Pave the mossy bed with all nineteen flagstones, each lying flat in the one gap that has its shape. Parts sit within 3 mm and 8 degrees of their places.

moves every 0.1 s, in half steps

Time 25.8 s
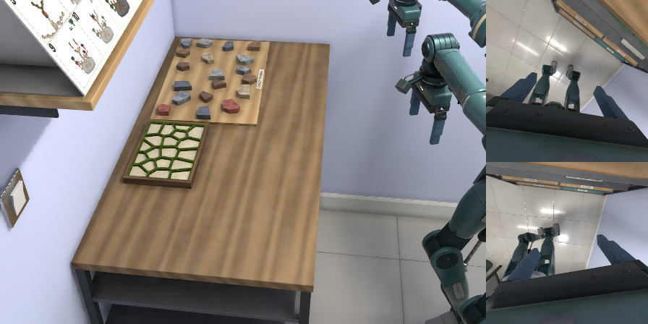C540 R606723635499600500482500598110e647703688 L605730545500600499482501598110e621681471

hold
B500499501
B500497504
B499494507
B498491510
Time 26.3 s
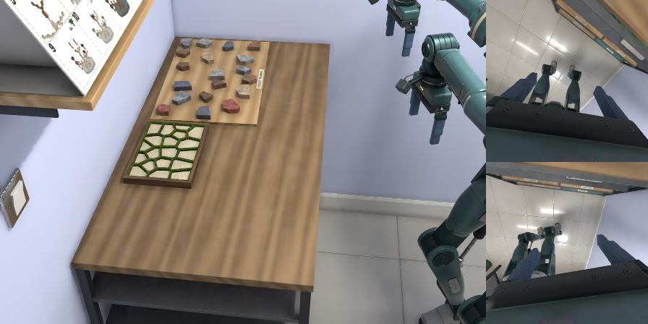C540 R605723635499600500481500598110e645703689 L605730545500600499481501598110e622681472

B498488514
B498485518
B498482521
B497480524
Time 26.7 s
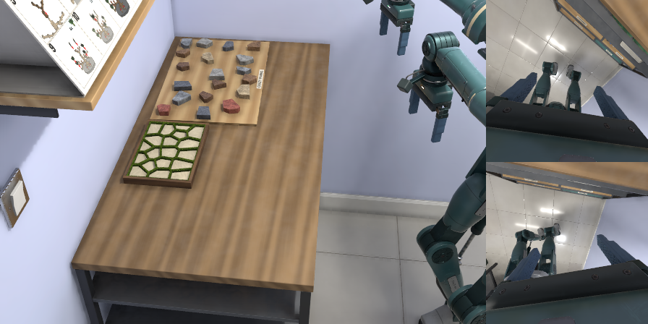C540 R601723637499600500475500597110e638703693 L606730547500600499476501597110e626681475

B496477527
B496475530
B497473533
B497471535
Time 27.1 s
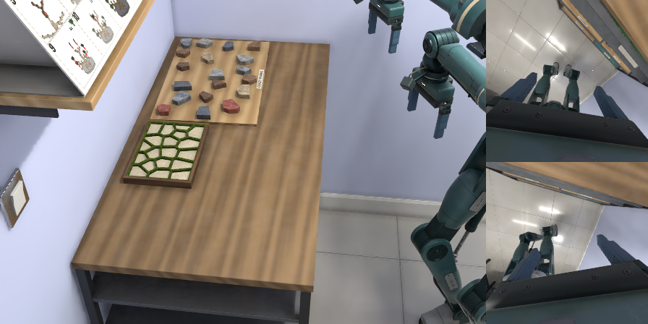C540 R594723640499600500467500594110e626703698 L607730550500600499467501594110e633681480

B496469537
B495467539
B495465541
B496464543
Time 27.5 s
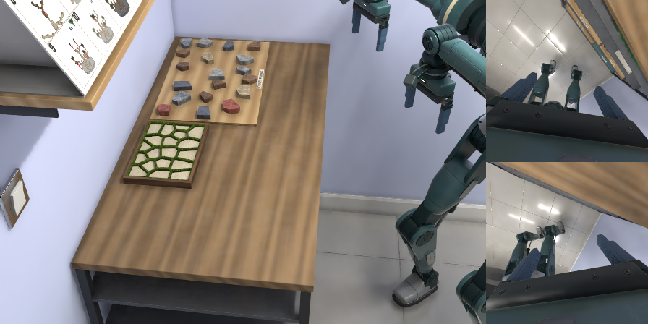C540 R583723642499600500456500590110e608703704 L607730555500600499456501590110e642681488

B496463544
B495462545
B495462546
B495461546
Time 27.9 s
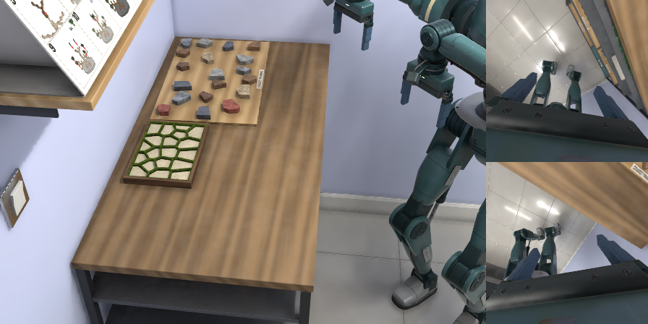C540 R571723643499600500444500583110e588703708 L607730560500600499444501583110e651681499

B495461546
B495461546
B496461546
B496462546
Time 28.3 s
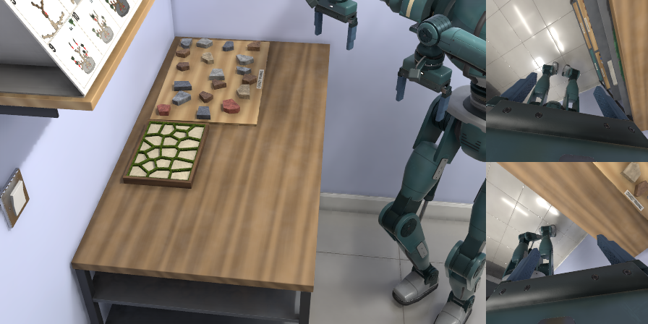C540 R559723643499600500432500574110e566703709 L606730565500600499433501574110e658681511

B495463545
B495463543
B496464542
B496466540
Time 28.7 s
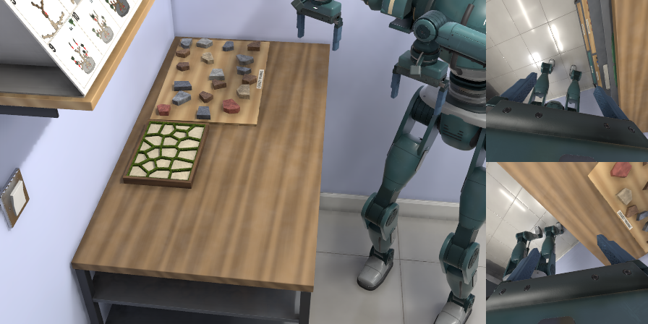C540 R548723640499600499423500564110e545703707 L605730570500600499423501564110e664681524

B496468539
B496470536
B496472534
B496474531
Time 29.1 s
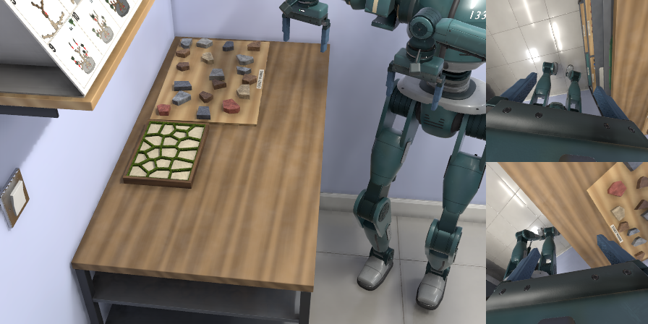C540 R538723637499600499416500555110e528703703 L603730574501600499417501555110e667681534

B497476529
B497478526
B497481523
B497484519
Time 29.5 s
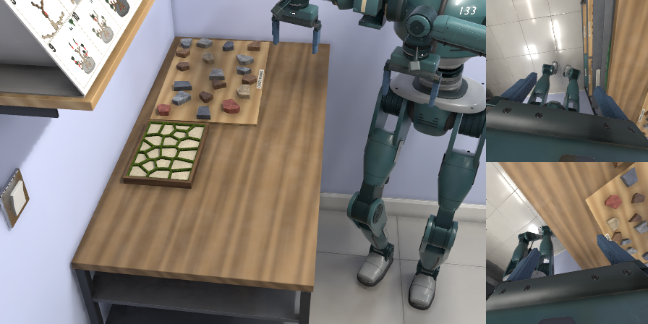C540 R532723634499600499412500548110e517703699 L602730577501600499412501548110e669681543

B498486516
B499489513
B499492509
B499496505
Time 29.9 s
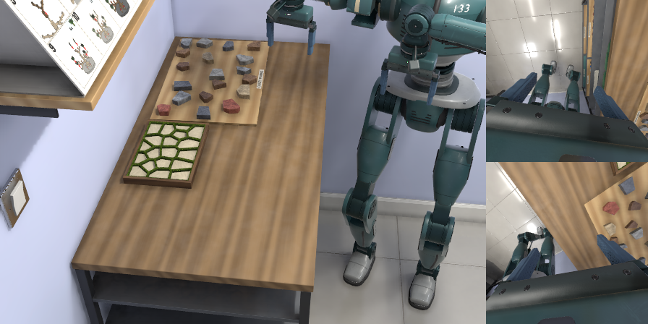C540 R528723633499600499410500544110e511703697 L601730578501600499410501544110e669681547

hold
hold
hold
hold
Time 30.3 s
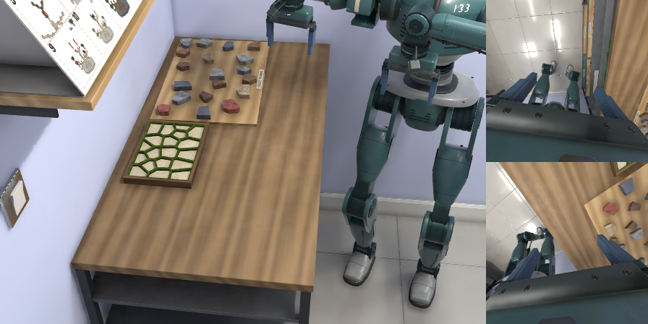C540 R529723632499600499410500544110e510703697 L601730578501600499410501544110e669681547

hold
hold
R494500499500506500500
R484502498500514500500
R474504499502522500500
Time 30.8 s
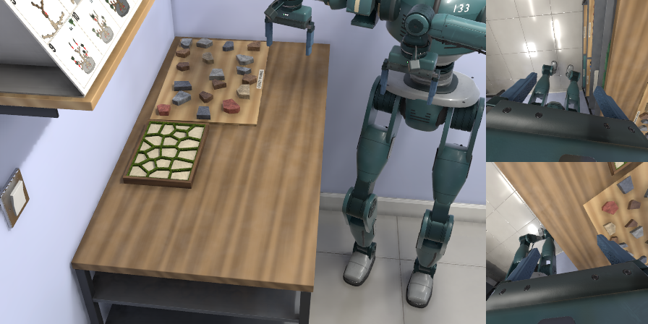C540 R527723632499600499412500548110e511702698 L601730578501600499410501544110e669681547

R464504502502530500500
R451506505500540500500e511472529
R440508512500548500500e515472536
R428512521500556500500e518478538
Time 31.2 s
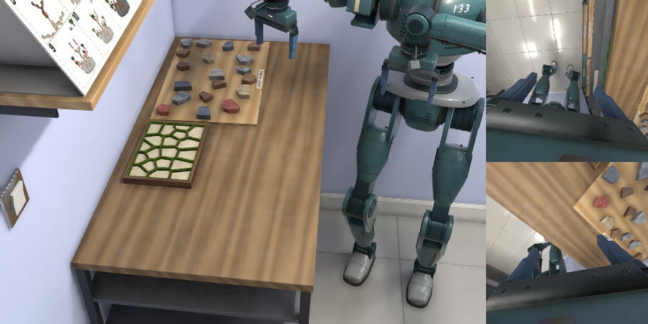C540 R517725634500600500430500572110e513697703 L601730578501600499410501544110e669681547

R416516532498562500500e524480543
R409522545498568502500e527486547
R407526563500572504500e531490549
R408532579500572502500e535490550
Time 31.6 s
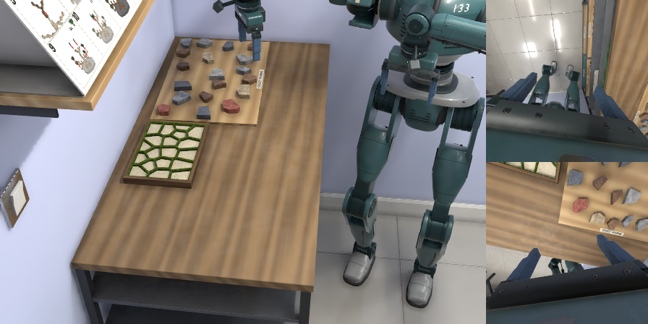C540 R497730645500600499475501597110e519694713 L601730578501600499410501544110e669681547

R410538591500572502500e537496550
R419542602500572502500e539506550
R431548610500568502500e540508546
R447550609500562502500e540508542
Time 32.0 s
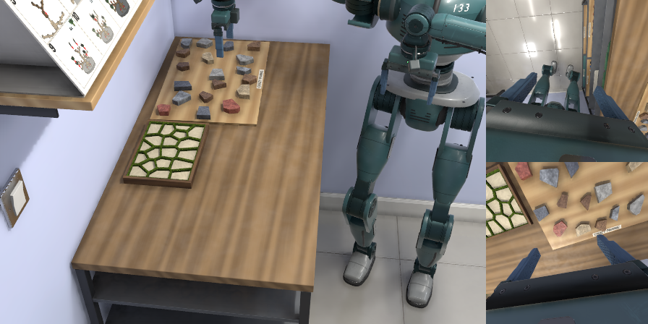C540 R480739667499600499529502596110e528694724 L601730578501600499410501544110e669681547

R461550605502556500500e535516536
R472546594502548500500e529518529
R482542577502538500500e528512525
R490534559502528500500e518510516
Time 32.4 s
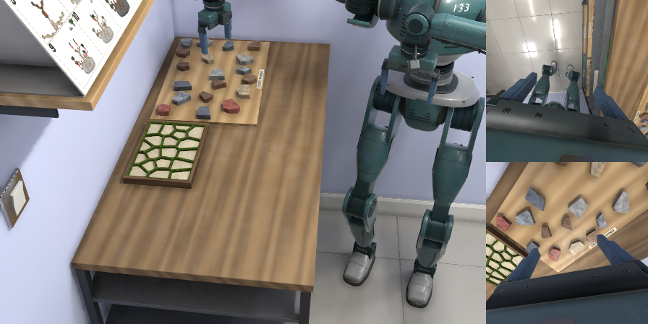C540 R474750688500600499562501578110e535698731 L601730578501600499410501544110e669681547

R496522538502516500500e511506509
R498508516500508500500e506504505
R500502504
hold
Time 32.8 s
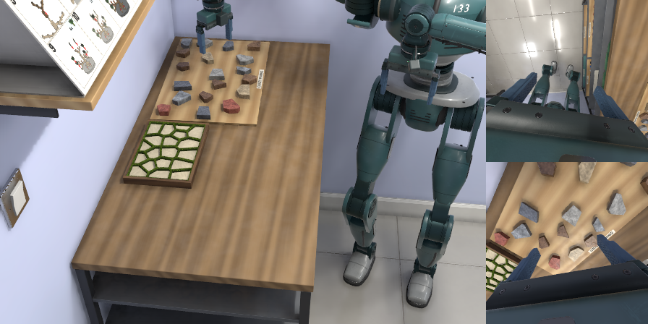C540 R473753693500600499569500573110e537699732 L601730578501600499410501544110e669681547

hold
hold
B499498499
B497494497
R500500502 B495490496
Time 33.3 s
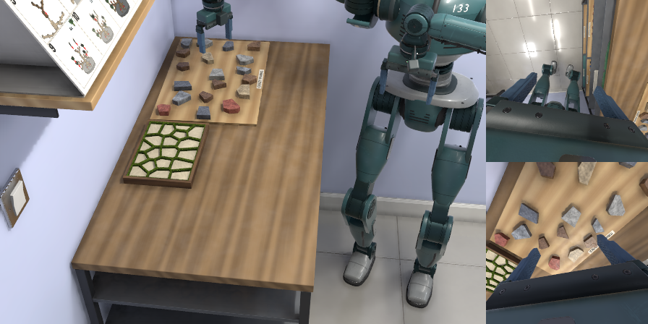C540 R473753695500600500569500573110e536699733 L600730579501600500410501545110e668681548

B496491497
hold
hold
hold
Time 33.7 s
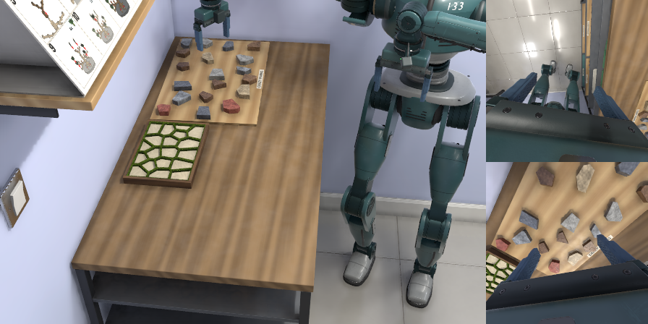C540 R471753698500600500569500572110e535699736 L598730581501600499411501545110e666681550

hold
hold
hold
hold
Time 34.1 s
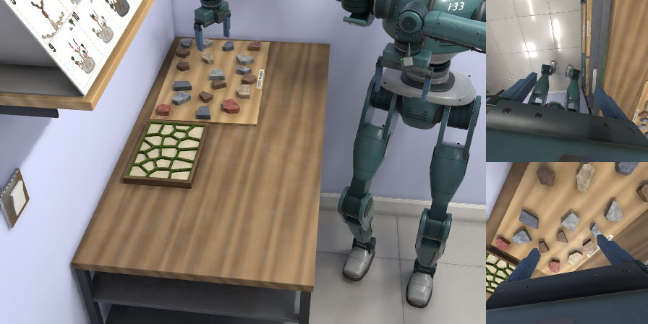C540 R471753698500600500569500572110e535699736 L598730581501600499411501545110e666681549

R491500505500500500460
R478502516500500500460
R453512531500498500460
R431526543500498500460
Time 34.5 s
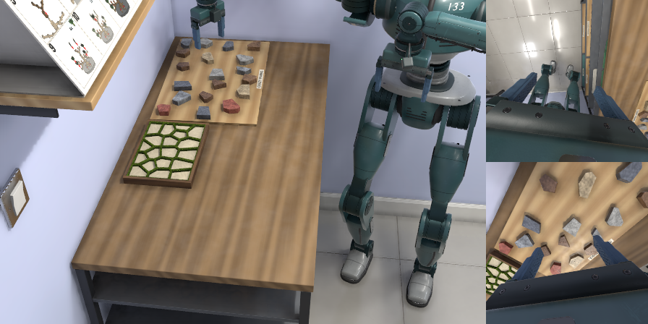C540 R466754702500600500569500573092e533699734 L598730581501600499411501545110e666681549

R420550552500498500462
R418570556e448520453
R422578552502498500500e444524442
R433578544e445520428
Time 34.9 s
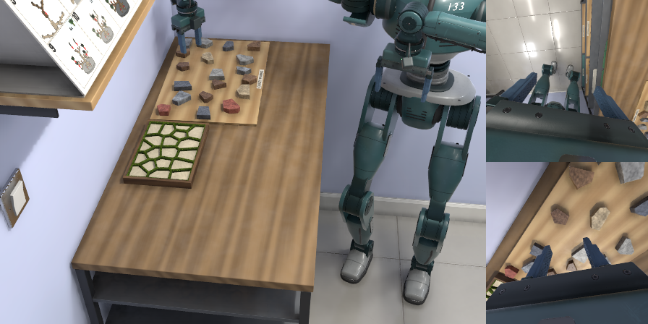C540 R449768714501600499568500573056e522702723 L598730581501600499411501545110e666681549

R453562531502498502500e456516439 Le498502500
R472542519
R487520509
hold
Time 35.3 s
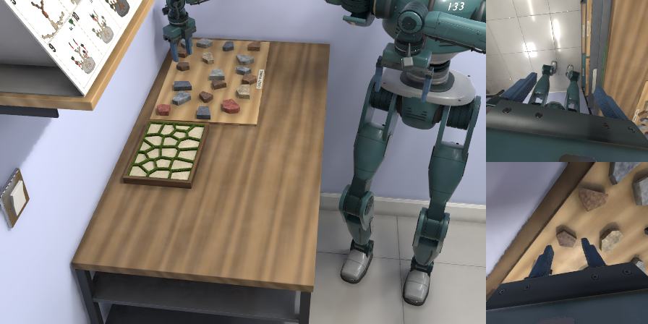C540 R442778718501600500567500574054e514705713 L598730581501600499411501545110e666682549

hold
hold
R500514500
R502524500
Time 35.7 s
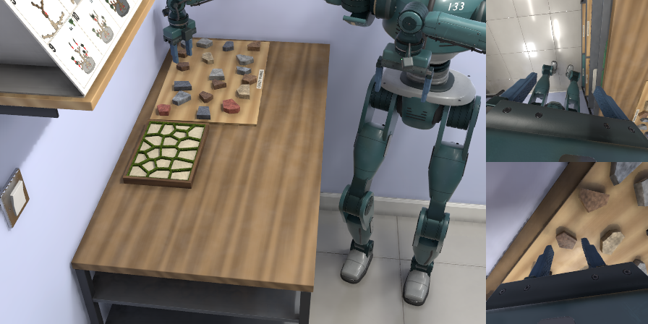C540 R442780718500600500567500574054e514705713 L598730581501600499411501545110e666682549

R502528500
R502526500
R500522500
R500514500
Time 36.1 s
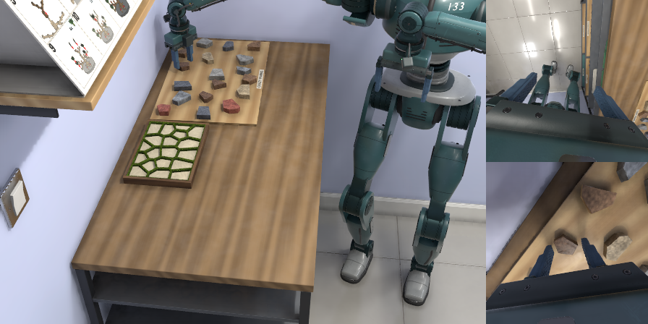C540 R443785718500600500567500574054e513705710 L598730581501600499411501545110e666682549

R500508500
hold
hold
R500500500500502500480
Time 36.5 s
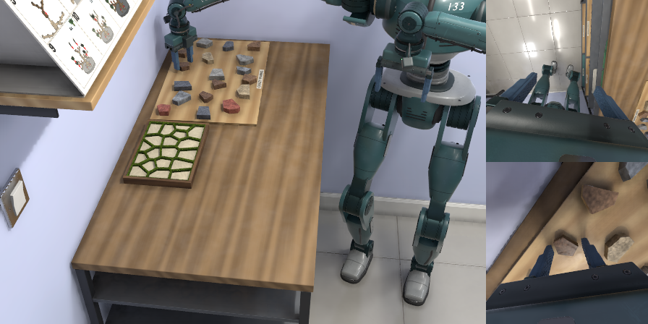C540 R443786718500600500567500574054e513705710 L598730581501600499411501545110e666682549

hold
R500502500500500500500
hold
hold
hold
R500502500500500500490
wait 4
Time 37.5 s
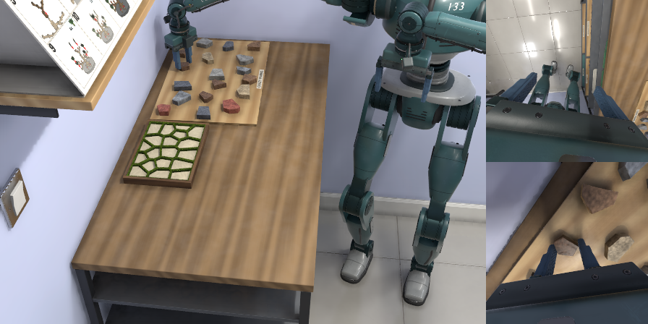C540 R443786718500600500568500574042e512706710 L598730581501600499411501545110e666682549

R500478498
R500456498
R501450492500508500500
R502458482500520500500
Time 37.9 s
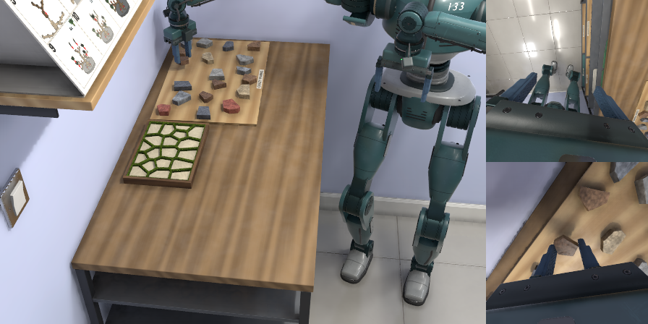C540 R443778718500600500569500572042e515704714 L598730581501600499411501545110e666682549

R504466462500540500500
R504474444500560500500
R504484436500570500500
R505494432500574502500
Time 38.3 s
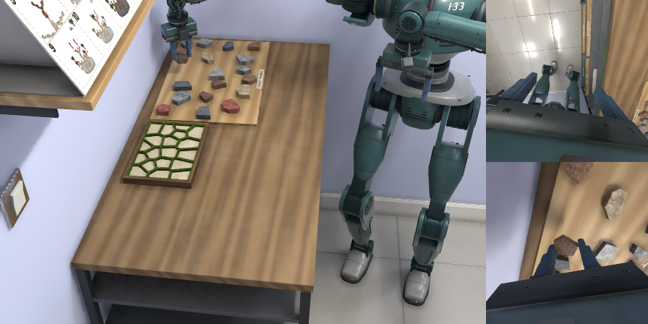C540 R443772707500600500592500538042e516703715 L598730581501600499411501545110e666682549

R505498430500576502500
R505500430500576500500
R505500430500576500500
R505500432500576500500
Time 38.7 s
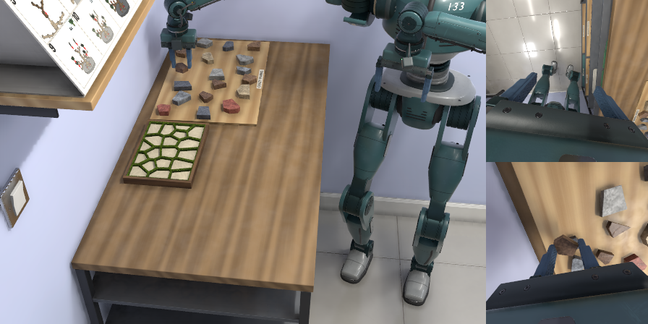C540 R444772691500600500598500482042e514703712 L598730581501600499411501545110e666682549

R505500432500576500500
R505500432500576500500
R503500432500576502500
R503500432502576502500
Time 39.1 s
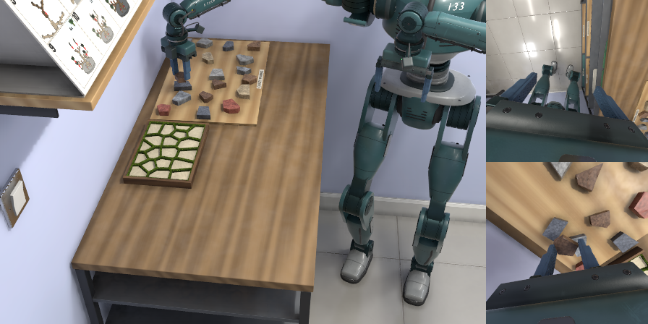C540 R444772676500600500572500431042e511703707 L598730581501600499411501545110e666682549

R503500430500576500500
R505500432500576500500
R503500434500576500500
R503500432500574502500
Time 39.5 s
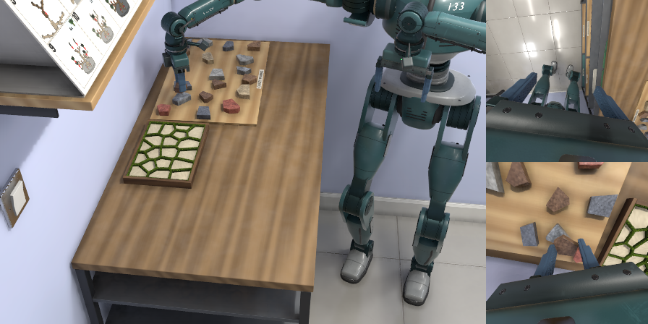C540 R445772661500600500523500403042e508704699 L598730581501600499411501545110e666682549

R503500432500576502500
R503500432500576500500e487500452
R503500432502576500500e489498449
R503498432502576502500e489500449
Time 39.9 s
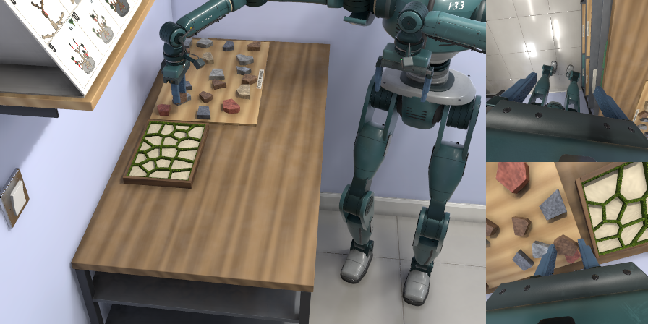C540 R445772646500600500466500406042e505705688 L598730581501600499411501545110e666681549

R503500432500574502500
R501502432500574500500
R501512432500576500500
R503518434500576502500
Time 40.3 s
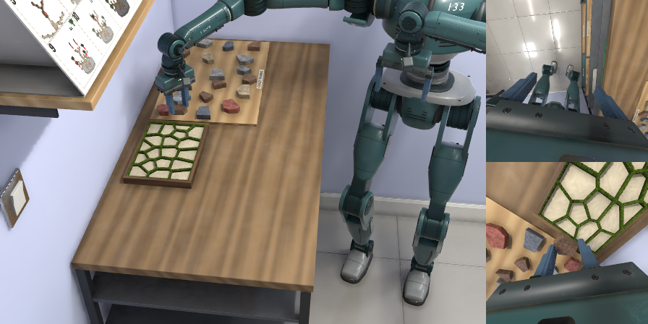C540 R445773631500600500420500440042e503706675 L598730581501600499411501545110e666682549

R502522440500570502500
R501524446500560502500
R502520462500540500500
R500514482500520500500
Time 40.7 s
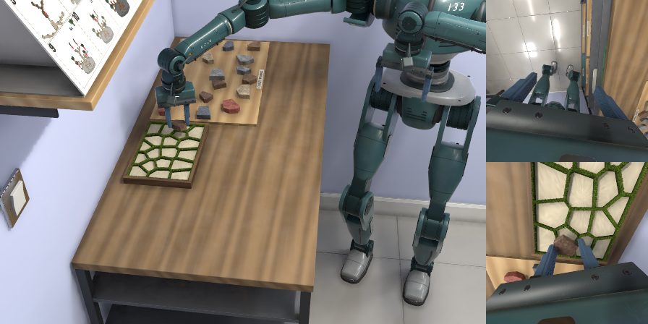C540 R445778619500600500402500480042e504709663 L598730581501600499411501545110e666682549

hold
R500500500
R500500500500500500500
R500500500
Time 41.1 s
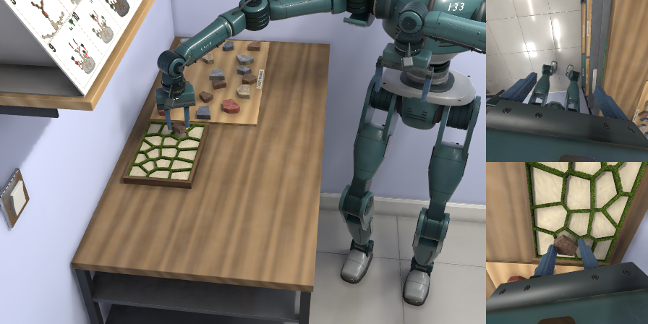C540 R445779619500600500401500483042e505710662 L598730581501600499411501545110e666682549

hold
R498504498
R496508498
R498512498
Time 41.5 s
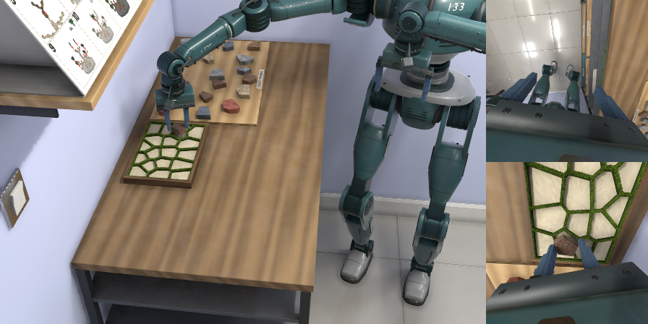C540 R445780618500600500401500483042e505711660 L598730581501600499411501545110e666682549

R500514498
R500514498
R500514500
R500512500
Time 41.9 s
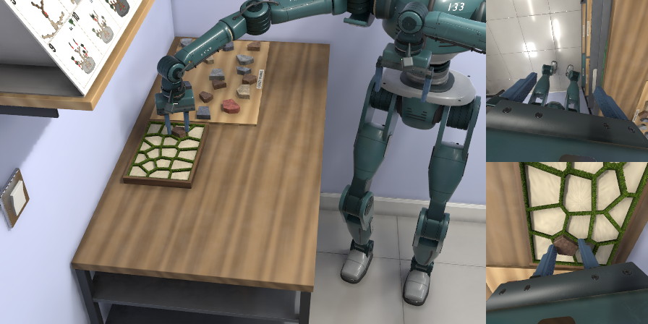C540 R445783618500600500401500483042e505712659 L598730581501600499411501545110e666682549

R500508500
R500506500
hold
hold
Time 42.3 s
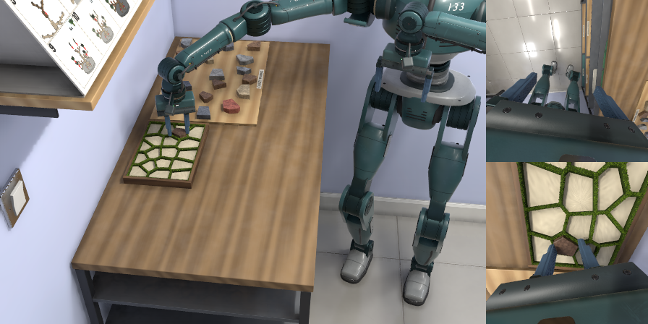C540 R445784618500600500401500483042e505713659 L598730581501600499411501545110e666682549

R500502500500500500514
R500502500500500500506
R500502500
hold
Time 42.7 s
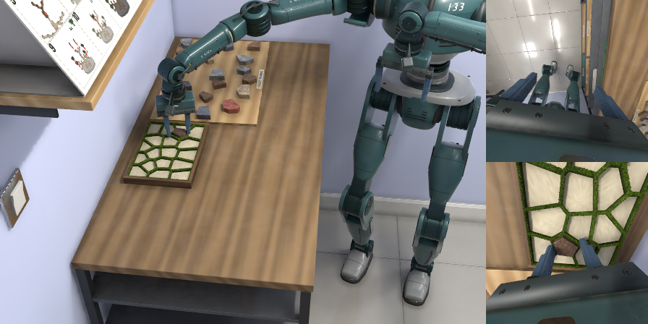C540 R445785618500600500401500483048e505713659 L598730581501600499411501545110e666682549

R500490500
R498474500
R498460500
R500452500
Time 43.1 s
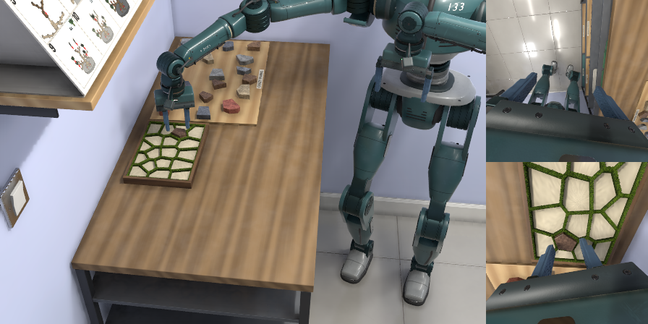C540 R444778618500600500401500483048e505711660 L598730581501600499411501545110e666682549

R500454500
R500466500
R500480500
hold
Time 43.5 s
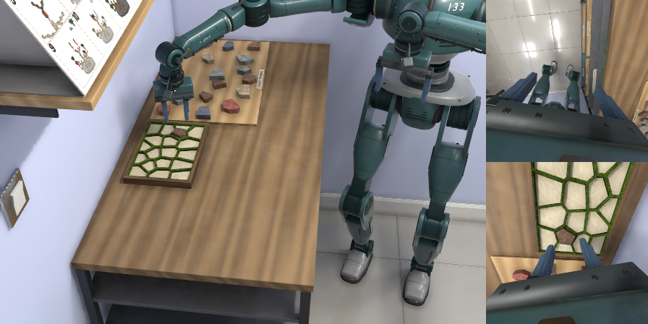C540 R445772618500600500401500483048e504707662 L598730581501600499411501545110e666682549

hold
hold
B496499500
B487497499
B479495499
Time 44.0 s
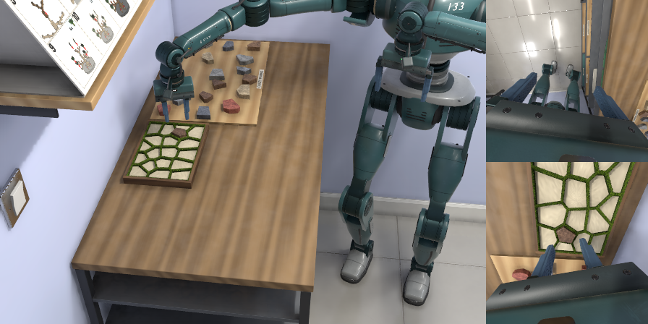C540 R445772620500600500401500483048e505707664 L598730583501600500411501545110e666682552

R501498506 B481495499
hold
hold
hold
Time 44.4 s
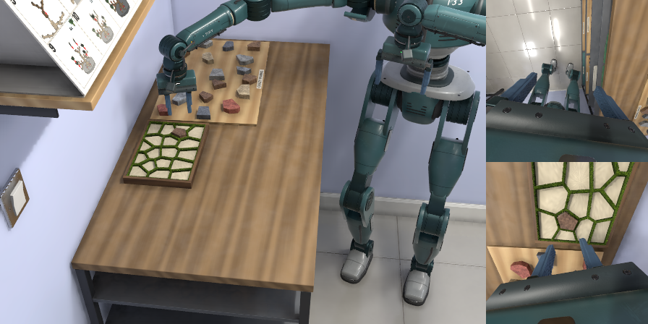C540 R446772626500600500401500483048e506707670 L599730589501600499411501545110e667682557

hold
hold
hold
hold
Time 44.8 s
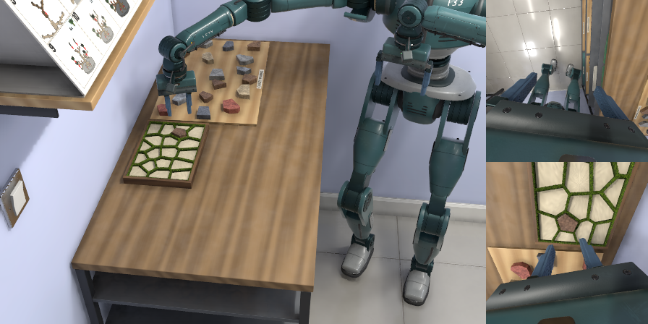C540 R446772626500600500401500483048e506707670 L599730588501600499411501545110e667682556

hold
hold
R501500514500494500512
R503500532500484500500
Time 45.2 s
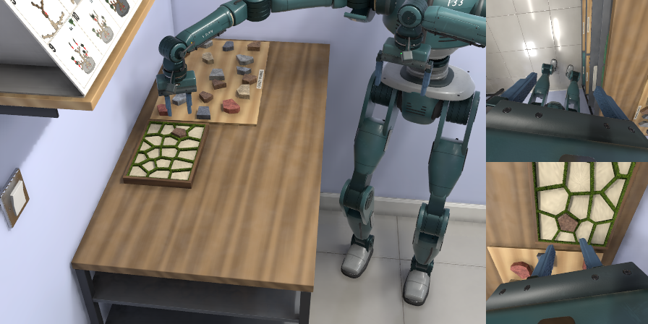C540 R446772627500600500402500482048e506707671 L599730588501600499411501545110e667682556

R506500565500470500500
R509500595500456498500
R509500613498446498500
R510500618498444498500
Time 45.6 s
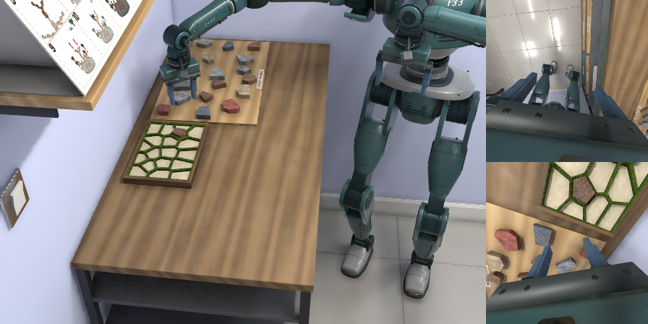C540 R448772646500600500412500452060e506705692 L599730588501600499411501545110e667682556

R510500620500444498500
R510500618500444498500
R510500618500444500500
R510500618500444500500
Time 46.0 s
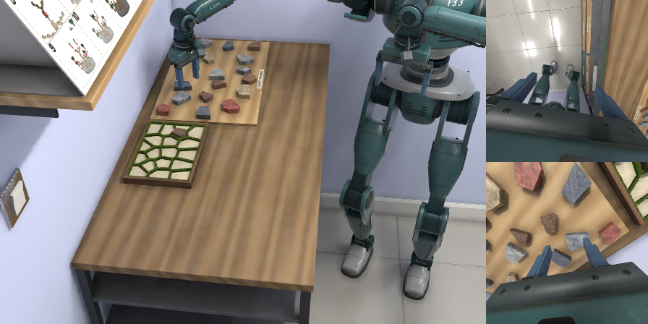C540 R451772672500600500440500420060e512704713 L599730588501600499411501545110e667682556

R510500620500442498500
R508498617500442498500e536496564
R508500617500444498500e538498558
R510500618500444500500e539498554
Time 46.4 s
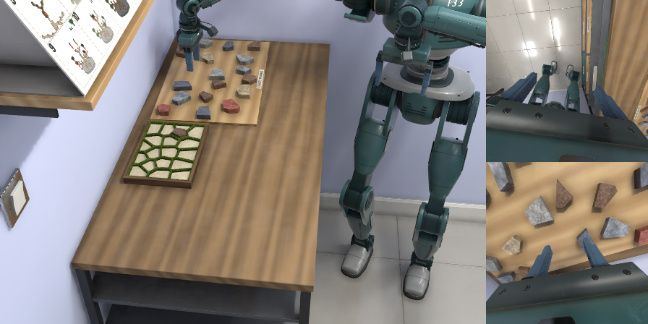C540 R454772698500600500480500402060e521702727 L599730588501600499411501545110e667682557

R510500620500444500500e536496546
R508500619500444498500e532500537
R508500617500442498500e529504531
R508502617500442500500
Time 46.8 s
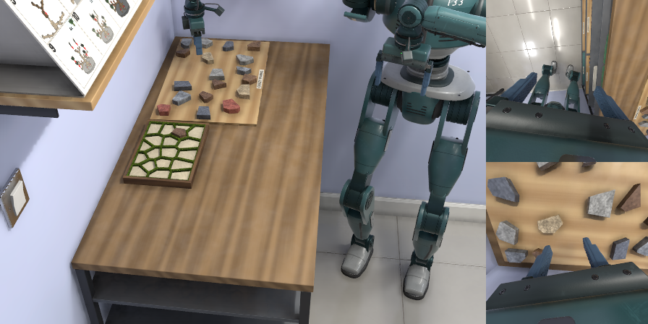C540 R456772725500600500523500403060e528702736 L599730588501600499411501545110e667682556

R510510618500442500500
R508516617500444500500
R507520607500448500500e504522502
R505520593500454500500
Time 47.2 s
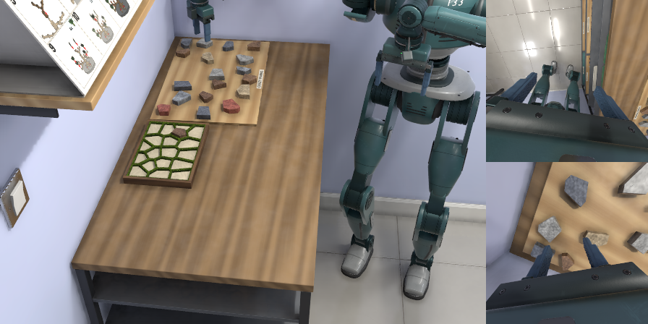C540 R459775750500600500560500420060e531705739 L599730588501600499411501545110e667682556

R504516563500468500500
R501510532502482500500
R501506512
R500502502
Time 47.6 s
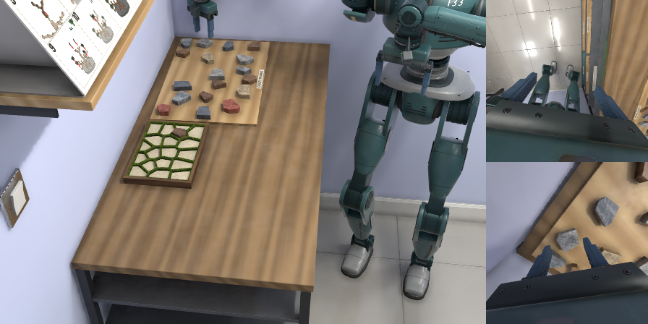C540 R460778759500600500572500431060e530707737 L599730588501600499411501545110e667682556

hold
hold
R502512500
R504524500
R502530500500498500500
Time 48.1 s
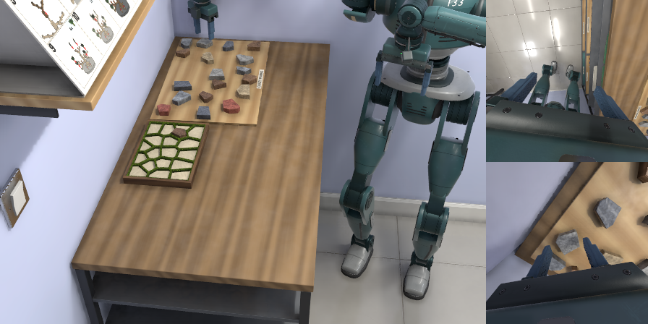C540 R460781759500600500572500431060e530708737 L599730588501600499411501545110e667682556

R500528500
R500522500
R500516500500500500480
R500508500
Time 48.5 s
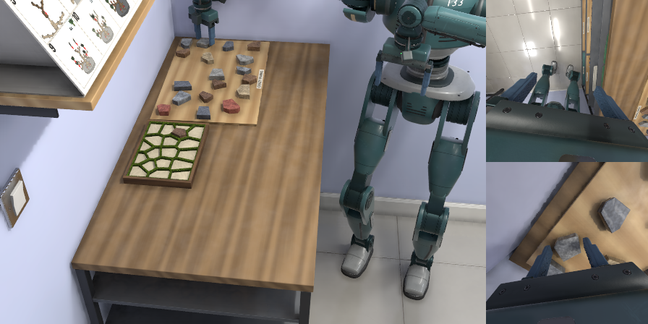C540 R461786759500600500573500431056e529711736 L599730588501600499411501545110e667682556

R500504500
hold
hold
hold
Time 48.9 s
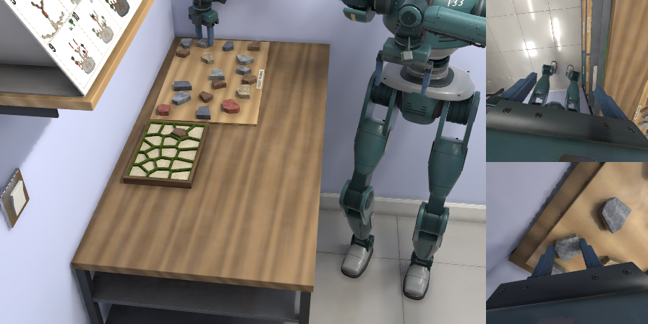C540 R461786759500600500573500431047e529711736 L599730588501600499411501545110e667682556

R500482500500500500490
R500462500
R502448500
R502444498
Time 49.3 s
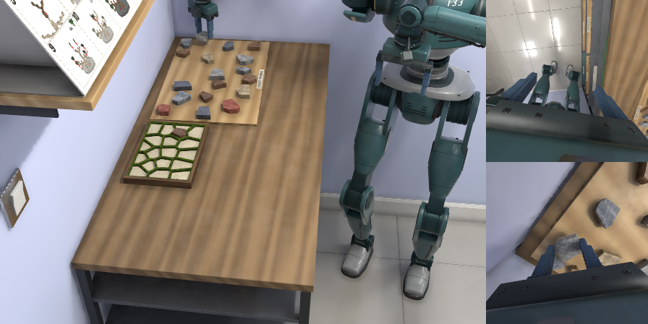C540 R461777759500600500573500431047e530707738 L599730588501600499411501545110e667682557

R500454500
R500470500
R500486500
hold
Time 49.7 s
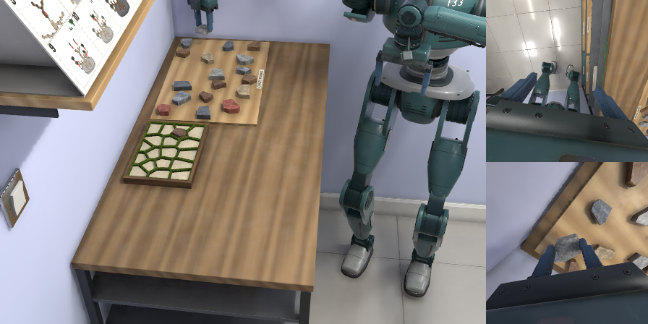C540 R461772759500600500573500431047e531703739 L599730588501600499411501545110e667682557

hold
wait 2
B503501500
B512504500
B525508500
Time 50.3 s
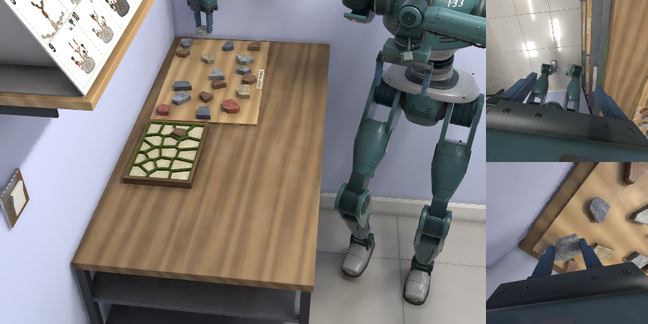C540 R460772756500600500573500431047e531703737 L599730586501600499411501545110e667682554

B537512500
B547515501
B553517501
B557518500
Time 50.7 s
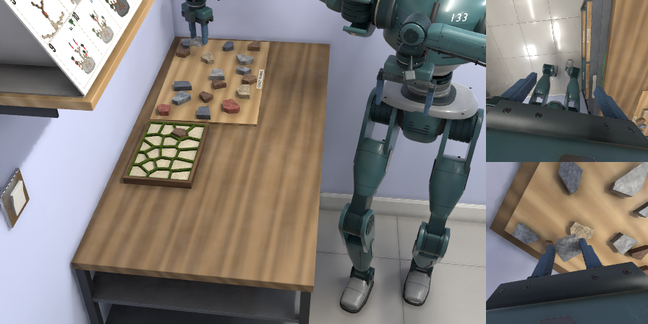C540 R456772733500600500573500432047e528703716 L595730563501600499411501545110e664682534

B558519500
B556518501
B550516501
B542514500
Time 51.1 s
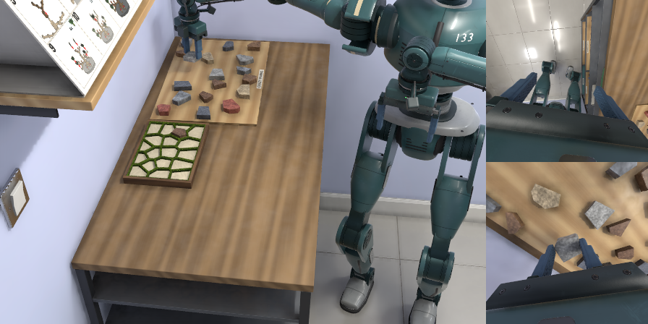C540 R452772708500600501573500432047e524703691 L591730538501600500411501545110e660682509

B532511500
B521507500
hold
hold
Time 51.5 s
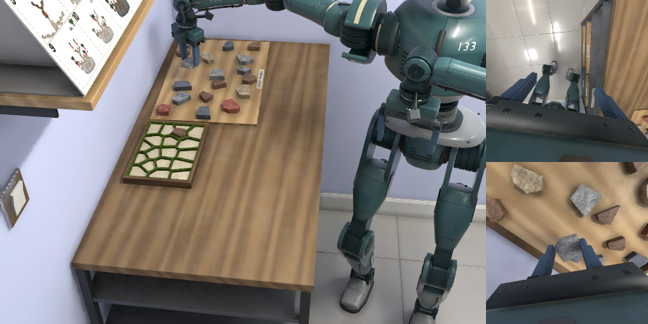C540 R451772700500600501573500432047e522703680 L590730530501600500411501545110e658682498

hold
hold
hold
hold
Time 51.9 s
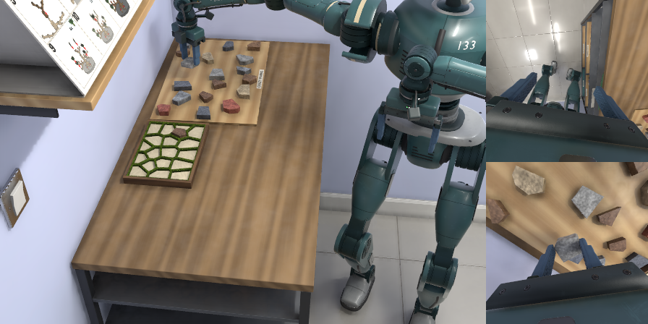C540 R451772701500600500573500432047e522703681 L590730530501600499411501545110e659682499

hold
R499500486500504500500
R498500464500510500500
R495500429500522500500
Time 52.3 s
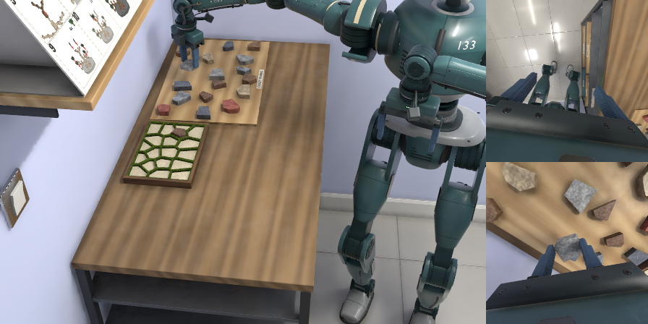C540 R451772695500600501569500427047e523703681 L590730530501600499411501545110e658682499

R492500397500532500500
R490500376500536500500e491492491
R489500370500538500500
R489500368498540500500
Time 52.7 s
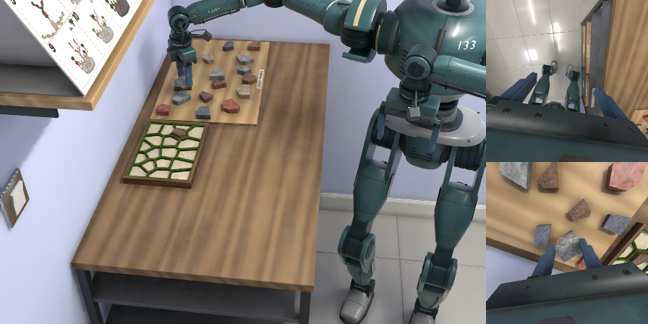C540 R448772668500600501546500411047e520700679 L590730530501600499411501545110e658682499

R489500370500540500500
R489500370500540502500
R489500368500540502500e462514456
R489502368500540500500
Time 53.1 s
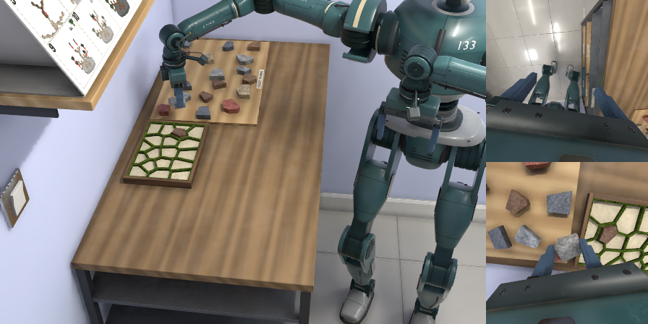C540 R445772639500600500517500402047e513701670 L591730530501600499411501545110e658682499

R489504370500540500500
R489510372500540500500
R489514372500540502500
R490520380500536502500
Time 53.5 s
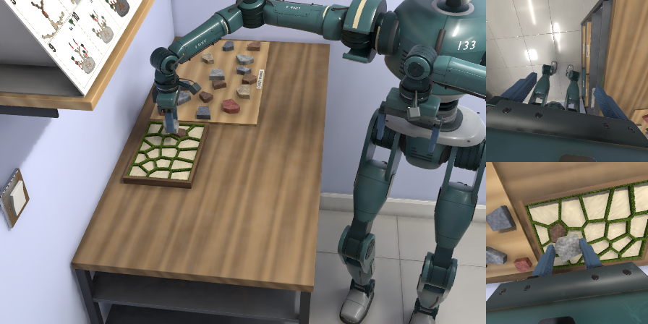C540 R442774611500600500487500401047e503704654 L590730530501600499411501545110e658682499

R490520397500532502500
R493516431498522500500
R498512464498510500500
R499506488500504502500
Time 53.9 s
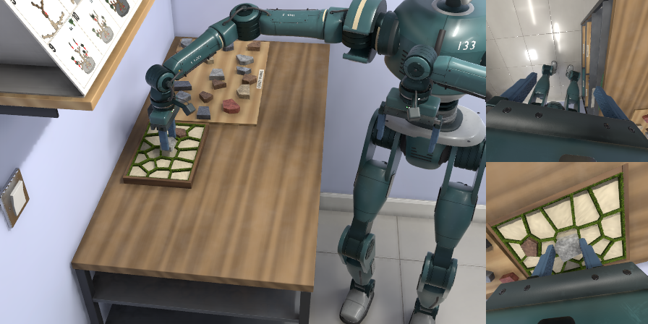C540 R440778597500600500474500404047e498707641 L590730530501600499411501545110e658682499

hold
R500498500500500500500
hold
R502500500
R504506500
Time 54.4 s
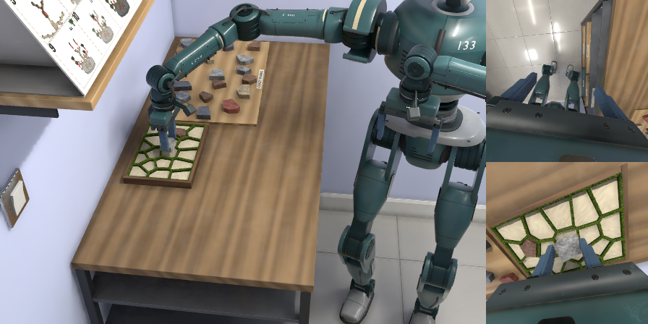C540 R440778597500600500474500404047e498707641 L590730530501600499411501545110e658682499

R504510502
R502516502
R500518500
R500518500
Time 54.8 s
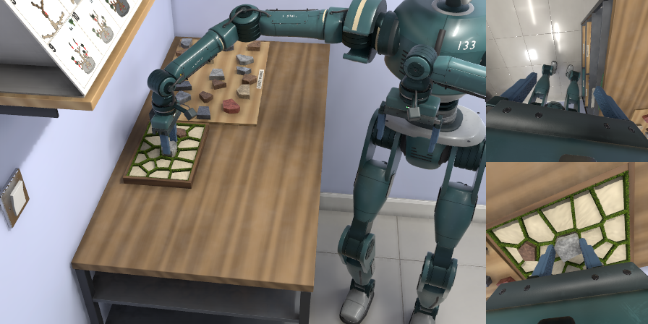C540 R440781597500600500474500404047e498707641 L590730530501600499411501545110e658682499

R500516500
R500512500
R500508500
R500506500
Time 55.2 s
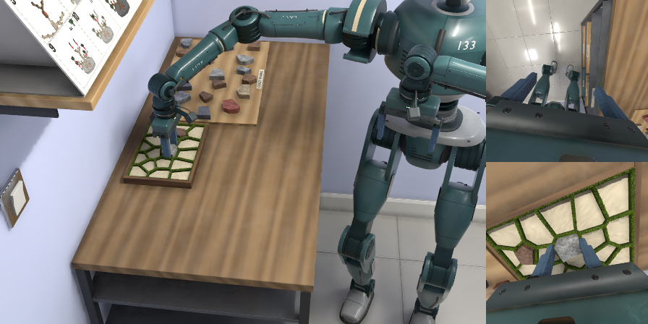C540 R440784597500600500474500404047e498708640 L590730530501600499411501545110e658682499

R500504500
R500504500
hold
hold
R500500500
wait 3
R500500500500500500514
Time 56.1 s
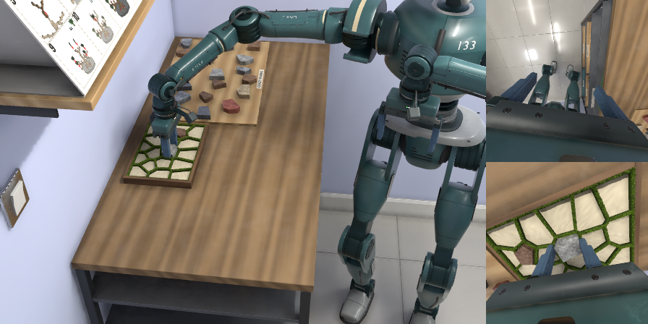C540 R440784597500600500474500404047e498708640 L591730530501600499411501545110e658682499

R500500500500500500506
hold
hold
R500494500
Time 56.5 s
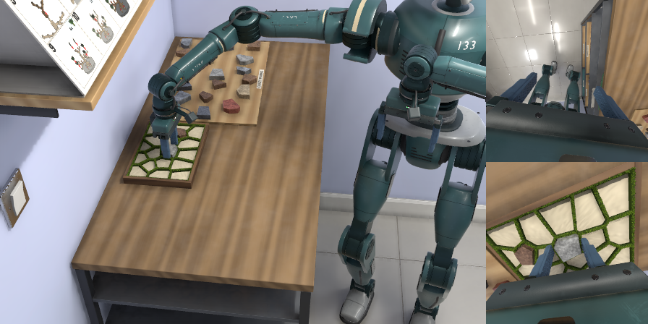C540 R441784597500600500474500404053e498708640 L590730530501600499411501545110e658682499

R500480500
R500466500
R500454500
R500454500
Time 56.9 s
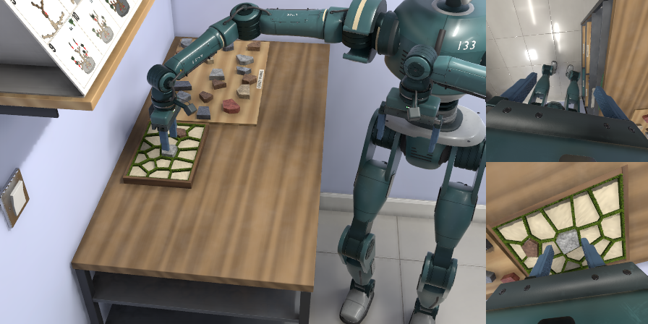C540 R441776597500600500473500404053e499707642 L590730530501600499411501545110e658682499

R500464500
R500478502
R500490500
hold
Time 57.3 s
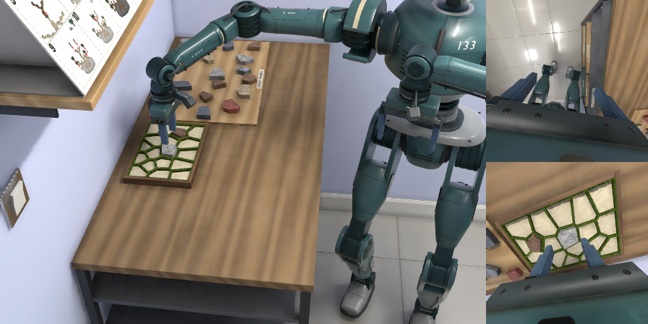C540 R441772598500600500474500404053e499706643 L590730530501600499411501545110e658682499

hold
hold
B495498499
B485495496
B473490493
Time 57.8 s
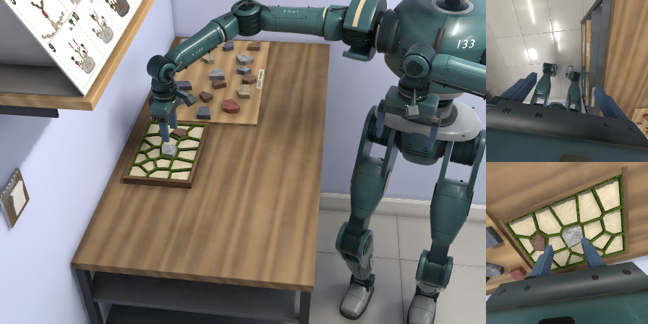C540 R441772603500600500473500404053e499706646 L590730534501600500411501546110e658682501

B462486491
B453483489
B447482487
B443480486
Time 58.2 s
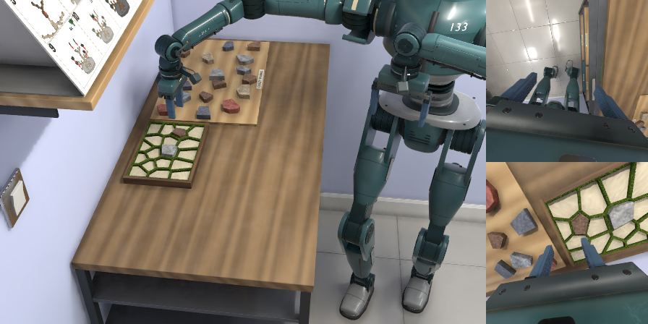C540 R444772633500600500469500405053e503706671 L591730559501600499413501549110e657682521

B442480485
B443480486
B447482487
B454484489
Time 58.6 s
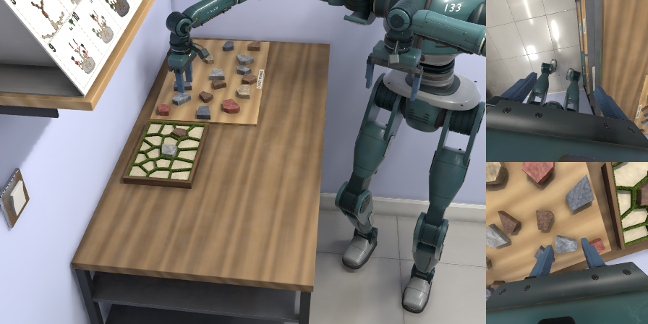C540 R449772667500600500465500406053e510706703 L592730587501600499415501553110e657682546

B464487491
B475491493
B486495496
hold
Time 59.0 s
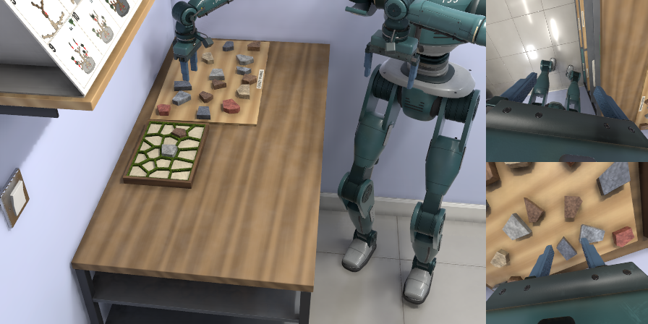C540 R451772680500600500464500407053e514706719 L593730598501600499416501554110e657682559

hold
hold
hold
hold
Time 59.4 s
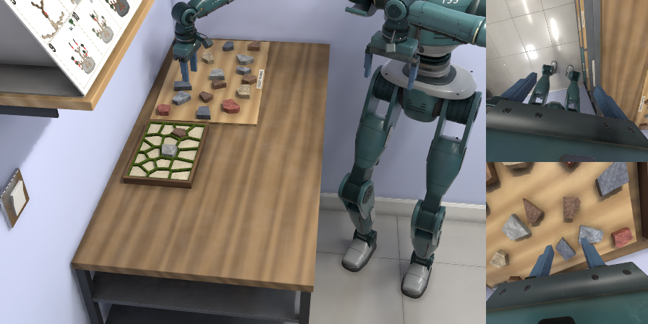C540 R451772679500600500464500407053e513706719 L593730597501600499416501554110e657682559

hold
hold
R503500508500492500511
R506500521500480500500
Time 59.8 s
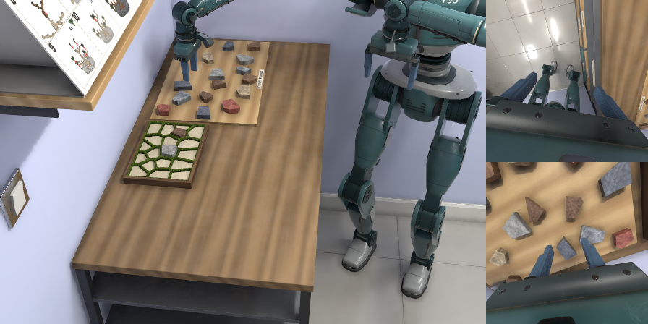C540 R451772681500600500468500405058e514706719 L593730597501600499416501554110e657682559

R512500541502460502500
R516500560504440502500
R517500570504430502500
R515500574504426502500
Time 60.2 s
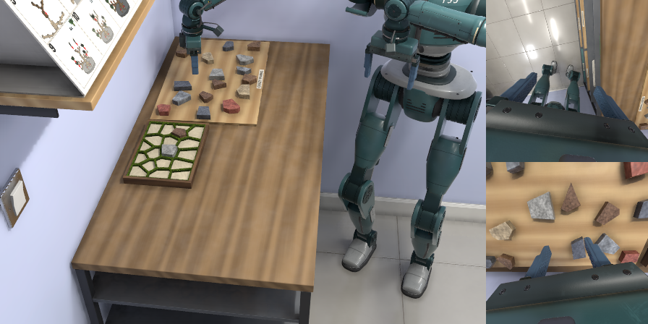C540 R455772694497600502513503401064e519704729 L593730597501600499416501554110e657682559

R510500577504424500500
R506500577506424501500
R502500577506426501500
R498500576506426501500
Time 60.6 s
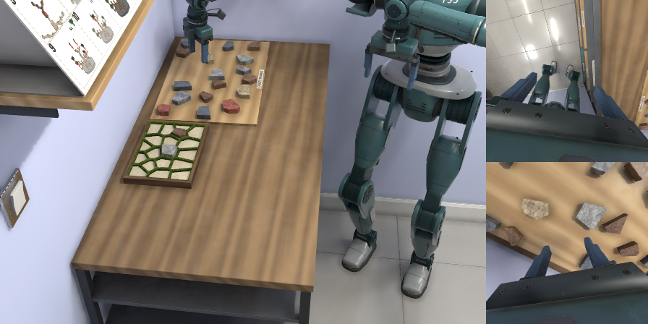C540 R456772711494600504565507424064e525701739 L593730597501600499416501554110e657682559

R494500578508424499500e519498526
R490500577508424499500e518502522
R486500577508426499500e513500515
R484500579510426499500e509498511
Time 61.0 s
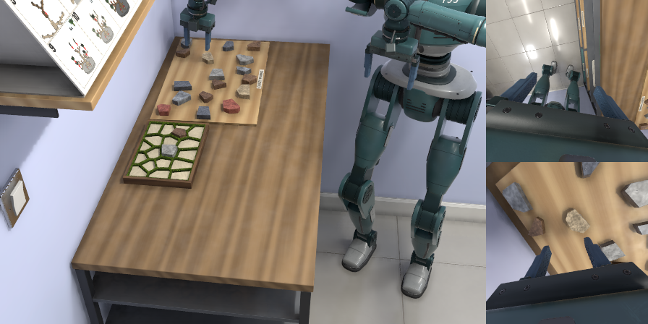C540 R455772729491599507596510472064e529700743 L593730597501600499416501554110e657682559

R480500580510424499500e503502506
R476504580510424497500
R472512582510424497500
R468518579510426497500
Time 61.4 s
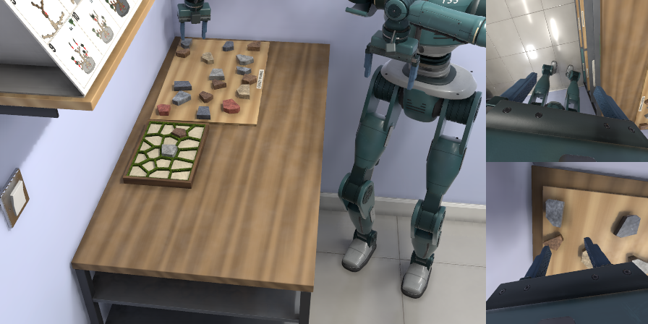C540 R449774747489599509595508529064e529701743 L593730597501600499416501554110e657682559

R467522573510432497500
R470524563510440497500
R479518544508458499500
R488510523506478501500
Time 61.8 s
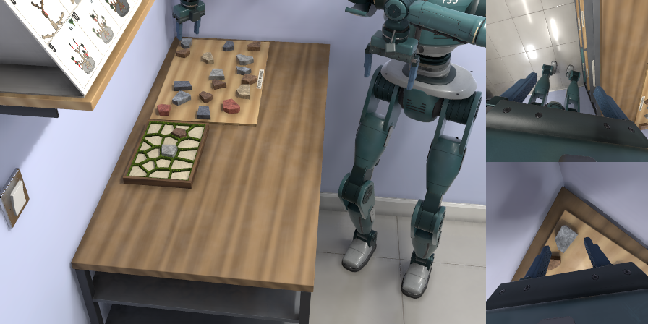C540 R444778759486599510578504563064e522704735 L593730597501600499416501554110e657682559

R493504509
R498502502500498500500
hold
hold
hold
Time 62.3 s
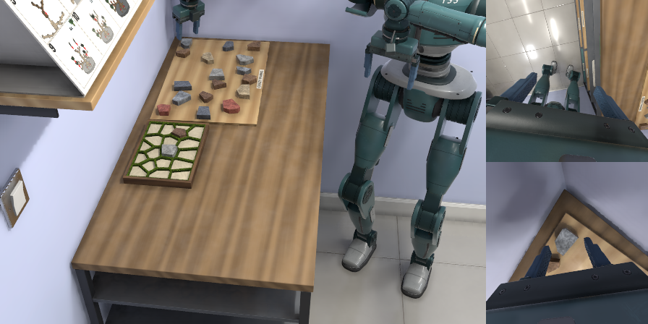C540 R444779759486598511576504565064e521705733 L593730597501600499416501554110e657682559

hold
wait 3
R500512500
R496522502
R496526502
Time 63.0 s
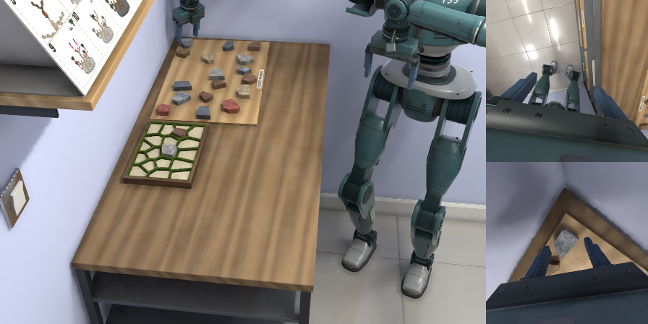C540 R443782759486598511576504565064e520706731 L593730597501600499416501554110e657682559

R498524502
R500520502
R500514502
R500508500
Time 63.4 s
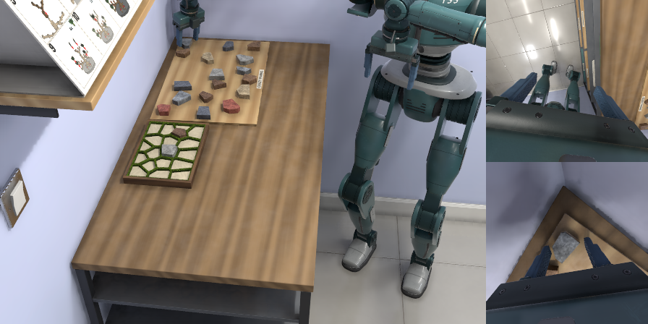C540 R443785760486598511576504565064e517709727 L593730597501600499416501554110e657682559

hold
hold
R500502500500500500480
hold
R500500500
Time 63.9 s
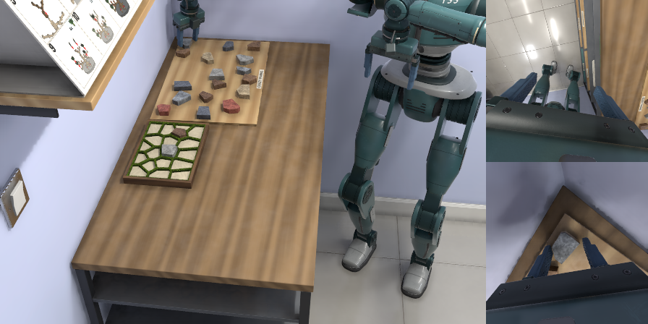C540 R443786760486598511576504565053e517710726 L593730597501600499416501554110e657682559

hold
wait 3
R500500500500500500490
R500498500
hold
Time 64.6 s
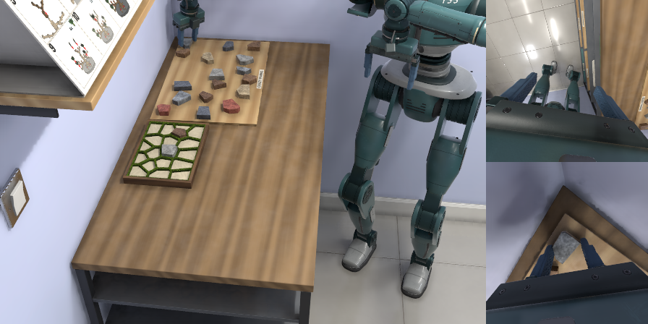C540 R443785760486598511576504565051e517710726 L593730597501600499416501554110e657682559

R500498500
hold
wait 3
R500476500
R500454498
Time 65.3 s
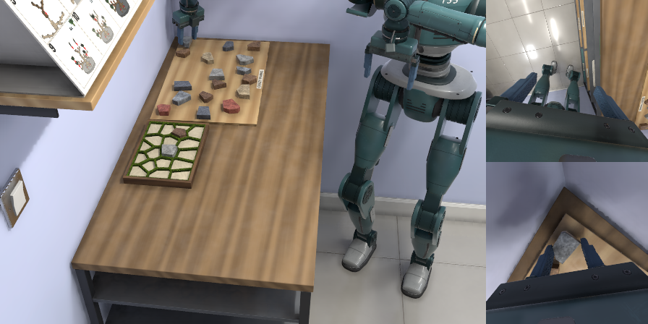C540 R443782760486598511576504565051e518708728 L593730597501600499416501554110e657682559

R505450494
R513458487
R529466475e544470561 Le500498500
R538472466e547468557
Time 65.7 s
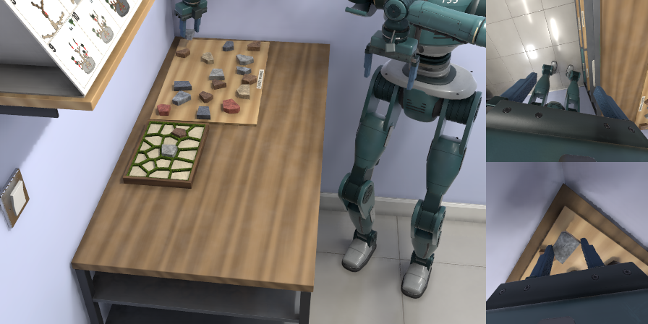C540 R447774755486598511576504564051e526702740 L593730597501600499416501554110e657682559

R527480471
R508490481
R493498493
R490500503
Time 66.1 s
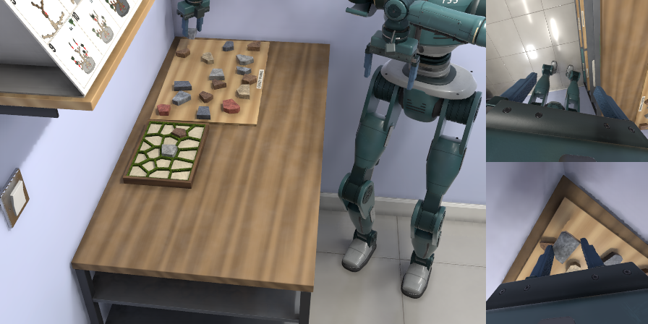C540 R449771752486598511576504564051e529700743 L593730597501600499416501554110e657682559

hold
R498500502
hold
hold
hold
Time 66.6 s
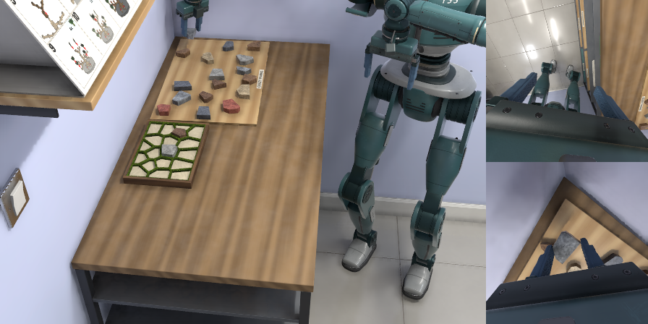C540 R448772753486598511576504565051e528700743 L593730597501600499416501554110e657682559

hold
B504502501
B514506503
B527511505
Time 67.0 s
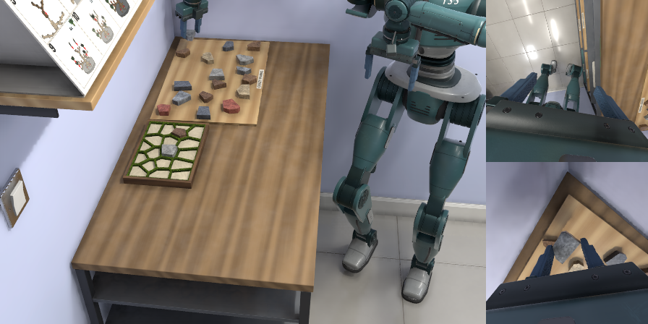C540 R447772748486598510576504565051e528700740 L593730593500600499415501553110e657682556

B539516508
B548520510
B552522511
B551522510
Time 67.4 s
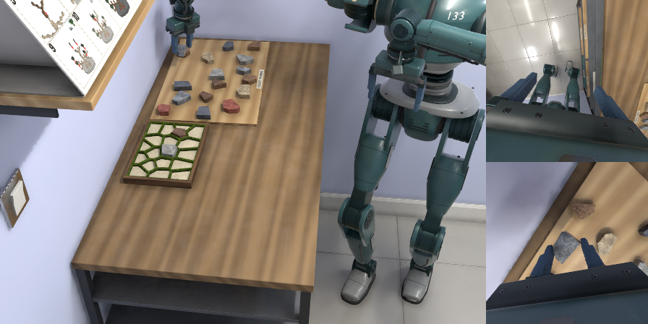C540 R441772718486598510574504567051e522700715 L591730569501600499414501551110e657682536

B546519509
B537515508
B525510506
B512505502
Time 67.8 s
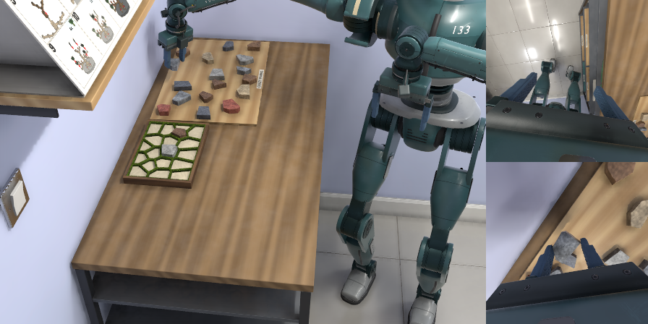C540 R437771698486598510572503569051e518700694 L591730551501600500413501549110e657682518

B508503501
B516506503
B531511506
B544515509
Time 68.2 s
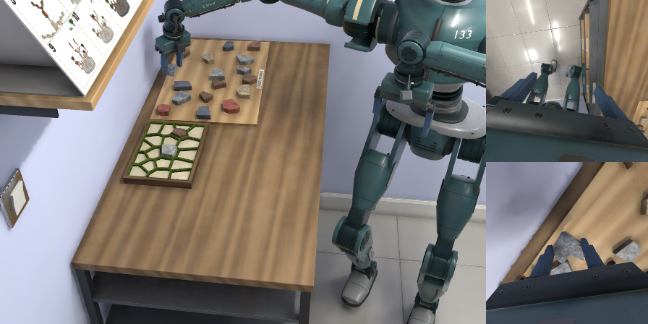C540 R435772687485598509572504570051e516700685 L590730542501600499412501548110e657682510

B551518510
B554519510
B552519510
B545516509
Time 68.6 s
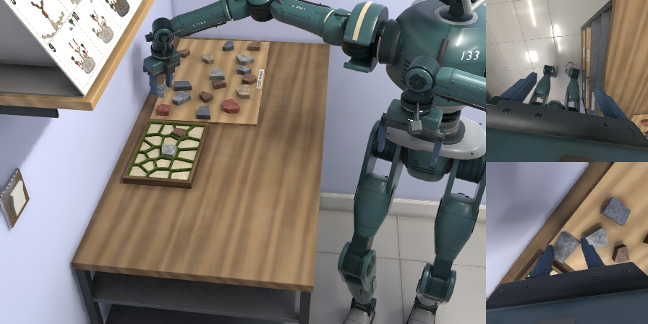C540 R429772655485598509569503572051e510700657 L589730516501600499411501545110e657682487

B534512506
B520507504
hold
hold
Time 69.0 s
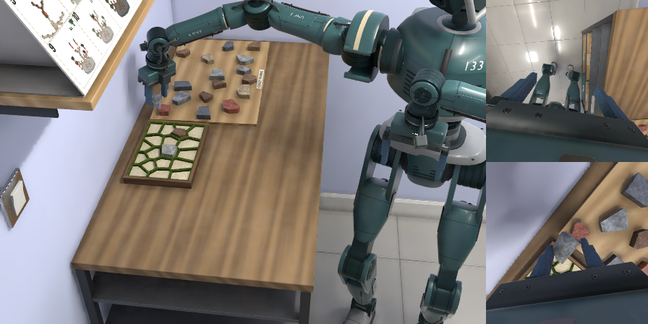C540 R427772646485598509569503573051e508700645 L589730507501600500410501544110e657682476

hold
hold
hold
hold
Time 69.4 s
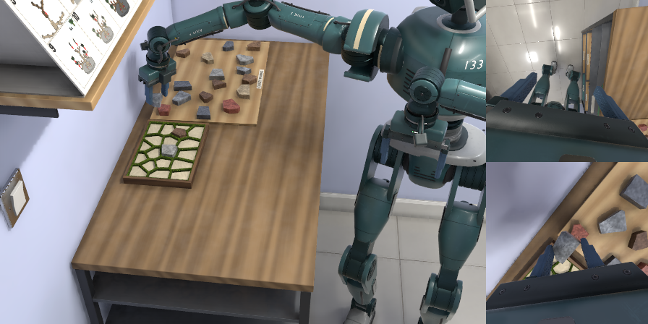C540 R428772646485598509569504573051e508700645 L589730508501600499410501544110e657682477

hold
hold
R507500489500508500500
R515500471498518498500
R528500443496536498500
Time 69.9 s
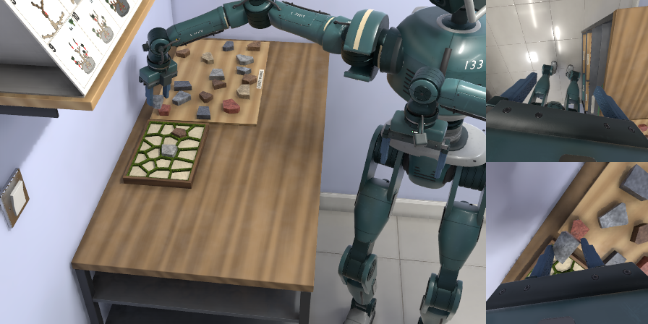C540 R429772643486599509573504568051e509700646 L589730508501600499410501544110e657682477

R539500413496554496500
R543498396496564496500
R539500389496570496500
R531500389498572498500
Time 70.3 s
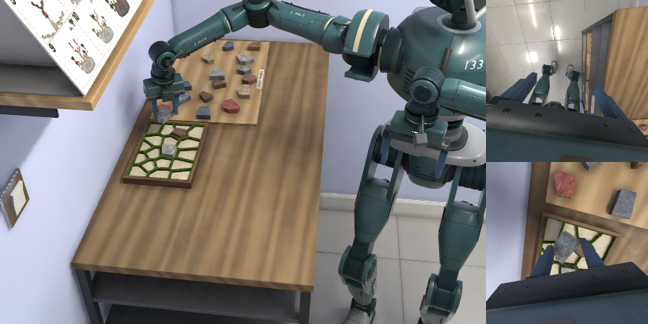C540 R437771621494599511596503528051e507699643 L589730508501600499410501544110e657682477

R521500388500572498500
R513500389502574498500
R505504392502574498500
R497510393504572500500
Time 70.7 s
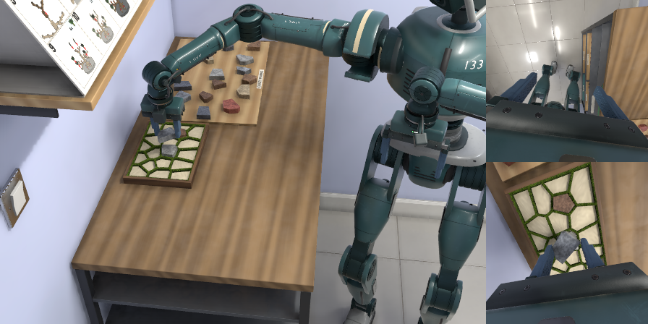C540 R440772597503599513596501473051e500704630 L589730508501600499410501544110e657682477

R490516395506570501500
R484520402506566501500e475528387
R478520415506558503500
R482514442506538503500
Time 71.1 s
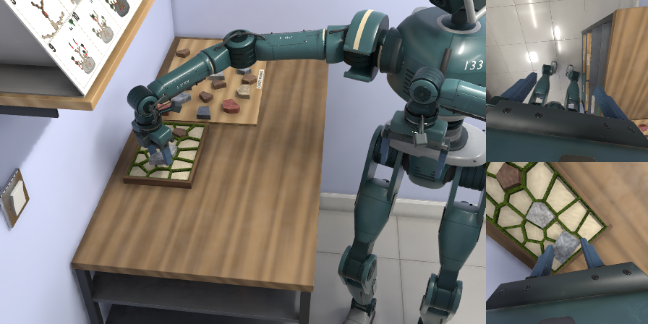C540 R436776576510599513571502430051e494710606 L589730508501600499410501544110e657682477

R491512471504520500500
R497506492
R500502498500502502500
hold
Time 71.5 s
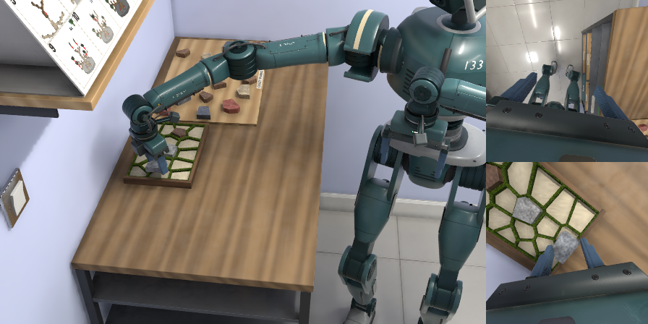C540 R435778572511598514564504424051e494712599 L589730508501600499410501544110e657682477

hold
hold
hold
R500500502
hold
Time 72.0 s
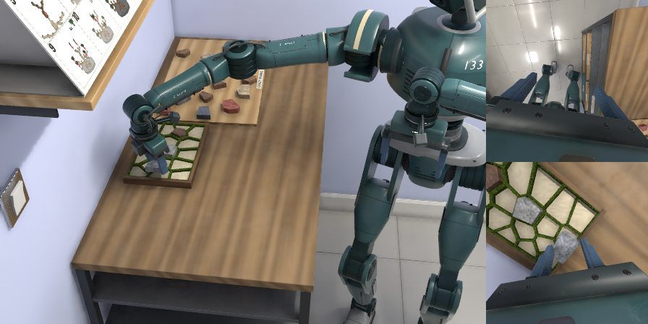C540 R435778572511598514564504424051e494712599 L589730508501600499410501544110e657682477

hold
hold
R502504502
R504510502500498500500
R502516500
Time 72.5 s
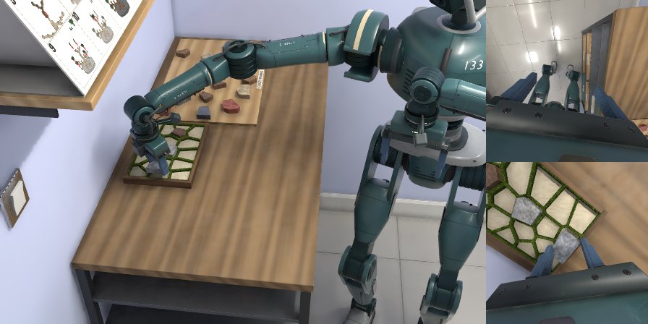C540 R435779572511598514565504424051e494712600 L589730508501600499410501544110e657682477

R500518500
R500516500
R500514500
R500512500
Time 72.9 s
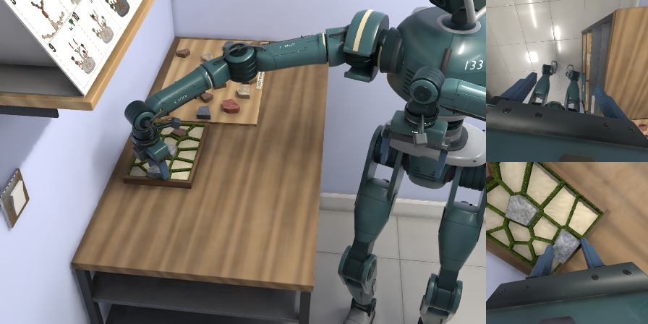C540 R435783572511598514565504424051e494714599 L589730508501600499410501544110e657682477

R500510500
R500506500
R500506498
R500506498
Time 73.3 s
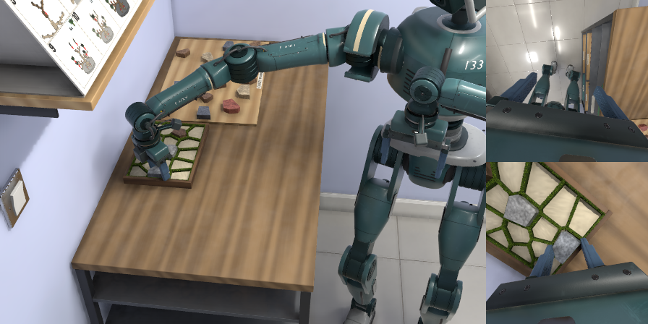C540 R435784572511598514565504424051e494715598 L589730508501600499410501544110e657682477

hold
hold
R498502498500500500514
R498502498500500500506
hold
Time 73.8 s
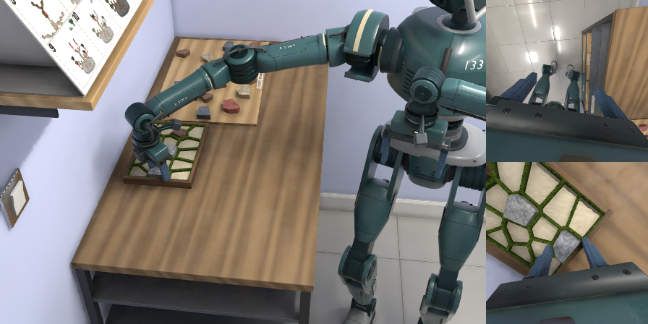C540 R435784572511598514565504424058e494715598 L589730508501600499410501544110e657682477

hold
R500492502
R500474502
R501462506498498500500
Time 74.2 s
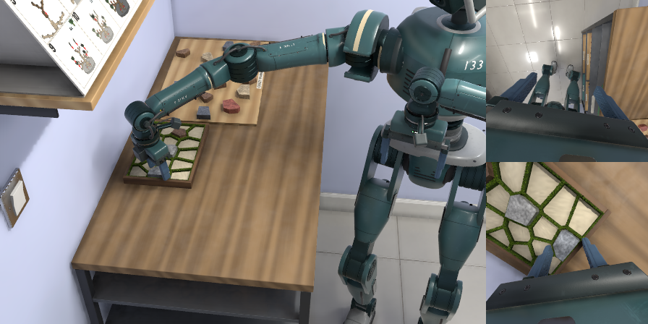C540 R435782572511598514565504424057e494714599 L589730508501600499410501544110e657682477

R506462519498494500500
R514470542496484500500
R527476573494472497500
R535484596490464497500
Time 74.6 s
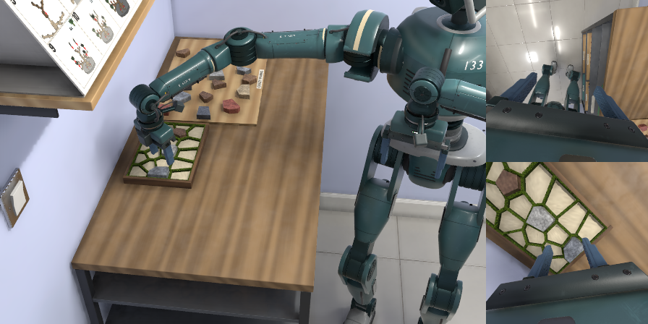C540 R439775581509599513574502433057e495709615 L589730508501600499410501544110e657682477

R538492604490460497500
R540496606490458499500
R540498606490458499500
R538500606490458499500
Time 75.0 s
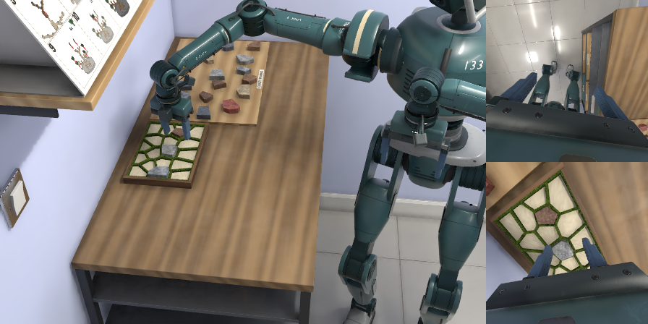C540 R447773604505600508591498460057e505700640 L589730508501600499410501544110e657682477

R538502604492458499500e556468578
R538504604492458501500e561480574
R538510604492458501500
R536514602494460501500
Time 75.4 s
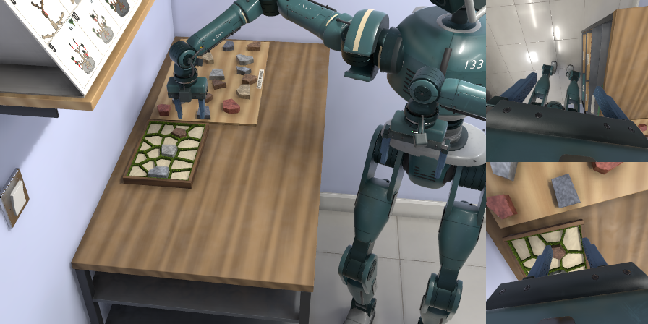C540 R456775627502600503600498491057e518694656 L589730508501600499410501544110e657682477

R533514592494462501500
R525514569494470501500e543502534
R514512542498482502500
R506506521
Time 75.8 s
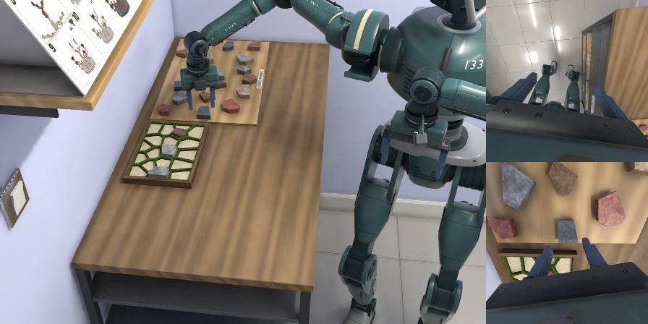C540 R462778643500600500599500513057e528693663 L589730508501600499410501544110e657682477

R503502506500498500500
hold
R500500500
hold
R498506500
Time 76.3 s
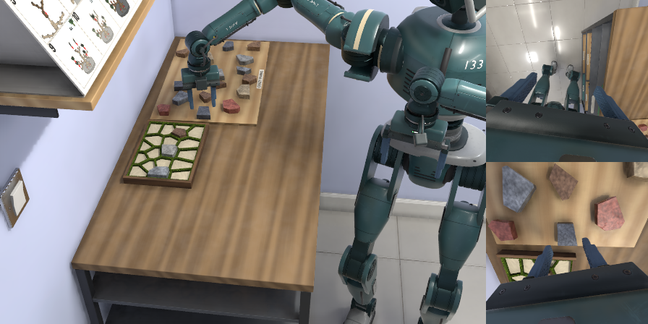C540 R463778644500600500599500514057e528693664 L589730508501600499410501544110e657682477

R498516498
R500524498
R500528500
R500524500
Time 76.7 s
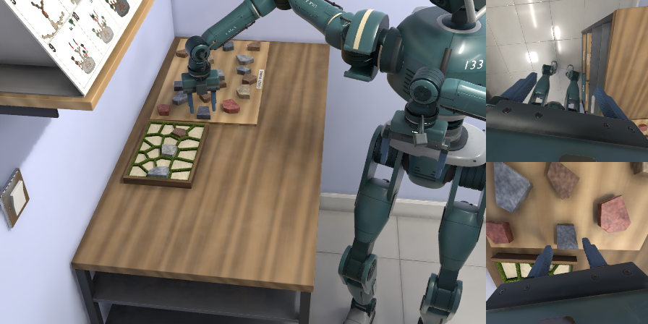C540 R463783644500600500599500514057e526694663 L589730508501600499410501544110e657682477

R500518498
R500510500
R500504500
hold
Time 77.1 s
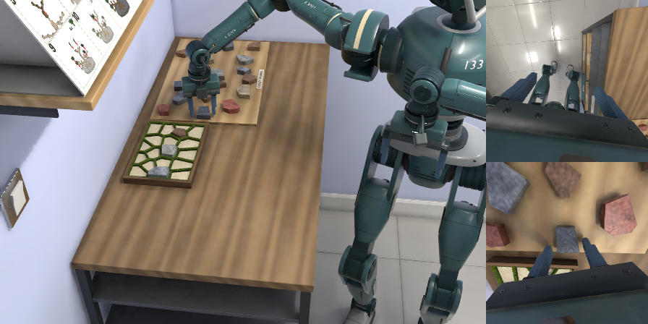C540 R462786643500600500599500514057e526695662 L589730508501600499410501544110e657682477

R500500500500500500478
hold
R500502500
hold
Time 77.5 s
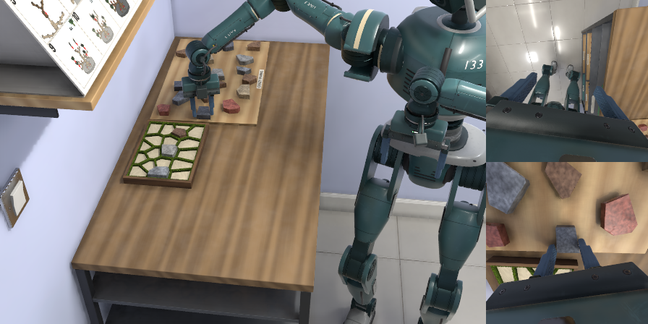C540 R462786643500600500599500514042e525695662 L589730508501600499410501544110e657682477

hold
hold
hold
R500502500500500500490
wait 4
R500478500
R500456498
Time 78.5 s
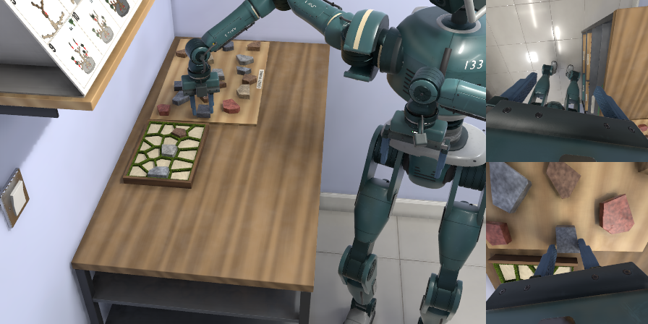C540 R462782643500600500599500514042e526695662 L589730508501600499410501544110e657682477

R499450488500492500500
R497456468500480500500e500496500
R491466433500458500500e483504488
R488476398500438500500e466504475
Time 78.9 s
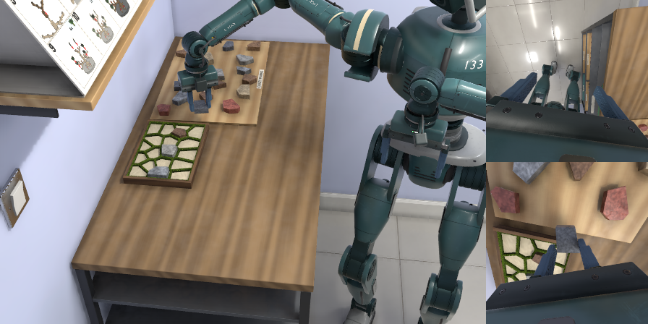C540 R461774633500600500593500537042e526693662 L589730508501600499410501544110e657682477

R488486380500428498500e453512463
R485492374500424500500e445518452
R485498374498424500500e441524444
R487504374498424500500
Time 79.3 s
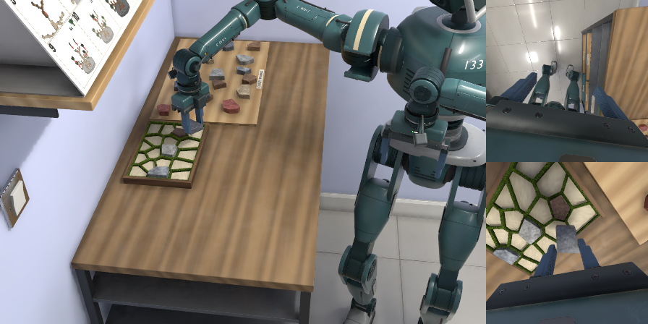C540 R457772605500600500557500582042e514697652 L589730508501600499410501544110e657682477

R485510374500424500500
R486518376500424500500
R488522384498430500500
R490522400498438500500
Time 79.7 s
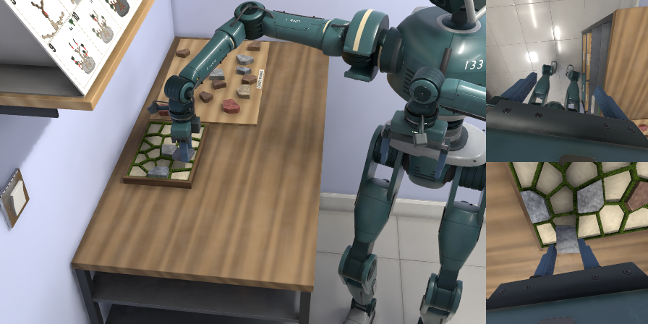C540 R454776578501600500505500600042e502702635 L589730508501600499410501544110e657682477

R493518433500458502500
R495514465500478502500
R497506488
hold
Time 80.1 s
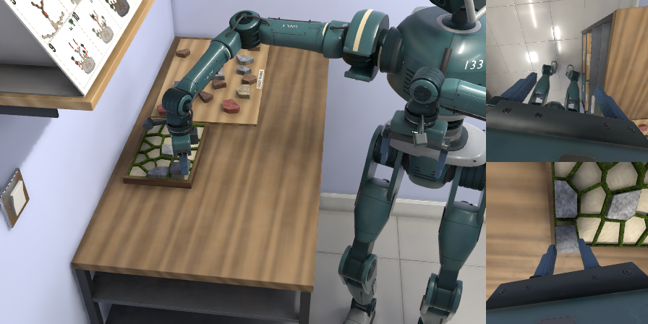C540 R453779571500600500490500599042e499705627 L589730508501600499410501544110e657682477

hold
R498504500
R496508500
R498514500
R498516500
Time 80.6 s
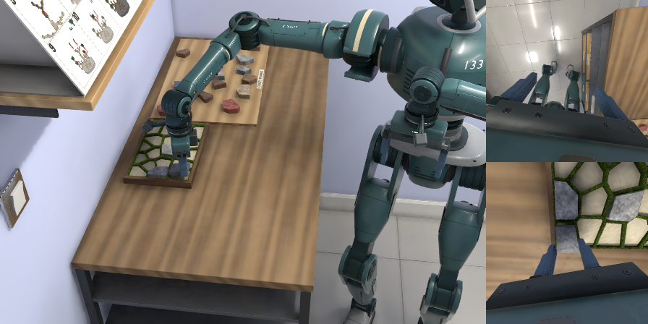C540 R452781571500600500490500599042e498706626 L589730508501600499410501544110e657682477

R498514500
R500512500
R502510500
R500508500
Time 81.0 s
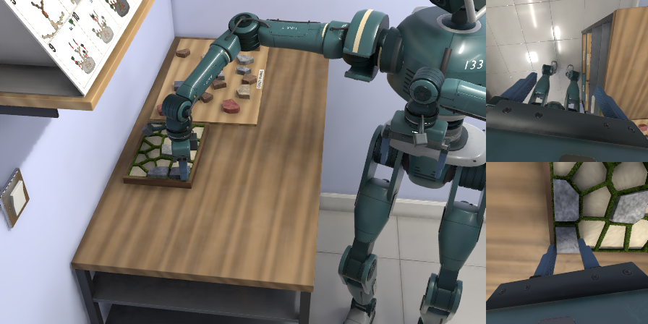C540 R452784571500600500490500599042e498706626 L589730508501600499410501544110e657682477

R500506500
R500504500
hold
hold
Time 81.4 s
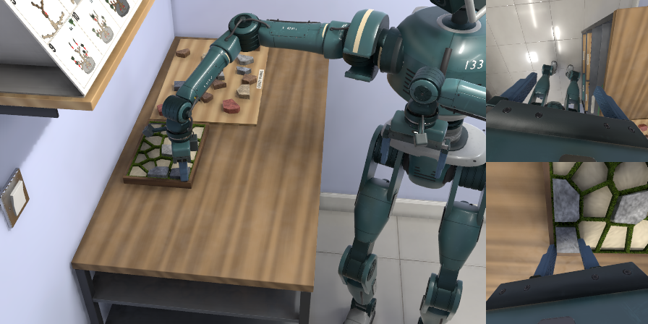C540 R452784571500600500490500600042e498706625 L589730508501600499410501544110e657682477

R500502500500500500514
R500502500500500500506
R500502500
hold
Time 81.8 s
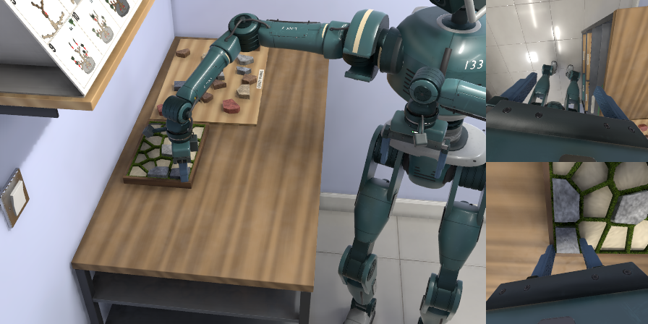C540 R452785571499600500490500600048e498706625 L589730508501600499410501544110e657682477

hold
hold
R500490500
R500472500
R501460508500502500500
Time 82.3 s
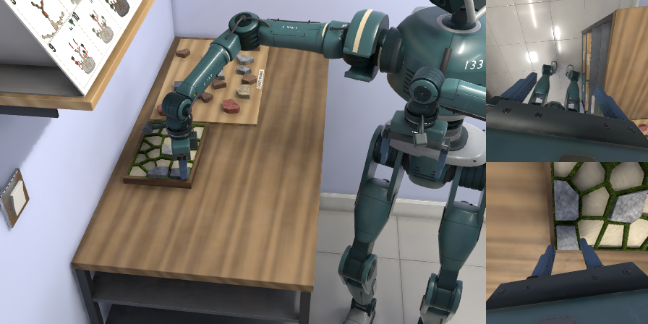C540 R452781571499600500490500600048e498706626 L589730508501600499410501544110e657682477

R502462520500506500500
R505468551500516500500
R511474588500530498500
R515484614500538498516e544474585
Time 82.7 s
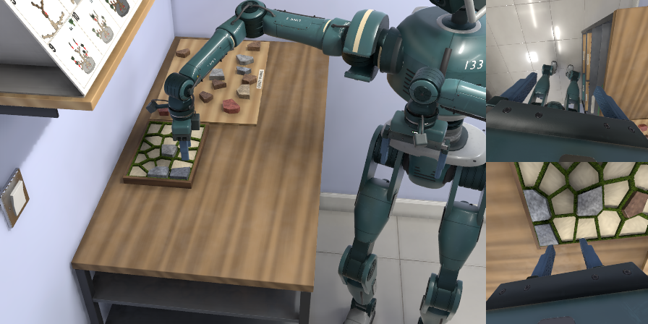C540 R454774586500600500507500600048e502702636 L589730508501600499410501544110e657682477

R516492624500540500500e552476584
R515496626500542500500e553474574
R515498626500542500500e557474568
R517500626500542500500e558476560
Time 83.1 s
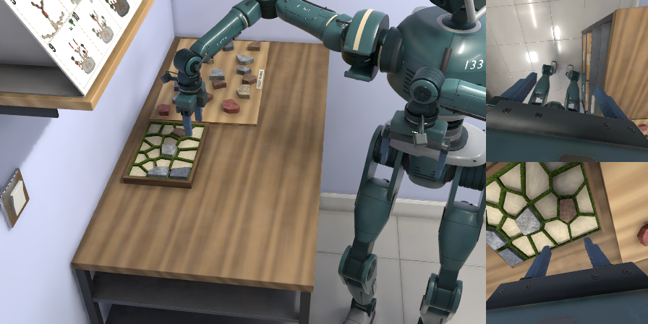C540 R458773614499600500538501593064e515696653 L589730508501600499410501544110e657682477

R517500626500542498500e557480552
R515498626500542498500e556486546
R515500626502540500500e552490539
R515500628502540500500e549490533
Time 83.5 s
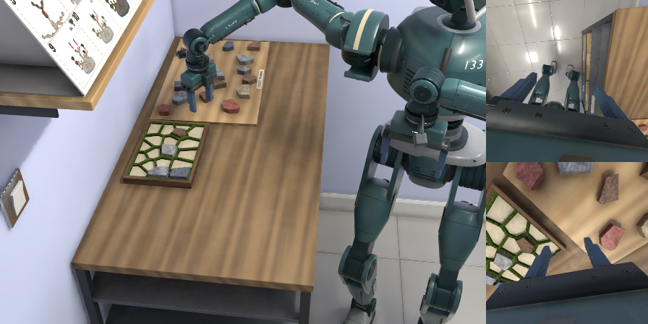C540 R463774642500600500565500576064e528693663 L589730508501600499410501544110e657682477

R515500628500542500500e545496529
R515500626500542500500e538504524
R515500626502542500500e530508519
R515504626502542500500
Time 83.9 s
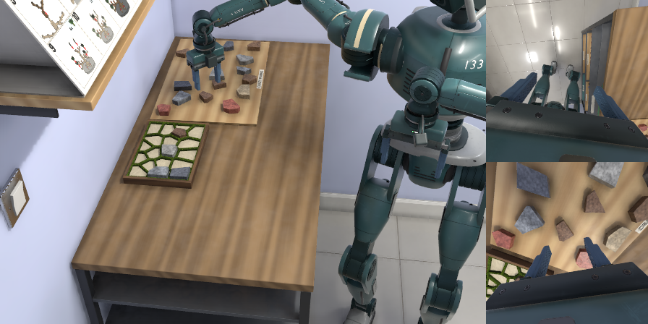C540 R467774670500600500586500551064e536693669 L589730508501600499410501544110e657682477

R515510626502542500500
R514514622502540500500
R511514612500536500500
R510514585500526500500
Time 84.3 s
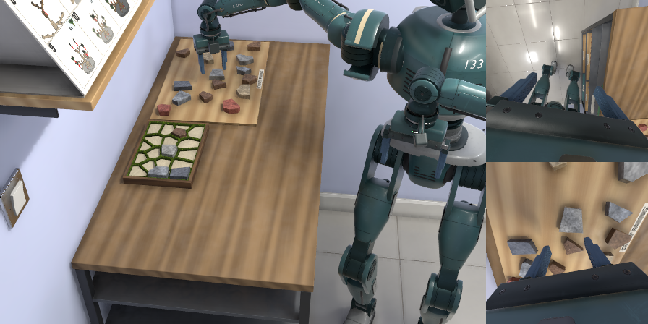C540 R471777696500600499597500524064e537698669 L589730508501600499410501544110e657682477

R505512549502516500500
R502506520
R499502506502502500500
hold
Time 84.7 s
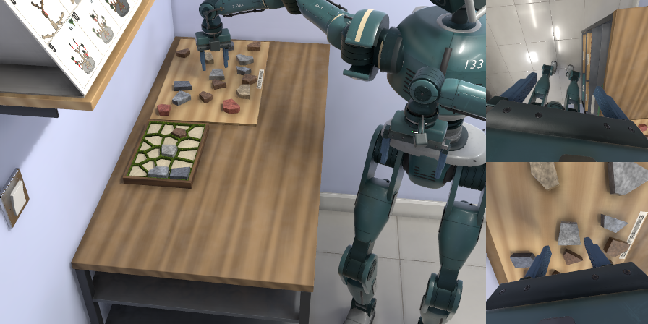C540 R471778700500600500598500519064e535701669 L589730508501600499410501544110e657682477

hold
hold
R502510500
R504522498
R504528498
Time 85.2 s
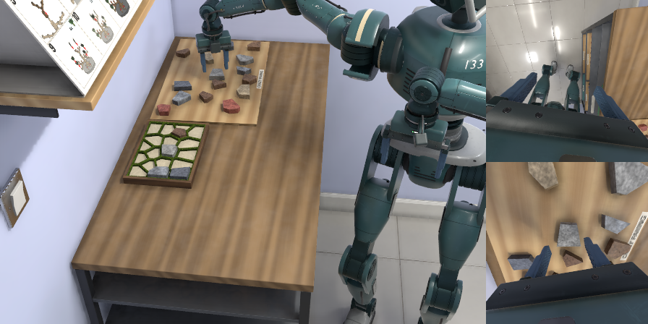C540 R472781700500600500598500519064e536702669 L589730508501600499410501544110e657682477

R502528500
R500522500
R498514500
hold
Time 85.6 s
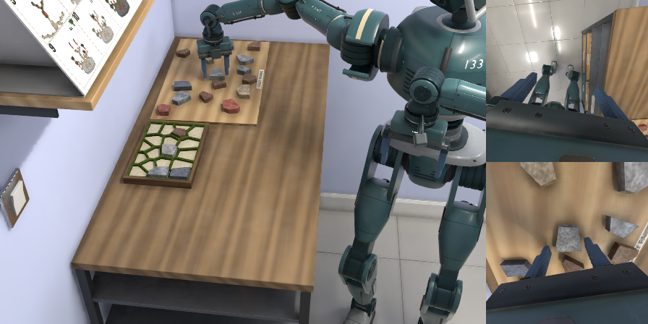C540 R472786700500600500598500519064e535705668 L589730508501600499410501544110e657682477

hold
R500500500500500500480
hold
R500502500
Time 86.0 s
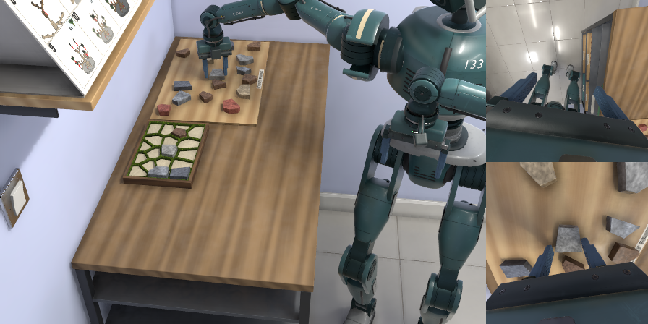C540 R472786700500600500598500519052e535705668 L589730508501600499410501544110e657682477

hold
hold
hold
R500502500500500500490
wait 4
R500478500
R500456498
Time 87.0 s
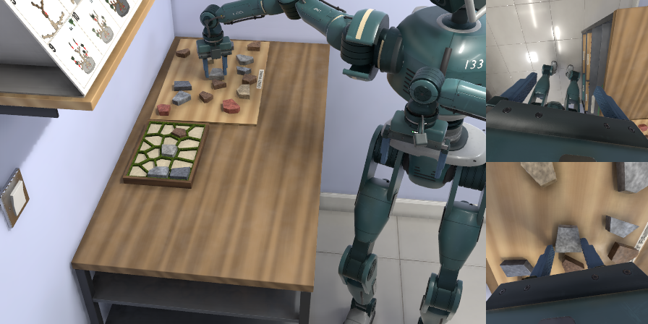C540 R472784700500600500598500519051e535704668 L589730508501600499410501544110e657682477

R501450488500494500500e517470508
R497456468500488500500
R492464437500476500500
R487474406498464500500
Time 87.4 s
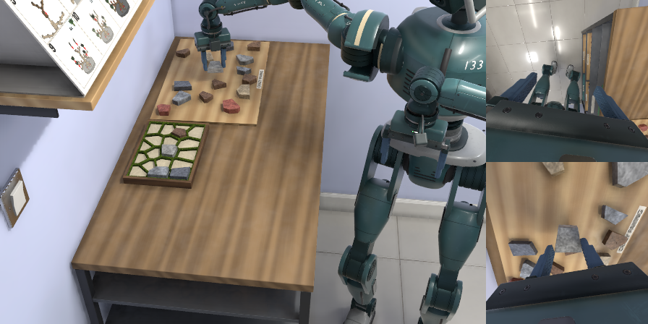C540 R471774692500600501596500529051e539696670 L589730508501600499410501544110e657682477

R487484388498456500500
R486494382498454500500e492486495
R484498382498454500500
R484500382498454500500
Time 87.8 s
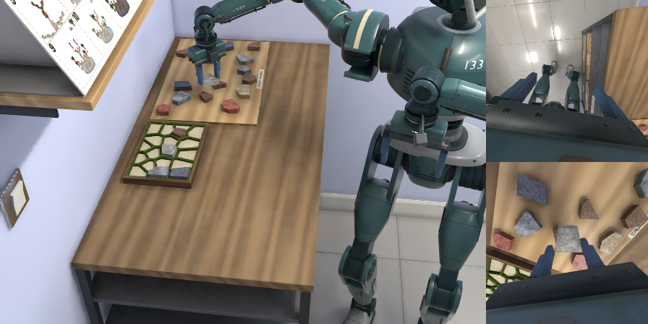C540 R467772667500600500580500560051e537692669 L589730508501600499410501544110e657682477

R486500382500454500500
R484500382500454500500e462502478
R484500382500454498500e460510476
R486500384498454498500
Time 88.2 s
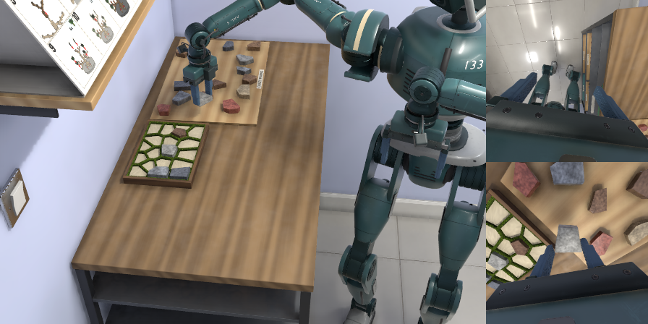C540 R463772641500600500554500584051e529692664 L589730508501600499410501544110e657682477

R486502384498454500500
R484504382500454500500
R484510382500454500500
R484518384498456500500
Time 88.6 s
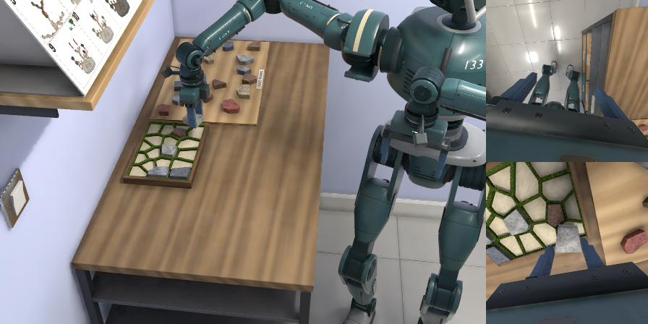C540 R459773615500600500521500598051e517694654 L589730508501600499410501544110e657682477

R485522394498458500500
R487522406500464502500
R492518437500476502500
R495512467500488500500
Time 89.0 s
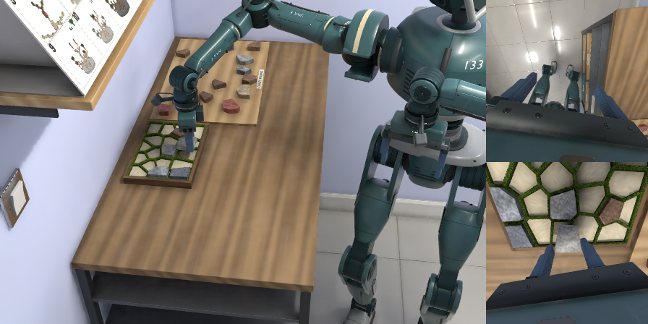C540 R455778595500600500495500600051e507699643 L589730508501600499410501544110e657682477

R499506490498496500500
R500500498
hold
hold
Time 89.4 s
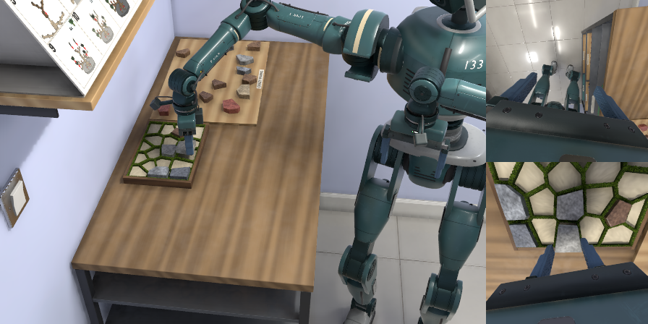C540 R455778593500600500493500600051e506699642 L589730508501600499410501544110e657682477

R500504500
R500510500
R502514500
R502514500
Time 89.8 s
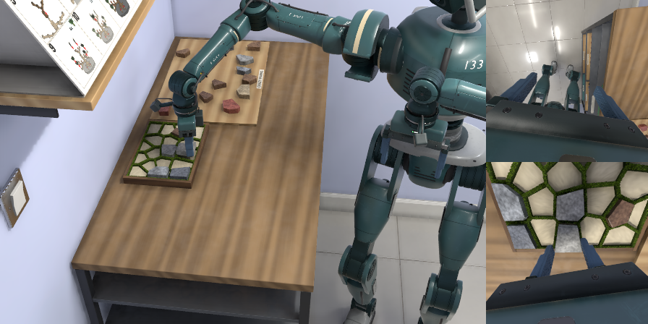C540 R455780593500600500493500600051e506699642 L589730508501600499410501544110e657682477

R500514500
R500514500
R500510500
R500508500
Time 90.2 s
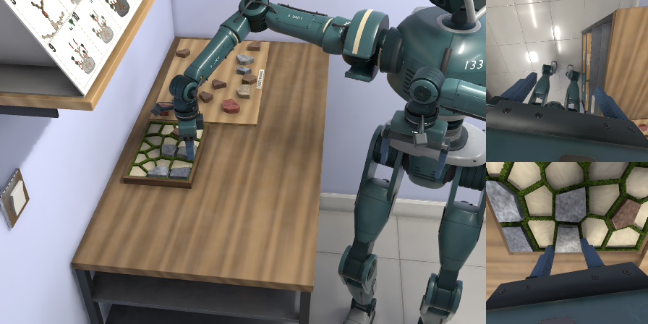C540 R455783593500600500493500600051e505700641 L589730508501600499410501544110e657682477

R500506500
hold
R500502502
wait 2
R500504500500500500514
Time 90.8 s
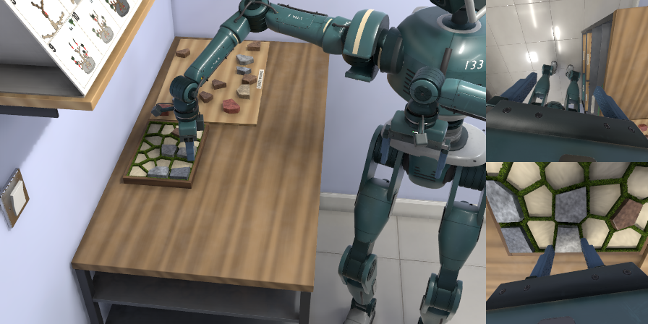C540 R455784593500600500493500600051e505700641 L589730508501600499410501544110e657682477

R500504500500500500506
hold
R500498500
R500490500
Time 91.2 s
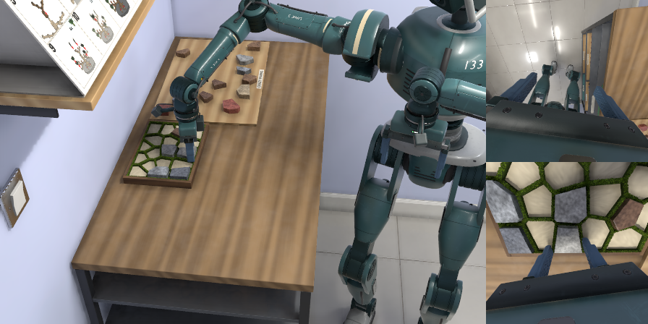C540 R455784593500600500493500600057e505700641 L589730508501600499410501544110e657682477

R500474500
R500460500e507500513
R498452500e509504515
R500456500
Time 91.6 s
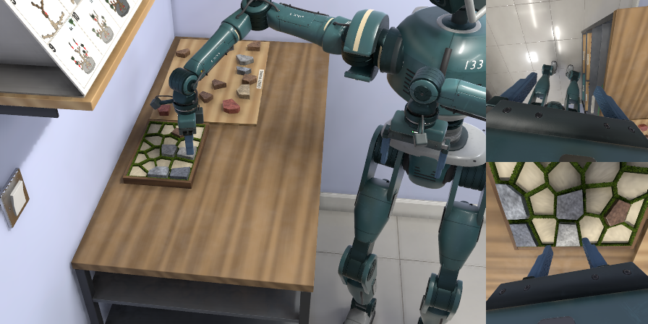C540 R455777593500600499493501600057e507700643 L589730508501600499410501544110e657682477

R500468500
R500482500
R500492498
hold
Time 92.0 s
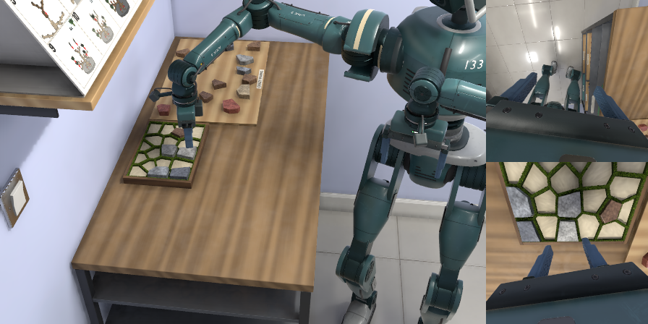C540 R455772594500600499493500600057e508700644 L589730508501600499410501544110e657682477

hold
hold
B496499500
B484495499
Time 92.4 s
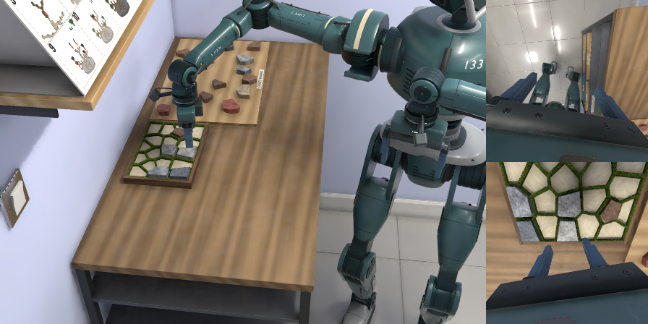C540 R456772594500600500493500600057e508700645 L589730509501600500410501544110e657682477

B469490498
R499500508500500500500 B459487498
B458486498
B465488498
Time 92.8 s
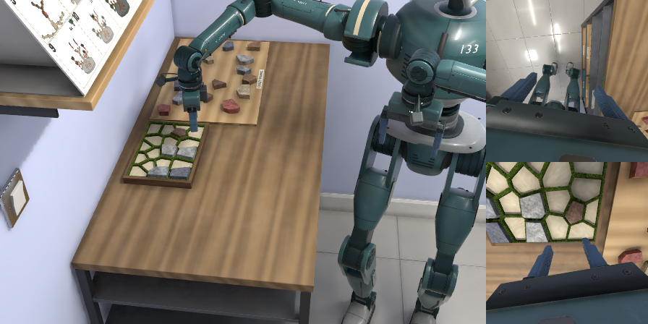C540 R458772614500600500493500600057e510700662 L591730528501600499411501545110e659682494

B479493499
R500500496
hold
hold
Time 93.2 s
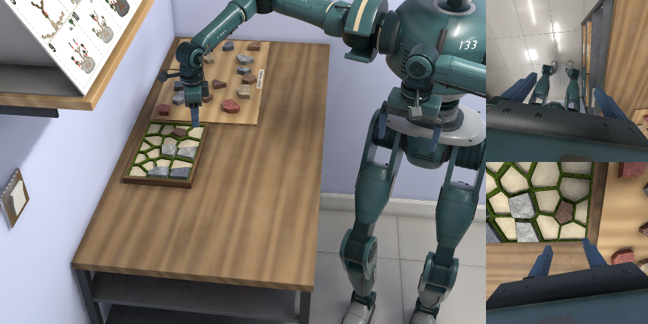C540 R459772617500600500493500600057e511700668 L591730530501600499411501545110e659682499

hold
hold
hold
hold
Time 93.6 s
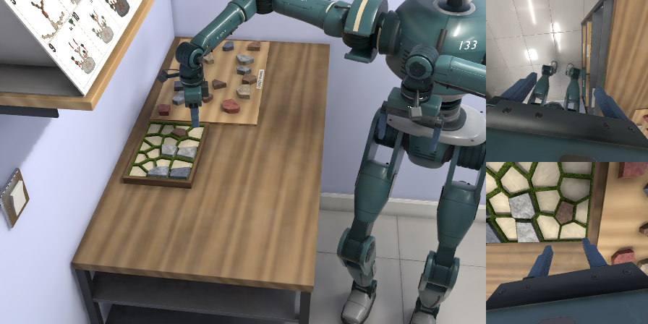C540 R459772617500600500493500600057e511700667 L591730531501600499411501545110e659682499

R501500506500508500490
R505500515500520500500
R507500529500540502500
R510500543500558504500
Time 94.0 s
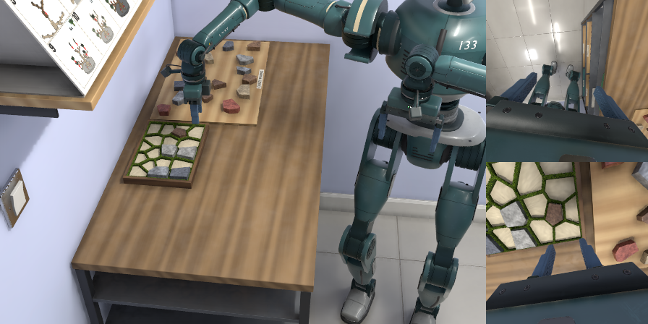C540 R460772622499600500516500599047e513698670 L591730531501600499411501545110e659682499

R509500551498568504500
R507500551498572502500
R505500553498572502500e529494531
R503500553498572502500
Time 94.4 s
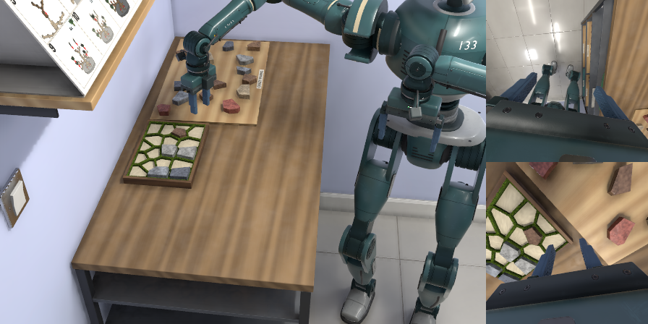C540 R462772633497600499565503576047e519696677 L591730531501600499411501545110e659682499

R501500554496574502500
R497500554496574502500
R494500556498572502500e520494518
R492500556498572502500e520500518
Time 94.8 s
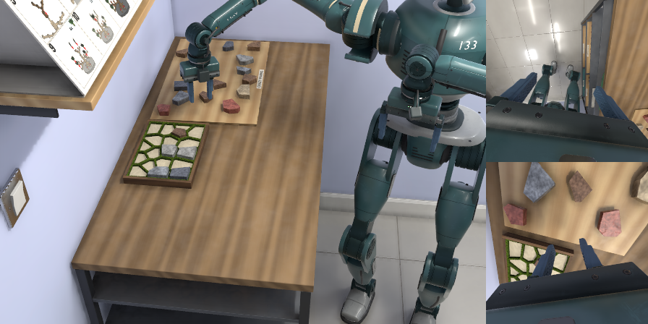C540 R461772646495600499595506529047e525694681 L591730531501600499411501545110e659682499

R488500555496572502500
R486500555494572501500
R484500555496574504500
R482500557496574502500
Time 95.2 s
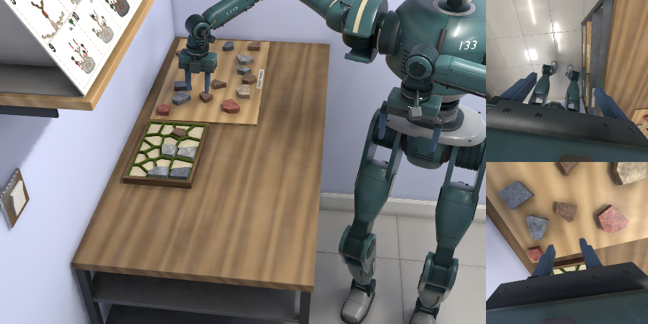C540 R458772658492600498596507473047e528693684 L591730531501600499411501545110e659682499

R478500556494572501500e506502505
R474500556494572501500e504512504
R472500557494572501500
R470504557494572501500
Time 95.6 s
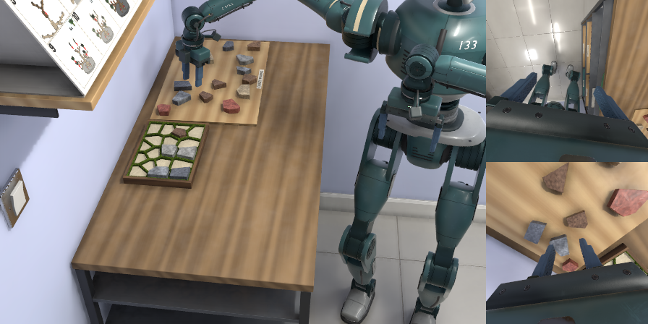C540 R453772671490599497567504426047e528694684 L591730531501600499411501545110e659682499

R468510557494572501500
R466516557492570501500
R467520553492566501500
R469522545494556501500
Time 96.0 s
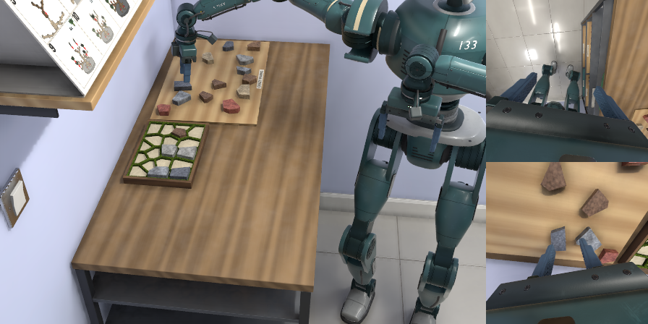C540 R446776683488599496521498402047e524697681 L591730531501600499411501545110e659682499

R479518532498536502500
R488512517500520502500
R495506508e498512500
hold
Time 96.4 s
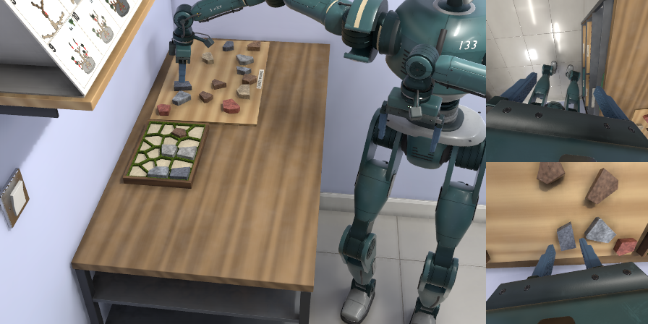C540 R444778687487599496508497400047e521700679 L591730531501600499411501545110e659682499

R500500500500500500500
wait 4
R500502498
hold
hold
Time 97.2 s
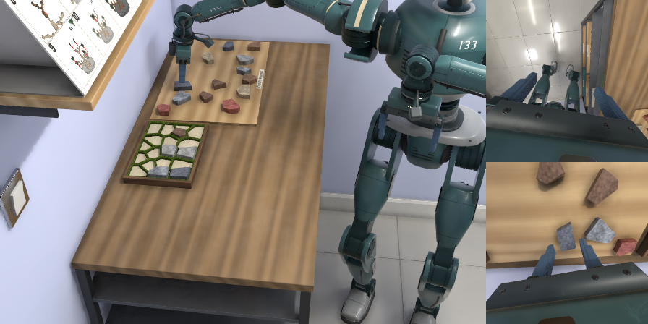C540 R444778686487599497507498400047e521700679 L591730531501600499411501545110e659682499

hold
R498510500
R498520500
R498526500500502500500
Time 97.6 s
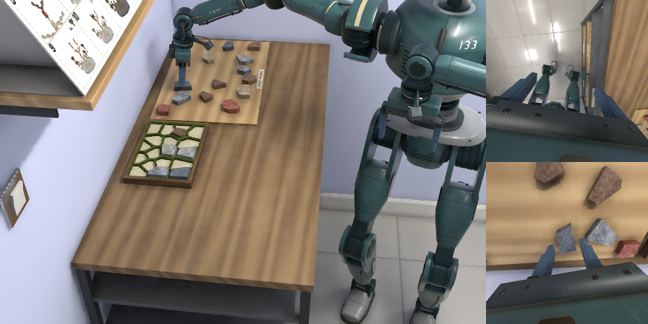C540 R443781686487599496507497400047e520701678 L591730531501600499411501545110e659682499

R500526500
R500520500
R500512500
R500506500
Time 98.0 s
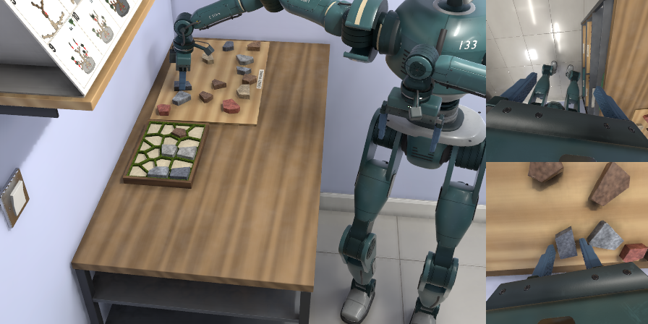C540 R443785686487599496507497400047e519703677 L591730531501600499411501545110e659682499

hold
hold
R500500500500500500480
R500502500
hold
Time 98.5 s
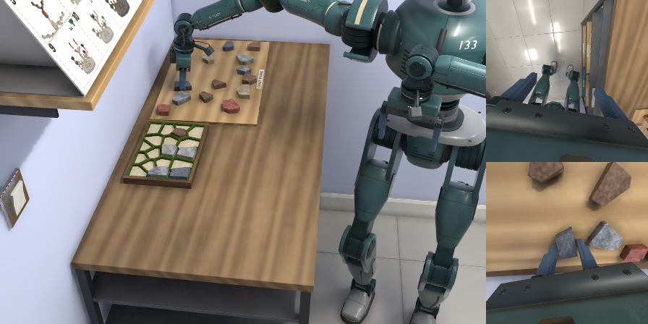C540 R443786686487599497507497400035e519703677 L591730531501600499411501545110e659682499

hold
hold
hold
R500502500500500500490
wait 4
R500478500
R500456498
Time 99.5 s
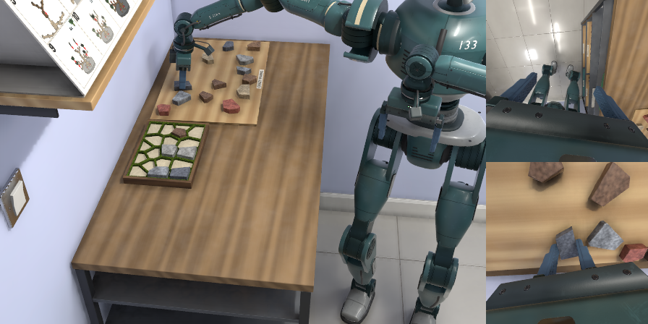C540 R443784686487599497507497400034e520702678 L591730531501600499411501545110e659682499

R503450490500508498500
R508456477498520498500
R511466449498540498500
R516476425500560496500
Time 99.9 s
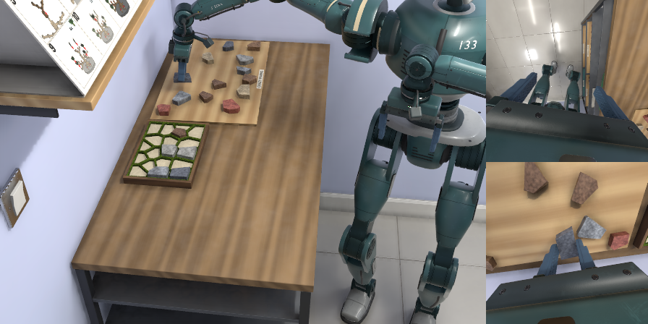C540 R445774680488599498490497401034e522695680 L591730531501600499411501545110e659682499

R511486413500572496500e493478489
R503492410498576498500
R493498411498576498500
R485502412500576498500
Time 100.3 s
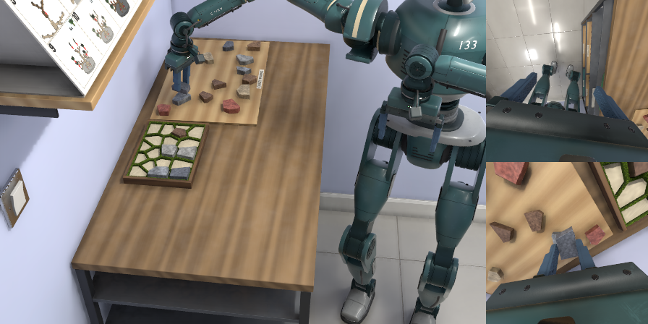C540 R445772661490599503439497421034e518692675 L591730531501600499411501545110e659682499

R475502411502576500500
R466504414502578502500
R456510415502578504500
R448516416504576504500
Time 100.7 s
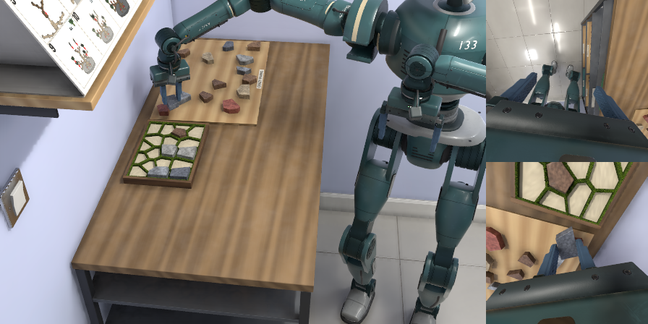C540 R437773642494599509405497468034e508698662 L591730531501600499411501545110e659682499

R441520424503570506500
R444522434503560506500
R460516456504540504500
R478510476502522504500
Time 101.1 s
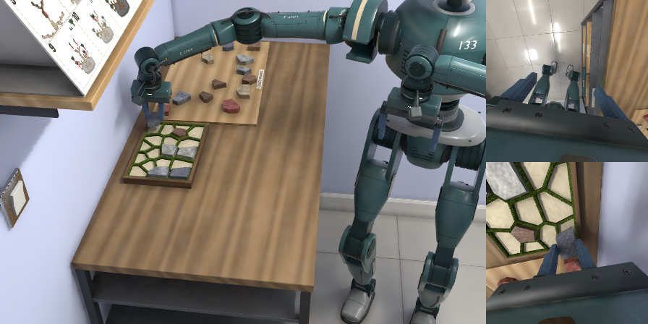C540 R426777628497599513401495512034e499711640 L591730531501600499411501545110e659682499

R491504493
hold
hold
hold
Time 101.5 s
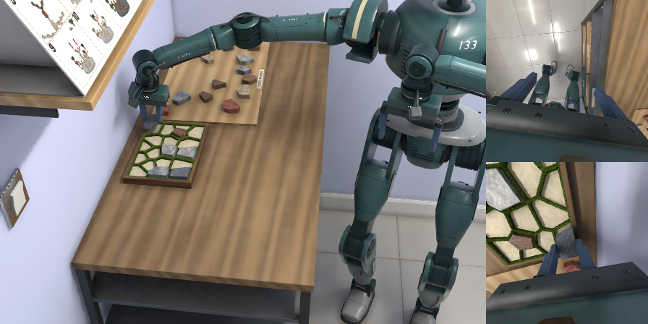C540 R425778627496599513401494515034e499712638 L591730531501600499411501545110e659682499

R502504500
R504510502
R502514502
R500514500
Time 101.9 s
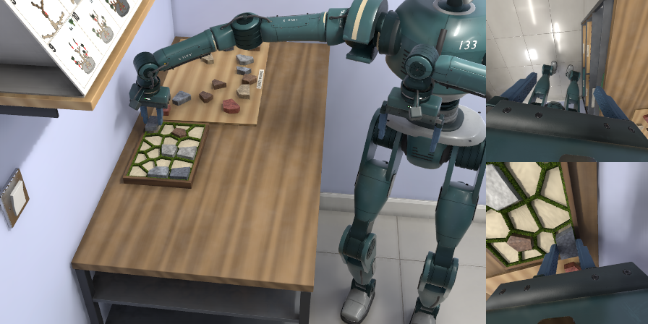C540 R425780627496599513401494515034e499712638 L591730531501600499411501545110e659682499

R500514498
R502514500
R502512500
R500508500
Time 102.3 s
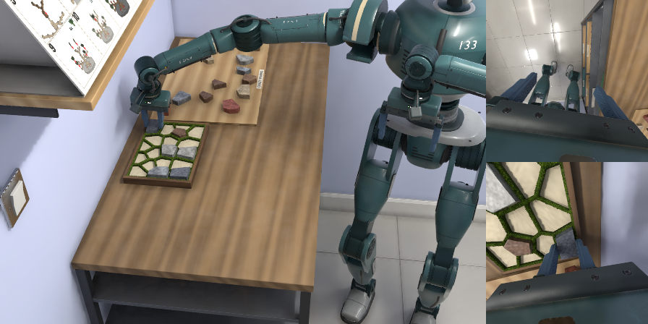C540 R426783627496599513401494515034e499714638 L591730531501600499411501545110e659682499

R500506500
hold
hold
R500502500502500500515
R500502500502500500506
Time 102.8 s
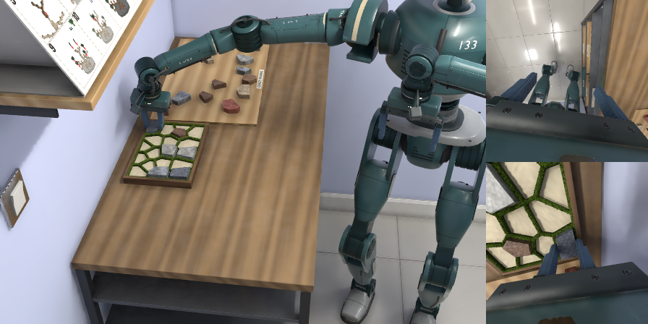C540 R426784627496599514401493515034e499714637 L591730531501600499411501545110e659682499

hold
hold
R500498500
R500482500
R500464502
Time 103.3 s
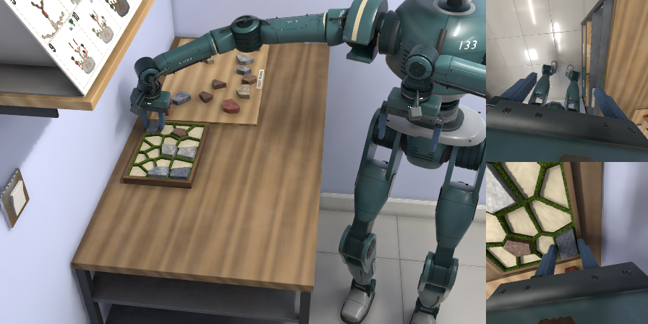C540 R426783627496599514401494515040e499713638 L591730531501600499411501545110e659682499

R507460509498494498500
R520468520496484496500
R542474544497466494500
R560480566495448491529
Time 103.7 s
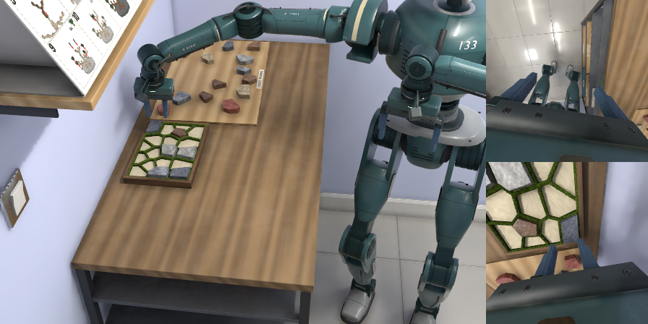C540 R430775632496599512400496501040e502706650 L591730531501600499411501545110e659682499

R562488581493438489500e543438595
R556496586491434489500e543452577
R539506588491434491500e538466558
R525514591491434493500e528478539
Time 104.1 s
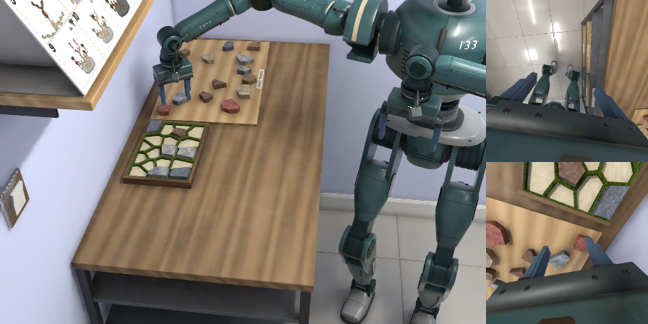C540 R442774650498600505411500454069e511695667 L591730531501600499411501545110e659682499

R512516586493438493500e516496522
R501516574494446495500
R497514550496464498500
R497508528498480500500
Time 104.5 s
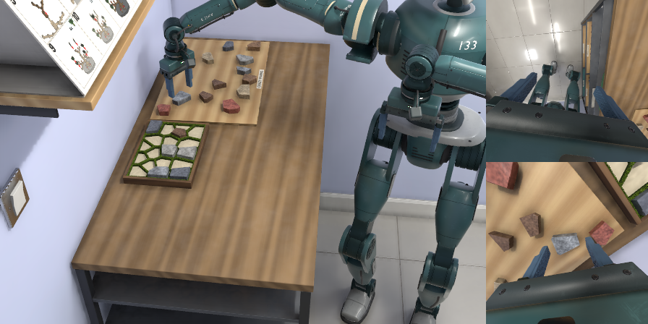C540 R444778666500600500435500424069e513696670 L591730531501600499411501545110e659682499

R497504510
R498502502500498500500
hold
hold
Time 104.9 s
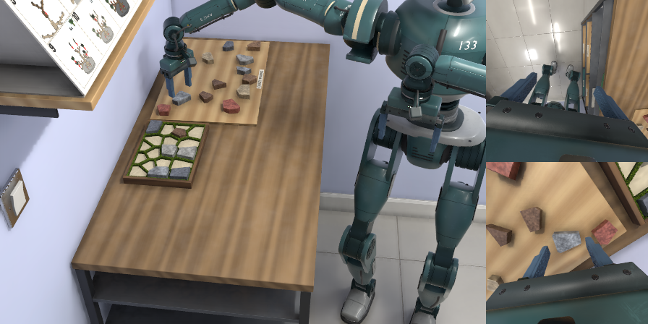C540 R443778667500600500438500421069e513696670 L591730531501600499411501545110e659682499

R500510500
R498522498
R496526498
R498526500
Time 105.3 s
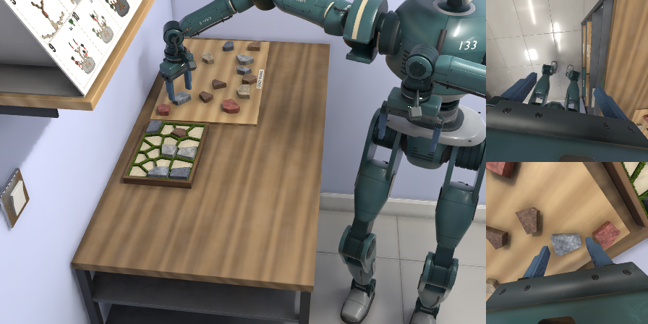C540 R443782667500600500438500421069e512697668 L591730531501600499411501545110e659682499

R500520500
R500514500
R500508500
hold
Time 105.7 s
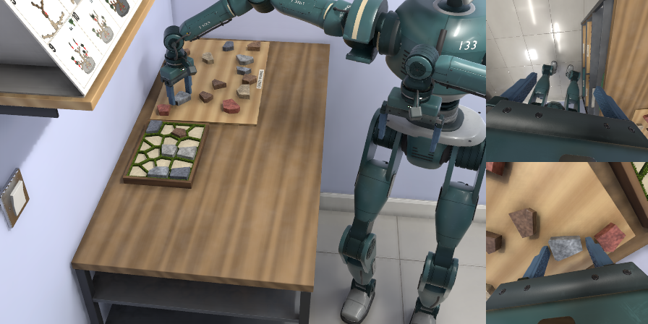C540 R443785667500600500438500421069e511699667 L591730531501600499411501545110e659682499

hold
R500500500500500500480
hold
R500502500
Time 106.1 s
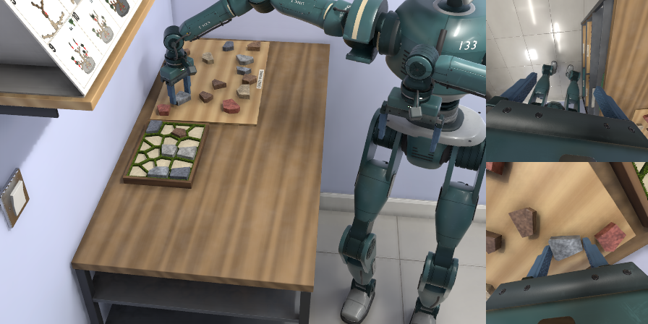C540 R443785667500600500438500421057e511699667 L591730531501600499411501545110e659682499

hold
hold
hold
R500502500500500500490
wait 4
R500478500
R500456498
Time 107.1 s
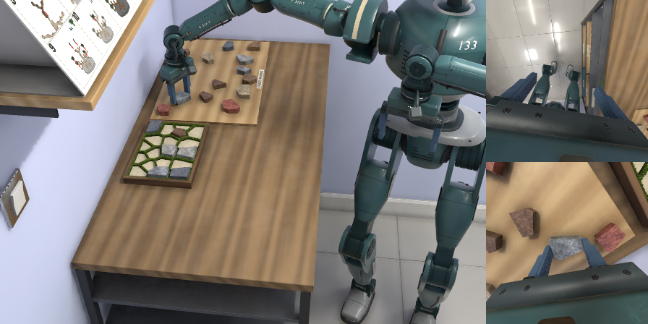C540 R443784667500600500438500421056e511698667 L591730531501600499411501545110e659682499

R501448488500492500500
R503454472500480500500
R506466442500460498500
R509474414498440498500e500502500
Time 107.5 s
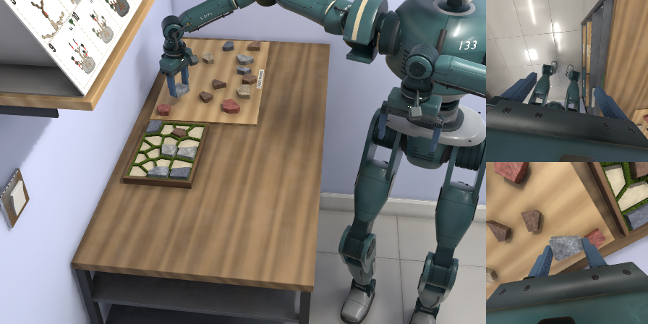C540 R444774660500600500452500412056e513694670 L591730531501600499411501545110e659682499

R510484401498430500500
R511492395498426500500
R513498393500424500500
R511500395500424500500
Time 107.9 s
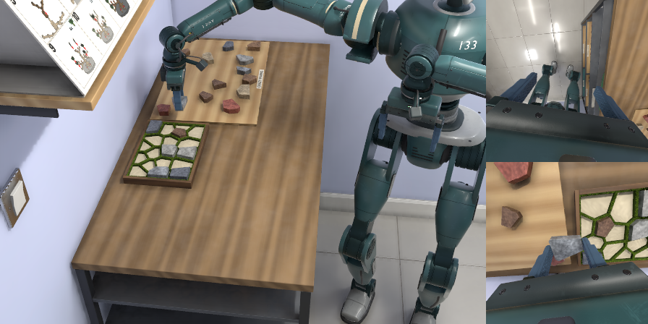C540 R445772637500600500507500400056e511696667 L591730531501600499411501545110e659682499

R510500397498426500500
R511500395498426500500
R511500393498426500500
R511504395498426500500
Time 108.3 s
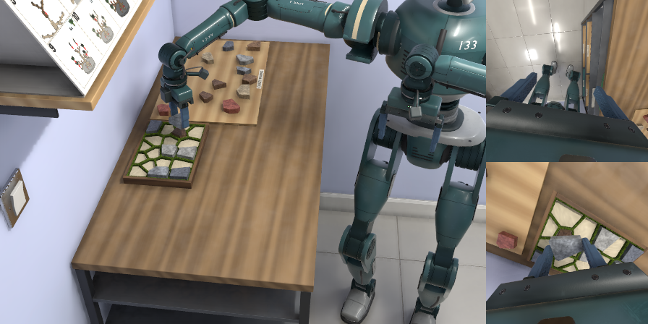C540 R447772614500600500560500420056e505701658 L591730531501600499411501545110e659682499

R511510395500426500500
R510516397500426500500
R510522402500430500500
R509522414498440500500
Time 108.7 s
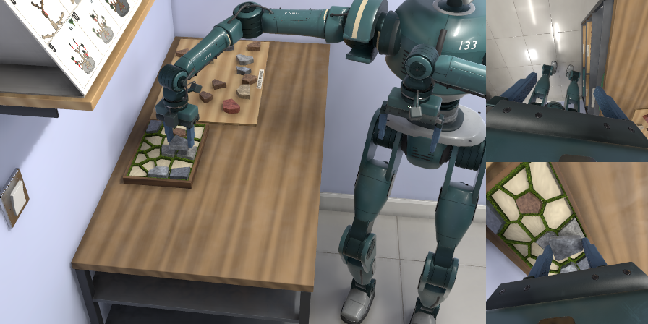C540 R449775591500600500593500464056e500709644 L591730531501600499411501545110e659682499

R508518444498460500500e488512455
R505512472500480500500
R501506490500492500500
hold
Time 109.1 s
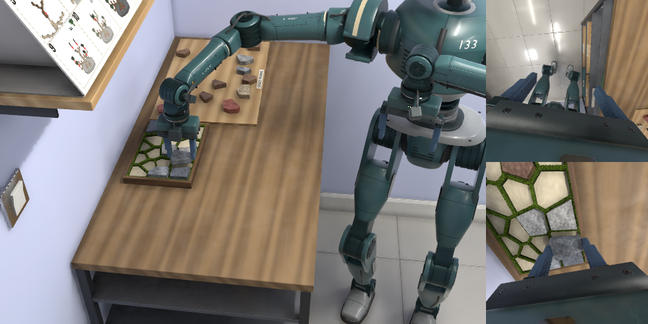C540 R450778583500600500599500484056e499711637 L591730531501600499411501545110e659682499

hold
hold
R500502500
R498508500
R498514500
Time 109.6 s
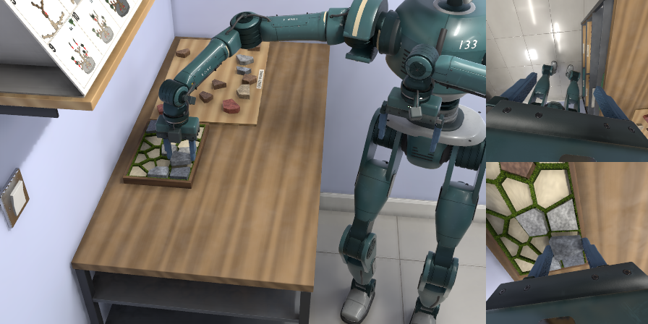C540 R450780583500600500599500484056e499711637 L591730531501600499411501545110e659682499

R500516500
R500516500
R500514500
R500510500
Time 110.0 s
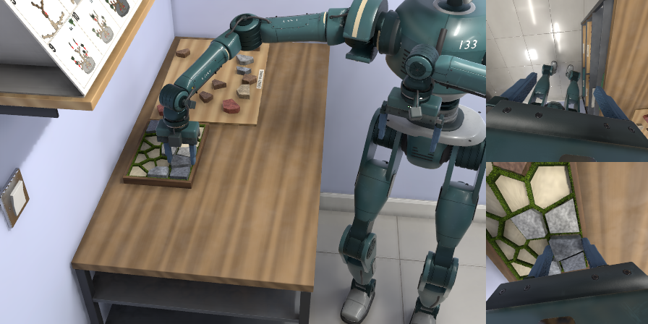C540 R449783583500600500599500484056e499712636 L591730531501600499411501545110e659682499

R500508500
R500506500
R500504500
hold
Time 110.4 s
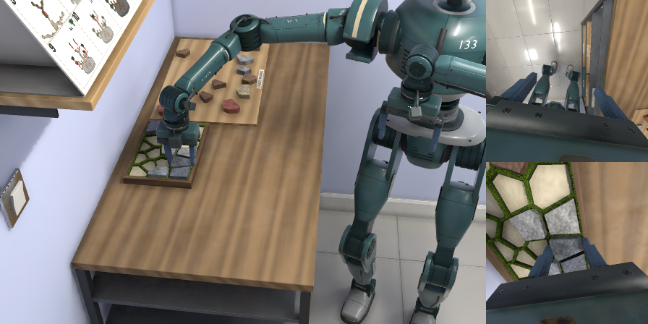C540 R449784583500600500599500484056e499712636 L591730531501600499411501545110e659682499

hold
R500502500500500500514
R500502500500500500506
hold
hold
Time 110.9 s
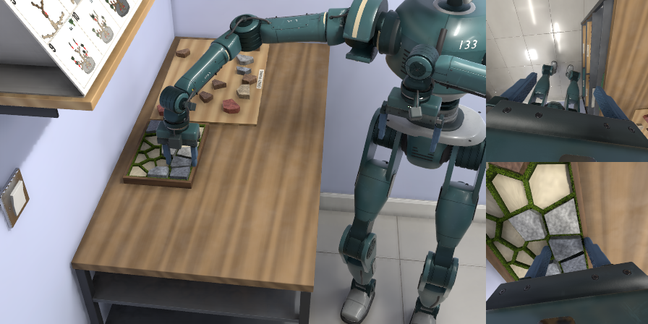C540 R449785583500600500599500484062e499712636 L591730531501600499411501545110e659682499

R502496500
R500482500
R498466500
R500454500
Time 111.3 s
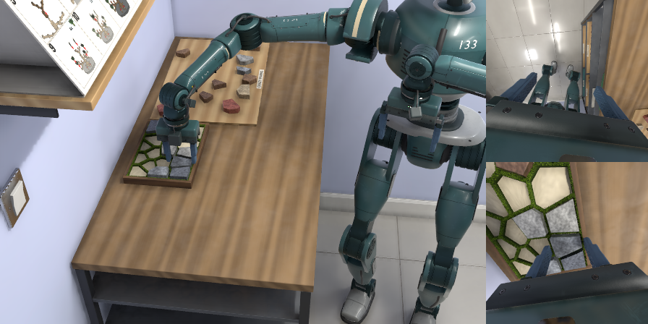C540 R449781583500600500599500484062e499711637 L591730531501600499411501545110e659682499

R500450500
R500460500
R500474500
R500488500
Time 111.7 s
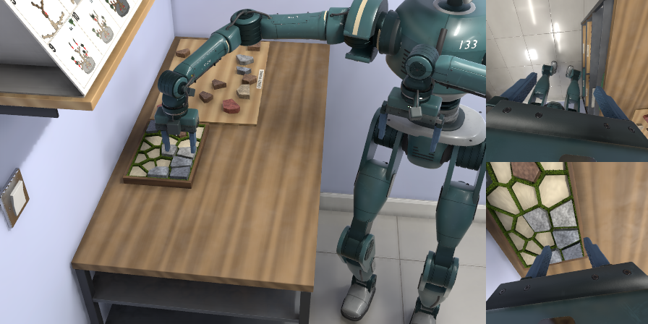C540 R450772583500600500599500484062e499709638 L591730531501600499411501545110e659682499

hold
hold
hold
B494498500
B483494500
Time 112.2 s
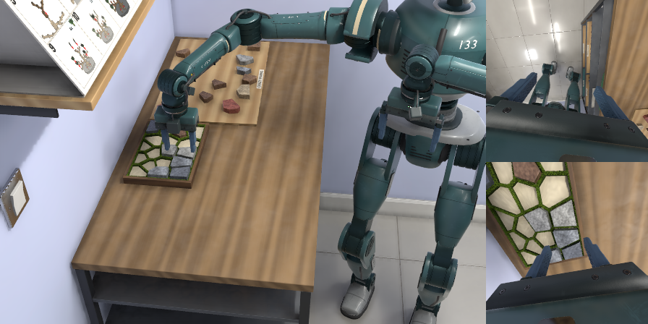C540 R450772583500600500599500484062e499709639 L591730531501600500411501545110e660682500

B470489500
B459485500
B450482500
B445481500
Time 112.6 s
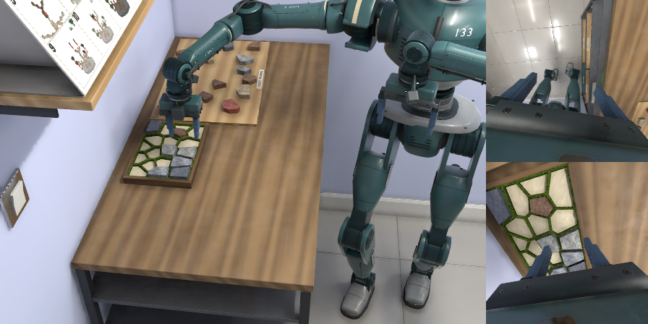C540 R452772601500600500599500484062e501709657 L594730549501600500411501545110e662682518

B442480499
B442479499
B445480500
B451482500
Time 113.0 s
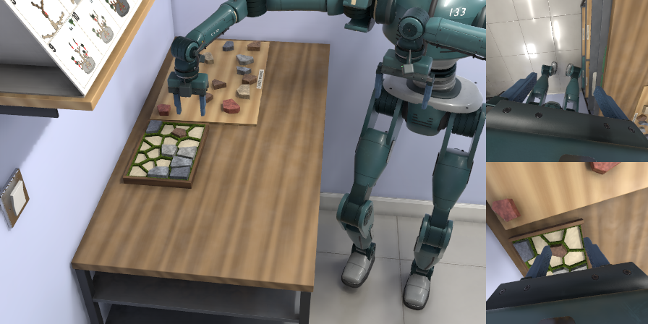C540 R455772629500600500599500484062e504709684 L597730577501600499411501545110e665682544

B459486500
B469489500
B481493500
B493497500
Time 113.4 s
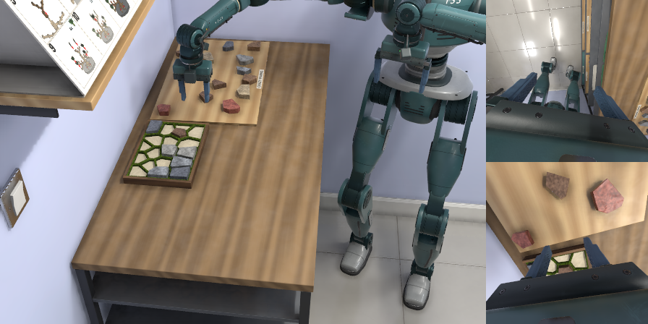C540 R457772644500600500599500484062e506709699 L599730592501600499411501545110e667682560

hold
hold
hold
hold
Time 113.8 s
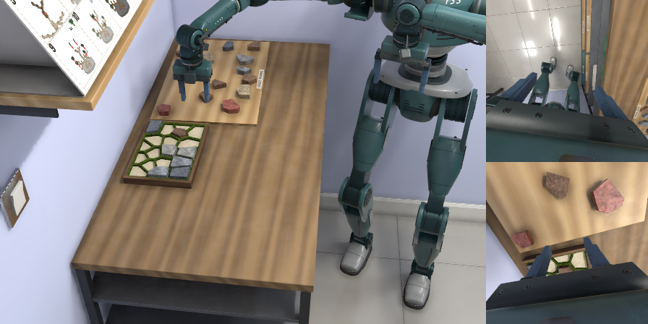C540 R457772644500600500599500484062e506709699 L599730591501600499411501545110e667682560

hold
hold
R503500506500508500484
R506500517500522500500
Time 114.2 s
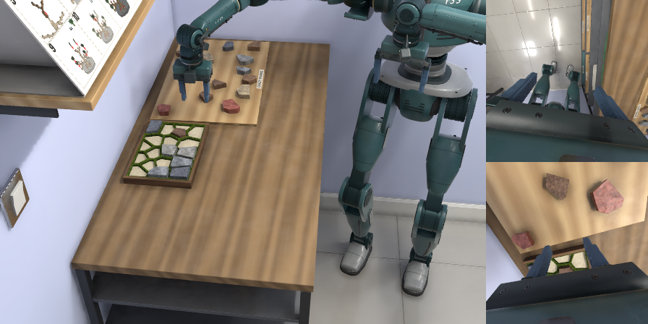C540 R457772644500600500598500481056e506709700 L599730592501600499411501545110e667682560

R511500531500542502500
R514500546500560502500
R515500554500570502500
R515500556500574502500
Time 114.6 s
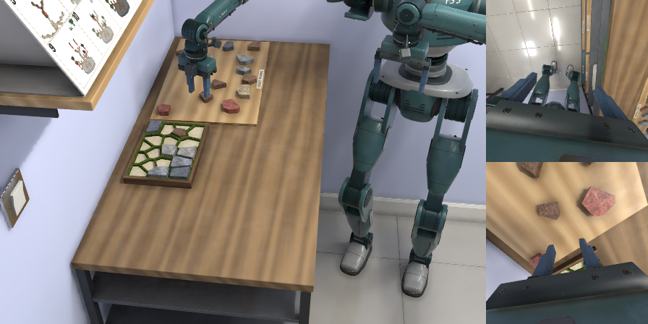C540 R460772653499600500582501443046e509706709 L599730592501600499411501545110e667682560

R512500558500576500500
R508500557498578500500
R506502557498576502500
R506500559500576502500
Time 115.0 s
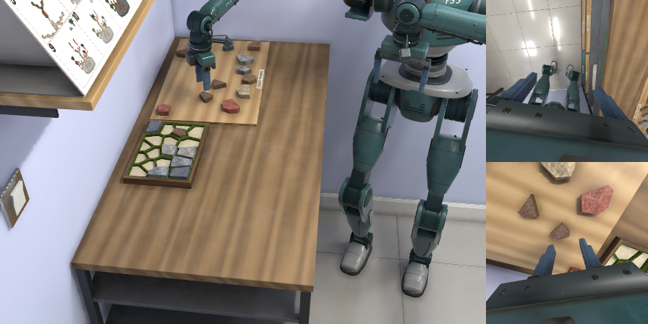C540 R462772666498600500537500407046e513700719 L599730592501600499411501545110e667682560

R502500559500576502500
R500500558498576502500
R498500558498576502500e521486532
R496500560498576500500
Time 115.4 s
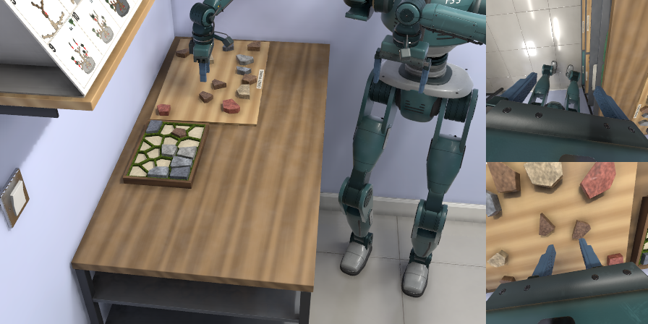C540 R463772679496600500479499402046e518696727 L599730592501600499411501545110e667682560

R492500559498576500500
R490500559498576502500
R488500559498576502500
R486500561498576502500
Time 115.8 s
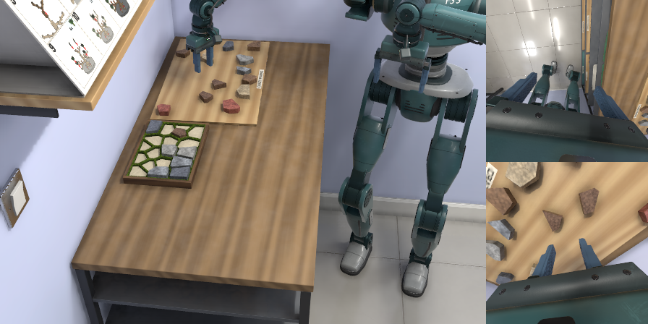C540 R461772692495600499429496430046e522692732 L599730592501600499411501545110e667682560

R482500560496576502500e513496515
R480500560496574502500e511498513
R480500560496574502500e507496509
R478500562498576502500e506494505
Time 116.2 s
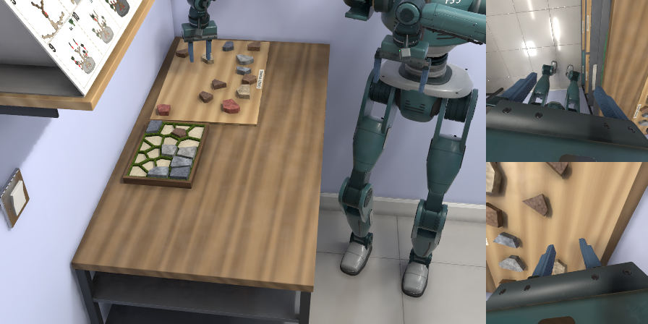C540 R457772706494600499402494481046e524691735 L599730592501600499411501545110e667682560

R474500562496576502500e502500502
R472500561496574502500e498506500
R470502561496574500500
R468504561496576500500
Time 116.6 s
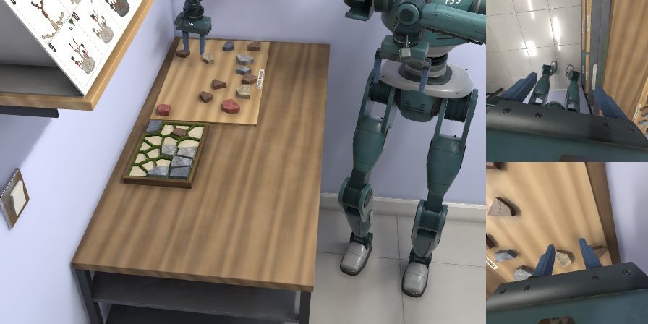C540 R451772720493600499408494538046e524692734 L599730592501600499411501545110e667682560

R464510563496576502500
R462518562496574502500
R464522559496568502500
R467522549496558502500
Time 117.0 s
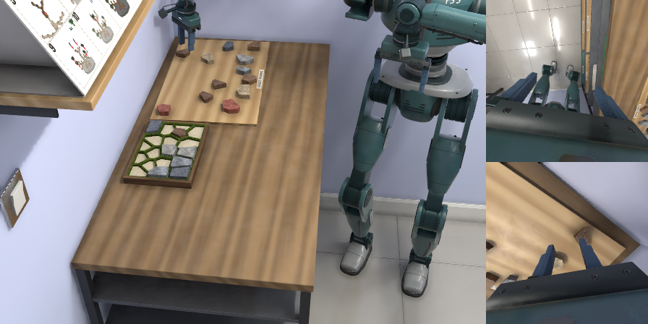C540 R444775734492600499443497582046e519697728 L599730592501600499411501545110e667682560

R477518534498540502500
R486512517500520502500
hold
hold
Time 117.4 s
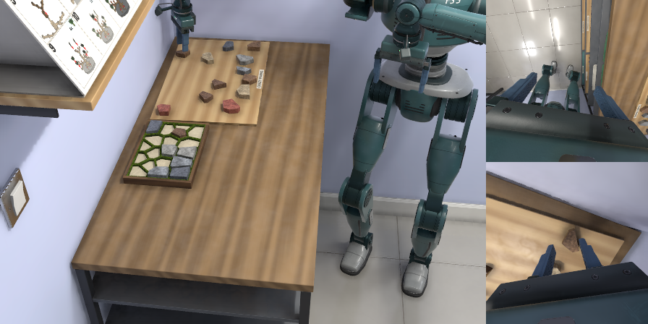C540 R440778738491600499460497592046e515701723 L599730592501600499411501545110e667682560

R500500502500500500500
hold
hold
R500512502
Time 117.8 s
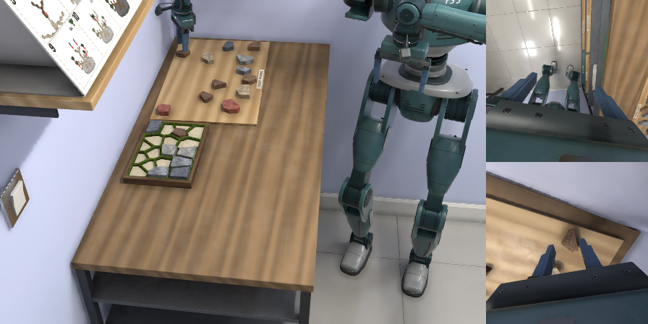C540 R440778739491600499460498592046e515701723 L599730592501600499411501545110e667682560

R499522506
R499526506500502500500
R500524504
R500518502
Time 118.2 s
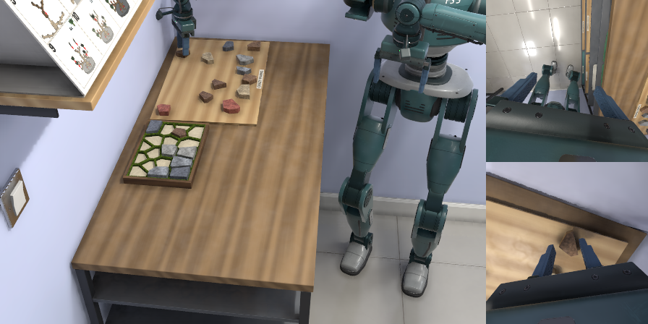C540 R440783739491600499461498592046e513704720 L599730592501600499411501545110e667682560

R500512502
hold
hold
hold
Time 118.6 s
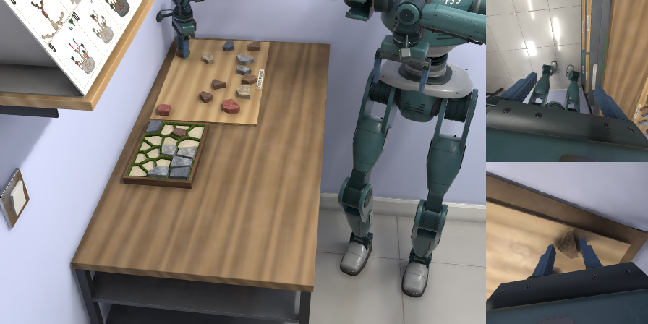C540 R440785740491600499461498592046e513706719 L599730592501600499411501545110e667682560

R502502500500500500480
hold
hold
hold
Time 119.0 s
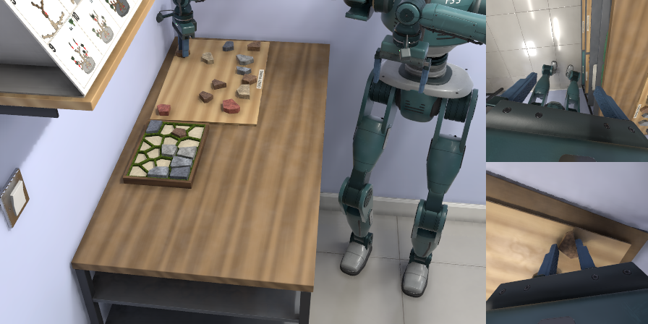C540 R440785740491600499461498592033e513705719 L599730592501600499411501545110e667682560

hold
hold
R500500502500500500490
hold
R500500500
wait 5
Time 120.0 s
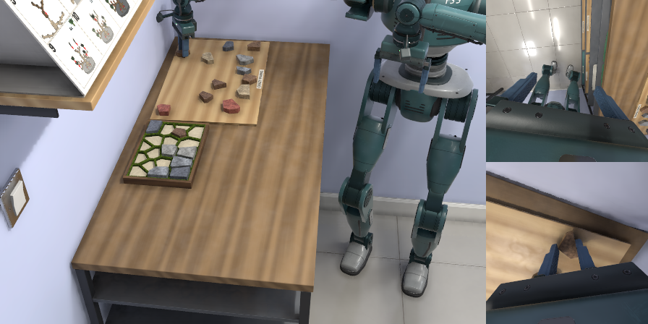C540 R440785740491600499461498592033e513705719 L599730592501600499411501545110e667682560

R500482500
R500462500
R500450500
R500448498
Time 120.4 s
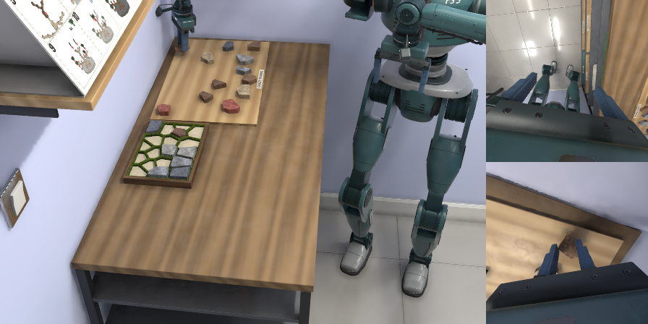C540 R440778740491600499461498592033e515702723 L599730592501600499411501545110e667682560

R500458500
R500472500
R498486498
hold
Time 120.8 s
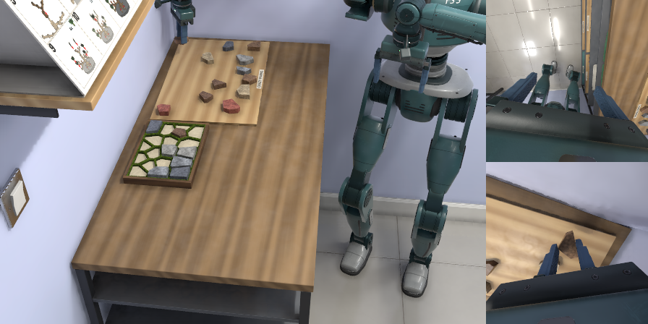C540 R440772740491600499461498592033e516699725 L599730592501600499411501545110e667682560

R500500500
hold
B501500500
B505502500
B513504500
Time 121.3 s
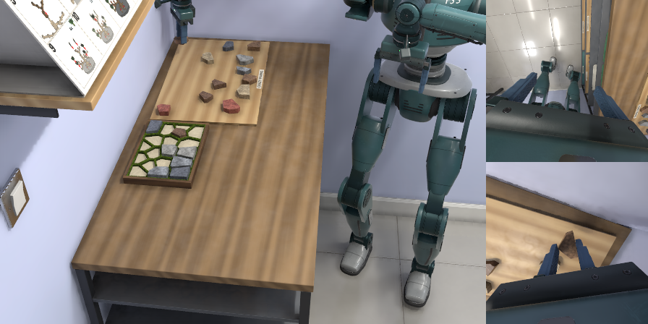C540 R440772739491600498461498592033e516699724 L598730591501600499411501545110e666682559

B523507500
B532510500
B539513501
B546516501
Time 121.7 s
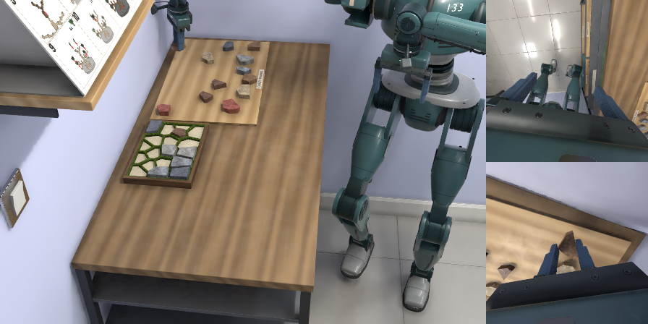C540 R438772725491600498461498592033e514699711 L596730577501600499411501545110e664682545

B552518501
B557519500
B561519500
B563520501
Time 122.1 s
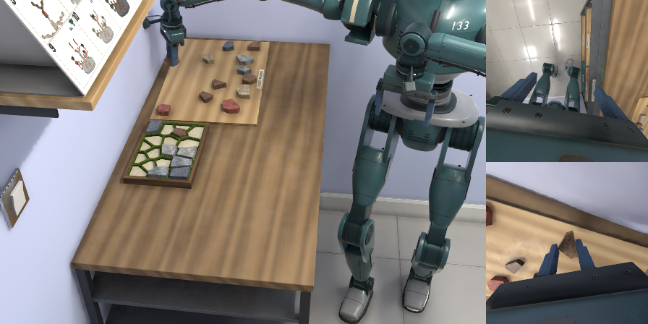C540 R434772699491600499461498592033e510699684 L593730551501600499411501545110e661682520

B564521501
B563521501
B562520501
B559519501
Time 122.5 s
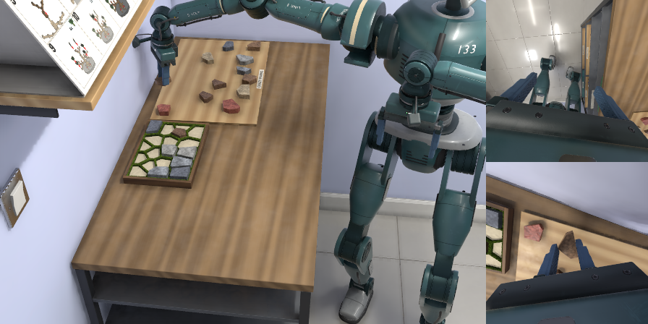C540 R430772669491600499460498592033e506699655 L589730522501600499410501545110e657682490

B554518500
B548516500
B542514500
B535511501
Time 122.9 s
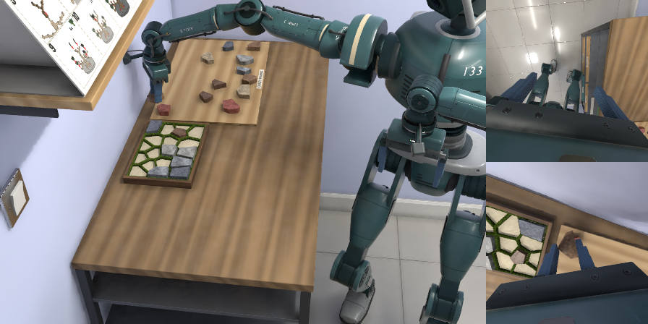C540 R426772646491600499460498592033e503699632 L586730499501600500410501545110e654682467

R500500502 B526509501
B517506500
B508503500
hold
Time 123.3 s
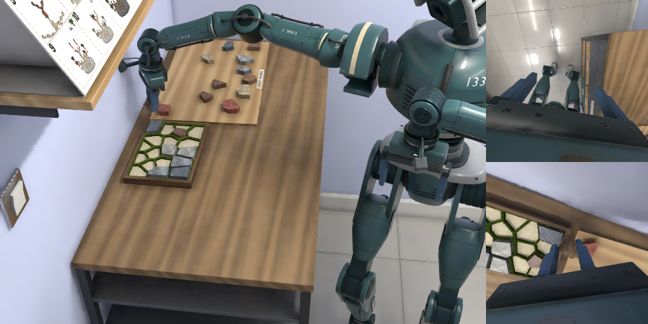C540 R425771636491600499460497592033e501699623 L585730490501600500410501544110e653682459

hold
hold
hold
R507500489500494500500
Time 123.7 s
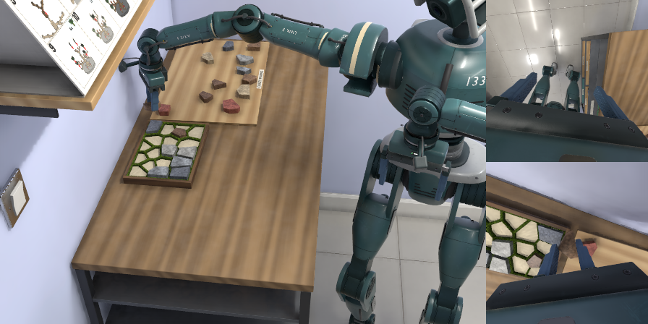C540 R425772637491600499460498592033e501699623 L585730490501600499410501544110e653682459

R515500475500486500500
R524500446500470498500
R530500419500454498500
R524500400498444498500
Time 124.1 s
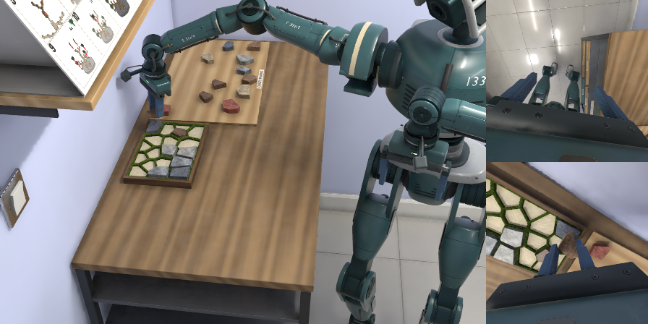C540 R430772625492600497441497580033e505694627 L585730490501600499410501544110e653682459

R511502395498440500500
R489510392498436500500
R470516397500438500500
R459522407500444500500
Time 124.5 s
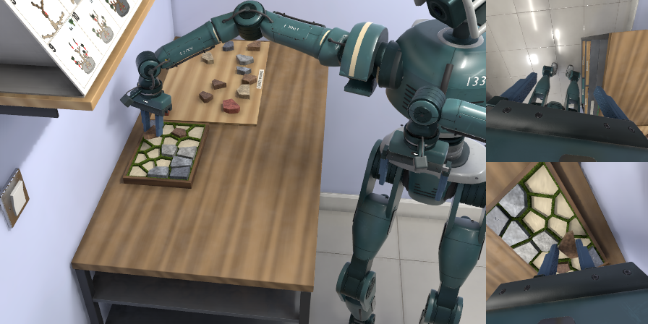C540 R427773602494600494410498544033e500698621 L585730490501600499410501544110e653682459

R455522425498454502500
R465516452498470502500
R480510476500484502500
R491506491
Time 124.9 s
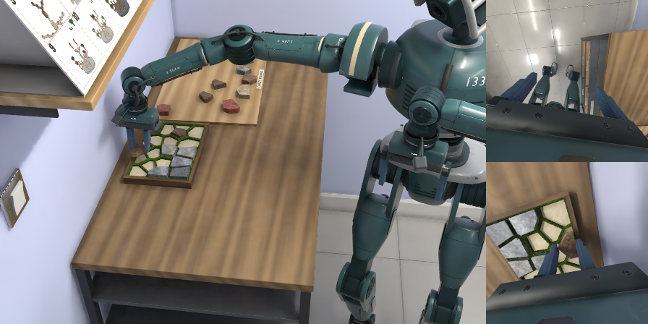C540 R420777591496600492402497521033e494707608 L585730490501600499410501544110e653682459

hold
hold
hold
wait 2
R500500504
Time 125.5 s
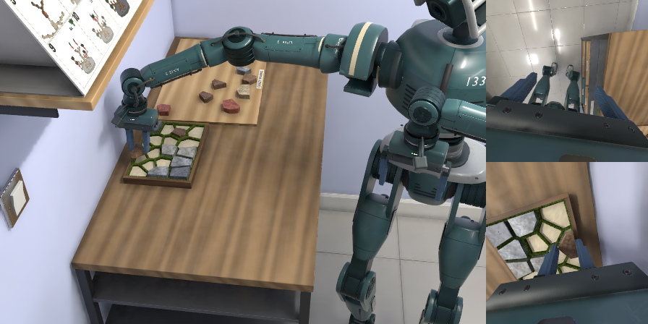C540 R419778591495600492402497520033e494707608 L585730490501600499410501544110e653682459

hold
hold
hold
R502504500500498500500
R502510498
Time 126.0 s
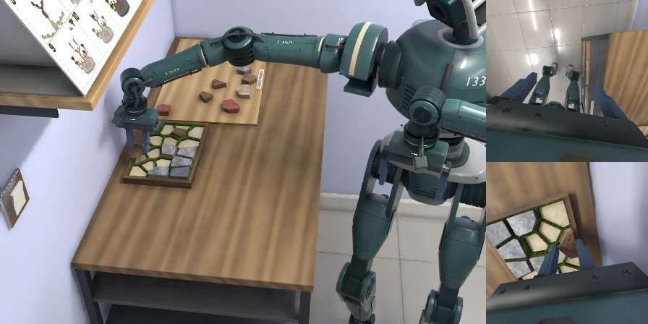C540 R420778591495600492402497520033e494707608 L585730490501600499410501544110e653682459

R502514500500498500500
R502516500
R500516500
R500516500
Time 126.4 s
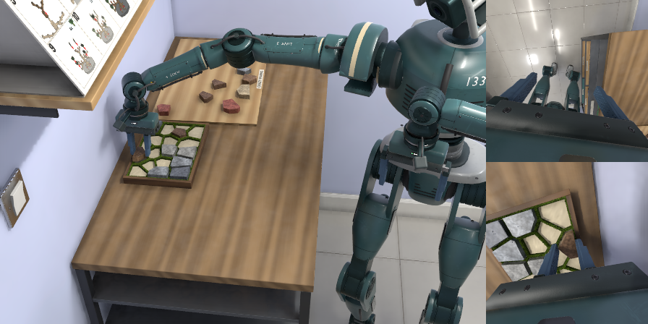C540 R420782591496600492402497519033e494708607 L585730490501600499410501544110e653682459

R500512500
R500510500
R500508500
R498506500
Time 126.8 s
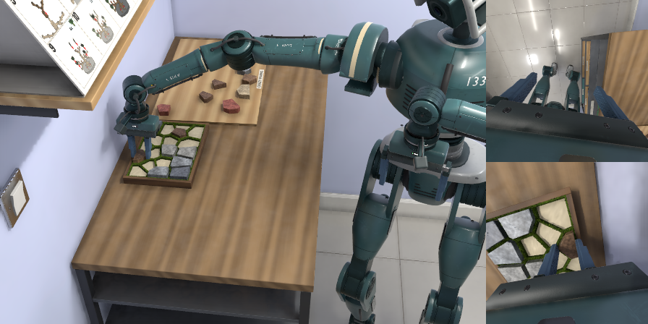C540 R420784591496600492402497519033e494709606 L585730490501600499410501544110e653682459

R500502500
hold
hold
R498500500500500500515
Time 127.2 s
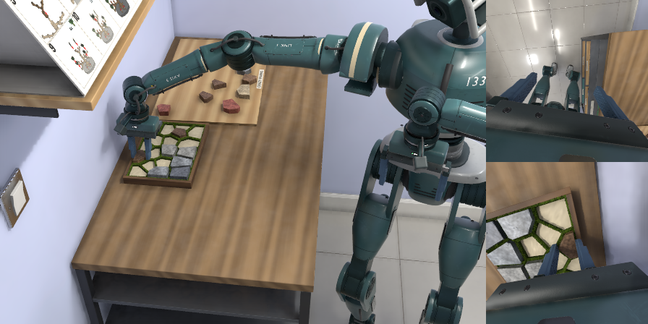C540 R420784591495600492402497519033e494709606 L585730490501600499410501544110e653682459

R498500500500500500506
hold
hold
R502498500
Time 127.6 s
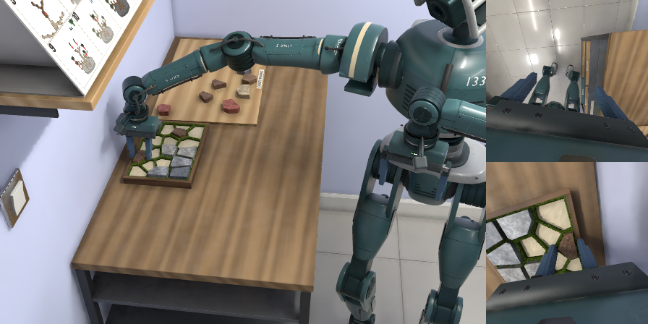C540 R420784591495600492402497519039e494710606 L585730490501600499410501544110e653682459

R500482500
R500464502
R509460511500502500500
R521464526500504498500
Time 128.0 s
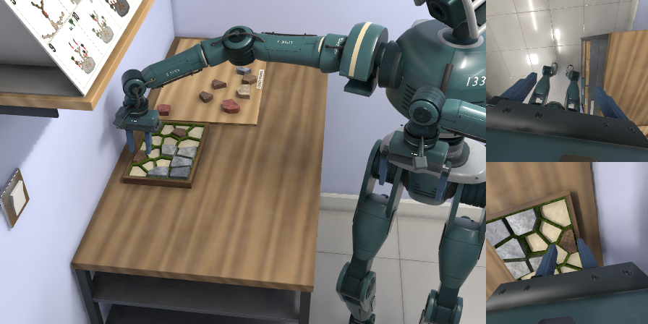C540 R421778592495600492402497520039e495706610 L585730490501600499410501544110e653682459

R545472553500508498500
R565480577500512498522e547438589
R577486592500514498500e557438588
R579494596500516496500e561448576
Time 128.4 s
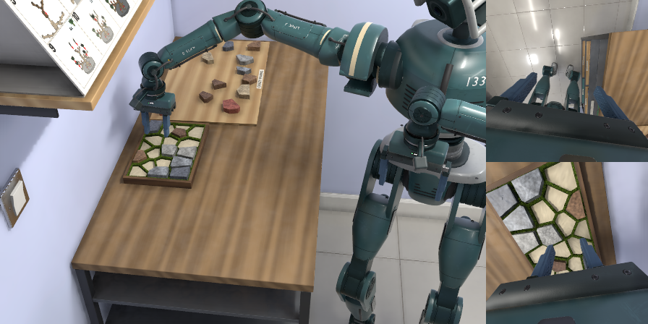C540 R433773607495600493404497527053e504694627 L585730490501600499410501544110e653682459

R578498600502516496500
R574498602502516496500
R572498604500516496500
R570500602500516496500e562474544
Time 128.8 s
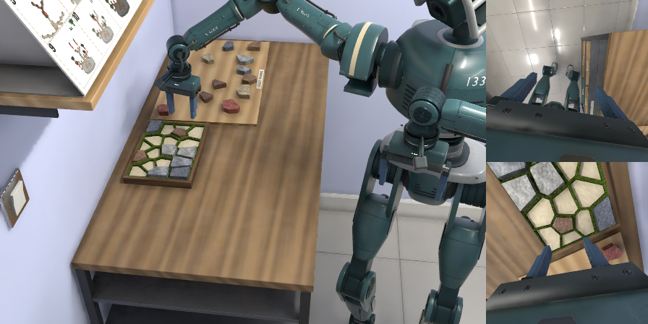C540 R450773629497600495408499539061e518684639 L585730490501600499410501544110e653682459

R568500603502516498500e562482542
R566498605502516498500e560488538
R564498607502516496500e555494532
R562500607502516496500e550498527
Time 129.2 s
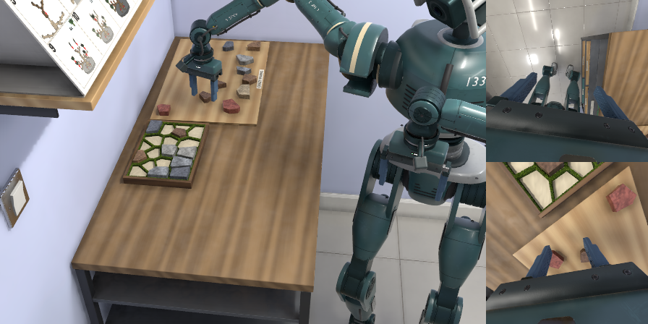C540 R466773652498600496414500550061e531681647 L585730490501600499410501544110e653682459

R559500608502518498500e546502525
R557498610502518498500e544512524
R553498612502516498500
R551502614502516498500
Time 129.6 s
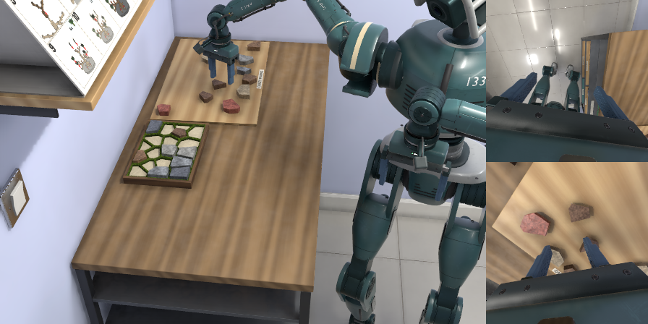C540 R479773676499600497421501561061e541684653 L585730490501600499410501544110e653682459

R547508615504518498500
R545512613504518498500
R538514606502516498500
R531516594502514500500
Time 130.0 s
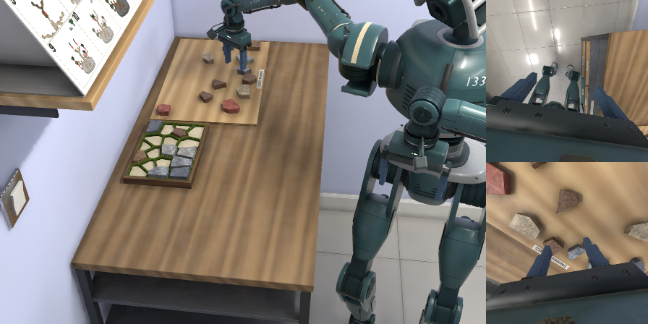C540 R490776701500600499430501571061e542694655 L585730490501600499410501544110e653682459

R518514562504508500500
R509510533
R501504512502502498500
hold
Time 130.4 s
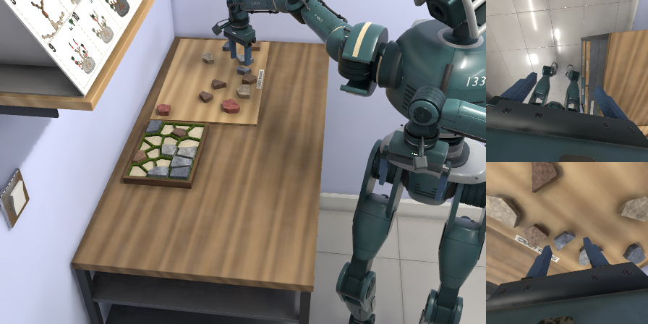C540 R493778710500600500433500574061e539702654 L585730490501600499410501544110e653682459

hold
R500500500
R500502500
R504512498500496500500
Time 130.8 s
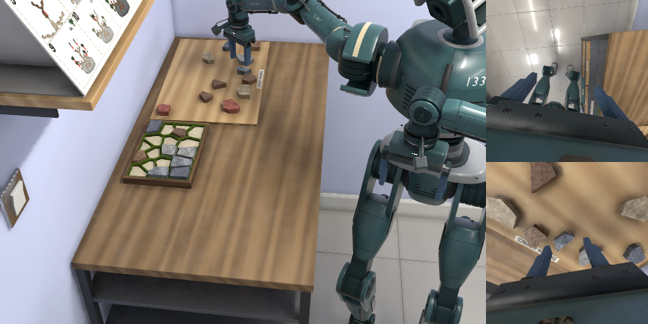C540 R493779709500600500433500574061e539702654 L585730490501600499410501544110e653682459

R506522497500494500500
R504528496
R502528496500498500500
R500520498
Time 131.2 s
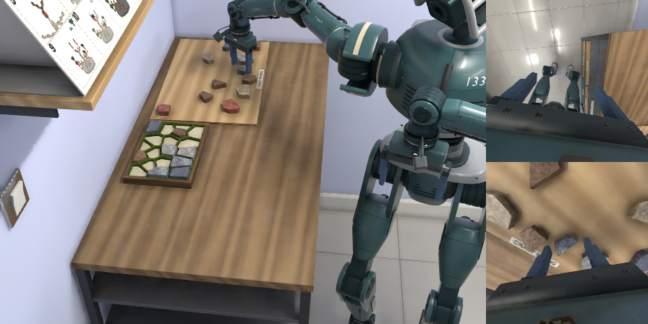C540 R494784709500600500431500572061e540704655 L585730490501600499410501544110e653682459

R500514500
hold
hold
hold
R500500500500500502479
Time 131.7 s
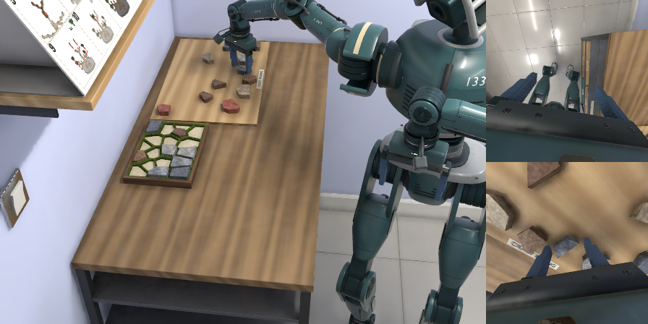C540 R494786709500600500431500572061e540706654 L585730490501600499410501544110e653682459

R500502500
R500502500500500500500
hold
hold
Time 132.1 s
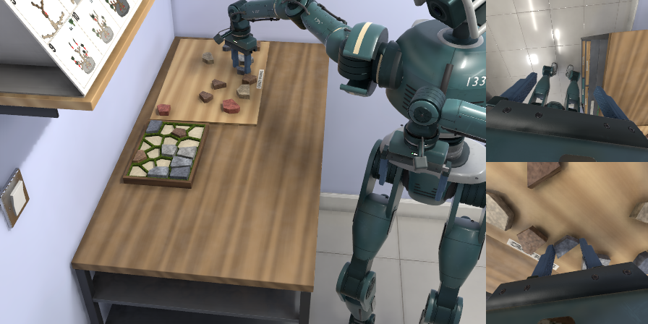C540 R494786709500600500431500572047e540706654 L585730490501600499410501544110e653682459

hold
hold
R500500500500500500490
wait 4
R500476500
R500454498
R497448488
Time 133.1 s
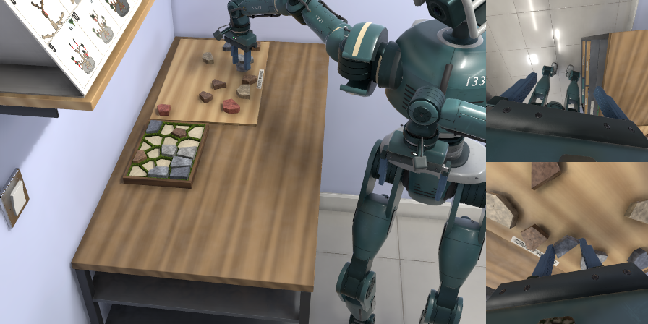C540 R494781709500600501431499572047e541701655 L585730490501600499410501544110e653682459

R487456473
R469466447498498500500e508452497
R454474419498494500500e501452494
R445484404500494498500e487454487
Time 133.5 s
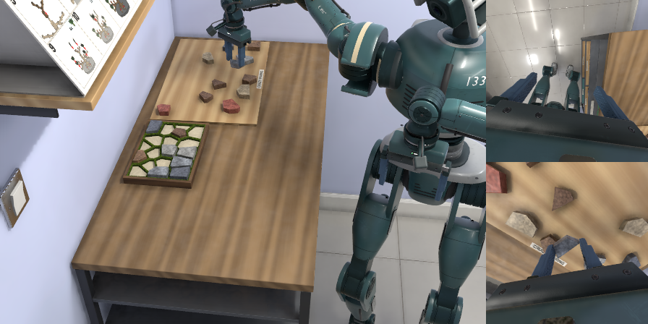C540 R487773697500600500429500571047e543690654 L585730490501600499410501544110e653682459

R444492398500494500500
R442498398498494500500
R444502398498494500500
R444502398500494500500
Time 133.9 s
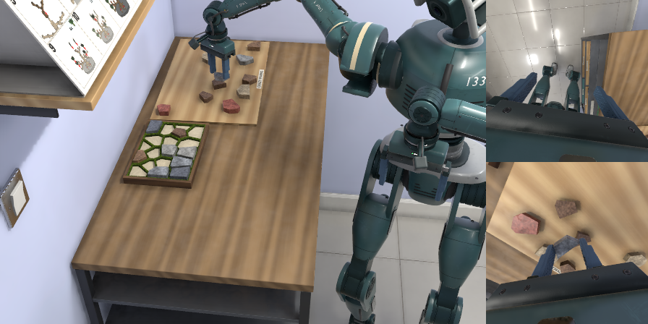C540 R474771675500600500426500567047e536683650 L585730490501600499410501544110e653682459

R444502398500494500500e456488474
R442502400e456498474
R442504400500496500500e453504471
R442512398500494500500
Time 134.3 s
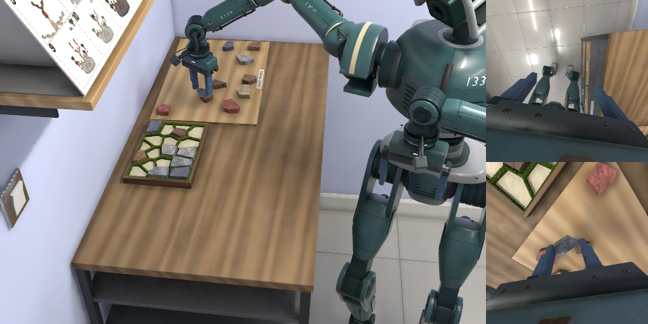C540 R461772653500600501424500564047e525681644 L585730490501600499410501544110e653682459

R444518400500494500500
R447522408498494500500
R454524421498494502500
R469520447
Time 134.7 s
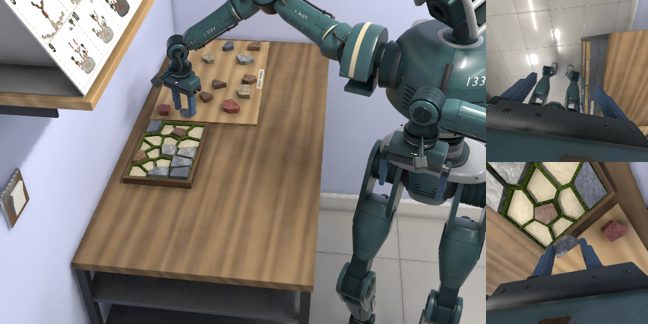C540 R448776632500600500421500561047e514685635 L585730490501600499410501544110e653682459

R485512472
R493506489
R498502498
hold
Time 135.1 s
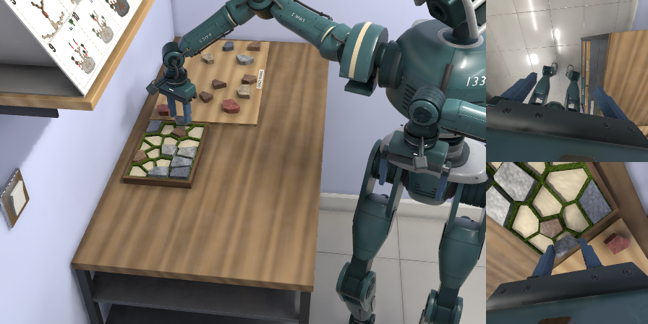C540 R446778629500600500420500561047e511687633 L585730490501600499410501544110e653682459

hold
R500504500
R500508498500498500500
R498512498
R500516500
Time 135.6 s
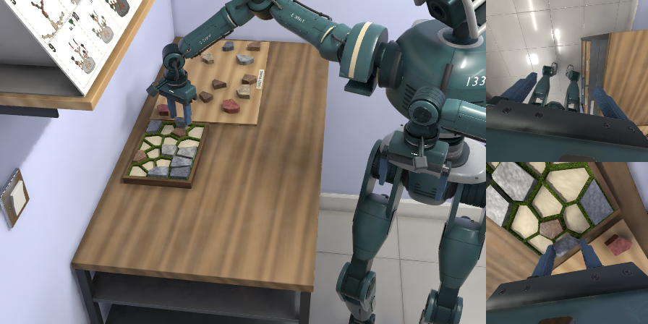C540 R446780628500600500420500560047e511687633 L585730490501600499410501544110e653682459

R500516500
R500514500
R500510500
R500508500e498510502
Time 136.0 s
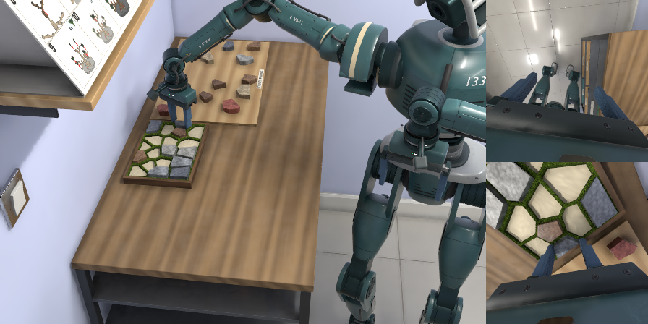C540 R446783629500600500420500560047e510689632 L585730490501600499410501544110e653682459

R500506500
R500504500
R500502500
hold
hold
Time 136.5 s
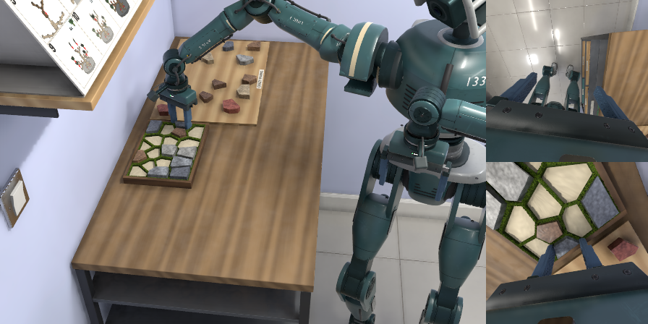C540 R446784629499600500420500560047e510690632 L585730490501600499410501544110e653682459

R500502500500500498515
R500502500500500498506
hold
hold
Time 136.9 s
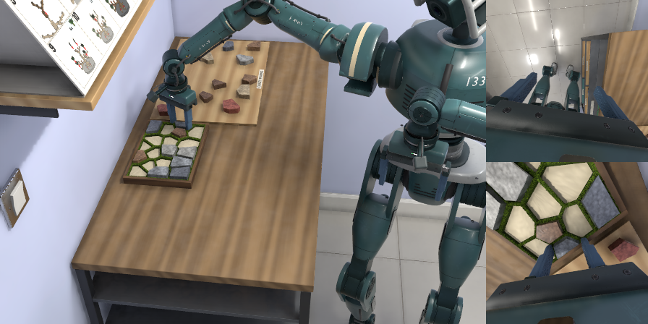C540 R446784629500600500420500560053e509690632 L585730490501600499410501544110e653682459

R500490500
R500472500
R502462504500496500500
R505462511500490500500
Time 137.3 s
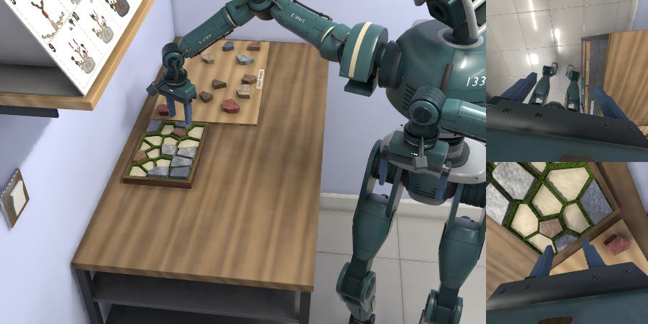C540 R446778629500600500419500558053e511688633 L585730490501600499410501544110e653682459

R510470521500474500500
R516476538500454500500
R523482549498440500496e535496532
R527490555498434500500e535504534
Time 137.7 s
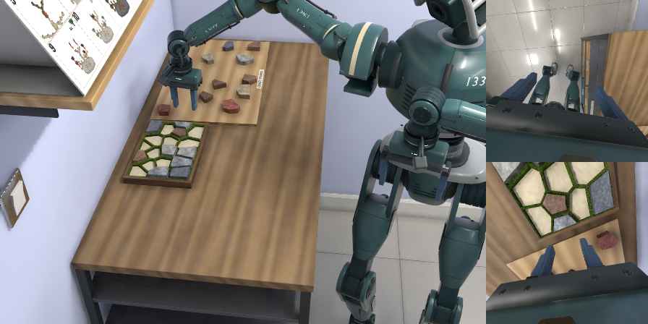C540 R451773638500600500403500525049e517685638 L585730490501600499410501544110e653682459

R526496557500434500500e531502527
R524498557500432500500e530506525
R524500557500432500500e530510525
R526502557500432500500e530512525
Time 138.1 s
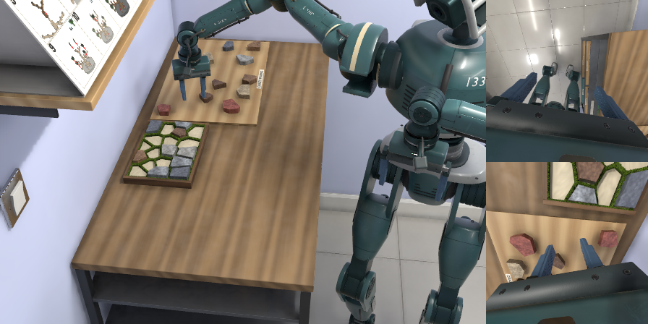C540 R457773650500600500403500474049e524687644 L585730490501600499410501544110e653682459

R526504557500432500500
R524510557498432500500
R523514555498436500500
R521516548500440500500
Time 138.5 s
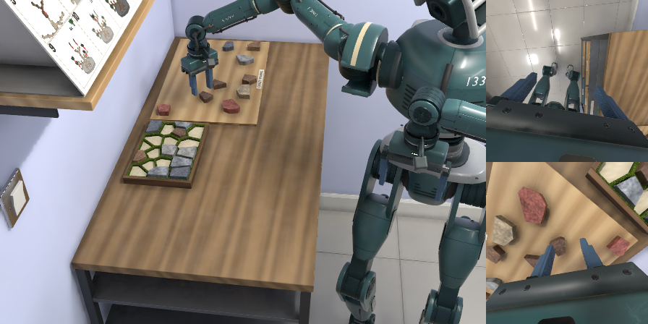C540 R463776663500600499428499431049e529690649 L585730490501600499410501544110e653682459

R518516538502454500500
R510512523500472500500
R503508510500486500500
hold
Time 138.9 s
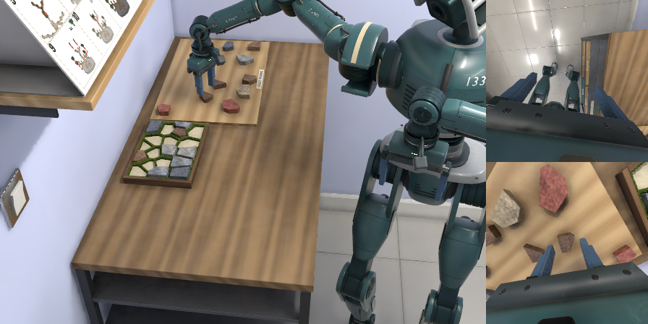C540 R465778667500600500443500418049e531693650 L585730490501600499410501544110e653682459

hold
hold
R500510500
R500522500500498500500
R500528502500496500500e496524502
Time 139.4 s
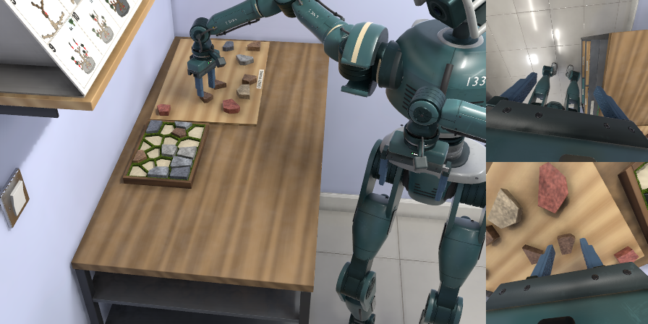C540 R465781667500600500443500418049e531694650 L585730490501600499410501544110e653682459

R498526500
R500522500
R500514500500500500480
R500508500
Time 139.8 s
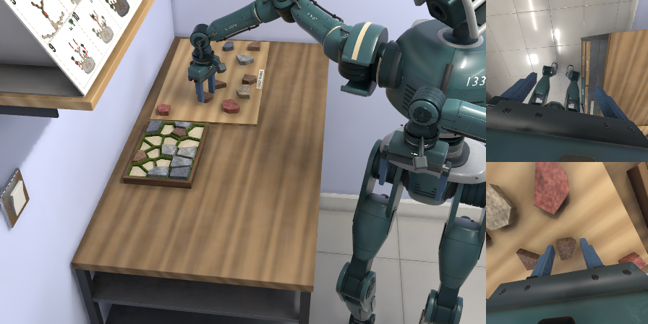C540 R465785667500600500444500417047e530698650 L585730490501600499410501544110e653682459

hold
hold
hold
hold
R500476500
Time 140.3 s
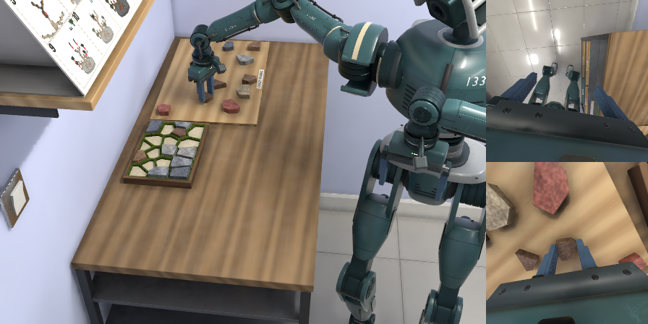C540 R465786667500600500444500417036e530698650 L585730490501600499410501544110e653682459

R500454498500498500490
R497450492500492500500
R492456481500482500500
R482464460500460500500
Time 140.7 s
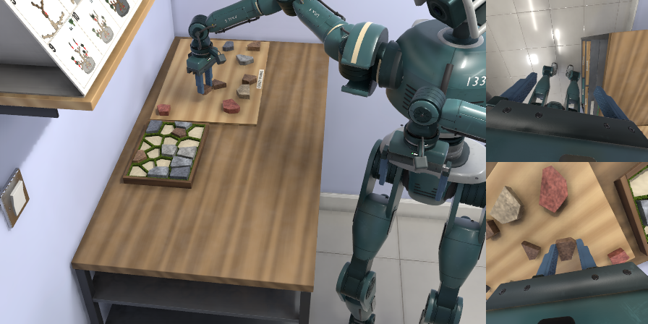C540 R464776665500600500450500413036e531692650 L585730490501600499410501544110e653682459

R474474441500442500500
R469484429498432498500e479502488
R467492426498428498500e475508485
R467498426498426500500e472508483
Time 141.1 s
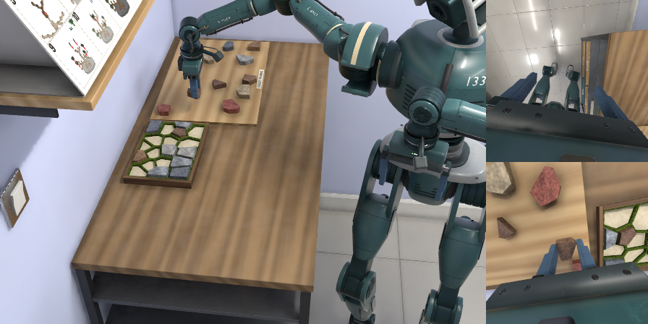C540 R457771651500600500497500400036e527691647 L585730490501600499410501544110e653682459

R467500426500426500500e470510481
R467500426500428500500e468512479
R467500424498428500500e466512477
R467500426498428500500e466514475
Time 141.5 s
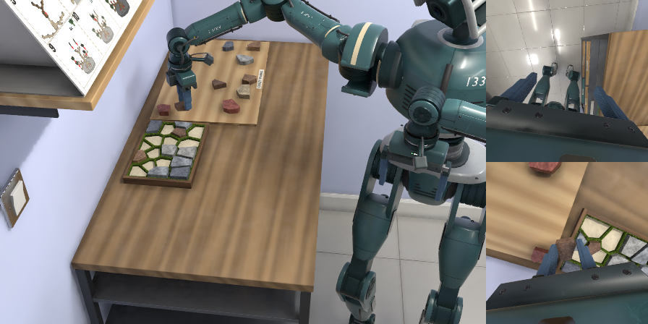C540 R449771634500600500552500414036e520694643 L585730490501600499410501544110e653682459

R467500426498428500500
R467500426500426500500
R467500426500426500500
R467500426500428500500
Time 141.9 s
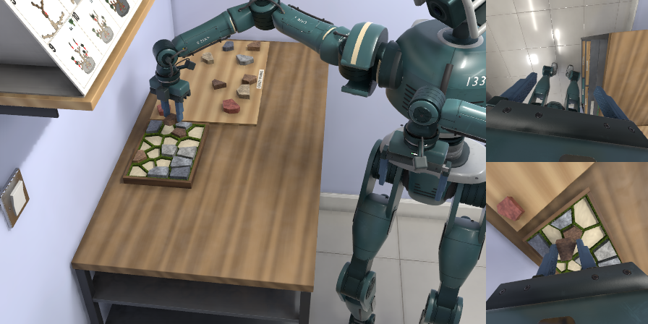C540 R442771618500600500589500455036e511696635 L585730490501600499410501544110e653682459

R467500426498428500500
R467502426498426500500
R467504426500426502500
R467510426500426502500
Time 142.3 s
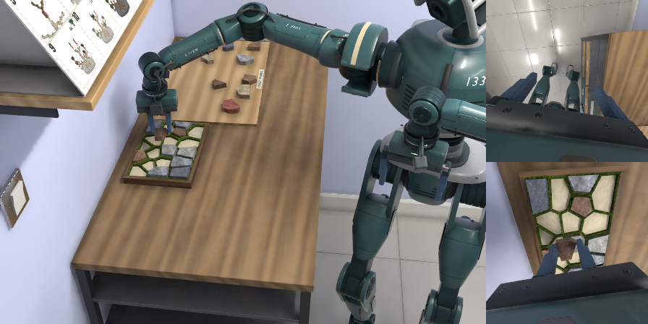C540 R434772602500600500600500510036e503700625 L585730490501600499410501544110e653682459

R469518427500428500500
R471522433500434500500
R474524441500442500500
R482520462500460500500
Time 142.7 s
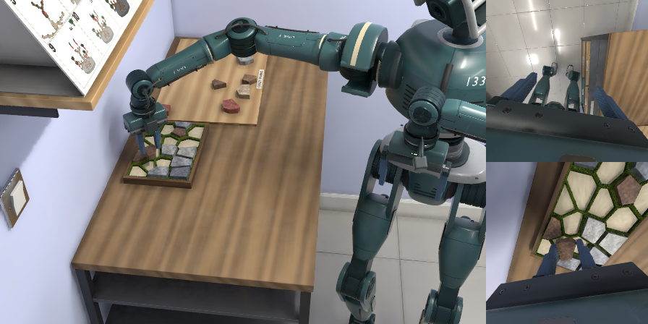C540 R427776587500600500582500557036e495704612 L585730490501600499410501544110e653682459

R490512481500480500500
R497506494498492500500
hold
hold
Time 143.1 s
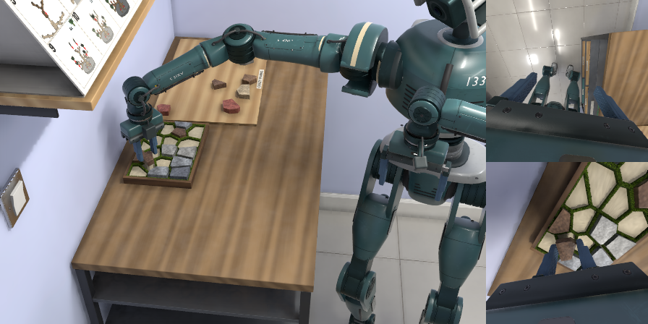C540 R426778584500600500576500565036e494706608 L585730490501600499410501544110e653682459

hold
R502504502
R502510504
R500514504
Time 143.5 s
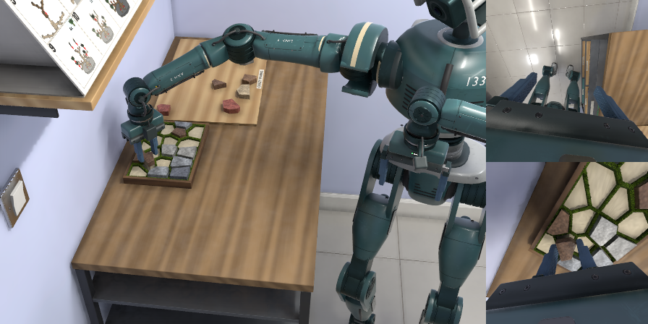C540 R426780585500600500576500565036e494706609 L585730490501600499410501544110e653682459

R500516502
R500516500
R500514500
R500512500
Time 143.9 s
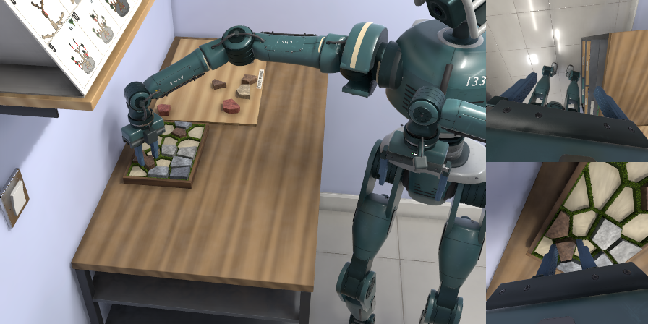C540 R426783585500600499576500565036e494707607 L585730490501600499410501544110e653682459

R500510500
R500506500502502500500
R500504500
R502502500500500500500
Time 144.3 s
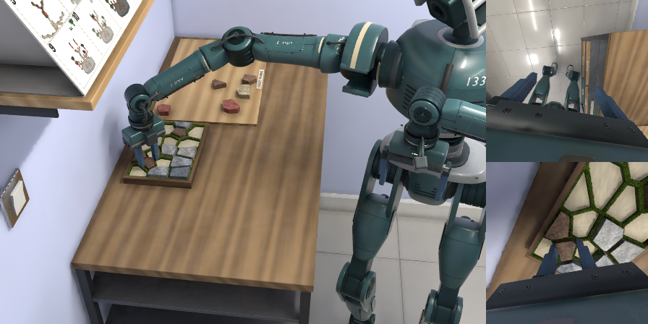C540 R426784585500600500577500564036e494707607 L585730490501600499410501544110e653682459

hold
hold
hold
R500502502500500498514
R500502502500500498506
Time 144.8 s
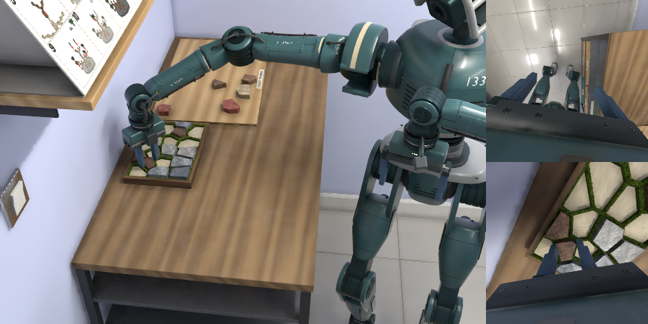C540 R426784585500600500577500564038e494707607 L585730490501600499410501544110e653682459

R500502500
hold
R500490500
R500474500
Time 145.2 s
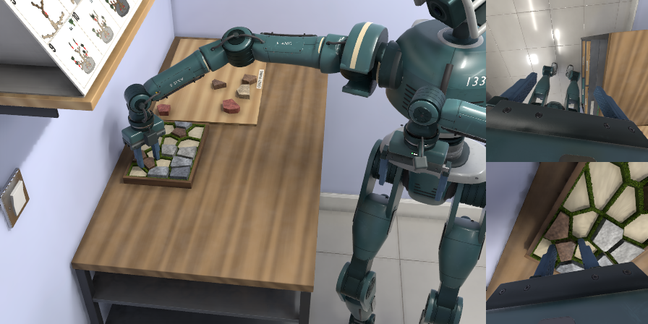C540 R426784585500600500577500564042e494707607 L585730490501600499410501544110e653682459

R500458500
R500450500
R498456500
R498468500
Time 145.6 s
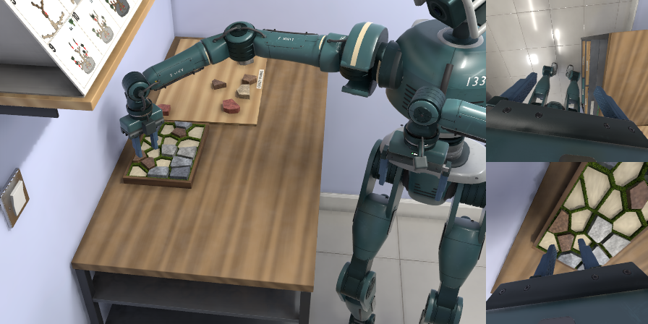C540 R426774585500600500577500564042e495705610 L585730490501600499410501544110e653682459

R500480500
hold
hold
hold
hold
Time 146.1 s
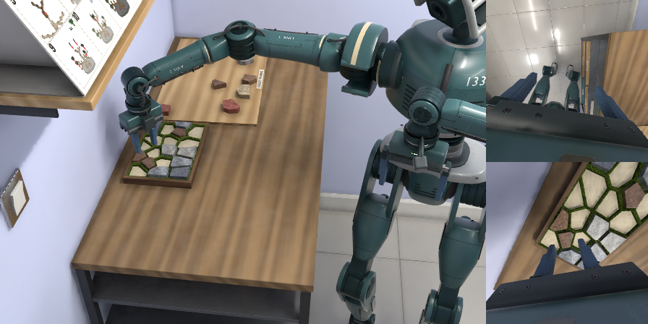C540 R426772585500600500577500564042e495704610 L585730490501600499410501544110e653682459

hold
R500502498
hold
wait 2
B495498497
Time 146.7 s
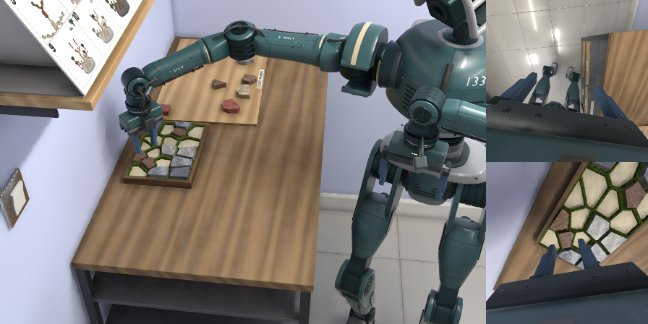C540 R426772585500600500577500564042e495704610 L585730490501600499410501544110e653682459

B484494490
B470489481
B459486475
B455484473
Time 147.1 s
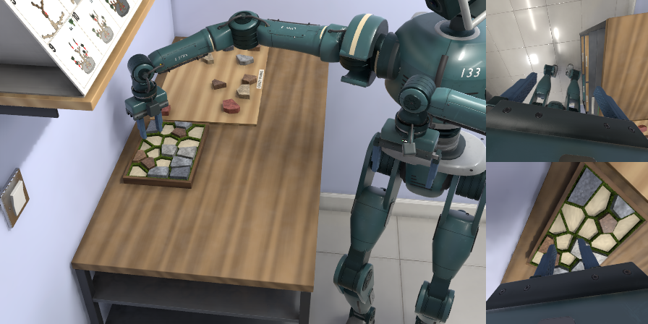C540 R429772607501600500580499560042e499704629 L582730504501600500413501549110e649682470

B460486475
B471490482
B487495491
B491496494
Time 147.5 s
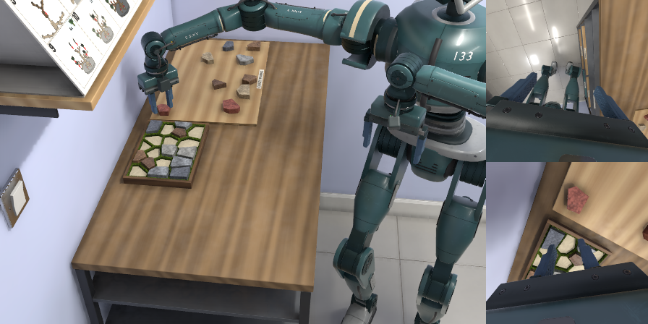C540 R433772633500600499583500556042e504704650 L581730522501600499416501554110e645682482

R499500494 B482491488
B468484479
B459480473
B457480472
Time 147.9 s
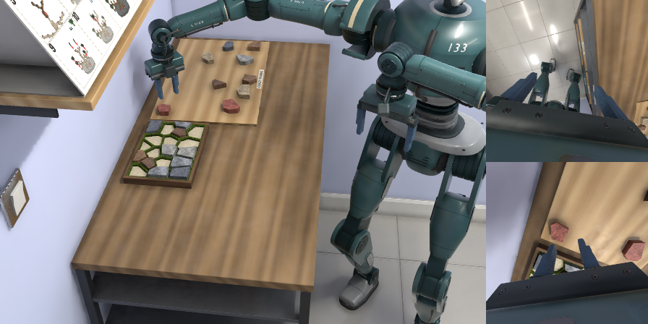C540 R437772657500600500586500551042e509704670 L578730537501600499419501558110e640682495

B464483477
B477489485
hold
hold
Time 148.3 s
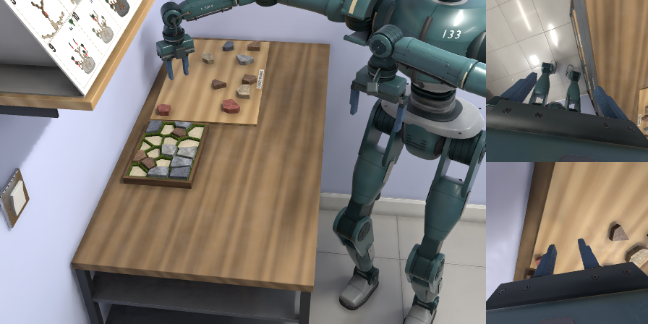C540 R442772679500600499589500546042e515704688 L577730553500600499422501562110e637682507

hold
hold
hold
hold
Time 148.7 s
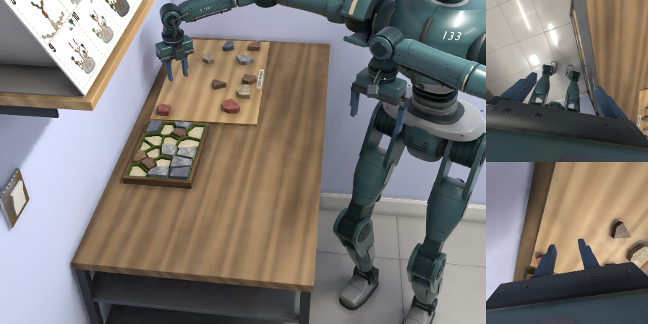C540 R442772677500600500588500547042e514704687 L577730551500600499422501562110e637682506

hold
hold
hold
R514500499500494500527
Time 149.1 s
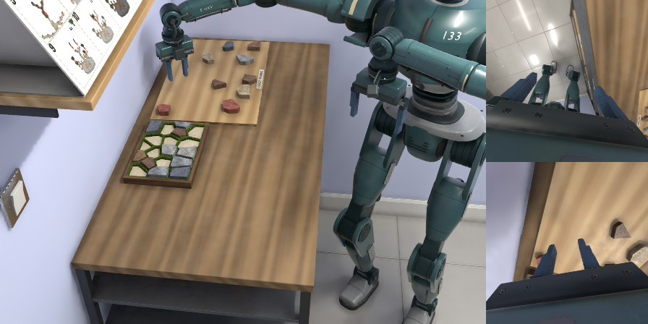C540 R442772677500600500588500547042e514704687 L577730551500600499422501562110e637682506

R532500499500486500500
R564500502500472500500
R596500502498456500500
R617500500498448500500
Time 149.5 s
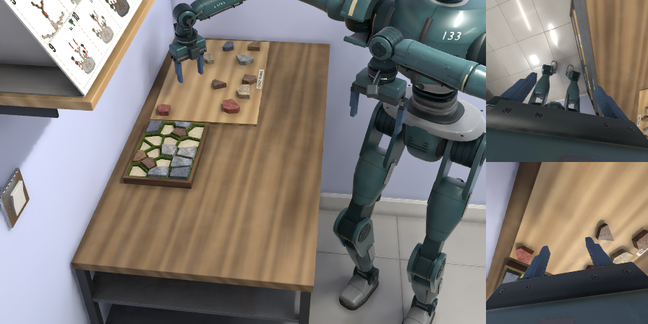C540 R455772677500600500577500564069e524699699 L577730551501600499422501562110e637682506

R623502498498446498500
R623510498498446498500e579472556
R619516498498448498500e576482548
R611520499498450498500
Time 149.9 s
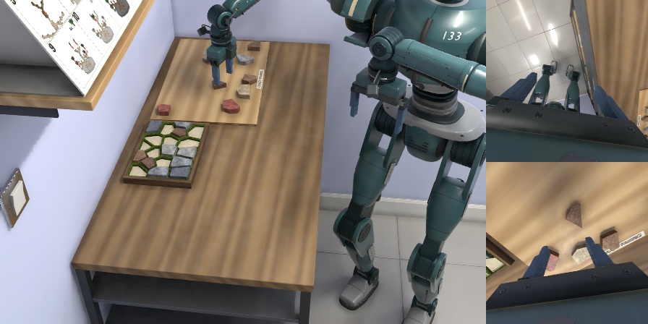C540 R481774676500600500545500589069e541693712 L577730551501600499422501562110e637682506

R599522500500456498500
R568518499500470500500
R534514497498484500500
R512508499
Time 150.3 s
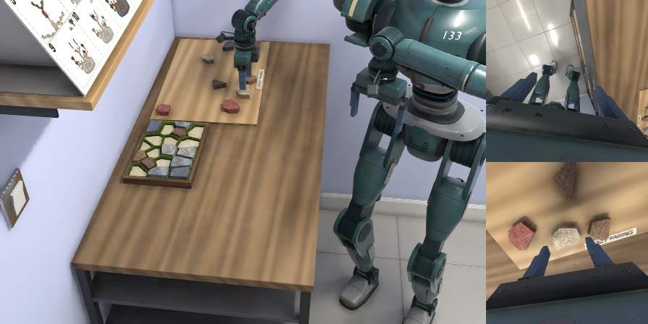C540 R497778675499600500522500597069e550689715 L577730551500600499422501562110e637682506

R504502500
hold
hold
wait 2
R498500500
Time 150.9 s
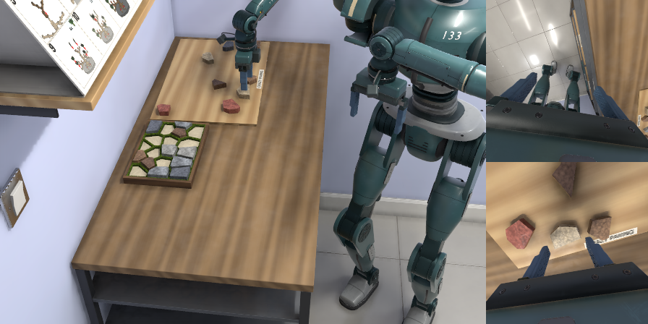C540 R497778676500600500522500598069e550689716 L577730551500600499422501562110e637681506

hold
R498498498
hold
R500500500
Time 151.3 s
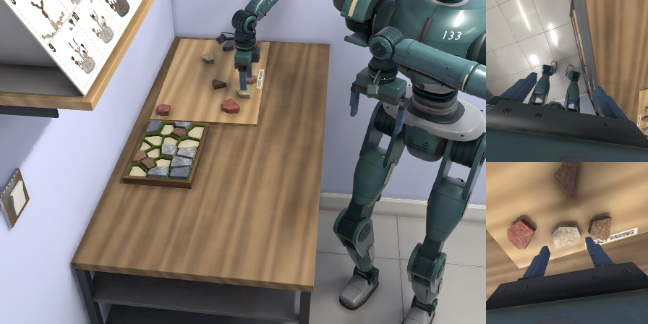C540 R497778675500600500522500598069e550689715 L577730551500600499422501562110e637681506

hold
R498506502
R496518502
R494526501500502500500
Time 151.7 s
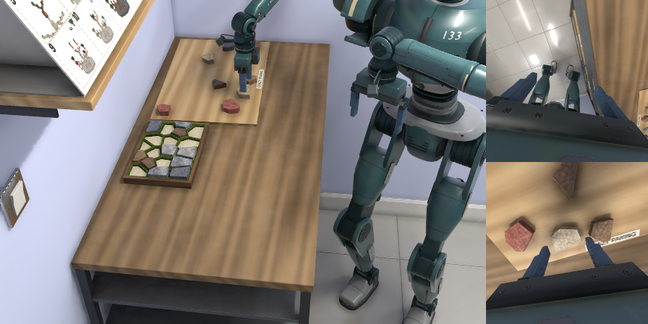C540 R496781676500600500522500598069e549690715 L577730551500600499422501562110e637681506

R496528502
R498524502
R500518500
R500512500
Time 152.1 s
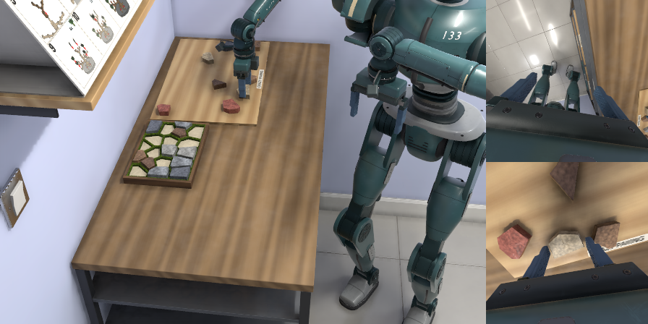C540 R496785676500600500523500597069e546691714 L577730551500600499422501562110e637681506

hold
hold
R500500500500500500486
hold
hold
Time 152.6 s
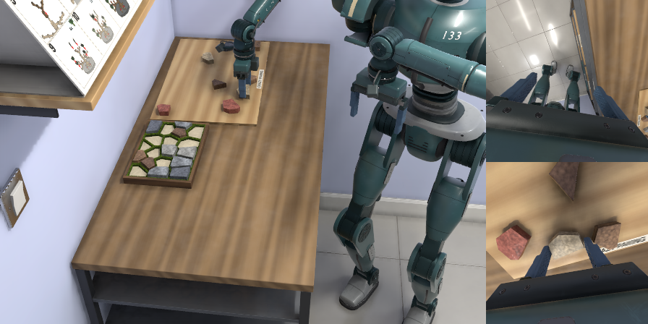C540 R496786676500600500523500597062e546691714 L577730551500600499422501562110e637681506

hold
hold
hold
R500476500500500500490e512502505
R498454498e523496510
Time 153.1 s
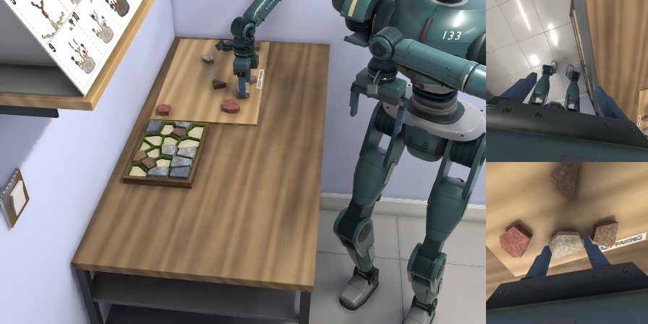C540 R496782676500600500523500597062e547691714 L577730551501600499422501562110e637681506

R493448491e512494503
R482456478500502498500e490498495
R461464452502504500500e460512482
R443474426500506500500e435524469
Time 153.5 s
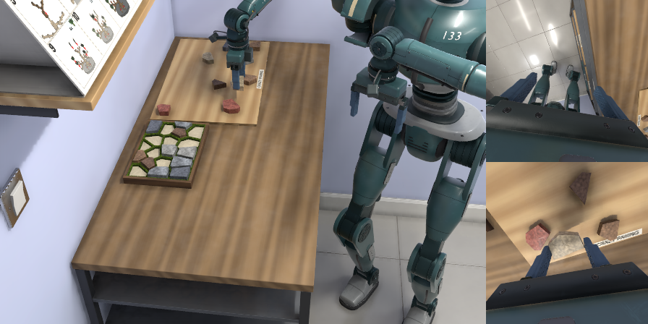C540 R489773668500600500525500597062e545691713 L577730551500600499422501562110e637682506

R437484411500508500500e420530456
R435492407500508500500
R437500405500506502500
R439504403500506502500
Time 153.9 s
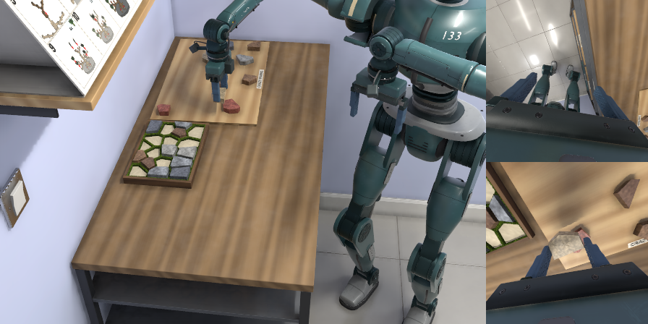C540 R475772648500600500530500595062e527698702 L577730551500600499422501562110e637682506

R441510404500508502500
R443518404500508502500
R449524408500506502500
R456524419500506502500
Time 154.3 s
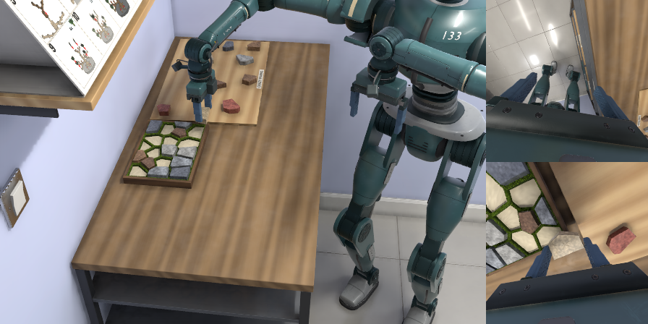C540 R463776627500600500536500593062e512706684 L577730551500600499422501562110e637682506

R469518447
R484512474
R495506491
R498502498500500500500
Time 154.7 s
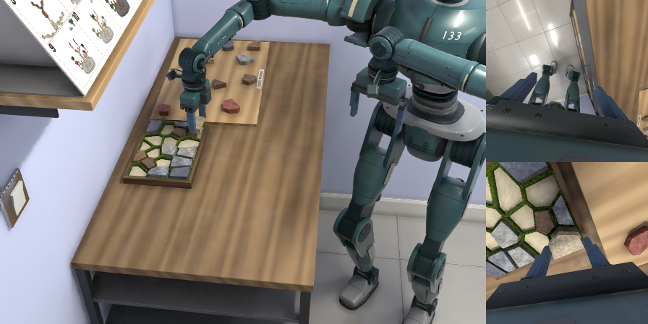C540 R459778622500600500537500593062e508709676 L577730551500600499422501562110e637682506

hold
hold
R498504502
R496508502
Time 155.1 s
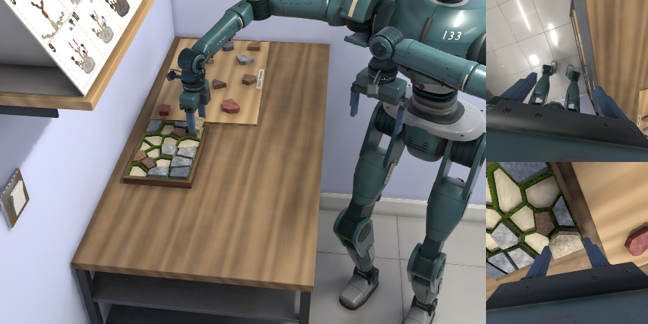C540 R459779622500600500537500593062e508709676 L577730551500600499422501562110e637682506

R498514500
R500516498
R500514500
R500512500
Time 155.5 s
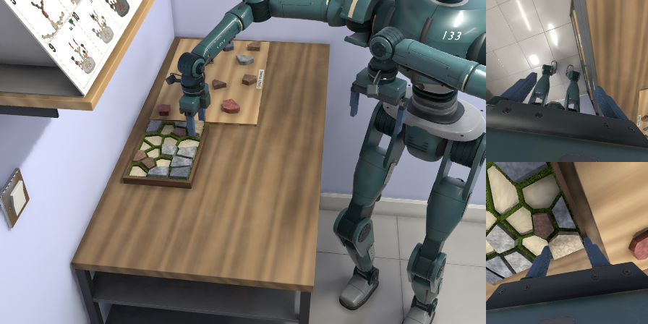C540 R459782622500600500537500593062e508710675 L577730551501600499422501562110e637682506

R500510500
R500508500
R500506500
R500504500
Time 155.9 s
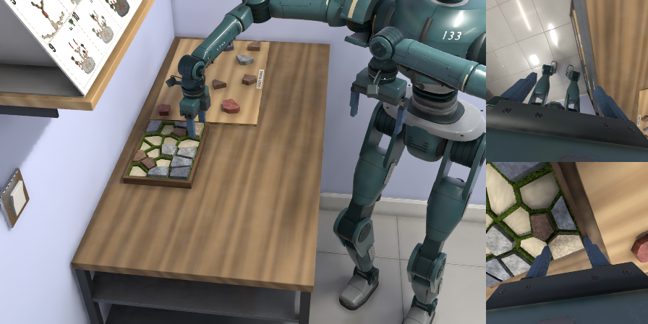C540 R459784622500600500537500593062e508711674 L577730551500600499422501562110e637682506

hold
hold
R500500500500500500514
R500500500500500500506
hold
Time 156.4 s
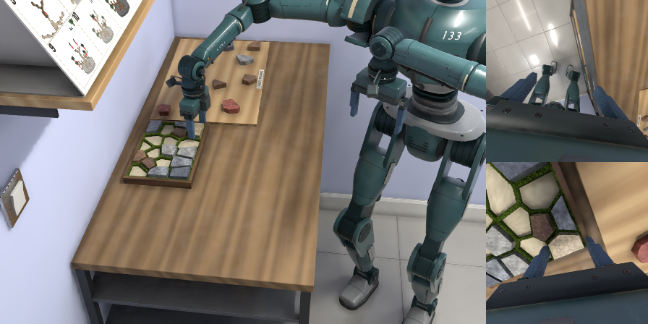C540 R459784622500600500537500593074e508711674 L577730551500600499422501562110e637682506

hold
hold
hold
R500498500
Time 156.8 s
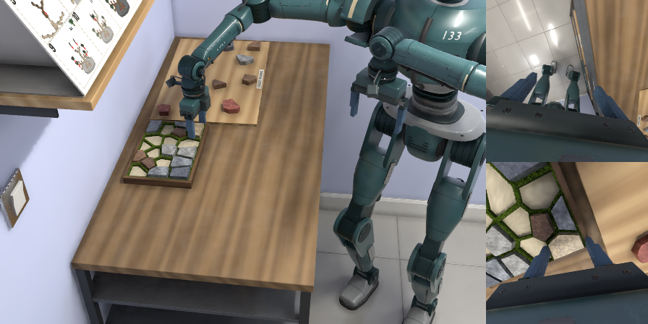C540 R459784622500600500537500593068e508711674 L577730551500600499422501562110e637682506

R500482500
R502464502
R507458511500496500500
R518464524500490500500
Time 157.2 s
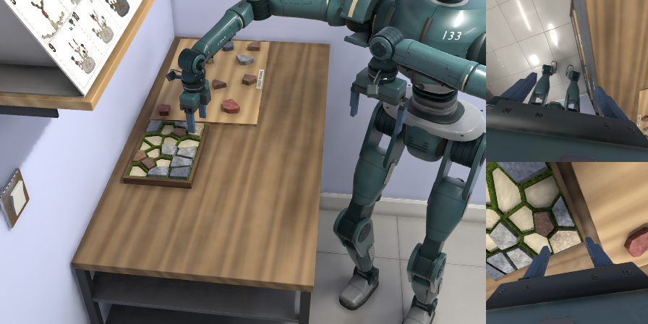C540 R459778623500600500536500593068e509709677 L577730551501600499422501562110e637682506

R537472552500478500500
R554480578500466500504
R567494593500458498500
R569508595500456498500e564464585
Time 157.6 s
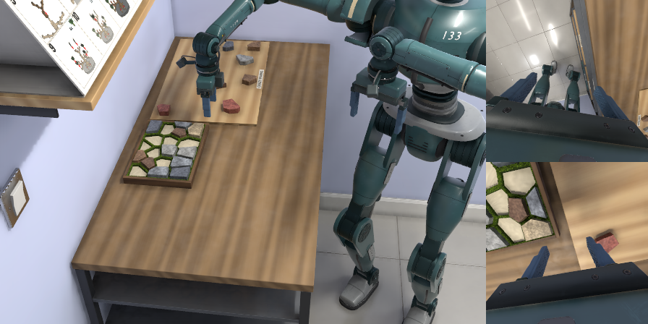C540 R471774638499600500513500599072e518702693 L577730551501600499422501562110e637682506

R565516589500460498500e563472571
R557518576498466498500
R539514552498478498500
R521510528500488498500
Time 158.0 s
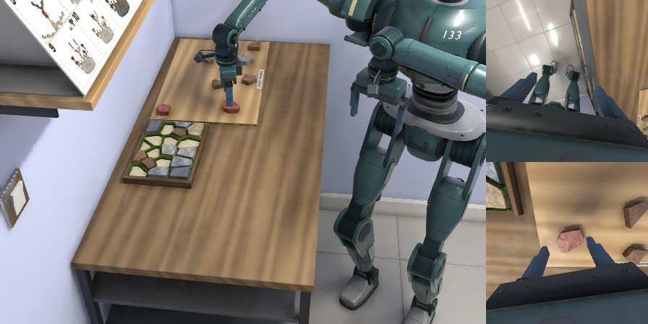C540 R483777654500600499488501599072e530696705 L577730551500600499422501562110e637681506

R507506511
R502502502
hold
hold
R500510500
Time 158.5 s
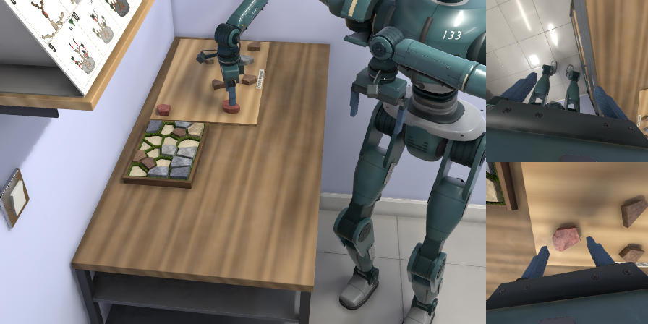C540 R484778655500600500486500599072e531696705 L577730551500600499422501562110e637681506

R500522500
R502528500
R502526500
R500520500
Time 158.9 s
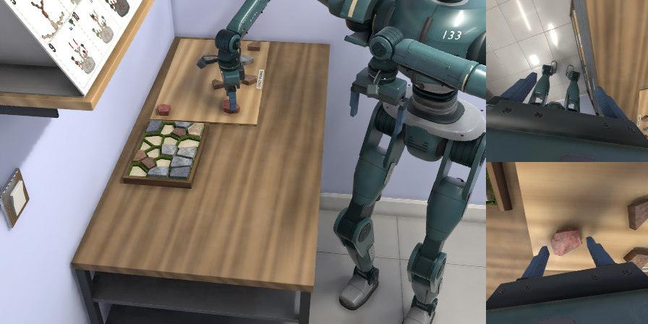C540 R484783655500600500486500599072e530696704 L577730551500600499422501562110e637681506

R500514500
hold
hold
R500500500500500500480
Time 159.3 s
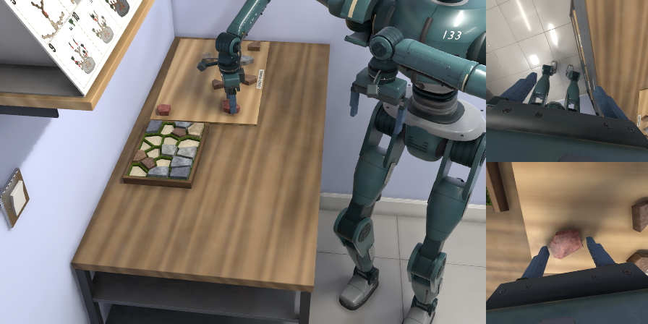C540 R484785655500600500486500599072e529696704 L577730551500600499422501562110e637681506

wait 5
R500502500500500500490
hold
hold
hold
hold
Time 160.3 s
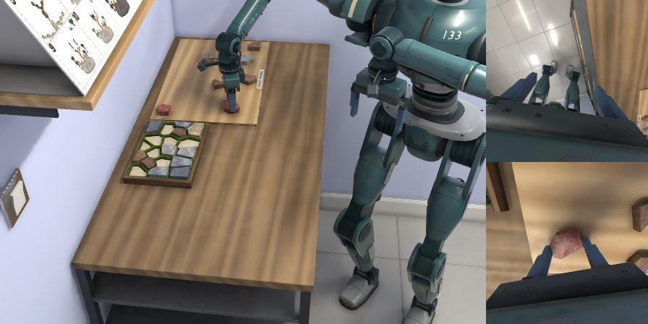C540 R484785655500600500486500599059e529696704 L577730551500600499422501562110e637681506

R500478500
R498456498500502500500
R495450493500510502500
R489454485500520500500
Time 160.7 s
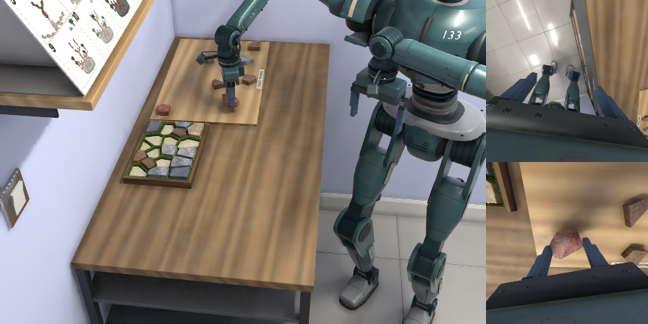C540 R484778654500600500489500599059e531695705 L577730551500600499422501562110e637681506

R477464466500538500500
R467474448502558500500
R462484440502570500500
R462492438500572500500
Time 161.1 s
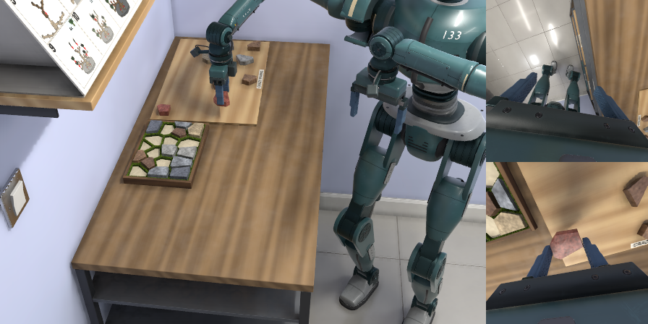C540 R477772644500600500529500596059e524698699 L577730551500600499422501562110e637681506

R462498438500574502500
R462500438502574502500
R462500438502574502500
R460500438500574502500
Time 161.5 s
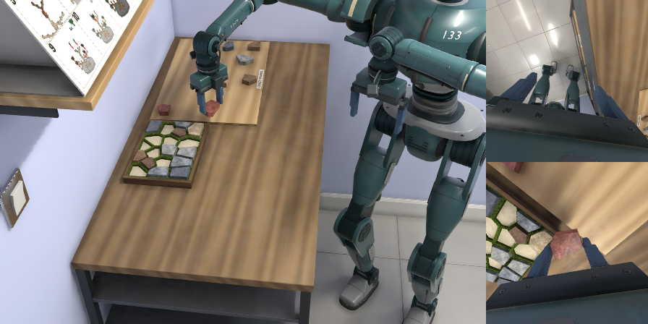C540 R469771631500600500576499565059e514704688 L577730551500600499422501562110e637681506

R460500438500574502500
R462502438500574502500
R462510438500574502500
R462516438500572502500e473516429
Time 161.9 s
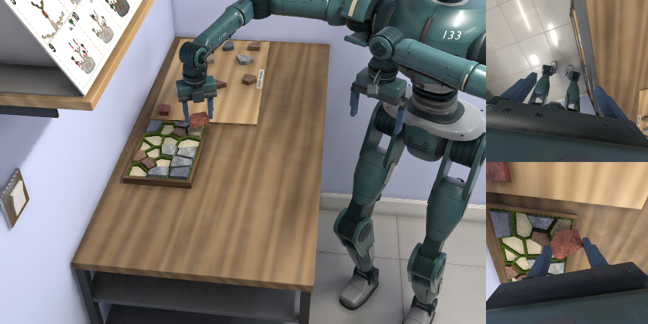C540 R460773617500600500599500514059e507709674 L577730551500600499422501562110e637681506

R464522442500568502500
R469522451500560502500
R481520468500540500500
R490512483500520500500
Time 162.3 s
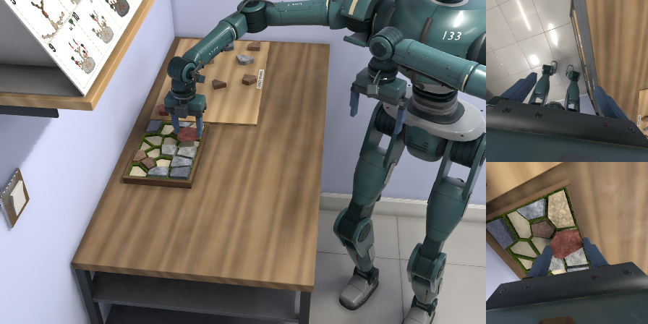C540 R453778607501600500596499471059e504712661 L577730551501600499422501562110e637682506

R497506494500508502500
hold
hold
hold
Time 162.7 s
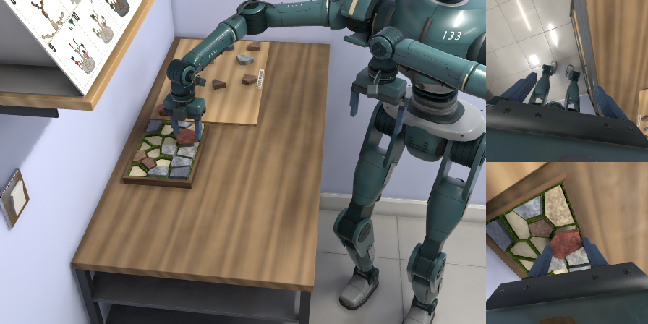C540 R453778606500600500595500468059e503713660 L577730551500600499422501562110e637682506

R500504500
R500508500
R502514500
R502516500
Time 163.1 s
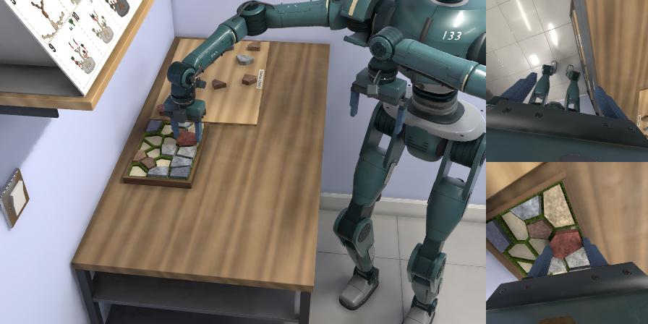C540 R453781606500600500595500468059e504713660 L577730551501600499422501562110e637682506

R502516500
R500512500
R500510500
R500508500
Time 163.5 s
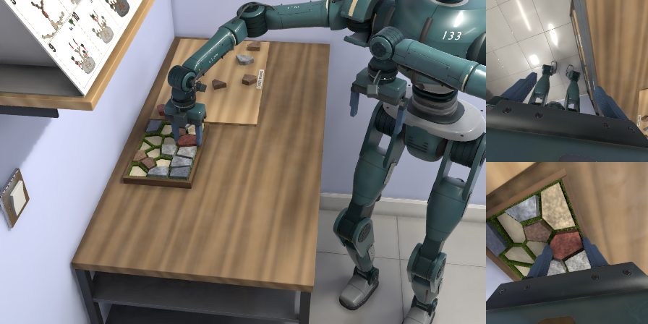C540 R453784606500600500595500468059e504714659 L577730551501600499422501562110e637682506

R500506500
R500504500
hold
hold
R500504500500500498515
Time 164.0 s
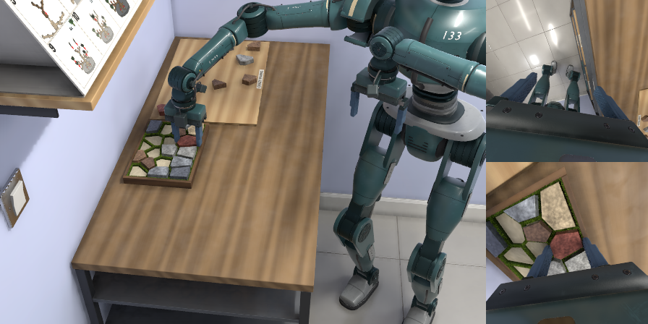C540 R453784606500600500595500468059e504714659 L577730551500600499422501562110e637682506

R500504500500500498506
hold
hold
R500488500
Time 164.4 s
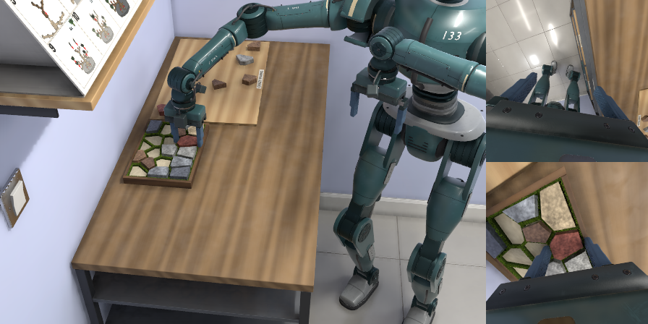C540 R453784606500600500595500468065e504715659 L577730551500600499422501562110e637682506

R500470500
R501460508502502500500
R502462520500504500500
R501468548500510500500
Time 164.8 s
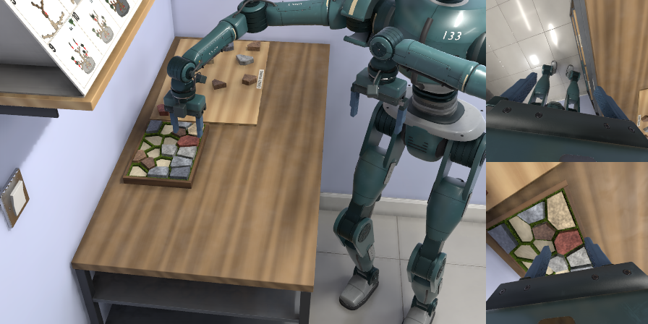C540 R453776609500600500594500466065e504712662 L577730551500600499422501562110e637682506

R504476585500518500500
R507482609500524500505
R508490621500526500500
R506496621500526500500
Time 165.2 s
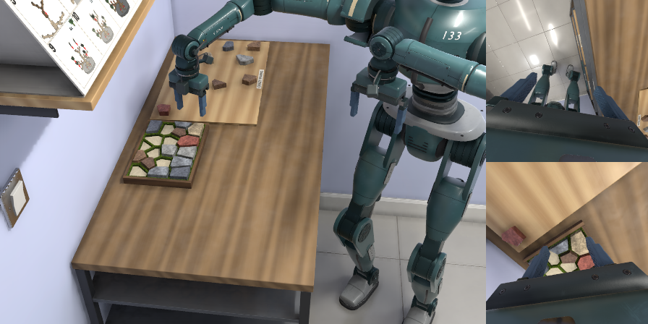C540 R455773634499600500586500449070e510707680 L577730551500600499422501562110e637682506

R506500623500526498500
R508500623500526498500
R508500623500526500500
R508500621500524500500
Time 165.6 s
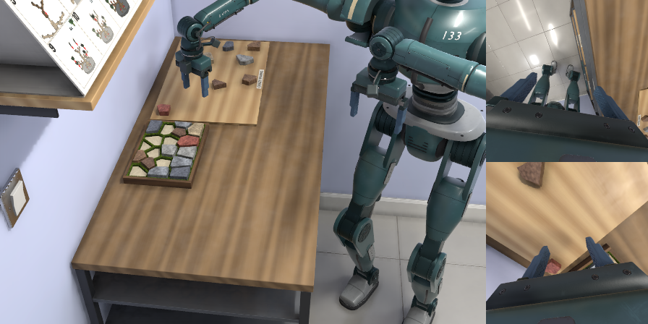C540 R457773661500600500574500433070e519701694 L577730551500600499422501562110e637682506

R508500621500524500500e542480546
R506500623500526500500e540488540
R506500623500526500500
R508502623502526498500
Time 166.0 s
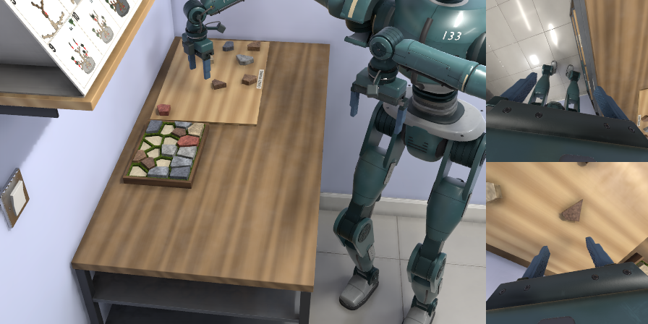C540 R459773688500600499560500420070e528697703 L577730551500600499422501562110e637682506

R506502623502526498500
R506504623500526500500
R506510623500526500500e509506507
R506514617502524500500e500518502
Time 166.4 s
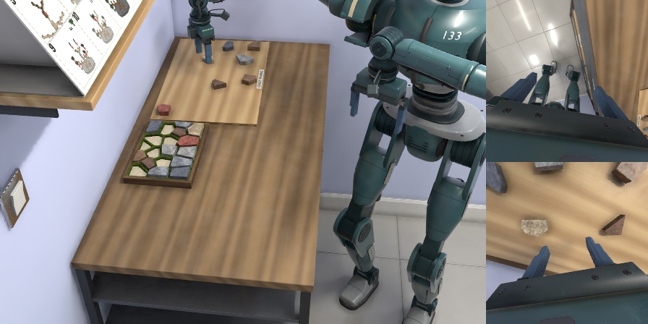C540 R461775716500600499543499410070e531696706 L577730551500600499422501562110e637682506

R506518605502522500500
R504516581502518500500
R501512548502510502500
R500506522
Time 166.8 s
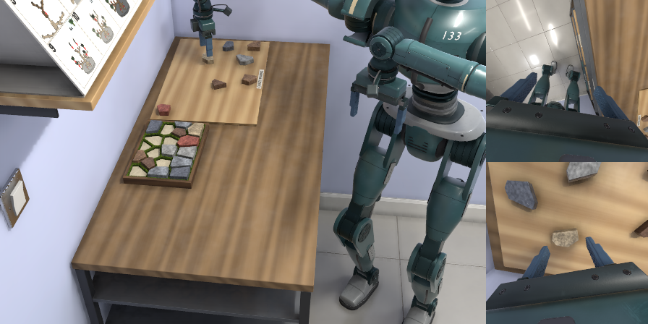C540 R463778731500600500533500406070e529700704 L577730551500600499422501562110e637682506

R499502508500502500500
hold
hold
hold
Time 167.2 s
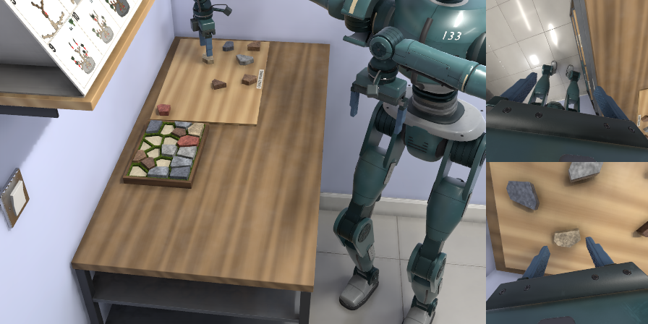C540 R463778731500600500532500405070e528701703 L577730551500600499422501562110e637682506

R504512500
R508522501500502500500
R506528499
R502526500
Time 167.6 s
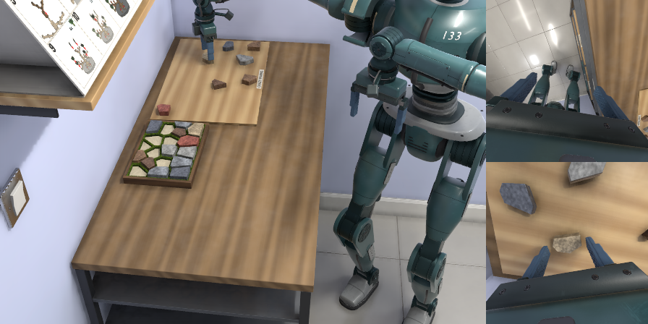C540 R464783731500600499531500405070e528701703 L577730551500600499422501562110e637682506

R500520500
R500514500502500500480
R500508500
R500504500
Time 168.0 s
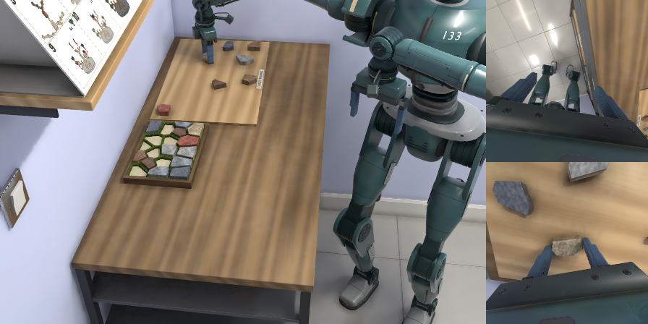C540 R464786731500600500531500405057e527703702 L577730551500600499422501562110e637682506

hold
hold
hold
R500478500
R500456498500500500490
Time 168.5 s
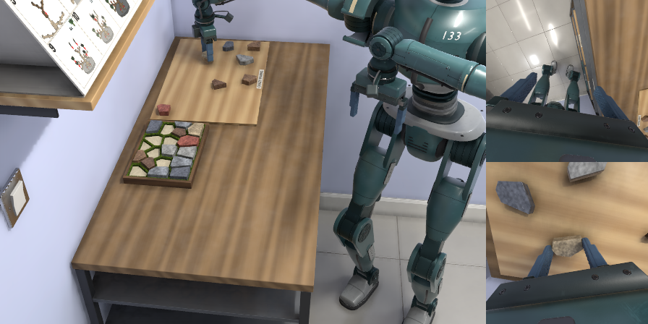C540 R463782731500600501531501405057e528702703 L577730551501600499422501562110e637682506

R499450490498492500500
R495454471498480500500
R486464442500460500500
R478474415500440500500
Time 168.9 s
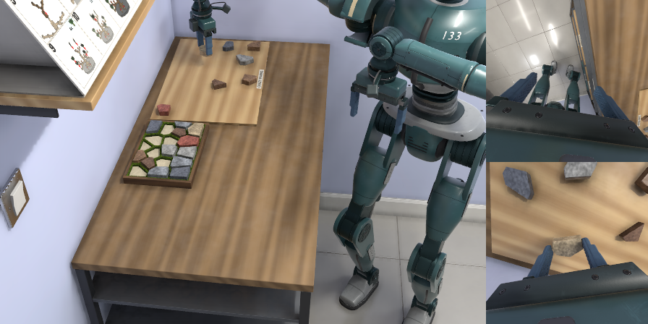C540 R461773722500600500552500415057e531697705 L577730551501600499422501562110e637682506

R476484401498428500500
R476492397498426498500e487508489
R474498395500424500500
R474500395498424500500
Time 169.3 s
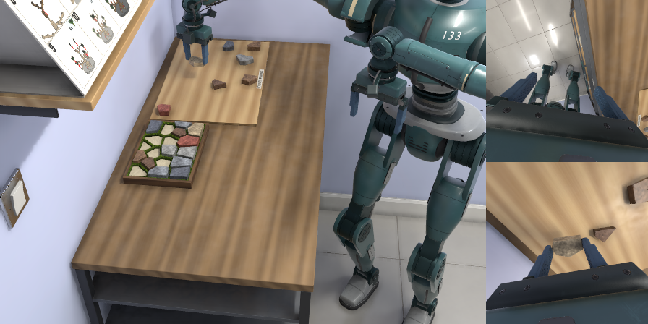C540 R455772699500600500590500457057e528697703 L577730551501600499422501562110e637681506

R476500395498424500500
R474500395498426500500
R474500395500426500500
R474500395500424500500
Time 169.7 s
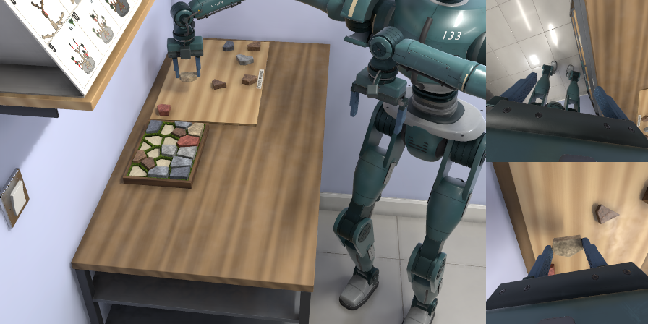C540 R449772676500600500599500514057e521701696 L577730551501600499422501562110e637682506

R474500395498424500500
R474500395498424500500
R474500397500424500500
R472502395500424500500
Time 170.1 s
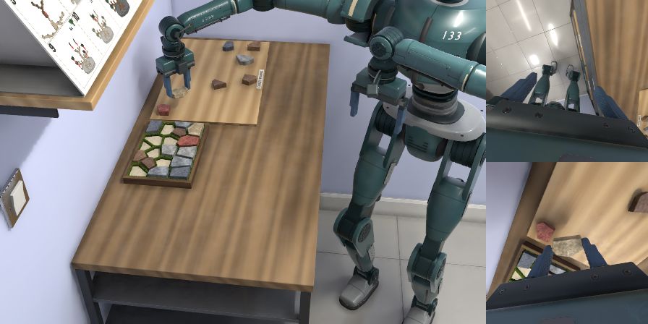C540 R443772653500600500575500567057e512706683 L577730551500600499422501562110e637682506

R474510395500426500500
R474518397500426500500
R477522405500430502500e472514415
R480522418498440502500
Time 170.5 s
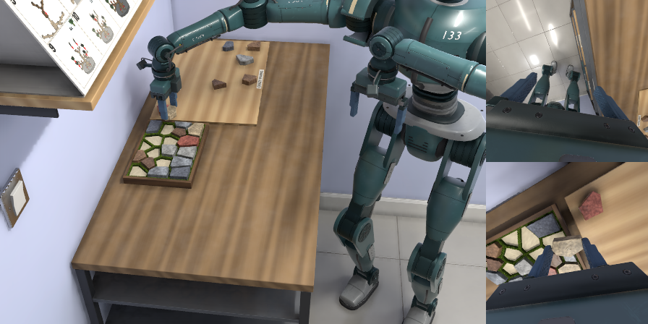C540 R437776631500600500529500596057e504710665 L577730551500600499422501562110e637681506

R485518444498460500500
R493514471500478500500
R497506490
hold
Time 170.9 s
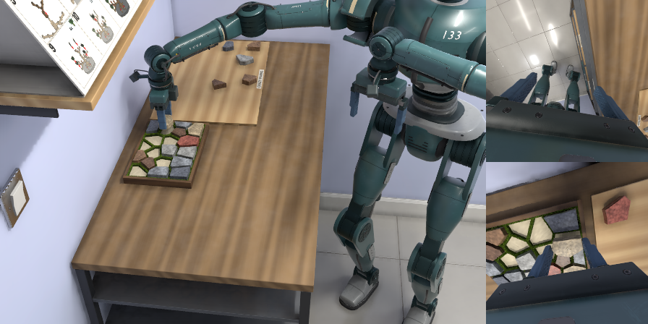C540 R435778625500600500515500599057e503712656 L577730551500600499422501562110e637681506

R500500500500500500500
hold
hold
R502504502
R502508502
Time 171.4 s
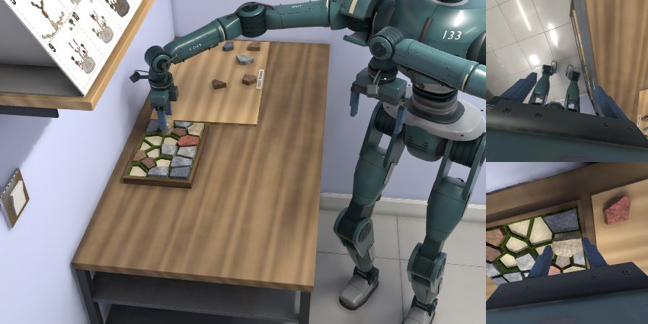C540 R435779625500600500515500599057e503712656 L577730551500600499422501562110e637681506

R500512500
R500516500
R500516500
R500514500
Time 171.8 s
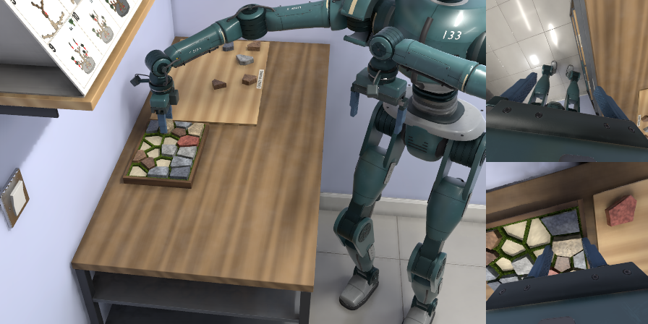C540 R435782625500600500515500599057e503714655 L577730551500600499422501562110e637681506

R500510500
R500508500
R500506500
R500504500
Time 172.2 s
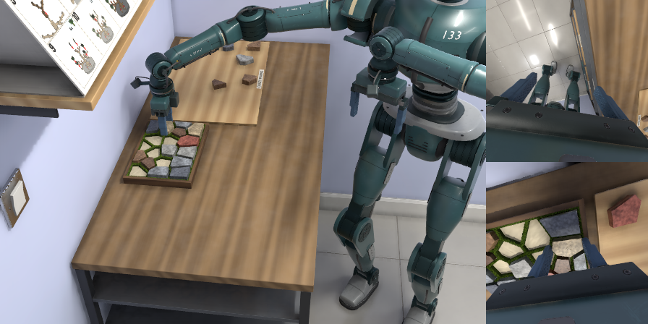C540 R435784625500600500515500599057e503715654 L577730551500600499422501562110e637681506

hold
hold
R500502500500500500514
R500502500500500500506
hold
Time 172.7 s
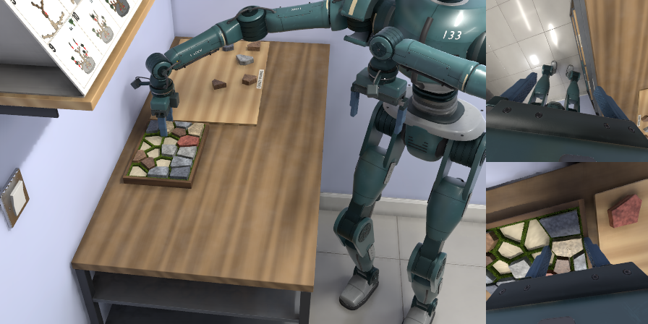C540 R435785625500600500515500599063e503715654 L577730551500600499422501562110e637681506

hold
R500488500
R500470500
R501460508500504500500
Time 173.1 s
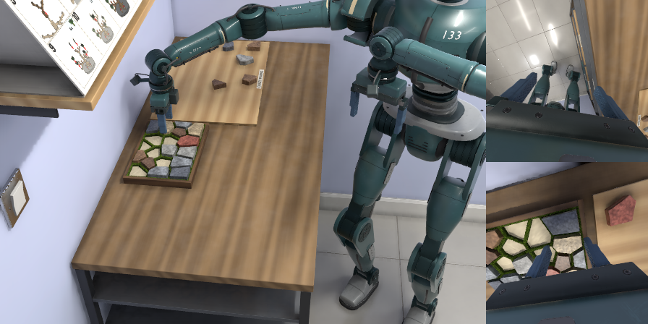C540 R435780625500600500515500599063e503713655 L577730551501600499422501562110e637681506

R506462521500512500500
R516468544500526500500
R528476577500546500500
R536484602500560500492
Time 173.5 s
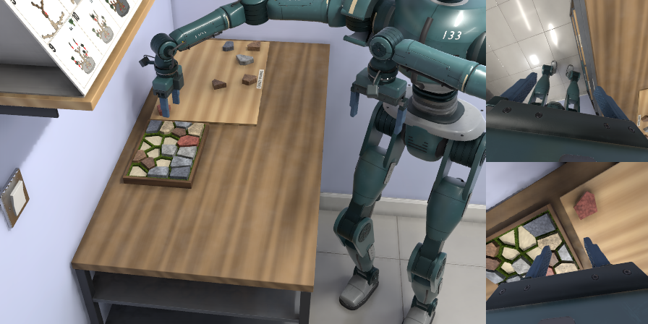C540 R440774638499600500540500591063e505709669 L577730551501600499422501562110e637681506

R539492612500566498500
R539496614500568498500
R541498613500568500500
R541500613500568500500
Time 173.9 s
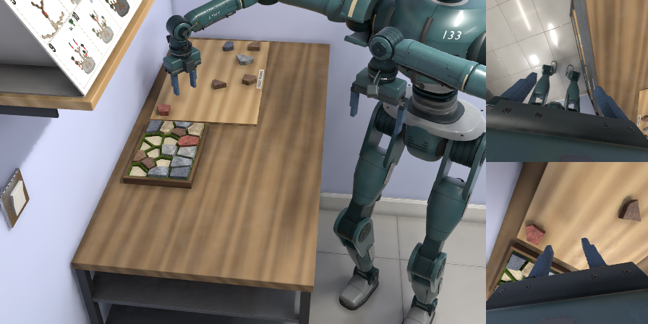C540 R449773663499600500580500559055e515703689 L577730551501600499422501562110e637681506

R541500615500568500500e550476567
R539500614500568500500e552480560
R539500612500568498500
R539500612500568498500
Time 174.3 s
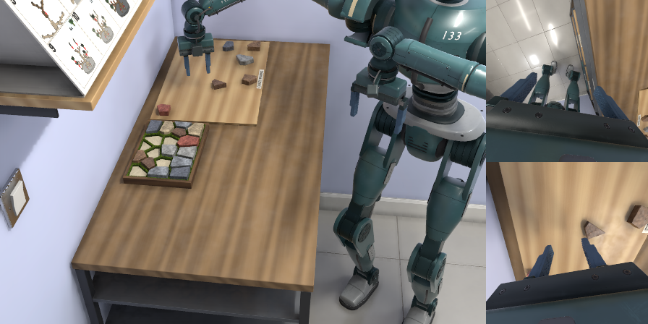C540 R459773688500600500599500511055e527698702 L577730551500600499422501562110e637682506

R539500614500568500500
R539500614500568500500
R539500612502568500500e541490528
R539500612502568500500e538498526
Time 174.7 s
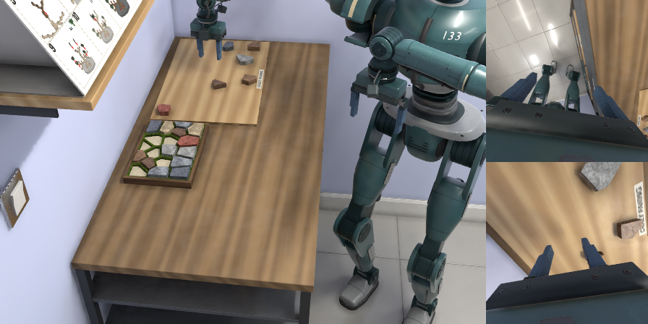C540 R468773713500600500591500459055e537693709 L577730551501600499422501562110e637682506

R539500612500566500500
R539504614500566500500
R539510614502568500500
R535514608502564500500
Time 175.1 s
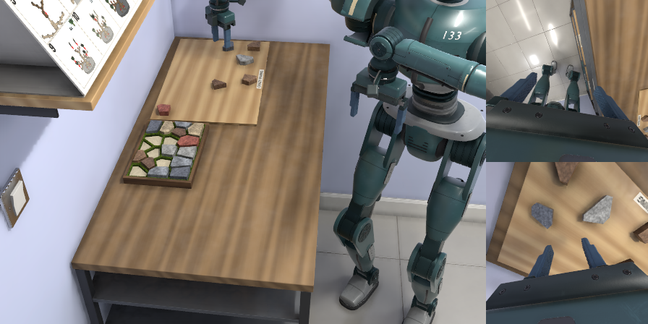C540 R477775738500600500559500419055e543694713 L577730551500600499422501562110e637681506

R532516598502558500500
R525516575502544500500
R514512544502526500500
R506506519500512500500
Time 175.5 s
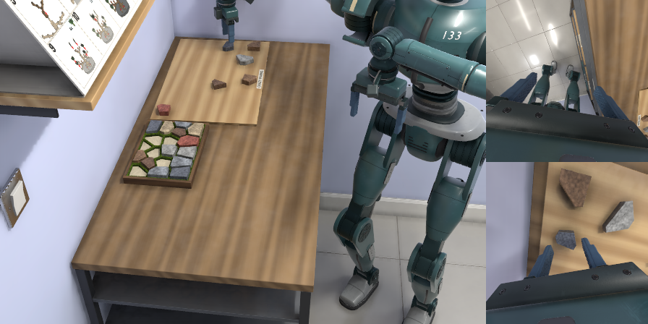C540 R482778752500600500533500406055e541699712 L577730551500600499422501562110e637681506

R501502508
R500500502
hold
hold
hold
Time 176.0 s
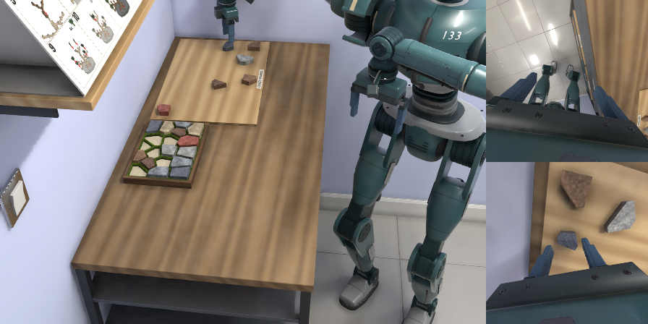C540 R483778752500600500533500405055e541699712 L577730551500600499422501562110e637681506

R502512500
R504524500500502500500e502518502
R502528500
R502526502
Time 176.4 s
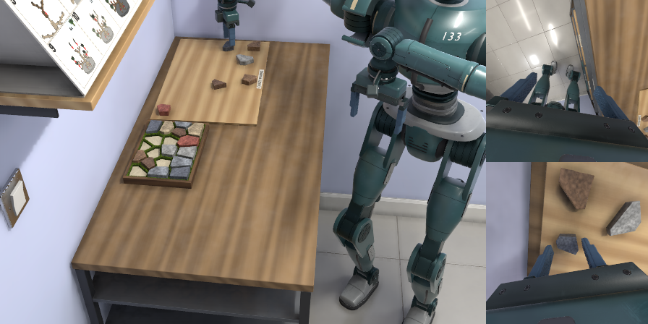C540 R483782752500600500532500405055e541702712 L577730551501600499422501562110e637682506

R500522500
R500516500502500500480
R500508500
hold
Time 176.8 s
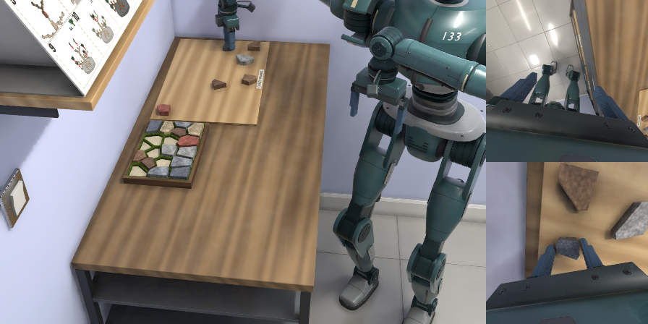C540 R483786752500600500532500405044e541704712 L577730551500600499422501562110e637682506

R500500500
hold
hold
R500482500
R500462500500500500490
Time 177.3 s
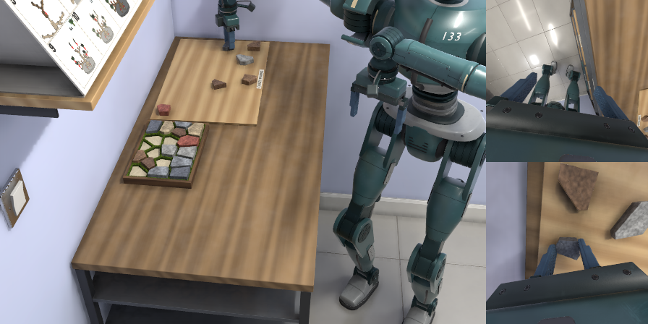C540 R483785752500600500532500405042e541703712 L577730551501600499422501562110e637682506

R502448500
R500444500
R500456500
R500470498
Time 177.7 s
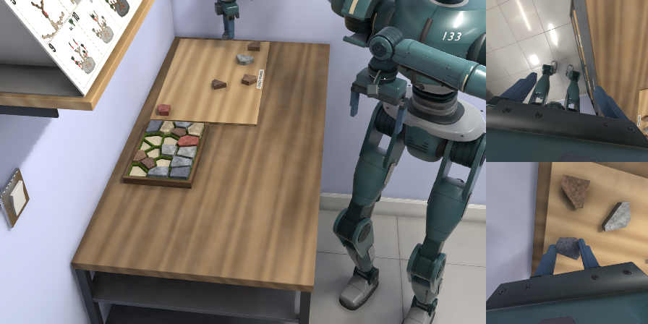C540 R483773753500600501532501405041e543696713 L577730551501600499422501562110e637682506

R500484498
hold
hold
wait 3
R502502502
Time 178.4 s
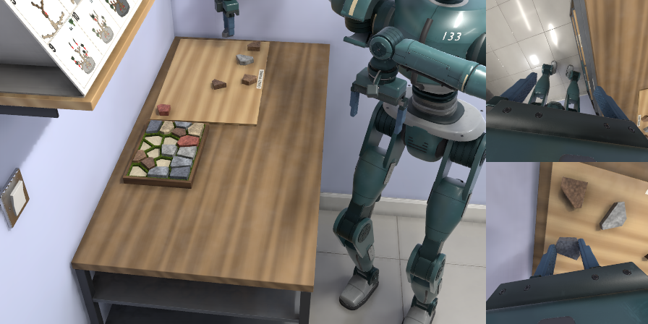C540 R483771752500600500532501405041e544695713 L577730551500600499422501562110e637682506

hold
R500500500
hold
hold
B501501501
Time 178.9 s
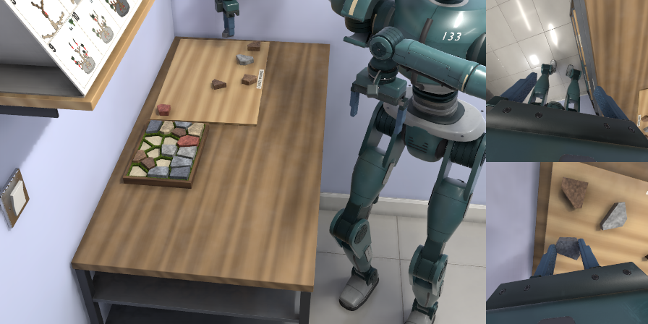C540 R483772752500600500532501405041e544695713 L577730551501600499422501562110e637682506

B508504509
B521511523
B534519537
B543524547
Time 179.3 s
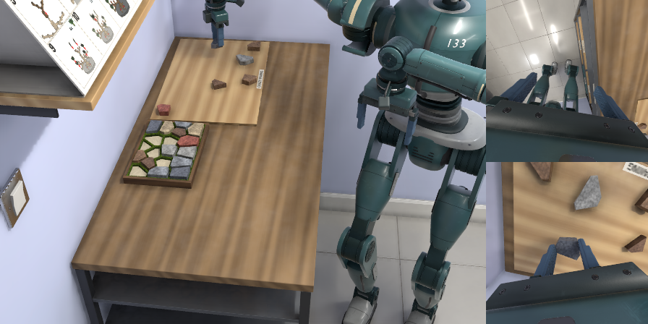C540 R471772728500600500540500408041e536695698 L580730535501600499417501556110e642682498

B545525550
B542523546
B533518536
R502500504498500500500 B519511521
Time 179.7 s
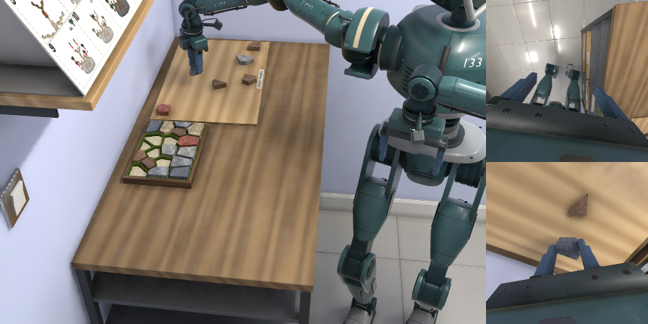C540 R456771686500600501551501414041e523695664 L589730509501600500410501544110e656682479

hold
hold
hold
hold
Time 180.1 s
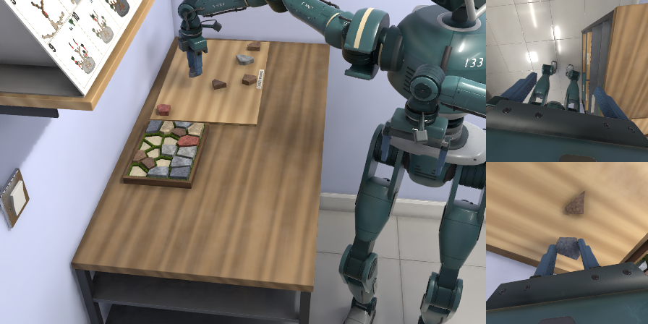C540 R456772687500600500551500414041e523696661 L589730510501600499410501544110e658682478

hold
hold
hold
hold
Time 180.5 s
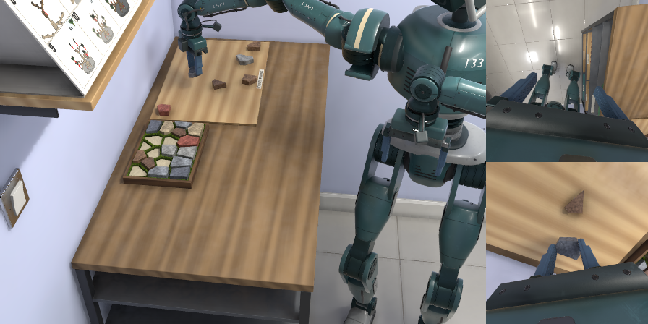C540 R456772687500600500551500414041e523696661 L589730510501600499410501544110e658682478

hold
R497500492500508500500
R494500477500520500500
R488500455500542500500
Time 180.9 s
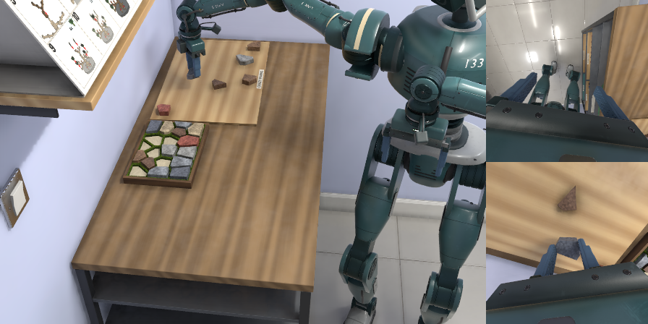C540 R455772683500600500541500409041e522695660 L589730509501600499410501544110e658682478

R482500436502562500500
R480500424502570500500
R478502419500574500500
R478502419500576500500
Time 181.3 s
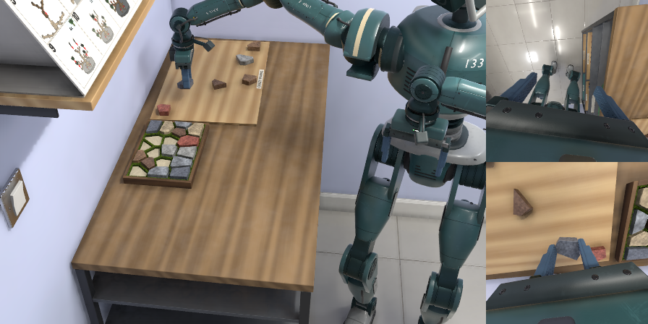C540 R449772666500600500488500401041e519690656 L589730509501600499410501544110e658682478

R478500421500576500500
R478500419500576500500e478498476
R478502419500578500500e478504476
R478502419502578500500
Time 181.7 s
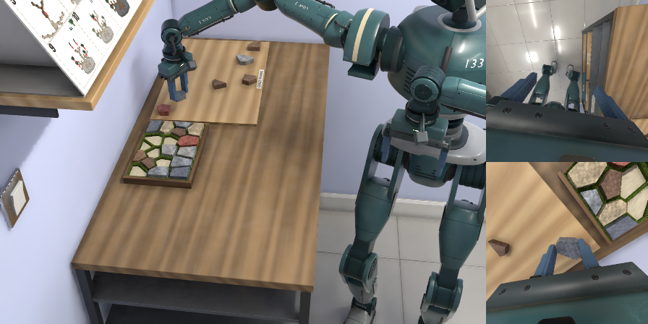C540 R444772648500600500435500424041e514689651 L589730509501600499410501544110e658682478

R478500419502576500500
R478500421500576500500
R478500421500576502500
R476500419502576502500
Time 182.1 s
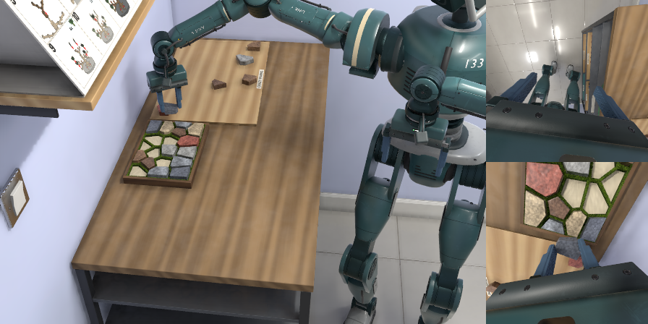C540 R438772631500600500404500471041e508691644 L589730509501600499410501544110e658682478

R476500417502576500500
R476502419500578500500
R476504419500578500500
R476510419500576502500
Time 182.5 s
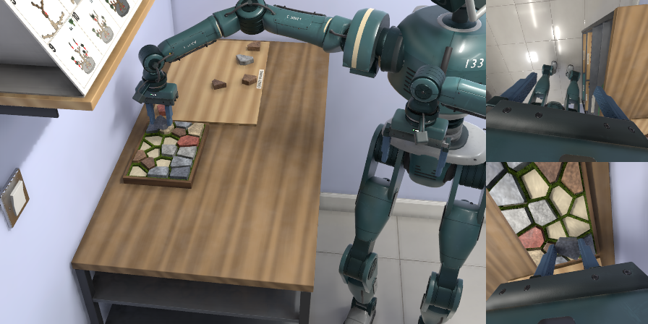C540 R433772613500600500404501530041e502699636 L589730509501600499410501544110e658682478

R476516419502574502500
R477518425502570502500
R483520434500562502500
R488516457500542500500
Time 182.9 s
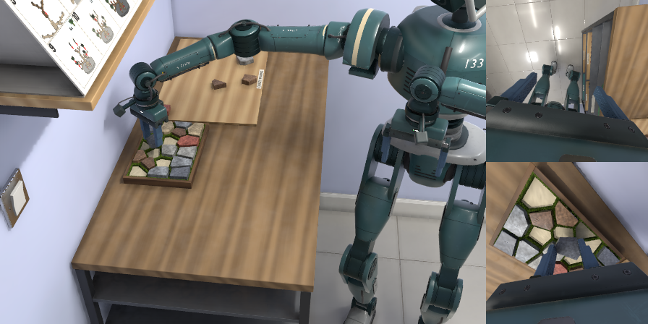C540 R428777597500600500430500571041e498710624 L589730509501600499410501544110e658682478

R494512477500520500500
R497506492500508502500
hold
hold
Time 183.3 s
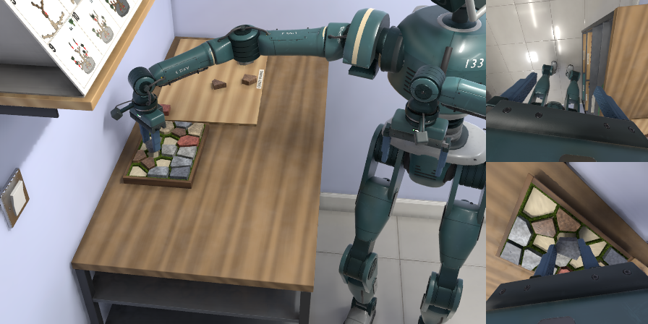C540 R428778596500600500434500575041e497713621 L589730509501600499410501544110e658682478

R500498500
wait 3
R498498502
hold
hold
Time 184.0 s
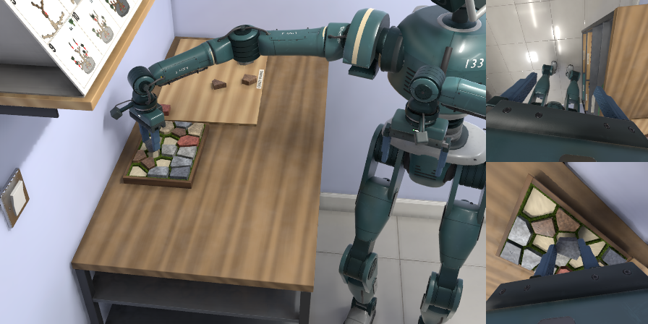C540 R427777596500600500434500575041e497713621 L589730509501600499410501544110e658682478

hold
R500504498
R500510498
R500516500
R500518500
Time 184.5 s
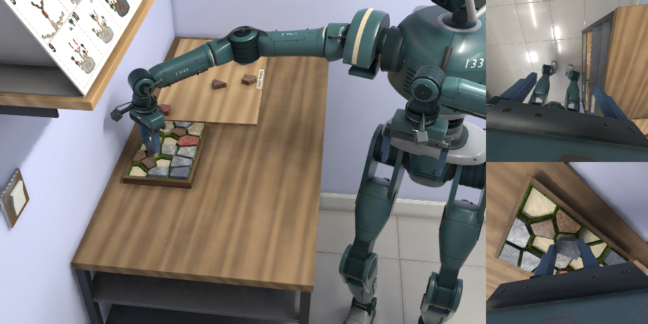C540 R427779596500600500434500575041e497713620 L589730509501600499410501544110e658682478

R502516498
R502514498
R500512500
R500510500
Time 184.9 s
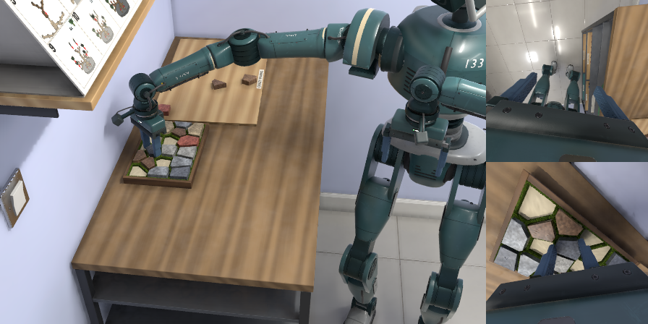C540 R427783596500600500434500575041e497715620 L589730509501600499410501544110e658682478

R500506500
R500504502
hold
R500500500
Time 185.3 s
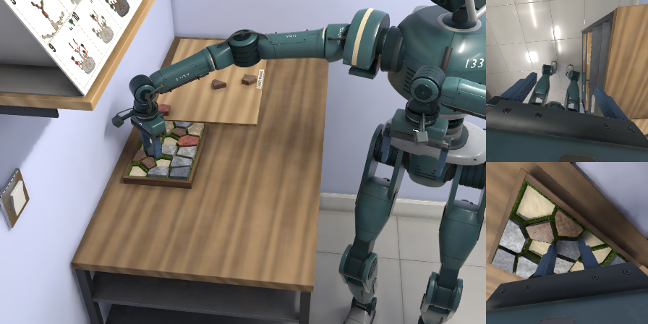C540 R427784596500600500434500575041e497715619 L589730509501600499410501544110e658682478

hold
hold
R500500500500500500514
R500500500500500500506
hold
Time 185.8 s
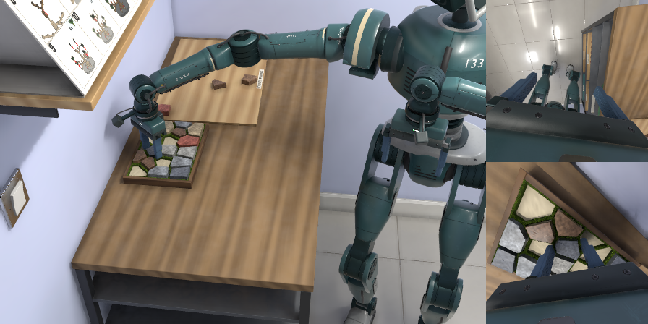C540 R427784596500600500434500575047e497715619 L589730509501600499410501544110e658682478

hold
R500490500
R500472500
R501460506500496500500
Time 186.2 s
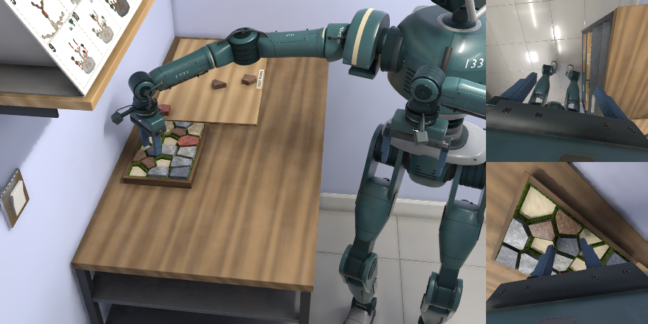C540 R427780596500600500434500575047e497714620 L589730509501600499410501544110e658682478

R507462515500486498500
R518470536500470496500
R532476563500448496500
R540482584498432496504
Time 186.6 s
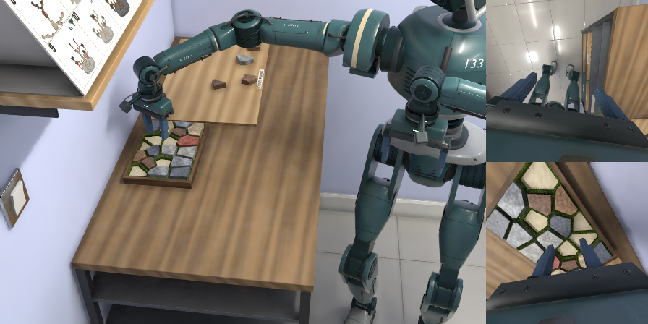C540 R433774606501600501414501552047e500706630 L589730509501600499410501544110e658682478

R543490593498424496500e528428563
R545496595499422494500e535438556
R545500593497422494500e533452550
R545500593497422494500e536456544
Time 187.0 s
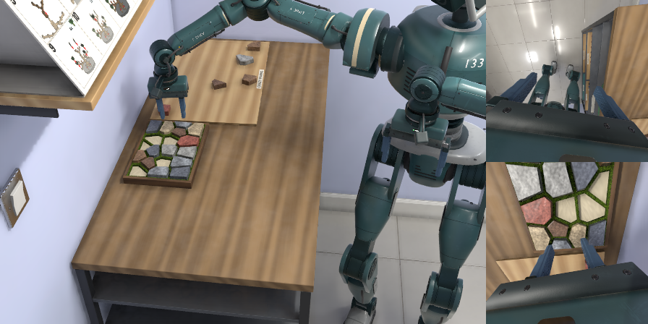C540 R443773626504600501400504495051e507692642 L589730509501600499410501544110e658682478

R545498593497420494500
R543498593497420494500
R543498593497422494500
R543498593495422493500
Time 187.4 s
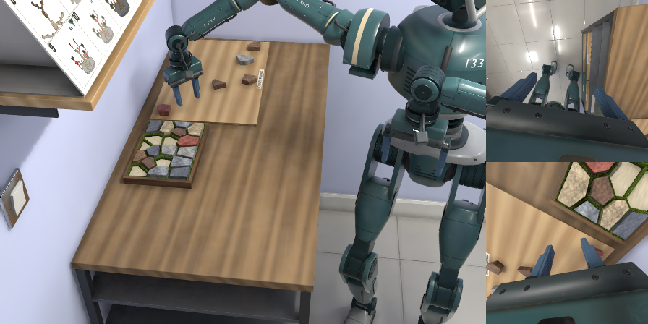C540 R453773647507600502421507439051e515685650 L589730509501600499410501544110e658682478

R543498591495420493500e540494540
R543500591495420493500e540502540
R543500593495422493500e539502536
R543504593495422493500e535508534
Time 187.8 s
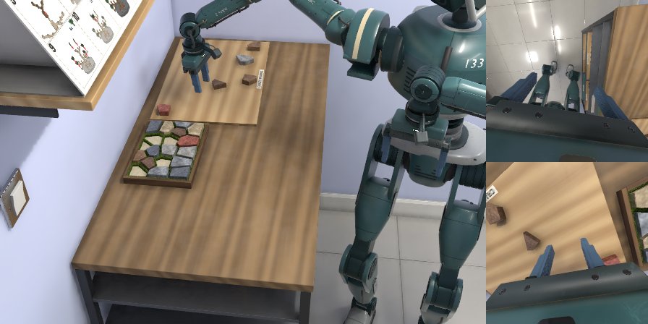C540 R463773667509599504469506405051e523684659 L589730509501600499410501544110e658682478

R543510593493420493500e535518534
R540514586493424493500
R536516580492432495500
R528514561494448495500
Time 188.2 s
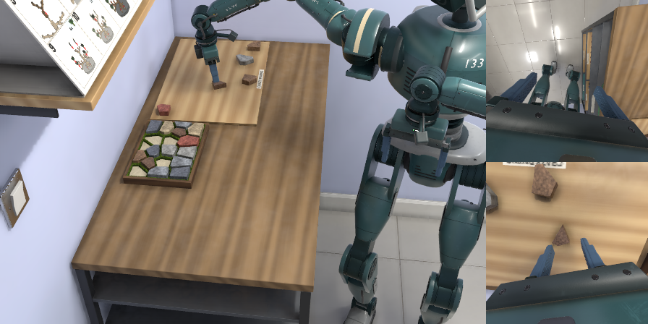C540 R472777686511599504523501403051e530689665 L589730509501600499410501544110e658682478

R516512538498468496500
R508508517500484498500
hold
hold
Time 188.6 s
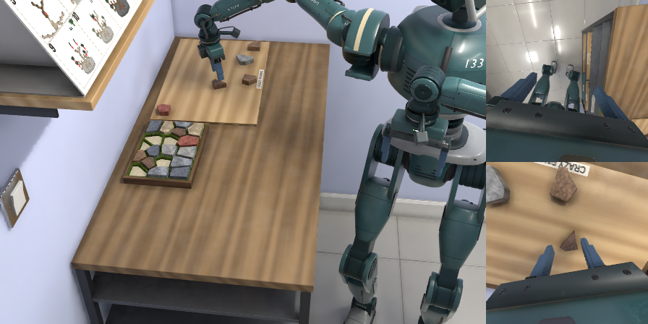C540 R474778689512599505533500406051e531691666 L589730509501600499410501544110e658682478

hold
R498510500
R498522498
R498528498
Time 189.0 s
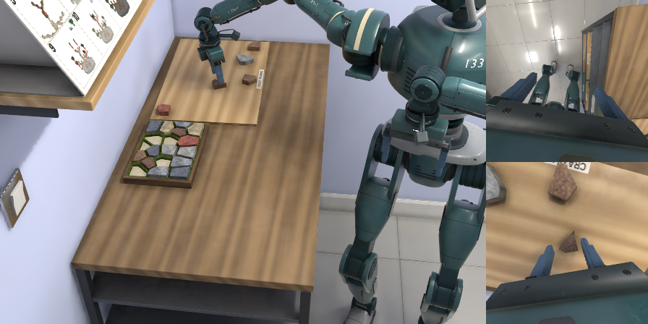C540 R474781689512599505533500406051e531692666 L589730509501600499410501544110e658682478

R498528500
R500522500
R500514500
R500506500
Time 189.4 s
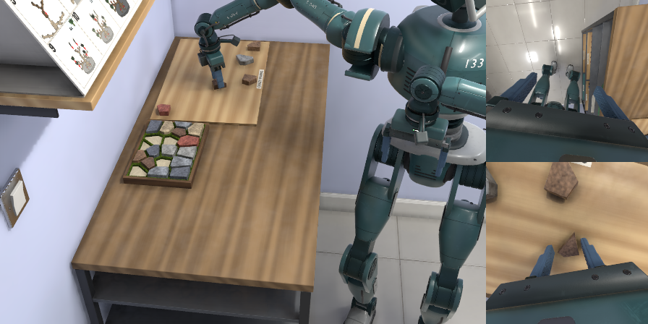C540 R474785689512599505533500406051e529695666 L589730509501600499410501544110e658682478

hold
R500500500500500500480
R500502500
hold
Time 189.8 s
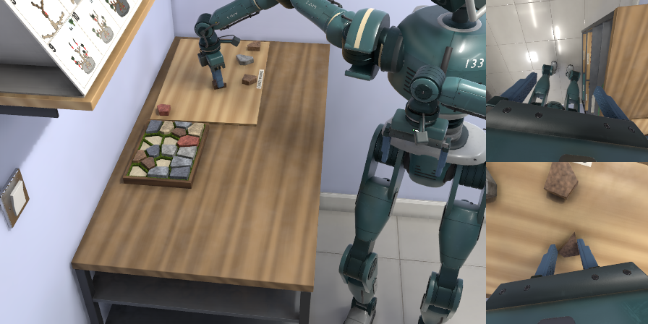C540 R474786689512599505533500406039e529695666 L590730509501600499410501544110e658682478

hold
hold
hold
R500502500500500500490
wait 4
R500478500
R498454498500498500500
R497448488498492500500
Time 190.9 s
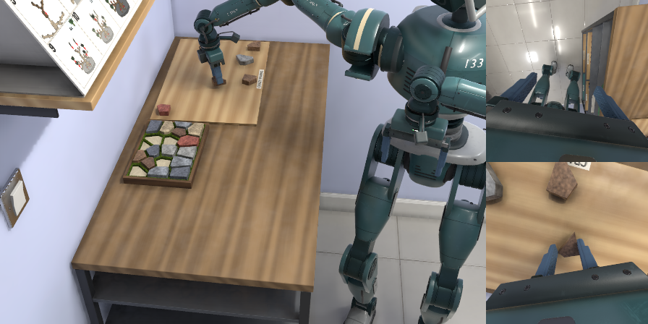C540 R474781688512599505533501406038e530692666 L589730509501600499410501544110e658682478

R493454469496480502500
R482466436496458502500e506478501
R471474407494440501500
R459484387494428501500
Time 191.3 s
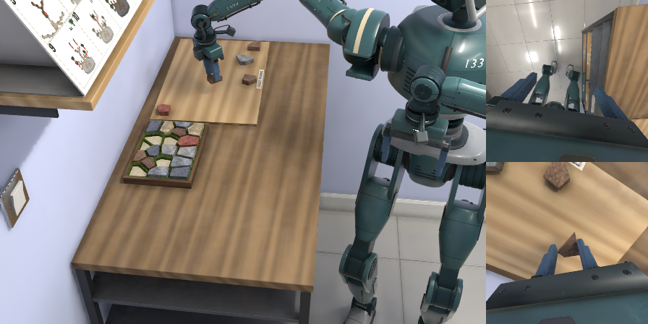C540 R469772675509599505560499420038e532686665 L590730509501600499410501544110e658682478

R451492383494424503500
R445498384496424504500
R441502386498424504500e451522467
R435502387498426502500e448532461
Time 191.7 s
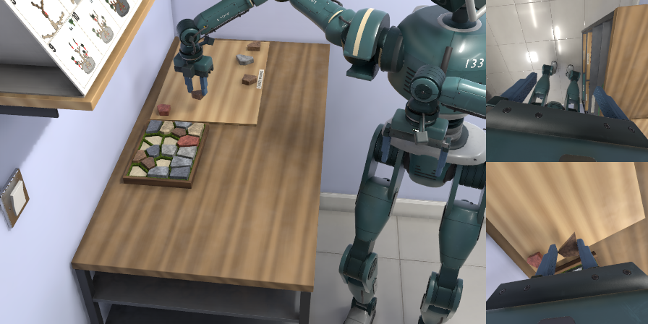C540 R457771650503600507594499467038e523688659 L590730509501600499410501544110e658682478

R429500390500428502500e443534450
R426502396500428502500e440536440
R422506398502428504500e439544432
R418512399504430504500
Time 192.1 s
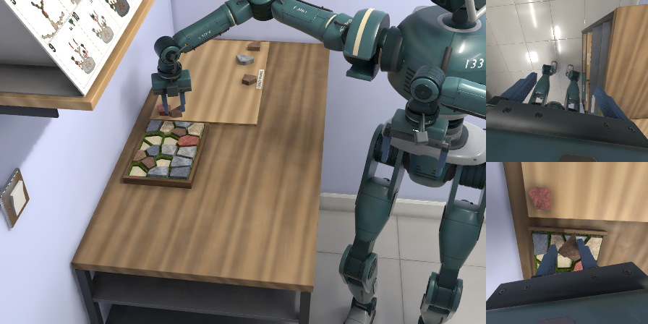C540 R440772627498600508598500522038e509697646 L589730509501600499410501544110e658682478

R415516403504434502500
R418522413504440502500
R427522424504448504500
R449518451504466504500
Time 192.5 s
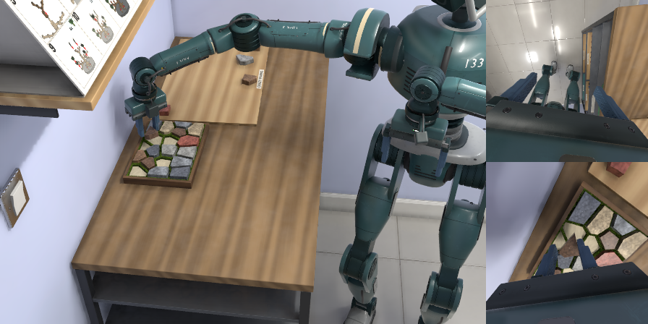C540 R423776608493599508578500563038e497708623 L589730509501600499410501544110e658682478

R472512475504482502500
R489506493502492502500
hold
hold
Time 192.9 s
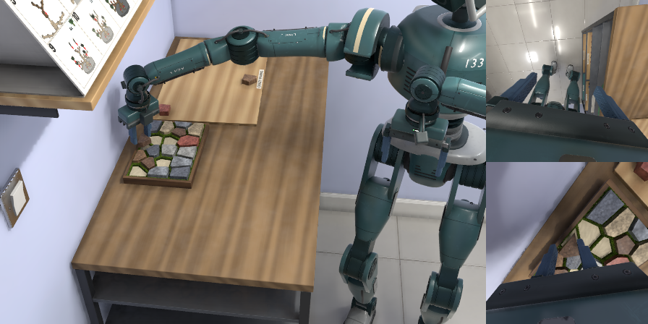C540 R419778604491599509572500570038e496711615 L589730509501600499410501544110e658682478

hold
R502504502
R504508504500498500500
R502510502
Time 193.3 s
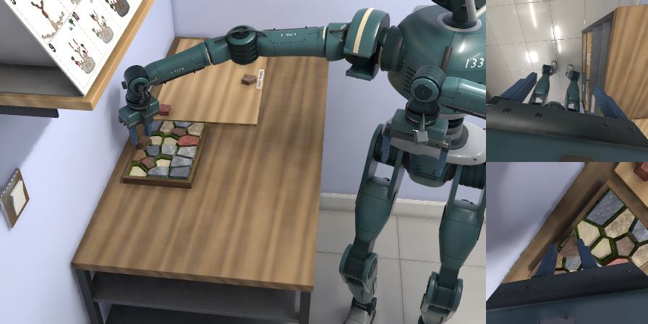C540 R419779605491599509571500570038e496711616 L589730509501600499410501544110e658682478

R502512500
R500514500
R500512500
R500508500
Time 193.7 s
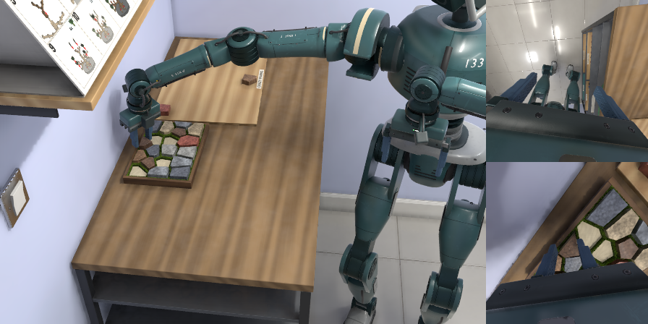C540 R419782605491599509571500570038e496712616 L589730509501600499410501544110e658682478

R500506500
R500506500
hold
R502504498
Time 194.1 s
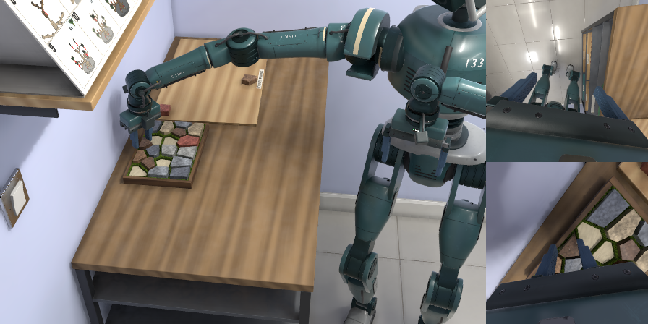C540 R419782605490599509571500570038e496712615 L590730509501600499410501544110e658682478

hold
hold
R500500500500500500500
hold
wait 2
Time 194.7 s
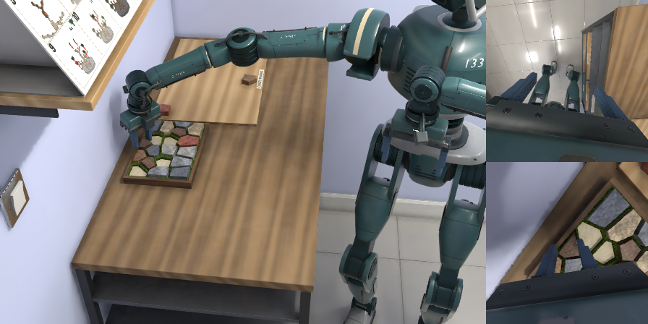C540 R419783605490599509572500570038e496712616 L589730509501600499410501544110e658682478

R500500500500500500514
R500500500500500500506
hold
hold
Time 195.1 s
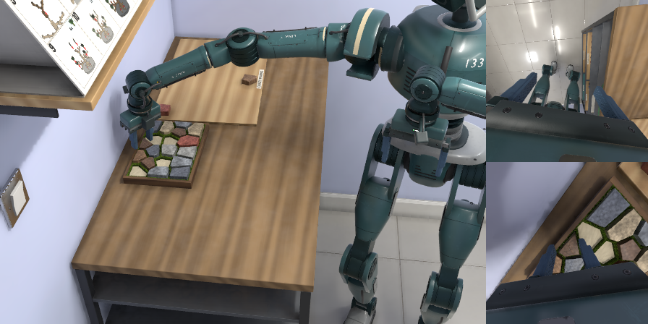C540 R419783605490599509572500570044e496712615 L589730509501600499410501544110e658682478

R500494500
R500478500500500498500
R506468503498502498500
R515468512498510500500
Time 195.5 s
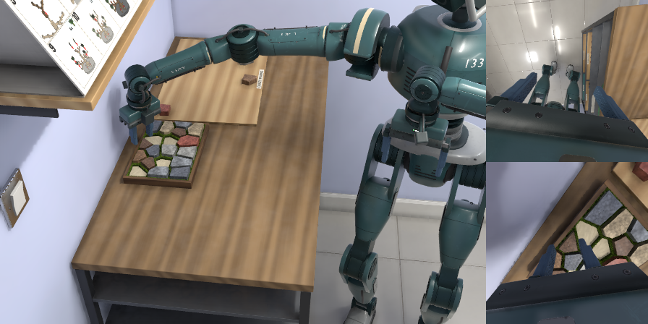C540 R420778606491599509573500569044e496710617 L589730509501600499410501544110e658682478

R531472529498526502500
R555478552496548504500
R575484572494564503520
R586490583492572503500
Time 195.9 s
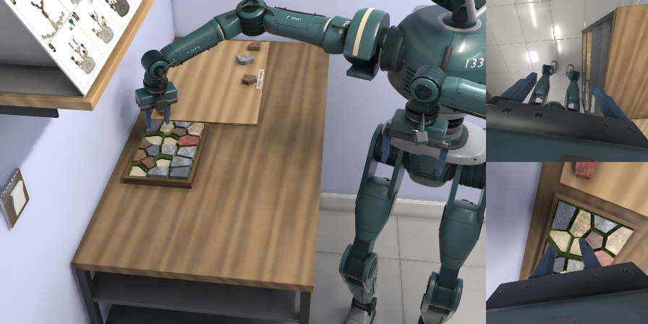C540 R433773618491599509593505536049e503701637 L589730509501600499410501544110e658682478

R588496587492576503500e563446595
R584498589492578503500
R580500588492578503500
R577502590492578501500
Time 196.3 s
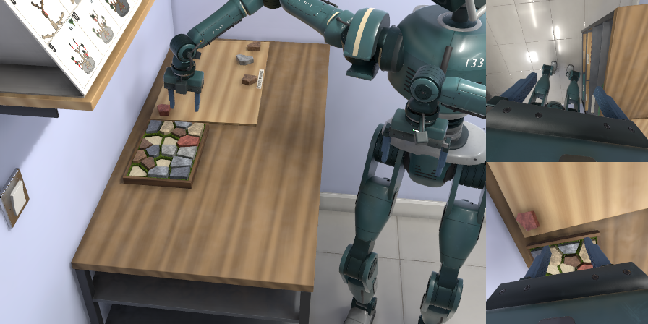C540 R452773637493599507597509478064e518689655 L589730509501600499410501544110e658682478

R573500590492576501500
R569500589494576501500e564470543
R565500589494578501500e564476539
R561500589494578501500e559480532
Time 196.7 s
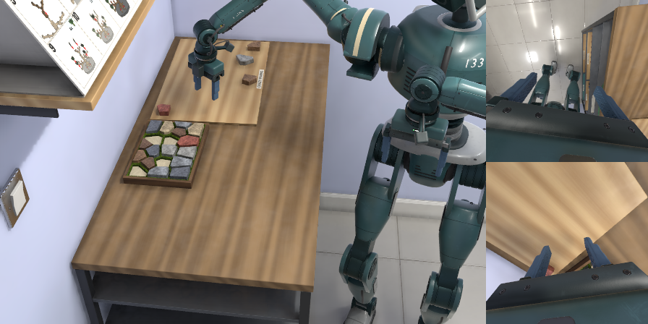C540 R467773656494600505568507427064e532682665 L589730509501600499410501544110e658682478

R559498590496576502500e554482525
R555498590496576500500e550486521
R551500590496576500500e545490517
R547500591496576502500e539492514
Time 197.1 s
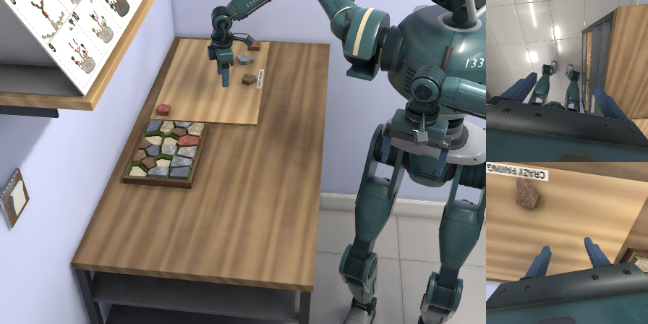C540 R480773676496600504516504401064e544679669 L590730509501600499410501544110e658682478

R545500591498576502500e535498514
R543498593498576500500
R539500592496576500500
R535500592498576500500
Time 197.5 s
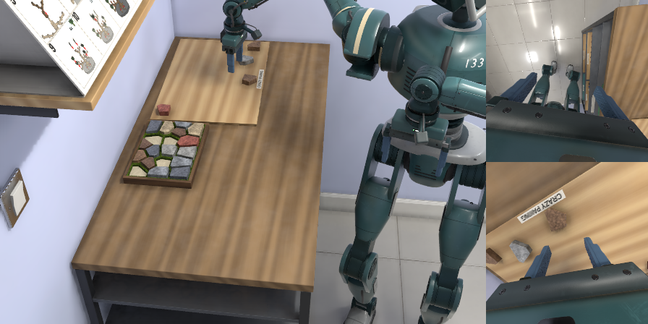C540 R489773696497600502458501409064e550679672 L590730509501600499410501544110e658682478

R531504594498576498500
R529508595498576498500
R525514591498574498500
R520516582500568498500e485554507
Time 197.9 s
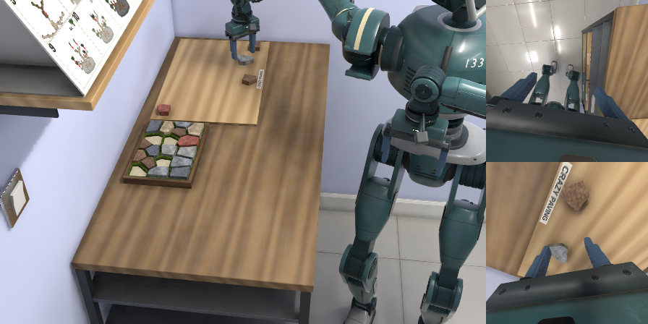C540 R496775717500600500415500447064e549687674 L589730509501600499410501544110e658682478

R513516570502556500500
R508514545502536500500
R504508522500518498500
hold
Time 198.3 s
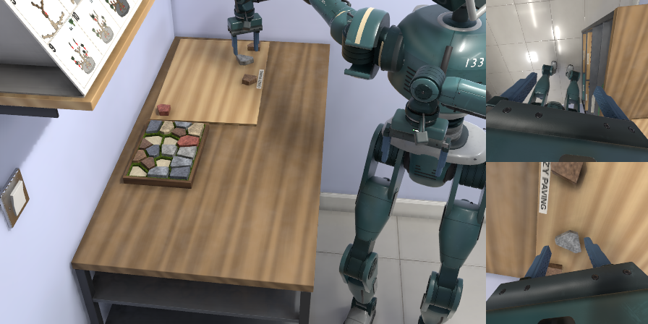C540 R498778725500600499405500470064e546696674 L589730509501600499410501544110e658682478

R500500502502500500500
hold
hold
R500512500
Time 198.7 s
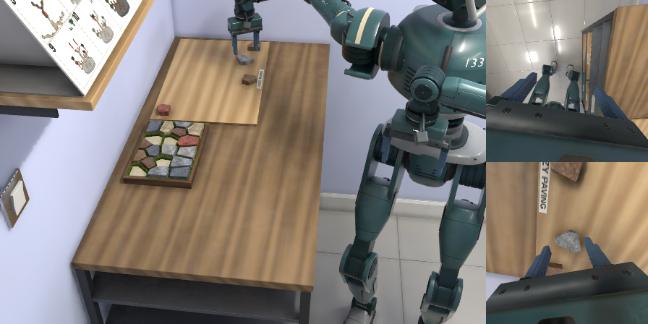C540 R498778725500600500405500469064e546696674 L590730509501600499410501544110e658682478

R498524502
R498530502
R500528500
R500520500
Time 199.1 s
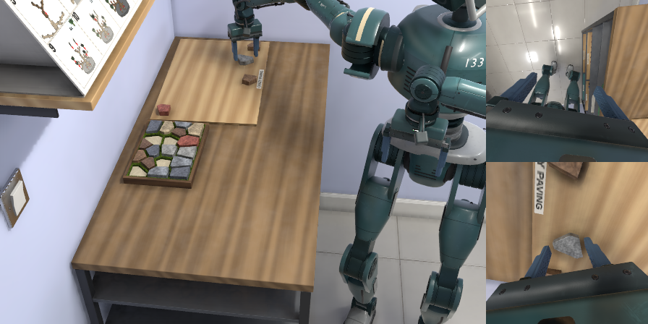C540 R498784725500600500405500469064e545701674 L589730509501600499410501544110e658682478

R500514500
hold
R500502500
R500500500500500500480
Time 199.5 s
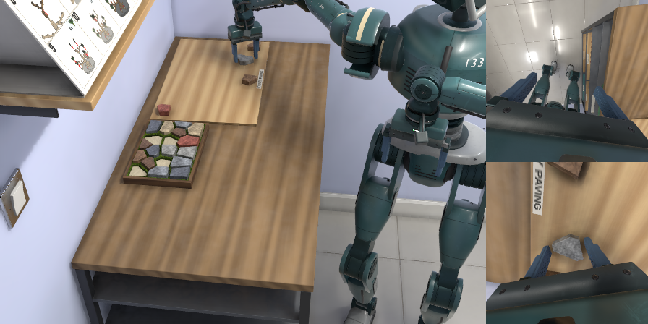C540 R498786725500600500405500469064e544702674 L589730509501600499410501544110e658682478

R500502500
hold
hold
hold
hold
R500502500500500500490
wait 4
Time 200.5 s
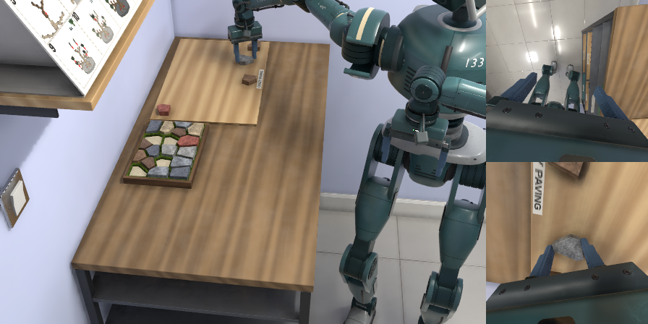C540 R498786725500600500405500469052e544702674 L590730509501600499410501544110e658682478

R500476500
R498454498500498500500
R493448487500492500500
R485454470498480500500
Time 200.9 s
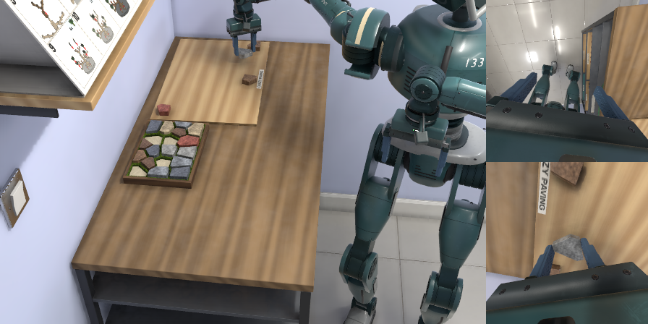C540 R497777723500600500407500464052e546696674 L590730509501600499410501544110e658682478

R466464442498458500500
R447474412498438500500
R436484395500428500500
R433492391500424500500
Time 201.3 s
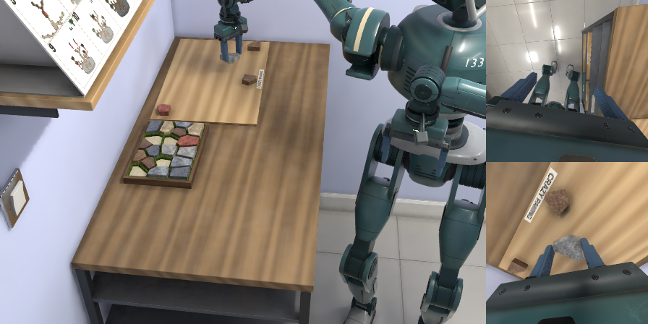C540 R484771704500600501434501425052e544685671 L589730509501600499410501544110e658682478

R433498391498422500500
R433500391498422500500e466500482
R433500389498422500500e462508482
R433500389498422500500
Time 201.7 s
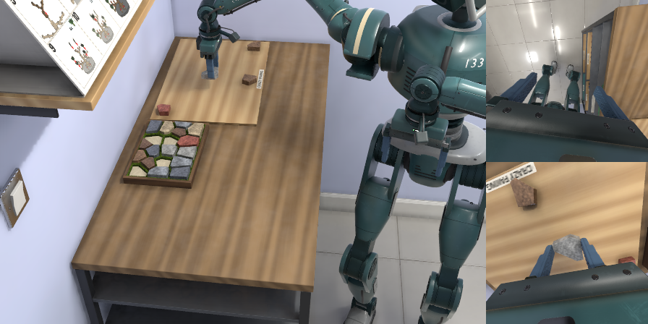C540 R468771680500600501488501401052e536684667 L589730509501600499410501544110e658682478

R433500391498424500500
R433502391498424500500
R431500391498422500500
R431500391498422500500e442530456
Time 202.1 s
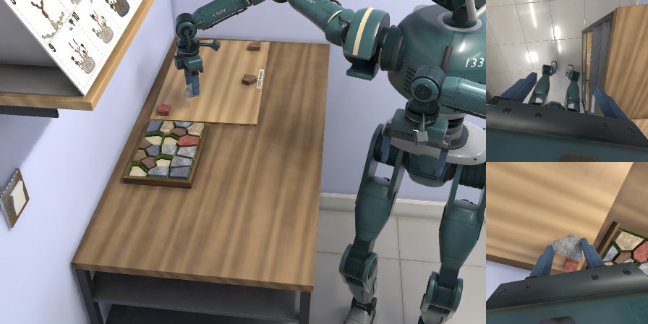C540 R453771656501600500547500411052e523687660 L589730509501600499410501544110e658682478

R431502391500422502500e441538452
R431504391500422502500e441540444
R433510389498422500500e439542430
R433518391498424500500e438550417
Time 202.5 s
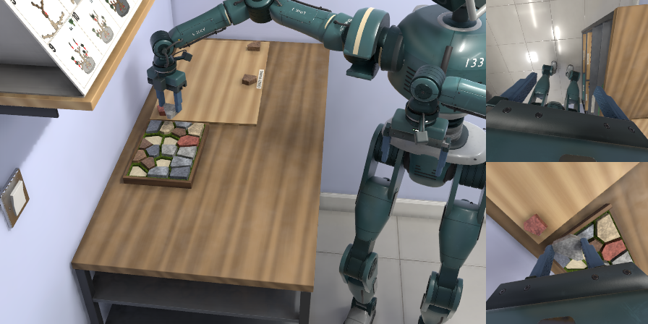C540 R437773632501600500588499453052e509696647 L589730509501600499410501544110e658681478

R438524399500430500500
R445522412500438502500
R464520442500458502500
R481514470500478502500
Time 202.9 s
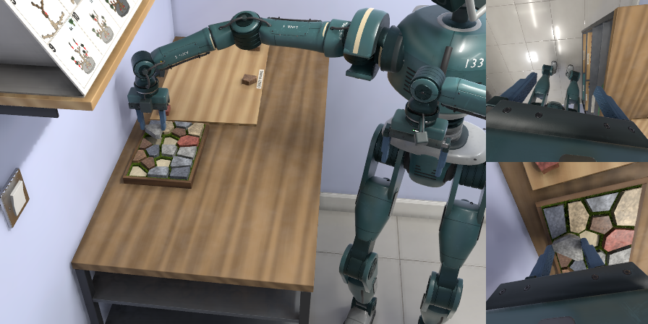C540 R427778615500600500600500491052e499706628 L589730509501600499410501544110e658682478

R493506491
R498500498500498500500
hold
hold
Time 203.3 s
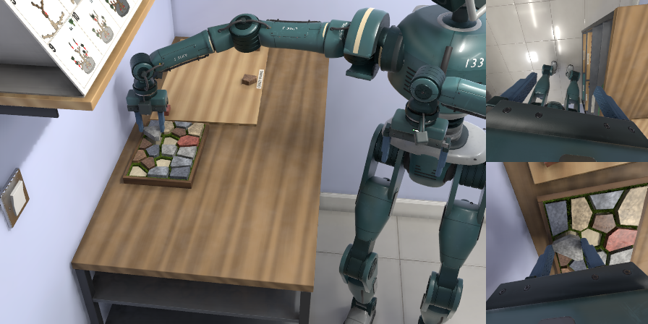C540 R426778615500600500600500493052e498707626 L589730509501600499410501544110e658682478

R500504502
R500510502
R502514500
R502516500
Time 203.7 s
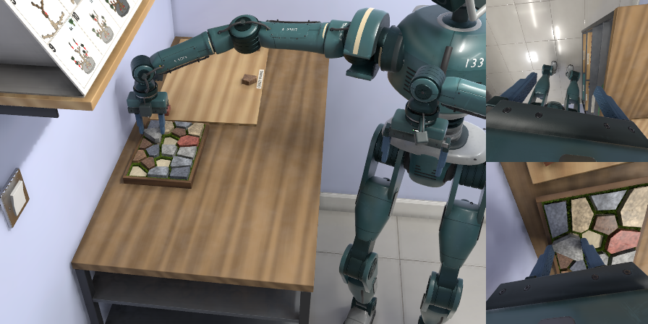C540 R426781615500600500600500493052e498708625 L589730509501600499410501544110e658682478

R500514500
R500514498
R500512500
R500508500
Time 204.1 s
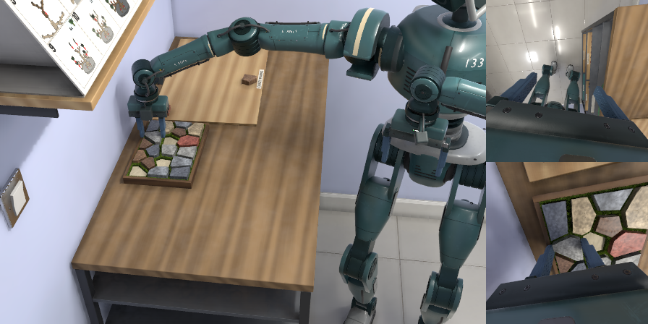C540 R426784615500600500600500493052e498709624 L589730509501600499410501544110e658682478

R500506500
hold
hold
hold
R500500500
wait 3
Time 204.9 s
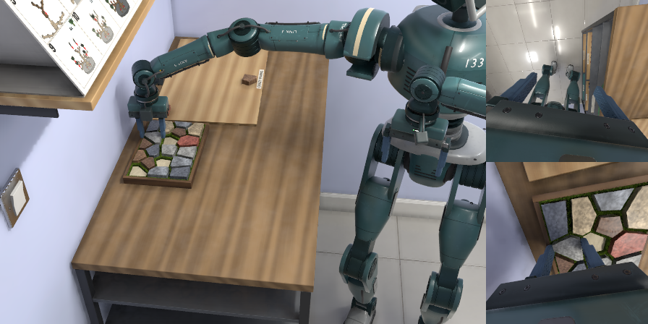C540 R426784615500600500600500493052e498709624 L589730509501600499410501544110e658682478

R500502500500500500514
R500502500500500500506
hold
hold
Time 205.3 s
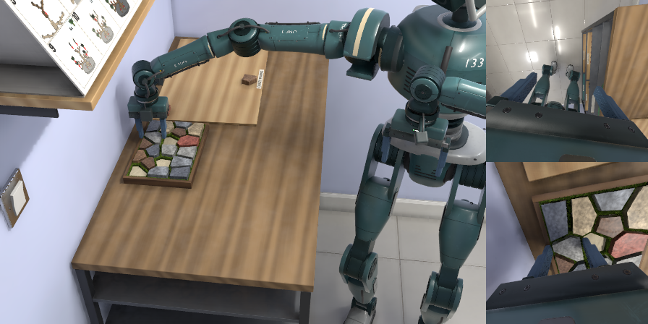C540 R426784615500600500600500493058e498709624 L589730509501600499410501544110e658682478

R500492500
R500478500
R500464500
R500454502
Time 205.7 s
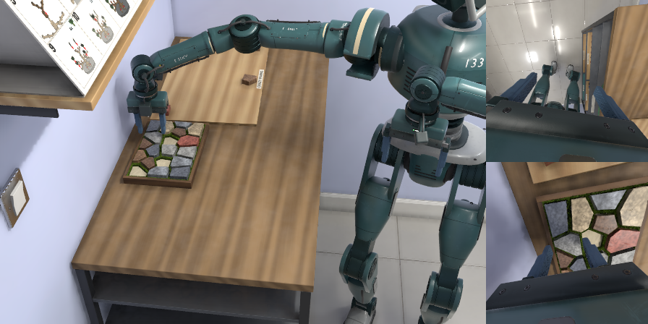C540 R426778615500600500600500493058e498708625 L589730509501600499410501544110e658682478

R500454500
R500462500
R500478500
R498490500
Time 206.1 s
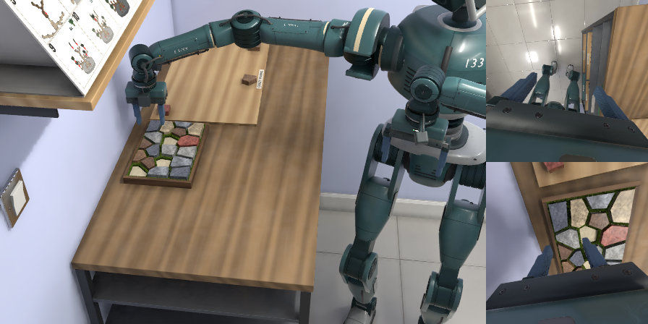C540 R426771615500600500600500493058e499705628 L590730509501600499410501544110e658682478

hold
hold
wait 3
R502502500
hold
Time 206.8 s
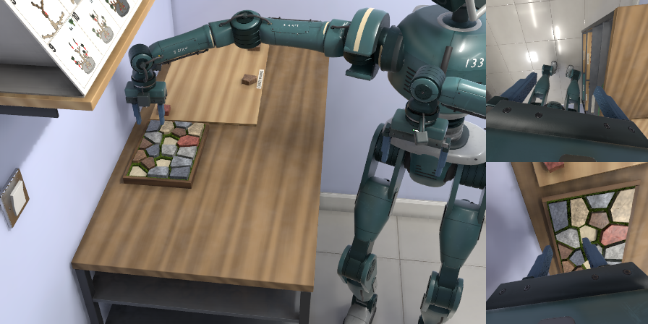C540 R426772615500600500600500493058e499705628 L589730509501600499410501544110e658682478

R500500500
hold
hold
hold
B493497493
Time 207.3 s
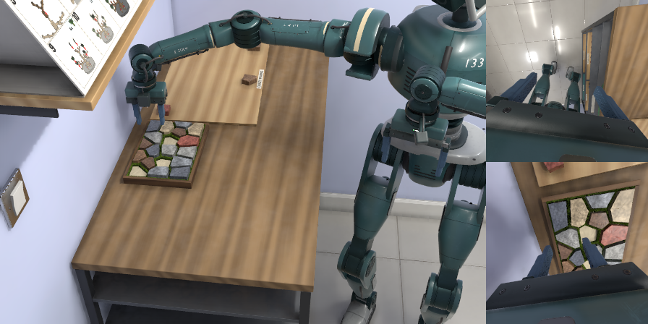C540 R426772615500600500600500493058e499705628 L589730509501600499410501544110e658682478

B480491480
B468486467
B464485463
B470487469
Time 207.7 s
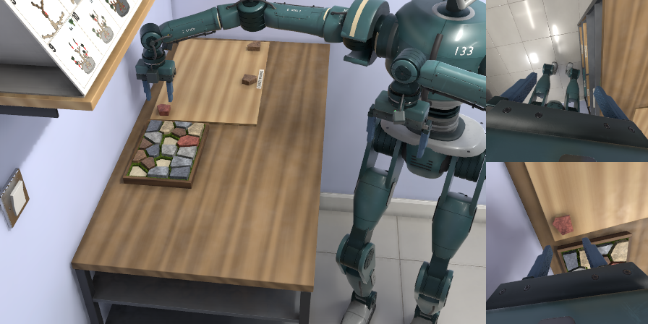C540 R431772650500600500599500483058e504705651 L583730529501600499415501553110e649682489

B484493484
hold
hold
hold
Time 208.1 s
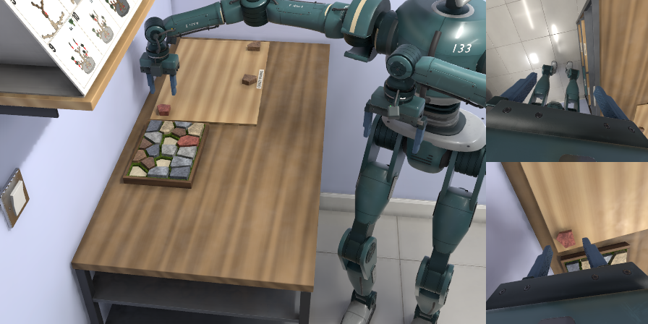C540 R432771654500600500598500482058e506705659 L582730531501600499416501554110e647682493

hold
hold
hold
R510504497
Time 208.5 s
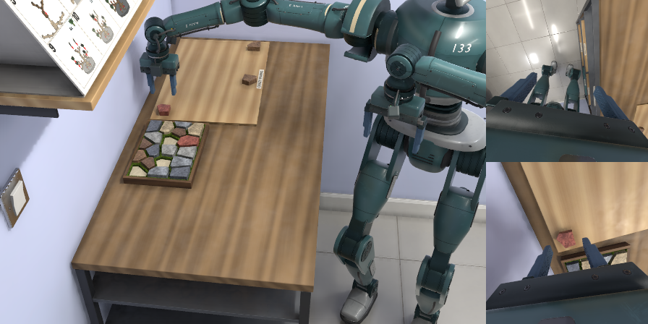C540 R432772654500600500598500481058e506705659 L582730531501600499416501554110e647682493

R520510496500498500500
R509524495500492500500
R489534493500488500500
R479528494
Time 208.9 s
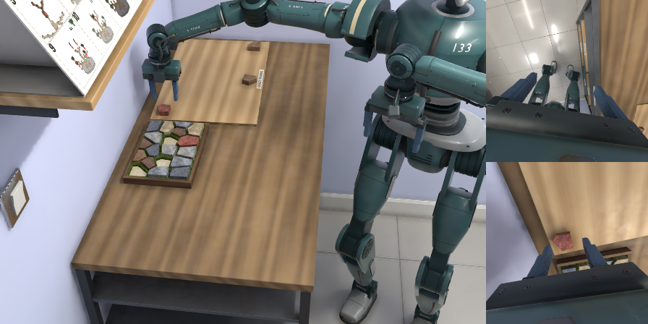C540 R432777653500600500599500487058e506706659 L582730531501600499416501554110e647682493

R482514500500496500500
R490502501
hold
hold
hold
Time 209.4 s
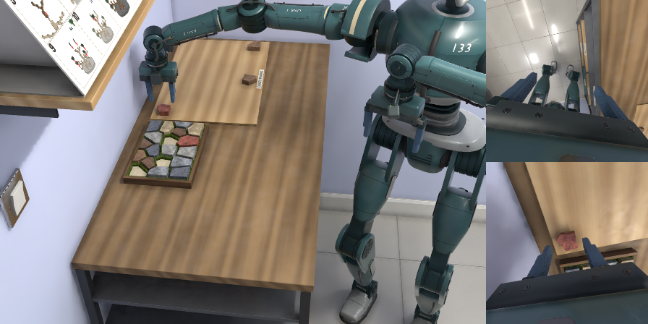C540 R430778653500600500599500488058e504708655 L582730531501600499416501554110e647682493

R500512502
R500522504
R500526504
R500526502
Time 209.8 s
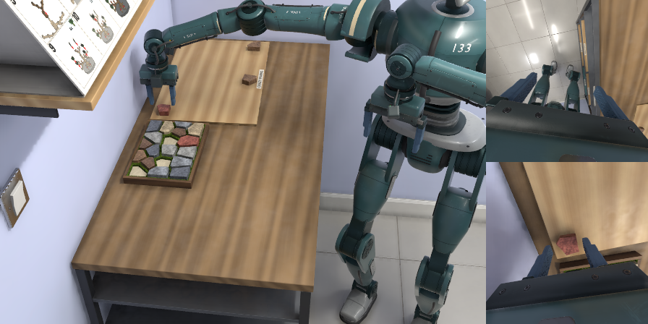C540 R430782654500600500599500488058e503710653 L582730531501600499416501554110e647682493

R500520502
R500514500
R500508498
hold
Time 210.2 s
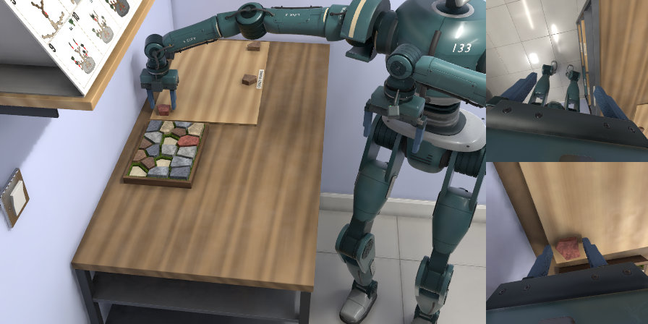C540 R430785654500600500599500488058e503712652 L582730531501600499416501554110e647682493

hold
R500500502
R500500502500500500477
R500500500
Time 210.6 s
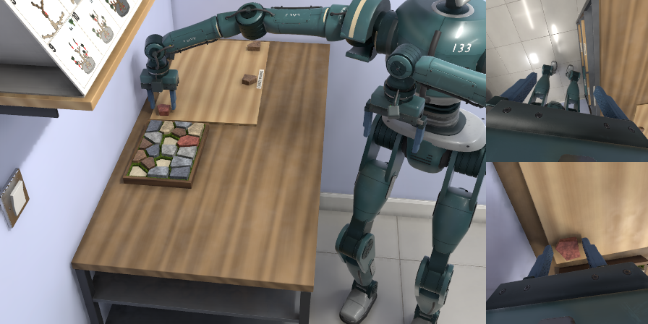C540 R430785654500600500599500488052e503712652 L582730531501600499416501554110e647682493

hold
hold
hold
hold
R500500500500500500490
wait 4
R500476500
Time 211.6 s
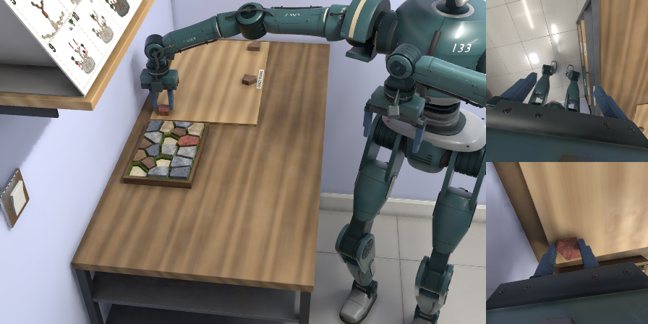C540 R430785654500600500599500488042e503712652 L582730531501600499416501554110e647682493

R500454498
R505450488
R513458471
R524466440
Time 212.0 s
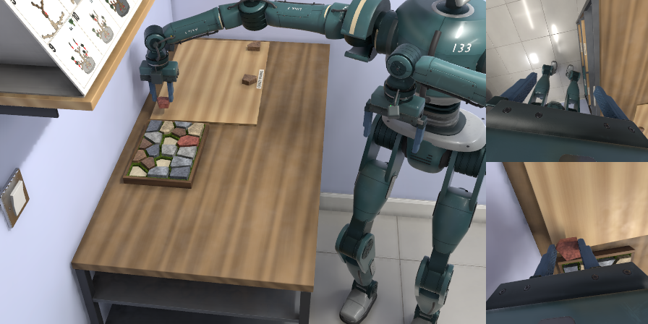C540 R432776651500600500599500488042e505707657 L582730531501600499416501554110e647682493

R535474411
R537484393500502500500
R532492385
R524500382500502498500
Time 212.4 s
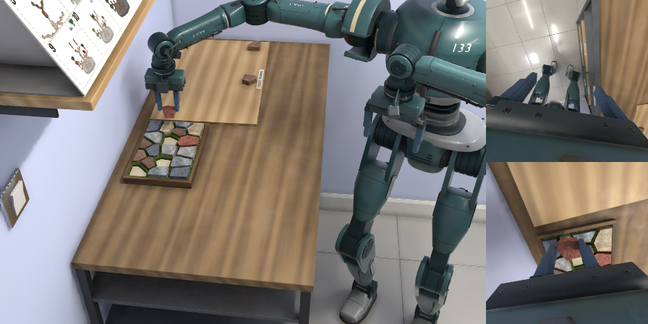C540 R438772628499600500599501487042e506705659 L582730531501600499416501554110e647682493

R516504381
R504510380498502500500
R494516381
R487520392500502502500e479518405
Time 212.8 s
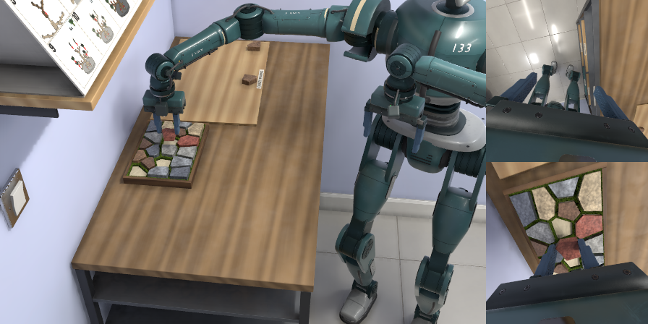C540 R439774602501600500599499486042e500710644 L582730531501600499416501554110e647682493

R483522406e486514404
R484516438
R491512469
R495506489
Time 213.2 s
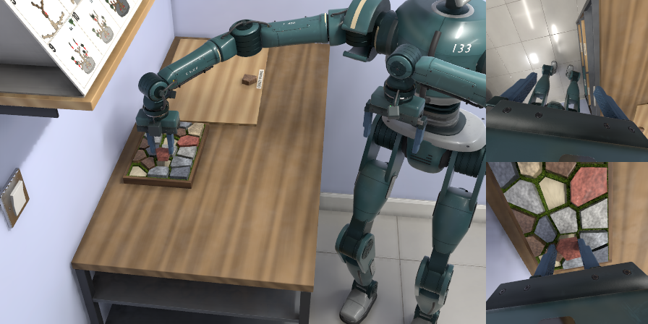C540 R436778588500600500599500485042e498712628 L582730531501600499416501554110e647682493

hold
hold
R500502500
R498506500
R498510500
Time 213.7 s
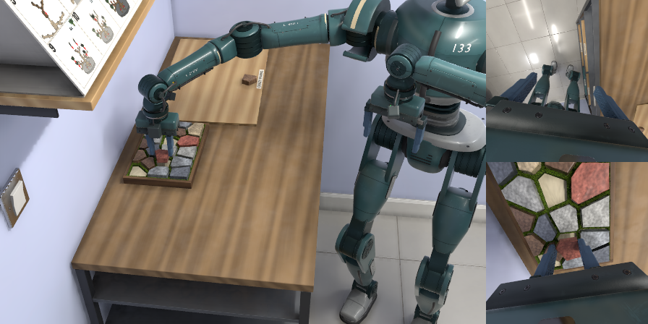C540 R436779587500600500599500485042e498713627 L582730531501600499416501554110e647682493

R500512502
R500512500
R500510500
R500508500
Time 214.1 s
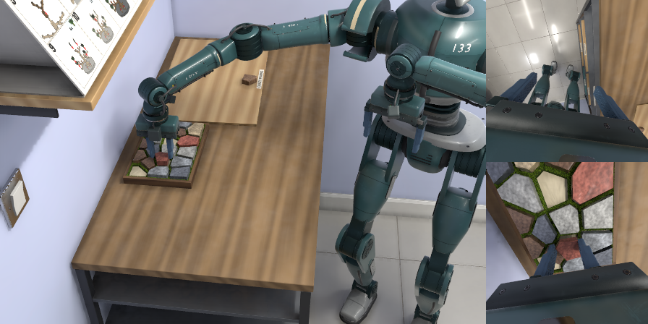C540 R435781587500600500599500485042e498714626 L582730531501600499416501554110e647682493

R500506500
R500504500
R500502500
hold
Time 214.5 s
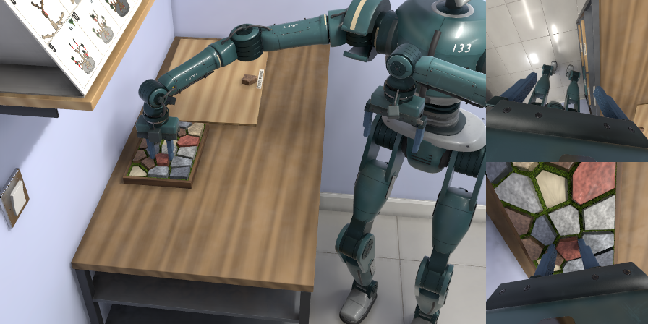C540 R435782587500600500599500485042e498714626 L582730531501600499416501554110e647682493

hold
R500500500500500500515
R500500500500500500506
hold
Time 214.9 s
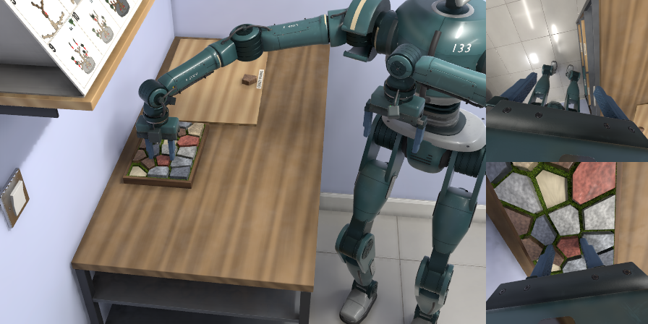C540 R435782587500600500599500485048e498714626 L582730531501600499416501554110e647682493

hold
R500492500
R500474500
R503466506500502500500
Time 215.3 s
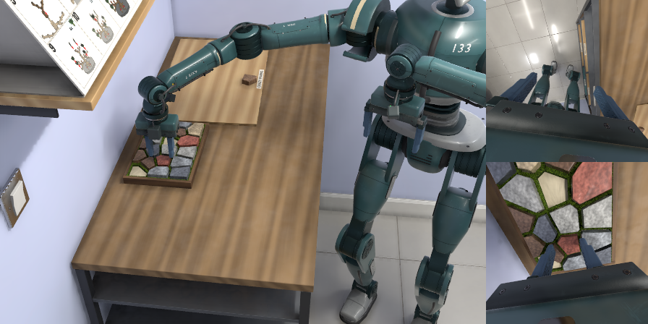C540 R435779587500600500599500485048e498713626 L582730531501600499416501554110e647682493

R510470519500504500500
R517476548500512500500
R530480579500522498500
R542488603500528498513
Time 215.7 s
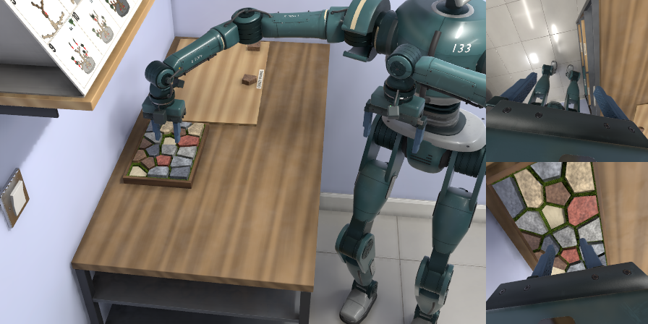C540 R441774600500600500596500473048e500710641 L582730531501600499416501554110e647682493

R547494613500528498500
R547496613500530498500
R547498613500530500500
R547502615500530500500
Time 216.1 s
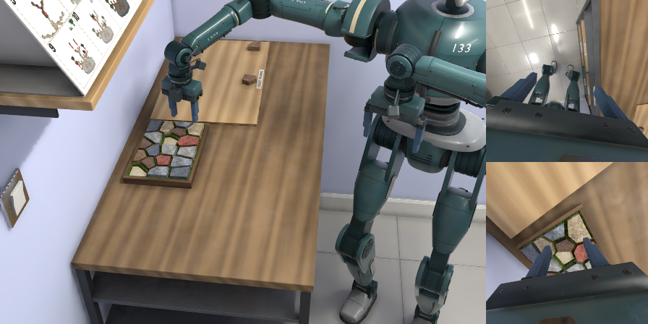C540 R452773625499600500588501452061e509702665 L582730531501600499416501554110e647682493

R547502615500530498500e556468580
R547500613498530498500
R547500613498530498500
R547500615500530498500
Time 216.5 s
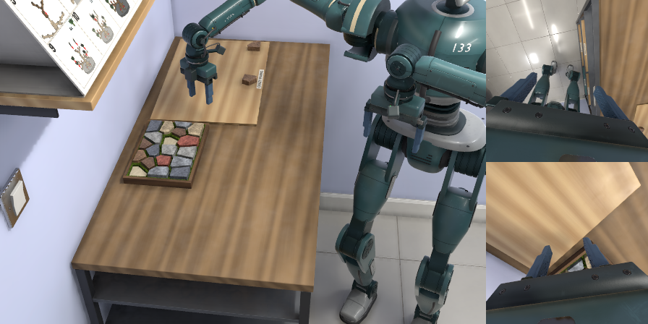C540 R462773650500600500575500433061e523695682 L582730531501600499416501554110e647682493

R545498613500530500500
R545498613502530500500e566480545
R545500613502530498500e564486539
R545500613500530498500e561486532
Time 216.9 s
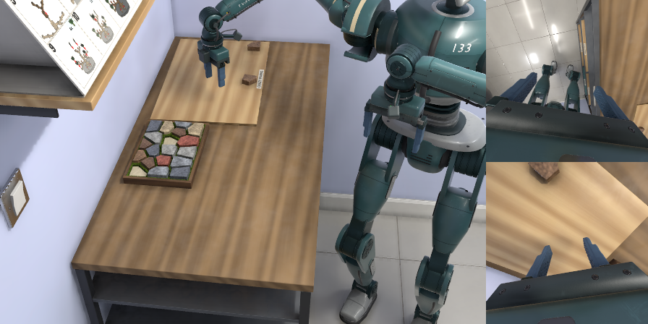C540 R473773675500600500557500418061e538690691 L582730531501600499416501554110e647682493

R545500615500530500500e559488528
R545500613500530500500e556492524
R545498613500530500500e554500522
R545498613502530500500e548506519
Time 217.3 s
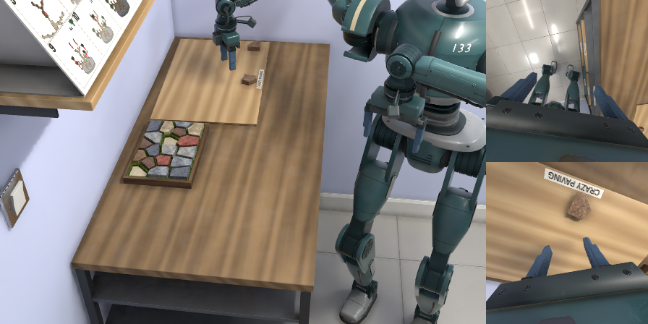C540 R484773700500600500537500407061e551688697 L582730531501600499416501554110e647682493

R545500613502530500500
R543500615500530500500
R543500615500530500500
R545504613502530500500
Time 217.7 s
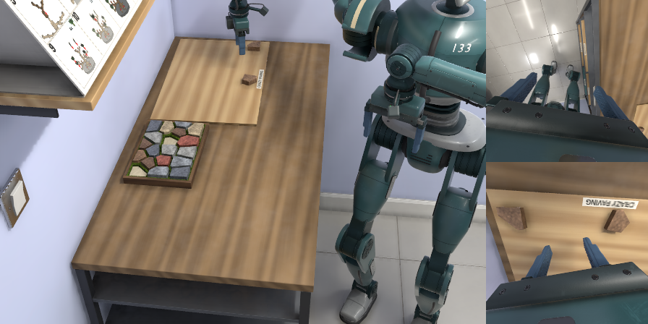C540 R494773726500600499514500401061e558690699 L582730531501600499416501554110e647682493

R545510613502528500500e509532507
R541514609502528500500e497544506
R538516598500526500500
R529514575502520500500
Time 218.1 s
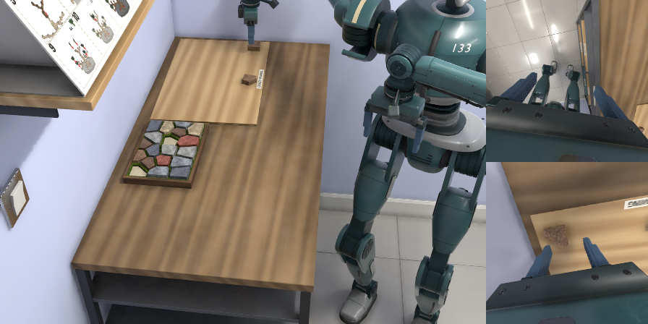C540 R505777748499600499493499400061e558699700 L582730532501600499416501554110e647682493

R516512544502510500500
R506508519502504498500
hold
hold
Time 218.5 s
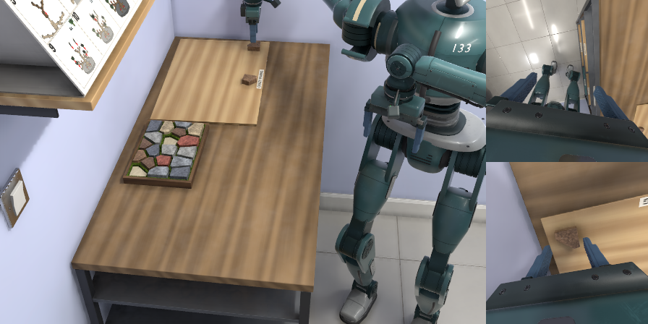C540 R506778752500600500490500401061e556703700 L582730531501600499416501554110e647682493

hold
R502510498
R506522497
R506528497
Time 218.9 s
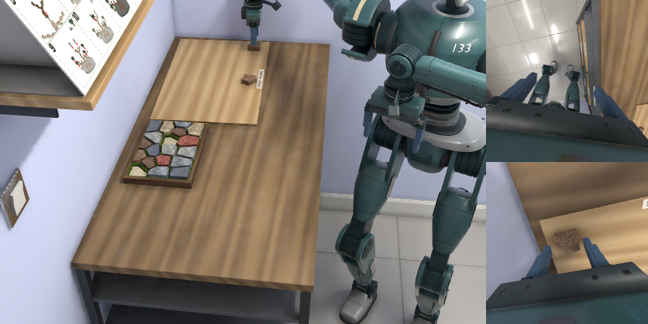C540 R507782751500600500490500400061e556704700 L582730531501600499416501554110e647682493

R504528498
R500522500
R498514500
R500508500
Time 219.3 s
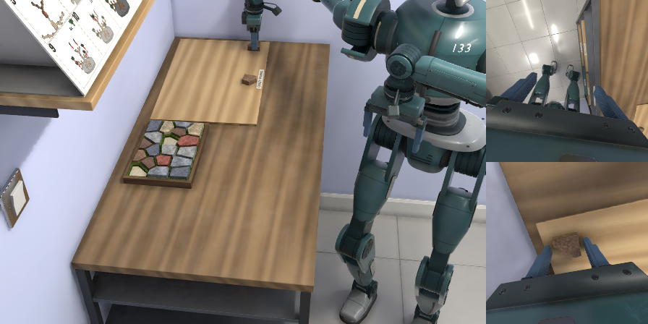C540 R507786751500600500490500401061e556707700 L582730531501600499416501554110e647682493

hold
hold
R500500500500500500480
hold
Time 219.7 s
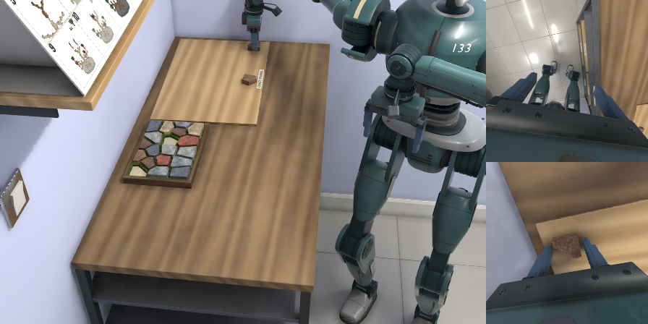C540 R507786751500600500490500401054e556707700 L582730531501600499416501554110e647682493

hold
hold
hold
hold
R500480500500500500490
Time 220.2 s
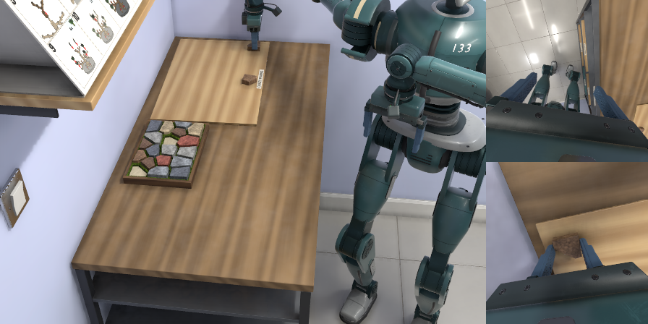C540 R507786751500600500490500400048e556707700 L582730531501600499416501554110e647682493

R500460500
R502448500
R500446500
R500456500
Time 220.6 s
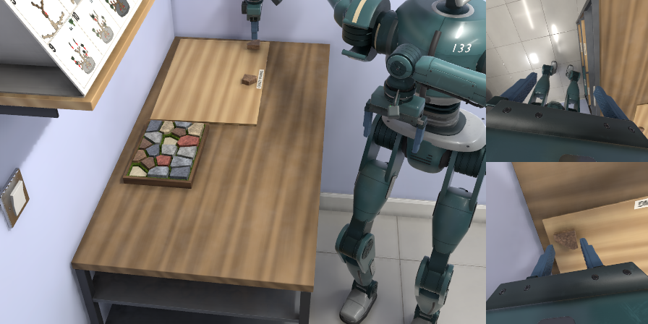C540 R507774751500600501490501400049e558700700 L582730531501600499416501554110e647682493

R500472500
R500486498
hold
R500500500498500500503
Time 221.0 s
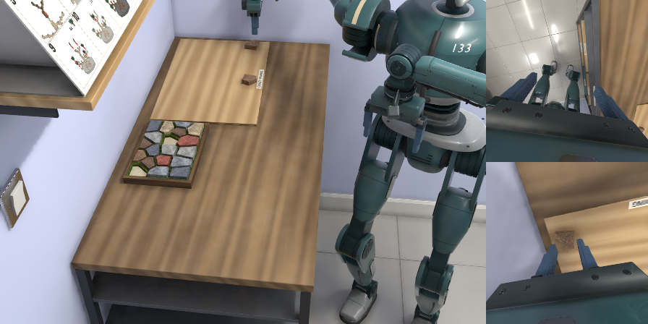C540 R507771751500600500490500401038e559697700 L582730531501600499416501554110e647682493

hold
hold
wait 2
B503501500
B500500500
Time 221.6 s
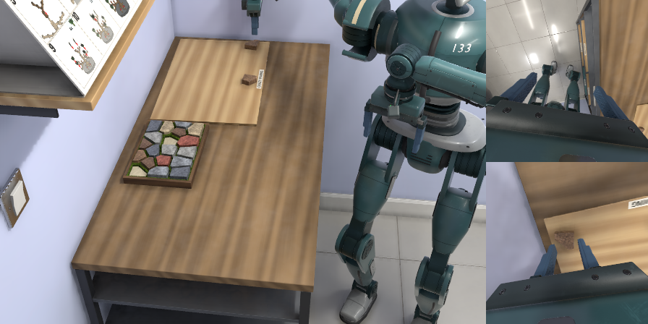C540 R507772751500600499490499400041e558698700 L582730531501600499416501554110e647682492

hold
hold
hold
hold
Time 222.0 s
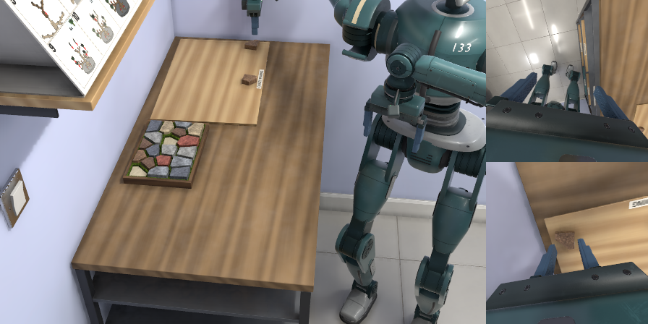C540 R507772751500600499490500400041e558698700 L582730532501600499416501554110e647682493

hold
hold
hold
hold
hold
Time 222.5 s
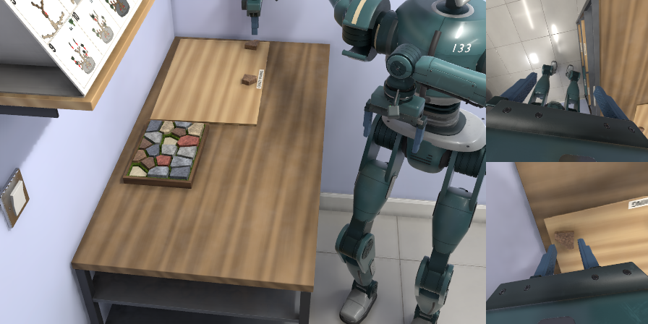C540 R507772751500600500490500400041e558698700 L582730531501600499416501554110e647682493

hold
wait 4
R497504488500504500520
R494512479500508500500
R490524495500520500500
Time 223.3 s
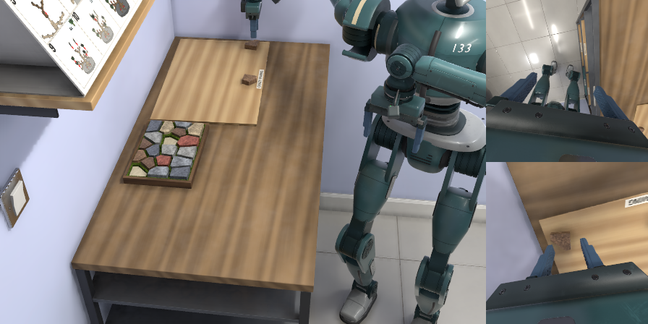C540 R506773749500600500485500401054e559697700 L582730531501600499416501554110e647682493

R488536517502530500500
R489528525502524500500
R498512522500512500500
R501502512
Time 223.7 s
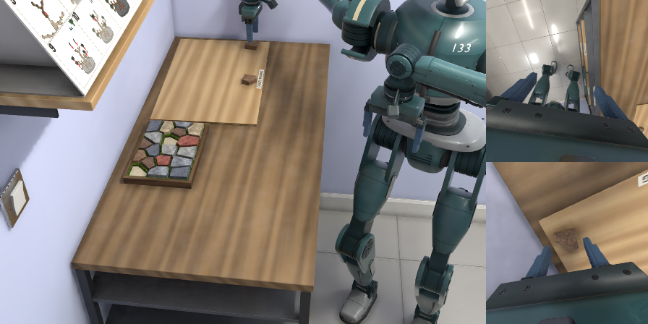C540 R505778753500600499470499404061e553704699 L582730531501600499416501554110e647682493

R502500504
R500500502
hold
hold
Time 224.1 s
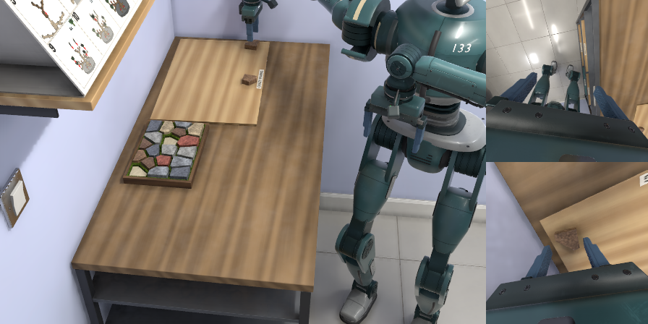C540 R505778754500600500471500404061e552704699 L582730531501600499416501554110e647682493

R500510500
R500522500
R500526500
R500524500
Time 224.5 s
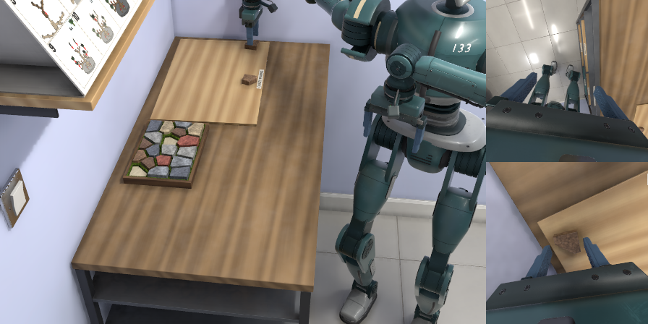C540 R505783754500600500471500404061e551707698 L582730531501600499416501554110e647682493

R500520500
R500514500
hold
R500502500
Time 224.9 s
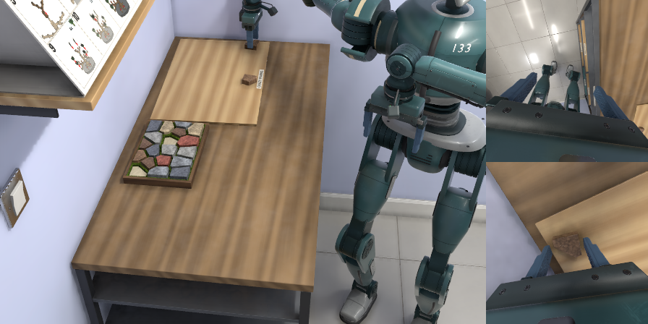C540 R505785754500600500471500404061e550709698 L582730531501600499416501554110e647682493

R500502500502502500480
hold
R502500500500500500500
hold
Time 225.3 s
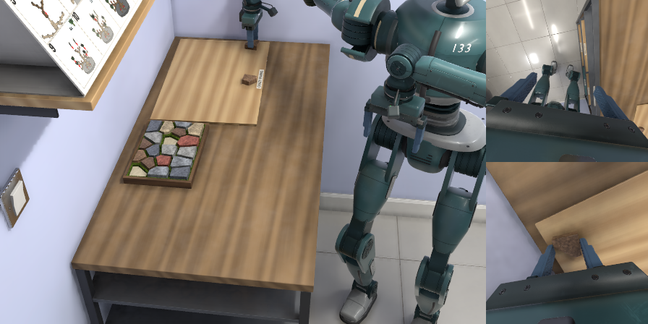C540 R505786754500600500470500405048e551709698 L582730531501600499416501554110e647682493

R500500500
hold
R500500500500500500490
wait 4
R500482500
R500462500
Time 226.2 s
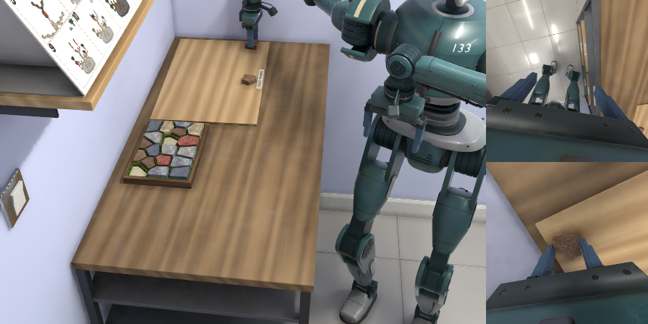C540 R505784754500600500470500405048e551708698 L582730531501600499416501554110e647682493

R502450500
R500448498
R500458498
R500470500
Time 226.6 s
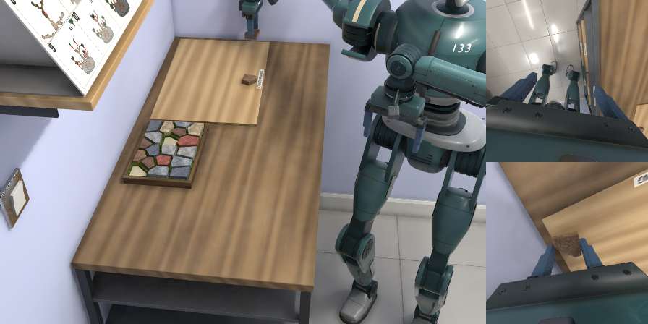C540 R505774754500600500470501405048e554701699 L582730531501600499416501554110e647682493

R500484500
R500496500
hold
hold
hold
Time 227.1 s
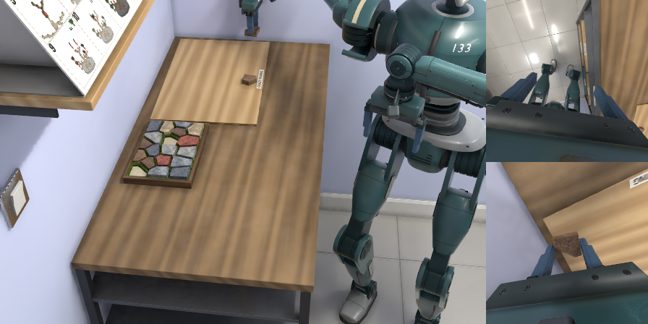C540 R505772754500600500470500405048e554699699 L582730531501600499416501554110e647682493

B506503500
B517507500
B528513500
B538517500
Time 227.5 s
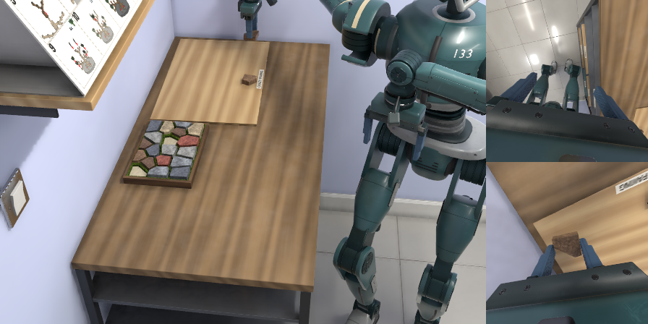C540 R504772744500600500470500405048e553700692 L581730522501600499416501554110e646682486

B547521500
B553524500
B556525500
B556525500
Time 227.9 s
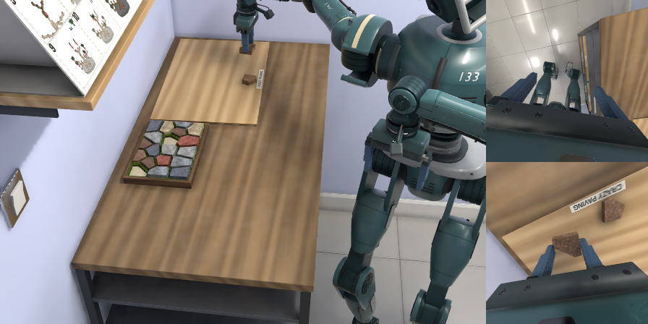C540 R500772718500600500470500405048e549699668 L577730496501600499416501554110e642682461

B554525500
B550523500
B544520500
B535516500
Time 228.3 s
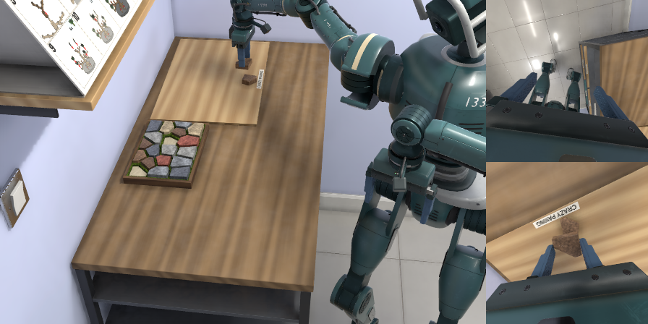C540 R497772695500600501470501405048e546699643 L574730473501600500416501554110e639682437

B525511500
B514506500
hold
hold
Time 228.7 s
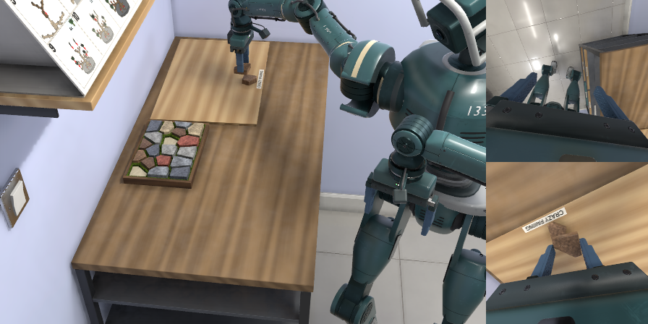C540 R496772690500600500470500405048e545699635 L573730467501600500416501554110e637682429

hold
hold
hold
hold
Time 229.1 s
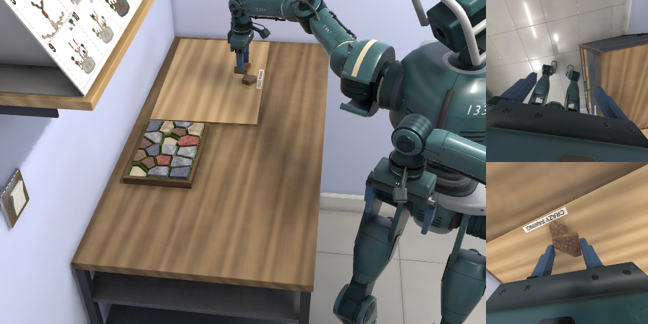C540 R496772690500600500470500405048e545699636 L573730468501600499416501554110e637682429

hold
R495500487500504500500
R487500469500510500500
R474500439500522500500
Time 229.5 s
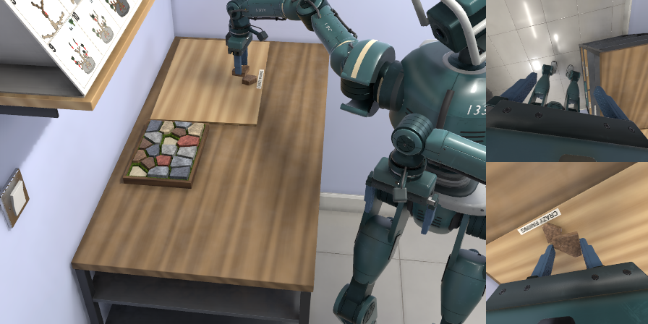C540 R494772685500600500465500406048e546697636 L573730468501600499416501554110e637682429

R463500412500532500500
R454500395500536500500
R449500390500538500500
R445500390498538500500
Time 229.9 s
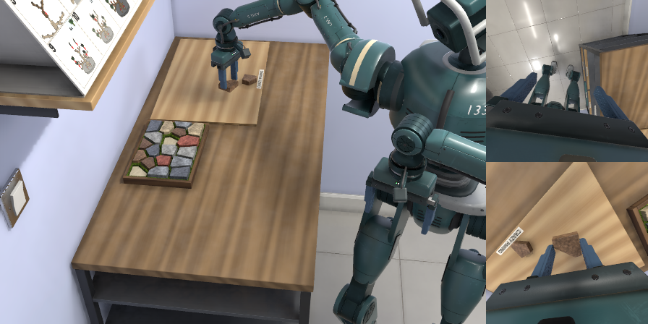C540 R482772662500600501441501420048e545687634 L573730468501600499416501554110e637682429

R443502392498538500500e464478482
R442502396500538500500
R440500397500538500500
R438500395500538500500
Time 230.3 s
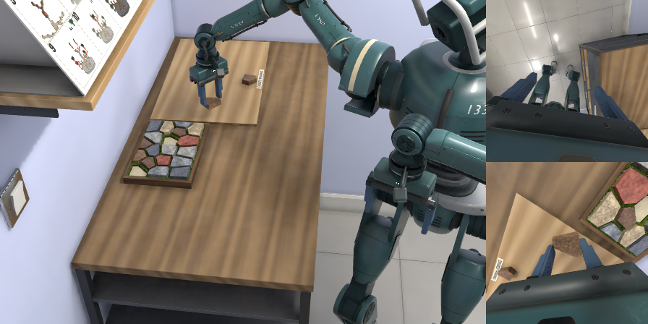C540 R468772639500600500420500440048e535682629 L573730468501600499416501554110e637682429

R436502397500538500500e445500468
R434502399500536500500
R434500401500536500500
R431500403500536500500
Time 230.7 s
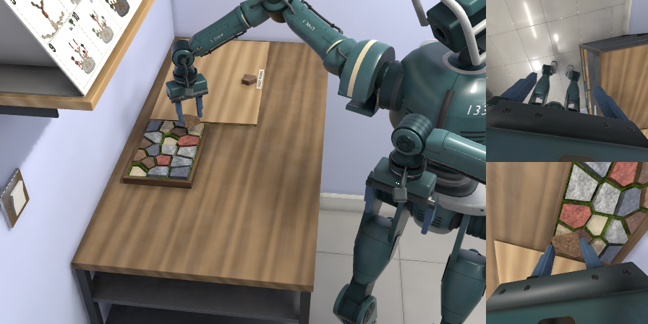C540 R453772617501600500407501464048e521683621 L573730468501600499416501554110e637682429

R429500402500536502500
R427502402502536502500
R425504404502534502500
R423510404500534500500
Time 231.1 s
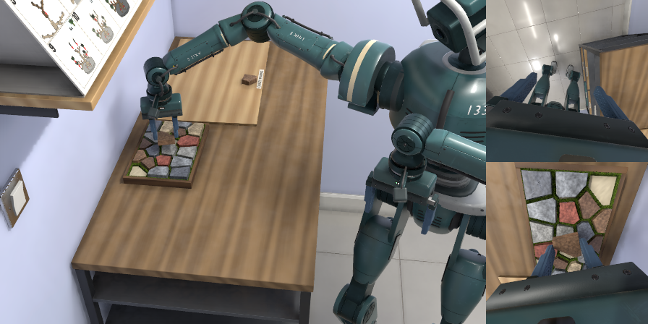C540 R436772596500600500400500490048e507691610 L573730468501600499416501554110e637682429

R423514406500534502500
R426518414502532502500
R435518427502526502500
R457514449500518502500
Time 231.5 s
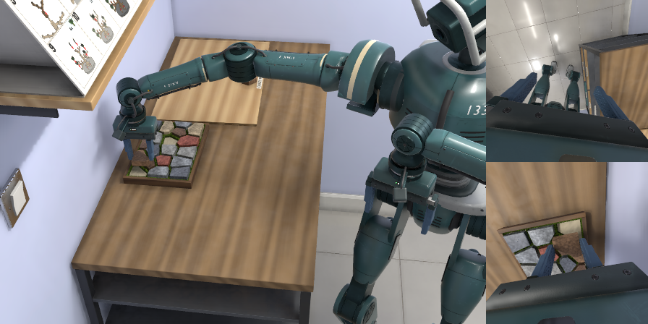C540 R422777578501600500401501513048e495710592 L573730468501600499416501554110e637682429

R477508474500508502500
R491502491
R496500498
hold
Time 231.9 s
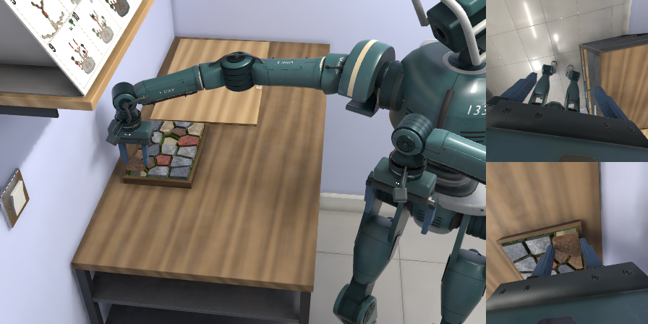C540 R419777576500600500401500515048e493713586 L573730468501600499416501554110e637682429

R500498500500500500500
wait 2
R500500498
R500502496
R500504496
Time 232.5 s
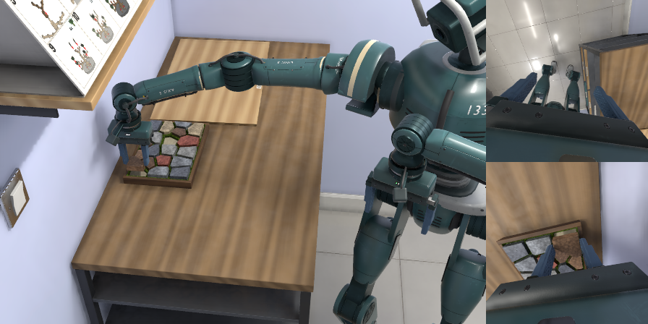C540 R419777576500600500401500515048e493713586 L573730468501600499416501554110e637682429

R502508498
R502510498
R500512500
R500514500
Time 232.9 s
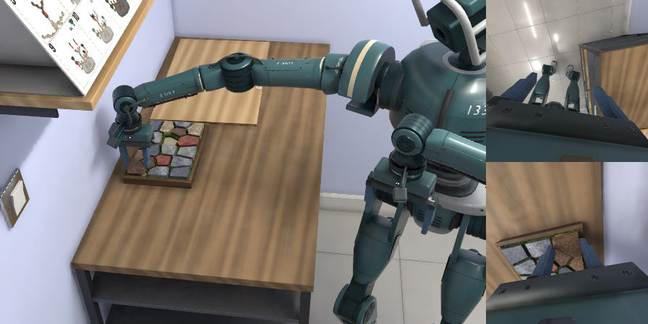C540 R420780576500600500401500515048e493714585 L573730468501600499416501554110e637682429

R500512500
R500508500
R500506500
R500504500
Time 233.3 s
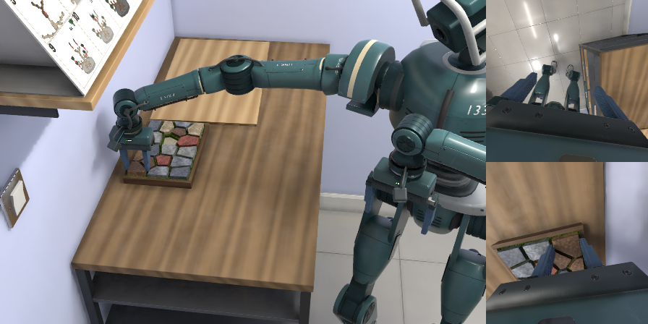C540 R420782576500600500401500515048e493715585 L573730468501600499416501554110e637682429

R500504500
hold
hold
hold
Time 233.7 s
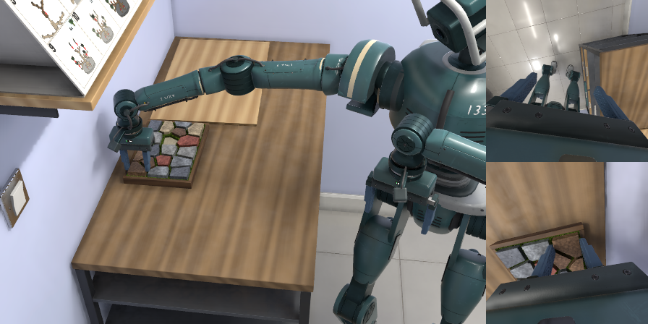C540 R420782576500600500401500515048e493715584 L573730468501600499416501554110e637682429

hold
R500500498500500500515
R500500498500500500506
hold
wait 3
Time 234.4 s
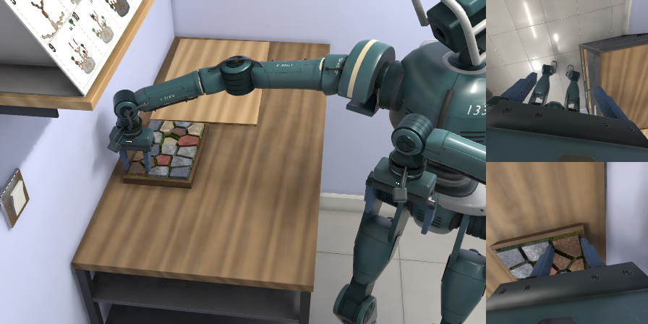C540 R420782575500600500401500515054e493715584 L573730468501600499416501554110e637682429

hold
hold
R500496502
R500482502
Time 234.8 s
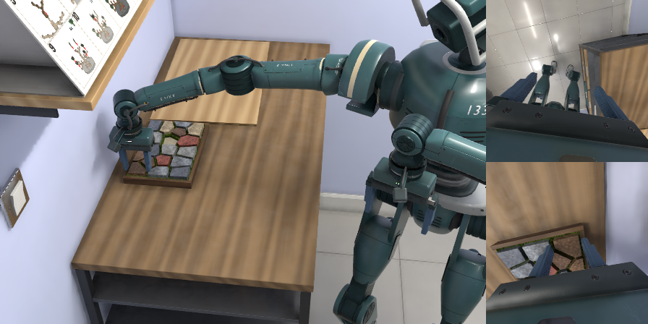C540 R420782576500600500401500515054e493715584 L573730468501600499416501554110e637682429

R502468502
R509468513
R519474528
R543480557500502500500
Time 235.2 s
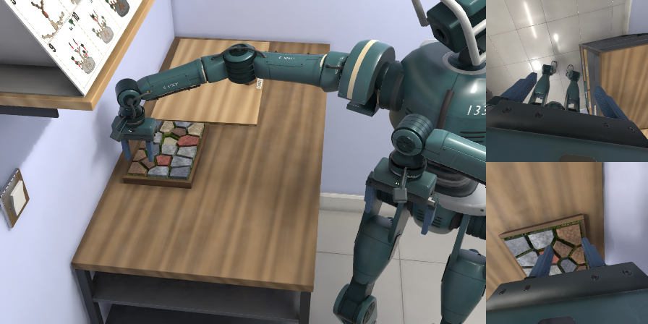C540 R423775580500600500401500515054e495710591 L573730467501600499416501554110e637682429

R566484581500504500505
R579488596e552408586
R580494601498504498500e557422570
R578500602e558436558
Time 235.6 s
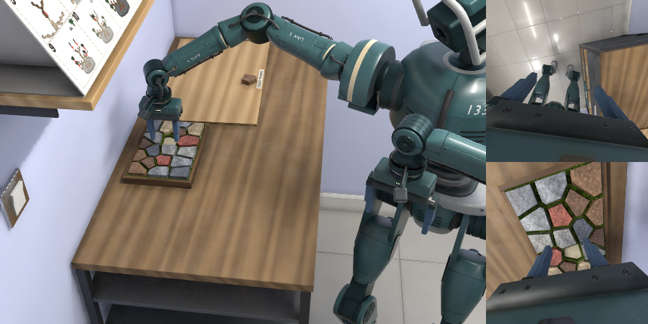C540 R440773600500600500402500517059e506692609 L573730468501600499416501554110e637682429

R576500604498504498500e561446550
R576498604e560456544
R574498604500502500500e558464540
R572498604500502500500e558474538
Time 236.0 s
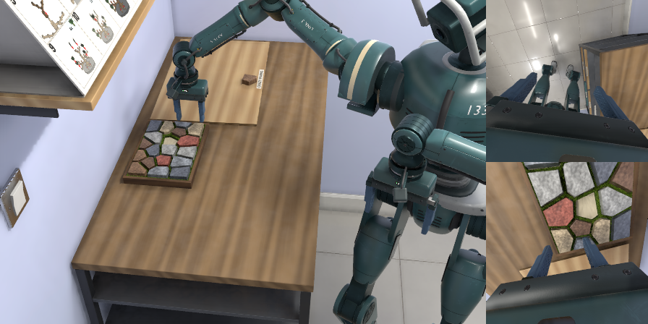C540 R457773623499600500402499519059e520681619 L573730468501600499416501554110e637682429

R572498606500504498500e557484536
R570498606e555494534
R568498605500502500500e553500531
R568500607500504500500e551506529
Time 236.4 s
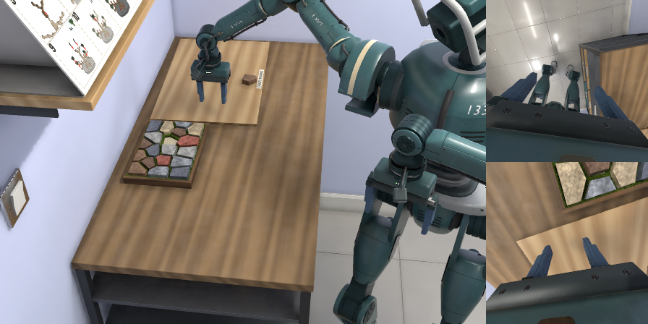C540 R473773646500600500402500522059e533679627 L573730468501600499416501554110e637682429

R566498607e548512527
R564500607500502500500e544520524
R563502609502502500500e538530524
R563506611502504500500e530540521
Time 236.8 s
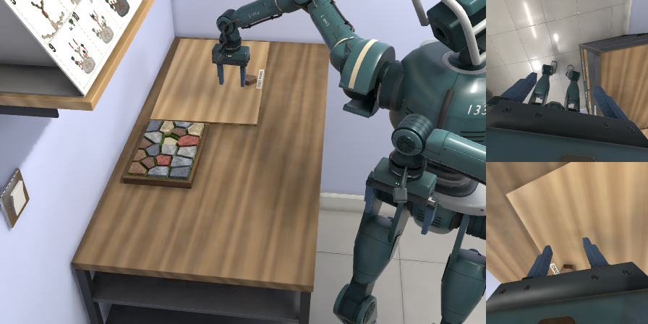C540 R488774670500600500403500524059e543684633 L573730468501600499416501554110e637682429

R561510609e522550518
R554514600500502500500
R545516589
R528514561502502498500
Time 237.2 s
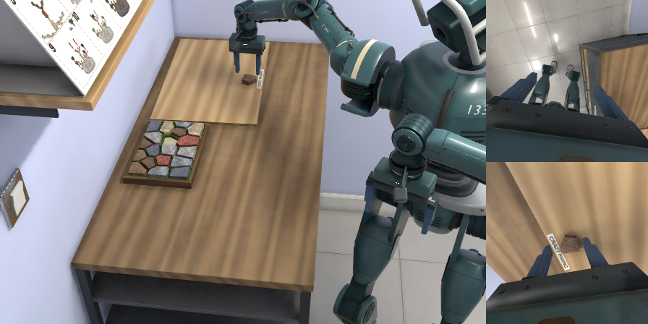C540 R501777691500600499403500526059e545697635 L573730468500600499416501554110e637682429

R513508531
R503504510
hold
hold
hold
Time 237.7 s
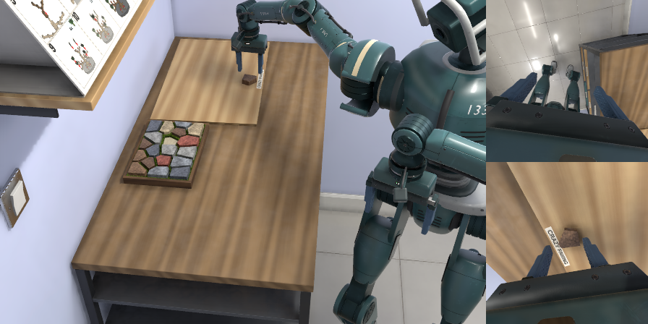C540 R502778693500600500404500526059e543701635 L573730468501600499416501554110e637682429

hold
R498510500
R496520500
R496524502
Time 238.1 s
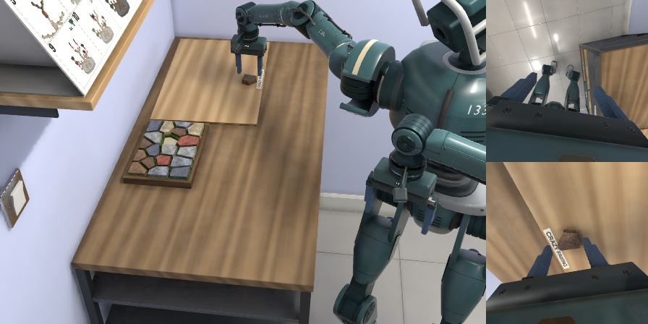C540 R501781693500600500403500526059e543703635 L573730468501600499416501554110e637682429

R498524502
R500520500
R498514500e504518498
hold
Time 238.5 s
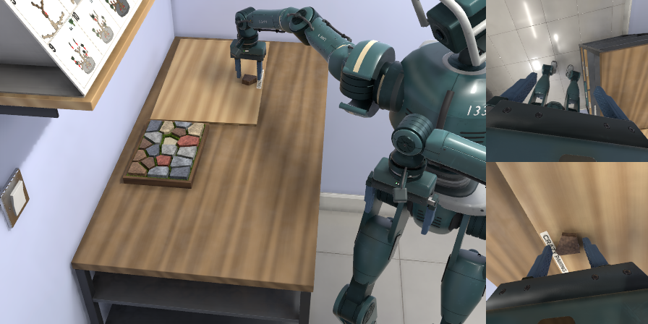C540 R501785693501600500403501526059e542708634 L573730468501600499416501554110e637682429

R500502502500500502500
hold
R502502500
hold
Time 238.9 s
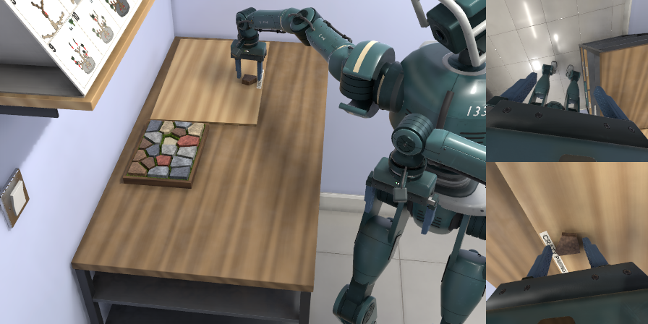C540 R501785693500600500403500526059e542708635 L573730468501600499416501554110e637682429

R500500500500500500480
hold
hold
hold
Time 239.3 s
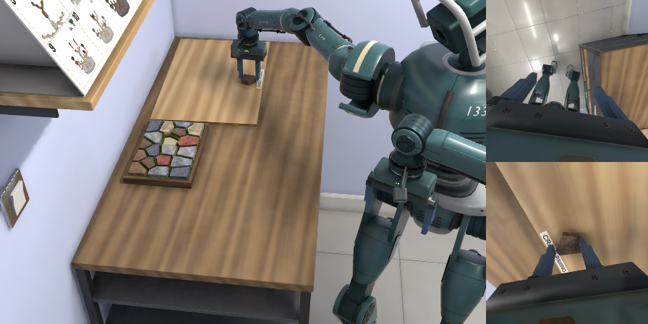C540 R501785693500600500403500526046e542708635 L573730468501600499416501554110e637682429

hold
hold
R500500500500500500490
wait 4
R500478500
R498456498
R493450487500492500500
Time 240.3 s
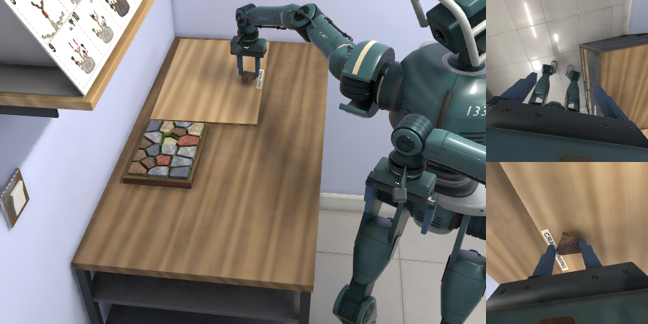C540 R501781693500600500403500526046e543704635 L573730468501600499416501554110e637682429

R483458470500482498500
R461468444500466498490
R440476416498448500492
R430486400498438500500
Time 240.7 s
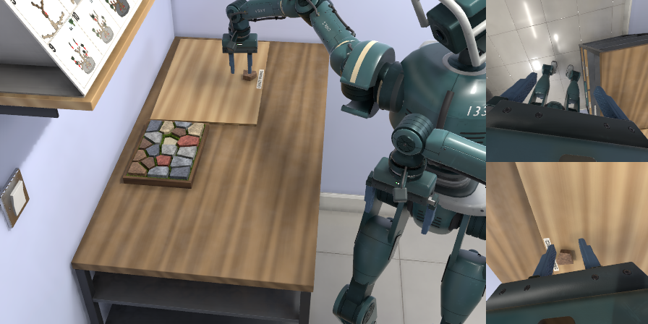C540 R492773681500600500400500500040e545692635 L573730468501600499416501554110e637682429

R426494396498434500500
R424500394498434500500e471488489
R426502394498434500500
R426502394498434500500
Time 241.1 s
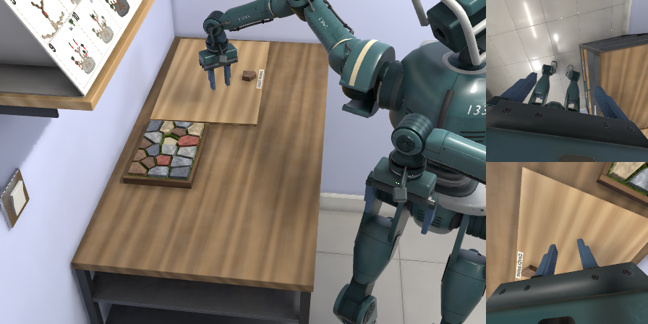C540 R475772658500600500413501452039e538688632 L573730468501600499416501554110e637682429

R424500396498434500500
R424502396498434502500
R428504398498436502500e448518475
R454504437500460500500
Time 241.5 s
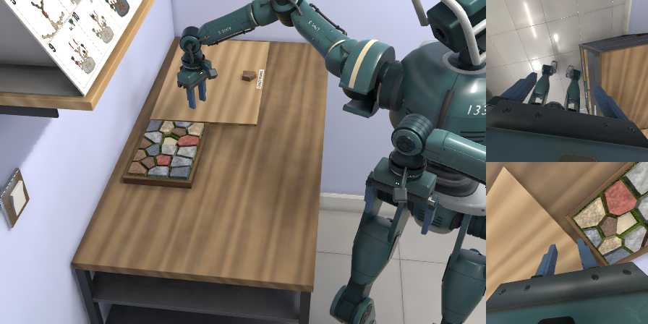C540 R458772636500600500447500415039e526690626 L573730468501600499416501554110e637682429

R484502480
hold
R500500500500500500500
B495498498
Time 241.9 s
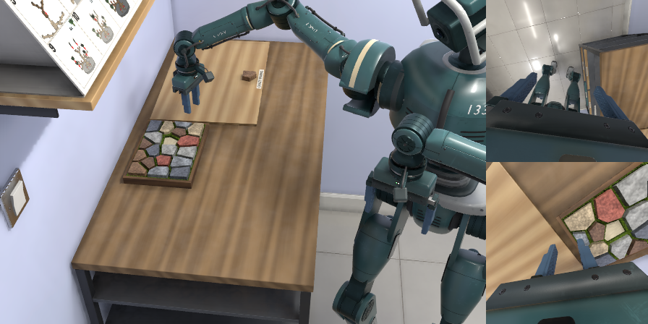C540 R456772633500600500452501412039e524690625 L573730468501600499416501554110e637682429

R500500500 B485492494
B471485489
B459479484
B452476481
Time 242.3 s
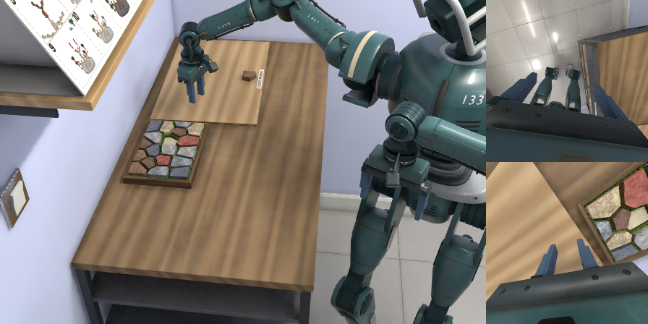C540 R460772651501600501450501414039e528690641 L572730482501600500418501557110e635682441

B450475481
B452476482
B458479484
B468484487
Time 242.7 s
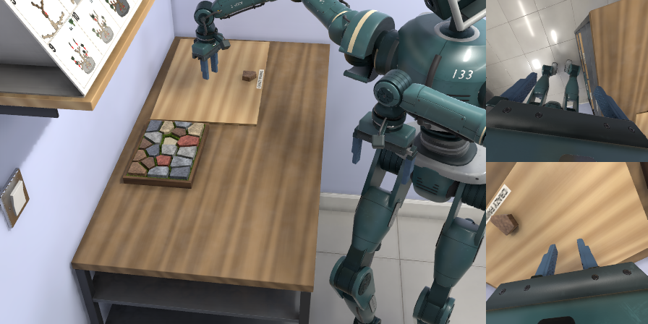C540 R469772684500600500445500417039e537690669 L572730509501600499421501561110e632682464

B481490492
B493496497
hold
hold
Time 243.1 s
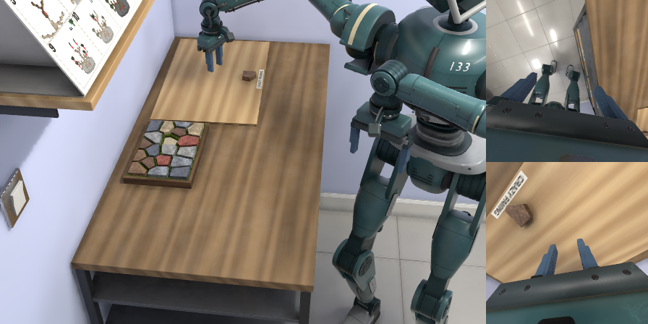C540 R472772691500600500444500417039e539690677 L572730515501600499422501562110e632682470

hold
hold
hold
hold
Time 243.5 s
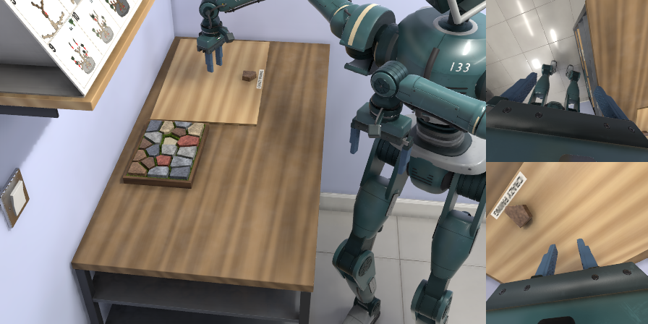C540 R471772691501600500444501417039e539690676 L572730514500600499422501562110e632682469

R508500503500508500520
R518500506500518500500
R533500511500536500500
R549500515500552500500
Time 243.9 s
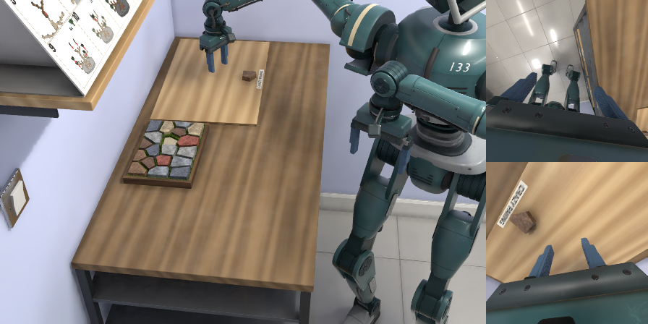C540 R475772692501600500432501427058e542688677 L572730514501600499422501562110e632682469

R560500518500562500500
R564502519500566500500e547476513
R562510520502566500500e545480511
R560516520502566500500
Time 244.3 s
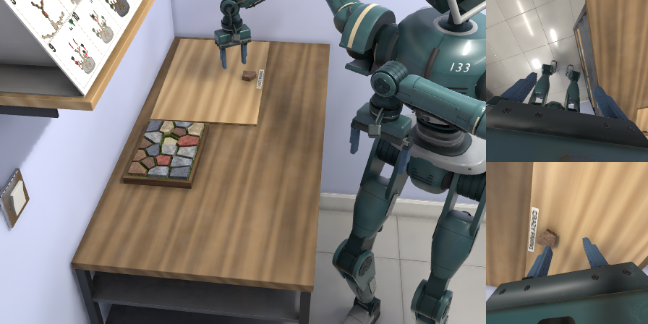C540 R489773696500600500405500467059e552683680 L572730514501600499422501562110e632682469

R557520518500562500500
R551520515500552500500
R535516510500534500500
R518512506500520500500
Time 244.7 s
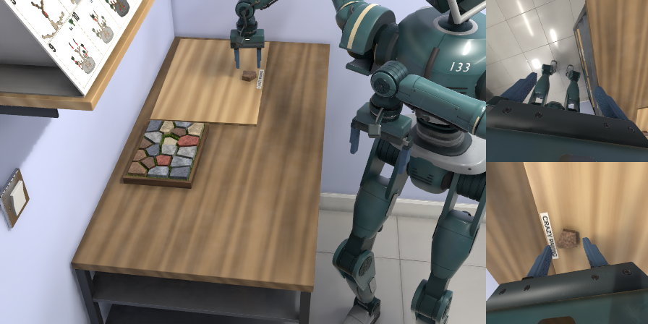C540 R500777699500600500400500506059e558679680 L572730514500600499422501562110e632682469

hold
R500502500
hold
hold
R498510500500502500500
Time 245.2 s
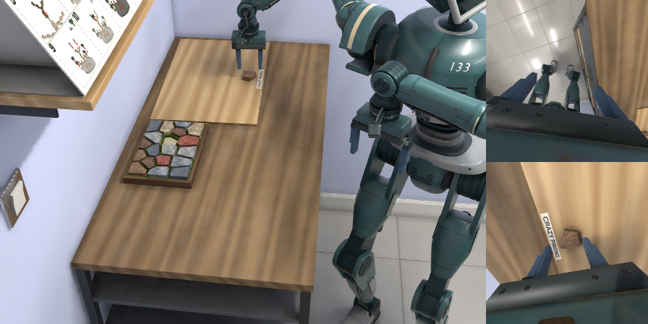C540 R500778699500600500400500509059e558679680 L572730514500600499422501562110e632682469

R496520500500504500500
R496526500500504500500
R498526500e494518503
R500520500500502500500e498516504
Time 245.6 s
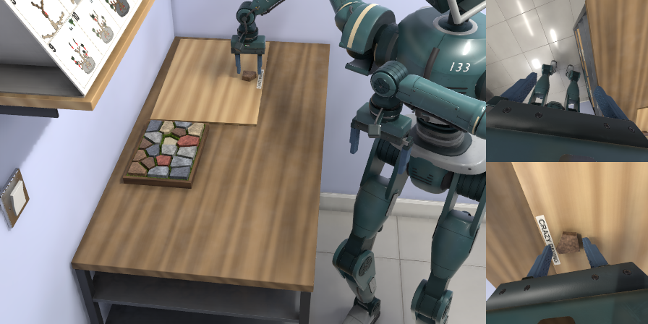C540 R500783699500600500401500512059e555683681 L572730514500600499422501562110e632682469

R500514500
R500508500
R500504500
hold
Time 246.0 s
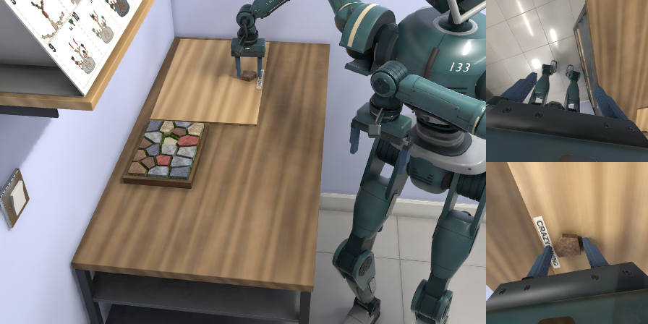C540 R500786699500600500401500512059e555684681 L572730514500600499422501562110e632682469

hold
R500500500500500500480
hold
hold
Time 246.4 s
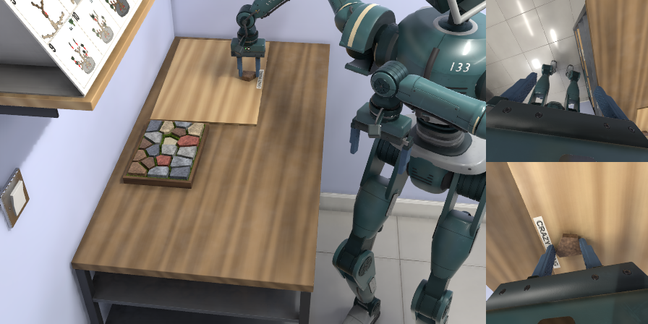C540 R500786699500600500401500512046e555684681 L572730514500600499422501562110e632682469

hold
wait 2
R500476500500500500490
R498454498
R495450489500494500500
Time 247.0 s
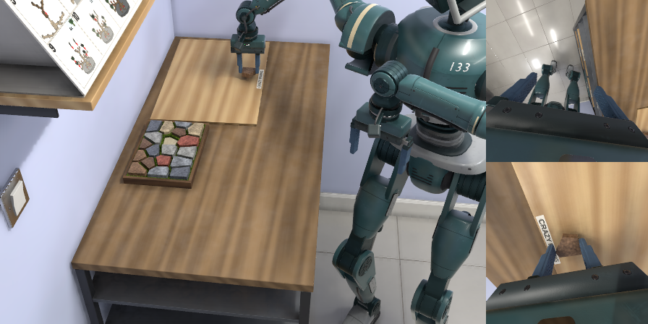C540 R500781699500600500401500512046e556681680 L571730515501600499422501562110e632682469

R484456474500486500500
R465466446500472500500
R448476422498458500500e473492489
R437486407498450500500e461506490
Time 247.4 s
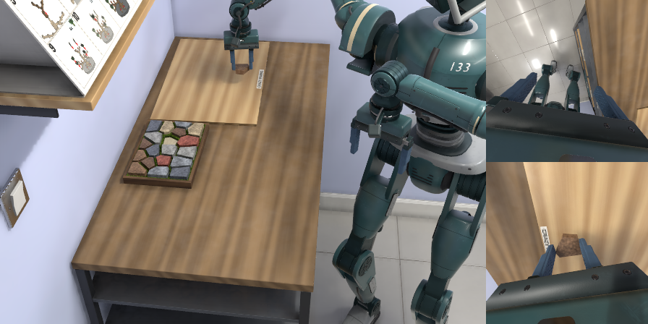C540 R492773688500600500400500491046e554677678 L572730514500600499422501562110e632682469

R433492403500446500500e451512487
R436498401500446500500e445518484
R436500401498448500500
R436500401498448500500
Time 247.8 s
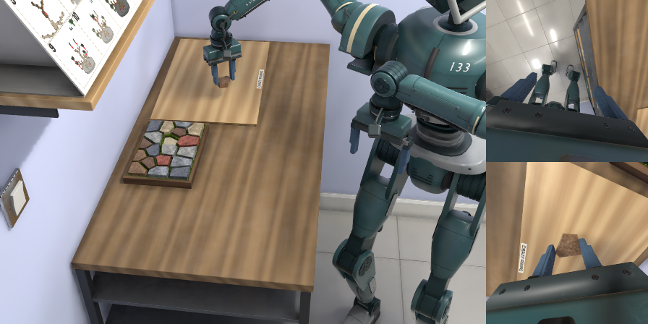C540 R477772667500600500412500452046e541680675 L572730514500600499422501562110e632682469

R436500401500448500500
R436502401500448502500
R434502401498446502500e439548468
R434502401498446500500
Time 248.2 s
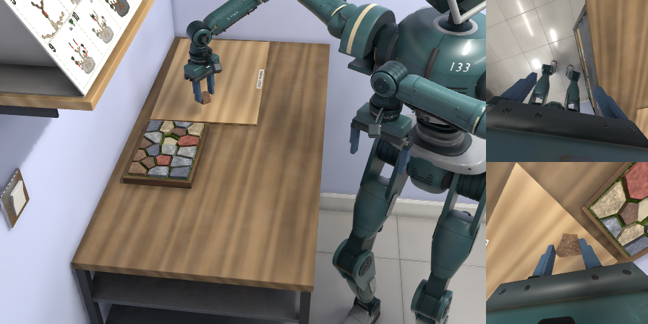C540 R462772645500600500438500421046e527688668 L572730514500600499422501562110e632682469

R434502401500448500500
R436510401500448502500
R436516401500448502500
R439522409500452502500
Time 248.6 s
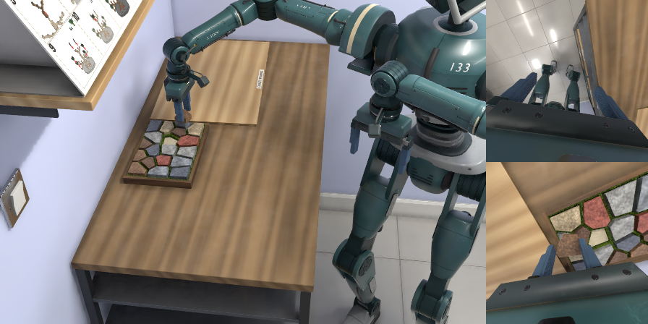C540 R447774623501600500475500403046e512702655 L572730514500600499422501562110e632682469

R448522420500458502500
R465518448500472502500
R483512474500486502500
R493506491
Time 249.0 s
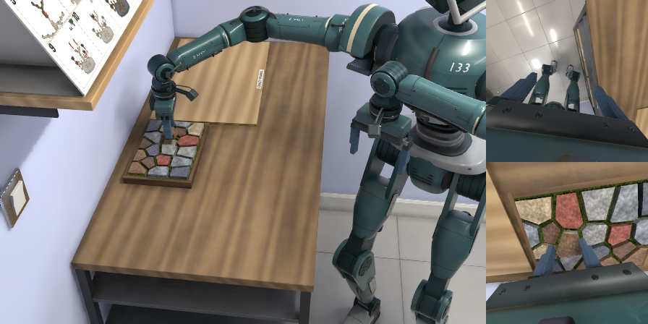C540 R439778611500600501497501400046e505710643 L571730514500600499422501562110e632682469

R498500498500498500500
hold
hold
R500504500
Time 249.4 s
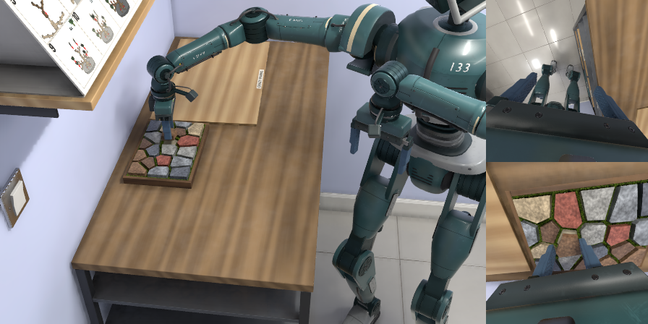C540 R439778611500600501498501400046e505710643 L572730514500600499422501562110e632682469

R500506500498502500500
R500510500
R500510502
R500510502
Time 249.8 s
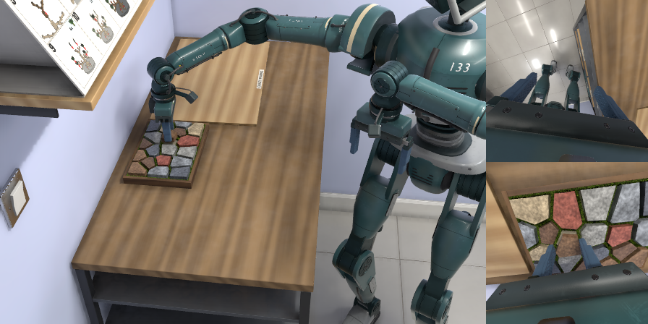C540 R439780611500600500497500400046e505711643 L572730514501600499422501562110e632682469

R500508500
R500508500
R500506500
hold
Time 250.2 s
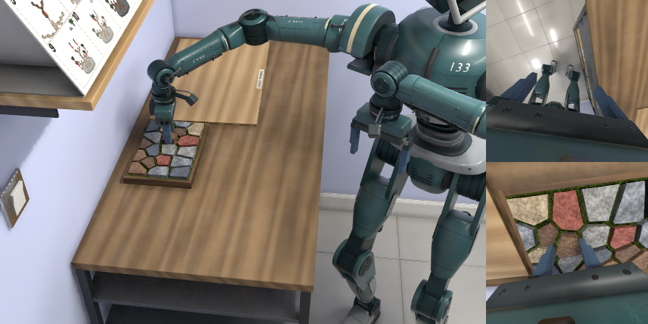C540 R439782611500600500497500400046e505712642 L572730514501600499422501562110e632682469

R500502500
hold
hold
hold
R500500500500500500514
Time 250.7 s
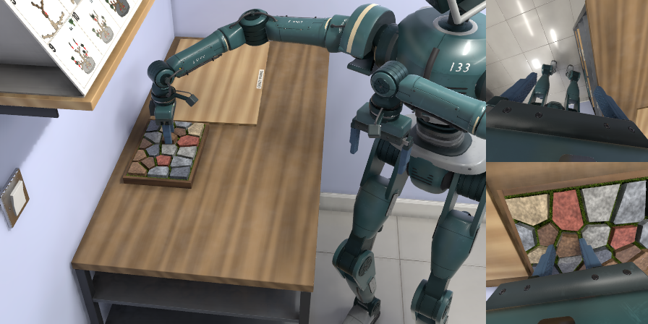C540 R439782611500600500497500400046e505712642 L572730514501600499422501562110e632682469

R500500500500500500506
hold
hold
R500490500
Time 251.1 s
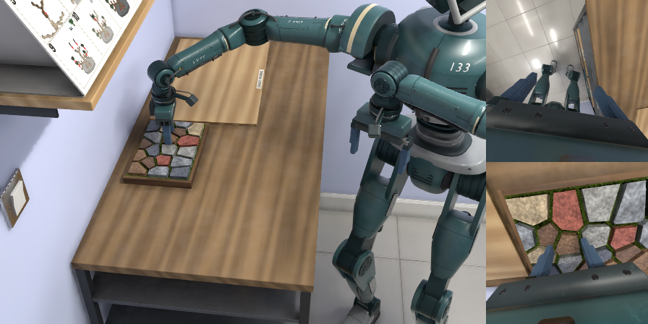C540 R439782611500600500497500400052e505712642 L572730514500600499422501562110e632682469

R500474500
R502464502
R504466504
R507462509
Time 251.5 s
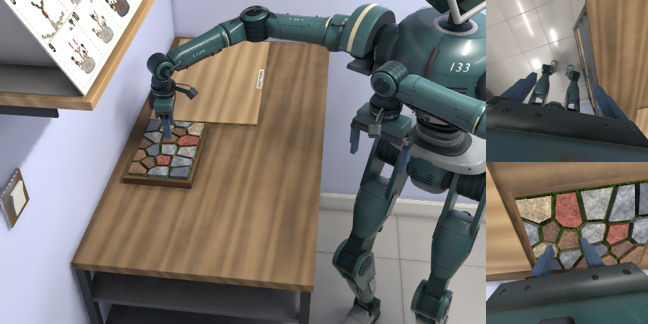C540 R439776612500600500497500400052e506710644 L572730514500600499422501562110e632682469

R515446516
R518432520
R520426522
R520424520
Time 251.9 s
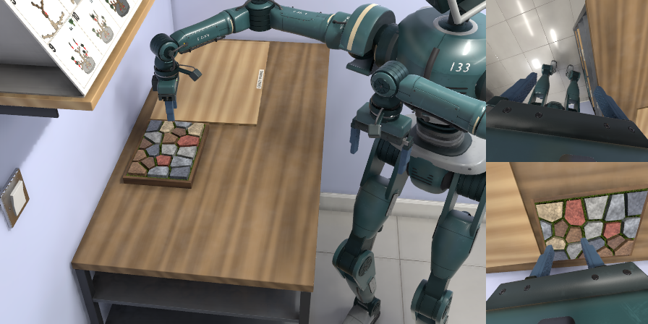C540 R443762616500600500497500400052e509704651 L572730514501600499422501562110e632682469

R522426522
R520430522
R518434520502500500500
R515448516
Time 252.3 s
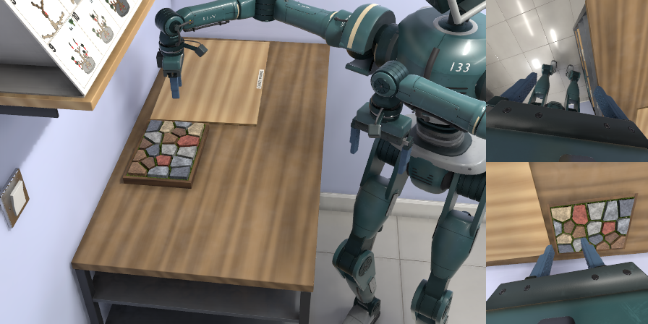C540 R448746620499600500497500400052e513700656 L572730515501600499422501562110e632682469

R507470509
R504488504
hold
hold
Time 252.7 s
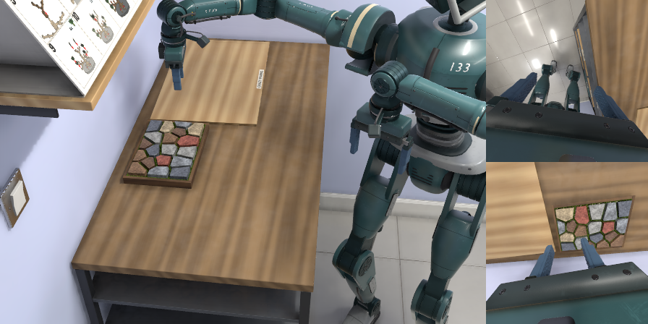C540 R449742622500600500497500400052e514699657 L572730514501600499422501562110e632682469

hold
hold
hold
hold
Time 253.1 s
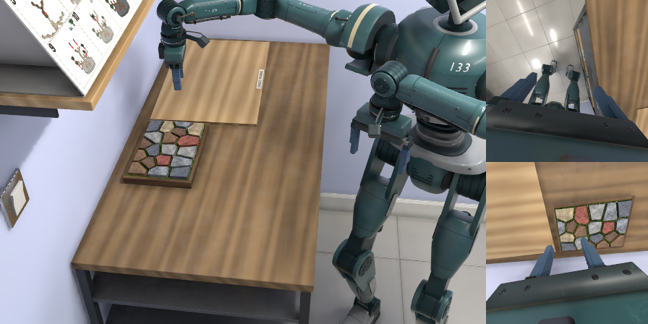C540 R449742622500600500497500400052e514699657 L572730514500600499422501562110e632682469

hold
hold
hold
hold
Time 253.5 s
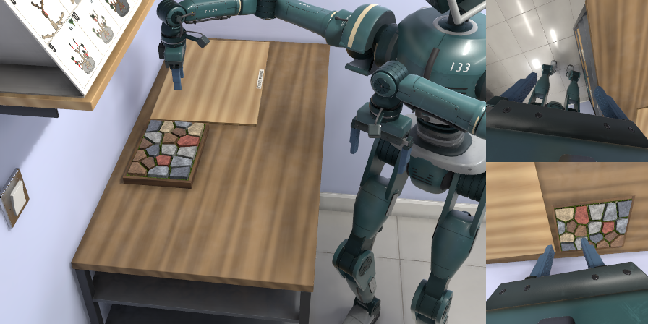C540 R449742622500600500497500400052e514699657 L572730514500600499422501562110e632682469

done
